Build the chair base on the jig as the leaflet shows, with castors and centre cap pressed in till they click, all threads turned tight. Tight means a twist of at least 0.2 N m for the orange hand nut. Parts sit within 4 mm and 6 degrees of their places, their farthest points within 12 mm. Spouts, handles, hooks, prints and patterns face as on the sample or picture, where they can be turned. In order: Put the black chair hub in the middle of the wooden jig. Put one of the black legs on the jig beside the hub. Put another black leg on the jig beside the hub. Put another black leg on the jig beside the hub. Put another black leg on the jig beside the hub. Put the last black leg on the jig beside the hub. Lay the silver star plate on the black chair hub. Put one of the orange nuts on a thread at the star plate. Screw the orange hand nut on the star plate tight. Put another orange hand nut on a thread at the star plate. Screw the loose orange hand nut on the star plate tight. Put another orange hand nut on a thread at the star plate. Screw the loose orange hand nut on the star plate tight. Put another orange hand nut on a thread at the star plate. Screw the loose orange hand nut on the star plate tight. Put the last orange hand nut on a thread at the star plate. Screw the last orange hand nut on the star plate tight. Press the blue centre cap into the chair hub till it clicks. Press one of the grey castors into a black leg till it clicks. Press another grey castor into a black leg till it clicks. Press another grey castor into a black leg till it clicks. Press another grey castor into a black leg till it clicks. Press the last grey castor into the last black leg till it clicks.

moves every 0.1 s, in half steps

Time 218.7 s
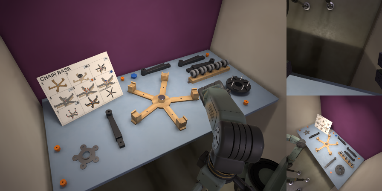C544 R540633299500600500425500433120e562616375

hold
R500494500
R500480500e500482500
R500464500e500464500
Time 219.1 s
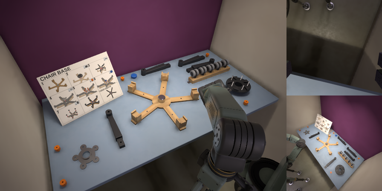C544 R540629300500600500425500433120e562615374

R501454498e500454500
R500452500e501454498
R500456500e500458500
R500466500e501462503
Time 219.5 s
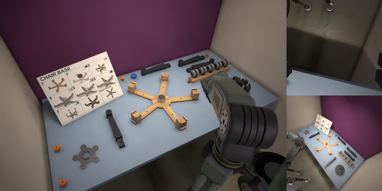C544 R540620299500600500425500434120e562605374

Re499476504
hold
R499500502
hold
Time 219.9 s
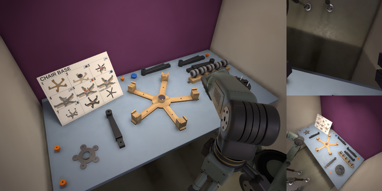C544 R540618300500600500425500434120e562602375

hold
hold
B504498497
B512495490
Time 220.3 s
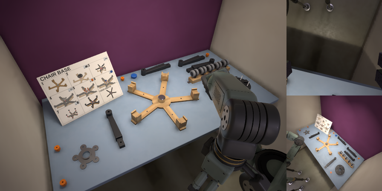C544 R540618301500600500425500434120e562602376

B523491481
B532487472
B541483465
B547479459
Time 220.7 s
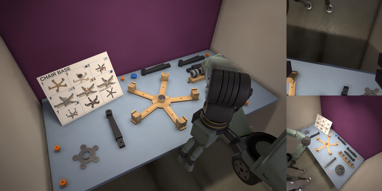C544 R538618325500600500419500441120e566602394

B554476453
B557475451
B559473449
B561472447
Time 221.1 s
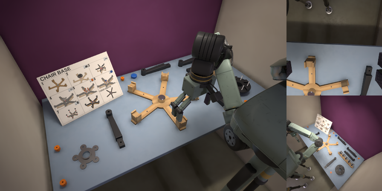C544 R540618365500600500411500454120e578602429

B560473447
B558474449
B553476454
B546479460
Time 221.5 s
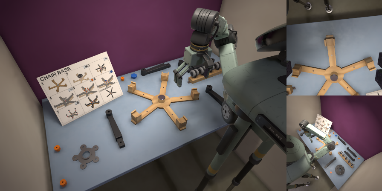C544 R548618405500600500405500468120e596602462

B540483465
B533486471
B524490479
B513495489
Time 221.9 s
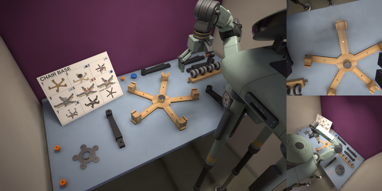C544 R555618425500600500403500475120e608602480

hold
hold
hold
hold
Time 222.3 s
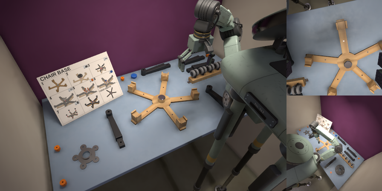C544 R555618424500600500403500475120e609602481

hold
hold
R515508510500502500460
R532520524500506500460e542520514
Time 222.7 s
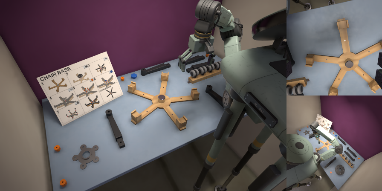C544 R557620426500600500403500477118e610603482

R552532540500510500460e574532519
R568540549500512500460e598540516
R580548557500514500500e624548506
R584552562500514500500e640550489
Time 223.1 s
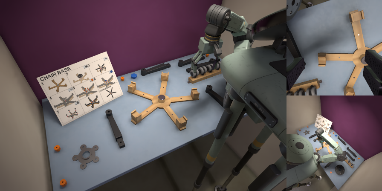C544 R572629437499600500401499486086e631611485

R589554565501516498500e652552468
R589552565501516498500e652552446
R587552564501516498500e647550426
R587552564501516498500e635548411
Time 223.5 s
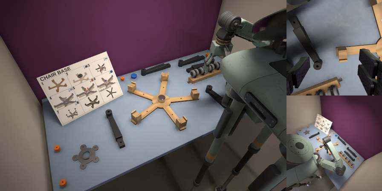C544 R592641451499600500400499498076e664624474

R589552565501514498500e619546399
R590554566501514498500e603546394
R587554564500516500500e583540392
R588554567501516498500e571524381
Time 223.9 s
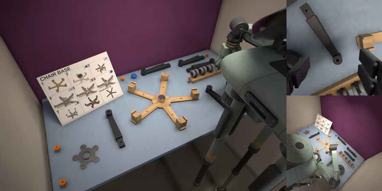C544 R611653465499600499400499510075e687634451

R588554567501516498500e554500374
R588554567503516499500e535478374
R588556567503516499500e519462383
R589558565503514499500e507470411
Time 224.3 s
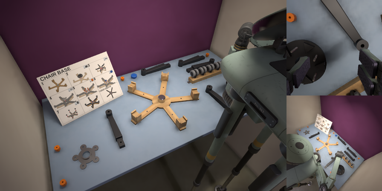C544 R630665479499600499402500521076e696632425

R579556558503514499500e505494450
R565554551504512498500e500490468
R543546536502508497500e498486482
R526532522
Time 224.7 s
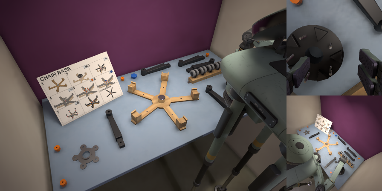C544 R643676487500600499404500528076e696630417

R511518512503502499500
hold
hold
hold
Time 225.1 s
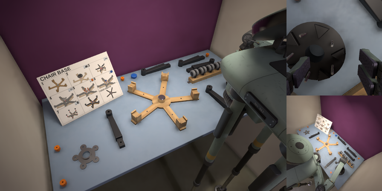C544 R643678488500600500404500529076e697631416

hold
R500510510
R502520518
R504536522
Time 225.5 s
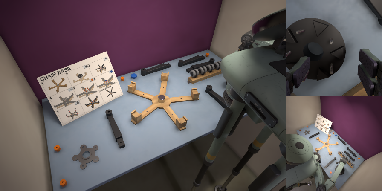C544 R644681491500600500404500529075e697631418

R504548519
R502552511
R499552504500498500500
R500550500
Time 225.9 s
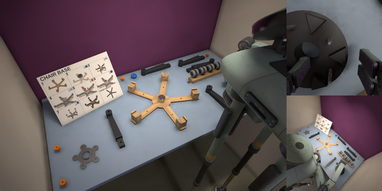C544 R644691493500600500404500528076e698637421

R501546498
R500534500
R500524500
R500512500
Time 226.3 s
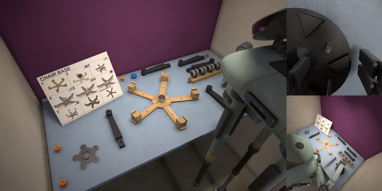C544 R644699493500600500404500528076e699641421

hold
hold
R498500499500500500460
R500500500500500500460
R500500500500500500460
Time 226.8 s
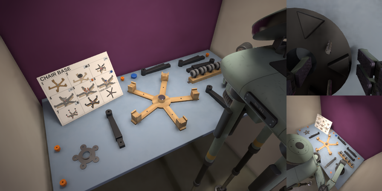C544 R644699493500600500404500528068e699641421

R500500500500500500460
R500500500500500500460
R500500500500500500460
R500500500500500500490
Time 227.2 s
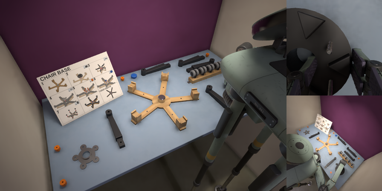C544 R644699493500600500404500528053e699641421

R500500500500500500490
R500500500500500500490
hold
hold
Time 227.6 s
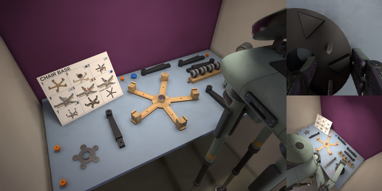C544 R644699493500600500404500528053e699641421

hold
R498480499
R494458498
R477436494
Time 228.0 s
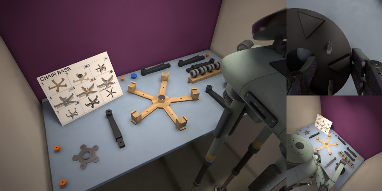C544 R643694493499600500404499528053e698639421

R453424487499496497500
R423432482499492497500e479446539
R401452474498490499500e475450551
R388468473500488500500e472456563
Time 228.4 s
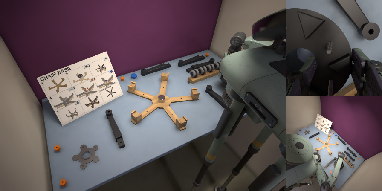C544 R625681488500600500403500523053e694629428

R385480470500488500500e465460573
R385490470499490502500e462488592
R382494471499490502500e454496604
R382496471500488500500e440492609
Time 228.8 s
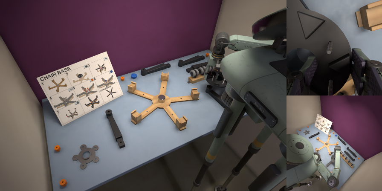C544 R600679482500600500401500515053e686624447

R380496470500488500500e425496614
R382498468500488500500e414500613
R383498469500490500500e402504610
R384496472499490502500e391506600
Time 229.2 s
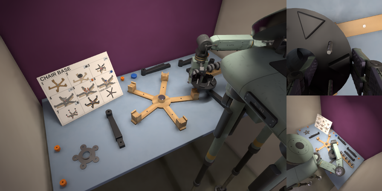C544 R574678475500600500400500507053e667623471

R380496470499488502500e378510594
R383496469500488500500e373496573
R383496469500490500500e366500562
R382498471500490500500e365512553
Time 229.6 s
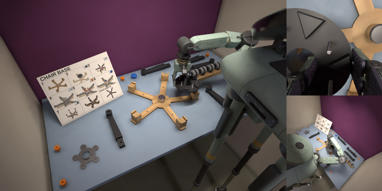C544 R549678469501600500400501498053e640624488

R384500472500488500500
R382502471500488500500
R383504469502490501500
R397512474501492503500
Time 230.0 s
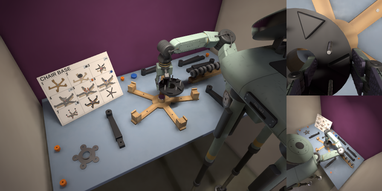C544 R526679463501600500400501491053e611623493

R414520481501492503500
R443526488500494500500
R472526495
R490516500
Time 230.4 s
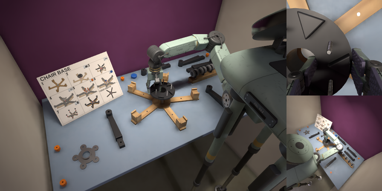C544 R513684459500600500401500487053e597626493

hold
hold
R500498500
hold
R500502500
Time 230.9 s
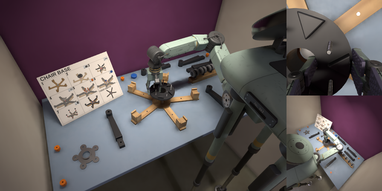C544 R513685460500600500401500487053e597626493

R500506500
R501510498
R501510498
R500508500
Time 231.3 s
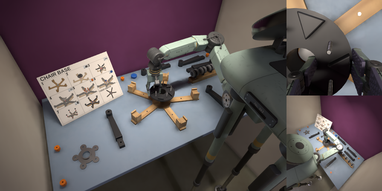C544 R513687459500600500401500487053e597627494

R500508500
R500508500
R502508501
R502508501
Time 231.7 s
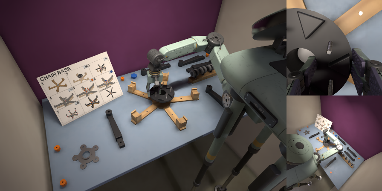C544 R513690460500600500401500487053e596628494

R500510500
R501510498
R501508498
R500508500
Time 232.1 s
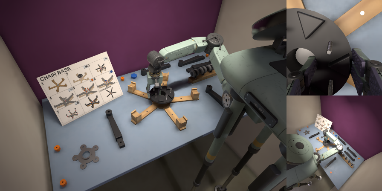C544 R513692459500600500401500487053e596629494

R500508500
R500508500
R500508500
R500508500
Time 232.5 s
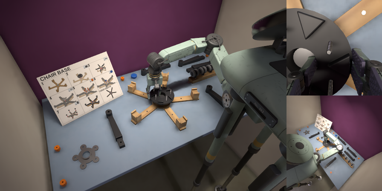C544 R513694459500600499401500487053e596630495

R500508500
R500508500
R500508500
hold
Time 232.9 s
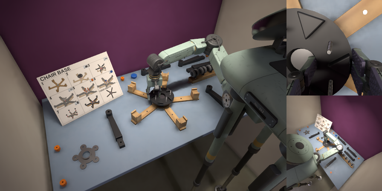C544 R513696459500600500401500487053e596631495

hold
R502502501500498500517
hold
hold
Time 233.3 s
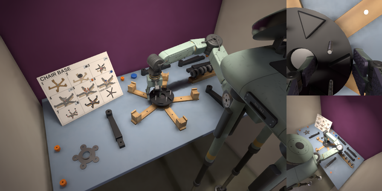C544 R513697460500600500401500486062e596631495

hold
hold
hold
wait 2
R500480500
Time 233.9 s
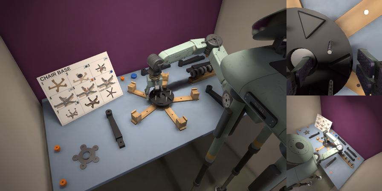C544 R513697460500600500401500486070e596631495

R501456503500502500487
R503436521500510500500
R505430547500520500500
R509446583500534500500
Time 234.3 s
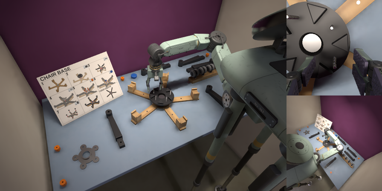C544 R514683467500600500400500497057e599626494

R512474610500546500500
R515492624500552500500
R516502627501552498500
R516508629501552498500
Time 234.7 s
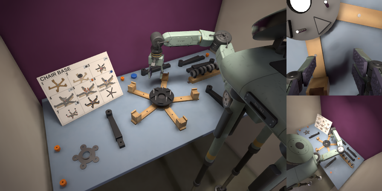C544 R517681493501600499406501534057e606625494

R516512627502552501500
R516514627502552501500
R514512623503552499500
R513514627503552499500
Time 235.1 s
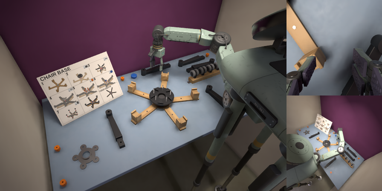C544 R520684521500600499427501568057e607628495

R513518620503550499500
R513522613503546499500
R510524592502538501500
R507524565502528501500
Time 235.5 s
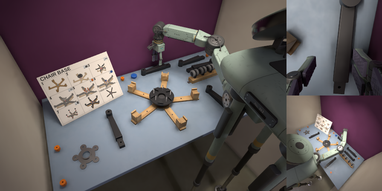C544 R523687541500600499450501587057e600633496

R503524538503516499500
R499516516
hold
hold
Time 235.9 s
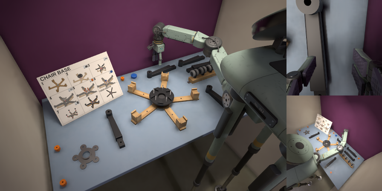C544 R524691547501600500456501590057e598635496

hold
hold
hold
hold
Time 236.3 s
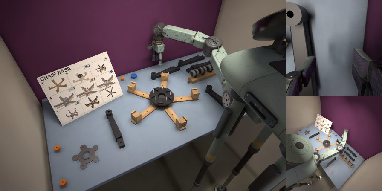C544 R524691546501600500456500590057e598635496

R498500499
hold
hold
hold
R498494484500500500487
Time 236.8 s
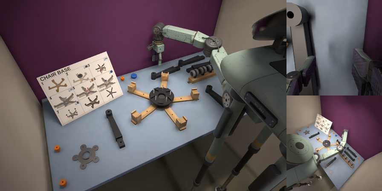C544 R523691546501600500456500590057e598635496

R496486466500498500500
R494476445500494500500
R491474431500494500500
R491488431499494502500
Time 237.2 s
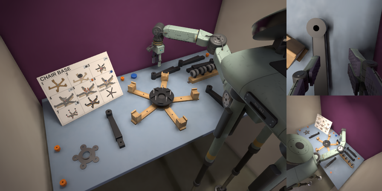C544 R522686533500600501453499588044e603631496

R493508439
R496522463498498499500
R497526486
R500518500
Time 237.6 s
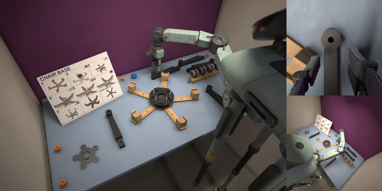C544 R521691527500600500452500587044e606631496

hold
hold
R500500500
R500498500500500500513
R500484500
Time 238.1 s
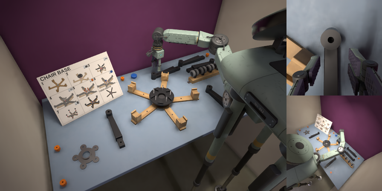C544 R521691527500600500452500587045e606631496

R505468503
R530464513
R558474525
R571502531
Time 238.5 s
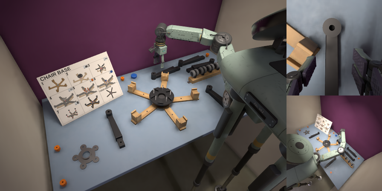C544 R527684530500600500452500588057e611628495

R565526529e554504498
R544534520500502500500
R518528510
R505518503
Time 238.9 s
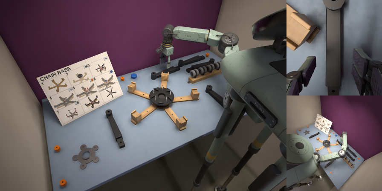C544 R537690534500600500452500588057e619630495

R502508501
hold
hold
R509508504
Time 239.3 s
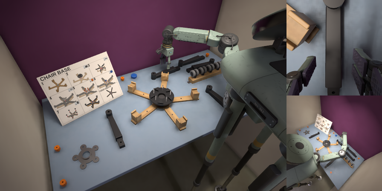C544 R537691534500600500452500588057e619630495

R518518510
R519534511500498500500
R514544507
R508548503
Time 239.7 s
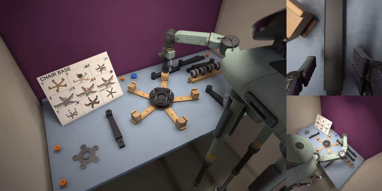C544 R541699536500600500452500587057e622634496

R502546501
R500534500
R500524500
R500512500
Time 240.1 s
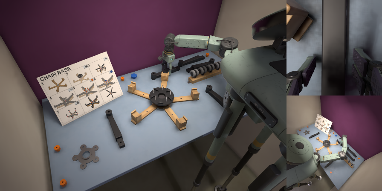C544 R541706536500600500451500587057e622637497

hold
hold
R500500500500500500460
R500500500500500500460
R500500500500500500460
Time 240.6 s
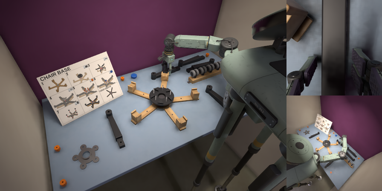C544 R541706536500600500452500587051e622638497

R500500500500500500460
R500500500500500500460
R500500500500500500465
hold
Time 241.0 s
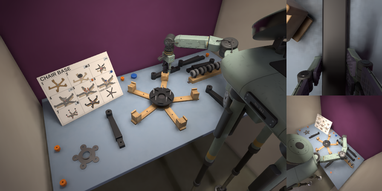C544 R541706536500600500451500587035e622638497

hold
hold
hold
hold
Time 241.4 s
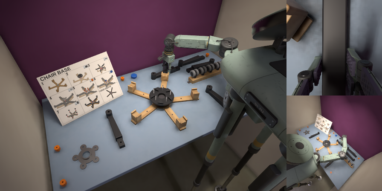C544 R541706536500600500451500587034e622638497

hold
R500480500
R499456497500502500500
R494426491500504500500
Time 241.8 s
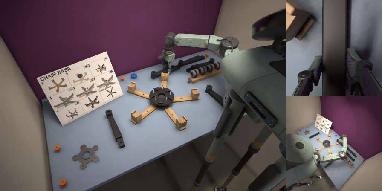C544 R541702536500600500452500588034e622635496

R485408483500508500500
R469402464500518500500
R455408445500526500500
R440428428500534500500e462478496
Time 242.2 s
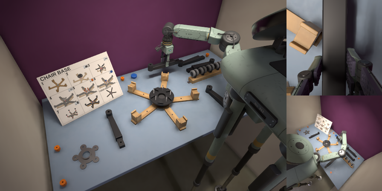C544 R535682529500600501463499593034e618625494

R431450417499540502500
R425472411497544501500
R424482410498544499500e441498498
R421492406500546500500e437508501
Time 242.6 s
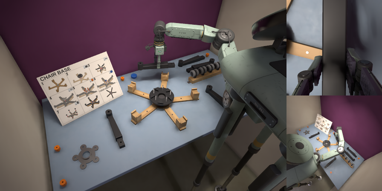C544 R522675513500600500490500600034e607623493

R421498406499546502500e435496492
R421498406499546502500e431504492
R425500408499544502500e428512492
R431508420499540502500e431504487
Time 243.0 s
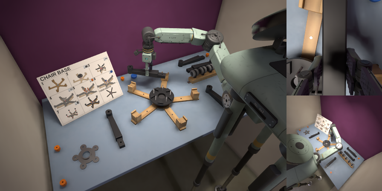C544 R502674490500600500528500596034e592624491

R442512432500534500500e444498483
R460516451500524500500
R477518473499514502500
R491510489
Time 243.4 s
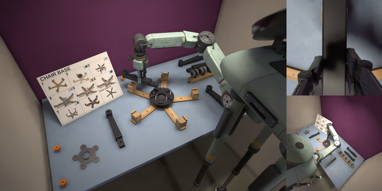C544 R493678478500600500546500589034e582624489

hold
hold
hold
R502500501
R502502504500502500500
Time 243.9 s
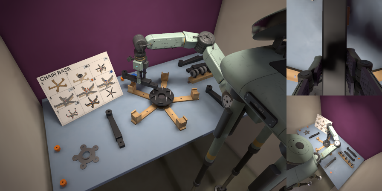C544 R493678478500600500546500589034e582624489

R501506506
R499508504
R499510502
R500508500
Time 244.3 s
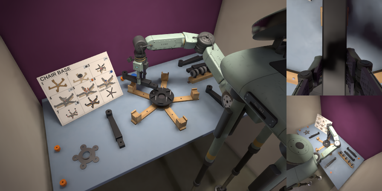C544 R493681479500600499547500588034e582625489

R500508500
R502510501
R500510500
R501508498
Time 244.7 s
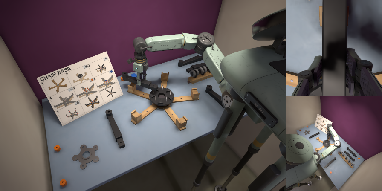C544 R493683479500600500547500588034e582626490

R501508498
R500510500
R500510500
R500510500
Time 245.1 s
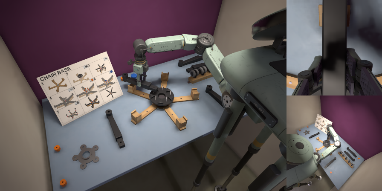C544 R493685479500600499547500588034e582627490

R500508500
R500508500
R500510500
R500510500
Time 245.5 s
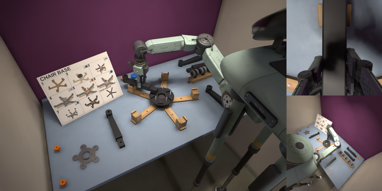C544 R493687479500600499547500588034e582628490

R500510500
R500508500
R500508500
R500508500
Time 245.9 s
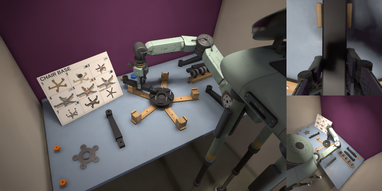C544 R493690479500600500547500588034e582629491

R500510500
R500510500
R500508500
R500504500
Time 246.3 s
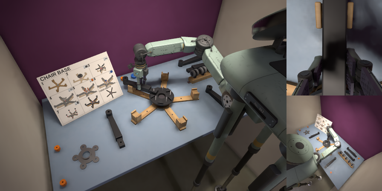C544 R493692479500600500547500588034e582630491

hold
hold
R500502500500500500518
hold
hold
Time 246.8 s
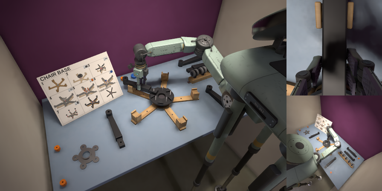C544 R493692479500600500547500588041e582630491

hold
hold
hold
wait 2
R501480498
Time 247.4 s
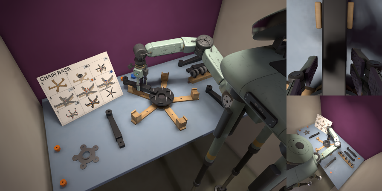C544 R493692479500600500547500588052e582630491

R499458497500502500505
R494440484500504500500
R483438464500508500500
R467458434500516500500
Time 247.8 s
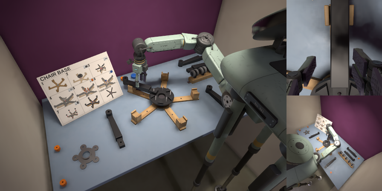C544 R491681475500600500550500586057e581625489

R453482405500524500500e438504475
R448502392500528500500e427518472
R448510392500528500500
R449512393500528500500
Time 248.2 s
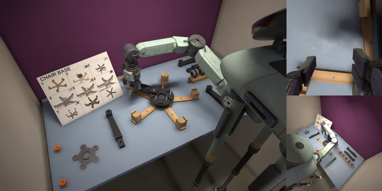C544 R482679456500600500564500577057e566625482

R448512392500528500500
R449514393500526500500
R449516393500526500500
R448518395499528502500
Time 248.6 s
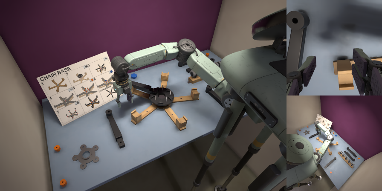C544 R469683430501600500580499560057e550625469

R450520399501526503500
R455522406501524503500
R462524421499520502500
R475526447499514502500
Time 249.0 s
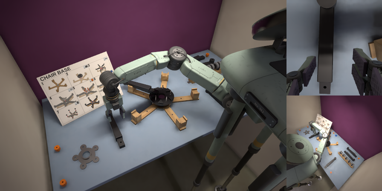C544 R459688409500600500590500544057e537628454

R486524471
R493514488500502500500
hold
hold
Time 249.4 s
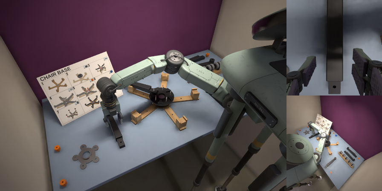C544 R457691405500600501591500541057e535630451

hold
hold
R500518500
R502538501
R502554501
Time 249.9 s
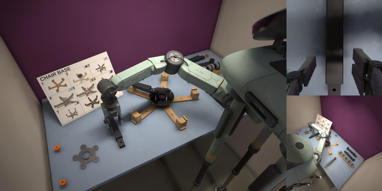C544 R457695405500600500591500541057e534632452

R500556500499500502500
R502550501
R502534501
R500516500
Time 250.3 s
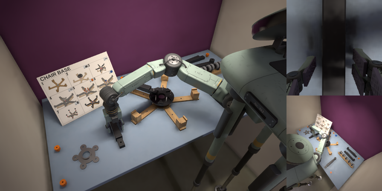C544 R458705405500600500591500541057e534636453

hold
hold
R500500500500500500460
R500500500500500500460
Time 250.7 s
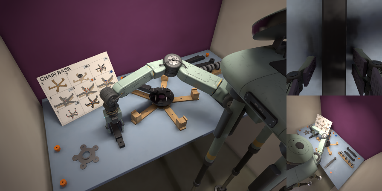C544 R457706405500600500591500541055e534637453

R500500500500500500460
R500500500500500500460
R500500500500500500460
R500500500500500500464
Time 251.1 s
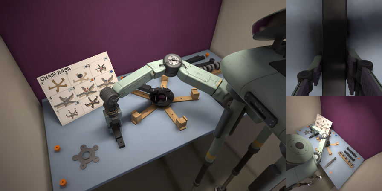C544 R457706405500600500591500541035e534637453

hold
hold
hold
hold
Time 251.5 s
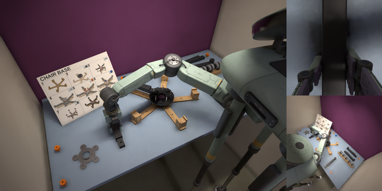C544 R457706405500600500591500541034e534637453

hold
hold
R502478501
R505456503500494500500
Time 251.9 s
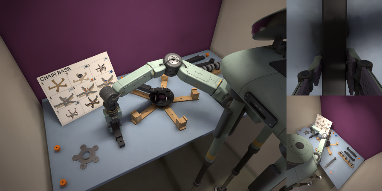C544 R458703405500600500591500542034e534636453

R517436514500476500500
R534424525500456500500
R549428538500436500500
R561440546501420498500
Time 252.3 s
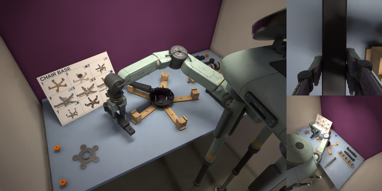C544 R466689412499600500569501572034e541629460

R566454552501410498500
R569462552501410498500
R567470550501412498500
R567474550500410500500
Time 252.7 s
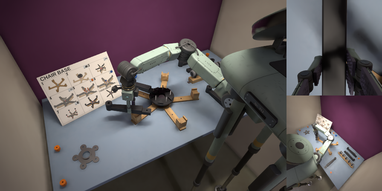C544 R481681423499600500508500600034e553626473

R567476550501410498500e558516554
R565478551501412498500
R560486548501420498500
R554492541499428497500
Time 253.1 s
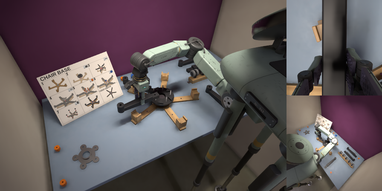C544 R494677433499600500447499585034e566629484

R539504529499448497500
R522512517500468500500
R510510507500486500500
hold
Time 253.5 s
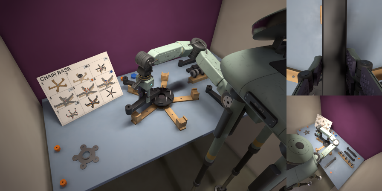C544 R499678436500600500431500572034e572633488

R500500500
hold
hold
R499502497498500499500
R499506497495500497500
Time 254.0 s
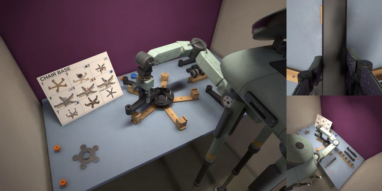C544 R499679436500600500431501572034e572633488

R499510497
R501512498
R501510498
R500510500
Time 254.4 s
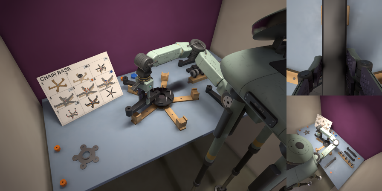C544 R499681436502600498431503572034e571635488

R500510500
R500510500
R500510500
R500512500
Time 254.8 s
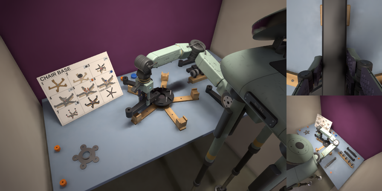C544 R499684436502600498431503572034e571636488

R500510500
R500510500
R500510500
R500510500
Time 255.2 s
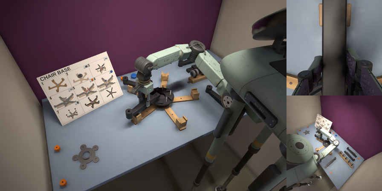C544 R499686436502600498431503572034e571637489

R500510500
R500510500
R500510500
R500510500
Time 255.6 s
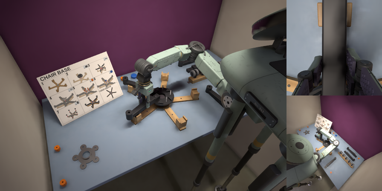C544 R499689436502600498431503572034e571638489

R500510500
R500510500
R500510500
R500510500
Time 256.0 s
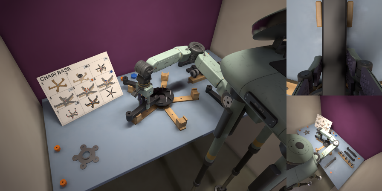C544 R499692436502600498431503572034e571639489

hold
R500498500
hold
hold
hold
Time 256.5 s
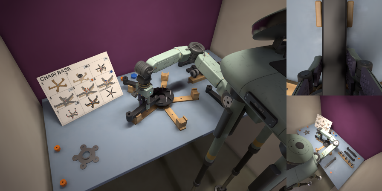C544 R499692436502600498431503572034e571640489

hold
hold
R500500500500500500518
hold
hold
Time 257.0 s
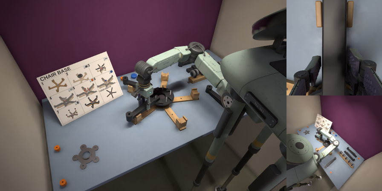C544 R499692436502600498431503572045e571640489

hold
hold
R501500498
hold
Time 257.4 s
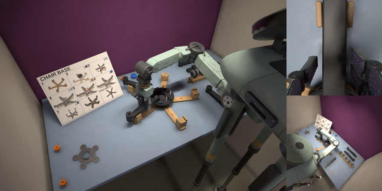C544 R499692436502600498431503572052e571640489

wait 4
R501500503
hold
hold
R500480500
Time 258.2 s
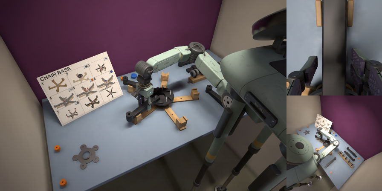C544 R499692436502600498431503572052e571640489

R502458501500500500505
R514440519
R528436541500502500500
R548456569500504500500
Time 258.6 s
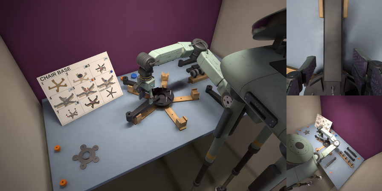C544 R502680440501600498431502573057e576634490

R565480590502506501500
R573496603502506501500e614490529
R572502604502506501500e611484517
R572506604503508499500e609498514
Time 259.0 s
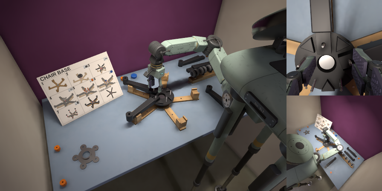C544 R517678461500600499434501576057e599632496

R571508601501508498500
R570508600500506500500
R571508601502506501500
R573508603503506499500e589486486
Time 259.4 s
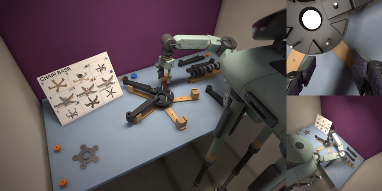C544 R533680484499600499439500579057e621637497

R571508601501506498500e581478480
R572506604501508498500e569500484
R570508600500508500500e559514487
R570508600501506498500e551516489
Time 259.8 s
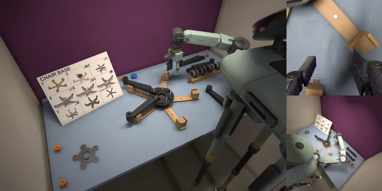C544 R548681506499600499443500582057e637636493

R570508600501506498500e540518491
R572508604501508498500e536516490
R570508603502508501500e527512492
R571508601503506499500e522508493
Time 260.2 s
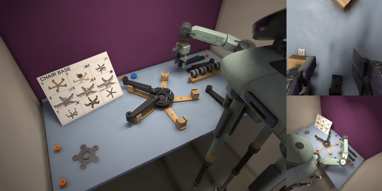C544 R564683528499600499447501585057e645639491

R570508600503506499500
R570508603501506498500
R570510600501506498500
R569510602503508499500
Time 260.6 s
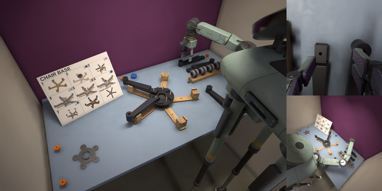C544 R580685550500600499451501587057e645641491

R567512601503508499500
R561518592503506499500
R553522579503504499500
R535524555
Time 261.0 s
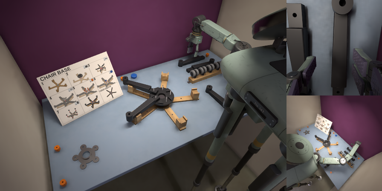C544 R594689570499600499455501590057e639642494

R518522534503502499500
R504514515
hold
hold
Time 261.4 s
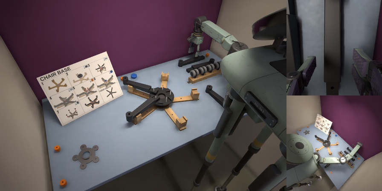C544 R597692575500600500456500590057e637644495

hold
hold
hold
R501516498
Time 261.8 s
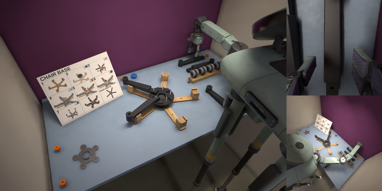C544 R597692575500600500456500590057e637644495

R504536498
R504552498498500499500
R501556498
R498546499
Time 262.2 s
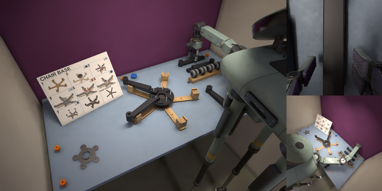C544 R597703574500600499456501590057e639649495

R501532498
R501516498
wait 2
R500500500500500500460
R500500500500500500460
R499500502500500500460
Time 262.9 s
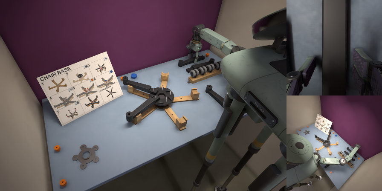C544 R597706574500600500456501590057e640651495

hold
hold
hold
hold
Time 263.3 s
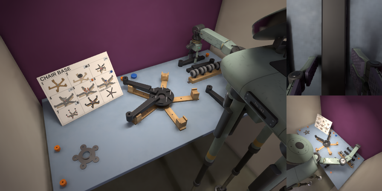C544 R597706574500600500456501590049e639651495

R500500500500500500460
R500500500500500500460
R500500500500500500464
hold
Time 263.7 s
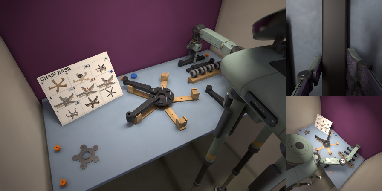C544 R597706574500600499456501590035e639651495

hold
hold
hold
hold
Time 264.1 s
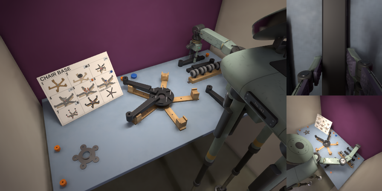C544 R597706574500600499456501590034e639651495

hold
R499478497
R496454495500504500500
R483428482502516501500
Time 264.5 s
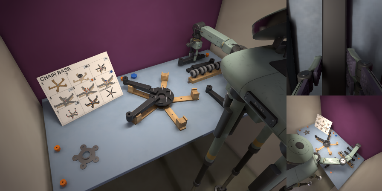C544 R596700573500600500459500591034e639649495

R467412463500530500500
R451420440500548500500
R435436422499564502500
R424454410497572501500
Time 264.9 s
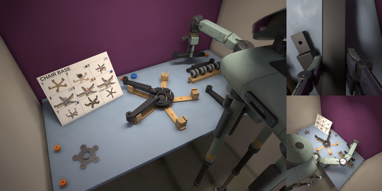C544 R585684559500600501498499600034e643640492

R417466405497578501500
R417478405497580501500
R416482402499580502500
R413484400499582502500
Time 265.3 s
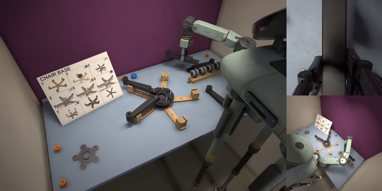C544 R567679538501600501555499584034e642634491

R411484399499582502500
R416486402497580501500
R415486401499580502500e459472504
R416488402499580502500e453470502
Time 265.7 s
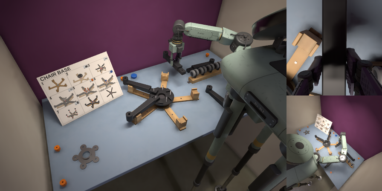C544 R550676520501600500590499544034e635627491

R417492405499578502500e448468501
R426498416499570502500e446492509
R437502429499560502500e452502511
R457510449499542502500
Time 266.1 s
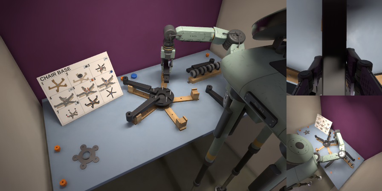C544 R533676500500600500599500489034e624624492

R474514470499526502500
R489510488
R497504498
R500500500500500500500
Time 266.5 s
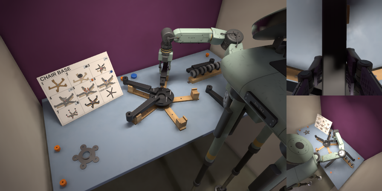C544 R531678497500600499598500482034e621623493

hold
hold
R503502502
R505504503500498500500
R503508502
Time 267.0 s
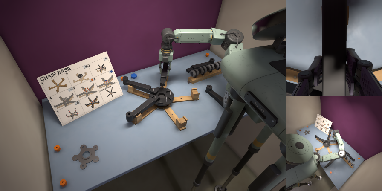C544 R532679497500600499598500482034e622624493

R502510501
R500510500
R500508500
R500508500
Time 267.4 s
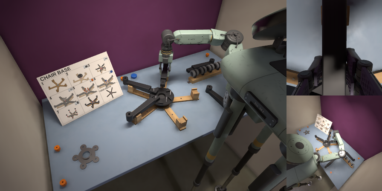C544 R532681498500600499598500482034e622625493

R500510500
R500510500
R500510500
R500508500
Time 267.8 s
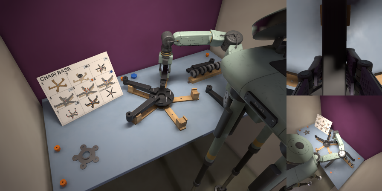C544 R532684498500600499598500482034e622626494

R500508500
R501510498
R501510498
R500508500
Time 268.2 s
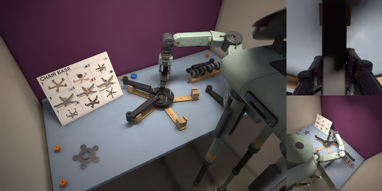C544 R532686497500600499598500482034e622627494

R500508500
R500510500
R500510500
R500510500
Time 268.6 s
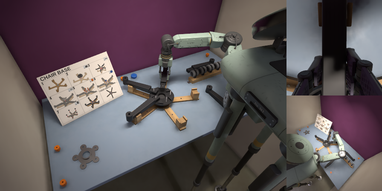C544 R532688497500600499598500482034e622628494

R500508500
R500508500
R500510500
R498510499
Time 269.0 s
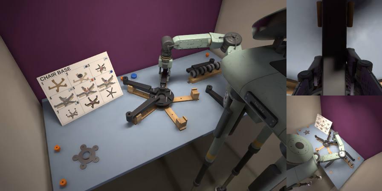C544 R532691497500600499598500482034e622629495

R498508499
R500504500
hold
hold
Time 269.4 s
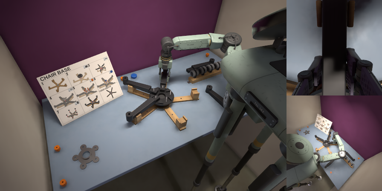C544 R532692497500600500598500482034e622629495

R500500500500500500518
hold
hold
hold
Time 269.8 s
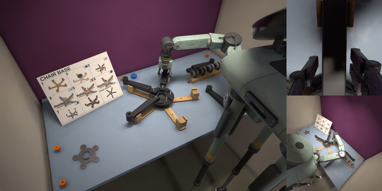C544 R532692497500600500598500482052e622629495

hold
hold
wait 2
R500478500
R503456502500500500505
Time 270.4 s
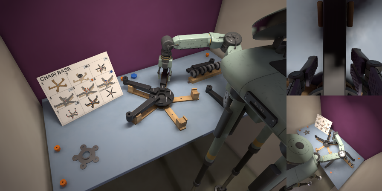C544 R532689497500600500598500482052e622628494

R522440515500508500500
R544438532500516500500
R572458554500526500500
R593486570498534499500e574500480
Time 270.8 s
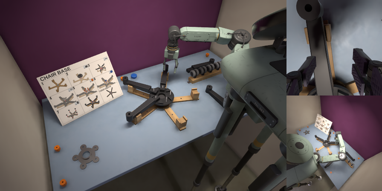C544 R541678504499600500596501471057e631623491

R603504577498538499500e577510479
R606510579501540498500e573510477
R606512579501540498500
R604514578501538498500
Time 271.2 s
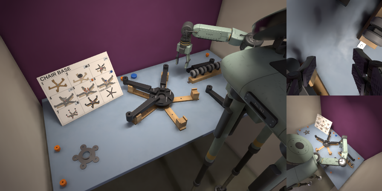C544 R567680523500600500581500441057e647625486

R604516578501538498500
R601514576501538498500
R604516578501538498500
R601518576500536500500
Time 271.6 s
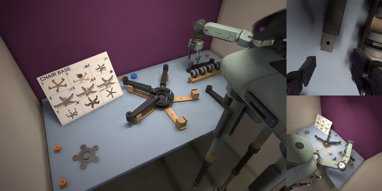C544 R589684540500600500561500421057e656627481

R593522570500534500500
R581526559501530498500
R556528543501522498500
R532524524503512499500
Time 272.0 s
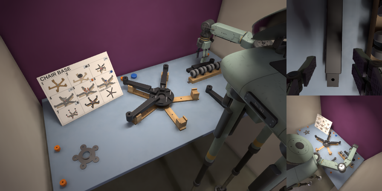C544 R604689551500600499544499410057e660631480

R512514511503506499500
hold
hold
R500500500
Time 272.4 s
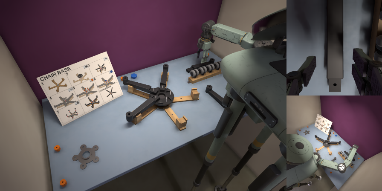C544 R605690552500600500543500410057e660631480

R500504500
R503520499
R506538499
R506552499
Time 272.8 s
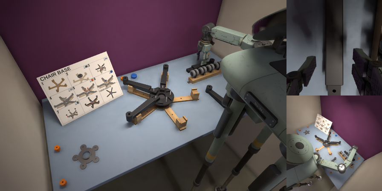C544 R606696552500600500543500410057e661633480

R503558499
R501550498
R500534500
R500516500
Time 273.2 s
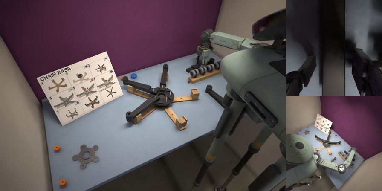C544 R606706552500600500543500410057e662638481

hold
hold
R500500500500500500460
R500500500500500500460
R500500500500500500460
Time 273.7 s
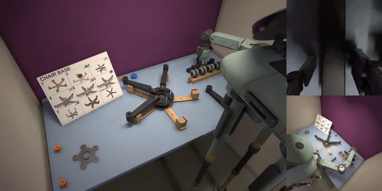C544 R606706552500600500543500410053e662638481

R500500500500500500460
R500500500500500500460
R500500500500500500462
hold
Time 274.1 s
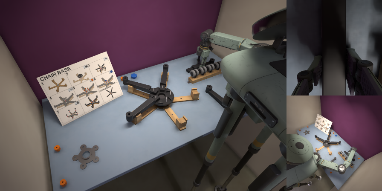C544 R606706552500600500543500410035e662638481

hold
hold
hold
hold
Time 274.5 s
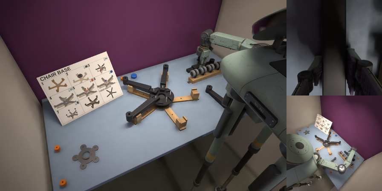C544 R606706552500600500543500410034e662638481

hold
R500480500e499500502
R498458499e498490499
R500430500e492468497
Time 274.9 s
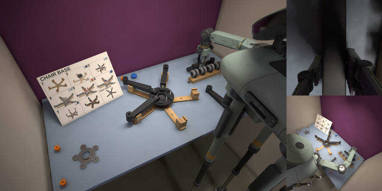C544 R606702552500600500543500410034e662638481

R500414500e489456495
R499408502e485456497
R499412502e486462495
R500432500
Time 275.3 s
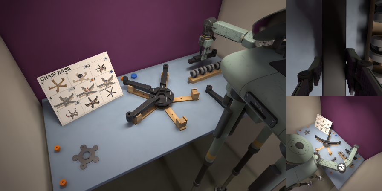C544 R606685552500600500543500410034e660629480

R500454500
R500476500
hold
hold
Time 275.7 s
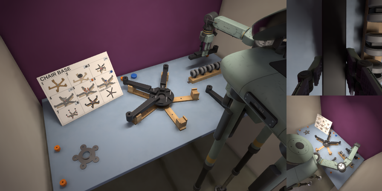C544 R606677552500600500543500410034e659626479

hold
B497502501
B490506505
B479512511
B468519517
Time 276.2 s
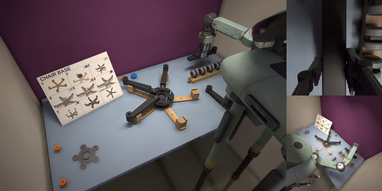C544 R603677549500600500544500410034e656626475

B458525522
B452528525
B447530527
B445532528
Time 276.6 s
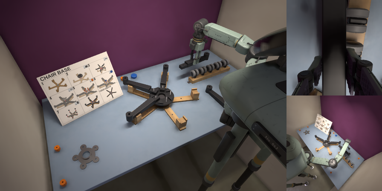C544 R582677522500600500551500414034e641626455

B446531528
B451528526
B456525523
B463522519
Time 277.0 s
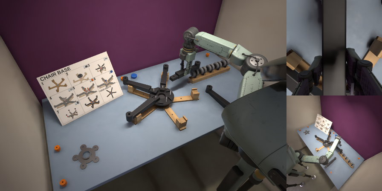C544 R562677494500600500557500418034e626626431

B474516514
B484510508
hold
hold
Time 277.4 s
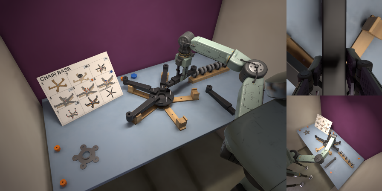C544 R555677483500600500560500420034e621626422

hold
hold
hold
hold
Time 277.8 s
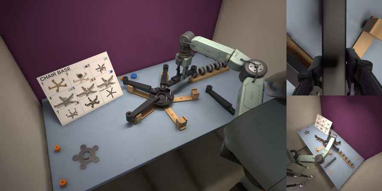C544 R556677483500600500560500420034e622626422

hold
R503496488500510500500
R509492472500524500500
R516488458500538500500
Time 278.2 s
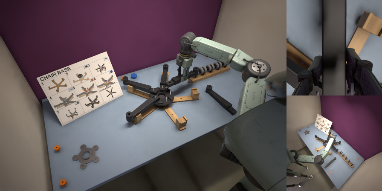C544 R557676479500600500549500413034e624625421

R520488446500548500500
R520494441498550499500e544498474
R518502445497546501500e541514482
R513512463497534501500
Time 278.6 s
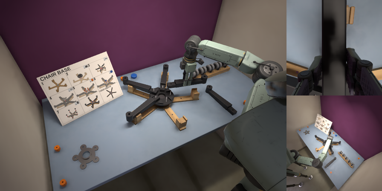C544 R561676467500600500516500401034e633623415

R508518481498518499500
R503514492
hold
hold
hold
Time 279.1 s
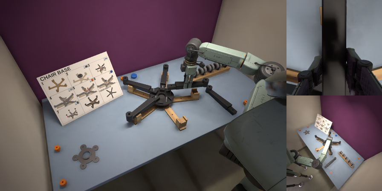C544 R562678466500600500511500401034e635624414

hold
R498504499500498500500
R498508499500496500500
R498510499
R500508500
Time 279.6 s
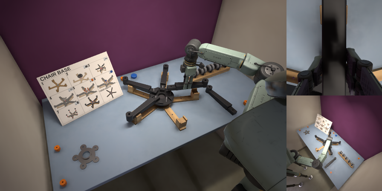C544 R561680466500600500513500401034e635625414

R500508500
R500510500
R500510500
R500510500
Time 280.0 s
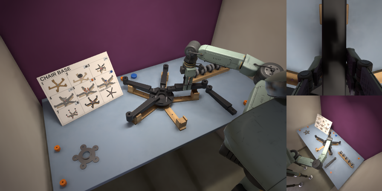C544 R561682466500600500513500401034e635626414

R500508500
R500508500
R500508500
R500510500
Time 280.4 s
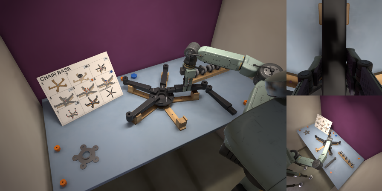C544 R561684466500600500513500401034e635627415

R500510500
R500508500
R500508500
R500510500
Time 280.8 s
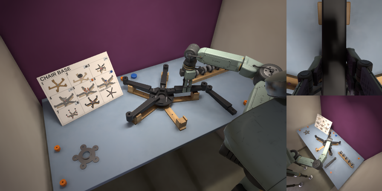C544 R561687466500600500513500401034e636628415

R501510498
R501508498
R500508500
R500510500
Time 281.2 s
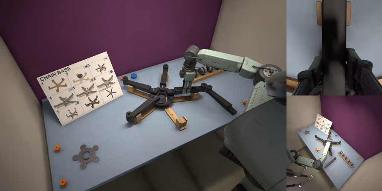C544 R561689466500600500513500401034e636629415

R500510500
R500508500
R500508500
R500508500
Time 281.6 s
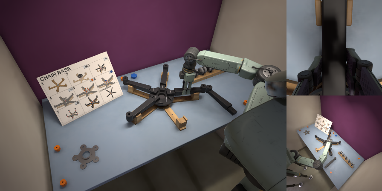C544 R561691466500600500513500401034e636630415

R500504500
hold
hold
R500502500500500500518
hold
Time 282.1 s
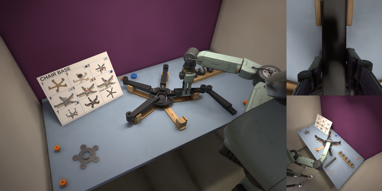C544 R561692466500600500513500401034e636630415

hold
hold
hold
hold
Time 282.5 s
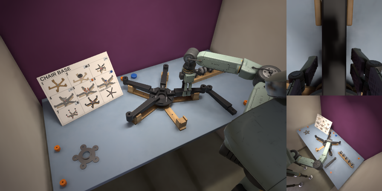C544 R561692466500600500513500401052e636630415

hold
hold
R500480500
R503458499500498500505
R517440497500486500500
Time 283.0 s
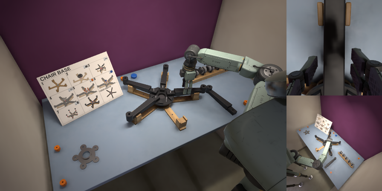C544 R562686466500600500515500401054e636628415

R533436494500470500500
R566452492500440500500e543506469
R596476487500412500500
R608496486500400500500
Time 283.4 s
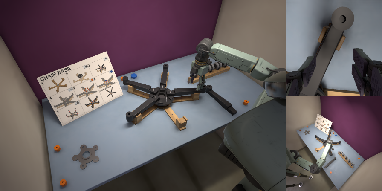C544 R575678464500600500554500416057e645628408

R611504486500396500500
R611508483498396499500
R609512485498396499500
R609518485500398500500e550510433
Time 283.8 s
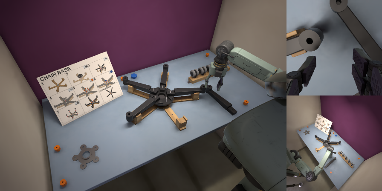C544 R602680460499600500599501488057e659637395

R604526486501404498500e542484427
R586534488501420498500e533498440
R566542492501436498500e526526462
R541542494498460499500
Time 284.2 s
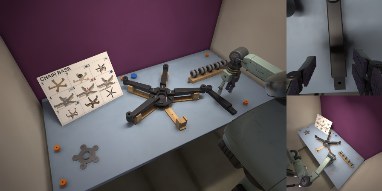C544 R620687458499600501591500541057e667639382

R517534497498482499500
R506520499
R502508501501498498500
R500500500
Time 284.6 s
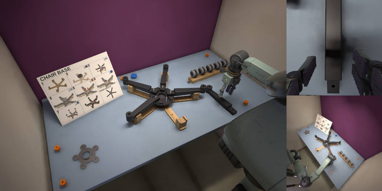C544 R621691458500600500589500546057e668642381

hold
hold
hold
R499518502
R496538502
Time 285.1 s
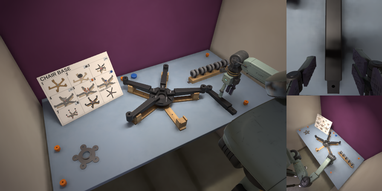C544 R621692458500600500589500546057e668642381

R496554502
R499558502
R498550499
R500532500
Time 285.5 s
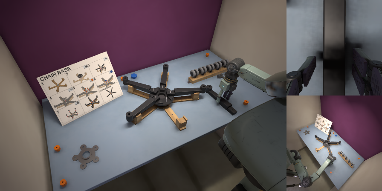C544 R620704458500600500589500546057e669648382

R500516500
hold
R500500500
R500500500499500502460
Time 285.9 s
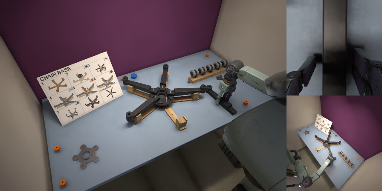C544 R620706458500600500589500546057e669649382

R500500500499500502460
R500500500500500500460
R500500500501500498460
R500500500500500500460
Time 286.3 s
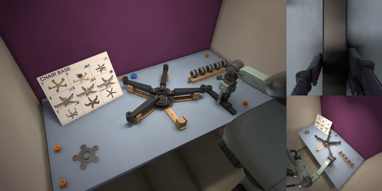C544 R620706458500600500589500546035e669649382

R500500500500500500465
hold
hold
hold
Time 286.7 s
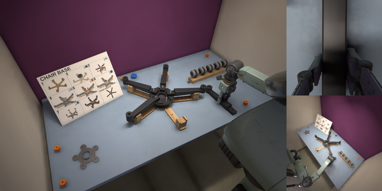C544 R620706458500600500589500546034e669649382

hold
hold
hold
R500480500
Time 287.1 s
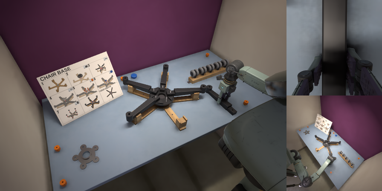C544 R620706458500600500589500546034e669649382

R500456500
R500424500
R498404499500498500500
R491394496500488500500
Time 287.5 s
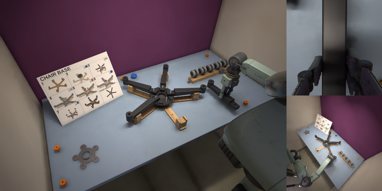C544 R620691458500600500589500546034e668641382

R478398493500474500500
R454426483500448500500e482450509
R432460476500426500500e482462512
R423480472500414500500e484490523
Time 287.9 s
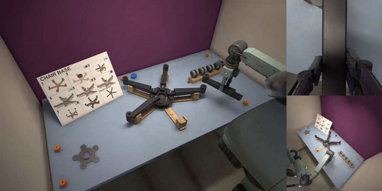C544 R611675454500600500566500575034e665631384

R423488472500412500500
R425492471499412502500e482490526
R424494470499412502500e479482524
R424498470500414500500e478496533
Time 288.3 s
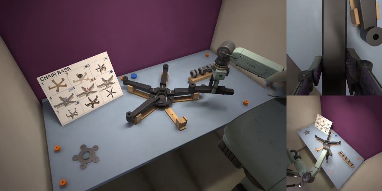C544 R594673448500600500504500600034e661630390

R424500473500414500500
R424498473499414502500
R423498472499414502500e468490536
R425500471500414500500e465482534
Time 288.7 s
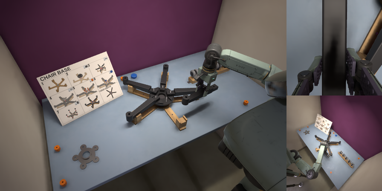C544 R577673442500600500442500582034e654631399

R424500470500412500500e460500545
R423500472499414502500e457516553
R423502472499412502500e451520554
R423502472500412500500e449494543
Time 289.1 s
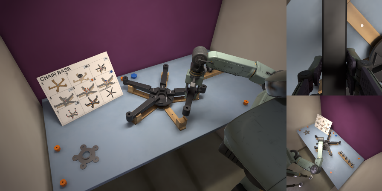C544 R562673436500600500407500536034e644632410

R425506471500414500500e449486536
R430508472499420502500e448500537
R441512477501432503500
R457516485502450501500
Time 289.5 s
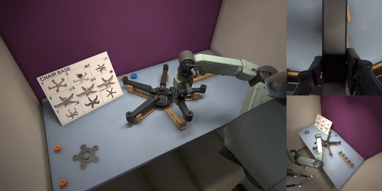C544 R545676430500600500405500469034e633632418

R473516489500470500500
R489510495500486500500
hold
hold
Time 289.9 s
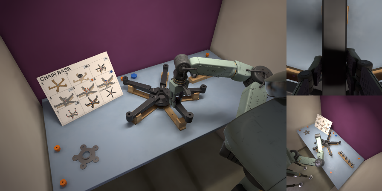C544 R541678428500600501411500455034e630634421

hold
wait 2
R500502500
R500506500
R501508498
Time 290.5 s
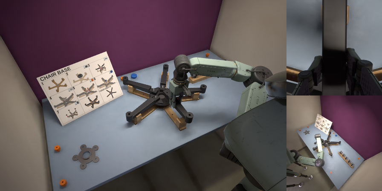C544 R541679428500600501411500455034e630634421

R501508498
R500510500
R500510500
R500510500
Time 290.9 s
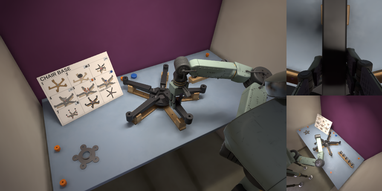C544 R541682428500600501411500455034e630635421

R500510500
R500510500
R500508500
R500508500
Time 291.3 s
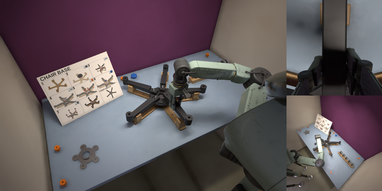C544 R541684428500600501411500455034e631637421

R500510500
R500510500
R500510500
R500510500
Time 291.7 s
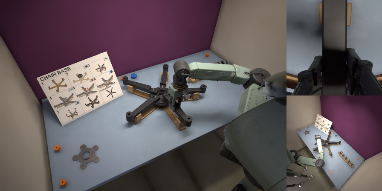C544 R541686428500600501411500455034e631638421

R500510500
R500508500
R500508500
R500510500
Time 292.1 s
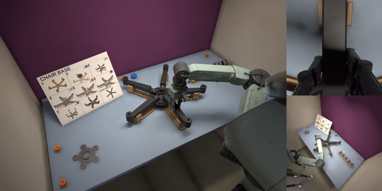C544 R541689428500600501411500455034e631639421

R500510500
R500510500
R500510500
R500508500
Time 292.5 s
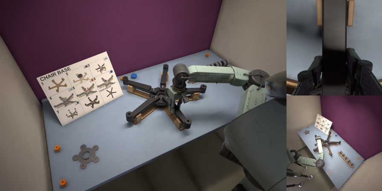C544 R541691428500600501411500455034e631640422

R501508498
R501506498
R500504500
R500498500
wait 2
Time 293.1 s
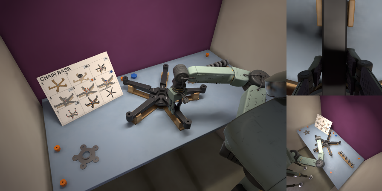C544 R541692428500600501411500455034e631641422

hold
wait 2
R500500500500500500518
hold
hold
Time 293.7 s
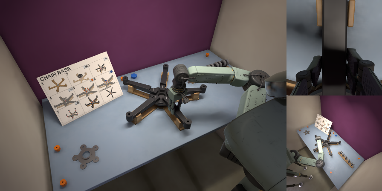C544 R541692428500600501411500455041e631641422

hold
hold
hold
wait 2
R500480500
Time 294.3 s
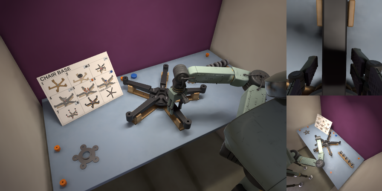C544 R541692428500600501411500455052e631641422

R496456499500500500516
R476440489500502500500
R453436473500506500500
R423456457500510500500
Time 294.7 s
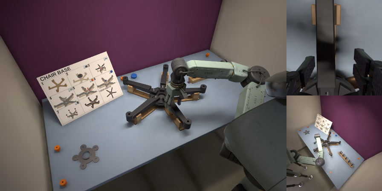C544 R538682427500600501410500456061e626634423

R398480443498514499500
R387498435497514501500
R384504436499514502500
R386508437499514502500
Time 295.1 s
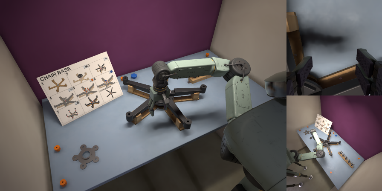C544 R513678413500600500406500467068e602627428

R385510434499516502500
R388510436500516500500
R386508437501514503500e371516495
R386510437501514503500e374522487
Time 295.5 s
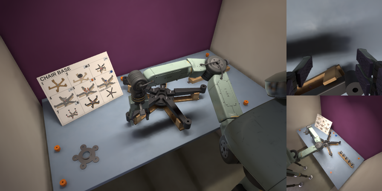C544 R489680399501600500403501477068e574626428

R386512437499514502500
R384510436501514503500
R386508437501516503500
R386508437501516503500
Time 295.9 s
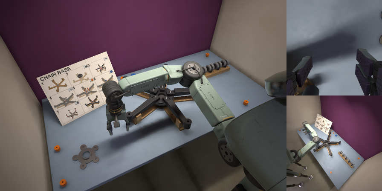C544 R464682385501600499401500488068e547627419

R387510438501514503500
R385514439501514503500
R386516440501514503500
R396520444501514503500
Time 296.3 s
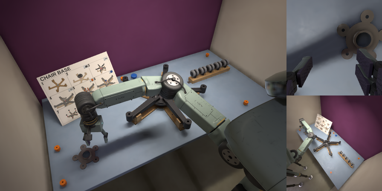C544 R439684371500600499400500499068e524630403

R412524452502512501500
R436526469502508501500
R462528481501504503500
R483518496
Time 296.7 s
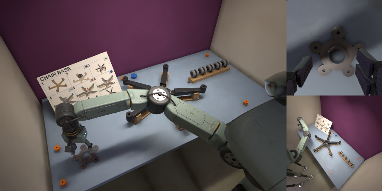C544 R425689363501600500400501506068e511635388

R494506501
hold
hold
R500512507
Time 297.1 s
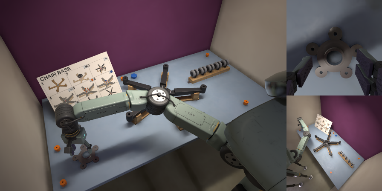C544 R424690363500600500400500506068e511636388

R500526514
R499542523
R498552525
R499554519
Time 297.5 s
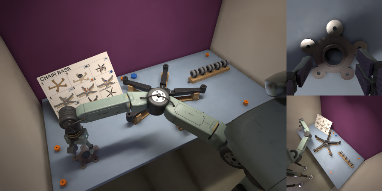C544 R424698367500600500400500506068e512640391

R500546507
R501534503
R500524500
R500512500
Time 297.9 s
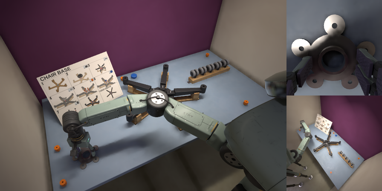C544 R424706368500600500400500506068e512644392

R500504500
hold
R500500500501500498460
R500500500501500498460
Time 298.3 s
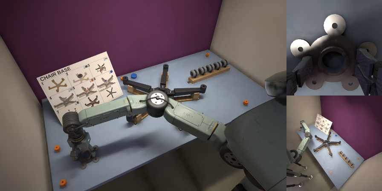C544 R424707368500600500400500506067e511644392

R500500500500500500460
R500500500500500500460
R500500500500500500460
R500500500500500500460
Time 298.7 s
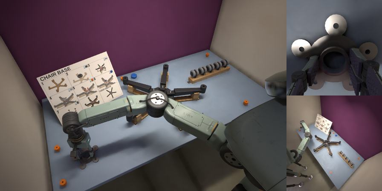C544 R424707368500600500400500506047e511644391

R500500500500500500490
R500500500500500500490
R500500500500500500490
hold
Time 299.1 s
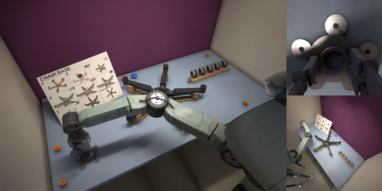C544 R424707368500600500400500506046e511644391

hold
hold
R500480500
R503456502
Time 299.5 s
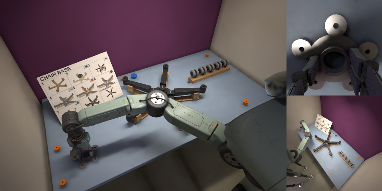C544 R424704368500600500400500506046e511643391

R512426511500498500500
R523408523500496500500
R544406542500494500500
R564422558500490500500
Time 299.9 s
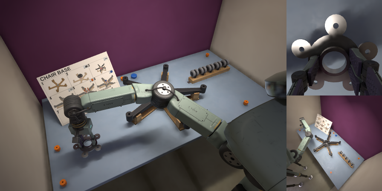C544 R432686375500600500400500502046e517634396

R580442574500488500500
R587464578498486499500
R591478583498486499500
R590488585499486497500
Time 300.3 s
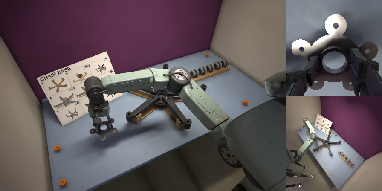C544 R450678392499600500400499492046e535628412

R593492587499486497500
R594494586499486497500
R591496583500486500500
R593496584500486500500
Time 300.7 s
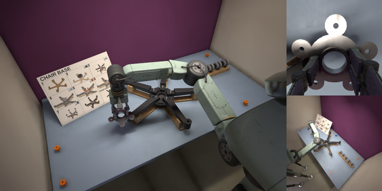C544 R470677411499600500402499481046e557627424

R594494586499486497500
R593494584499486497500
R589496582500486500500e591502516
R591494586500486500500
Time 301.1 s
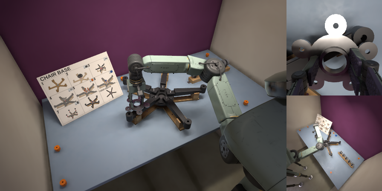C544 R491676429499600500404499471046e578628430

R591494586501486498500
R591496586501486498500
R591496583501486498500
R591498583500486500500
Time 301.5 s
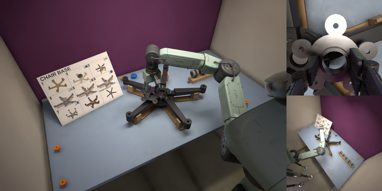C544 R511675448500600500408500460046e596631430

R585504577500486500500
R573510567501488498500
R551514546501492498500
R530518527
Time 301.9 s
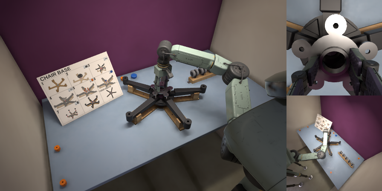C544 R525678460500600500412500453046e607634429

R511512512
hold
hold
R501498498500498500500
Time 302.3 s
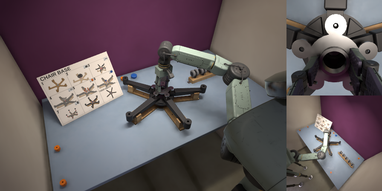C544 R525679461500600500412500453046e608635429

hold
R500498500500500500500
R498500499
R500504500
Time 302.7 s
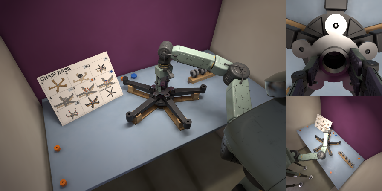C544 R525680461500600500412500453046e608635429

R500508500
R500508500
R500508500
R500510500
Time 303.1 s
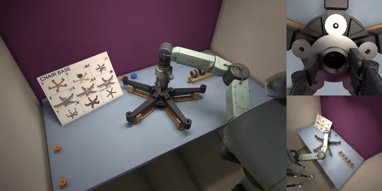C544 R525681461500600500412500453046e609636430

R500510500
R500508500
R500508500
R500508500
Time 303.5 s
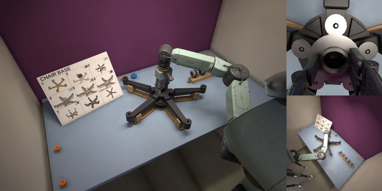C544 R525684461500600500412500453046e609637430

R500508500
R500508500
R500510500
R500510500
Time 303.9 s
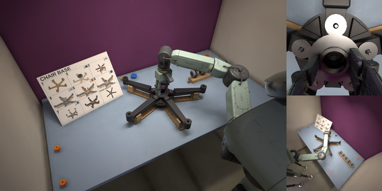C544 R525686461500600500412500453046e609638430

R500508500
R500504500
hold
hold
R500502500500500500511
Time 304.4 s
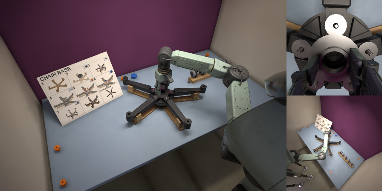C544 R525687461500600500412500453046e609639430

hold
hold
hold
hold
hold
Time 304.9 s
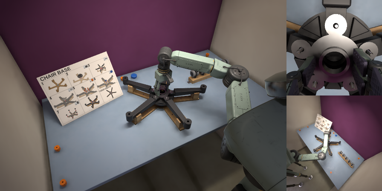C544 R525687461500600500412500453057e609639430

R501480498
R506460499500502500493
R534450496500506500500
R569454494500510500500
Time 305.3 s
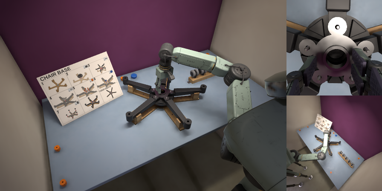C544 R528680461500600500411500455052e611636429

R599472492500514500500
R617490492500518500500
R625502490498520499500
R626506489498520499500e598500441
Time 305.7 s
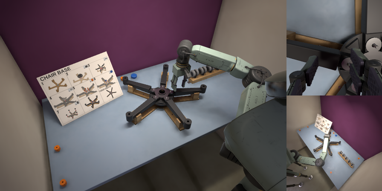C544 R552677459500600501406500466050e632635420

R623510489498520499500e593478427
R624510488498518499500e587480421
R623508489498518499500e579500426
R622510491500520500500e571512427
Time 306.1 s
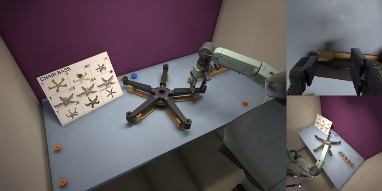C544 R580679456500600500402500480050e651633403

R623510489500520500500
R626510489498518499500
R625510490498518499500
R622510491498518499500
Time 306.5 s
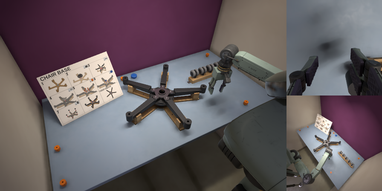C544 R607681454499600500400499494050e665637386

R625510490499520497500
R623510489501520498500
R623512489500520500500
R623514489498518499500
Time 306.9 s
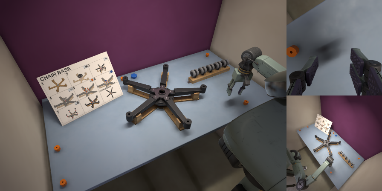C544 R631683452499600500400499508050e672641371

R609518492499516497500
R595522492501514498500
R565524493501510498500
R538524497498506499500
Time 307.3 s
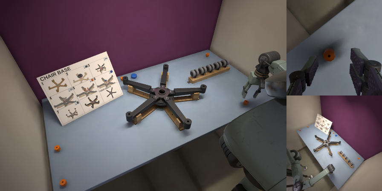C544 R654688449499600500402499520050e675644363

R514514500
R504504501
R500500500501500498500
hold
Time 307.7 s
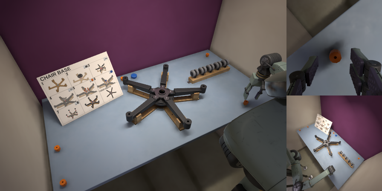C544 R657690449500600500402500521050e675645363

R499502502
R499516509
R499534516
R499552516
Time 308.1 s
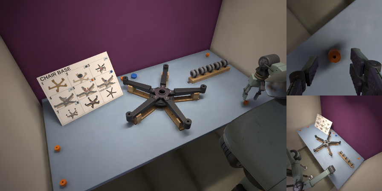C544 R656694451500600500402500521050e675647364

R499560512
R499550504
R499534502
R500516500
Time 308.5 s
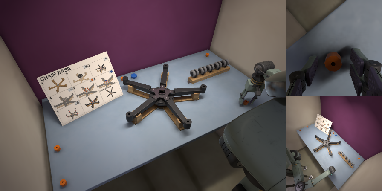C544 R656704453500600500402500521050e675652365

hold
hold
R500500500500500500460
R500500500500500500460
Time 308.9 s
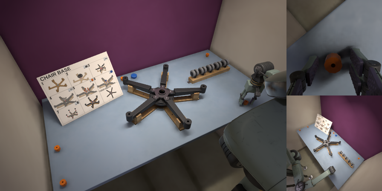C544 R656705453500600500402500521047e675652365

R500500500500500500460
R500500500500500500460
R500500500500500500464
hold
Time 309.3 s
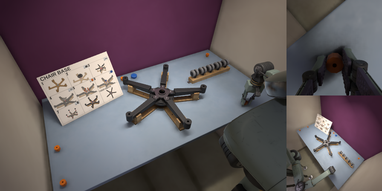C544 R656705453500600500402500521025e675652365

hold
hold
hold
hold
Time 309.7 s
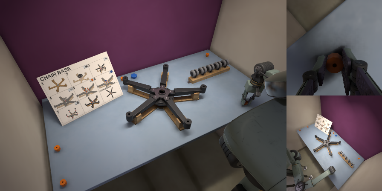C544 R656705453500600500402500521024e675652365

hold
hold
R494482501
R484464502500496500500
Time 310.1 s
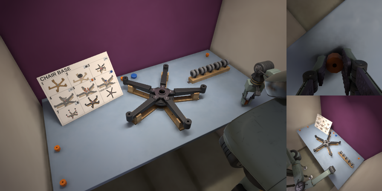C544 R655702453500600500402500520024e675651365

R456452504500490500500
R428452507500482500500
R407452509500476500500
R394456510500474500500
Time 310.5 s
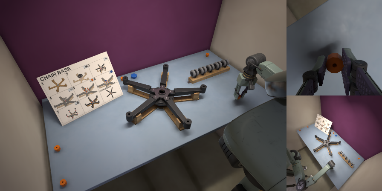C544 R639692454501600500400500506024e673646371

R388460511500474500500
R387462510499472502500
R388464511499472502500
R386466512499472502500
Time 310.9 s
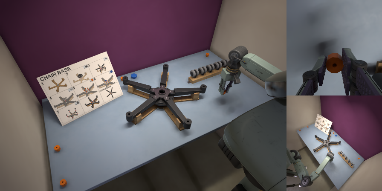C544 R614684457501600500401501485024e667640383

R385466514502472501500
R386464512502472501500
R387464510499472502500
R386466512500472500500
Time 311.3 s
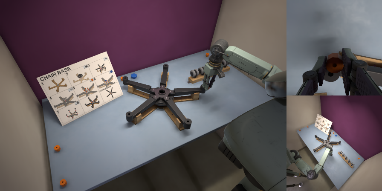C544 R592677459500600500406500467024e656635399

R384466511500472500500
R387466510502472501500
R386466512501472503500
R386472512499472502500
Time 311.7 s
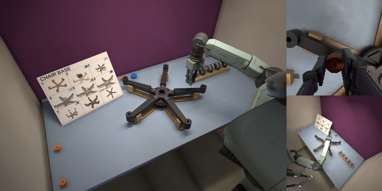C544 R567669462500600500415500448024e639631413

R386482512500472500500e410482550
R386496512502472501500e412488544
R401518510502476501500
R424540509502482501500
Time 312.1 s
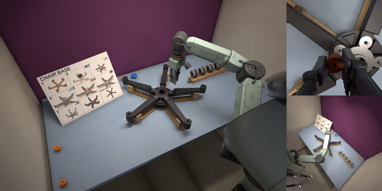C544 R541670464501600500428500430024e620628423

R458546505502490501500
R484538502502496501500
R497522501
hold
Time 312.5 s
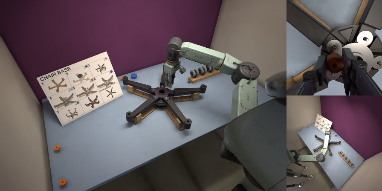C544 R537676465500600500431500428024e617632426

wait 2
R501502498
R505504496
R506506494
R506506494
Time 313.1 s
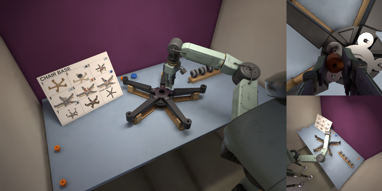C544 R538677464500600500430500428024e618633426

R506508494
R506508494
R505508496
R501510498
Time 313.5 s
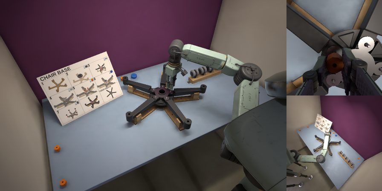C544 R539679463500600500430500428024e620633425

R501512498
R500510500
R500510500
R500510500
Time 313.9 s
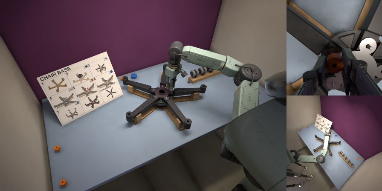C544 R539681463500600500430500428024e620635426

R500510500
R500510500
R500512500
R502512501
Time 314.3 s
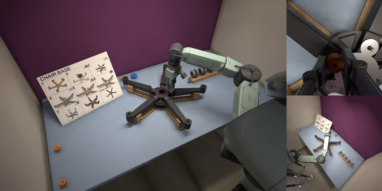C544 R539683463500600500430500428024e620636426

R500510500
R500500500
hold
hold
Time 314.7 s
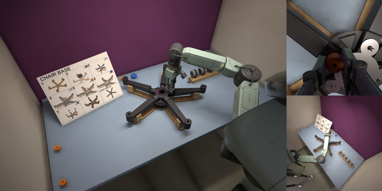C544 R539683463500600500430500428024e620636426

hold
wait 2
R500500500500524500505
R500500500500554500500
R502500501500584500500
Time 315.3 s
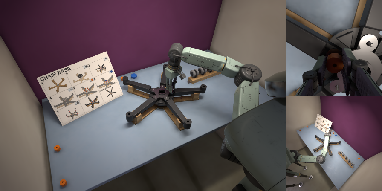C544 R539683463500600500418500443024e620635425

R502500501500602500500
R502500501500612500500
R502502501500614500500
R502502501500614500500
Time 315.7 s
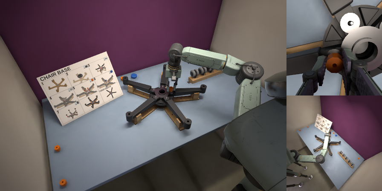C544 R539683463500600500402500520024e620630424

R502502501500614500500
R502502501500614500500
R503502502500614500500e502494497
R503502502500616500500
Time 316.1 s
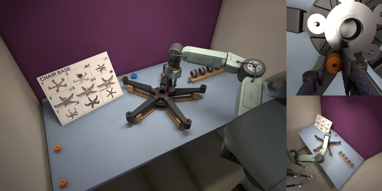C544 R539683463500600500451500587024e620626423

R503502502500614500500e503502499
R503502502500612500500e503508502
R503502502500616500500
R503502499501614498500e502504501
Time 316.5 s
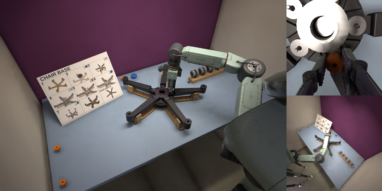C544 R539683463500600500533500594024e620625423

R503502499501618498500
R502502501500618500500e499494497
R502502501500616500500e502506501
R502502501500616500500
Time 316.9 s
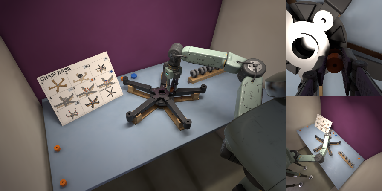C544 R539683463500600500594500535024e620626423

R501502498500616500500e502504501
R501502498500616500500e502506501
R500502500500614500500
R500502500500614500500e502504501
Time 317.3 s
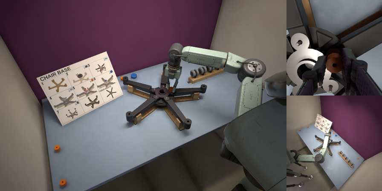C544 R539683463501600500588500452024e620625422

R500502500502614501500
R500502500499614502500e501488496
R498502499502610501500
R497502501502594501500
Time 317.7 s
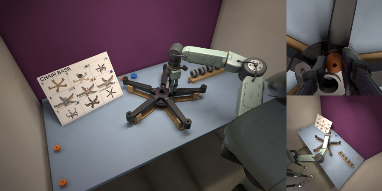C544 R540683463501600500521500402024e620623422

R497502501499562502512
R497502501500512500500
R497502501502460501500
R500500500502418501500
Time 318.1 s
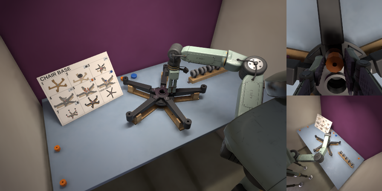C544 R539684463500600500509500400035e619622421

R502498501500394500500e507534512
R500500500498384499500
R500502500500380500500
R500500500500380500500
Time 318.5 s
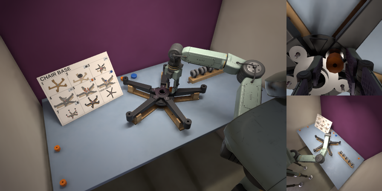C544 R539684463500600500580500440036e620629424

R500498500500382500500
R500500500501384498500
R500502500501380498500
R500500500500382500500
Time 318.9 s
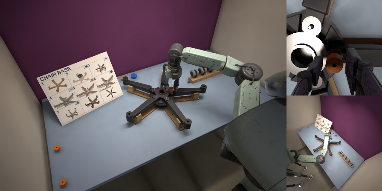C544 R539684463501600501597499525036e620634425

R500500500500382500500
R500500500500384500500
R500500500500380500500
R500500500500380500500e500500500
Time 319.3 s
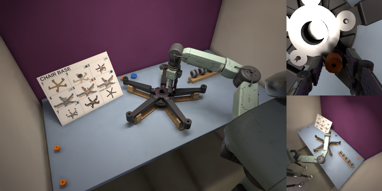C544 R539683463500600500551500586036e621638426

R500502500501382498500
R500500500501380498500
R500500500498382499500
R500500500498382499500e499488497
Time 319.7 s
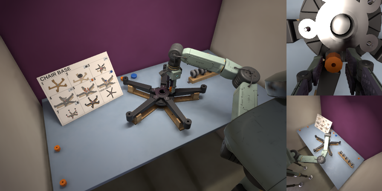C544 R539684463500600500456500590036e620640427

R500500500500380500500
R500498500502380501500
R500502500500380500500
R500502500501380498500e499486497
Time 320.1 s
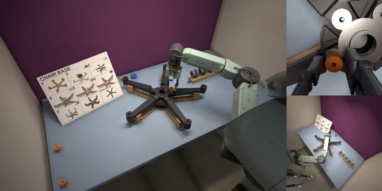C544 R539684463500600500405500532036e620640427

R500500500501382498500
R500498500500382500500
R500500500498384499500
R499500502500404500500
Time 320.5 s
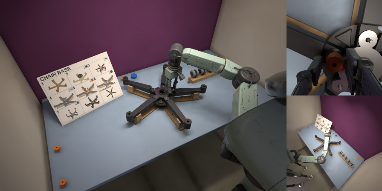C544 R539684463500600500421500438036e620640427

R500500500500430500500
R500500500500464500500
hold
R500500500
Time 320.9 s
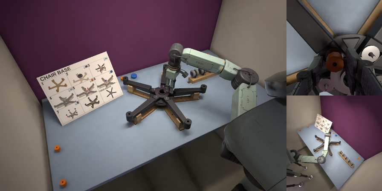C544 R539683463500600500446500416036e620642427

hold
R500500500500504500483
R500500500500524500500
R500500500500552500500
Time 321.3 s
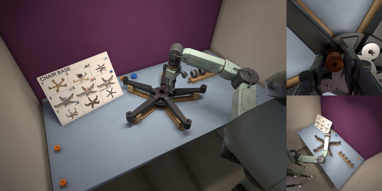C544 R539684463500600500439500420032e620641427

R500500500500584500500
R500500500500608500500
R500500500500616500500
R500500500500616500494
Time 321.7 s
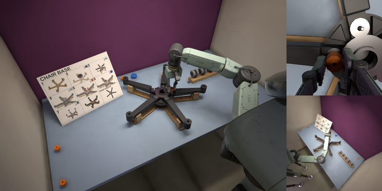C544 R539684463500600500400500492025e620638426

R498500499500618500500e500472493
R498500499500620500500
R498500499502620501500
R499500502502618501500
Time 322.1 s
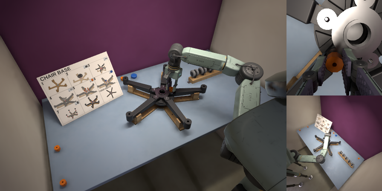C544 R539684463501600500431500573025e620632425

R499500502501620503500
R499500502501620503500
R499500502500618500500
R499500502500620500500e499492497
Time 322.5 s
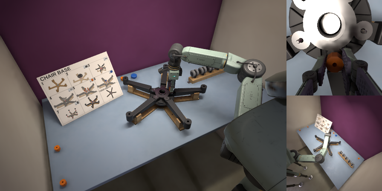C544 R539684463500600500514500599024e620626423

R499500502502618501500e500500500
R499500502502618501500
R499500502500620500500e500500500
R499500502500618500500
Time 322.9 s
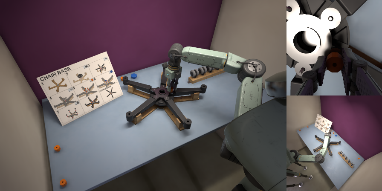C544 R539684463500600500585500552024e620626423

R500500500500618500500e501508503
R500500500500620500500e501508503
R500500500500618500500
R500500500500620500500e501498498
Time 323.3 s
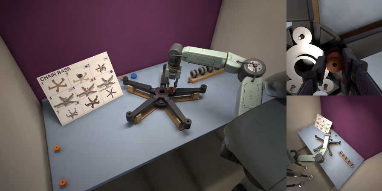C544 R539684463500600500594500467024e620625423

R502500501500620500500e502504501
R500500500500620500500e502506501
R500502500500618500500e502504501
R500502500500614500500
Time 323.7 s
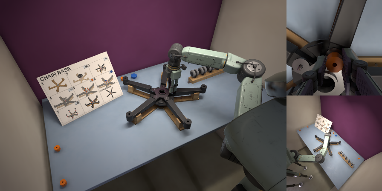C544 R539684463500600500533500406024e620627423

R500500500500594500500
R501500498500564500511
R501500498500512500500
R500500500500462500500
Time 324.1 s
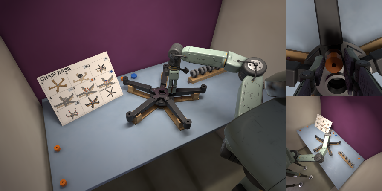C544 R539684463500600500504500400034e620623422

R500500500500420500500e503528509
R500502500500392500500
R500500500500382500500
R500500500501384498500
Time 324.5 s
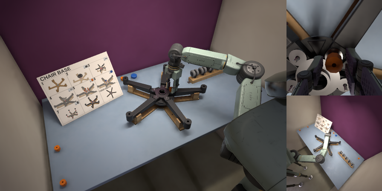C544 R539684463500600500573500432036e620629424

R500500500500382500500
R500500500500380500500
R500500500500378500500
R500500500500380500500
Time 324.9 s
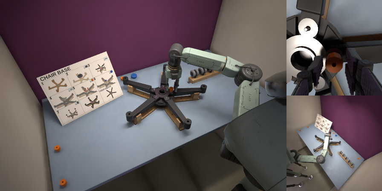C544 R539684463500600500599500515036e621634425

R500500500500382500500
R500500500500380500500
R500500500500382500500
R500500500501380498500e497496501
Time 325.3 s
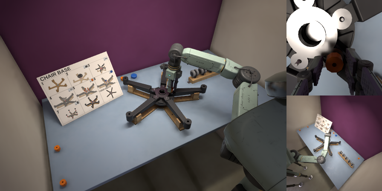C544 R539684463500600500550500587036e620639426

R500502500501380498500
R500500500500382500500
R500500500500382500500e498510503
R500500500500382500500e499486497
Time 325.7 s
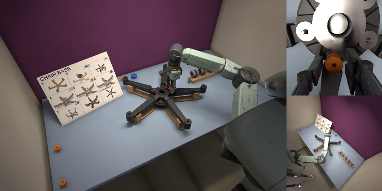C544 R539684463500600501464500593036e620639427

R500500500500382500500
R500500500500382500500
R500500500500382500500e498510503
R500500500501382498500e499486497
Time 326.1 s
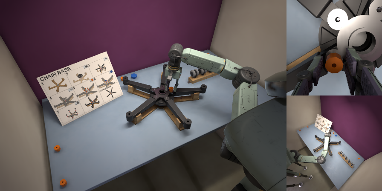C544 R539684463500600500405500530036e620640427

R500500500501382498500
R500500500500382500500
R500502500498382499500
R500500500500386500500
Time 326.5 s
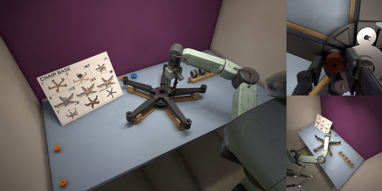C544 R539684463500600500416500446036e620640427

R500498500500406500500
R500500500501430498500
R499500502501464498500
R500500500500486500500
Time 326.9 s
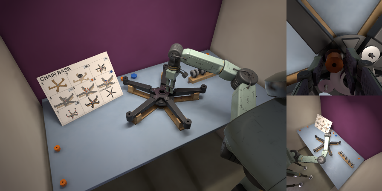C544 R539684463500600501446501416036e620642427

hold
hold
R500500500500526500483
R500500500500556500500
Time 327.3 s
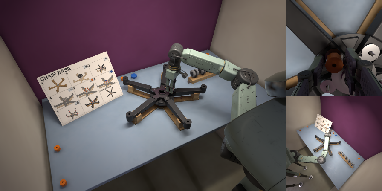C544 R539684463500600500436500423032e620642427

R500500500500584500500
R500500500500606500500
R500500500500614500500
R500500500500618500500
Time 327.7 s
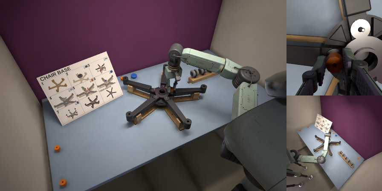C544 R539684463501600500400501491024e620639427

R500500500502620501500
R500500500502620501500
R499500502499620502500
R499500502499618502500
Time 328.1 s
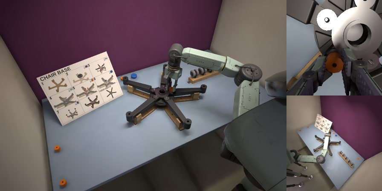C544 R539684463500600500431500572024e620634425

R499500502502620501500
R499500502502620501500
R499500502502618501500
R499500502502618501500e498466489
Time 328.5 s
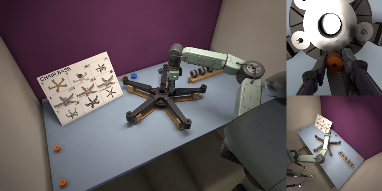C544 R539684463500600500513500599024e620629424

R500500500500620500500e498476492
R500500500500618500500e501498498
R500500500500620500500
R500500500500618500500e500500500
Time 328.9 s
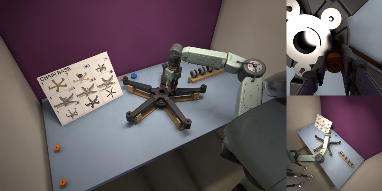C544 R539684463500600500585500553024e620626423

R500500500500620500500e502504501
R500500500500620500500e500500500
R500500500500618500500e502504501
R500500500500618500500
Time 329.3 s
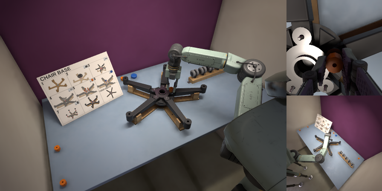C544 R539684463500600500594500466024e620626423

R500500500500618500500e503502499
R500500500500620500500e502506501
R500500500500620500500
R500500500502616501500
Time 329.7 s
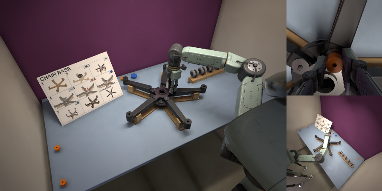C544 R539684463500600500533500406024e620625423

R500500500502596501500
R500500500500564500512
R500500500500512500500
R500500500500460500500
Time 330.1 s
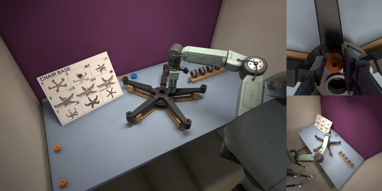C544 R539684463500600500504500400033e619621421

R500500500500420500500
R500500500500392500500e507536512
R500500500500382500500
R500502500500380500500
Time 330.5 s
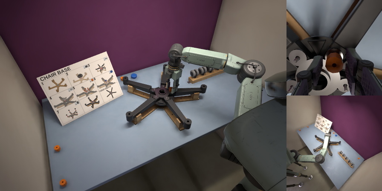C544 R539684463500600500566500425036e620628423

R500500500501382498500
R500500500501380498500
R500500500500380500500
R500500500500380500500
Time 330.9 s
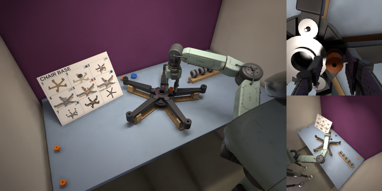C544 R539684463500600500599500515036e621633425

R500500500500380500500
R498500499500382500500
R500502500501384498500
R500502500501380498500
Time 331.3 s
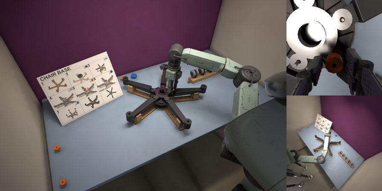C544 R539684463500600501550499586036e621638426

R500500500498382499500
R500500500498382499500e501494498
R500500500500382500500
R500498500500382500500
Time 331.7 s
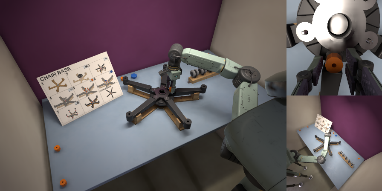C544 R539684463500600500464500593036e620638426

R500500500500384500500e503504499
R500502500500382500500e502488497
R500500500501380498500
R500500500500382500500
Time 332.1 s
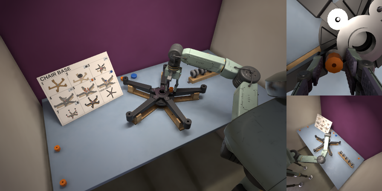C544 R539684463500600501409500541036e620638426

R500500500500382500500e500502500
R500500500500380500500e503486495
R500498500500382500500
R502500501500388500500
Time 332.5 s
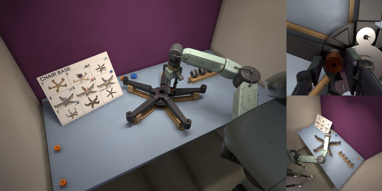C544 R539684463500600500417500445036e620638426

R500502500501404498500
R500500500501432498500
R498498499500464500500
R500500500
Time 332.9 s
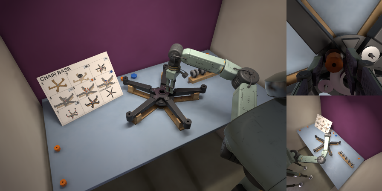C544 R539684463500600500446500416036e620641427

hold
hold
R500500500500526500483
R500500500500554500500
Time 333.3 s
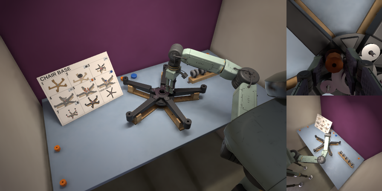C544 R539684463500600500440500420036e620641427

R500500500500582500500
R500500500500606500500
R500500500500618500500
R500500500500618500500
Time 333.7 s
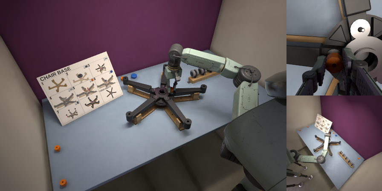C544 R539684463500600500400501491024e620637426

R500500500500620500494
R500500500502622501500
R500500500502620501500
R500500500502618501500
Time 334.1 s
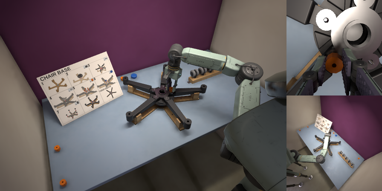C544 R539684463501600500431500573024e620632425

R500500500502618501500
R500500500502618501500
R500500500502620501500
R500500500502616501500e501490496
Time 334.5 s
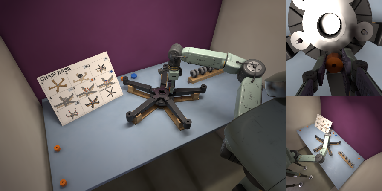C544 R539684463501600500513500599024e620627423

R500500500502620501500
R500500500502620501500e502504501
R500500500502618501500e502510504
R500500500500618500500
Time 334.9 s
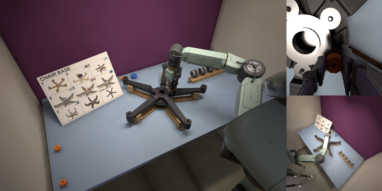C544 R539684463500600500579500561024e620627423

R500500500500618500500e500500500
R500500500502618501500e502504501
R500500500502616501500
R500500500500618500500e500502500
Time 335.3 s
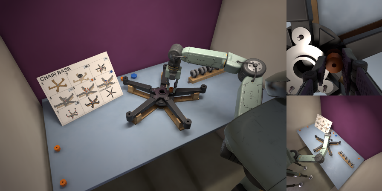C544 R539684463500600500594500466024e620625422

R500500500500618500500
R500500500500618500500e503510502
R500500500502620501500e502510504
R500500500502614501500
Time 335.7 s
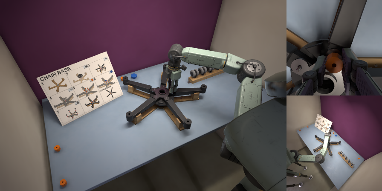C544 R539684463501600500534500406024e620627423

R500500500502596501500
R500500500500566500512
R500500500500512500500
R500500500502460501500
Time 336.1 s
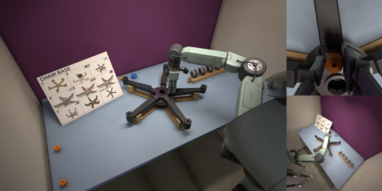C544 R539684463501600500504500400033e619624422

R500500500502420501500
R500500500500398500500
R500500500498388499500
R499500502500384500500
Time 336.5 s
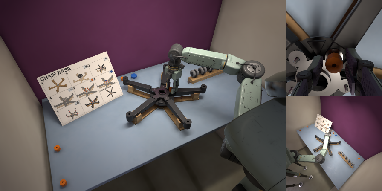C544 R539684463500600500572500431036e620629424

R500500500500384500500
R500500500501382498500
R500500500501384498500
R500500500500386500500e500526507
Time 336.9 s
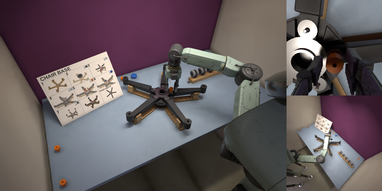C544 R539684463500600501600500500036e621634425

R500502500500386500500
R500502500500384500500
R500500500500386500500
R500498500500384500500
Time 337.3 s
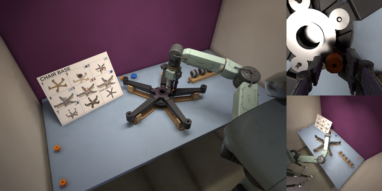C544 R539684463500600500557500582036e621639426

R500500500501384498500e498492499
R500502500501382498500
R500500500500384500500
R500500500498384499500
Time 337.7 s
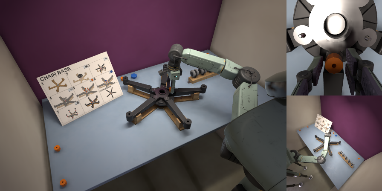C544 R539685463500600500474500597036e620639427

R500500500501386498500e498492499
R498500499500384500500e503484495
R500498500500386500500
R502500501500384500500
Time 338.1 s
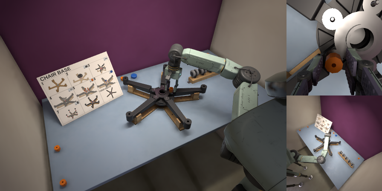C544 R539684463500600500410500543036e620639426

R500502500500386500500e501494498
R500500500501384498500
R500498500501384498500e500500500
R500502500498386499500
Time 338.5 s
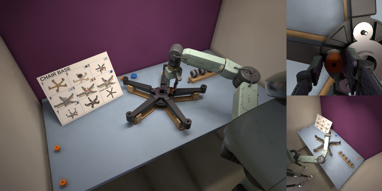C544 R539684463500600500409500458036e620639426

R500502500500406500500
R500500500500434500500
R500498500500462500500
hold
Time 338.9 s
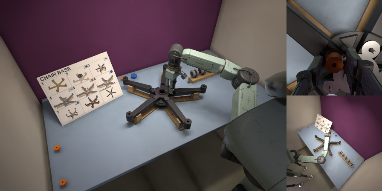C544 R539684463500600500434500425036e620641427

hold
R500500500500526500464
R500500500500554500500
R500500500500582500500
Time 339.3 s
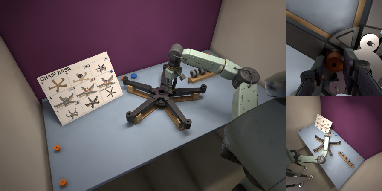C544 R539684463500600500420500440028e620640427

R500500500500604500500
R500500500500616500500
R500500500500616500500
R498500499500618500500
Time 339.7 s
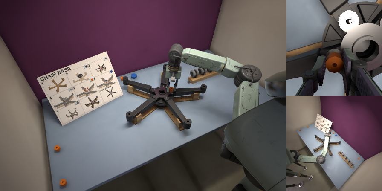C544 R539685463500600500404500527024e621636426

R498500499500620500500
R497500501502618501500
R497500501502618501500
R499500502502620501500
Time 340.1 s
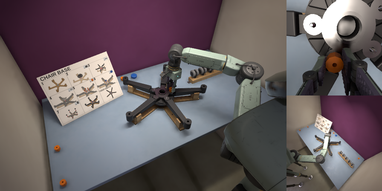C544 R539685463501600500461500592024e620631424

R499500502502618501500
R499500502502616501500
R499500502502616501500e501488496
R499500502502618501500e500500500
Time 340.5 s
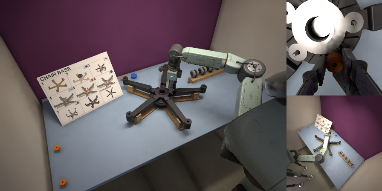C544 R539685463500600500546500589024e620626423

R499500502502616501500
R499500502502616501500e503502499
R501500503502616501500
R501500503500594500500e499492497
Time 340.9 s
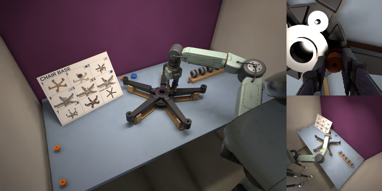C544 R539685463500600500597500525024e620626423

R501500503500572500500
R501500503500564500500e502514504
R502500501501560498500
R502500501501560498500e500500500
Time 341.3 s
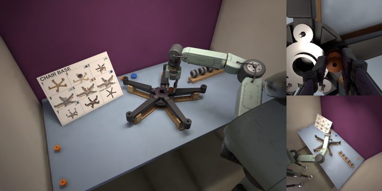C544 R539685463500600500598500479024e620627423

R502500501500558500500
R502500501500540500500
hold
hold
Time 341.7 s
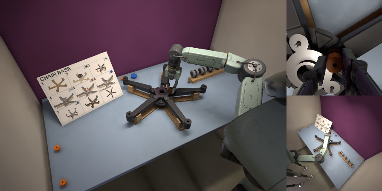C544 R539685463500600500591500458024e620626423

hold
R502500501500502500512
hold
hold
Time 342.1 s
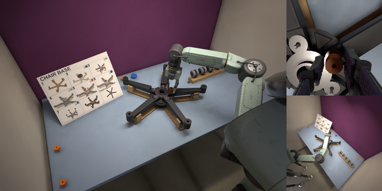C544 R539685463500600500590500457036e620626422

R498500499
hold
hold
hold
R500478500
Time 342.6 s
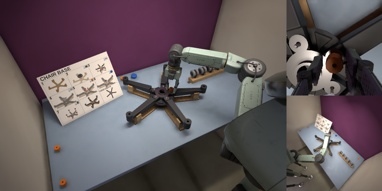C544 R539685463500600500590500457036e620626423

R502458504
R506450531
R510460560
R515490581
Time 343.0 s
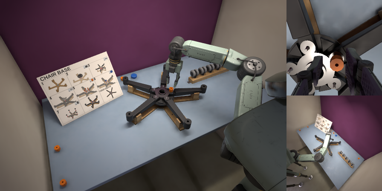C544 R540675469500600500590500457036e617623422

R519518590
R516528573
R509520547
R504510522
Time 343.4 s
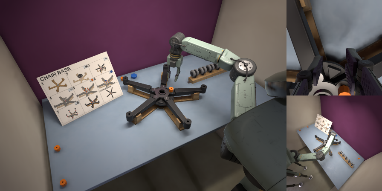C544 R543679485500600499590500457036e612627426

hold
hold
hold
hold
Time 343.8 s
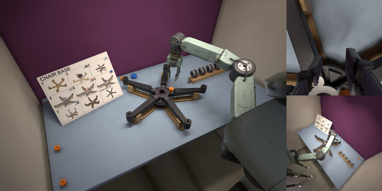C544 R544680486500600500590500457036e611628426

B503497499
B507492496
B512486493
B517480490
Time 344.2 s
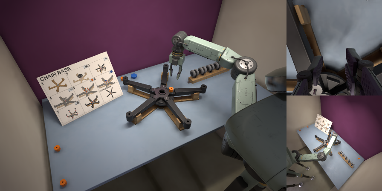C544 R549680492500600500590500456036e615628430

B522474488
B526469486
B530465484
B532462483
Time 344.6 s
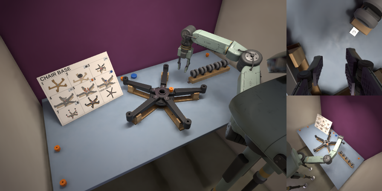C544 R565680511500600500588500452036e628628445

B533461482
B534460481
B536458480
B536458480
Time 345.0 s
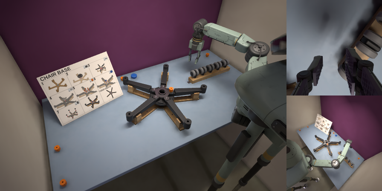C544 R588680535500600500585500447036e646628465

B535458481
B532462482
B531464483
B528467485
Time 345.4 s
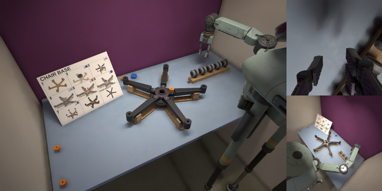C544 R610680555500600500582500442036e665628484

B525471487
B520476488
B515482491
B511487494
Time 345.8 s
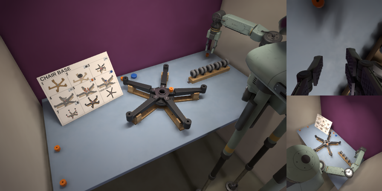C544 R624680567500600500580500440036e678628494

B507493497
hold
hold
hold
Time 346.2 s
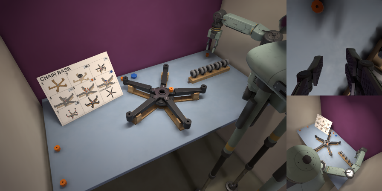C544 R625680568500600500580500439036e680628496

hold
hold
hold
R503502507500482500514
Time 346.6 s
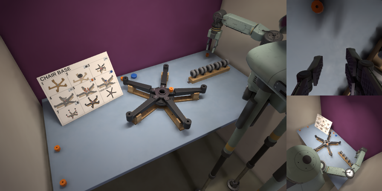C544 R626680568500600500581500441036e680628496

R506504516500462500500
R506506526500440500500
R508506534500422500500
R512508539500408500500
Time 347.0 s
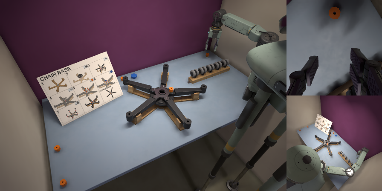C544 R628681575500600500599500486050e677631499

R514508541500400500500
R512510542501398498500
R511508541503400499500
R512510542502400501500
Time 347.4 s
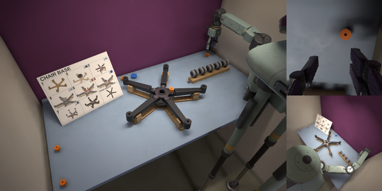C544 R630683584500600500581501558050e670635503

R514514543500400500500
R510518538501410498500
R509522533503422499500
R507524522503444499500
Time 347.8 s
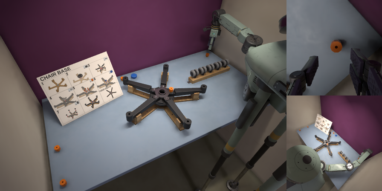C544 R633687592499600500531501595050e662639507

R504522512501468498500
R503514507501486498500
hold
hold
hold
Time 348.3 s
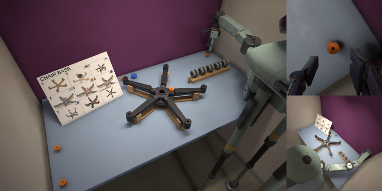C544 R633690593500600500521500598050e660641508

R496518499
R491538499
R491554499
R493558500
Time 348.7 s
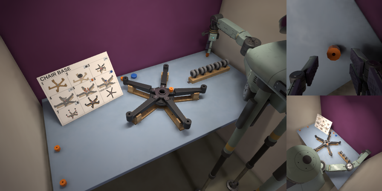C544 R632697593500600500521500598050e661644508

R497548501
R500534500
R500518500
hold
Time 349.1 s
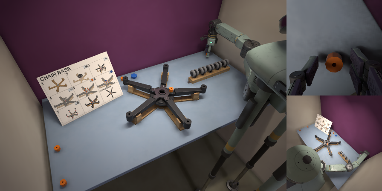C544 R631705593500600500522500598050e663648508

hold
R500500500499500502460
R500500500499500502460
R500500500500500500460
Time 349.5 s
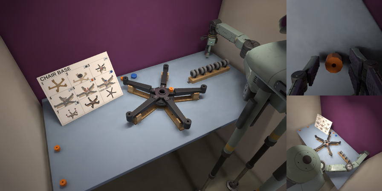C544 R631705593500600500522500598044e662648508

R500500500500500500460
R500500500500500500464
R500500500
hold
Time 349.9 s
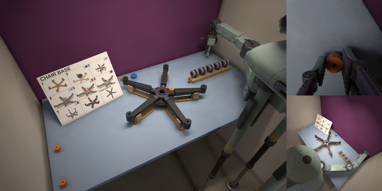C544 R631705593500600500522500598025e662648508

hold
hold
hold
hold
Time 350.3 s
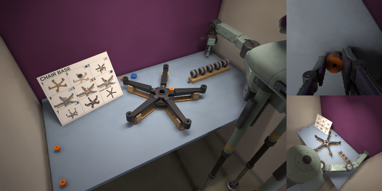C544 R631705593500600500522500598024e662648508

hold
R496482495500496500500
R489464488500488500500
R470456465500472500500
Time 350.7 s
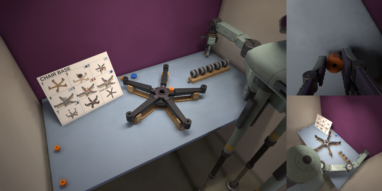C544 R630701592500600500518500598024e663646508

R447460442500454500500
R432466425500440500500
R423470414499430502500
R418474411497426501500
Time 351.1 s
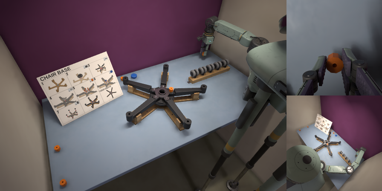C544 R616693576500600501475499597024e671641504

R416478410497426501500
R415480408497426501500
R416480407499424502500
R414478406500422500500
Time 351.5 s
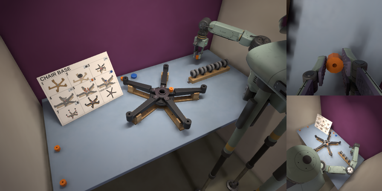C544 R601689559500600500433500574024e671639504

R414480406498422499500
R415480408497424501500
R416480410497426501500
R416480407500426500500
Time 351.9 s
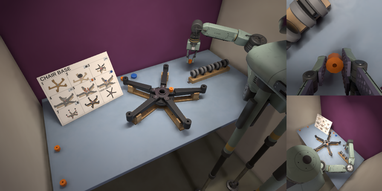C544 R580684537500600500402500518024e664637506

R416480407500424500500
R415480408499424502500
R416480410497426501500
R416480407500424500500
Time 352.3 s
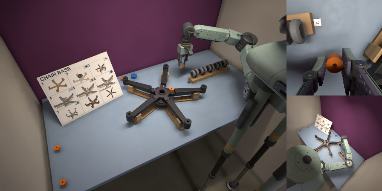C544 R564680519500600500405500468024e650636508

R416482410500426500500
R416482410499426502500e417476494
R416482407499424502500e414468488
R417482408500426500500
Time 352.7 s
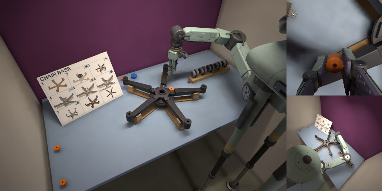C544 R543675496500600500443500418024e631631507

R418486411500426500500
R427494422499434502500
R440500435499446502500
R460508456499464502500
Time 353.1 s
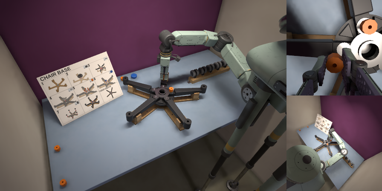C544 R527674479500600500489500401024e612631504

R476514474502478501500
R489510488
R498504496500498500500
hold
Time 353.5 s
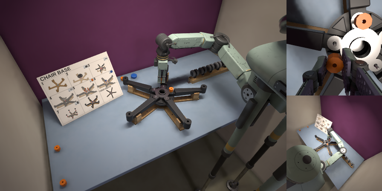C544 R524676475500600500500500400024e608632503

hold
hold
R504502501
R507504500
R510504500
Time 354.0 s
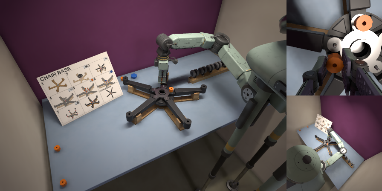C544 R525676475500600500499500400024e609633503

R510504500
R509504501
R510504500
R508504498
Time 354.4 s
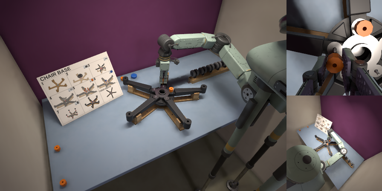C544 R527677475500600500499500400024e611633504

R508504498
R507506500
R504508501
R502510501
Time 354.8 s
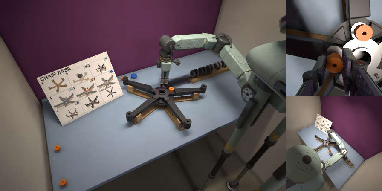C544 R529678475500600500499500400024e612634504

R502510501
R500510500
R500510500
R500510500
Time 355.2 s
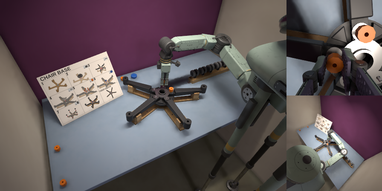C544 R529681475500600500499500400024e613635505

R500510500
R500510500
R500510500
R500510500
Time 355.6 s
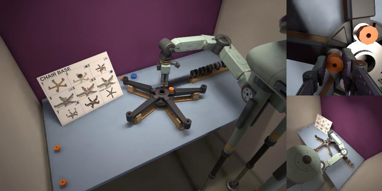C544 R529683475500600500499500400024e613636505

R500510500
R500510500
R500500500
hold
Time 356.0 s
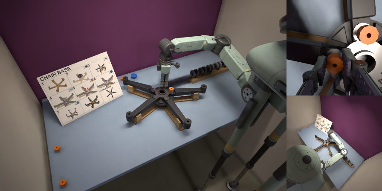C544 R529683475500600500499500400024e613636505

hold
hold
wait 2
R500500500500524500505
R500500500500554500500
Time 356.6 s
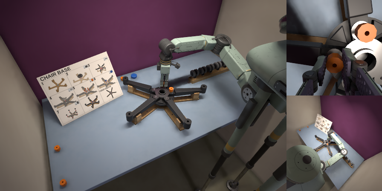C544 R529683475500600500486500401024e613636505

R500500500500584500500
R500500500500602500500
R500500500500610500500
R501500503500614500500
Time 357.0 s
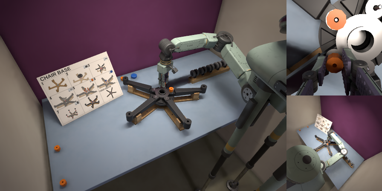C544 R529683475500600500422500438024e614631504

R501500503500614500500
R501500503500614500500
R501502503500614500500e505484496
R501502503500616500500e503496499
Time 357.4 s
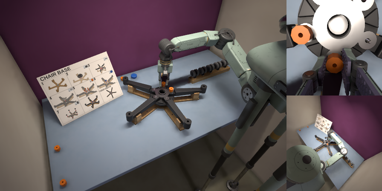C544 R528683475500600500402500518024e614626503

R502502504500616500500
R502502504500616500500e502502501
R502502504501614498500e501506503
R503502502501614498500e503498499
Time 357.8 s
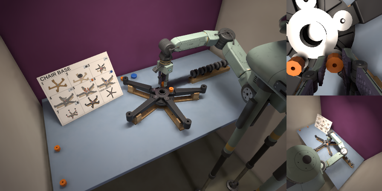C544 R528683475499600500450500587024e614626502

R505502503501614498500e502504501
R505502503501614498500
R505502503501614498500e502500501
R506502502500612500500e501506503
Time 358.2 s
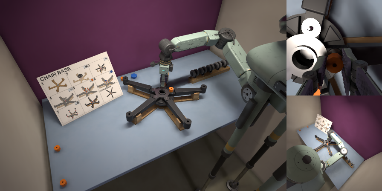C544 R528683475499600501533500594024e615625502

R506502502498616499500e501506503
R506502502498614499500e499506502
R504502501498616499500
R504502501498614499500e499504502
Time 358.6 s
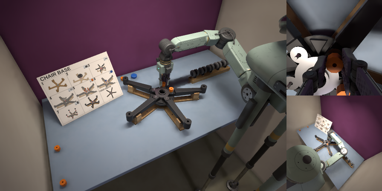C544 R528683475499600501593501537024e615625502

R504502501498614499500e501506503
R506502499498614499500e502500501
R506502499498616499500e501506503
R503502499498612499500
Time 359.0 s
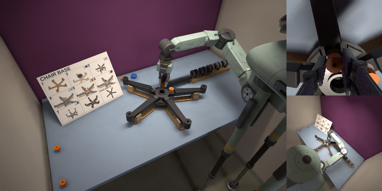C544 R528683475500600501589501454024e614626503

R503502499498590499500
R503502499500564500512
R503502499500514500500
R503502499498462499500e498518506
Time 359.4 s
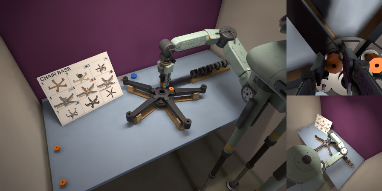C544 R529683475500600501571501430032e615623502

R500500500500418500500
R500500500500392500500
R500500500500382500500
R500500500500380500500
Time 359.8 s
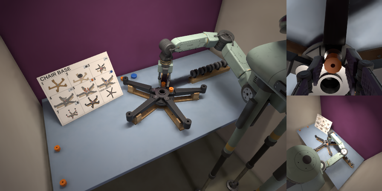C544 R529683475500600500600500503036e614629504

R498500499500382500500e493530507
R500500500503384499500
R500500500503384499500
R500500500500382500500e494530506
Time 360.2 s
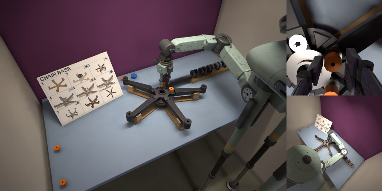C544 R529683475500600501561500579036e613635505

R500500500500380500500
R500500500500382500500e500500500
R501500498501382498500
R500500500501380498500
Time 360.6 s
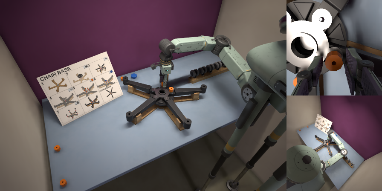C544 R529683475500600501477499597036e612638505

R498500499500382500500e500500500
R500500500500380500500e506486499
R502500501500380500500
R500500500500382500500
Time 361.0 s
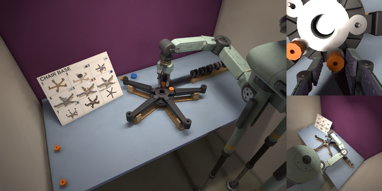C544 R529683475500600500410500543036e613638505

R500500500500382500500e501492498
R500500500500382500500
R500500500500380500500
R498502499500380500500e497506501
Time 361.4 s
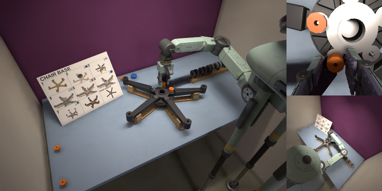C544 R529683475500600500410500457036e612639506

R500500500503382499500e502484497
R502498501503380499500
R500500500500380500500
R499502502498386499500
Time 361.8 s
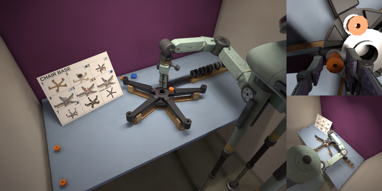C544 R529683475500600500477500403036e612639506

R500500500500406500500
R500498500502432501500
R500500500500462500500
hold
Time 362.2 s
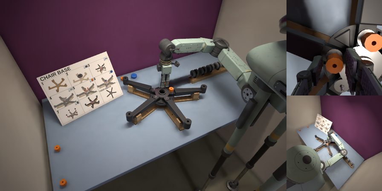C544 R529683475500600500519500402036e612642506

hold
hold
R500500500500524500483
R500500500500554500500
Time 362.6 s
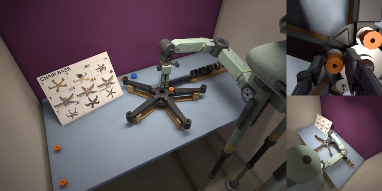C544 R529683475500600500507500400034e612642506

R500500500500584500500
R500500500500606500500
R500500500500616500500
R501500503500620500500
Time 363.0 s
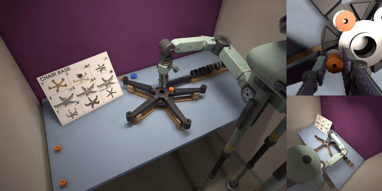C544 R529683475500600500434500425024e612638505

R501500503500620500500
R501500503500618500500
R501500503500618500500
R502500504500620500500
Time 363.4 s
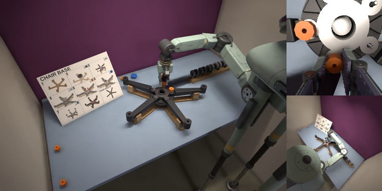C544 R528683475500600500400500505024e613632504

R502500504500618500500
R502500504500618500500
R503500502500618500500e504478493
R505500503501618498500e501494498
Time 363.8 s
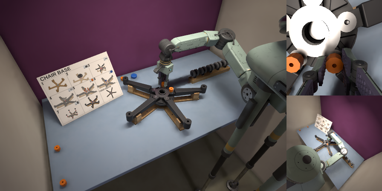C544 R528683475499600500441500581024e615626503

R505500503501616498500
R505500503501618498500e500500500
R506500502499620497500
R506500502498618499500e501506503
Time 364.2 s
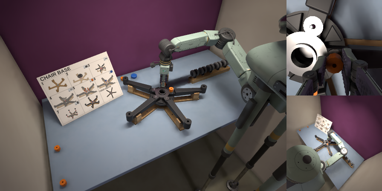C544 R528684475499600500525500597024e615625502

R506500502498620499500e501506503
R506500502498620499500e501494498
R506500499498618499500e499504502
R506500499498620499500
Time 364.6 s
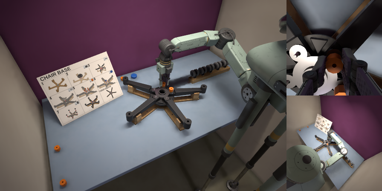C544 R528684475499600501591500542024e615626502

R506500499498620499500e501508503
R506500499498620499500e501508503
R503500499497620501500
R503500499497614501500
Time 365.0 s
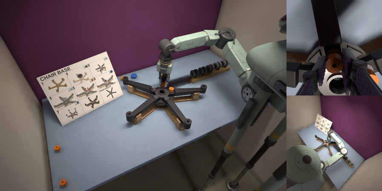C544 R528684475500600500589500455024e615625502

R503500499500594500500
R503500499500564500512
R501500498500510500500
R500500500500460500500e497520508
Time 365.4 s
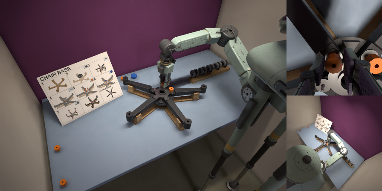C544 R529684475500600500572501431034e616621501

R500500500500418500500
R500500500500392500500
R500500500501384498500
R500500500503384499500
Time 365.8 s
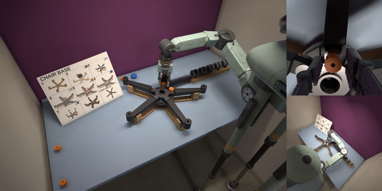C544 R529683475500600500600500503036e615627503

R500502500500380500500
R500500500500380500500
R500500500500382500500
R498500499500380500500e491532506
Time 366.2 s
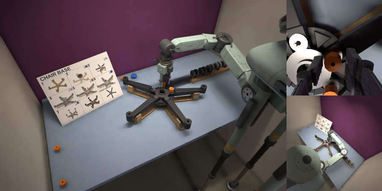C544 R529684475500600500568500573036e614633505

R500502500500382500500
R500500500502382501500
R500500500502382501500e497508501
R500500500501380498500e501492498
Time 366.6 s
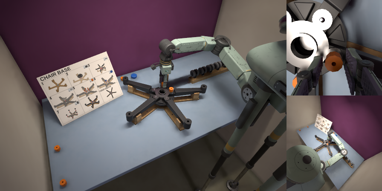C544 R529684475499600500475500597036e613638505

R500500500501382498500
R500500500500382500500
R500500500500382500500e500500500
R500500500500382500500e501490498
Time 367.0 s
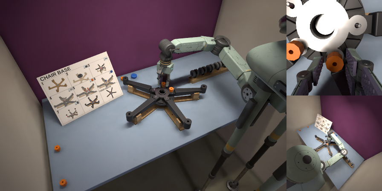C544 R529684475500600500409500542036e612638505

R500500500500380500500
R500500500500382500500e497506501
R500500500500382500500e501490498
R500500500500382500500
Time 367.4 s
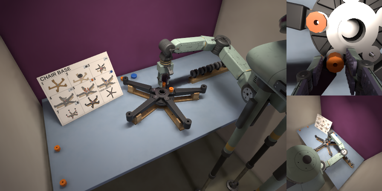C544 R529684475500600500411500455036e613638505

R500500500502380501500
R500500500502382501500e498498499
R500500500501384498500e502484497
R500500500501386498500
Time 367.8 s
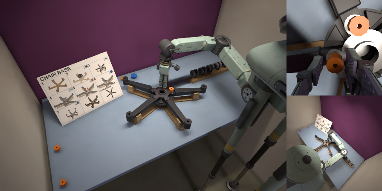C544 R529684475500600500479500402036e613637505

R500500500500406500500
R500500500500432500500
R500500500500464500500
R500500500
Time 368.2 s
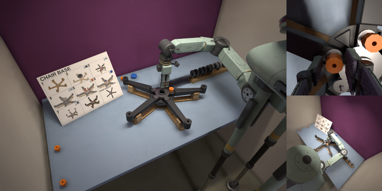C544 R529684475500600500521500402036e612640506

hold
hold
R500500500500526500483
R500500500500554500500
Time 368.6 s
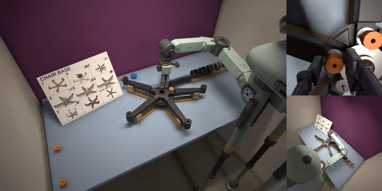C544 R529684475500600500508500400035e612639506

R500500500500580500500
R500500500500600500500
R500500500500608500500
R501500503500610500500
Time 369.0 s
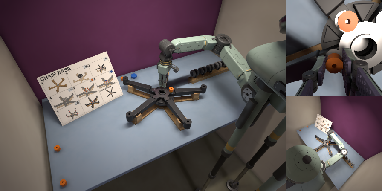C544 R529684475500600500439500421025e613635505

R501500503500610500500
R501500503500610500500
R501500503500610500500
R502500504500610500500
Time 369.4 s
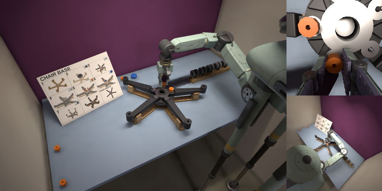C544 R528684475500600500400500491024e614630504

R502500504500608500500
R502500504500612500500
R503500502500610500500e503496499
R503500502500608500500
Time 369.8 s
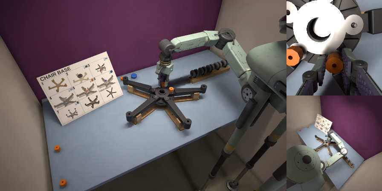C544 R528684475499600500427500568024e615626502

R503500502500608500500e502502501
R505500503501610498500e501506503
R505500503499610497500
R504500501498608499500e502502501
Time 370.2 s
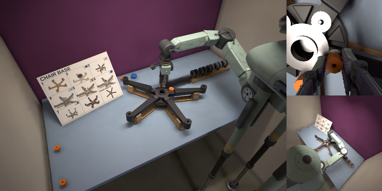C544 R528684475499600500499500600024e615625502

R504500501498608499500e501506503
R504500501498610499500e503498499
R504500501498612499500e501506503
R504500501498612499500
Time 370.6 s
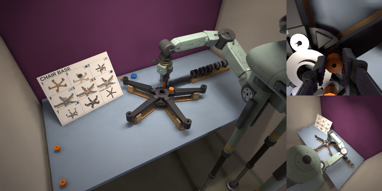C544 R528684475500600501574500568024e614626502

R504500501498610499500e502502501
R504500501498608499500e502508504
R503500499499610502500
R503500499500610500500e502502501
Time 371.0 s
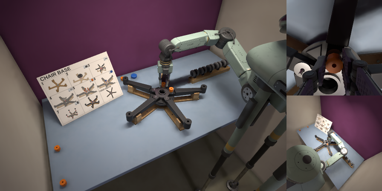C544 R528684475500600501600501492024e615625502

R503500499500608500500e501508503
R503500499500606500500
R503500499500588500500
R502500501500562500512
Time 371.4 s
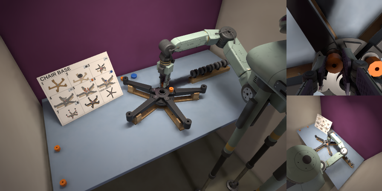C544 R529684475500600501571501429025e615623502

R502500501500512500500
R500500500500462500500
R500500500500418500500
R500500500500392500500e497536512
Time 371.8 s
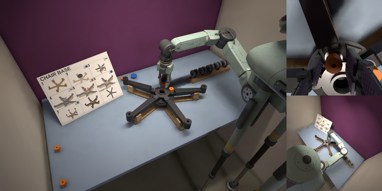C544 R529684475500600501587500450036e615625502

R500500500500384500500
R498500499500382500500
R500500500500382500500
R500502500501384498500
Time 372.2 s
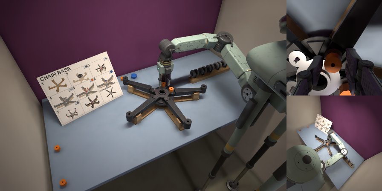C544 R529684475500600500593500536036e614632504

R500500500501384498500
R500500500500382500500
R500500500500382500500e494530506
R501500498500378500500
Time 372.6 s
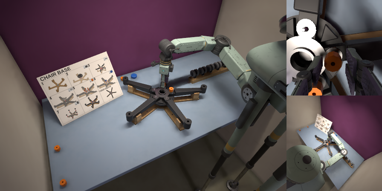C544 R529684475500600500521500598036e613637505

R498502499500382500500e498496499
R500500500500380500500
R500498500502382501500
R500502500500380500500e497508501
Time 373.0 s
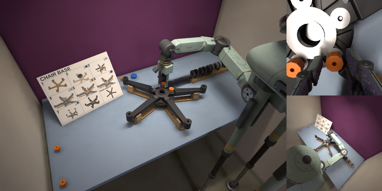C544 R529684475499600500437499577036e612639506

R500502500501380498500e504486498
R500498500500382500500
R500498500500382500500
R500502500500382500500e503494499
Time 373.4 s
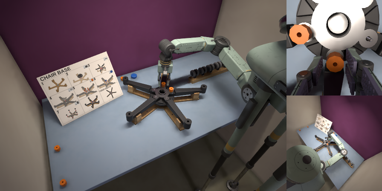C544 R529684475500600500400500499036e612639506

R500502500500382500500
R500498500500382500500
R500500500500380500500e494512501
R500500500502380501500e504484498
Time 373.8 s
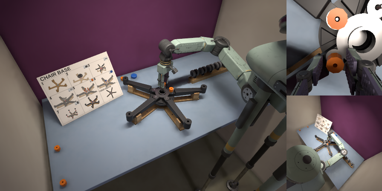C544 R529684475500600500438500421036e612639506

R500500500502380501500
R500500500501386498500
R500500500501408498500
R500500500500434500500
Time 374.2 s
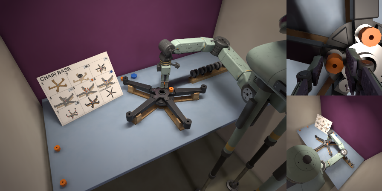C544 R529684475500600500509500400036e612640506

R500500500500464500500
R500500500500488500500
R500500500
hold
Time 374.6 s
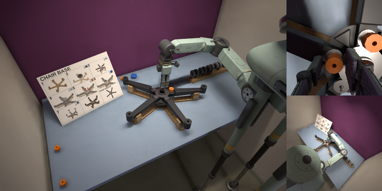C544 R529684475500600500520500402036e612641506

R500500500500504500482
R500500500500526500500
R500500500500552500500
R502500501500582500500
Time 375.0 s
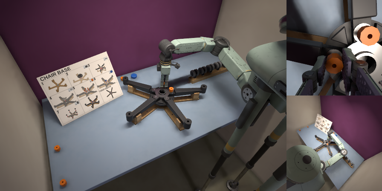C544 R529684475500600500492500400025e612640506

R502500501500606500500
R501500503500616500500
R501500503500618500500
R501500503500618500500
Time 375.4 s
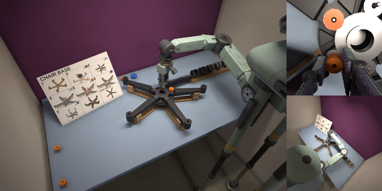C544 R528684475500600500419500442024e613635505

R501500503500618500500
R501500503500618500500
R502500504500620500500
R502500504500616500500
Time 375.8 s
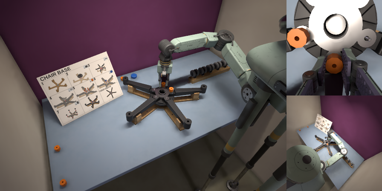C544 R528684475500600500403500526024e614629503

R502500504500618500500
R505500503500620500500e503496499
R505500503500618500500
R505500503500618500500e501506503
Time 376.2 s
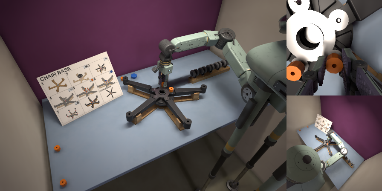C544 R528684475499600500459500591024e615626502

R505500503501620498500
R506500502499618497500e501496498
R506500502498620499500e501508503
R504500501498620499500
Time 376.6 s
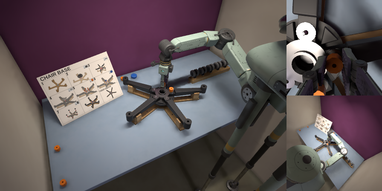C544 R528684475499600501546500589024e615626503

R504500501498618499500e502502501
R504500501498618499500e502502501
R504500501498616499500e502508504
R504500501497618501500e502508504
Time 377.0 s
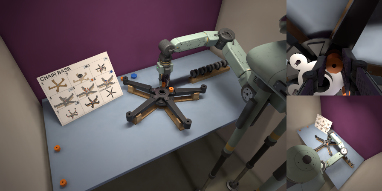C544 R528684475500600501598500520024e614626503

R503500499497618501500
R503500499500618500500e502502501
R503500499500614500500
R503500499500596500500e502490497
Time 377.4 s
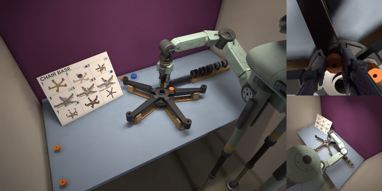C544 R529684475500600500579500439024e615626502

R503500499500566500512
R500500500500512500500
R500500500500462500500
R500500500500420500500
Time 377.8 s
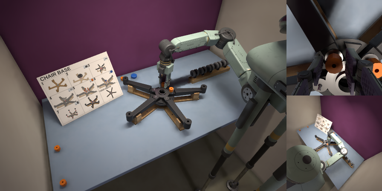C544 R529684475500600500576500435035e615625502

R500500500500396500500
R500500500500386500500
R500502500500386500500
R501502498500386500500e494532508
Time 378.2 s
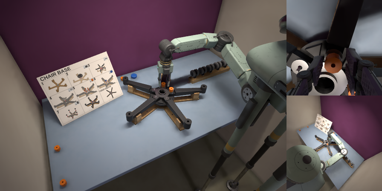C544 R529684475500600500598500522036e614631504

R500500500501384498500
R498500499500384500500
R500500500500384500500
R500500500502382501500
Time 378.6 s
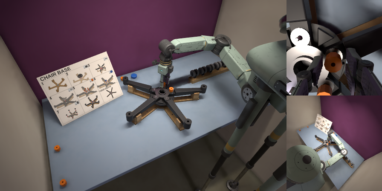C544 R529684475500600500545500589036e613637505

R500500500502384501500
R500500500500388500500e498498499
R500500500501386498500
R500500500500384500500
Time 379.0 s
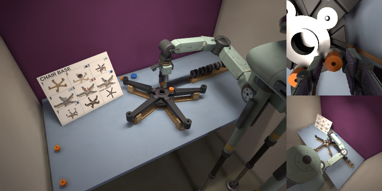C544 R529684475500600501461499592036e612638505

R501500498500384500500e500500500
R500500500500386500500e504484498
R500500500500386500500
R500500500500386500500
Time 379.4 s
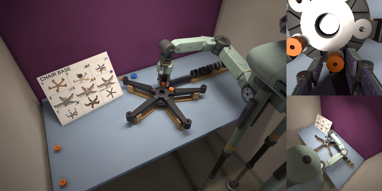C544 R529684475500600500405500530036e613638505

R500500500500386500500e503494499
R500500500502386501500
R500498500502384501500
R500502500501384498500e493510500
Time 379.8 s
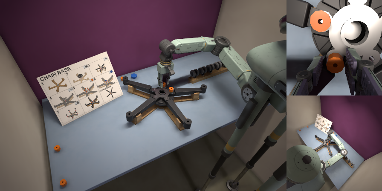C544 R529684475499600500410499457036e613639506

R499502502501384498500e499488497
R500500500500386500500
R502498501500388500500
R500500500500408500500
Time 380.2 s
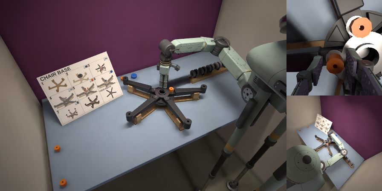C544 R529684475500600500482500402036e612640506

R500500500500430500500
R500500500500464500500
hold
hold
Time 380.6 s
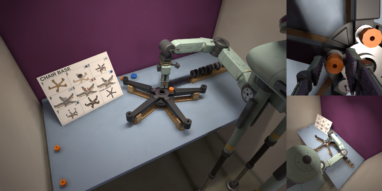C544 R529684475500600500506500400036e612641506

R500500500500526500464
R500500500500554500500
R500500500500584500500
R500500500500606500500
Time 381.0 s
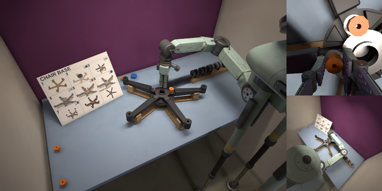C544 R529684475500600500468500405026e612639506

R501500503500614500500
R501500503500616500500
R501500503500618500500
R501500503500618500500
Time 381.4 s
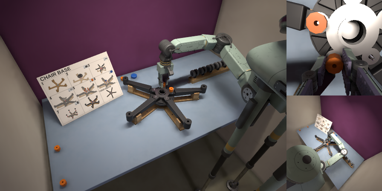C544 R528684475500600500404499474025e613634505

R502500504500616500500
R502500504500616500500e507464490
R502500504501620498500
R502500504501618498500e503474492
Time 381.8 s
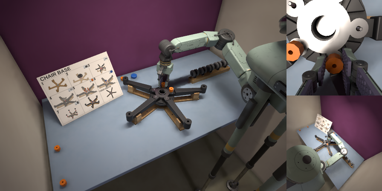C544 R528684475499600500418499558025e614627503

R505500503500618500500e503496499
R505500503500616500500
R505500503498618499500e500502500
R505500503499620497500e499504502
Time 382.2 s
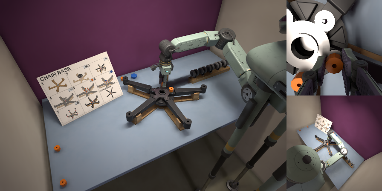C544 R528684475499600500493500600025e615626503

R505500503498618499500e499504502
R504500501498612499500e501506503
R504500501498596499500
R504500501498576499500
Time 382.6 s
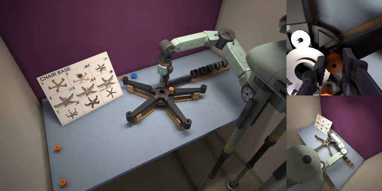C544 R528684475499600501563500578025e614626503

R504500501498564499500e504492498
R504500501498558499500e501514506
R504500501498546499500e500520507
R504500501498532499500
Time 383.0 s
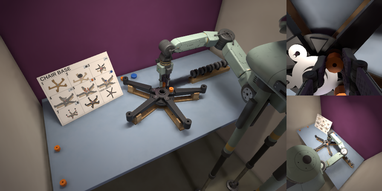C544 R528684475499600500587501550024e614627503

R503500502500524500500
R503500502501522498500
R503500502501522498500
R503500502501522498500
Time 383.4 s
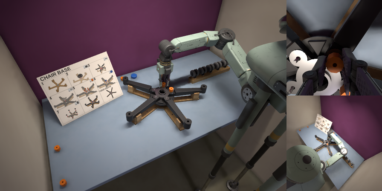C544 R528684475499600500593501537024e615626503

hold
R503500502498506499500
hold
hold
R500500500500500500500
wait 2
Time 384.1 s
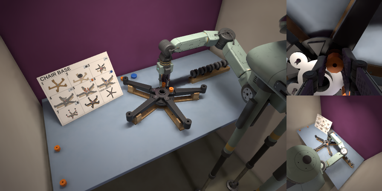C544 R528684475499600500594501533024e614626502

hold
R502500501500500500512
hold
R500500500
hold
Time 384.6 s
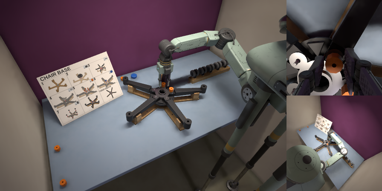C544 R528684475499600500594501533036e615626502

hold
hold
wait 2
R502482501
R504466501
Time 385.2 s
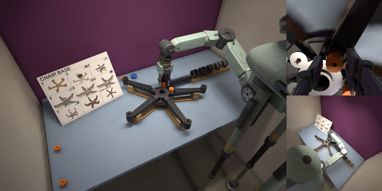C544 R528684475500600500594500533036e615625502

R504462501
R502468501
R500482500
hold
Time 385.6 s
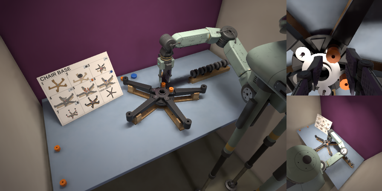C544 R529676475499600500594501533036e615622501

hold
R499500502
hold
R500500500 B500503502
B500507506
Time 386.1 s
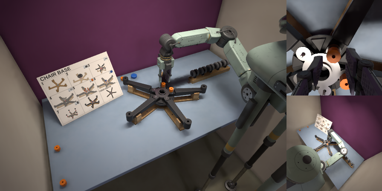C544 R529676475499600500594501533036e615622501

B500512510
B500518514
B500522517
B500527520
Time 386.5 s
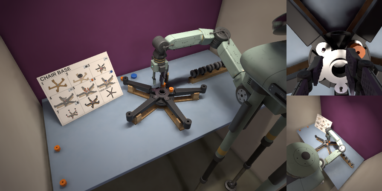C544 R517676468499600500593501537036e602622498

B500531524
B499534527
B499537529
B499539530
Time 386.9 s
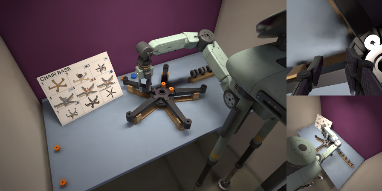C544 R496676453500600500590500544036e578622490

B499541532
B499542534
B499543534
B499543534
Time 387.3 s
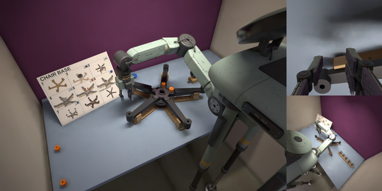C544 R470676432500600500585501553036e549622476

B499542532
B499540531
B499538530
R500500500500500500500 B500536529
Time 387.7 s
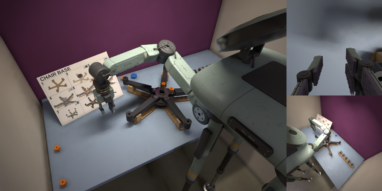C544 R447676409500600500579500561036e521622461

B500532525
B500528522
B499525520
B500521516
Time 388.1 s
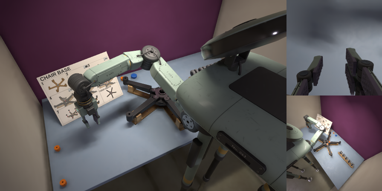C544 R432677391500600500575500566036e502622448

B500516512
B500511509
B500506505
hold
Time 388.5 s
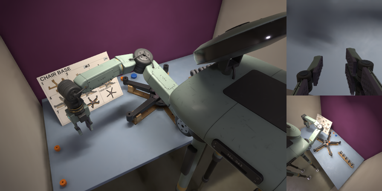C544 R426677383500600500573500568036e495622442

hold
hold
hold
hold
hold
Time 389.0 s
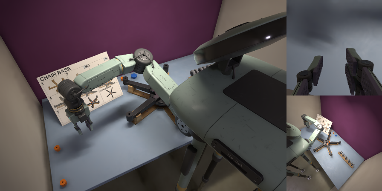C544 R427677384500600500573500568036e495622443

R495502482500500500514
R487506462
R479510435e451520465
R472514416e436534452
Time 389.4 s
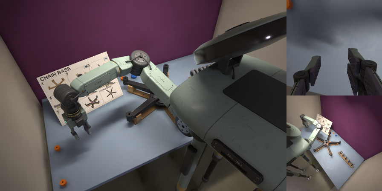C544 R424678376500600500573500568046e489624438

R468518401e431526434
R465518392
R463518388
R464522393
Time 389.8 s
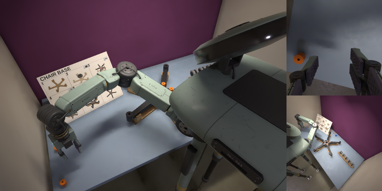C544 R416682353500600500573500568050e475628421

R469526404
R476528418
R483530447
R489526471
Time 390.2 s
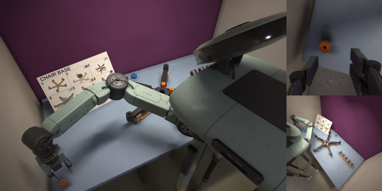C544 R411688336500600500573499568050e467631406

R495516489
hold
hold
hold
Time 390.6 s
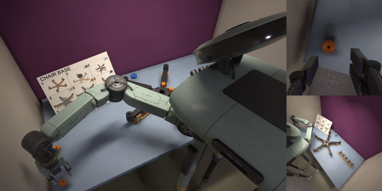C544 R410690334500600500573500568050e466632405

R490508500
R481520499
R481534499
R487542498
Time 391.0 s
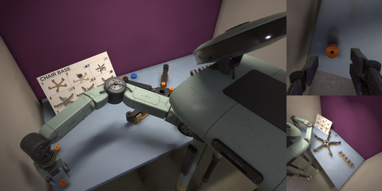C544 R407694334500600500573500568050e465635404

R494546498
R498544499
R500536500
R502524501
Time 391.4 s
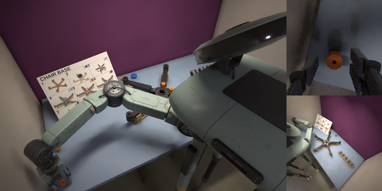C544 R406703334500600500573500568050e464639403

R500512500
hold
hold
R500500500500500500460
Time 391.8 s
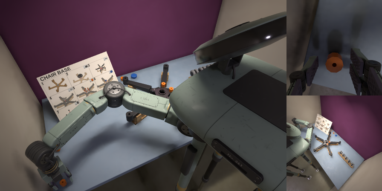C544 R406705334500600500573500568050e464640404

R500500500500500500460
R500500500500500500460
R500500500500500500460
R499500502500500500466
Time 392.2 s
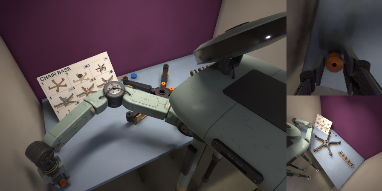C544 R406705334500600500573500568025e464640404

hold
hold
hold
hold
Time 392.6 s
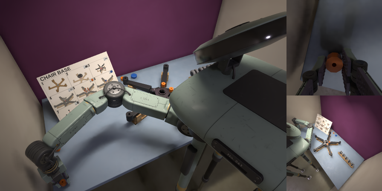C544 R406705334500600500573500568024e464640404

hold
hold
hold
R505482503500496500500
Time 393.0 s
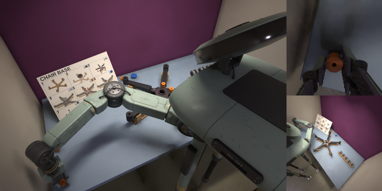C544 R406705334500600500573500568024e464640404

R513462513500488500500
R531454536500470500500
R553456558500450500500
R568462578501436498500
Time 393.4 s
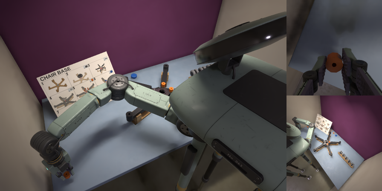C544 R413696341499600500556501583024e469635413

R578464589501424498500e554494599
R583468592499418497500
R585472596499418497500
R586474597502416497500
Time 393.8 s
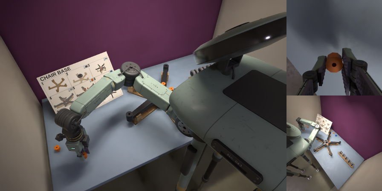C544 R428689358499600499509501600024e482634435

R585474596502418497500
R586474597501416498500
R585474596501418498500e598506573
R585474596501418498500e609496567
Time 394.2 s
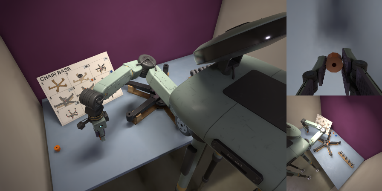C544 R446684379499600500449500586024e503636453

R584474593501418498500e622486559
R586474597501416498500e632484548
R586474597501416498500e638488538
R586474597501416498500e642490526
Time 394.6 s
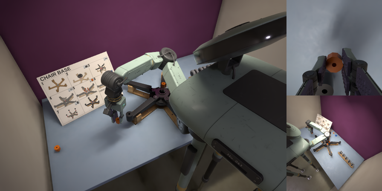C544 R467677402499600500406499535024e531633464

R585474596501416498500e647482511
R584474593501418498500e646484498
R586474597501416498500e644488484
R583476595501418498500e640486472
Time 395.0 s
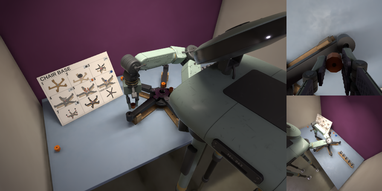C544 R485672422499600499404499473024e563631465

R585478596501416498500e638478456
R586484597501416498500e626492453
R583494592501420498500e606500451
R570510582501430498500e585514461
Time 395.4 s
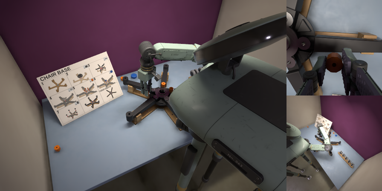C544 R502668441499600499432499427024e591630455

R557526565503444499500e562520469
R536536544503464499500e543510476
R517536521501484498500e522502486
R506522506500494500500
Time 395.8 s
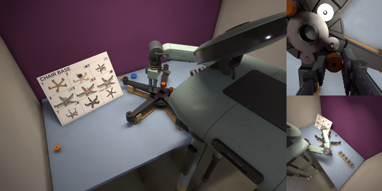C544 R512674452500600500461500408024e600633450

hold
hold
hold
R500500500
R503502499
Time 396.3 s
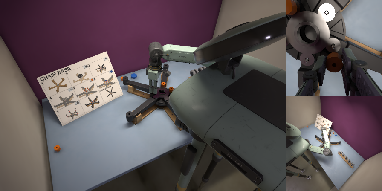C544 R513676453500600500463500407024e601633450

R508504498
R509506497
R509508497
R508508498
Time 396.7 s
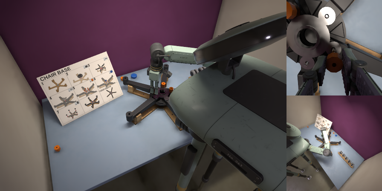C544 R514677452500600500463500407024e603635449

R508506498
R506508499
R503510499
R500512500
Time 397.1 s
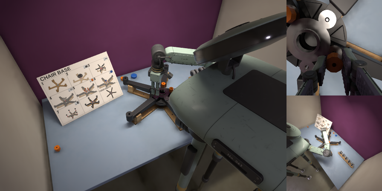C544 R516679452500600500463499407024e604636448

R500512500
R500512500
R500512500
R500510500
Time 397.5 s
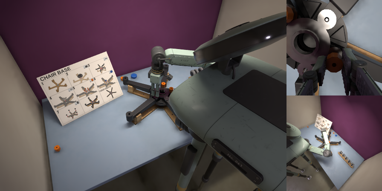C544 R516682452500600500463500407024e604637448

R500510500
R500512500
R500512500
R500500500
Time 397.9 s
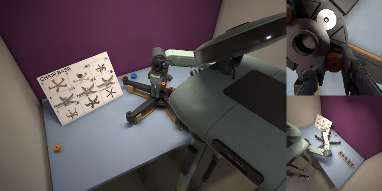C544 R516683452500600500463500407024e604638448

hold
hold
hold
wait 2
R500500500500526500504
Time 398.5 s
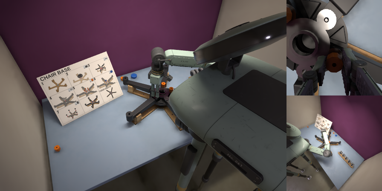C544 R516683452500600500463500407024e604638448

R500500500500554500500
R500500500500580500500
R500500500500604500500e506448477
R500500500500612500500
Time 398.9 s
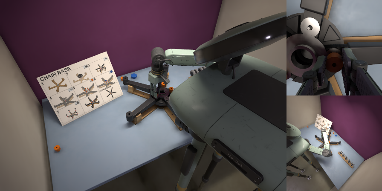C544 R516683452500600500418500442024e605630445

R502500501498614499500e501462481
R502500501498614499500e501478488
R502500501500616500500e501498498
R502500501500614500500e498506503
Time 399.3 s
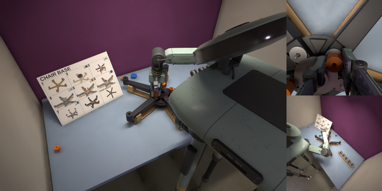C544 R515683452499600500403500525024e606625443

R502500501498614499500e500500500
R502500501498616499500e499504502
R502500501498614499500e498496499
R502500501498614499500e500500500
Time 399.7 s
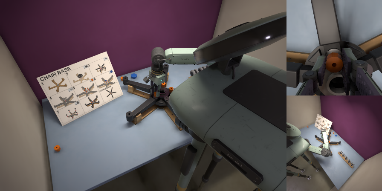C544 R515683452499600500455500589024e606625442

R503500499499616497500e499508504
R503500499498612499500e497500501
R503500499498616499500e499502502
R503500499498616499500e498496499
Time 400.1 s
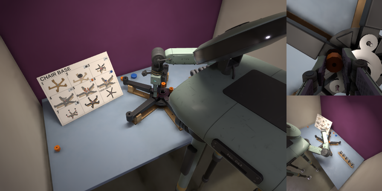C544 R515683452499600500539500592024e606625443

R503500499498616499500e500500500
R503500499498614499500e499500502
R503500499498614499500e499500502
R501500498497612501500e498508503
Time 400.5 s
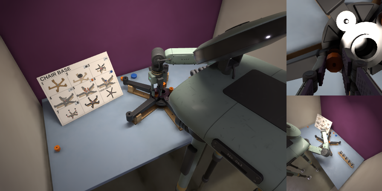C544 R516683452500600501595500530024e606625442

R501500498497614501500e497502501
R500500500497614501500e500500500
R500500500498612499500e501504503
R500500500498614499500e501496498
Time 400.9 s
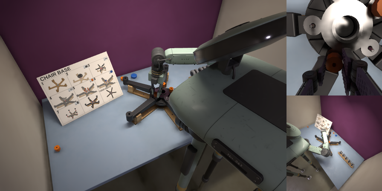C544 R516683452500600500585500447024e605625443

R500500500498610499500
R500500500498592499500e497466483
R500500500500566500512e499502502
R500500500500512500500
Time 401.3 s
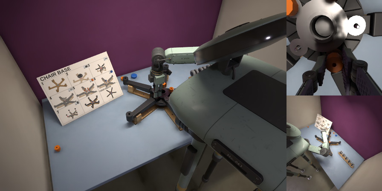C544 R516683452500600500534500406026e605621441

R500502500498460499500e501538520
R500502500498418499500
R500500500500394500500
R500498500500382500500
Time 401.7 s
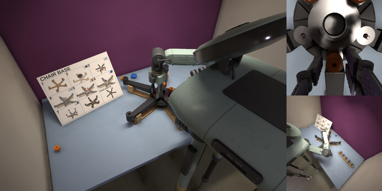C544 R516683452500600500576500435036e605631445

R500500500500380500500
R500502500500382500500e498524511
R500502500500384500500e500498500
R500500500502382501500e500500500
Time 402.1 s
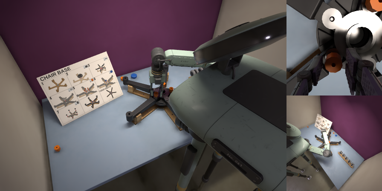C544 R516683452500600500598500518036e605637448

R500500500500380500500e501494498
R500500500500382500500e500500500
R500500500500382500500e500500500
R500500500499380502500e501498498
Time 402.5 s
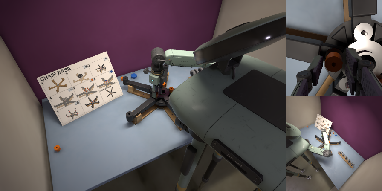C544 R516683452500600500547500588036e605637448

R500500500499382502500e498498499
R500500500500382500500e501496498
R500500500502382501500e498510503
R500498500502380501500e499504502
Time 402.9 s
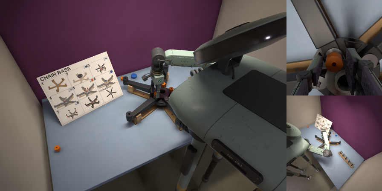C544 R516683452500600500461500592036e605637448

R500500500500382500500e498506503
R500500500500382500500e501496498
R500500500500382500500e500500500
R500500500500380500500e500498500
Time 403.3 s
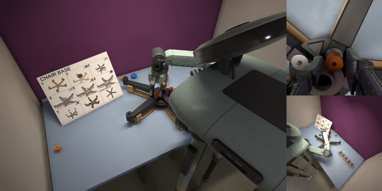C544 R516683452500600500407500538036e605637448

R500500500500382500500e501496498
R500500500500382500500e499502502
R500500500500382500500e501496498
R500500500500382500500e501508503
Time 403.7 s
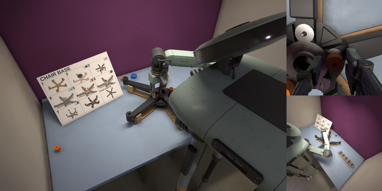C544 R516683452500600500418500443036e605637448

R500500500500384500500
R500500500500406500500e494540515
R500500500500432500500
R500500500500462500500
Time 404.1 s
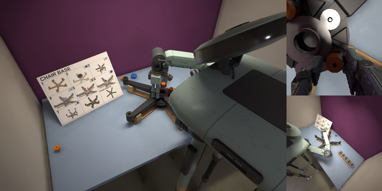C544 R516683452500600500470500405036e603644450

hold
R500500500500498500500
hold
R500500500500504500483
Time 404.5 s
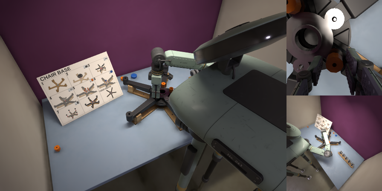C544 R516683452500600500481500402036e603645451

R500500500500526500500
R500500500500552500500
R500500500500582500500e508458484
R500500500500608500500
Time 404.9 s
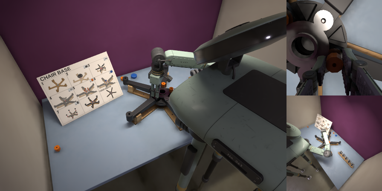C544 R516683452500600500447500415025e604640449

R499500502500618500500
R499500502500616500494e505442475
R499500502500618500500
R501500503500620500500e501462481
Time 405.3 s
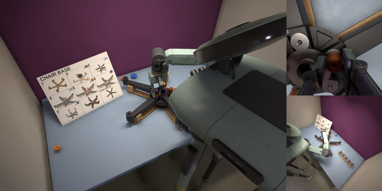C544 R516683452500600500401500487024e605627444

R502500501500620500500e498484492
R502500501498618499500e499502502
R502500501498618499500e499500502
R502500501498616499500e499494497
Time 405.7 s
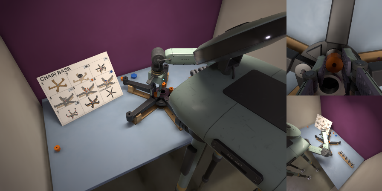C544 R515683452499600500427500569024e606626443

R502500501499620497500e500498500
R502500501499620497500e499500502
R502500501498616499500e499500502
R503500499498618499500e499502502
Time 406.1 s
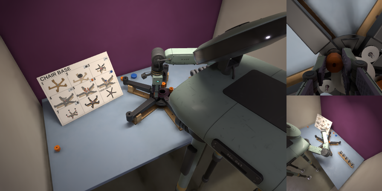C544 R515683452499600500508500600024e606625443

R503502499498618499500e500500500
R503502499498616499500e499504502
R503502499498620499500e499502502
R503502499498618499500e500500500
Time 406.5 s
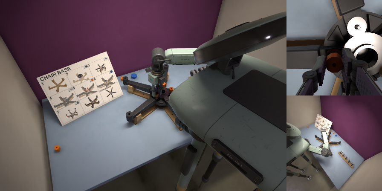C544 R515683452500600501582500557024e605625443

R503502499498620499500e501506503
R503502499497616501500e500504500
R501502498497618501500e501500498
R501502498498618499500e502508504
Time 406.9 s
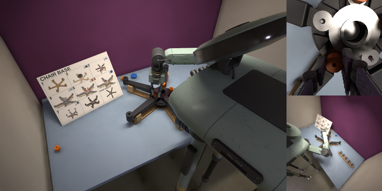C544 R516683452500600500596500471024e605625443

R501502498498618499500e501496498
R501502498500614500500e500488493
R501502498500596500500e499496497
R500502500498566499512
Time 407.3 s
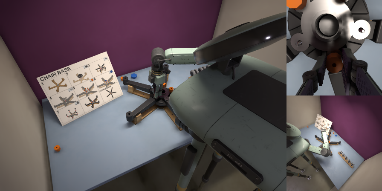C544 R516683452500600500545500411024e606624442

R500500500500512500500
R500500500500460500500
R500500500500418500500
R500500500500392500500e498560528
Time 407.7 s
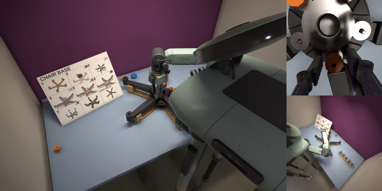C544 R516683452500600500563500422036e605627444

R498500499500384500500
R498500499500380500500e493546522
R500500500500382500500e497518508
R502500501500382500500e501498498
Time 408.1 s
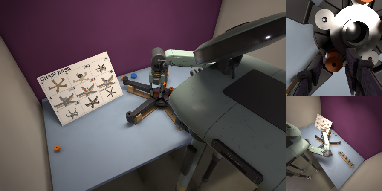C544 R516683452500600500600500499036e605637448

R500500500500382500500e499502502
R500500500500382500500e499502502
R500500500500380500500e501508503
R500500500500382500500e501496498
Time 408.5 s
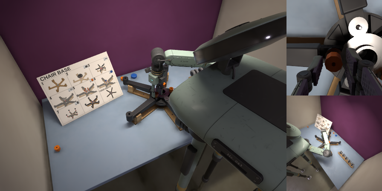C544 R516683452500600500563500577036e605637448

R500500500499382502500e500502500
R500500500499382502500e501498498
R500502500500380500500e500498500
R500500500502380501500e498498499
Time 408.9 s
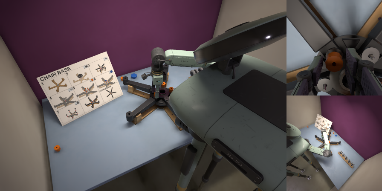C544 R516683452500600499491501600036e605637448

R500500500500382500500e501496498
R500500500500380500500e498506503
R500500500500382500500e499502502
R500500500499380502500e499506502
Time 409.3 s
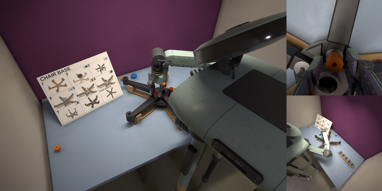C544 R516684452500600500411500546036e605637448

R500500500500382500500e501496498
R500500500500380500500e500500500
R500500500500380500500e503500499
R500500500499382502500e501498498
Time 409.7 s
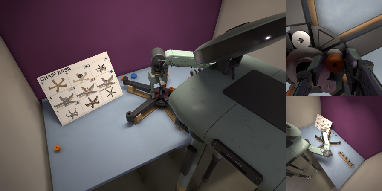C544 R516683452500600500409500459036e605638448

R500500500500380500500e499500502
R500500500502384501500
R499500502502404501500
R500500500500432500500e493526510
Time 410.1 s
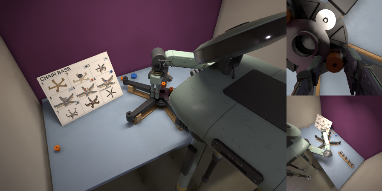C544 R516683452500600500467500405036e604642450

R500500500500464500500
R500500500500488500500
hold
hold
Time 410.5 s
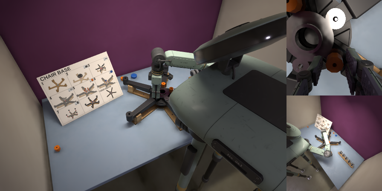C544 R516683452500600500483500401036e604644450

R500500500500526500483
R500500500500554500500
R500500500500580500500
R500500500498600499500e508450481
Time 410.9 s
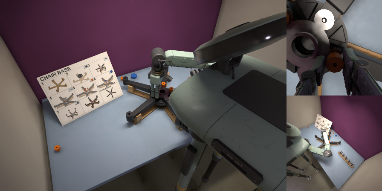C544 R516684452500600500449500414025e604639449

R500500500498606499500
R500500500500610500500
R500500500500610500500
R502500501501612498500
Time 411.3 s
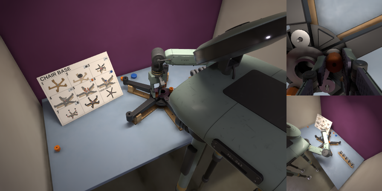C544 R516684452500600499402499478024e606628444

R502500501501608498500e500476490
R502500501499610497500e502500501
R500500500498610499500e497498501
R500500500498612499500e499502502
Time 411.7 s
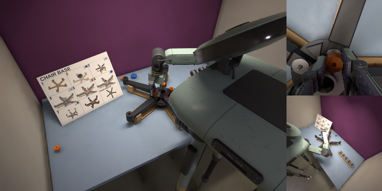C544 R516684452499600500417500556024e606625442

R500500500499612497500e498500503
R502500501498608499500e499502502
R502500501498608499500e501506503
R502500501498610499500e500498500
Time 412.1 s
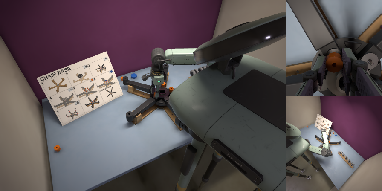C544 R516684452500600500486500599024e606626443

R500500500498608499500e498504503
R500500500498610499500e499492497
R502500501498608499500e500498500
R502500501500608500500e501500498
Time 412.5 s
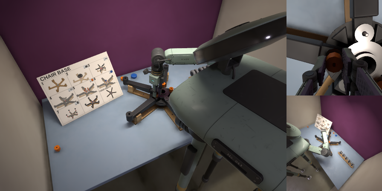C544 R516684452500600500563500578024e605625443

R502500501500610500500e500502500
R500500500500612500500e501506503
R500500500498610499500e500498500
R500500500498608499500e502502501
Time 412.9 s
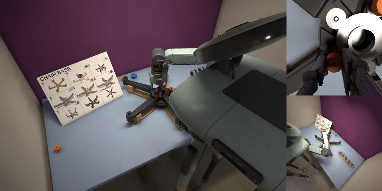C544 R516684452500600500600500505024e605625443

R502500501500608500500e500502500
R502500501500610500500e499504502
R500500500498610499500e499492497
R500500500498606499500e498494499
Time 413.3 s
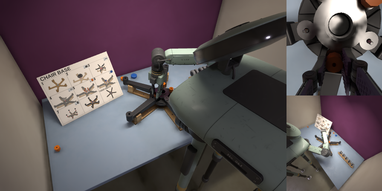C544 R516684452500600500573500431024e606625442

R500500500498590499500e498490496
R500500500498564499512
R502500501498512499500
R502500501500460500500
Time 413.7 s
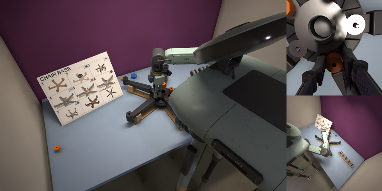C544 R516684452500600500537500407028e606623441

R500500500500418500500
R498500499500392500500e497558529
R498500499500384500500
R500502500500382500500
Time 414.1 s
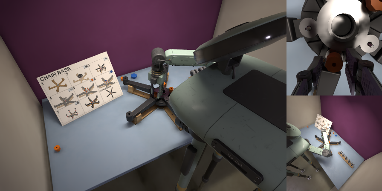C544 R516684452499600500584500446036e605634446

R500502500500384500500e495524511
R500500500500382500500e498514506
R500500500502382501500e501498498
R500500500502378501500e501498498
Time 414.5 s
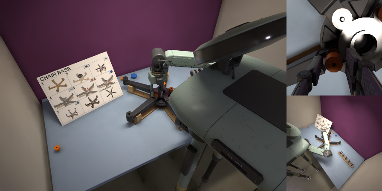C544 R516684452500600499591501541036e605638448

R500500500500380500500e500496500
R500500500500384500500e498494499
R500500500500382500500e499502502
R500500500500380500500e501496498
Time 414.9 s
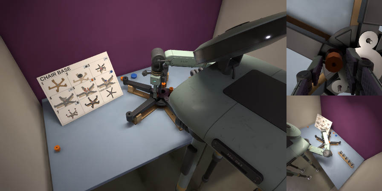C544 R516684452500600500524500597036e605637448

R500500500500382500500e498506503
R500500500500382500500e499502502
R500500500499382502500e503504499
R500500500499382502500e504500498
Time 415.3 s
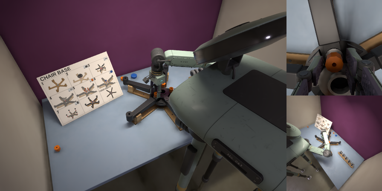C544 R516684452500600499440501580036e605638448

R500500500502382501500e499494497
R500500500502382501500e501498498
R500500500500380500500e501496498
R500500500500382500500e498506503
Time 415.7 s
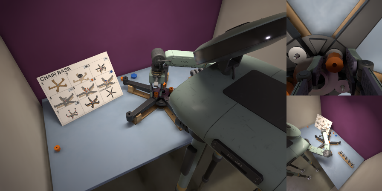C544 R516684452500600500400500503036e605637448

R500500500500382500500e499502502
R500500500500382500500e498506503
R500500500500384500500e502502501
R500500500500388500500e498506503
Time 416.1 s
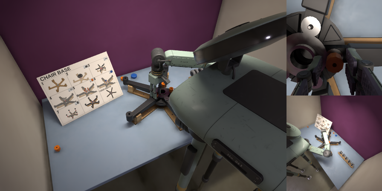C544 R516684452500600499435500424036e605638448

R500500500500408500500
R500500500500432500500
R500500500500462500500
hold
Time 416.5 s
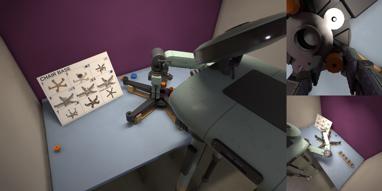C544 R516684452500600499482499402036e604643450

hold
R500500500500526500482
R500500500500554500500e508472488
R500500500500584500500
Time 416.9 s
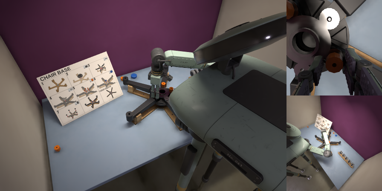C544 R516684452500600500464500407031e604640449

R500500500500606500500
R500500500500616500500e507444476
R500500500500618500500
R500500500500616500500e501458481
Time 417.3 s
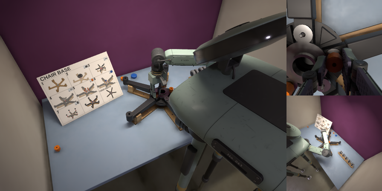C544 R516684452500600500407500464024e606629444

R502500501500620500500e501478488
R502500501498620499500e499496497
R500500500498616499500e499492497
R500500500498620499500e499500502
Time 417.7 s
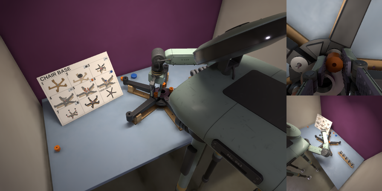C544 R516684452499600500414500551024e606625442

R500500500498618499500e499508504
R500500500498620499500e497498501
R500500500498620499500e499498502
R502500501498620499500e498504503
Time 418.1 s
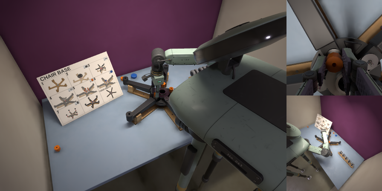C544 R516684452500600500486500599024e606626443

R502500501498618499500e500500500
R500500500498618499500e499502502
R500500500498620499500e501494498
R500500500498618499500e500498500
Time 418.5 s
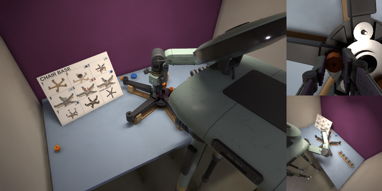C544 R516684452500600500568500573024e605625443

R502500501500616500500e501508503
R502500501500620500500e501500498
R502500501500620500500e500500500
R500500500500618500500e501506503
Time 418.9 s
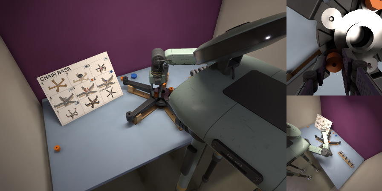C544 R516684452500600500600500494024e605626443

R500500500500620500500e500500500
R500500500500620500500e500500500
R502500501500614500500e501492496
R502500501500596500500
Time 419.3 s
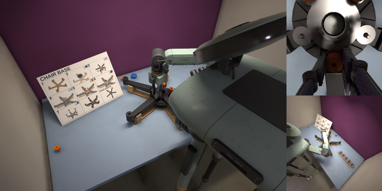C544 R516684452500600500558500419024e605625443

R502500501500564500512
R500500500500512500500
R500500500500462500500
R500500500500420500500e501548523
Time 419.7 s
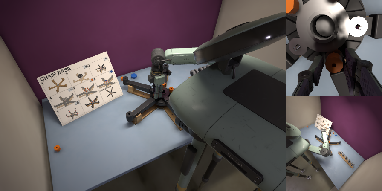C544 R516684452500600500547500412037e606623442

R500500500500396500500
R500502500500386500500
R500500500500384500500
R500500500500382500500e494536515
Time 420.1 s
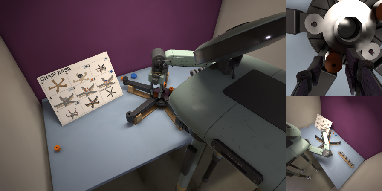C544 R516684452500600500597500474036e605635447

R500500500500384500500e497516508
R500500500500384500500e498506503
R500500500500384500500e499502502
R500500500500386500500e501494498
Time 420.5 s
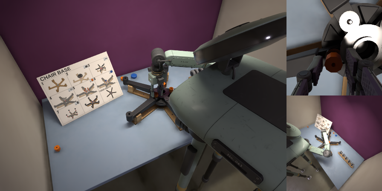C544 R516684452500600499582500557036e605638448

R500500500502386501500e500502500
R500500500502386501500e500502500
R500500500500386500500e499504502
R500500500500386500500e502492497
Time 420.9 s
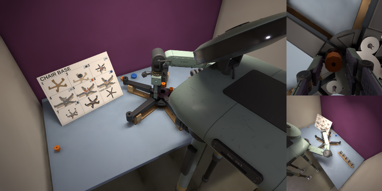C544 R516684452500600500510500599036e605638448

R498500499500384500500e498504503
R500500500500386500500e500498500
R500502500500386500500e503502499
R500500500500386500500e503500499
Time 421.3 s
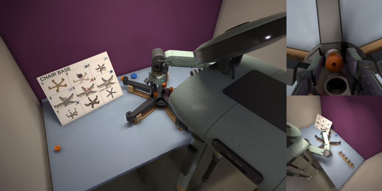C544 R516684452500600500430500572036e605638448

R500500500500386500500e499504502
R500500500500386500500e500500500
R500500500500386500500e501494498
R500500500500386500500e500498500
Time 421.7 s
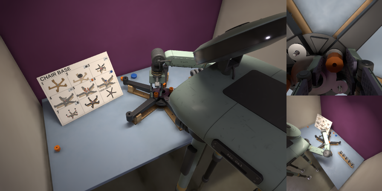C544 R516684452500600500400500495036e605638448

R500500500500384500500e500500500
R500500500500382500500e499504502
R500498500500386500500
R500500500500410500500
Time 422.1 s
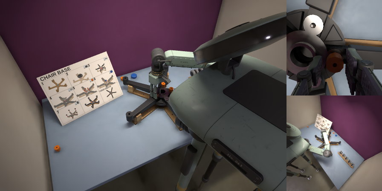C544 R516684452500600500440500420036e604640449

R500502500500434500500
R500500500500464500500
hold
R500500500500498500500
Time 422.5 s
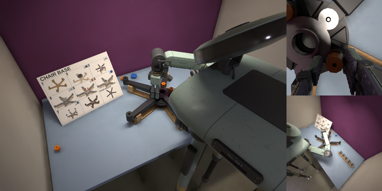C544 R516684452500600500467500406036e603645451

hold
hold
R500500500500526500464
R500500500500556500500e508470488
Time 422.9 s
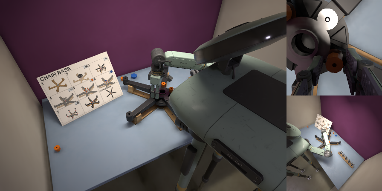C544 R516684452500600500461500408036e604644450

R500500500500584500500
R500500500500606500500
R500500500500616500500
R500500500500614500500e504444476
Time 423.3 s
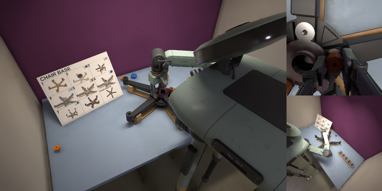C544 R516684452500600500410500457025e605634447

R500500500500618500500
R500500500500620500500e502462482
R500500500500620500500e500478490
R500500500498616499500e500498500
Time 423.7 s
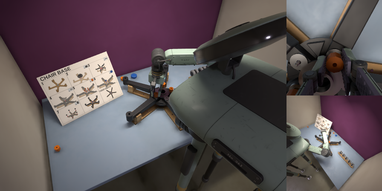C544 R516684452500600500410500543024e606625443

R500500500498618499500e499506504
R499500502498620499500e499502502
R499500502498618499500e499502502
R499500502498618499500e501494498
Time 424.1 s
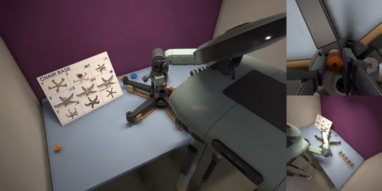C544 R516684452500600500476500597024e606626443

R502500501498618499500e500498500
R502500501498620499500e501496498
R502500501498616499500e498498499
R502500501498614499500e498510506
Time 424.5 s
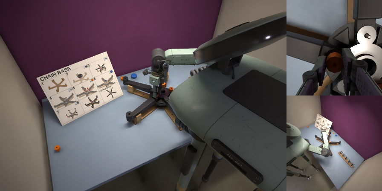C544 R515684452500600500559500581024e606625443

R502500501498594499500e501506503
R502500501500572500500
R502500501500550500500e501494496
R503500499498534499500e501512506
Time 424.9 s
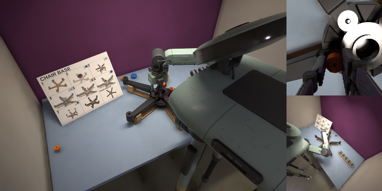C544 R515684452499600500592501539024e606625443

R503500499498524499500e500520510
R503500499500522500500
R503500499500522500500
R503500499498522499500
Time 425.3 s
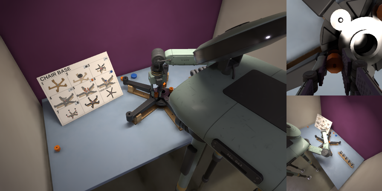C544 R515684452499600500597501525024e606627443

R504500498498522499500
R502500497498522499500
R502500497498522499500
R502500497498522499500
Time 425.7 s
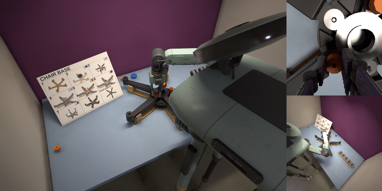C544 R515684452499600500600501508024e606625442

R502500497498522499500e500498500
R502500497498522499500e499510504
hold
hold
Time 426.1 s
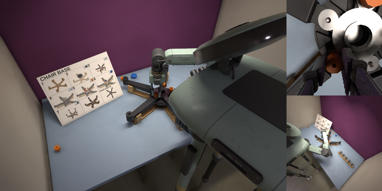C544 R516684452500600500600500496024e606625443

hold
R500500500500500500500
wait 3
R500500500500500500512
hold
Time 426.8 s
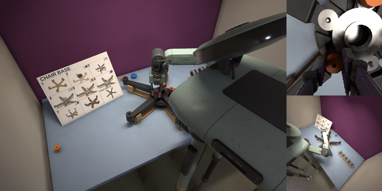C544 R516684452500600500600500496027e606625443

hold
hold
hold
hold
R501478498500502500500
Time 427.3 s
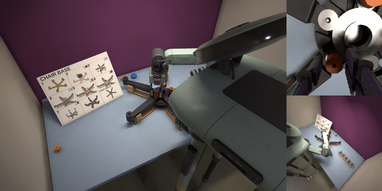C544 R516684452500600500600500496036e606625443

R496458495500504500514
R469450481500500500500e469490520
R439454466e437496547
R411472449498496499500e408494561
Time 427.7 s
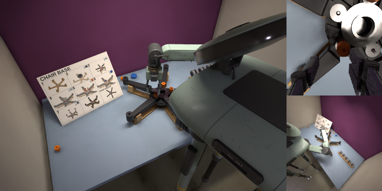C544 R509674448500600500600500496050e599623447

R397492442500496500500e386498565
R390506438500496500500e372504563
R389510439500496500500e364512555
R386512437500494500500e360502538
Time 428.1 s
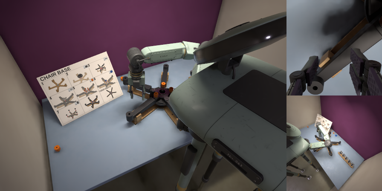C544 R486674435501600500600499499050e571623460

R390512438499494502500e362510525
R390512438501496503500e361520517
R387512438501496503500e362510501
R387514438499496502500
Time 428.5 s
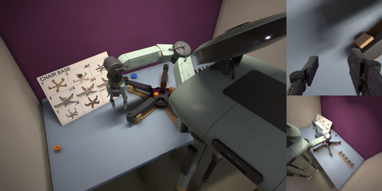C544 R461677422501600500600499503050e540624463

R389512439499496502500
R391512440501494503500
R389512439501494503500
R389512439501496503500e388512451
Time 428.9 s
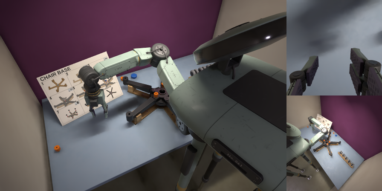C544 R437680408501600500600499506050e513623455

R389512442501496503500
R386514440501494503500
R388514441
R386516440501496503500
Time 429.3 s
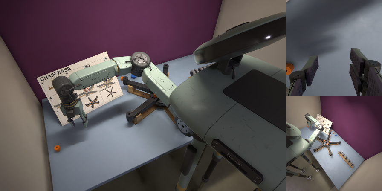C544 R413682394501600500600499510050e490627440

R391518443501496503500
R398522448501496503500
R412526455501496503500
R438526470501496503500
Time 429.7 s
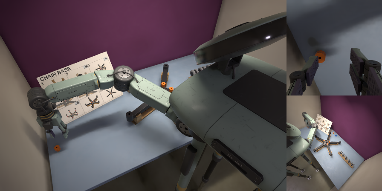C544 R391687382501600500599499513050e472633420

R462526484
R481516497
hold
hold
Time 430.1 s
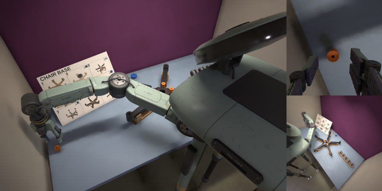C544 R386690380501600500599499513050e469635414

hold
hold
R500516493499500502500
R500536486
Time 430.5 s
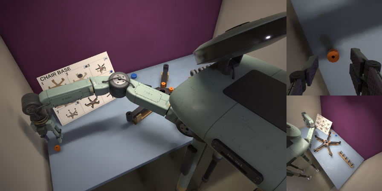C544 R386691379500600500599500514050e469636415

R498554484
R498558489
R499550494
R500532500
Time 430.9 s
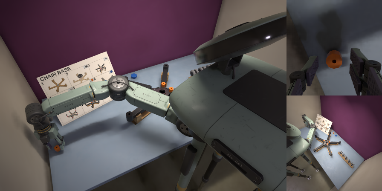C544 R386703377500600500599500514050e468641415

R500516500
R500506500
hold
R500498500500500500460
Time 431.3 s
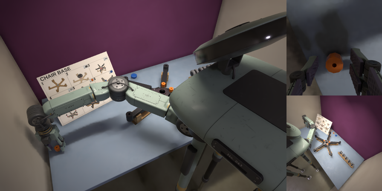C544 R386705377500600500599500513050e468642415

R500500500500500500460
R500500500500500500460
R500500500500500500460
R500500500500500500462
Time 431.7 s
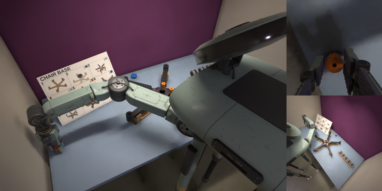C544 R386705377500600500599500513030e468642415

hold
hold
hold
hold
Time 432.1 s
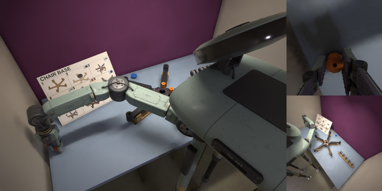C544 R386705377500600500599500513024e468642415

hold
hold
hold
R505482503500496500500
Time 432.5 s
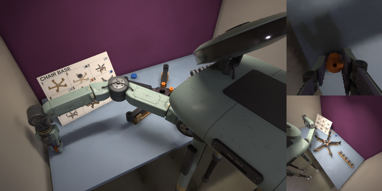C544 R386704377500600500599500514024e468642415

R515464510500488500500
R535458526500468500500
R557464544500448500500
R576466559498428499500
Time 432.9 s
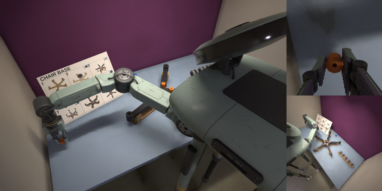C544 R395696384499600500591501542024e474637425

R589470568498416499500
R599474572501410498500e581494594
R602478574501406498500
R599482575499408497500
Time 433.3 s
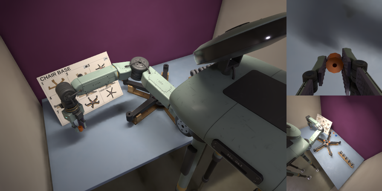C544 R416690399499600500544501590024e491635445

R601482576501406498500
R600480573501408498500
R602480574501406498500
R601482576499406497500
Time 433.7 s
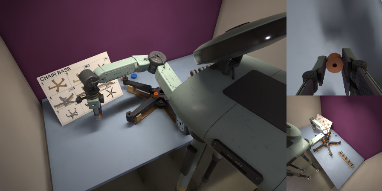C544 R436687413498600500484500599024e514636459

R598482573499408497500
R599480575501406498500e614500531
R602480574501406498500e625480519
R602480574501406498500e626482510
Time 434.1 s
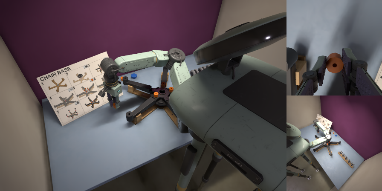C544 R460682431499600500419499559024e539636467

R598482573501410498500e621484500
R599482575501408498500e622486491
R598480573500408500500e617498485
R601480576500406500500e616494475
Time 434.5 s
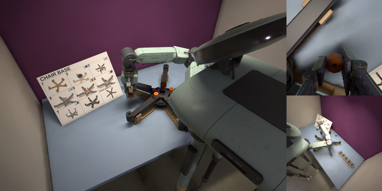C544 R482678447499600499400498494024e566635465

R601482576501406498500e613486465
R599484572501408498500e603484459
R594488571501410498500e591492458
R584494564501422498500e576494460
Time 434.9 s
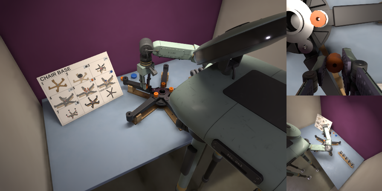C544 R500675461499600499421499439024e589633457

R569500552503436499500e560498465
R545508533503456499500e538508480
R525514520500474500500e519518493
R510512510500488500500e506512499
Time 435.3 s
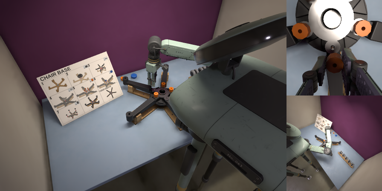C544 R512677469499600499448499415024e598635452

R505506503500496500500
R500500500
hold
hold
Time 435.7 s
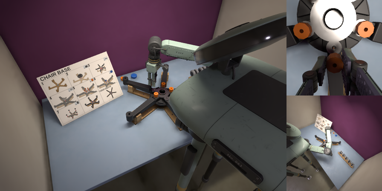C544 R512677469499600499449499414024e599635452

hold
R503502499
R507504497
R508506496
R508508496
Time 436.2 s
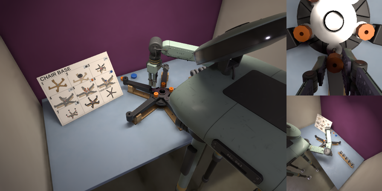C544 R513678469499600500449499414024e600636451

R507508497
R505508496
R504510498
R503512499
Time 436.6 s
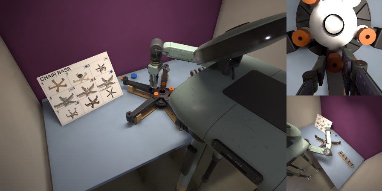C544 R514680468499600500449499414024e601637451

R500512500
R500510500
R500510500
R500510500
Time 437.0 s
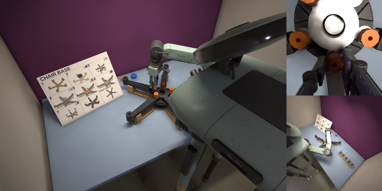C544 R514682468499600499449499414024e602638451

R500512500
R500512500
R500500500
hold
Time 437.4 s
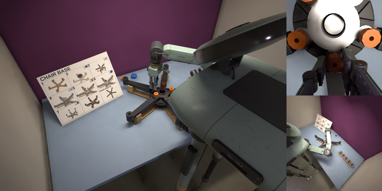C544 R514683468499600500449499414024e602639451

hold
hold
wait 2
R500500500498524499504
R500500500498554499500
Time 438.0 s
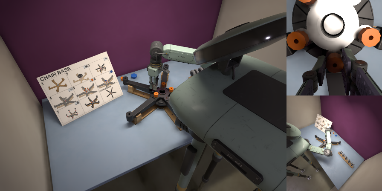C544 R514683468499600499443499418024e601638451

R500500500500582500500
R502500501500602500500
R502500501498610499500
R502500501499614497500e499448480
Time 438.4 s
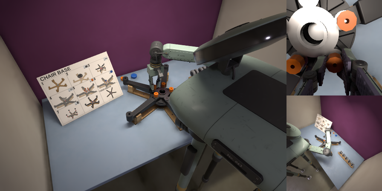C544 R514683468499600499406499465024e602631448

R502500501499618497500e498460484
R502500501501618498500e500482493
R502500501499614497500e498492499
R503500502499616497500e498494499
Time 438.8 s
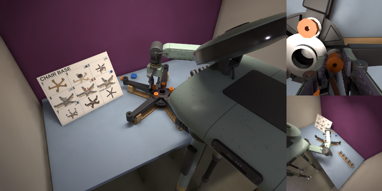C544 R514683468499600499418500557024e602626446

R503500502499616497500e501506503
R503500502499616497500e500500500
R503500502499614497500e502502501
R503500502499614497500e501494498
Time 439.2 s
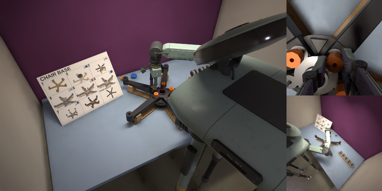C544 R514683468499600500490500600024e602626446

R504500501498616499500e500500500
R504500501498616499500e501498498
R504500501497614498500e501506503
R504500501497614498500e498496499
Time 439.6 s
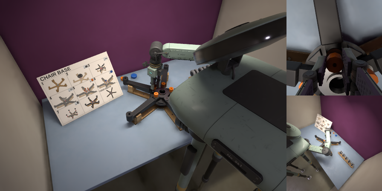C544 R513683468499600500561501579024e602626446

R504500501498616499500e499504502
R506500499498616499500e499496497
R506500499498614499500e500502500
R506500499498614499500e500502500
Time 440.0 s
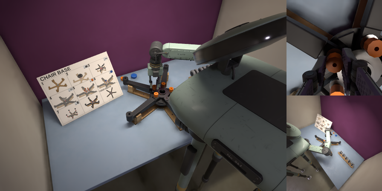C544 R514683468499600500600501494024e602626446

R506500499497614498500e501506503
R504500498497614498500e500498500
R504500498497616498500e500500500
R504500498498612496500
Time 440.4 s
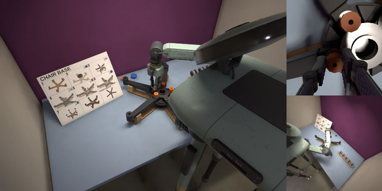C544 R514683468499600500569501428024e602626446

R504500498498592496500e497474491
R504500498498564499512
R503500499498512499500
R501500498498460499500
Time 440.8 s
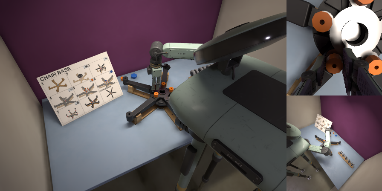C544 R514683468499600500520500402030e602622444

R498500499500418500500
R500500500500392500500
R500500500500382500500
R500500500502380501500e498552521
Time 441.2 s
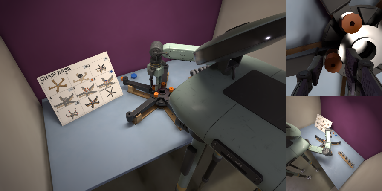C544 R514683468500600499581500441036e602630448

R500500500502382501500
R500502500500382500500e496522509
R500502500500380500500e498506503
R500500500502382501500e499506502
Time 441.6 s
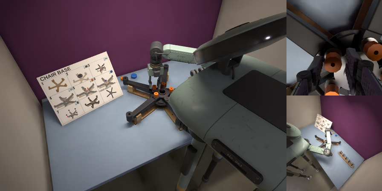C544 R514683468500600499597501525036e602637450

R500498500502380501500e500500500
R500500500502380501500e500500500
R500500500500380500500e501494498
R500500500500380500500
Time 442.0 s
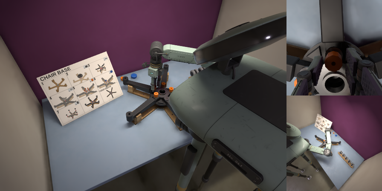C544 R514683468500600499541501591036e602637450

R500500500502380501500e501498498
R500500500502384501500e501498498
R500500500500382500500e498492499
R500500500500380500500e499504502
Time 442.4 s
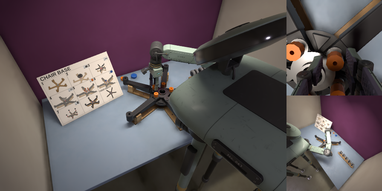C544 R514683468500600499455500589036e602637450

R500500500502380501500e501498498
R500500500502382501500e500502500
R500500500500382500500e501494498
R500500500500380500500e497498501
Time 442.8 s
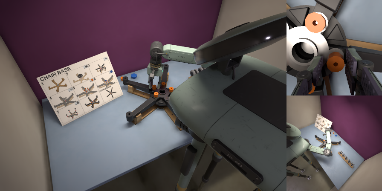C544 R514683468500600500402500521036e602637450

R500500500500380500500e499502502
R500500500500382500500e499502502
R500500500502380501500
R500500500502386501500
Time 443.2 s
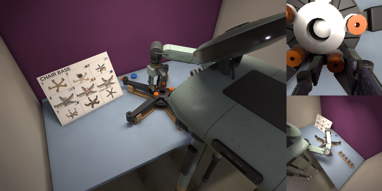C544 R514683468499600500422499437036e602639451

R500500500500404500500e496528509
R500500500500434500500
R500500500500464500500
hold
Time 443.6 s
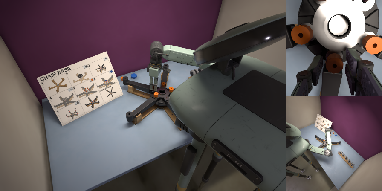C544 R514683468499600499466499406036e601644452

hold
hold
R500500500500526500483
R500500500500554500500
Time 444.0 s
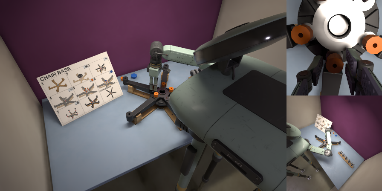C544 R514683468499600499459499409036e601643452

R500500500500582500500
R500500500498606499500
R502500501498618499500
R502500501500620500500e506450480
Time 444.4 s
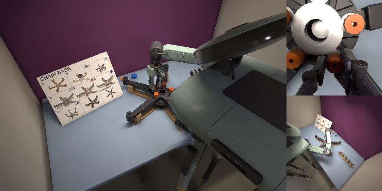C544 R514683468499600499409499460024e602636450

R502500501501618498494
R501500503499620497500
R502500504498618499500e499468487
R503500502500620500500e501484491
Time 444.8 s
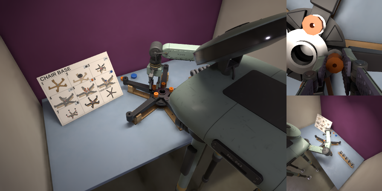C544 R514683468499600499411500546024e602627446

R503500502501618498500e499494497
R503500502499618497500e498496499
R503500502499620497500e498504503
R505500503499620497500e498496499
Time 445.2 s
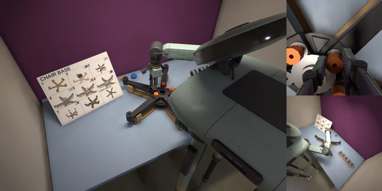C544 R513683468499600500480500598024e602627446

R506500502499616497500e500498500
R506500502499618497500e501496498
R506500502497618498500e499504502
R504500501497618498500e499494497
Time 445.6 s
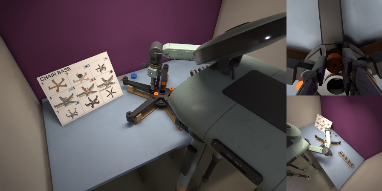C544 R513684468499600500564501577024e602626446

R506500499498618499500e500500500
R506500499498616499500e503502499
R506500499497616498500e499504502
R506500499497618498500e498498499
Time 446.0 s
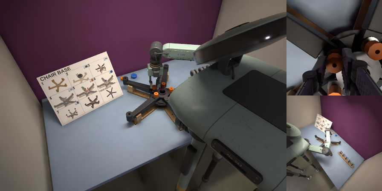C544 R514684468499600500600501499024e602626446

R504500498498618499500e501498498
R504500498498620499500e502504501
R504500498498620499500e500500500
R504500498497614498500
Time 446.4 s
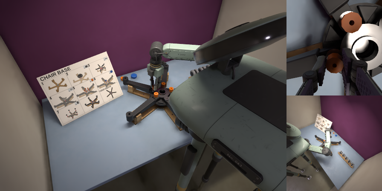C544 R514684468499600500562501421024e602626446

R503500499497592498500
R501500498498564499512e494476491
R501500498498514499500
R501500498498462499500
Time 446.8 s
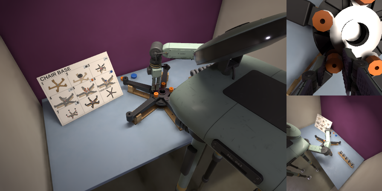C544 R514684468499600500522500402028e602621444

R500500500500418500500
R500500500502394501500
R500500500502382501500
R500500500501382498500e497550522
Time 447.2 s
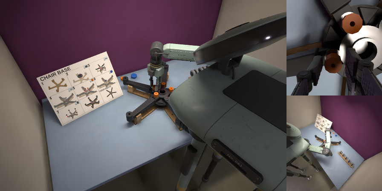C544 R514684468499600500581501441036e602630447

R500500500501380498500
R499500502500380500500
R500500500500380500500e499512504
R500500500502382501500e500502500
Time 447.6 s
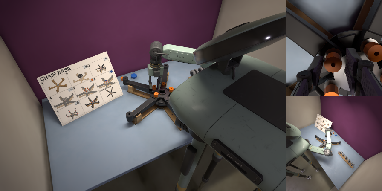C544 R514684468500600499596500527036e601637450

R500500500502382501500e502494497
R500500500500380500500e502504501
R500500500500380500500e501496498
R498500499500380500500e499502502
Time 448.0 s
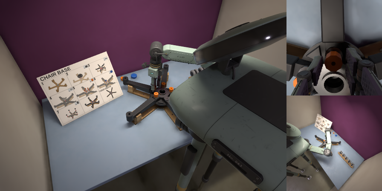C544 R514684468500600500539500592036e602637450

R500500500500384500500e499502502
R500500500499382502500e503502499
R500500500501382503500e502496497
R500500500502380501500e501498498
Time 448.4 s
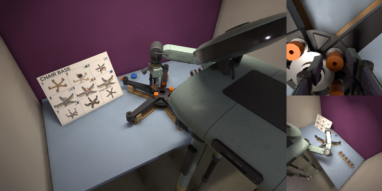C544 R514684468499600499463501593036e602637450

R500500500502384501500e499506502
R500500500500382500500e500498500
R500500500500380500500e499500502
R500500500502380501500e499492497
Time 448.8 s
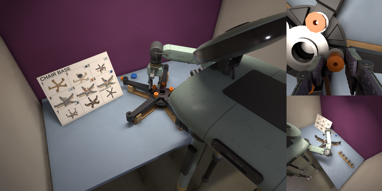C544 R514683468500600499402500520036e602637450

R500500500502380501500
R500500500500384500500e500498500
R500500500500380500500e499502502
R502500501502384501500
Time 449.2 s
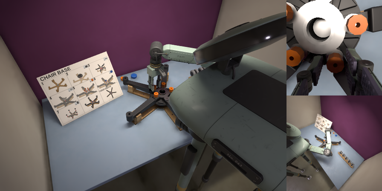C544 R514683468500600499424499435036e602638450

R500500500502406501500
R500502500500430500500
R500500500501464498500
hold
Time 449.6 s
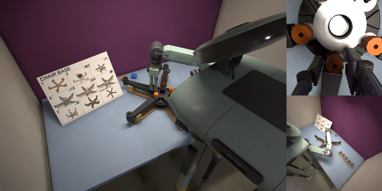C544 R514684468500600500467499406036e601643452

R500500500500498500500
hold
hold
R498500499500526500483
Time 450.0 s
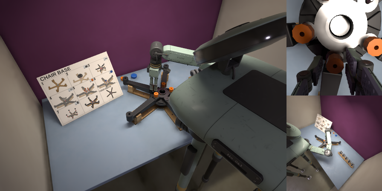C544 R514684468500600500468499405036e601643452

R498500499500556500500e503474492
R500500500500584500500
R502500501498606499500
R502500501498616499500
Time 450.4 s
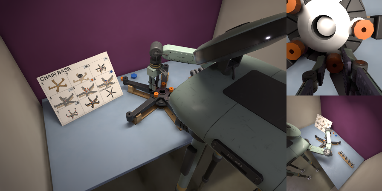C544 R514684468500600499421499439025e601637450

R502500501500620500500
R502500501500618500500e502450479
R502500501498620499500
R503500502498620499500e498480492
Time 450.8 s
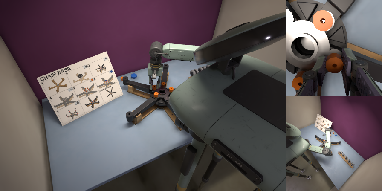C544 R514684468499600499401499512024e602627446

R503500502499620497500e499486494
R503500502499618497500e500498500
R503500502499622497500e499502502
R503500502499620497500e498504503
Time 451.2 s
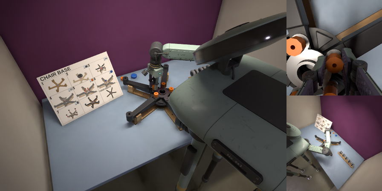C544 R514684468499600500458500591024e602626446

R504500501499618497500e498496499
R504500501498620499500e501498498
R504500501497622498500e501504503
R504500501497620498500e499500502
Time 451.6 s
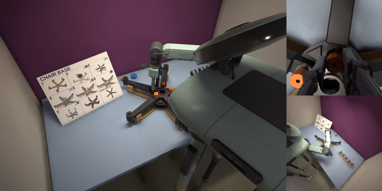C544 R513684468499600500534500594024e602626446

R504500501497618498500e500500500
R506500499498620499500e499496497
R506500499498618499500e499506502
R506500499497618498500e500500500
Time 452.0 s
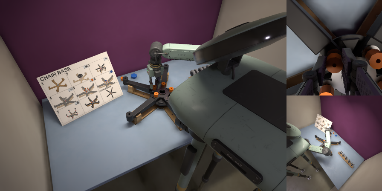C544 R514684468499600500598501522024e602626446

R504500498497618498500e502502501
R504500498498618499500e501498498
R504500498498618499500e502504501
R504500498498620499500
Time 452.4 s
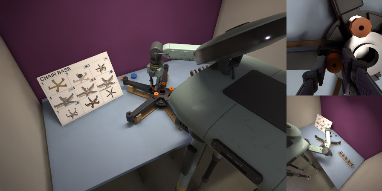C544 R514684468499600500578501437024e602626446

R503500499498614499500e498474489
R503500499498592499500e497500501
R503500499498564499512
R503500499498512499500e498510506
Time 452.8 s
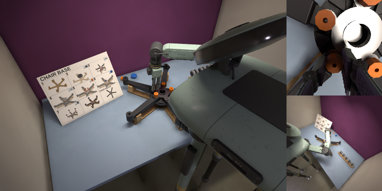C544 R514684468499600500524501403024e602624445

R501500498498462499500
R498502499500420500500
R499500502500392500500
R500500500500382500500
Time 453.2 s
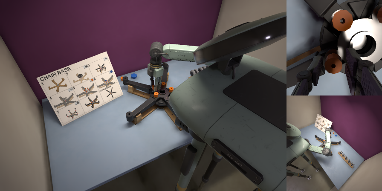C544 R514684468500600500566500425036e602630448

R500500500500382500500e498548518
R500500500502380501500
R500500500500380500500e499512504
R498500499500382500500e499500502
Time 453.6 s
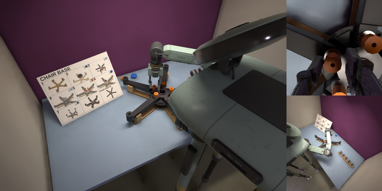C544 R514684468500600499600500505036e602638450

R500500500502382501500e499492497
R500502500502380501500
R500500500500382500500e501496498
R498500499500384500500e500498500
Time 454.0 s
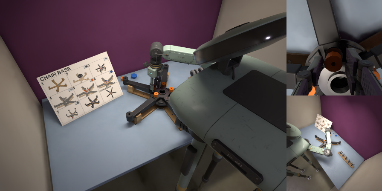C544 R514684468500600500558501581036e602638450

R500498500500384500500e500498500
R500500500500382500500e500498500
R500500500502380501500e502494497
R500500500502380501500e501498498
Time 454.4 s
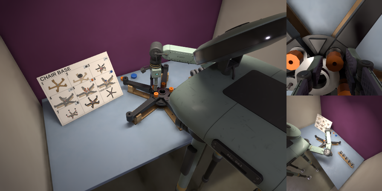C544 R514684468500600500475500597036e602637450

R500500500500380500500e501508503
R500500500500384500500e500500500
R499500502500382500500
R500500500500382500500e501496498
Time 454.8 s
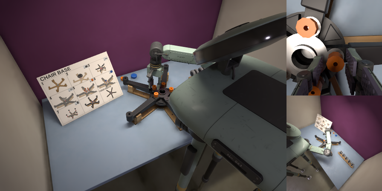C544 R514684468500600500409500540036e601639451

R500502500500382500500e501496498
R502500501502382501500e503490495
R500500500500380500500e499502502
R500500500500382500500
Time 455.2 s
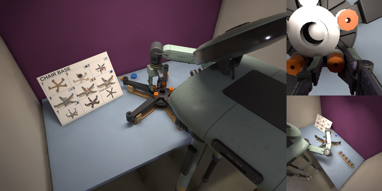C544 R514684468500600500411500455036e602637450

R498500499500384500500
R500500500500406500500
R500500500500432500500
R500500500500462500500
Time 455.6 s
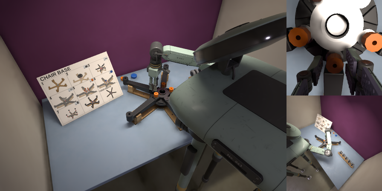C544 R514684468500600499457499410036e600645453

hold
hold
R500500500500526500483
R500500500500554500500
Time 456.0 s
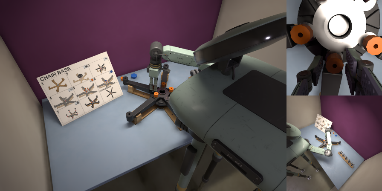C544 R514684468500600499465499406036e600645453

R500500500500584500500
R500500500500606500500e507458486
R502500501500618500500
R502500501500618500500
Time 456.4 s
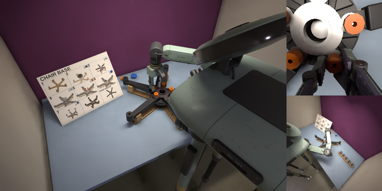C544 R514684468499600500409499459025e602637450

R502500501498616499500
R503500502498618499500
R503500502499620497500
R503500502499620497500e500474490
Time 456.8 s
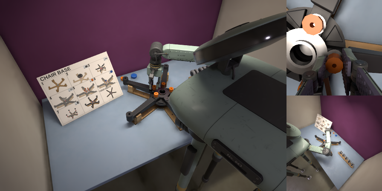C544 R514684468499600499410499544024e602628447

R503500502499620497500e498480492
R503500502499620497500e501496498
R506500502499618497500e500498500
R506500502498620499500e499504502
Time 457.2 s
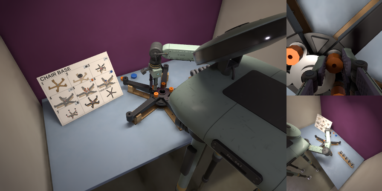C544 R513684468499600500479500598024e602626446

R506500502497618498500e498496499
R504500501497618498500e499500502
R506500499497620498500e499494497
R506500499498620499500e500502500
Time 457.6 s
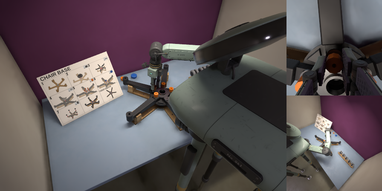C544 R513684468499600500563501578024e602626446

R506500499498618499500e502506501
R506500499497618498500e499502502
R504500498497620498500e500498500
R504500498498618499500e501498498
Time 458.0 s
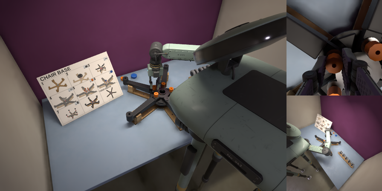C544 R514684468499600500600501500024e602626446

R504500498498618499500e501506503
R504500498498618499500e501498498
R503500499498618499500e500500500
R503500499497614501500e498498499
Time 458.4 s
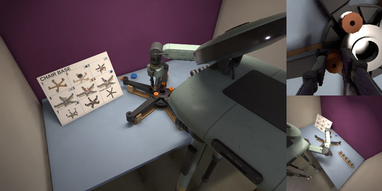C544 R514684468499600501563501423024e602626446

R501500498497596501500
R501500498498564499512
R500500500498512499500
R502500501498462499500
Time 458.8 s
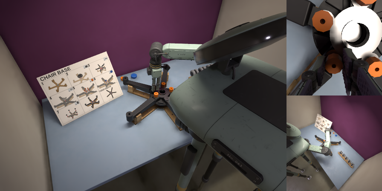C544 R514684468500600500523500403029e602623445

R500500500500420500500e503540517
R500500500500396500500
R500500500500386500500
R500500500500386500500
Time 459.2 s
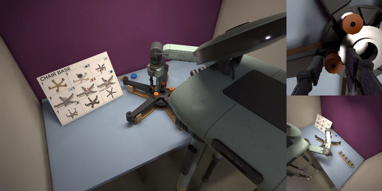C544 R514684468500600499580500440036e602632448

R500500500502382501500
R500500500502382501500e500524507
R500502500500384500500e499512504
R500500500500384500500e498506503
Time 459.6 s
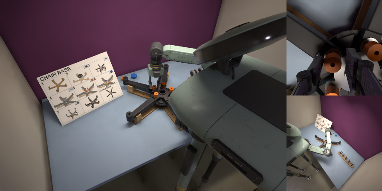C544 R514684468499600500599501513036e602638450

R500500500502386501500e501498498
R500500500502386501500
R500500500500384500500e498494499
R498500499500386500500
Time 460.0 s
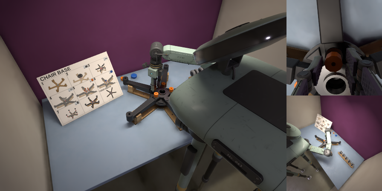C544 R514684468499600500555501584036e602638450

R500500500502384501500e501496498
R500500500502384501500e501498498
R500500500500386500500e500498500
R500500500500382500500e500498500
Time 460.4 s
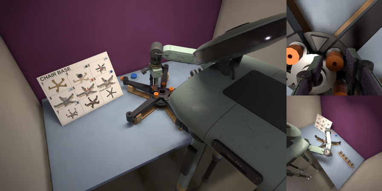C544 R514684468500600500461500592036e602638450

R500500500500384500500e499502502
R500500500500386500500e501496498
R500500500502386501500
R500500500502382501500e501496498
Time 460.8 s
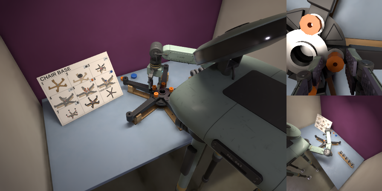C544 R514684468500600500405500530036e602639451

R500500500500384500500e500498500
R500500500500384500500e501494498
R500500500500384500500e500500500
R500500500500388500500
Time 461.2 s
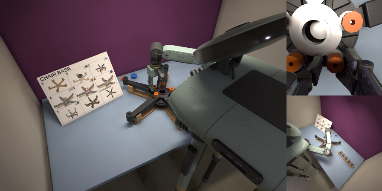C544 R514684468500600500416500446036e602638450

R500500500500408500500
R500500500500430500500
R500500500500462500500
hold
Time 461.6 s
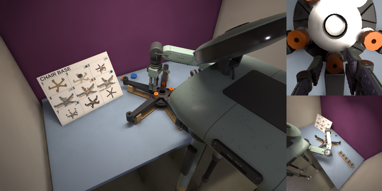C544 R514684468500600499454499411036e601643452

hold
R500500500500526500464
R500500500500554500500e506476492
R500500500500584500500
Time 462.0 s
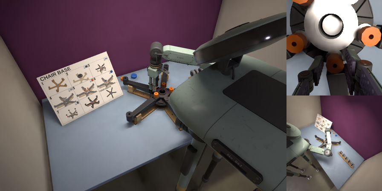C544 R514684468500600499438499422031e601640451

R500500500500606500500
R502500501500614500500
R502500501500618500500
R503500502498618499500e502450479
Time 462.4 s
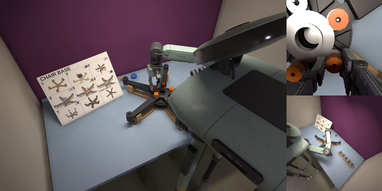C544 R514684468499600500402499481025e602632448

R503500502498620499500
R503500502499618497500e498478492
R503500502499616497500e498488496
R503500502499620497500e502502501
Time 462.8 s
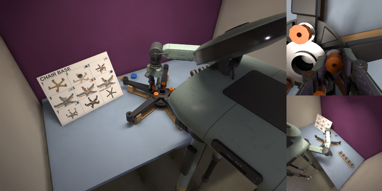C544 R514684468499600499431500572024e602626446

R504500501498620499500e502504501
R504500501498620499500e502504501
R504500501499616497500e498496499
R503502499499618497500e500500500
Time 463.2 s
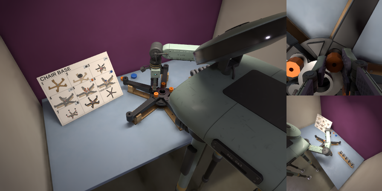C544 R514684468499600500512500599024e602626446

R503502499498620499500e501508503
R504502501498618499500e499502502
R504502501498612499500e500500500
R504502501498592499500e501508503
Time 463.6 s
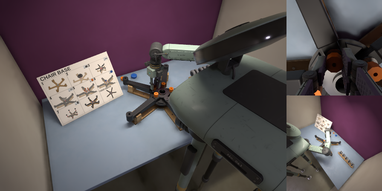C544 R514684468499600500584500555024e602626446

R504502501498574499500
R504502501497566501500e499490494
R504502501498560499500e502512504
R504502501498548499500
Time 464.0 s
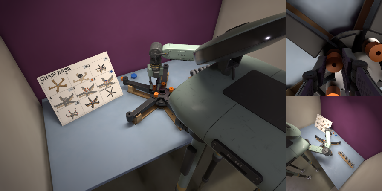C544 R514684468499600500600501509024e602627446

R504502501498532499500e502506501
R500500500500494500500e500500500
hold
hold
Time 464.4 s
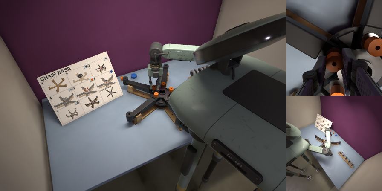C544 R514684468499600499600501503024e602627447

hold
hold
R501500503502496501512
hold
hold
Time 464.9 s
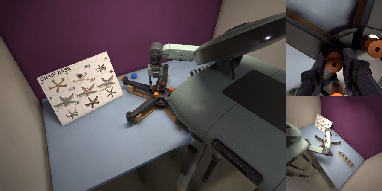C544 R514684468499600500600501504031e602627446

hold
hold
hold
R500478500
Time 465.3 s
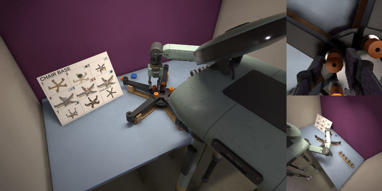C544 R514684468499600500600501505036e602628447

R496458502500496500514
R478448519501482498500
R456452540501466498500
R430470564500448500500
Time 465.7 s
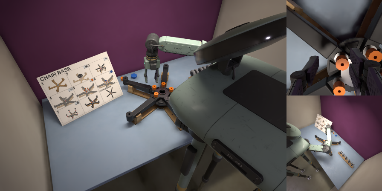C544 R507673474499600500597501523050e596624449

R413490579500434500500
R405504583501428498500
R404510585503428499500
R403512586505428503500
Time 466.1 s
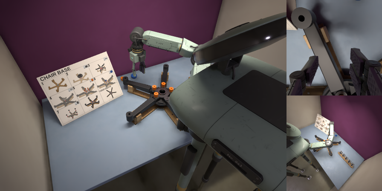C544 R489673490500600499576501565050e573629462

R405516583506428506500
R408524583504430508500
R409534581506432506500
R421546570507442507500
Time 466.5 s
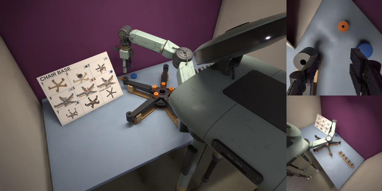C544 R467679509495600500528502596050e550635467

R440554553507454504500
R465552534505472503500
R484540516503488502500
R497524508503496502500
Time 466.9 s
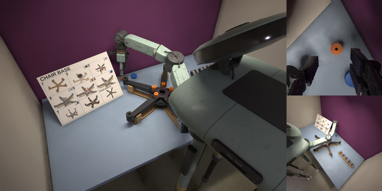C544 R460689515494600500511500599050e540641468

hold
hold
hold
R498518503501500503500
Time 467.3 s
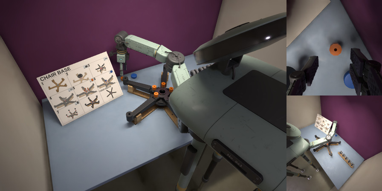C544 R460689516493600501510499599050e540642468

R496538507499500504500
R494556506499500504500
R492560504
R494552501501500503500
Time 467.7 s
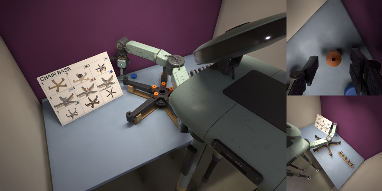C544 R459701517490600501510500599050e541648469

R496534499
R499516502
hold
R500500500
R500500500500500500460
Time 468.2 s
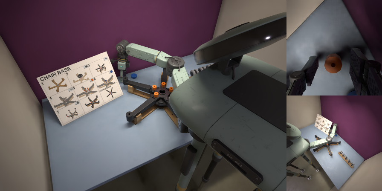C544 R459705517489599501510500599050e542650469

R500500500500500500460
R500500500500500500460
R500500500500500500460
R500500500500500500462
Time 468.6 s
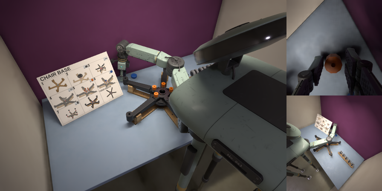C544 R459705517489599501510500599034e542650469

hold
hold
hold
hold
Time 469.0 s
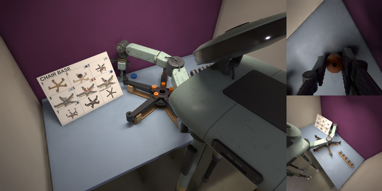C544 R459705517489599501510500599024e542650469

hold
hold
hold
R507482497501496498500
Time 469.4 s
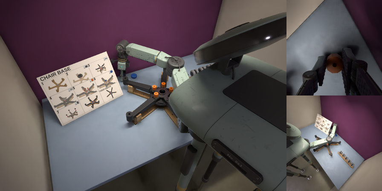C544 R458705517489599501510500599024e542650469

R516462494501488498500
R540452484502468497500
R565452472503446495500
R586452459504428493500
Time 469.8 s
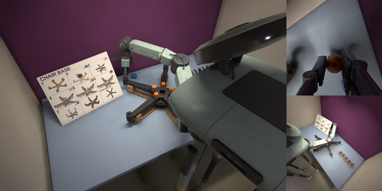C544 R467696513491600502487497599024e550645469

R601450447504414491500
R605454438502406489500e595482485
R603456434501404488500e591488480
R596460430500404490500e588468470
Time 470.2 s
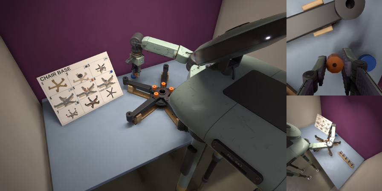C544 R489685501497600502428497569024e572641465

R593460423497402493500e592462461
R589458418496402495500e587456453
R586460413496402495500e585466449
R580462407494402494500e576464445
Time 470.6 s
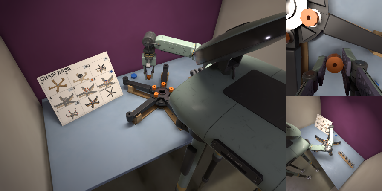C544 R508676483500600501400500502024e592633455

R575466403491402492500e565476450
R571470398488402492500e560474447
R564482398487408494500e552492455
R554498406489418495500e544512467
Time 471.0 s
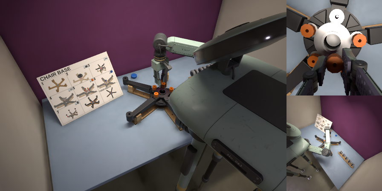C544 R523670461506600497423503436024e606628444

R539516425491434496500e536504469
R523528452492458497500e523498477
R511532473494480498500
R503520492497494501500
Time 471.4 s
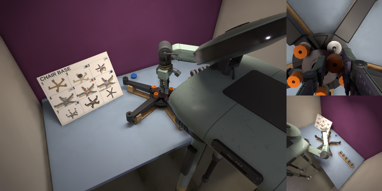C544 R529675450509599495449500414024e611630439

hold
R500500500
hold
hold
R503502499
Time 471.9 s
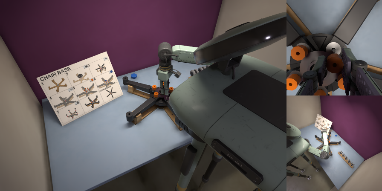C544 R529676450509599495450500414024e612631439

R507506497
R508508496
R508508496
R507508497
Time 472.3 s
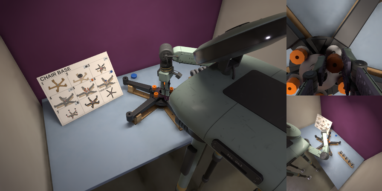C544 R530677449509599495450500414024e613632438

R507508497
R504508498
R501510498
R500510500
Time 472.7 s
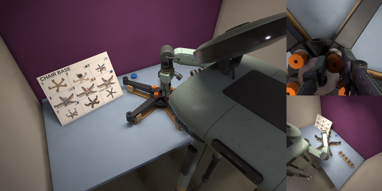C544 R532679449509599495450500414024e614633438

R500510500
R500512500
R500512500
R500510500
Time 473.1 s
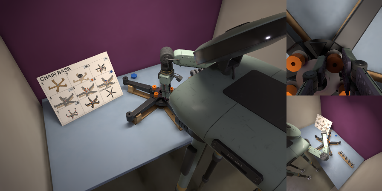C544 R532682449509599495450500414024e614635438

R500510500
R500510500
R500500500
hold
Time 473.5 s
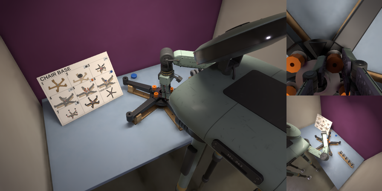C544 R532683449509599495450500414024e614635438

hold
hold
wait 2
R500500500500500500512
hold
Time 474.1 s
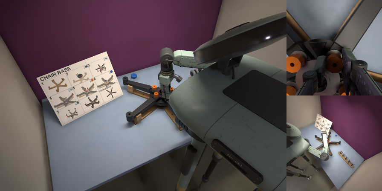C544 R532683449509599495450500414025e614635438

hold
hold
hold
hold
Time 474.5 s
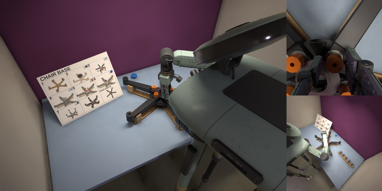C544 R532683449509599495450500414036e615635438

R498500499504500505500
R498500499506500509500
R500500500507500512500
R498500499505500511500
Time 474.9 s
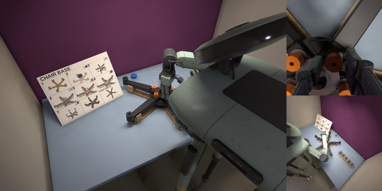C544 R531683449502600499450500414036e617638436

R498500499503500507500
hold
hold
R500500500500524500483
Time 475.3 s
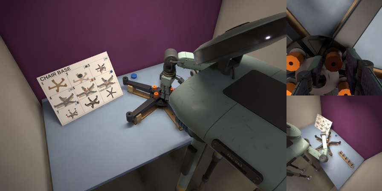C544 R531683449500600500448500415036e619639435

R500500500500554500500
R501500498500582500500e504454476
R501500498500602500500
R498500499500612500500
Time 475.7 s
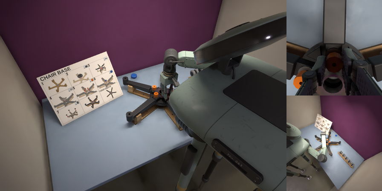C544 R531683449500600500407500464025e619630430

R498500499500614500500e498464482
R498500499500614500500e499478487
R498500499500612500500e498490496
R498500499500612500500e503504502
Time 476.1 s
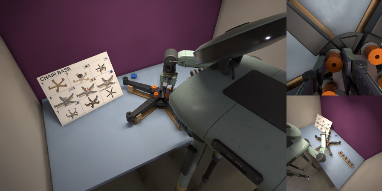C544 R531683449501600500412500547024e619624427

R498500499500616500500e503504502
R498500499500612500500e503500499
R498500499500616500500e503506502
R498500499500614500500e501506503
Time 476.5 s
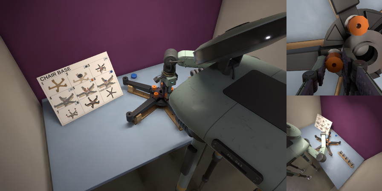C544 R531683449500600500478500597024e619625428

R498500499500614500500e501498498
R498500499500616500500e501498498
R498500499500614500500e501498498
R499500497500614500500e501498498
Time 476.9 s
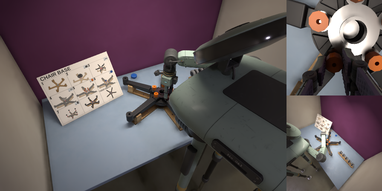C544 R531683449500600500559500581024e619625427

R499500497500616500500e501506503
R499500497500614500500e499508504
R498500499500612500500e497498501
R498500499500614500500e499502502
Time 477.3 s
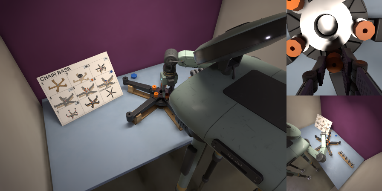C544 R531683449500600500600500509024e619625427

R498500499500614500500e498496499
R498500499500616500500e498494499
R498500499500614500500e498502503
R498500499500614500500e498494499
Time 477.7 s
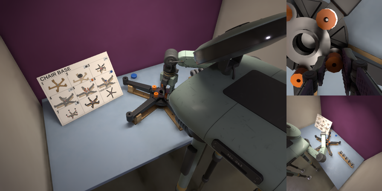C544 R531683449500600500571500430024e619625427

R498500499500608500500e498496499
R498500499500592500500e498490496
R498500499500564500512
R498500499500512500500
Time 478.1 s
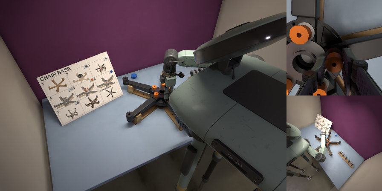C544 R531683449500600500521500402027e619622426

R498500499500460500500
R500500500500418500500
R500500500500392500500e504566534
R500500500500382500500
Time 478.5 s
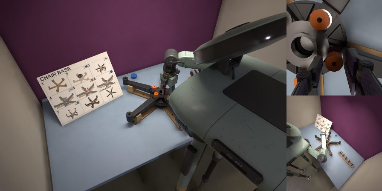C544 R531683448500600500576500435036e619631430

R500500500500384500500e498550525
R500500500500380500500e495524514
R500500500501382498500e497494501
R500500500501380498500e498502503
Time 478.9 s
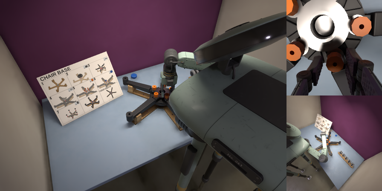C544 R531683449500600500598500518036e619637433

R500500500500380500500e499504502
R500500500500384500500e501492496
R500500500500382500500e499502502
R500500500500380500500e499504502
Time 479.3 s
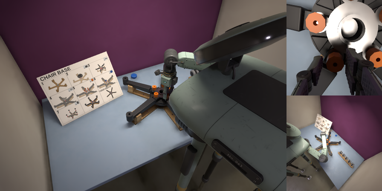C544 R531683448500600500547500588036e619637434

R500502500500380500500e499496497
R500500500500382500500e499502502
R500500500500380500500e500500500
R500500500500384500500e501498498
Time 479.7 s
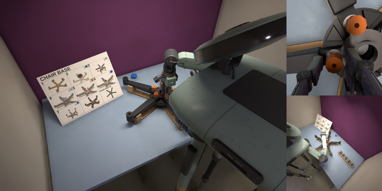C544 R531683449500600500472500596036e619637434

R501500498500380500500e497502501
R500500500500384500500e500500500
R500500500500382500500e499502502
R500500500500380500500e499502502
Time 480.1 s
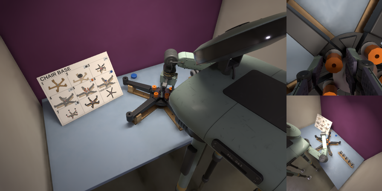C544 R531683448500600500404500529036e619638434

R500500500500378500500e501498498
R500500500500380500500e499502502
R500500500500382500500e500498500
R500500500500382500500e496516509
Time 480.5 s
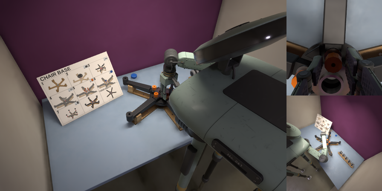C544 R531683448500600500418500443036e619638434

R500500500500384500500
R499500502500404500500
R500500500501434498500
R501500498501464498500e498512506
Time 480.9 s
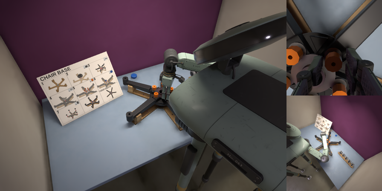C544 R531683448500600500468500405036e617647438

R500500500500488500500
hold
hold
R500500500500526500482
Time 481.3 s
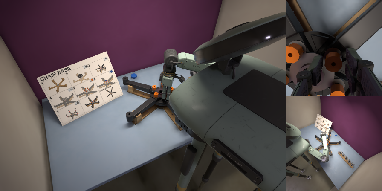C544 R531683448500600500467500405036e617647438

R500500500500556500500
R500500500500584500500e510454478
R500500500500606500500
R499500497500614500500
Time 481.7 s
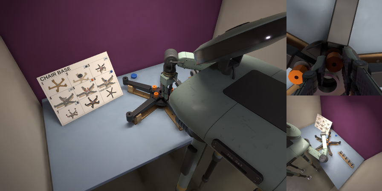C544 R531683449500600500416500446025e619638434

R499500497500616500500e504438469
R499500497500618500500
R498500499500618500500e499456477
R498500499500616500500e501478488
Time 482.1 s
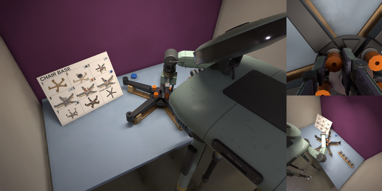C544 R531683449500600500405500532024e619626428

R498500499500620500500e499494497
R498500499500616500500e502506504
R498500499500618500500e502494497
R498500499500616500500e501492496
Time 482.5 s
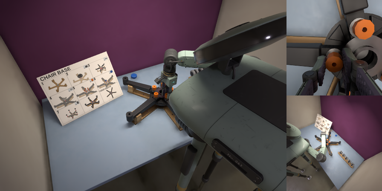C544 R531683449500600500464500593024e619625427

R498500499500620500500e500500500
R498500499500620500500e501498498
R498500499502618501500e500500500
R498500499500616500500e501506503
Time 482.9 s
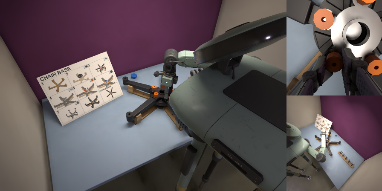C544 R531683449500600500550500587024e619625427

R498500499500618500500e499500502
R498500499500620500500e498496499
R498500499500618500500e499506504
R498500499500620500500e499506504
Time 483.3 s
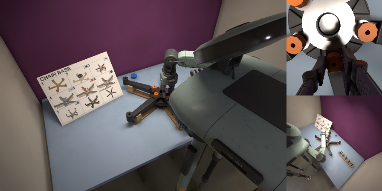C544 R531683449500600500599500516024e619625427

R498500499500616500500e498496499
R498500499500618500500e499502502
R498500499500616500500e499506504
R498500499500618500500e498490496
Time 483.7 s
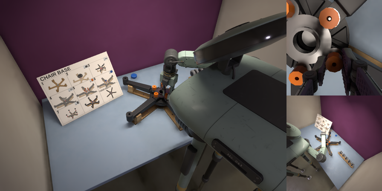C544 R531683449500600500574500433024e619625427

R498500499500616500500e497484493
R498500499500592500500e498496499
R498500499500564500512
R498500499500512500500
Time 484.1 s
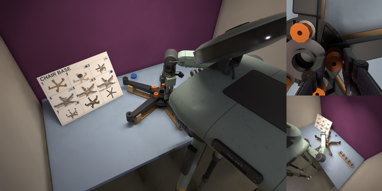C544 R531683449500600500525500403029e619623426

R500500500500460500500
R500500500500418500500
R500500500500394500500e502562533
R500500500500384500500
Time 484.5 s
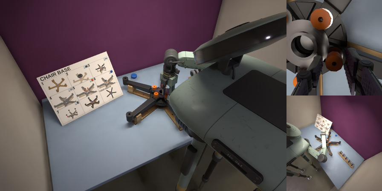C544 R531683448500600500578500438036e619631430

R500502500500382500500e498542521
R500502500501382498500e497520512
R500500500501382498500e497504505
R500500500500380500500e501498498
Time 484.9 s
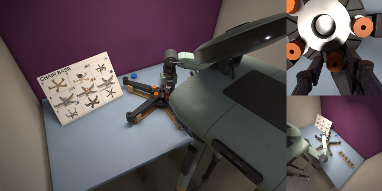C544 R531684448500600500599500510036e619637434

R500500500500380500500e503502499
R500500500500380500500e500500500
R500500500500380500500e500500500
R500500500500382500500e501500498
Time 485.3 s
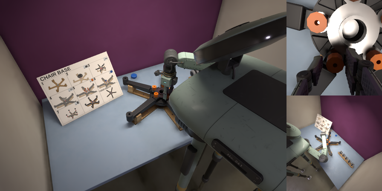C544 R531684448500600500544500590036e619637434

R500500500500382500500e501498498
R500500500500384500500e499502502
R500500500500380500500e500500500
R500500500500380500500e500500500
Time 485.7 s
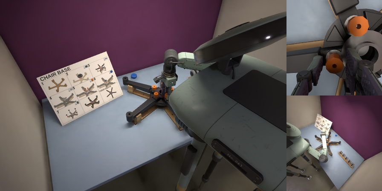C544 R531684448500600500459500591036e619637434

R500498500500380500500e499502502
R500500500500378500500e501498498
R500500500500382500500e500502500
R500500500500382500500e499504502
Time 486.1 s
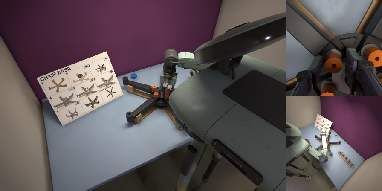C544 R531684448500600500403500525036e619638434

R500500500500382500500e499492497
R500500500500382500500e499500502
R500500500500382500500e498504503
R500500500500382500500e498522511
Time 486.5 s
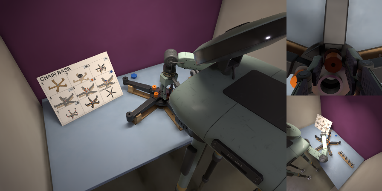C544 R531684449500600500420500440036e619638434

R500500500500384500500
R500500500500404500500
R500502500500432500500e494528513
R500500500501464498500
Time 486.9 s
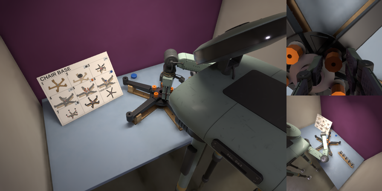C544 R531684448500600500471500404036e618647438

R500500500501490498500
R500500500500498500500
hold
hold
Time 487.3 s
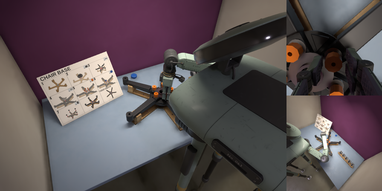C544 R531684448500600500473500404036e617647438

R500500500500526500483
R500500500500554500500
R500500500500584500500
R500500500500606500500
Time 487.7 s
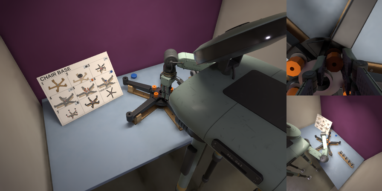C544 R531684449500600500431500427025e618642436

R499500497500618500500e506436470
R499500497500618500500
R499500497500618500494
R499500497500620500500
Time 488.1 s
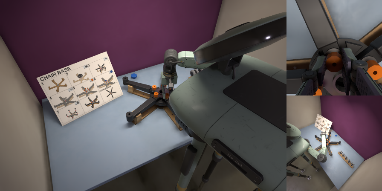C544 R531684449500600500400500508024e619629429

R499500497500620500500e498464482
R497500498500618500500e501496498
R497500498499620502500e501504503
R497500498499620502500e501498498
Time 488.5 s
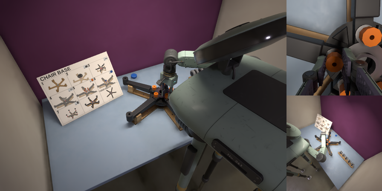C544 R532684449501600500444500583024e619625427

R498500499500618500500e502502501
R498500499500618500500e501506503
R498500499502618501500e500500500
R498500499502620501500e500500500
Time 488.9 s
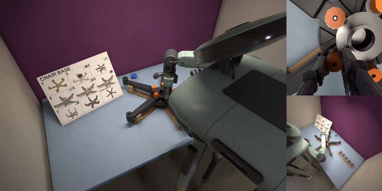C544 R531684449501600500518500598024e619625427

R498500499500618500500e501506503
R498500499500618500500e500502500
R498500499500616500500e499496497
R498500499500618500500e501502503
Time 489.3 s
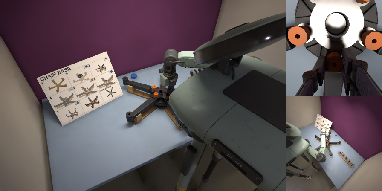C544 R531684448500600500593500538024e619625427

R498500499500618500500e501504503
R500500500500618500500e498496499
R500500500500618500500e500502500
R500500500500618500500e499508504
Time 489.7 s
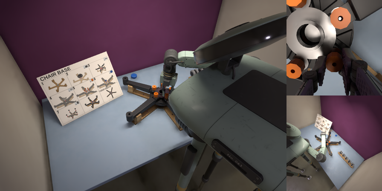C544 R531684449500600500587500451024e619625427

R500500500500618500500e498492496
R500500500500614500500e496470485
R500500500500594500500e497488493
R500500500500566500512e500500500
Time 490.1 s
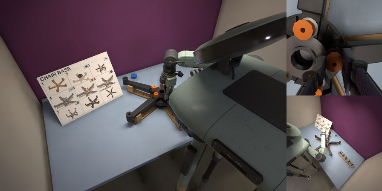C544 R531684449500600500530500405024e619623426

R501500498500512500500
R501500498500460500500
R498500499500418500500
R499500502500392500500e499560533
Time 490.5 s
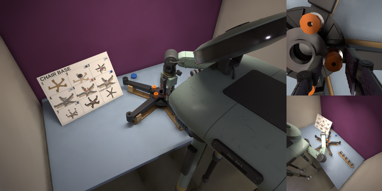C544 R531684448500600500553500415036e619627428

R500500500500382500500
R500500500500384500500
R500502500501382498500e495524514
R500502500501382498500e498492499
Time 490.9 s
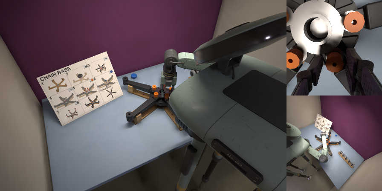C544 R531684449500600500600500500036e619639434

R500500500500382500500e500498500
R500498500500382500500e499502502
R500500500500382500500e501492496
R500500500500380500500e500502500
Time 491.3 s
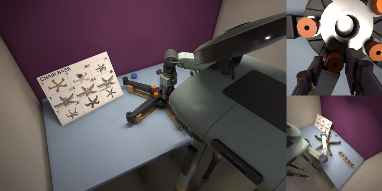C544 R531684448500600500564500577036e619637434

R500500500500380500500e500500500
R500500500500380500500e502494497
R500500500500382500500e502504501
R500500500500382500500e500502500
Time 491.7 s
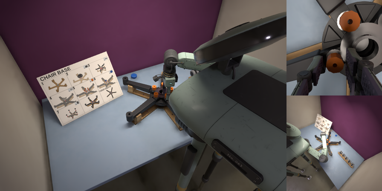C544 R531684448500600500479500598036e619638434

R500500500500384500500e499494497
R500500500500380500500e500500500
R500500500500380500500e500500500
R500500500500384500500e500500500
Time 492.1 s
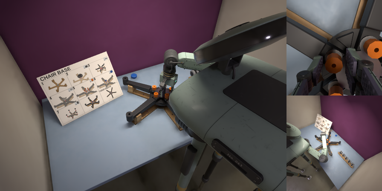C544 R531684449500600500411500545036e619638434

R500500500500384500500e500500500
R500500500500382500500e501498498
R500500500500382500500e498506503
R500500500500384500500e499502502
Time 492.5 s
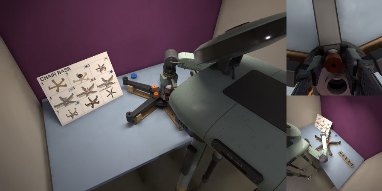C544 R531684448500600500409500459036e619638434

R500500500500380500500e497514508
R500500500501386498500
R500500500500404500500
R500502500500430500500
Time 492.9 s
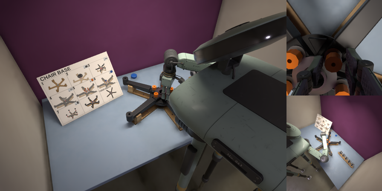C544 R531684448500600500463500407036e618645437

R500500500500464500500
hold
hold
hold
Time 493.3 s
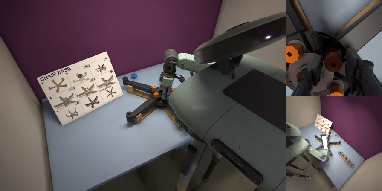C544 R531684448500600500473500404036e617647438

R500500500500526500483e503482492
R500500500500554500500
R500500500500584500500
R500500500500606500500e508444474
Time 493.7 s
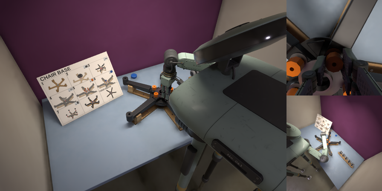C544 R531684449500600500431500427025e618642436

R499500497500616500500
R499500497500618500500
R499500497499620502500e499434466
R499500497499620502500e497454476
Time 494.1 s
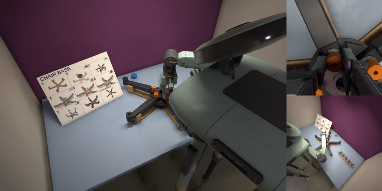C544 R531684449500600500400500497024e619628429

R499500497500618500500e498476489
R497500498500618500500e498494499
R497500498499618502500e501506503
R497500498499620502500e499494497
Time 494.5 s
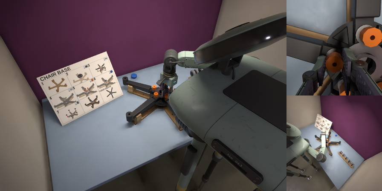C544 R531684449500600500444500583024e619625428

R498500499500618500500e499494497
R498500499500618500500e502504501
R498500499500620500500e500500500
R498500499500620500500e500498500
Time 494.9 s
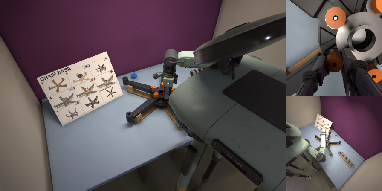C544 R531684448501600500529500596024e619624427

R498500499502618501500e501506503
R498500499502618501500e502504501
R500500500500618500500e498496499
R500500500500620500500e499502502
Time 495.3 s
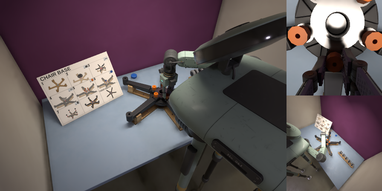C544 R531684448500600500592500538024e619625427

R500500500500620500500e501504503
R500500500500620500500e498498499
R500500500500620500500e500502500
R500500500500620500500e501506503
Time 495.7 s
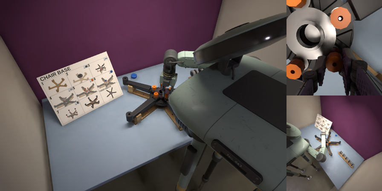C544 R531684449500600500587500451024e619625427

R500500500500618500500e501492496
R501500498500614500500e498472484
R501500498500592500500e500488493
R501500498500566500512e501500498
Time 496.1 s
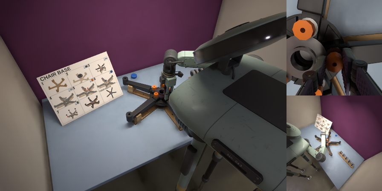C544 R531684449500600500530500405024e619622426

R501500498500512500500
R501500498500460500500
R500500500500418500500
R499502502500394500500
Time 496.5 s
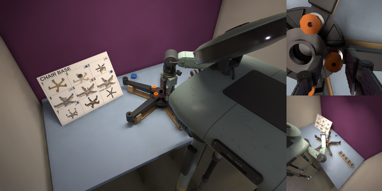C544 R531684448500600500562500422036e619628429

R500502500500384500500e499566533
R500500500500380500500e498556528
R500500500500380500500e495526514
R500500500500384500500e499502502
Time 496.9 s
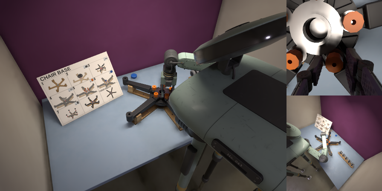C544 R531684449500600500600500499036e619638434

R500500500500380500500e499502502
R500500500500382500500e501496498
R500500500500382500500e500498500
R500500500500380500500e499502502
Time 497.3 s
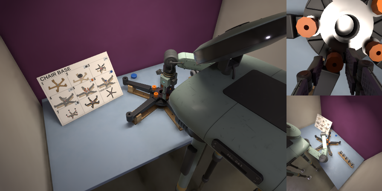C544 R531684448500600500563500577036e619638434

R500500500500382500500e498496499
R500500500500382500500e500500500
R500500500500382500500e499502502
R500500500500382500500e502494497
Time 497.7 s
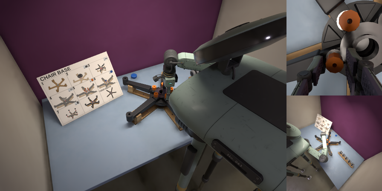C544 R531684449500600500479500598036e619638434

R500500500500382500500e500500500
R500500500500384500500e500502500
R500500500500382500500e499504502
R500500500500380500500e499504502
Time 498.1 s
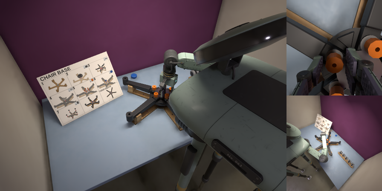C544 R531684448500600500411500546036e619638434

R500500500500382500500e499494497
R500500500500380500500e500500500
R500500500500380500500e499504502
R500500500500380500500e499494497
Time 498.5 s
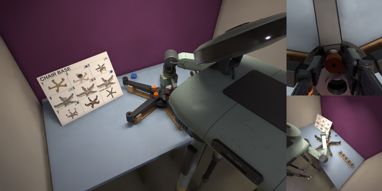C544 R531684448500600500409500459036e619639434

R500500500500380500500e498506503
R500500500500386500500
R500500500500406500500
R500500500500432500500
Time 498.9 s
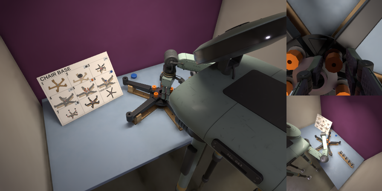C544 R531684448500600500463500407036e618644436

R500500500500464500500
hold
hold
R500500500500524500464e500480493
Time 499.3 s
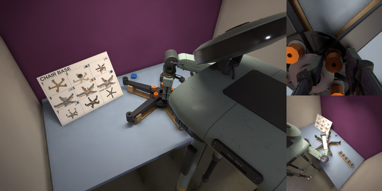C544 R531684448500600500470500405036e618647437

R500500500500554500500
R500500500500582500500
R500500500500602500500e507446476
R499500497498614499500
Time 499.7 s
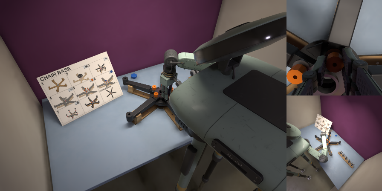C544 R531684449500600501418500442025e619638434

R499500497500614500500
R499500497500616500500e500438468
R499500497499616502500e497456476
R498500499499614502500e498480489
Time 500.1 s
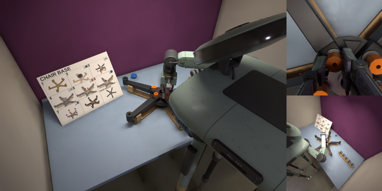C544 R531684449500600500403500525024e619626428

R498500499499616502500e498498499
R498500499500614500500e500498500
R498500499500612500500e501496498
R498500499500614500500e501504503
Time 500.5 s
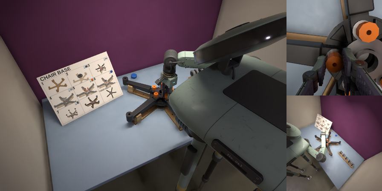C544 R532684449501600500455500589024e619625427

R498500499500614500500e501510506
R497500501502616501500e501498498
R497500501502614501500e500498500
R497500501502616501500e500502500
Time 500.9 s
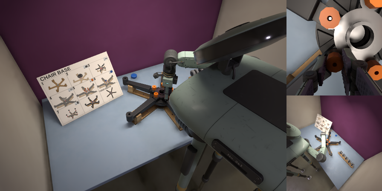C544 R531684448500600500529500596024e619625428

R499500502502616501500e499498497
R499500502500616500500e502504501
R499500502500608500500e499494497
R500500500500590500500e499502502
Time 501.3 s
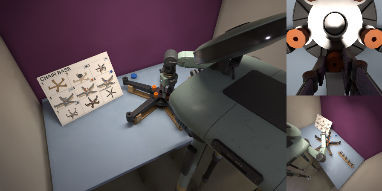C544 R531684448500600499591500542024e619625427

R500500500501574498500e500498500
R500500500500564500500e499502502
R500500500500562500500e502508504
R501500498500546500500
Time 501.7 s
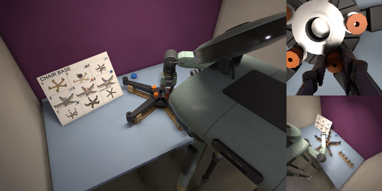C544 R531684449500600500599500489024e619626428

R501500498500532500500
R501500498500524500500
R499500497498522499500
R499500497498522499500e497496501
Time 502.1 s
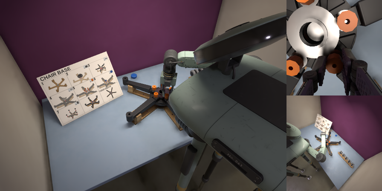C544 R531684449500600500596500473024e619624427

R499500497499520502500e501510503
R499500497499514502500
hold
hold
R500500500500500500500
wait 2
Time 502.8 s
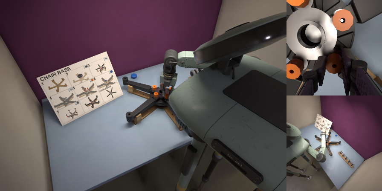C544 R531684449500600500594500466024e619625427

hold
R500500500500500500512
hold
hold
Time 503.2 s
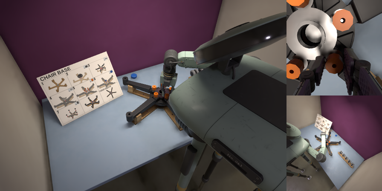C544 R531684449500600500594500466034e619625427

hold
hold
hold
R499478497500502500500
R494458501500504500530
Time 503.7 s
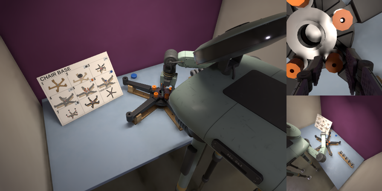C544 R531683449500600500594500466036e619624427

R481452528500510500500e476494528
R462460559498516499500e457506560
R444480586497524501500e440496568
R436500602500530500500e430492568
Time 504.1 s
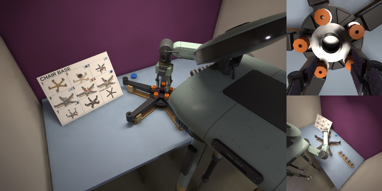C544 R524674460500600499589500455058e610623436

R434512608503532499500e426520578
R433518609503530499500e422526575
R433522607502530501500e421514560
R433520607502532501500e418506550
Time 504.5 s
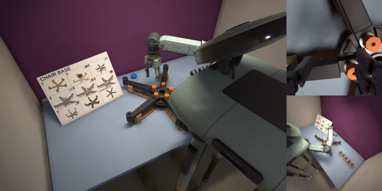C544 R511677480501600499578499438066e593626452

R432520611504532501500e413508547
R433522609504530501500
R434526608503530499500
R434528608502532501500
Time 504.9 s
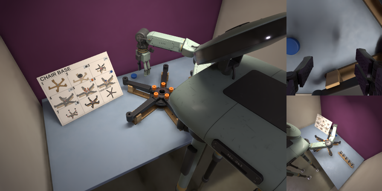C544 R495682507501600498559498420066e572629462

R439530597503528502500
R449532582504524501500
R465530559504516501500
R478528536504510501500
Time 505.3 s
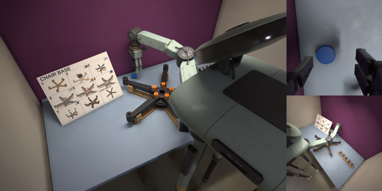C544 R484689524500600498544498410066e552635467

R492516516
hold
hold
hold
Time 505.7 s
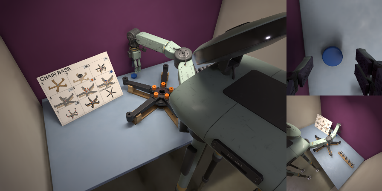C544 R483691526500600500543500410066e551636467

R491516499
R484536499
R482554498
R488558497
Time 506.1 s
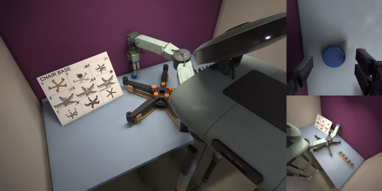C544 R480697526500600500543500410066e549639468

R492550497
R497532501
R500518500
hold
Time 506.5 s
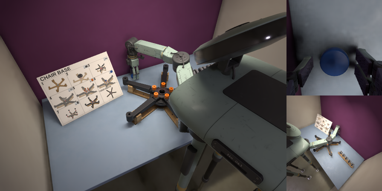C544 R479705525500600500543500410066e549643468

hold
R500500500500500500460
R500500500500500500460
R500500500500500500460
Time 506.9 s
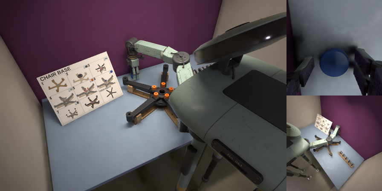C544 R479706525500600500543500410063e549643468

R500500500500500500460
R500500500500500500460
R500500500500500500460
R500500500500500500490
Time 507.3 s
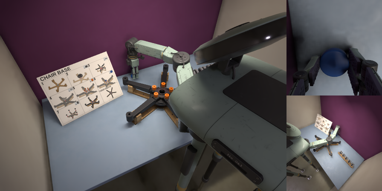C544 R479706525500600500543500410044e549643468

R500500500500500500490
R500500500500500500490
hold
hold
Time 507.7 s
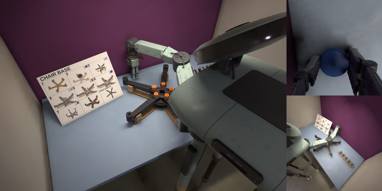C544 R479706525500600500543500410043e549643468

hold
R502482497
R507462490
R523444470
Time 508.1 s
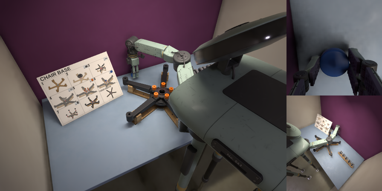C544 R480702525500600501543500410043e551640468

R539442446
R553442429
R562444416e594462475
R564452413
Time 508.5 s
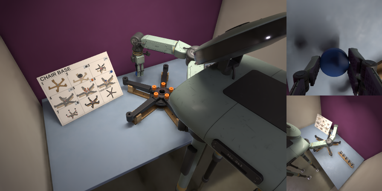C544 R490689510500600502543502410043e568631464

R566456410
R567456408
R567458408
R567462408
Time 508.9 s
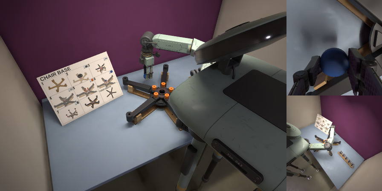C544 R505680490500600502543502410043e588623454

R567464408e577482443
R566470407e575490442
R567478408
R559502419
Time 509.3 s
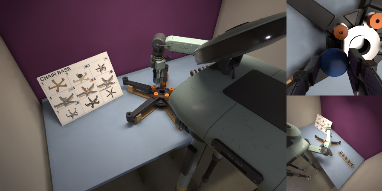C544 R519673470500600502543502410043e605620441

R547526435
R525536464
R509534487
R501522498
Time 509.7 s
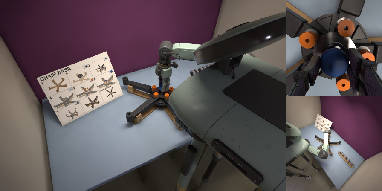C544 R526680461500600500543500410043e612622435

hold
hold
hold
R500502500
R500506500
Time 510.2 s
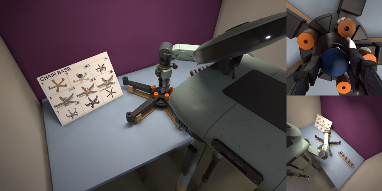C544 R526681461500600500543500410043e612623435

R502510501
R502510501
R500510500
R498510499
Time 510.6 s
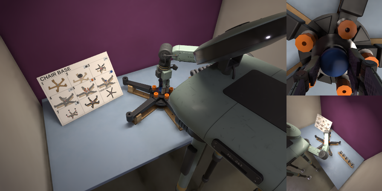C544 R526683461500600500543500410043e612624435

R500510500
R500510500
R500510500
R500510500
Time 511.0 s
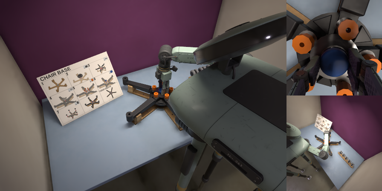C544 R526685461500600500543500410043e612624435

R500500500
hold
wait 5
R500504500
R500508500
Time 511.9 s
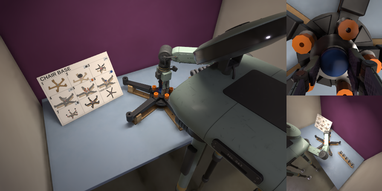C544 R526685461500600500543500410043e612624435

R500512500
R500516500
R500522500
R500526500
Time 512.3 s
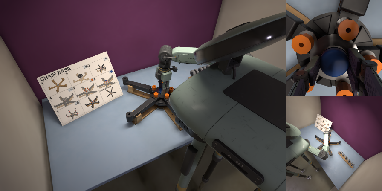C544 R526685461500600501543501410043e612624436

R500528500
R500532500
R499502502
hold
hold
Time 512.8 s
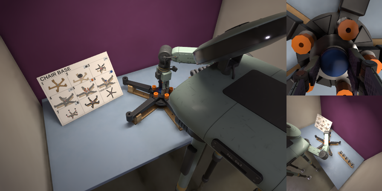C544 R526685462500600500543500410043e612624435

hold
hold
hold
R501502498500500500510
R501502498500500500509
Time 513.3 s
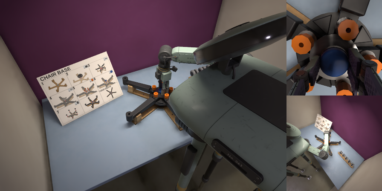C544 R526685462500600501543500410044e612624435

hold
hold
hold
hold
R500482500
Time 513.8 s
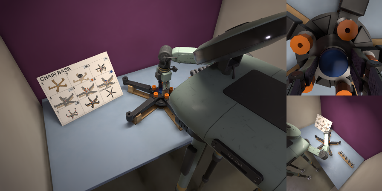C544 R526685461500600500543500410052e612624435

R500462500
R500458500
R500464500
R500480500
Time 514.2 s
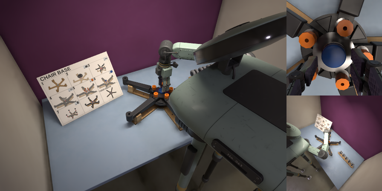C544 R526677461500600501543501409052e612621434

R500494500
hold
hold
hold
Re501522513
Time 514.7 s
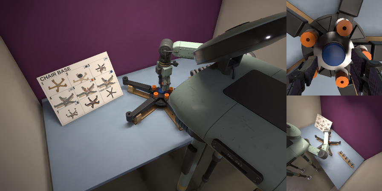C544 R526676461500600501543500409052e612620434

Re504536519
hold
hold
hold
B500499499
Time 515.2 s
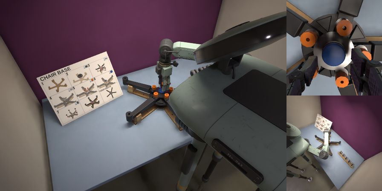C544 R526676461500600501543501410052e612625436

B501495494
B501487486
B502477476
B502470469
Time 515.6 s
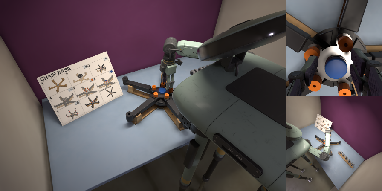C544 R532676465500600501540501408052e620625438

B502466464
B502465463
B503466464
B503469467
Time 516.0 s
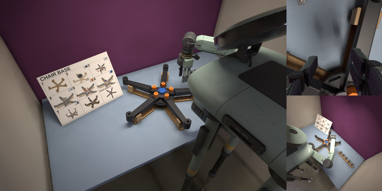C544 R562676481500600500529500404052e643625444

B502474473
B501483481
B500492491
hold
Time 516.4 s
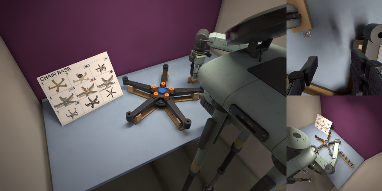C544 R577676488500600500523500403052e656625445

hold
hold
hold
hold
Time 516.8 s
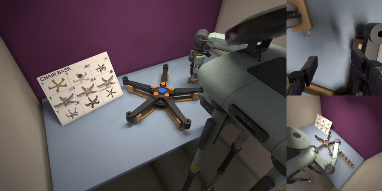C544 R576676488500600500523500403052e656625445

R515500510500508500504
R532500524500516500500
R555500540500526500500
R572500554500536500500
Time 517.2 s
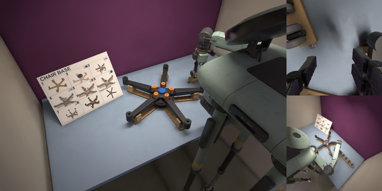C544 R585676494500600500508500400056e657625442

R589500565500546500500
R594500571500550500500e511504481
R599498575500550500500e507506490
R598500573500550500500e502502497
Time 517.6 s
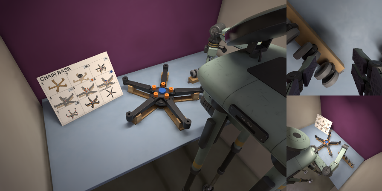C544 R606676510499600499471499404056e660626438

R597500571501550498500e498498503
R599500572501550498500e494500513
R599500575501550498500e491502520
R598500573502550497500e487504530
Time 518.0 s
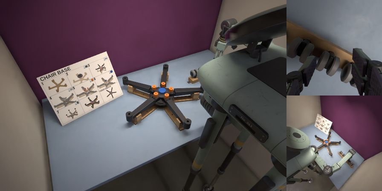C544 R628676525499600499438499422056e659626441

R599502575502552497500
R595506574501548498500
R585510567501542498500
R569514554501536498500
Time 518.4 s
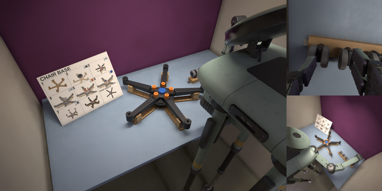C544 R648678540499600499415499448056e654629450

R547518537502526497500
R526520522502516497500
R511514512
hold
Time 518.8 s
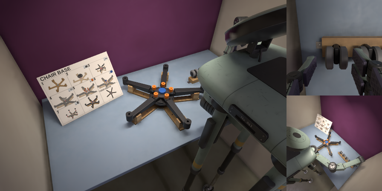C544 R653681544500600499410500457056e652631455

hold
hold
R490502508
R482510517502498501500
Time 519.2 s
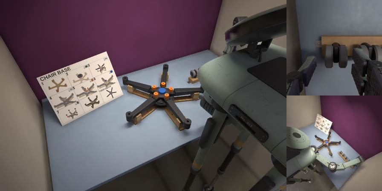C544 R652681545500600500410500457056e651631455

R484530513
R494546506
R500552500
R500548500
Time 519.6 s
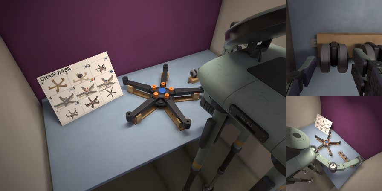C544 R650691546500600500410500456056e652635456

R500540500
R500528500
hold
R500504500
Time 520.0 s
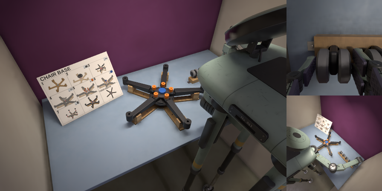C544 R650696547500600500410500456056e653638456

hold
R500500500500500500460
R500500500500500500460
R500498500500500500460
R500500500500500500460
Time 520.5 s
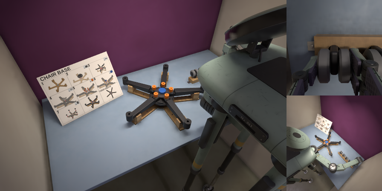C544 R650696546500600500410500456045e653638456

R500500500500500500460
R500500500500500500490
R500500500500500500490
R500500500500500500490
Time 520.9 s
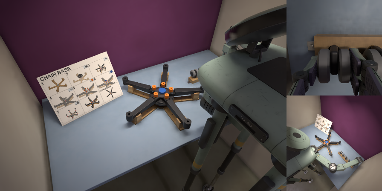C544 R650696547500600500410500456044e653638456

hold
hold
hold
hold
R500480500
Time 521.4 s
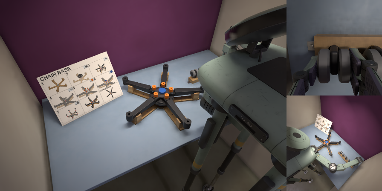C544 R650696547500600500410500456044e653638456

R500456500
R498428496500496500500
R492414490500484500500
R475428469500450500500
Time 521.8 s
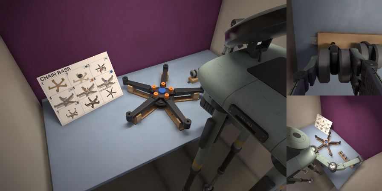C544 R650685546500600500412500453044e651631455

R461454447498416499500
R453470437500396500500
R452478436499394502500e530500453
R452484436497394501500e526508457
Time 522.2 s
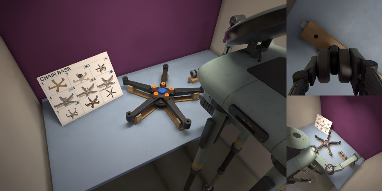C544 R642675535500600501456501410044e657628445

R452488436497394501500
R452490436499396502500
R452490436499396502500
R452490436500394500500
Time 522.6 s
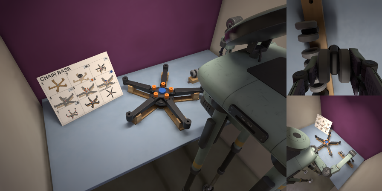C544 R630671519500600501542501409044e662630437

R453492437498396499500e512496467
R452492436497396501500e510492468
R450490435499392502500e509498472
R452492436499394502500e507494471
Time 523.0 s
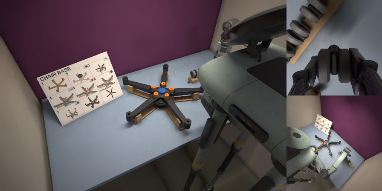C544 R619669505500600501594500467044e664629429

R453492437497396501500e507500478
R450492435497394501500e504492476
R451492438499396502500e503496481
R452492439500396500500e503494481
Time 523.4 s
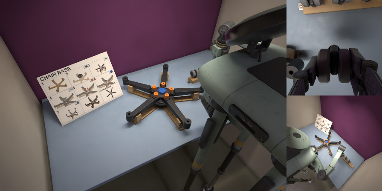C544 R609668492500600501590500543044e665628424

R453494437500394500500e503502488
R452496436499396502500e501496488
R452498436497396501500e504508498
R456502444497404501500e501500498
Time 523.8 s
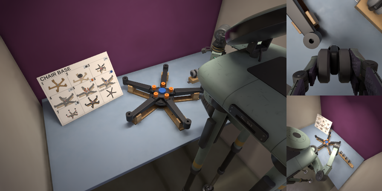C544 R599666478501600501533499594044e666628422

R462508453499420502500e500502500
R475512466499444502500e502512504
R486516481499468502500
R493512493499486502500
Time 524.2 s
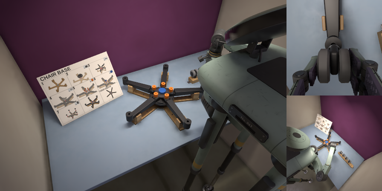C544 R593669470500600500489500599044e667630422

hold
hold
hold
R502502501501500498500
R504504501503500495500
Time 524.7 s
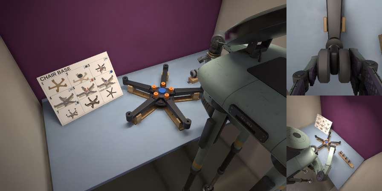C544 R593670470500600500487500599044e667630423

R504508501
R502510501
R500510500
R500510500
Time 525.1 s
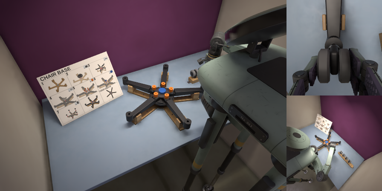C544 R593672470501600502487499599044e667631422

R500510500
R500510500
R500510500
R500510500
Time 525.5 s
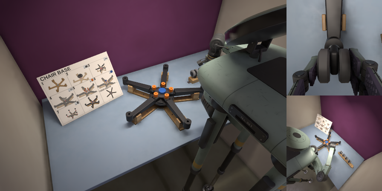C544 R593674470502600502487499599044e667632422

R500510500
R500510500
R500510500
R500510500
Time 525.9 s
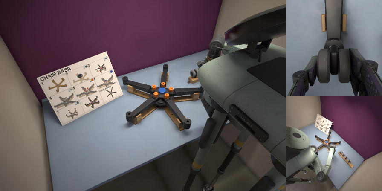C544 R593677470501600502487499599044e667633422

R500510500
R500510500
R500508500
R500500500
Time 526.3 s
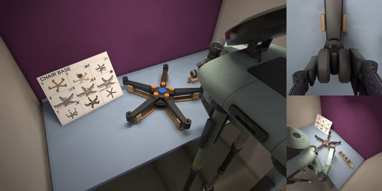C544 R593678470501600502487498599044e668634422

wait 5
R500502500
R500506500
R498510499
R498516499
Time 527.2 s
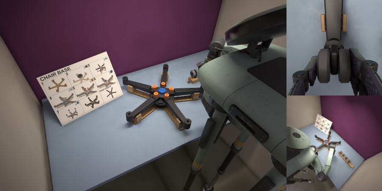C544 R593678470501600502487498599044e668634422

R500520500
R500524500
R498526499
R498532499
R499502502
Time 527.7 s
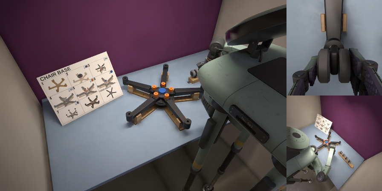C544 R593678470501600502487498599044e668634423

hold
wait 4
R500500500
hold
hold
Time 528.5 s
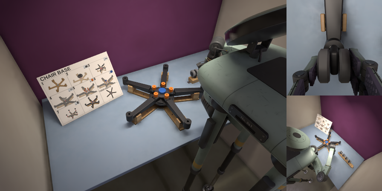C544 R593678470501600502487498599044e668634422

hold
R500500500500500500516
hold
hold
hold
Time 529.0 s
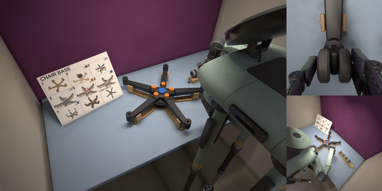C544 R593678470501600502487498599056e668634422

hold
hold
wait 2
R498480499
R500458500500500500496
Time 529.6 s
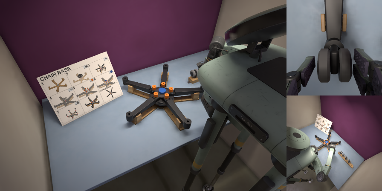C544 R593676470501600502487498599060e668633422

R505436511500504500500
R514428526500512500500
R533452558499530502500
R550486590499546502500
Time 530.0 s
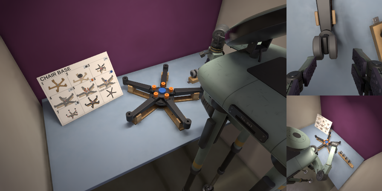C544 R597663477501600502499498600056e665627423

R559510605499552502500
R562520612499556502500
R562524608500554500500
R562526608501554498500
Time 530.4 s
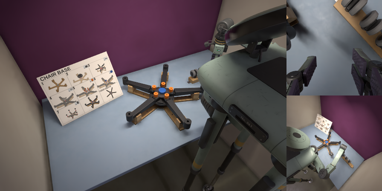C544 R610666500500600499538501593056e663626430

R561526609501554498500
R561528606501554498500
R561530606504554498500
R559534605504554498500
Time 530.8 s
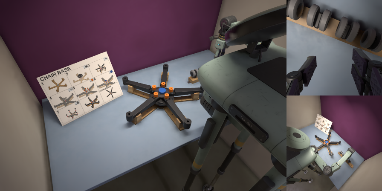C544 R623672523499600499571501570056e658626442

R553536594504548498500
R544536578502538497500
R530532552501526498500
R518528531503516499500
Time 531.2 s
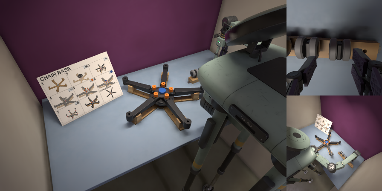C544 R632679539500600499588501547056e653630453

R510518514
hold
R499502502501500498500
hold
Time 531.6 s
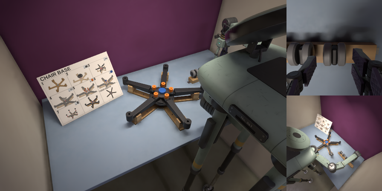C544 R634681541500600500590500544056e653631454

R500502500
R504510493
R508520488
R507534490500502500500
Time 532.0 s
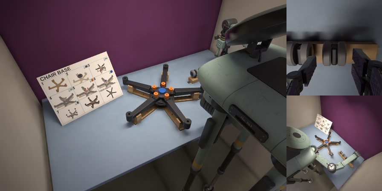C544 R634683540500600500590500544056e654632452

R503546495
R500548500
R500544500
R500532500
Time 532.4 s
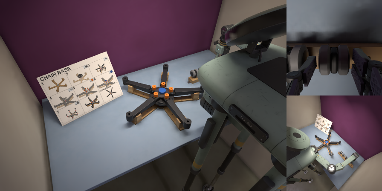C544 R635692539500600500590500543056e656637452

R500522500
R500512500
hold
hold
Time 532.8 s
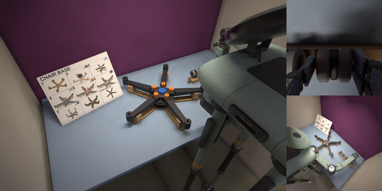C544 R635696539500600500590500543056e656638452

R500498500500500500460
R500500500500500500460
R500500500500500500460
R500500500500500500460
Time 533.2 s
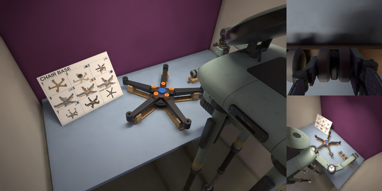C544 R635696539500600500590500543045e656638452

R500500500500500500460
R500500500500500500490
R500500500500500500490
R500500500500500500490
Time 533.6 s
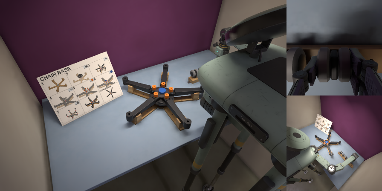C544 R635696539500600500590500543044e656638452

hold
hold
hold
hold
R500478500
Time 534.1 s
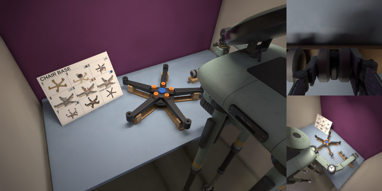C544 R635696539500600500590500543044e656638452

R498454499
R495424497500498500500
R487406491500496500500
R463402473500488500500
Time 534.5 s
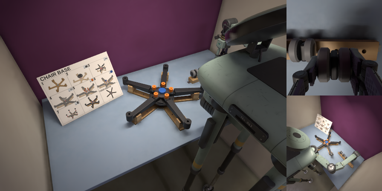C544 R633679538500600500589499545044e654631451

R437420450500478500500
R417442434500472500500
R408466426497470501500
R403482425497468501500
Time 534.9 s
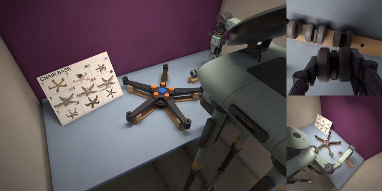C544 R614667523501600501578499563044e655623445

R402492424499466502500
R400498420499466502500
R400500420497466501500
R397500420497464501500
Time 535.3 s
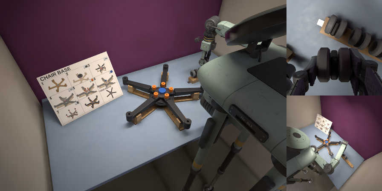C544 R593667507502600501559498581044e655620443

R399500422498466503500e491520530
R399500422498466503500e486520539
R399500422499466502500e475504541
R400498423497466501500e465488541
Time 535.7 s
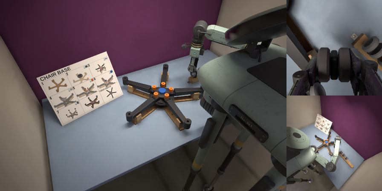C544 R571666490501600501536499593044e652622449

R398498419497466501500
R400500423499468502500
R399500422499466502500e437498568
R397500420499466502500e422508580
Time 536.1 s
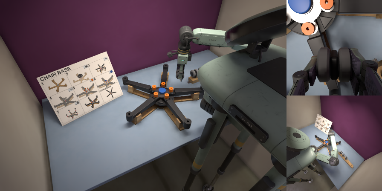C544 R549666473501600501512499599044e640618461

R398500419499466502500e408502575
R398498419499466502500e392506577
R397498420499466502500e381500569
R397500423497466501500e368508563
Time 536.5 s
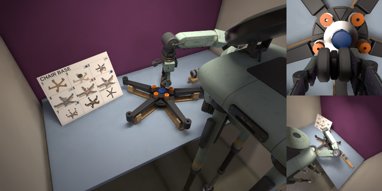C544 R528666456501600501487499599044e617618477

R399500422497466501500e363508549
R399498422499466502500e362496529
R400498420501466503500e352510523
R400498420499466502500e351514510
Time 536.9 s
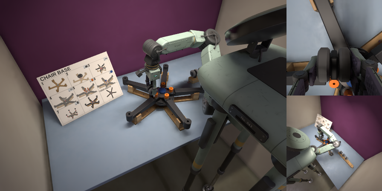C544 R506666438501600501462500592044e585619484

R399500422499466502500e360502490
R399502422499468502500
R402504424499468502500
R409510431499470502500
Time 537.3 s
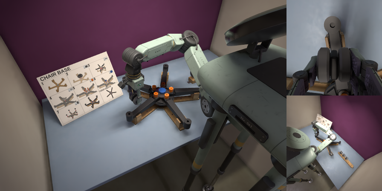C544 R485666422502600500440501580044e556618480

R421516439498472503500
R446520459499482504500
R470522477501490503500
R486516493
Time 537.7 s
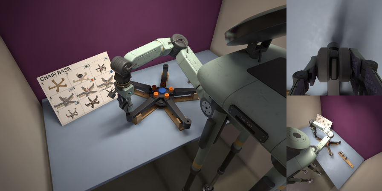C544 R475670414501600501431500572044e541620474

R496506499
hold
hold
hold
R503502499499500502500
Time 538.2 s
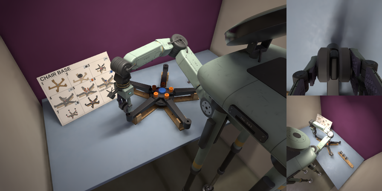C544 R474671414500600500431500572044e541620474

R506506499498500503500
R504510498
R501510498
R500510500
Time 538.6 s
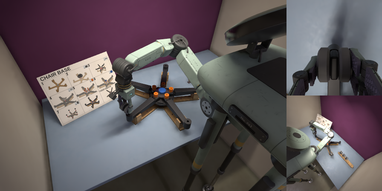C544 R475673413499600499431500572044e542621475

R500510500
R500512500
R500512500
R500510500
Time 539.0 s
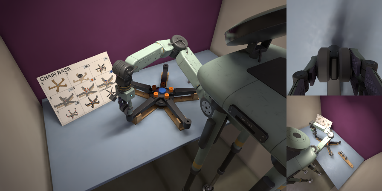C544 R475675413499600499431500572044e542622475

R500510500
R500512500
R500512500
R500510500
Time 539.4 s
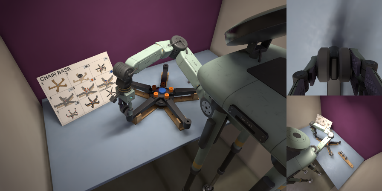C544 R475678414499600499431500572044e541623476

R500508500
R500500500
hold
hold
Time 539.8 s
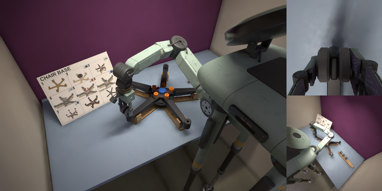C544 R475678414499600500431499572044e541623476

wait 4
R500504500
R500508500
R500512500
R500516500
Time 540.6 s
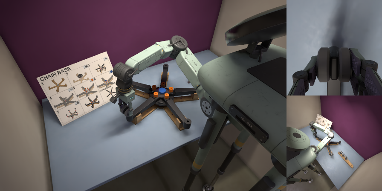C544 R475678414499600500431499572044e541623476

R500522500
R500524500
R500528500
R500534500
R497502501500500500500
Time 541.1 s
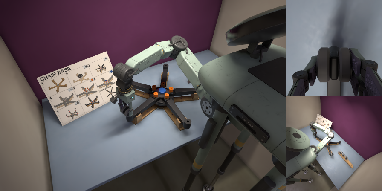C544 R475678414498600500431499572044e541623476

hold
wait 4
R500500500
hold
hold
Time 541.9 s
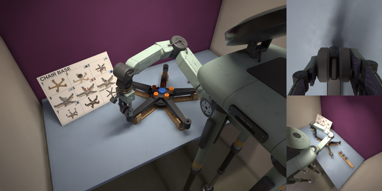C544 R475678414499600500431499572044e541623476

hold
hold
R500500500500500500516
hold
hold
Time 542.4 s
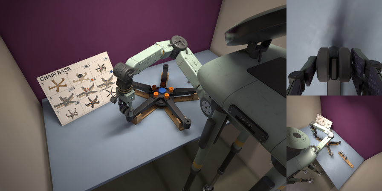C544 R475678414498600500431499573056e542623476

hold
hold
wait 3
R500482500
R502458501500500500496
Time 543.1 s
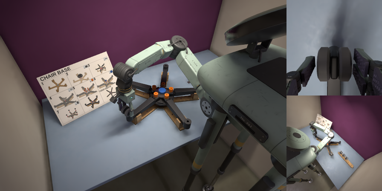C544 R475677414498600500431499572060e542622475

R507434507500496500500
R521422519500492500500
R551444546500484500500
R578476570501476498500
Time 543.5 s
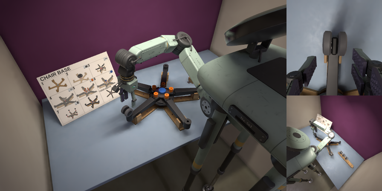C544 R480663418498600500427499568056e549618477

R594498583499472497500
R595508584499470497500
R594512586501468498500e614544539
R594514583502470497500e626520520
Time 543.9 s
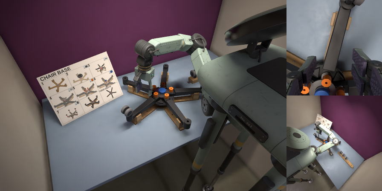C544 R501663436498600499413499550056e573627487

R594516583501470496500e638504504
R594516583499470497500e641504492
R597516585501470498500e644506479
R595516584501470498500e636504467
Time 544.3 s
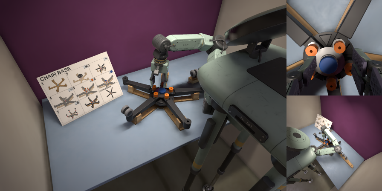C544 R521666455499600499404499529056e603628486

R592514582501470498500e627502455
R594514583501470498500e617506449
R594514583501470498500e606506444
R592514582501470498500e594504440
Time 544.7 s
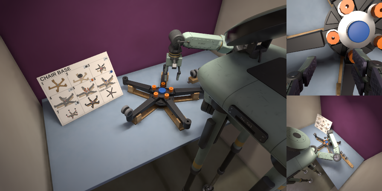C544 R542669472500600499400500507056e630630475

R591514583501472498500e580498438
R593516584501470498500e571504442
R594514583503470499500e558498443
R594516583501470498500e550506452
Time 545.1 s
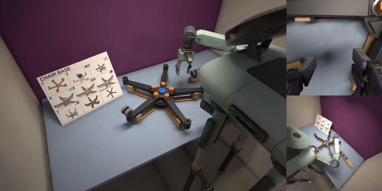C544 R562673490499600499401499485056e645631462

R594516586501470498500e539500456
R589520582501470498500e530506467
R582522575503472499500
R568526563503478499500
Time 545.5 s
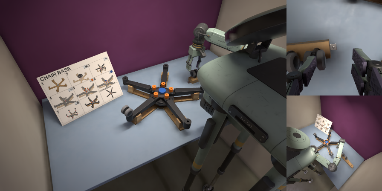C544 R581677507500600499407499464056e652634455

R549528545501484498500
R528526526501490498500
R511516512
hold
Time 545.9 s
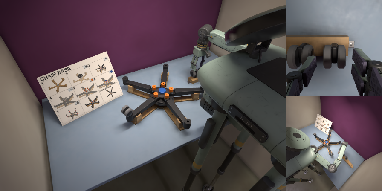C544 R589682514500600499410500457056e654638454

hold
hold
hold
R493514507
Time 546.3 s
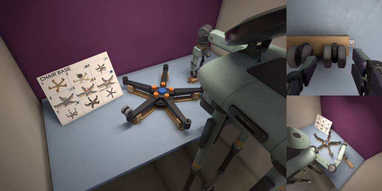C544 R589682514500600500410500457056e654638455

R489532512
R490550510500498500500
R498556503
R500548500
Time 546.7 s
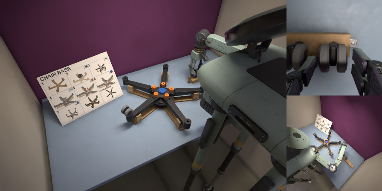C544 R587690516500600500410500456056e654643457

R500534500
R500518500
hold
R500500500
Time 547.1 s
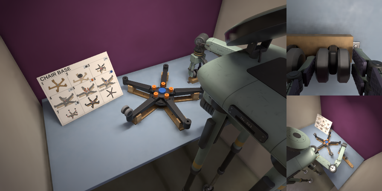C544 R587696516500600500410500456056e654645457

R500500500500500500460
R500500500500500500460
R500500500500500500460
R500500500500500500460
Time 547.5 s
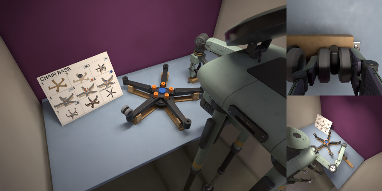C544 R587696516500600500410500456045e654645457

R498500499499500502460
R498500499500500500490
R498500499500500500490
R498500499500500500490
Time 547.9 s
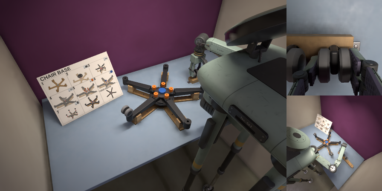C544 R587696516500600500410500456044e654645456

hold
hold
R498480499
R497456498
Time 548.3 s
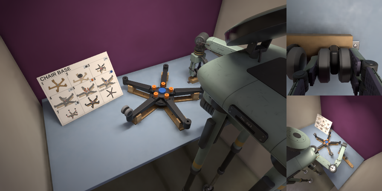C544 R587693516500600500410501456044e654645456

R483430496499498502500
R464418493499496502500
R430430489500490500500
R400450483500486500500
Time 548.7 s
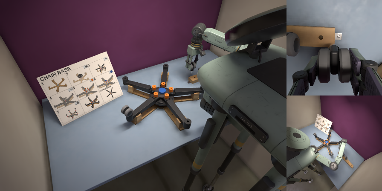C544 R576678514500600500413500451044e649637460

R384464479500484500500
R384476479500484500500
R381482480500484500500
R378486477499482502500e415476551
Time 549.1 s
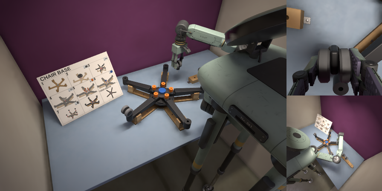C544 R550673509501600500420500441044e633631473

R378486477501482503500
R381486480502484501500
R381488480502484501500
R378488477502482501500
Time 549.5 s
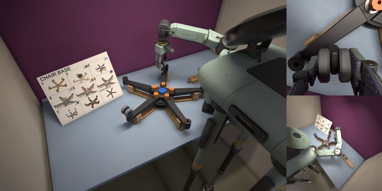C544 R523670505500600500428500431044e612627482

R378486477501482503500
R376486479499482502500
R376488479500484500500
R379488479502484501500
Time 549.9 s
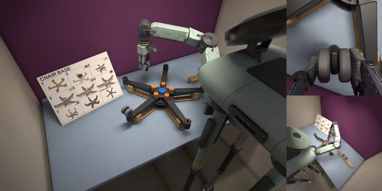C544 R497667500501600499437500422044e587625487

R379490479502482501500
R381492480502482501500
R389500483502484501500
R404506485501488503500
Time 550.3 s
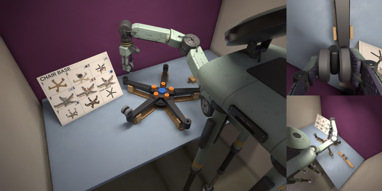C544 R471666495501600500448500415044e561625484

R436514491501492503500
R466520496502494501500
R487514501
R497504501
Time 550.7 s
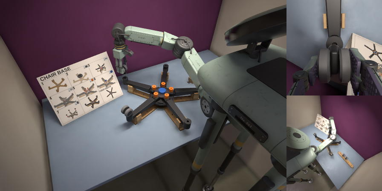C544 R464669494500600500451500413044e551627482

hold
hold
hold
R501504498498498503500
R502508497497496505500
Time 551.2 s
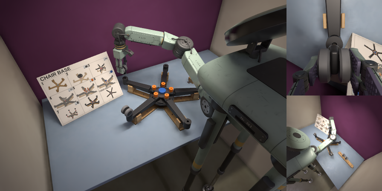C544 R464669494499600500451499413044e552628483

R504510498497498505500
R501510498
R500510500500500500500
R500510500
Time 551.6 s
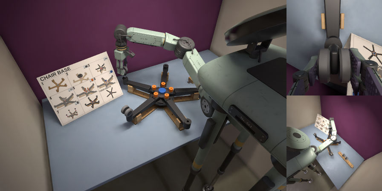C544 R465672494497600498452497412044e554629484

R500510500
R500510500
R500510500
R500510500
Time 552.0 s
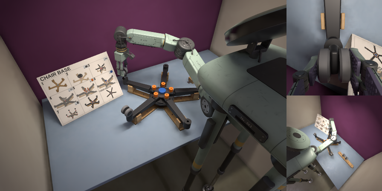C544 R465674494497600498452497412044e554630484

R500510500
R500510500
R500512500
R500512500
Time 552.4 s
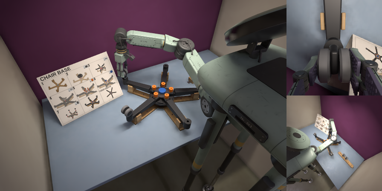C544 R465676494497600498452497412044e555632485

R500510500
R501508498
R500500500
hold
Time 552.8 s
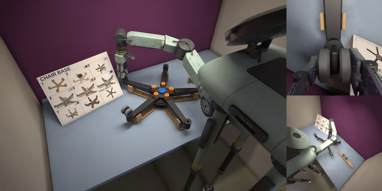C544 R465678494497600498452497412044e554632485

hold
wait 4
R501504498
R501508498
R500512500
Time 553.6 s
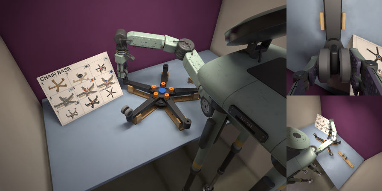C544 R465678494497600499452497412044e555632485

R500516500
R500520500
R500526500
R500530500
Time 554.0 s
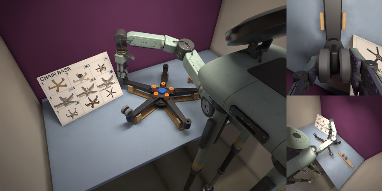C544 R465678494497600499452498412044e554632485

R500534500
R502538501
R503542499
R499502502498500499500
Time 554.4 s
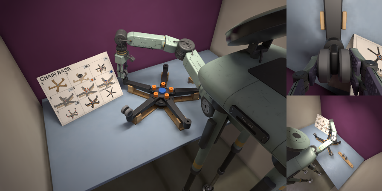C544 R464678494496600500452498412044e555633485

R500502500
R500502500
hold
hold
hold
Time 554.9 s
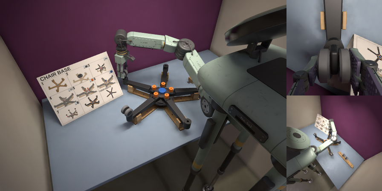C544 R464678494497600500452498412044e555632485

R501502498498500499516
hold
hold
R500500500497500501500
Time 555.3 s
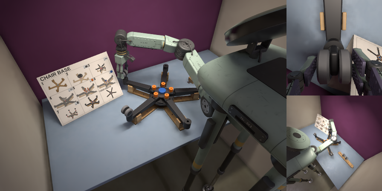C544 R465678494497600499452498412058e555632485

R500500500
hold
hold
hold
R500486500501500498500
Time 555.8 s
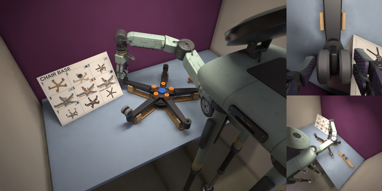C544 R465678494497600498452497412060e555633485

R500470500
R500452500499500497500
R502446501501500496500
R500454500501500496500
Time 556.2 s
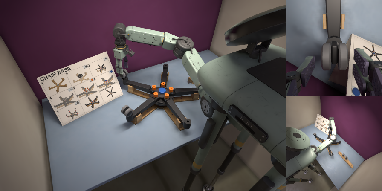C544 R465668494500600499452499412060e553628483

R498468499
R499484502
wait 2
R500502500
hold
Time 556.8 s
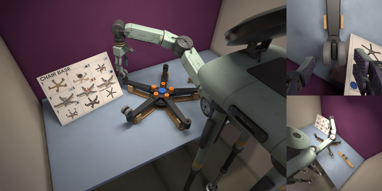C544 R465665494500600499452499412060e551626481

hold
B499498499
B497493495
B494486489
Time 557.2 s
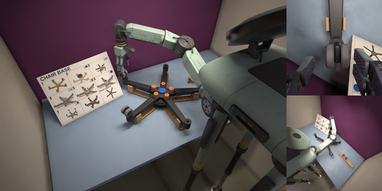C544 R468665495500600499451499413060e553626482

B491478484
B488471479
B485466475
B484463473
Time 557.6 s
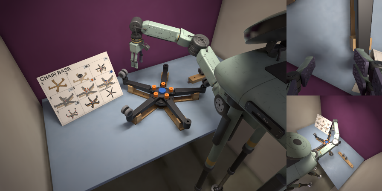C544 R488665503500600499446499416060e574626485

B483462472
B483462472
B484464472
B486467475
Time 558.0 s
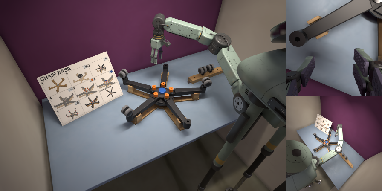C544 R524665514500600499438499421060e603626488

B488472479
B490478484
B493484488
B497491493
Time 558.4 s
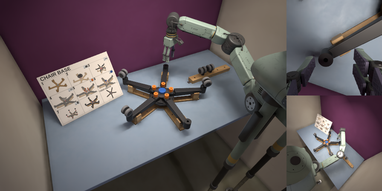C544 R541665518500600499435499424060e622626488

hold
hold
hold
hold
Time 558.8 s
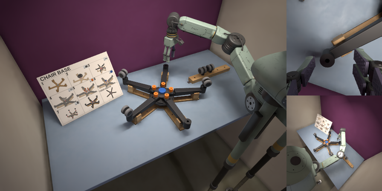C544 R541665518500600499435499424060e623626488

hold
R500500500
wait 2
R519504501500504500496
R539508503500508500500
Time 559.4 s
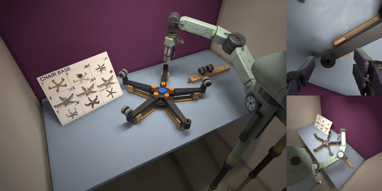C544 R542665518500600499434499425059e625626488

R566512506500512500500
R586514505500516500500
R602516506500518500500
R612518506500520500500
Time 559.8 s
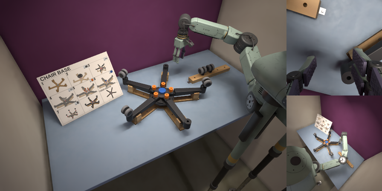C544 R560668519500600500426499433056e643627489

R615520505500522500500
R616520506501522498500
R616522506499522497500
R612526506498520499500
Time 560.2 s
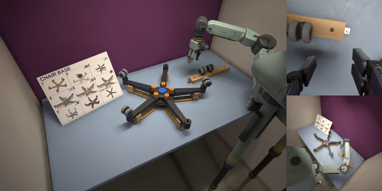C544 R585673521500600501416500446056e667629485

R600528505498518499500
R585530507498516499500
R555528504498510499500
R529524503498506499500
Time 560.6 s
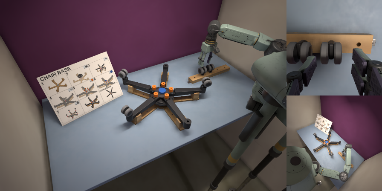C544 R604679522500600500410500456056e682633479

R512514501
hold
R500502500
hold
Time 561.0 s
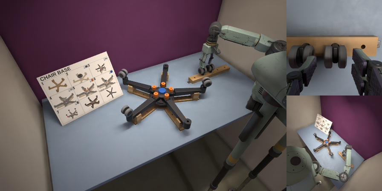C544 R605681522500600500410500457056e683634479

hold
hold
R493508507
R487518513502498501500
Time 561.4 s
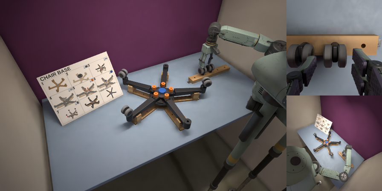C544 R604682523500600500410500457056e683634479

R489534509
R497544505
R499546502
R500544500
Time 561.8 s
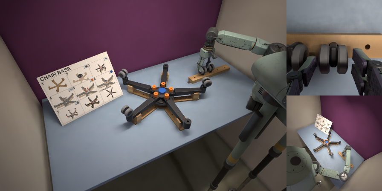C544 R603692524500600500410500456056e682638481

R500536500
R500524500
R500510500
hold
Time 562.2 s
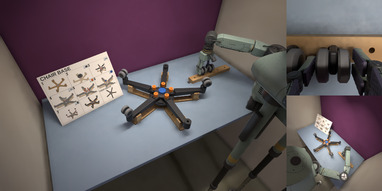C544 R603696524500600500410500456056e683641481

hold
R500500500500500500460
R500500500500500500460
R500500500500500500460
R500500500500500500460
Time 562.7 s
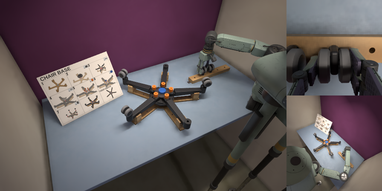C544 R603696524500600500410500456045e683641481

R500500500500500500460
R500500500500500500490
R500500500500500500490
R500500500500500500490
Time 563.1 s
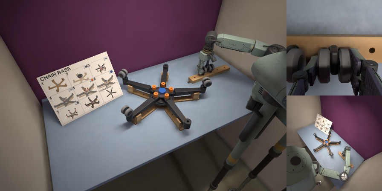C544 R603696524500600500410500456044e683641481

hold
hold
hold
hold
R500482500
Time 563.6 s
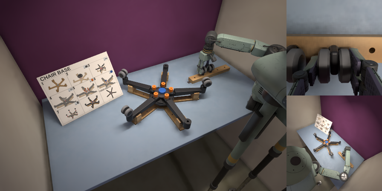C544 R603696524500600500410500456044e683641481

R497460501
R486438500500504500500e480460501
R466426501500510500500
R433434506500520500500
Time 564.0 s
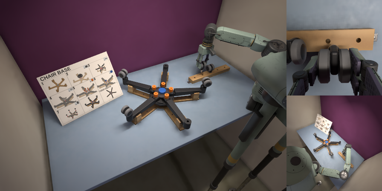C544 R600684524500600500409500459044e679634481

R405444508500528500500
R391458508500532500500
R389466507500534500500
R386468507502534501500
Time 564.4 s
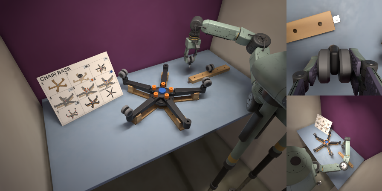C544 R577674526500600499402500482044e657627487

R386472507502532501500
R383472508502534501500
R388478509503534499500
R396484507502530501500
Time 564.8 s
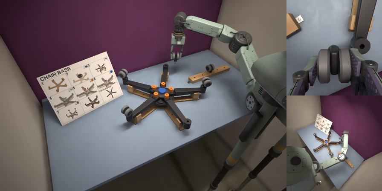C544 R549668527500600499400501510044e632625488

R411494507502526501500
R443508505502518501500
R469516503502510501500
R489512505
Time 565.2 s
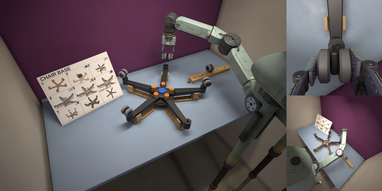C544 R538669528500600500402500521044e617626487

hold
hold
hold
R500502500
R497504501503500502500
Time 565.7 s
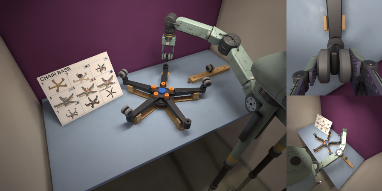C544 R538670528500600500402500521044e616626487

R496506502507498504500
R496508502
R499510502
R499512502
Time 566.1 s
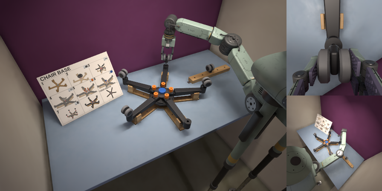C544 R537671529498600503402497520044e618627487

R500512500
R500510500
R500510500
R500510500
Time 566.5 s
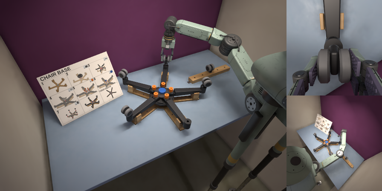C544 R537674529498600503402497520044e619628488

R500510500
R500510500
R500510500
R500510500
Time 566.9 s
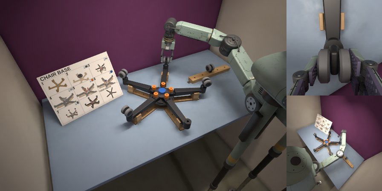C544 R537676529498600503402497520044e619629488

R500510500
R500510500
R500510500
R500500500
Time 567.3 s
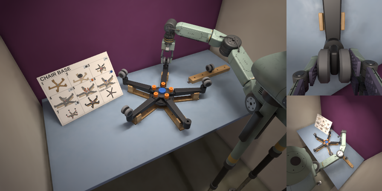C544 R537678529498600503402497520044e619630489

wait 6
R500504500
R500508500
R500512500
R500516500
R500522500
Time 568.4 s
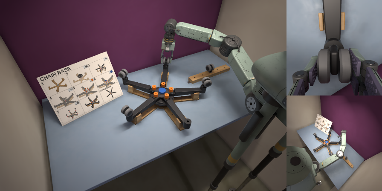C544 R537678529497600503402497520044e619630489

R500526500
R500530500
R500534500
R498538499
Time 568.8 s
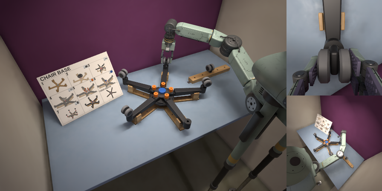C544 R538678529497600504402496521044e620630489

R498544499
R499504502500500500500
hold
hold
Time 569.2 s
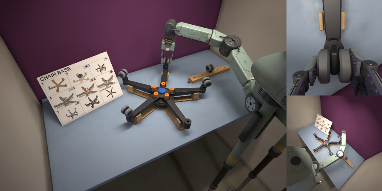C544 R537678529498600504402497521044e620630489

hold
hold
hold
R500500500500500500500
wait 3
R500500500500500500516
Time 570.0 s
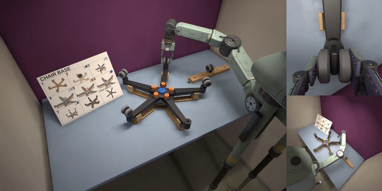C544 R537678529498600504402497521044e620630489

hold
hold
hold
hold
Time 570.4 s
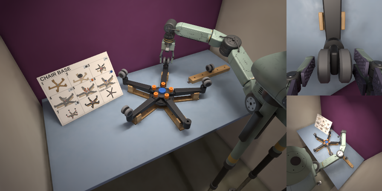C544 R538678529498600504402497521060e620630489

hold
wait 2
R500482500
R501460498500500500496
R511434498500498500500
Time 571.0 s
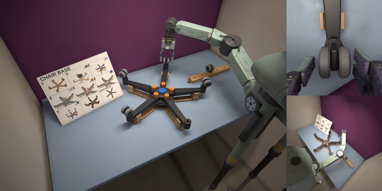C544 R538674529498600503402497521060e619628488

R529426500500494500500
R568450503498484499500
R605484501497476498500
R621510503497472498500
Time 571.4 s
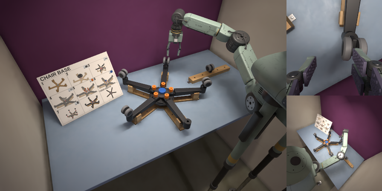C544 R551664529498600503401498510056e631623488

R627520502497472498500
R625524500495472497500
R625526500495472497500
R621528503497472498500
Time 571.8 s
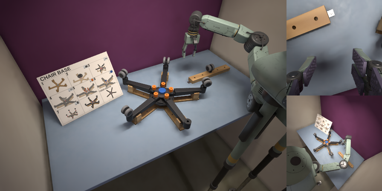C544 R578668529499600500401499489056e656625487

R623528501498472499500
R623530501498472499500
R617532502500472500500
R608536501500474500500
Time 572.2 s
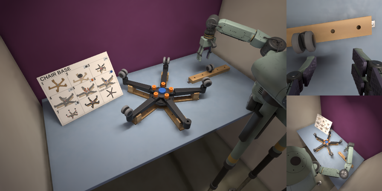C544 R604674529499600500405499468056e679631480

R589534500498480499500
R562532501498486499500
R536528500499492497500
R514516500
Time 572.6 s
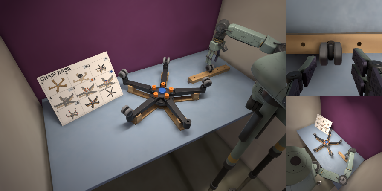C544 R619681529499600500410499457056e689636475

hold
R500500500500500500500
hold
R500502500
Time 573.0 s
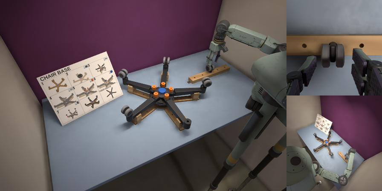C544 R619682529500600500410500457056e690636475

R498516506
R497532512500498500500
R498548511
R499556504
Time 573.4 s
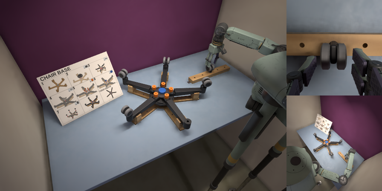C544 R619688531500600500410500456056e689640476

R500548500
R500534500
R500518500
hold
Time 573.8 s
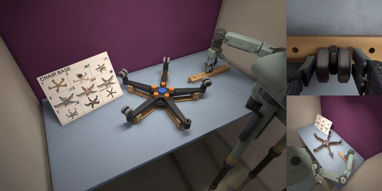C544 R619696531500600500410500456056e690643476

hold
R500498500500500500460
R500498500500500500460
R500500500500500500460
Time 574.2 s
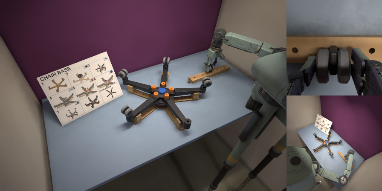C544 R619696531500600500410500456050e690643476

R500500500500500500460
R500500500500500500490
R500500500500500500490
R500500500500500500490
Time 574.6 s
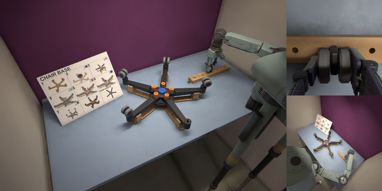C544 R619696531500600500410500456044e690643476

hold
hold
hold
R500480500
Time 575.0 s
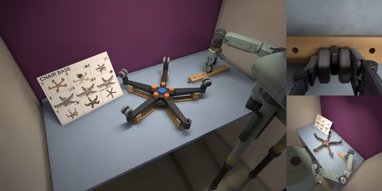C544 R619696531500600500410500456044e690643476

R500454500
R499424497500502500500
R497400493500506500500
R489388481500514500500
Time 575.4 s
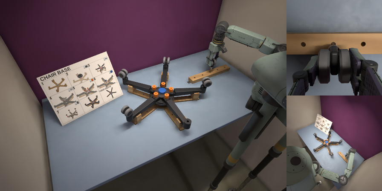C544 R619684531500600500410500457044e689636476

R481386463500526500500e483428486
R471404439498540499500e489430478
R460422420498554499500e491434474
R451444404499566502500e494438469
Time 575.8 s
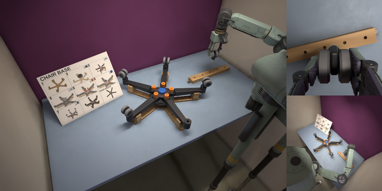C544 R613659518500600500401500486044e686621471

R446464394499574502500e496456478
R445482385497578501500e493480493
R444494387497578501500e488496507
R442500386497578501500e479498513
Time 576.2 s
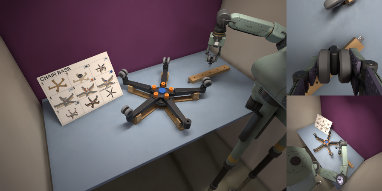C544 R601654494500600501409500542044e685614468

R442500386497578501500e471502521
R442500383497580501500e460500526
R444500387497578501500e451498530
R445500388499578502500e439500533
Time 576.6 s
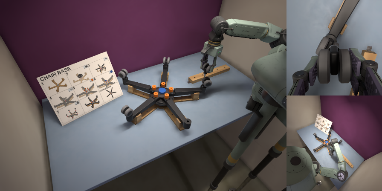C544 R590654473500600501441500581044e676613473

R442500386499580502500e424502538
R442500383497580501500e409498535
R444500387497578501500e399494528
R442500386499580502500e389490521
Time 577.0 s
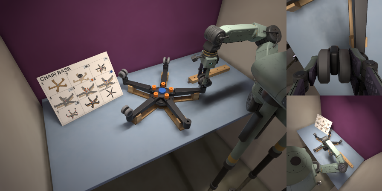C544 R576654445501600500504500600044e657612480

R441500388499578502500e381488511
R444502387497576501500e376488501
R442506386497578501500e370490492
R444514390499578502500e369498483
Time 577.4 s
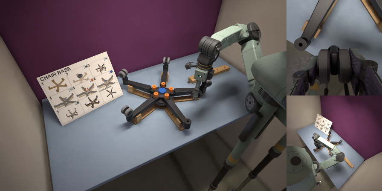C544 R564654420501600500558499581044e630608480

R446526391499576502500e366508477
R454544411499562502500e381530482
R467558439499544502500e404550493
R482556466499524502500e431562506
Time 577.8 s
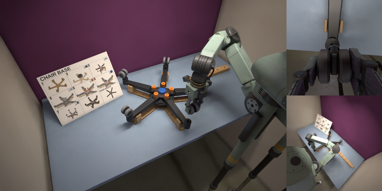C544 R554663401500600501588499547044e604613475

R493544488e458558512
R498526499499502502500e482538512
hold
hold
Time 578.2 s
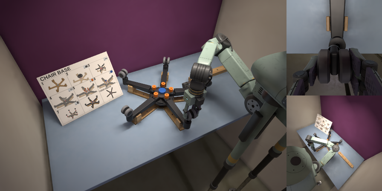C544 R553669399499600500590501543044e598621477

hold
R503500502499498497500
R505502503498496496500
R507504504498496496500
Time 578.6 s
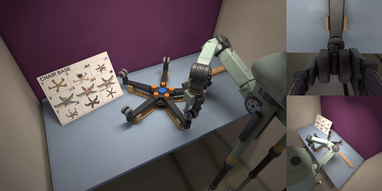C544 R554669400501600499589499545044e598622478

R508506503499496497500
R506508502499496497500
R502508501
R500510500
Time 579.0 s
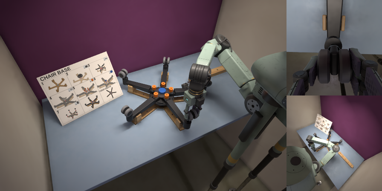C544 R555671400503600499589498546044e598623478

R500510500
R500510500
R500510500
R500510500
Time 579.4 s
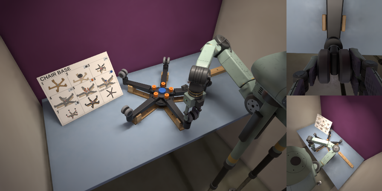C544 R555674400503600499589498547044e598624479

R500510500
R500510500
R500510500
R500510500
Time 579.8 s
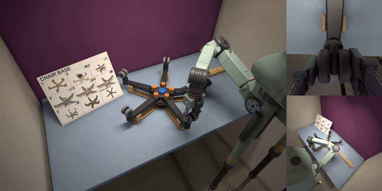C544 R555676400503600499589498546044e598625479

R500510500
R500510500
R500510500
R500506500
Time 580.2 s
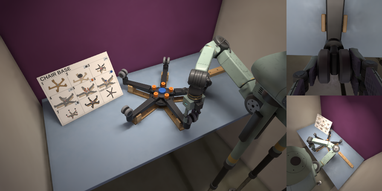C544 R555678400503600499589498546044e598626479

R500500500
hold
hold
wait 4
R500504500
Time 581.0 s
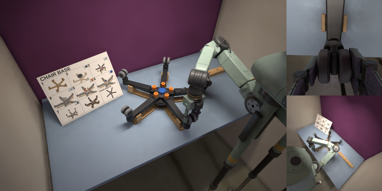C544 R555678400503600499589498546044e598625479

R500510500
R500514500
R499518502
R499522502
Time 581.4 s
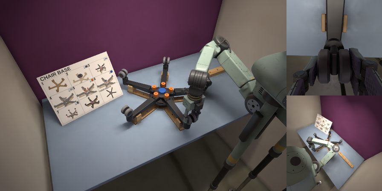C544 R555678400503600499589498546044e597625479

R501524503
R501530503
R501534503
R499500502
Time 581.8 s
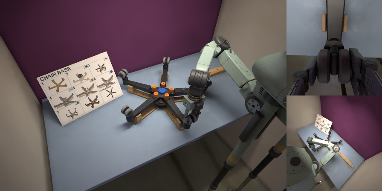C544 R555678400502600499589499546044e598625479

R499500502501500498500
hold
hold
hold
hold
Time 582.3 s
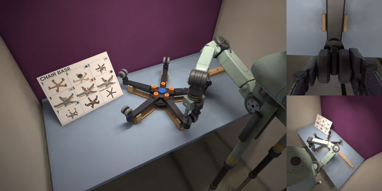C544 R555678400502600498589499546044e598625479

R501502503501500498516
hold
hold
hold
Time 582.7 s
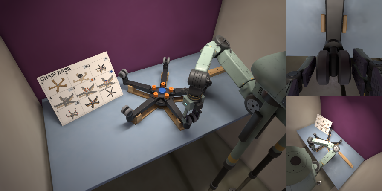C544 R555678400503600499589498546060e598625479

hold
hold
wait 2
R500484500
R498464499502500501500
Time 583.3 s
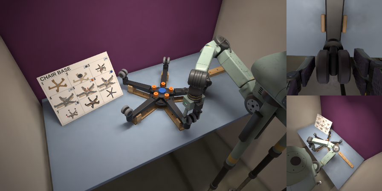C544 R555677400503600499589498546060e598624479

R498446499
R501434498501500503530e504476491
R500426500501500503500e505474489
R499424502502500501500e505468486
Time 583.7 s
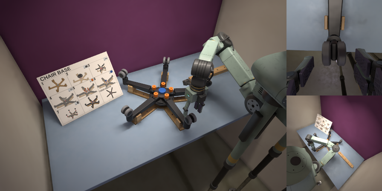C544 R555663400501600500589499546067e599619477

R500424500e504468483
R498428499e501470484
R498446499e502478487
R500464500e501484491
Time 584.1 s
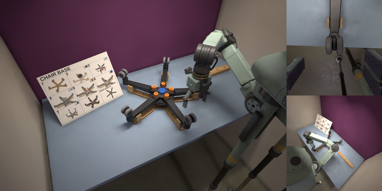C544 R555648400501600500589499546090e600612473

R500484500
hold
hold
hold
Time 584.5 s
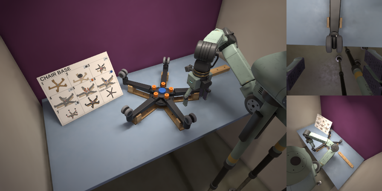C544 R555646400501600500589499546090e600611473

hold
hold
hold
hold
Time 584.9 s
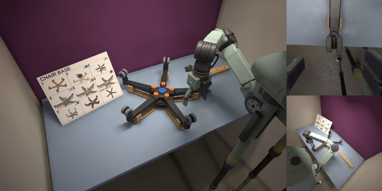C544 R555646400501600500589499546090e600611473

hold
hold
hold
hold
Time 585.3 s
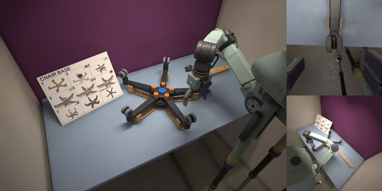C544 R555646400501600500589499546090e600611473

done
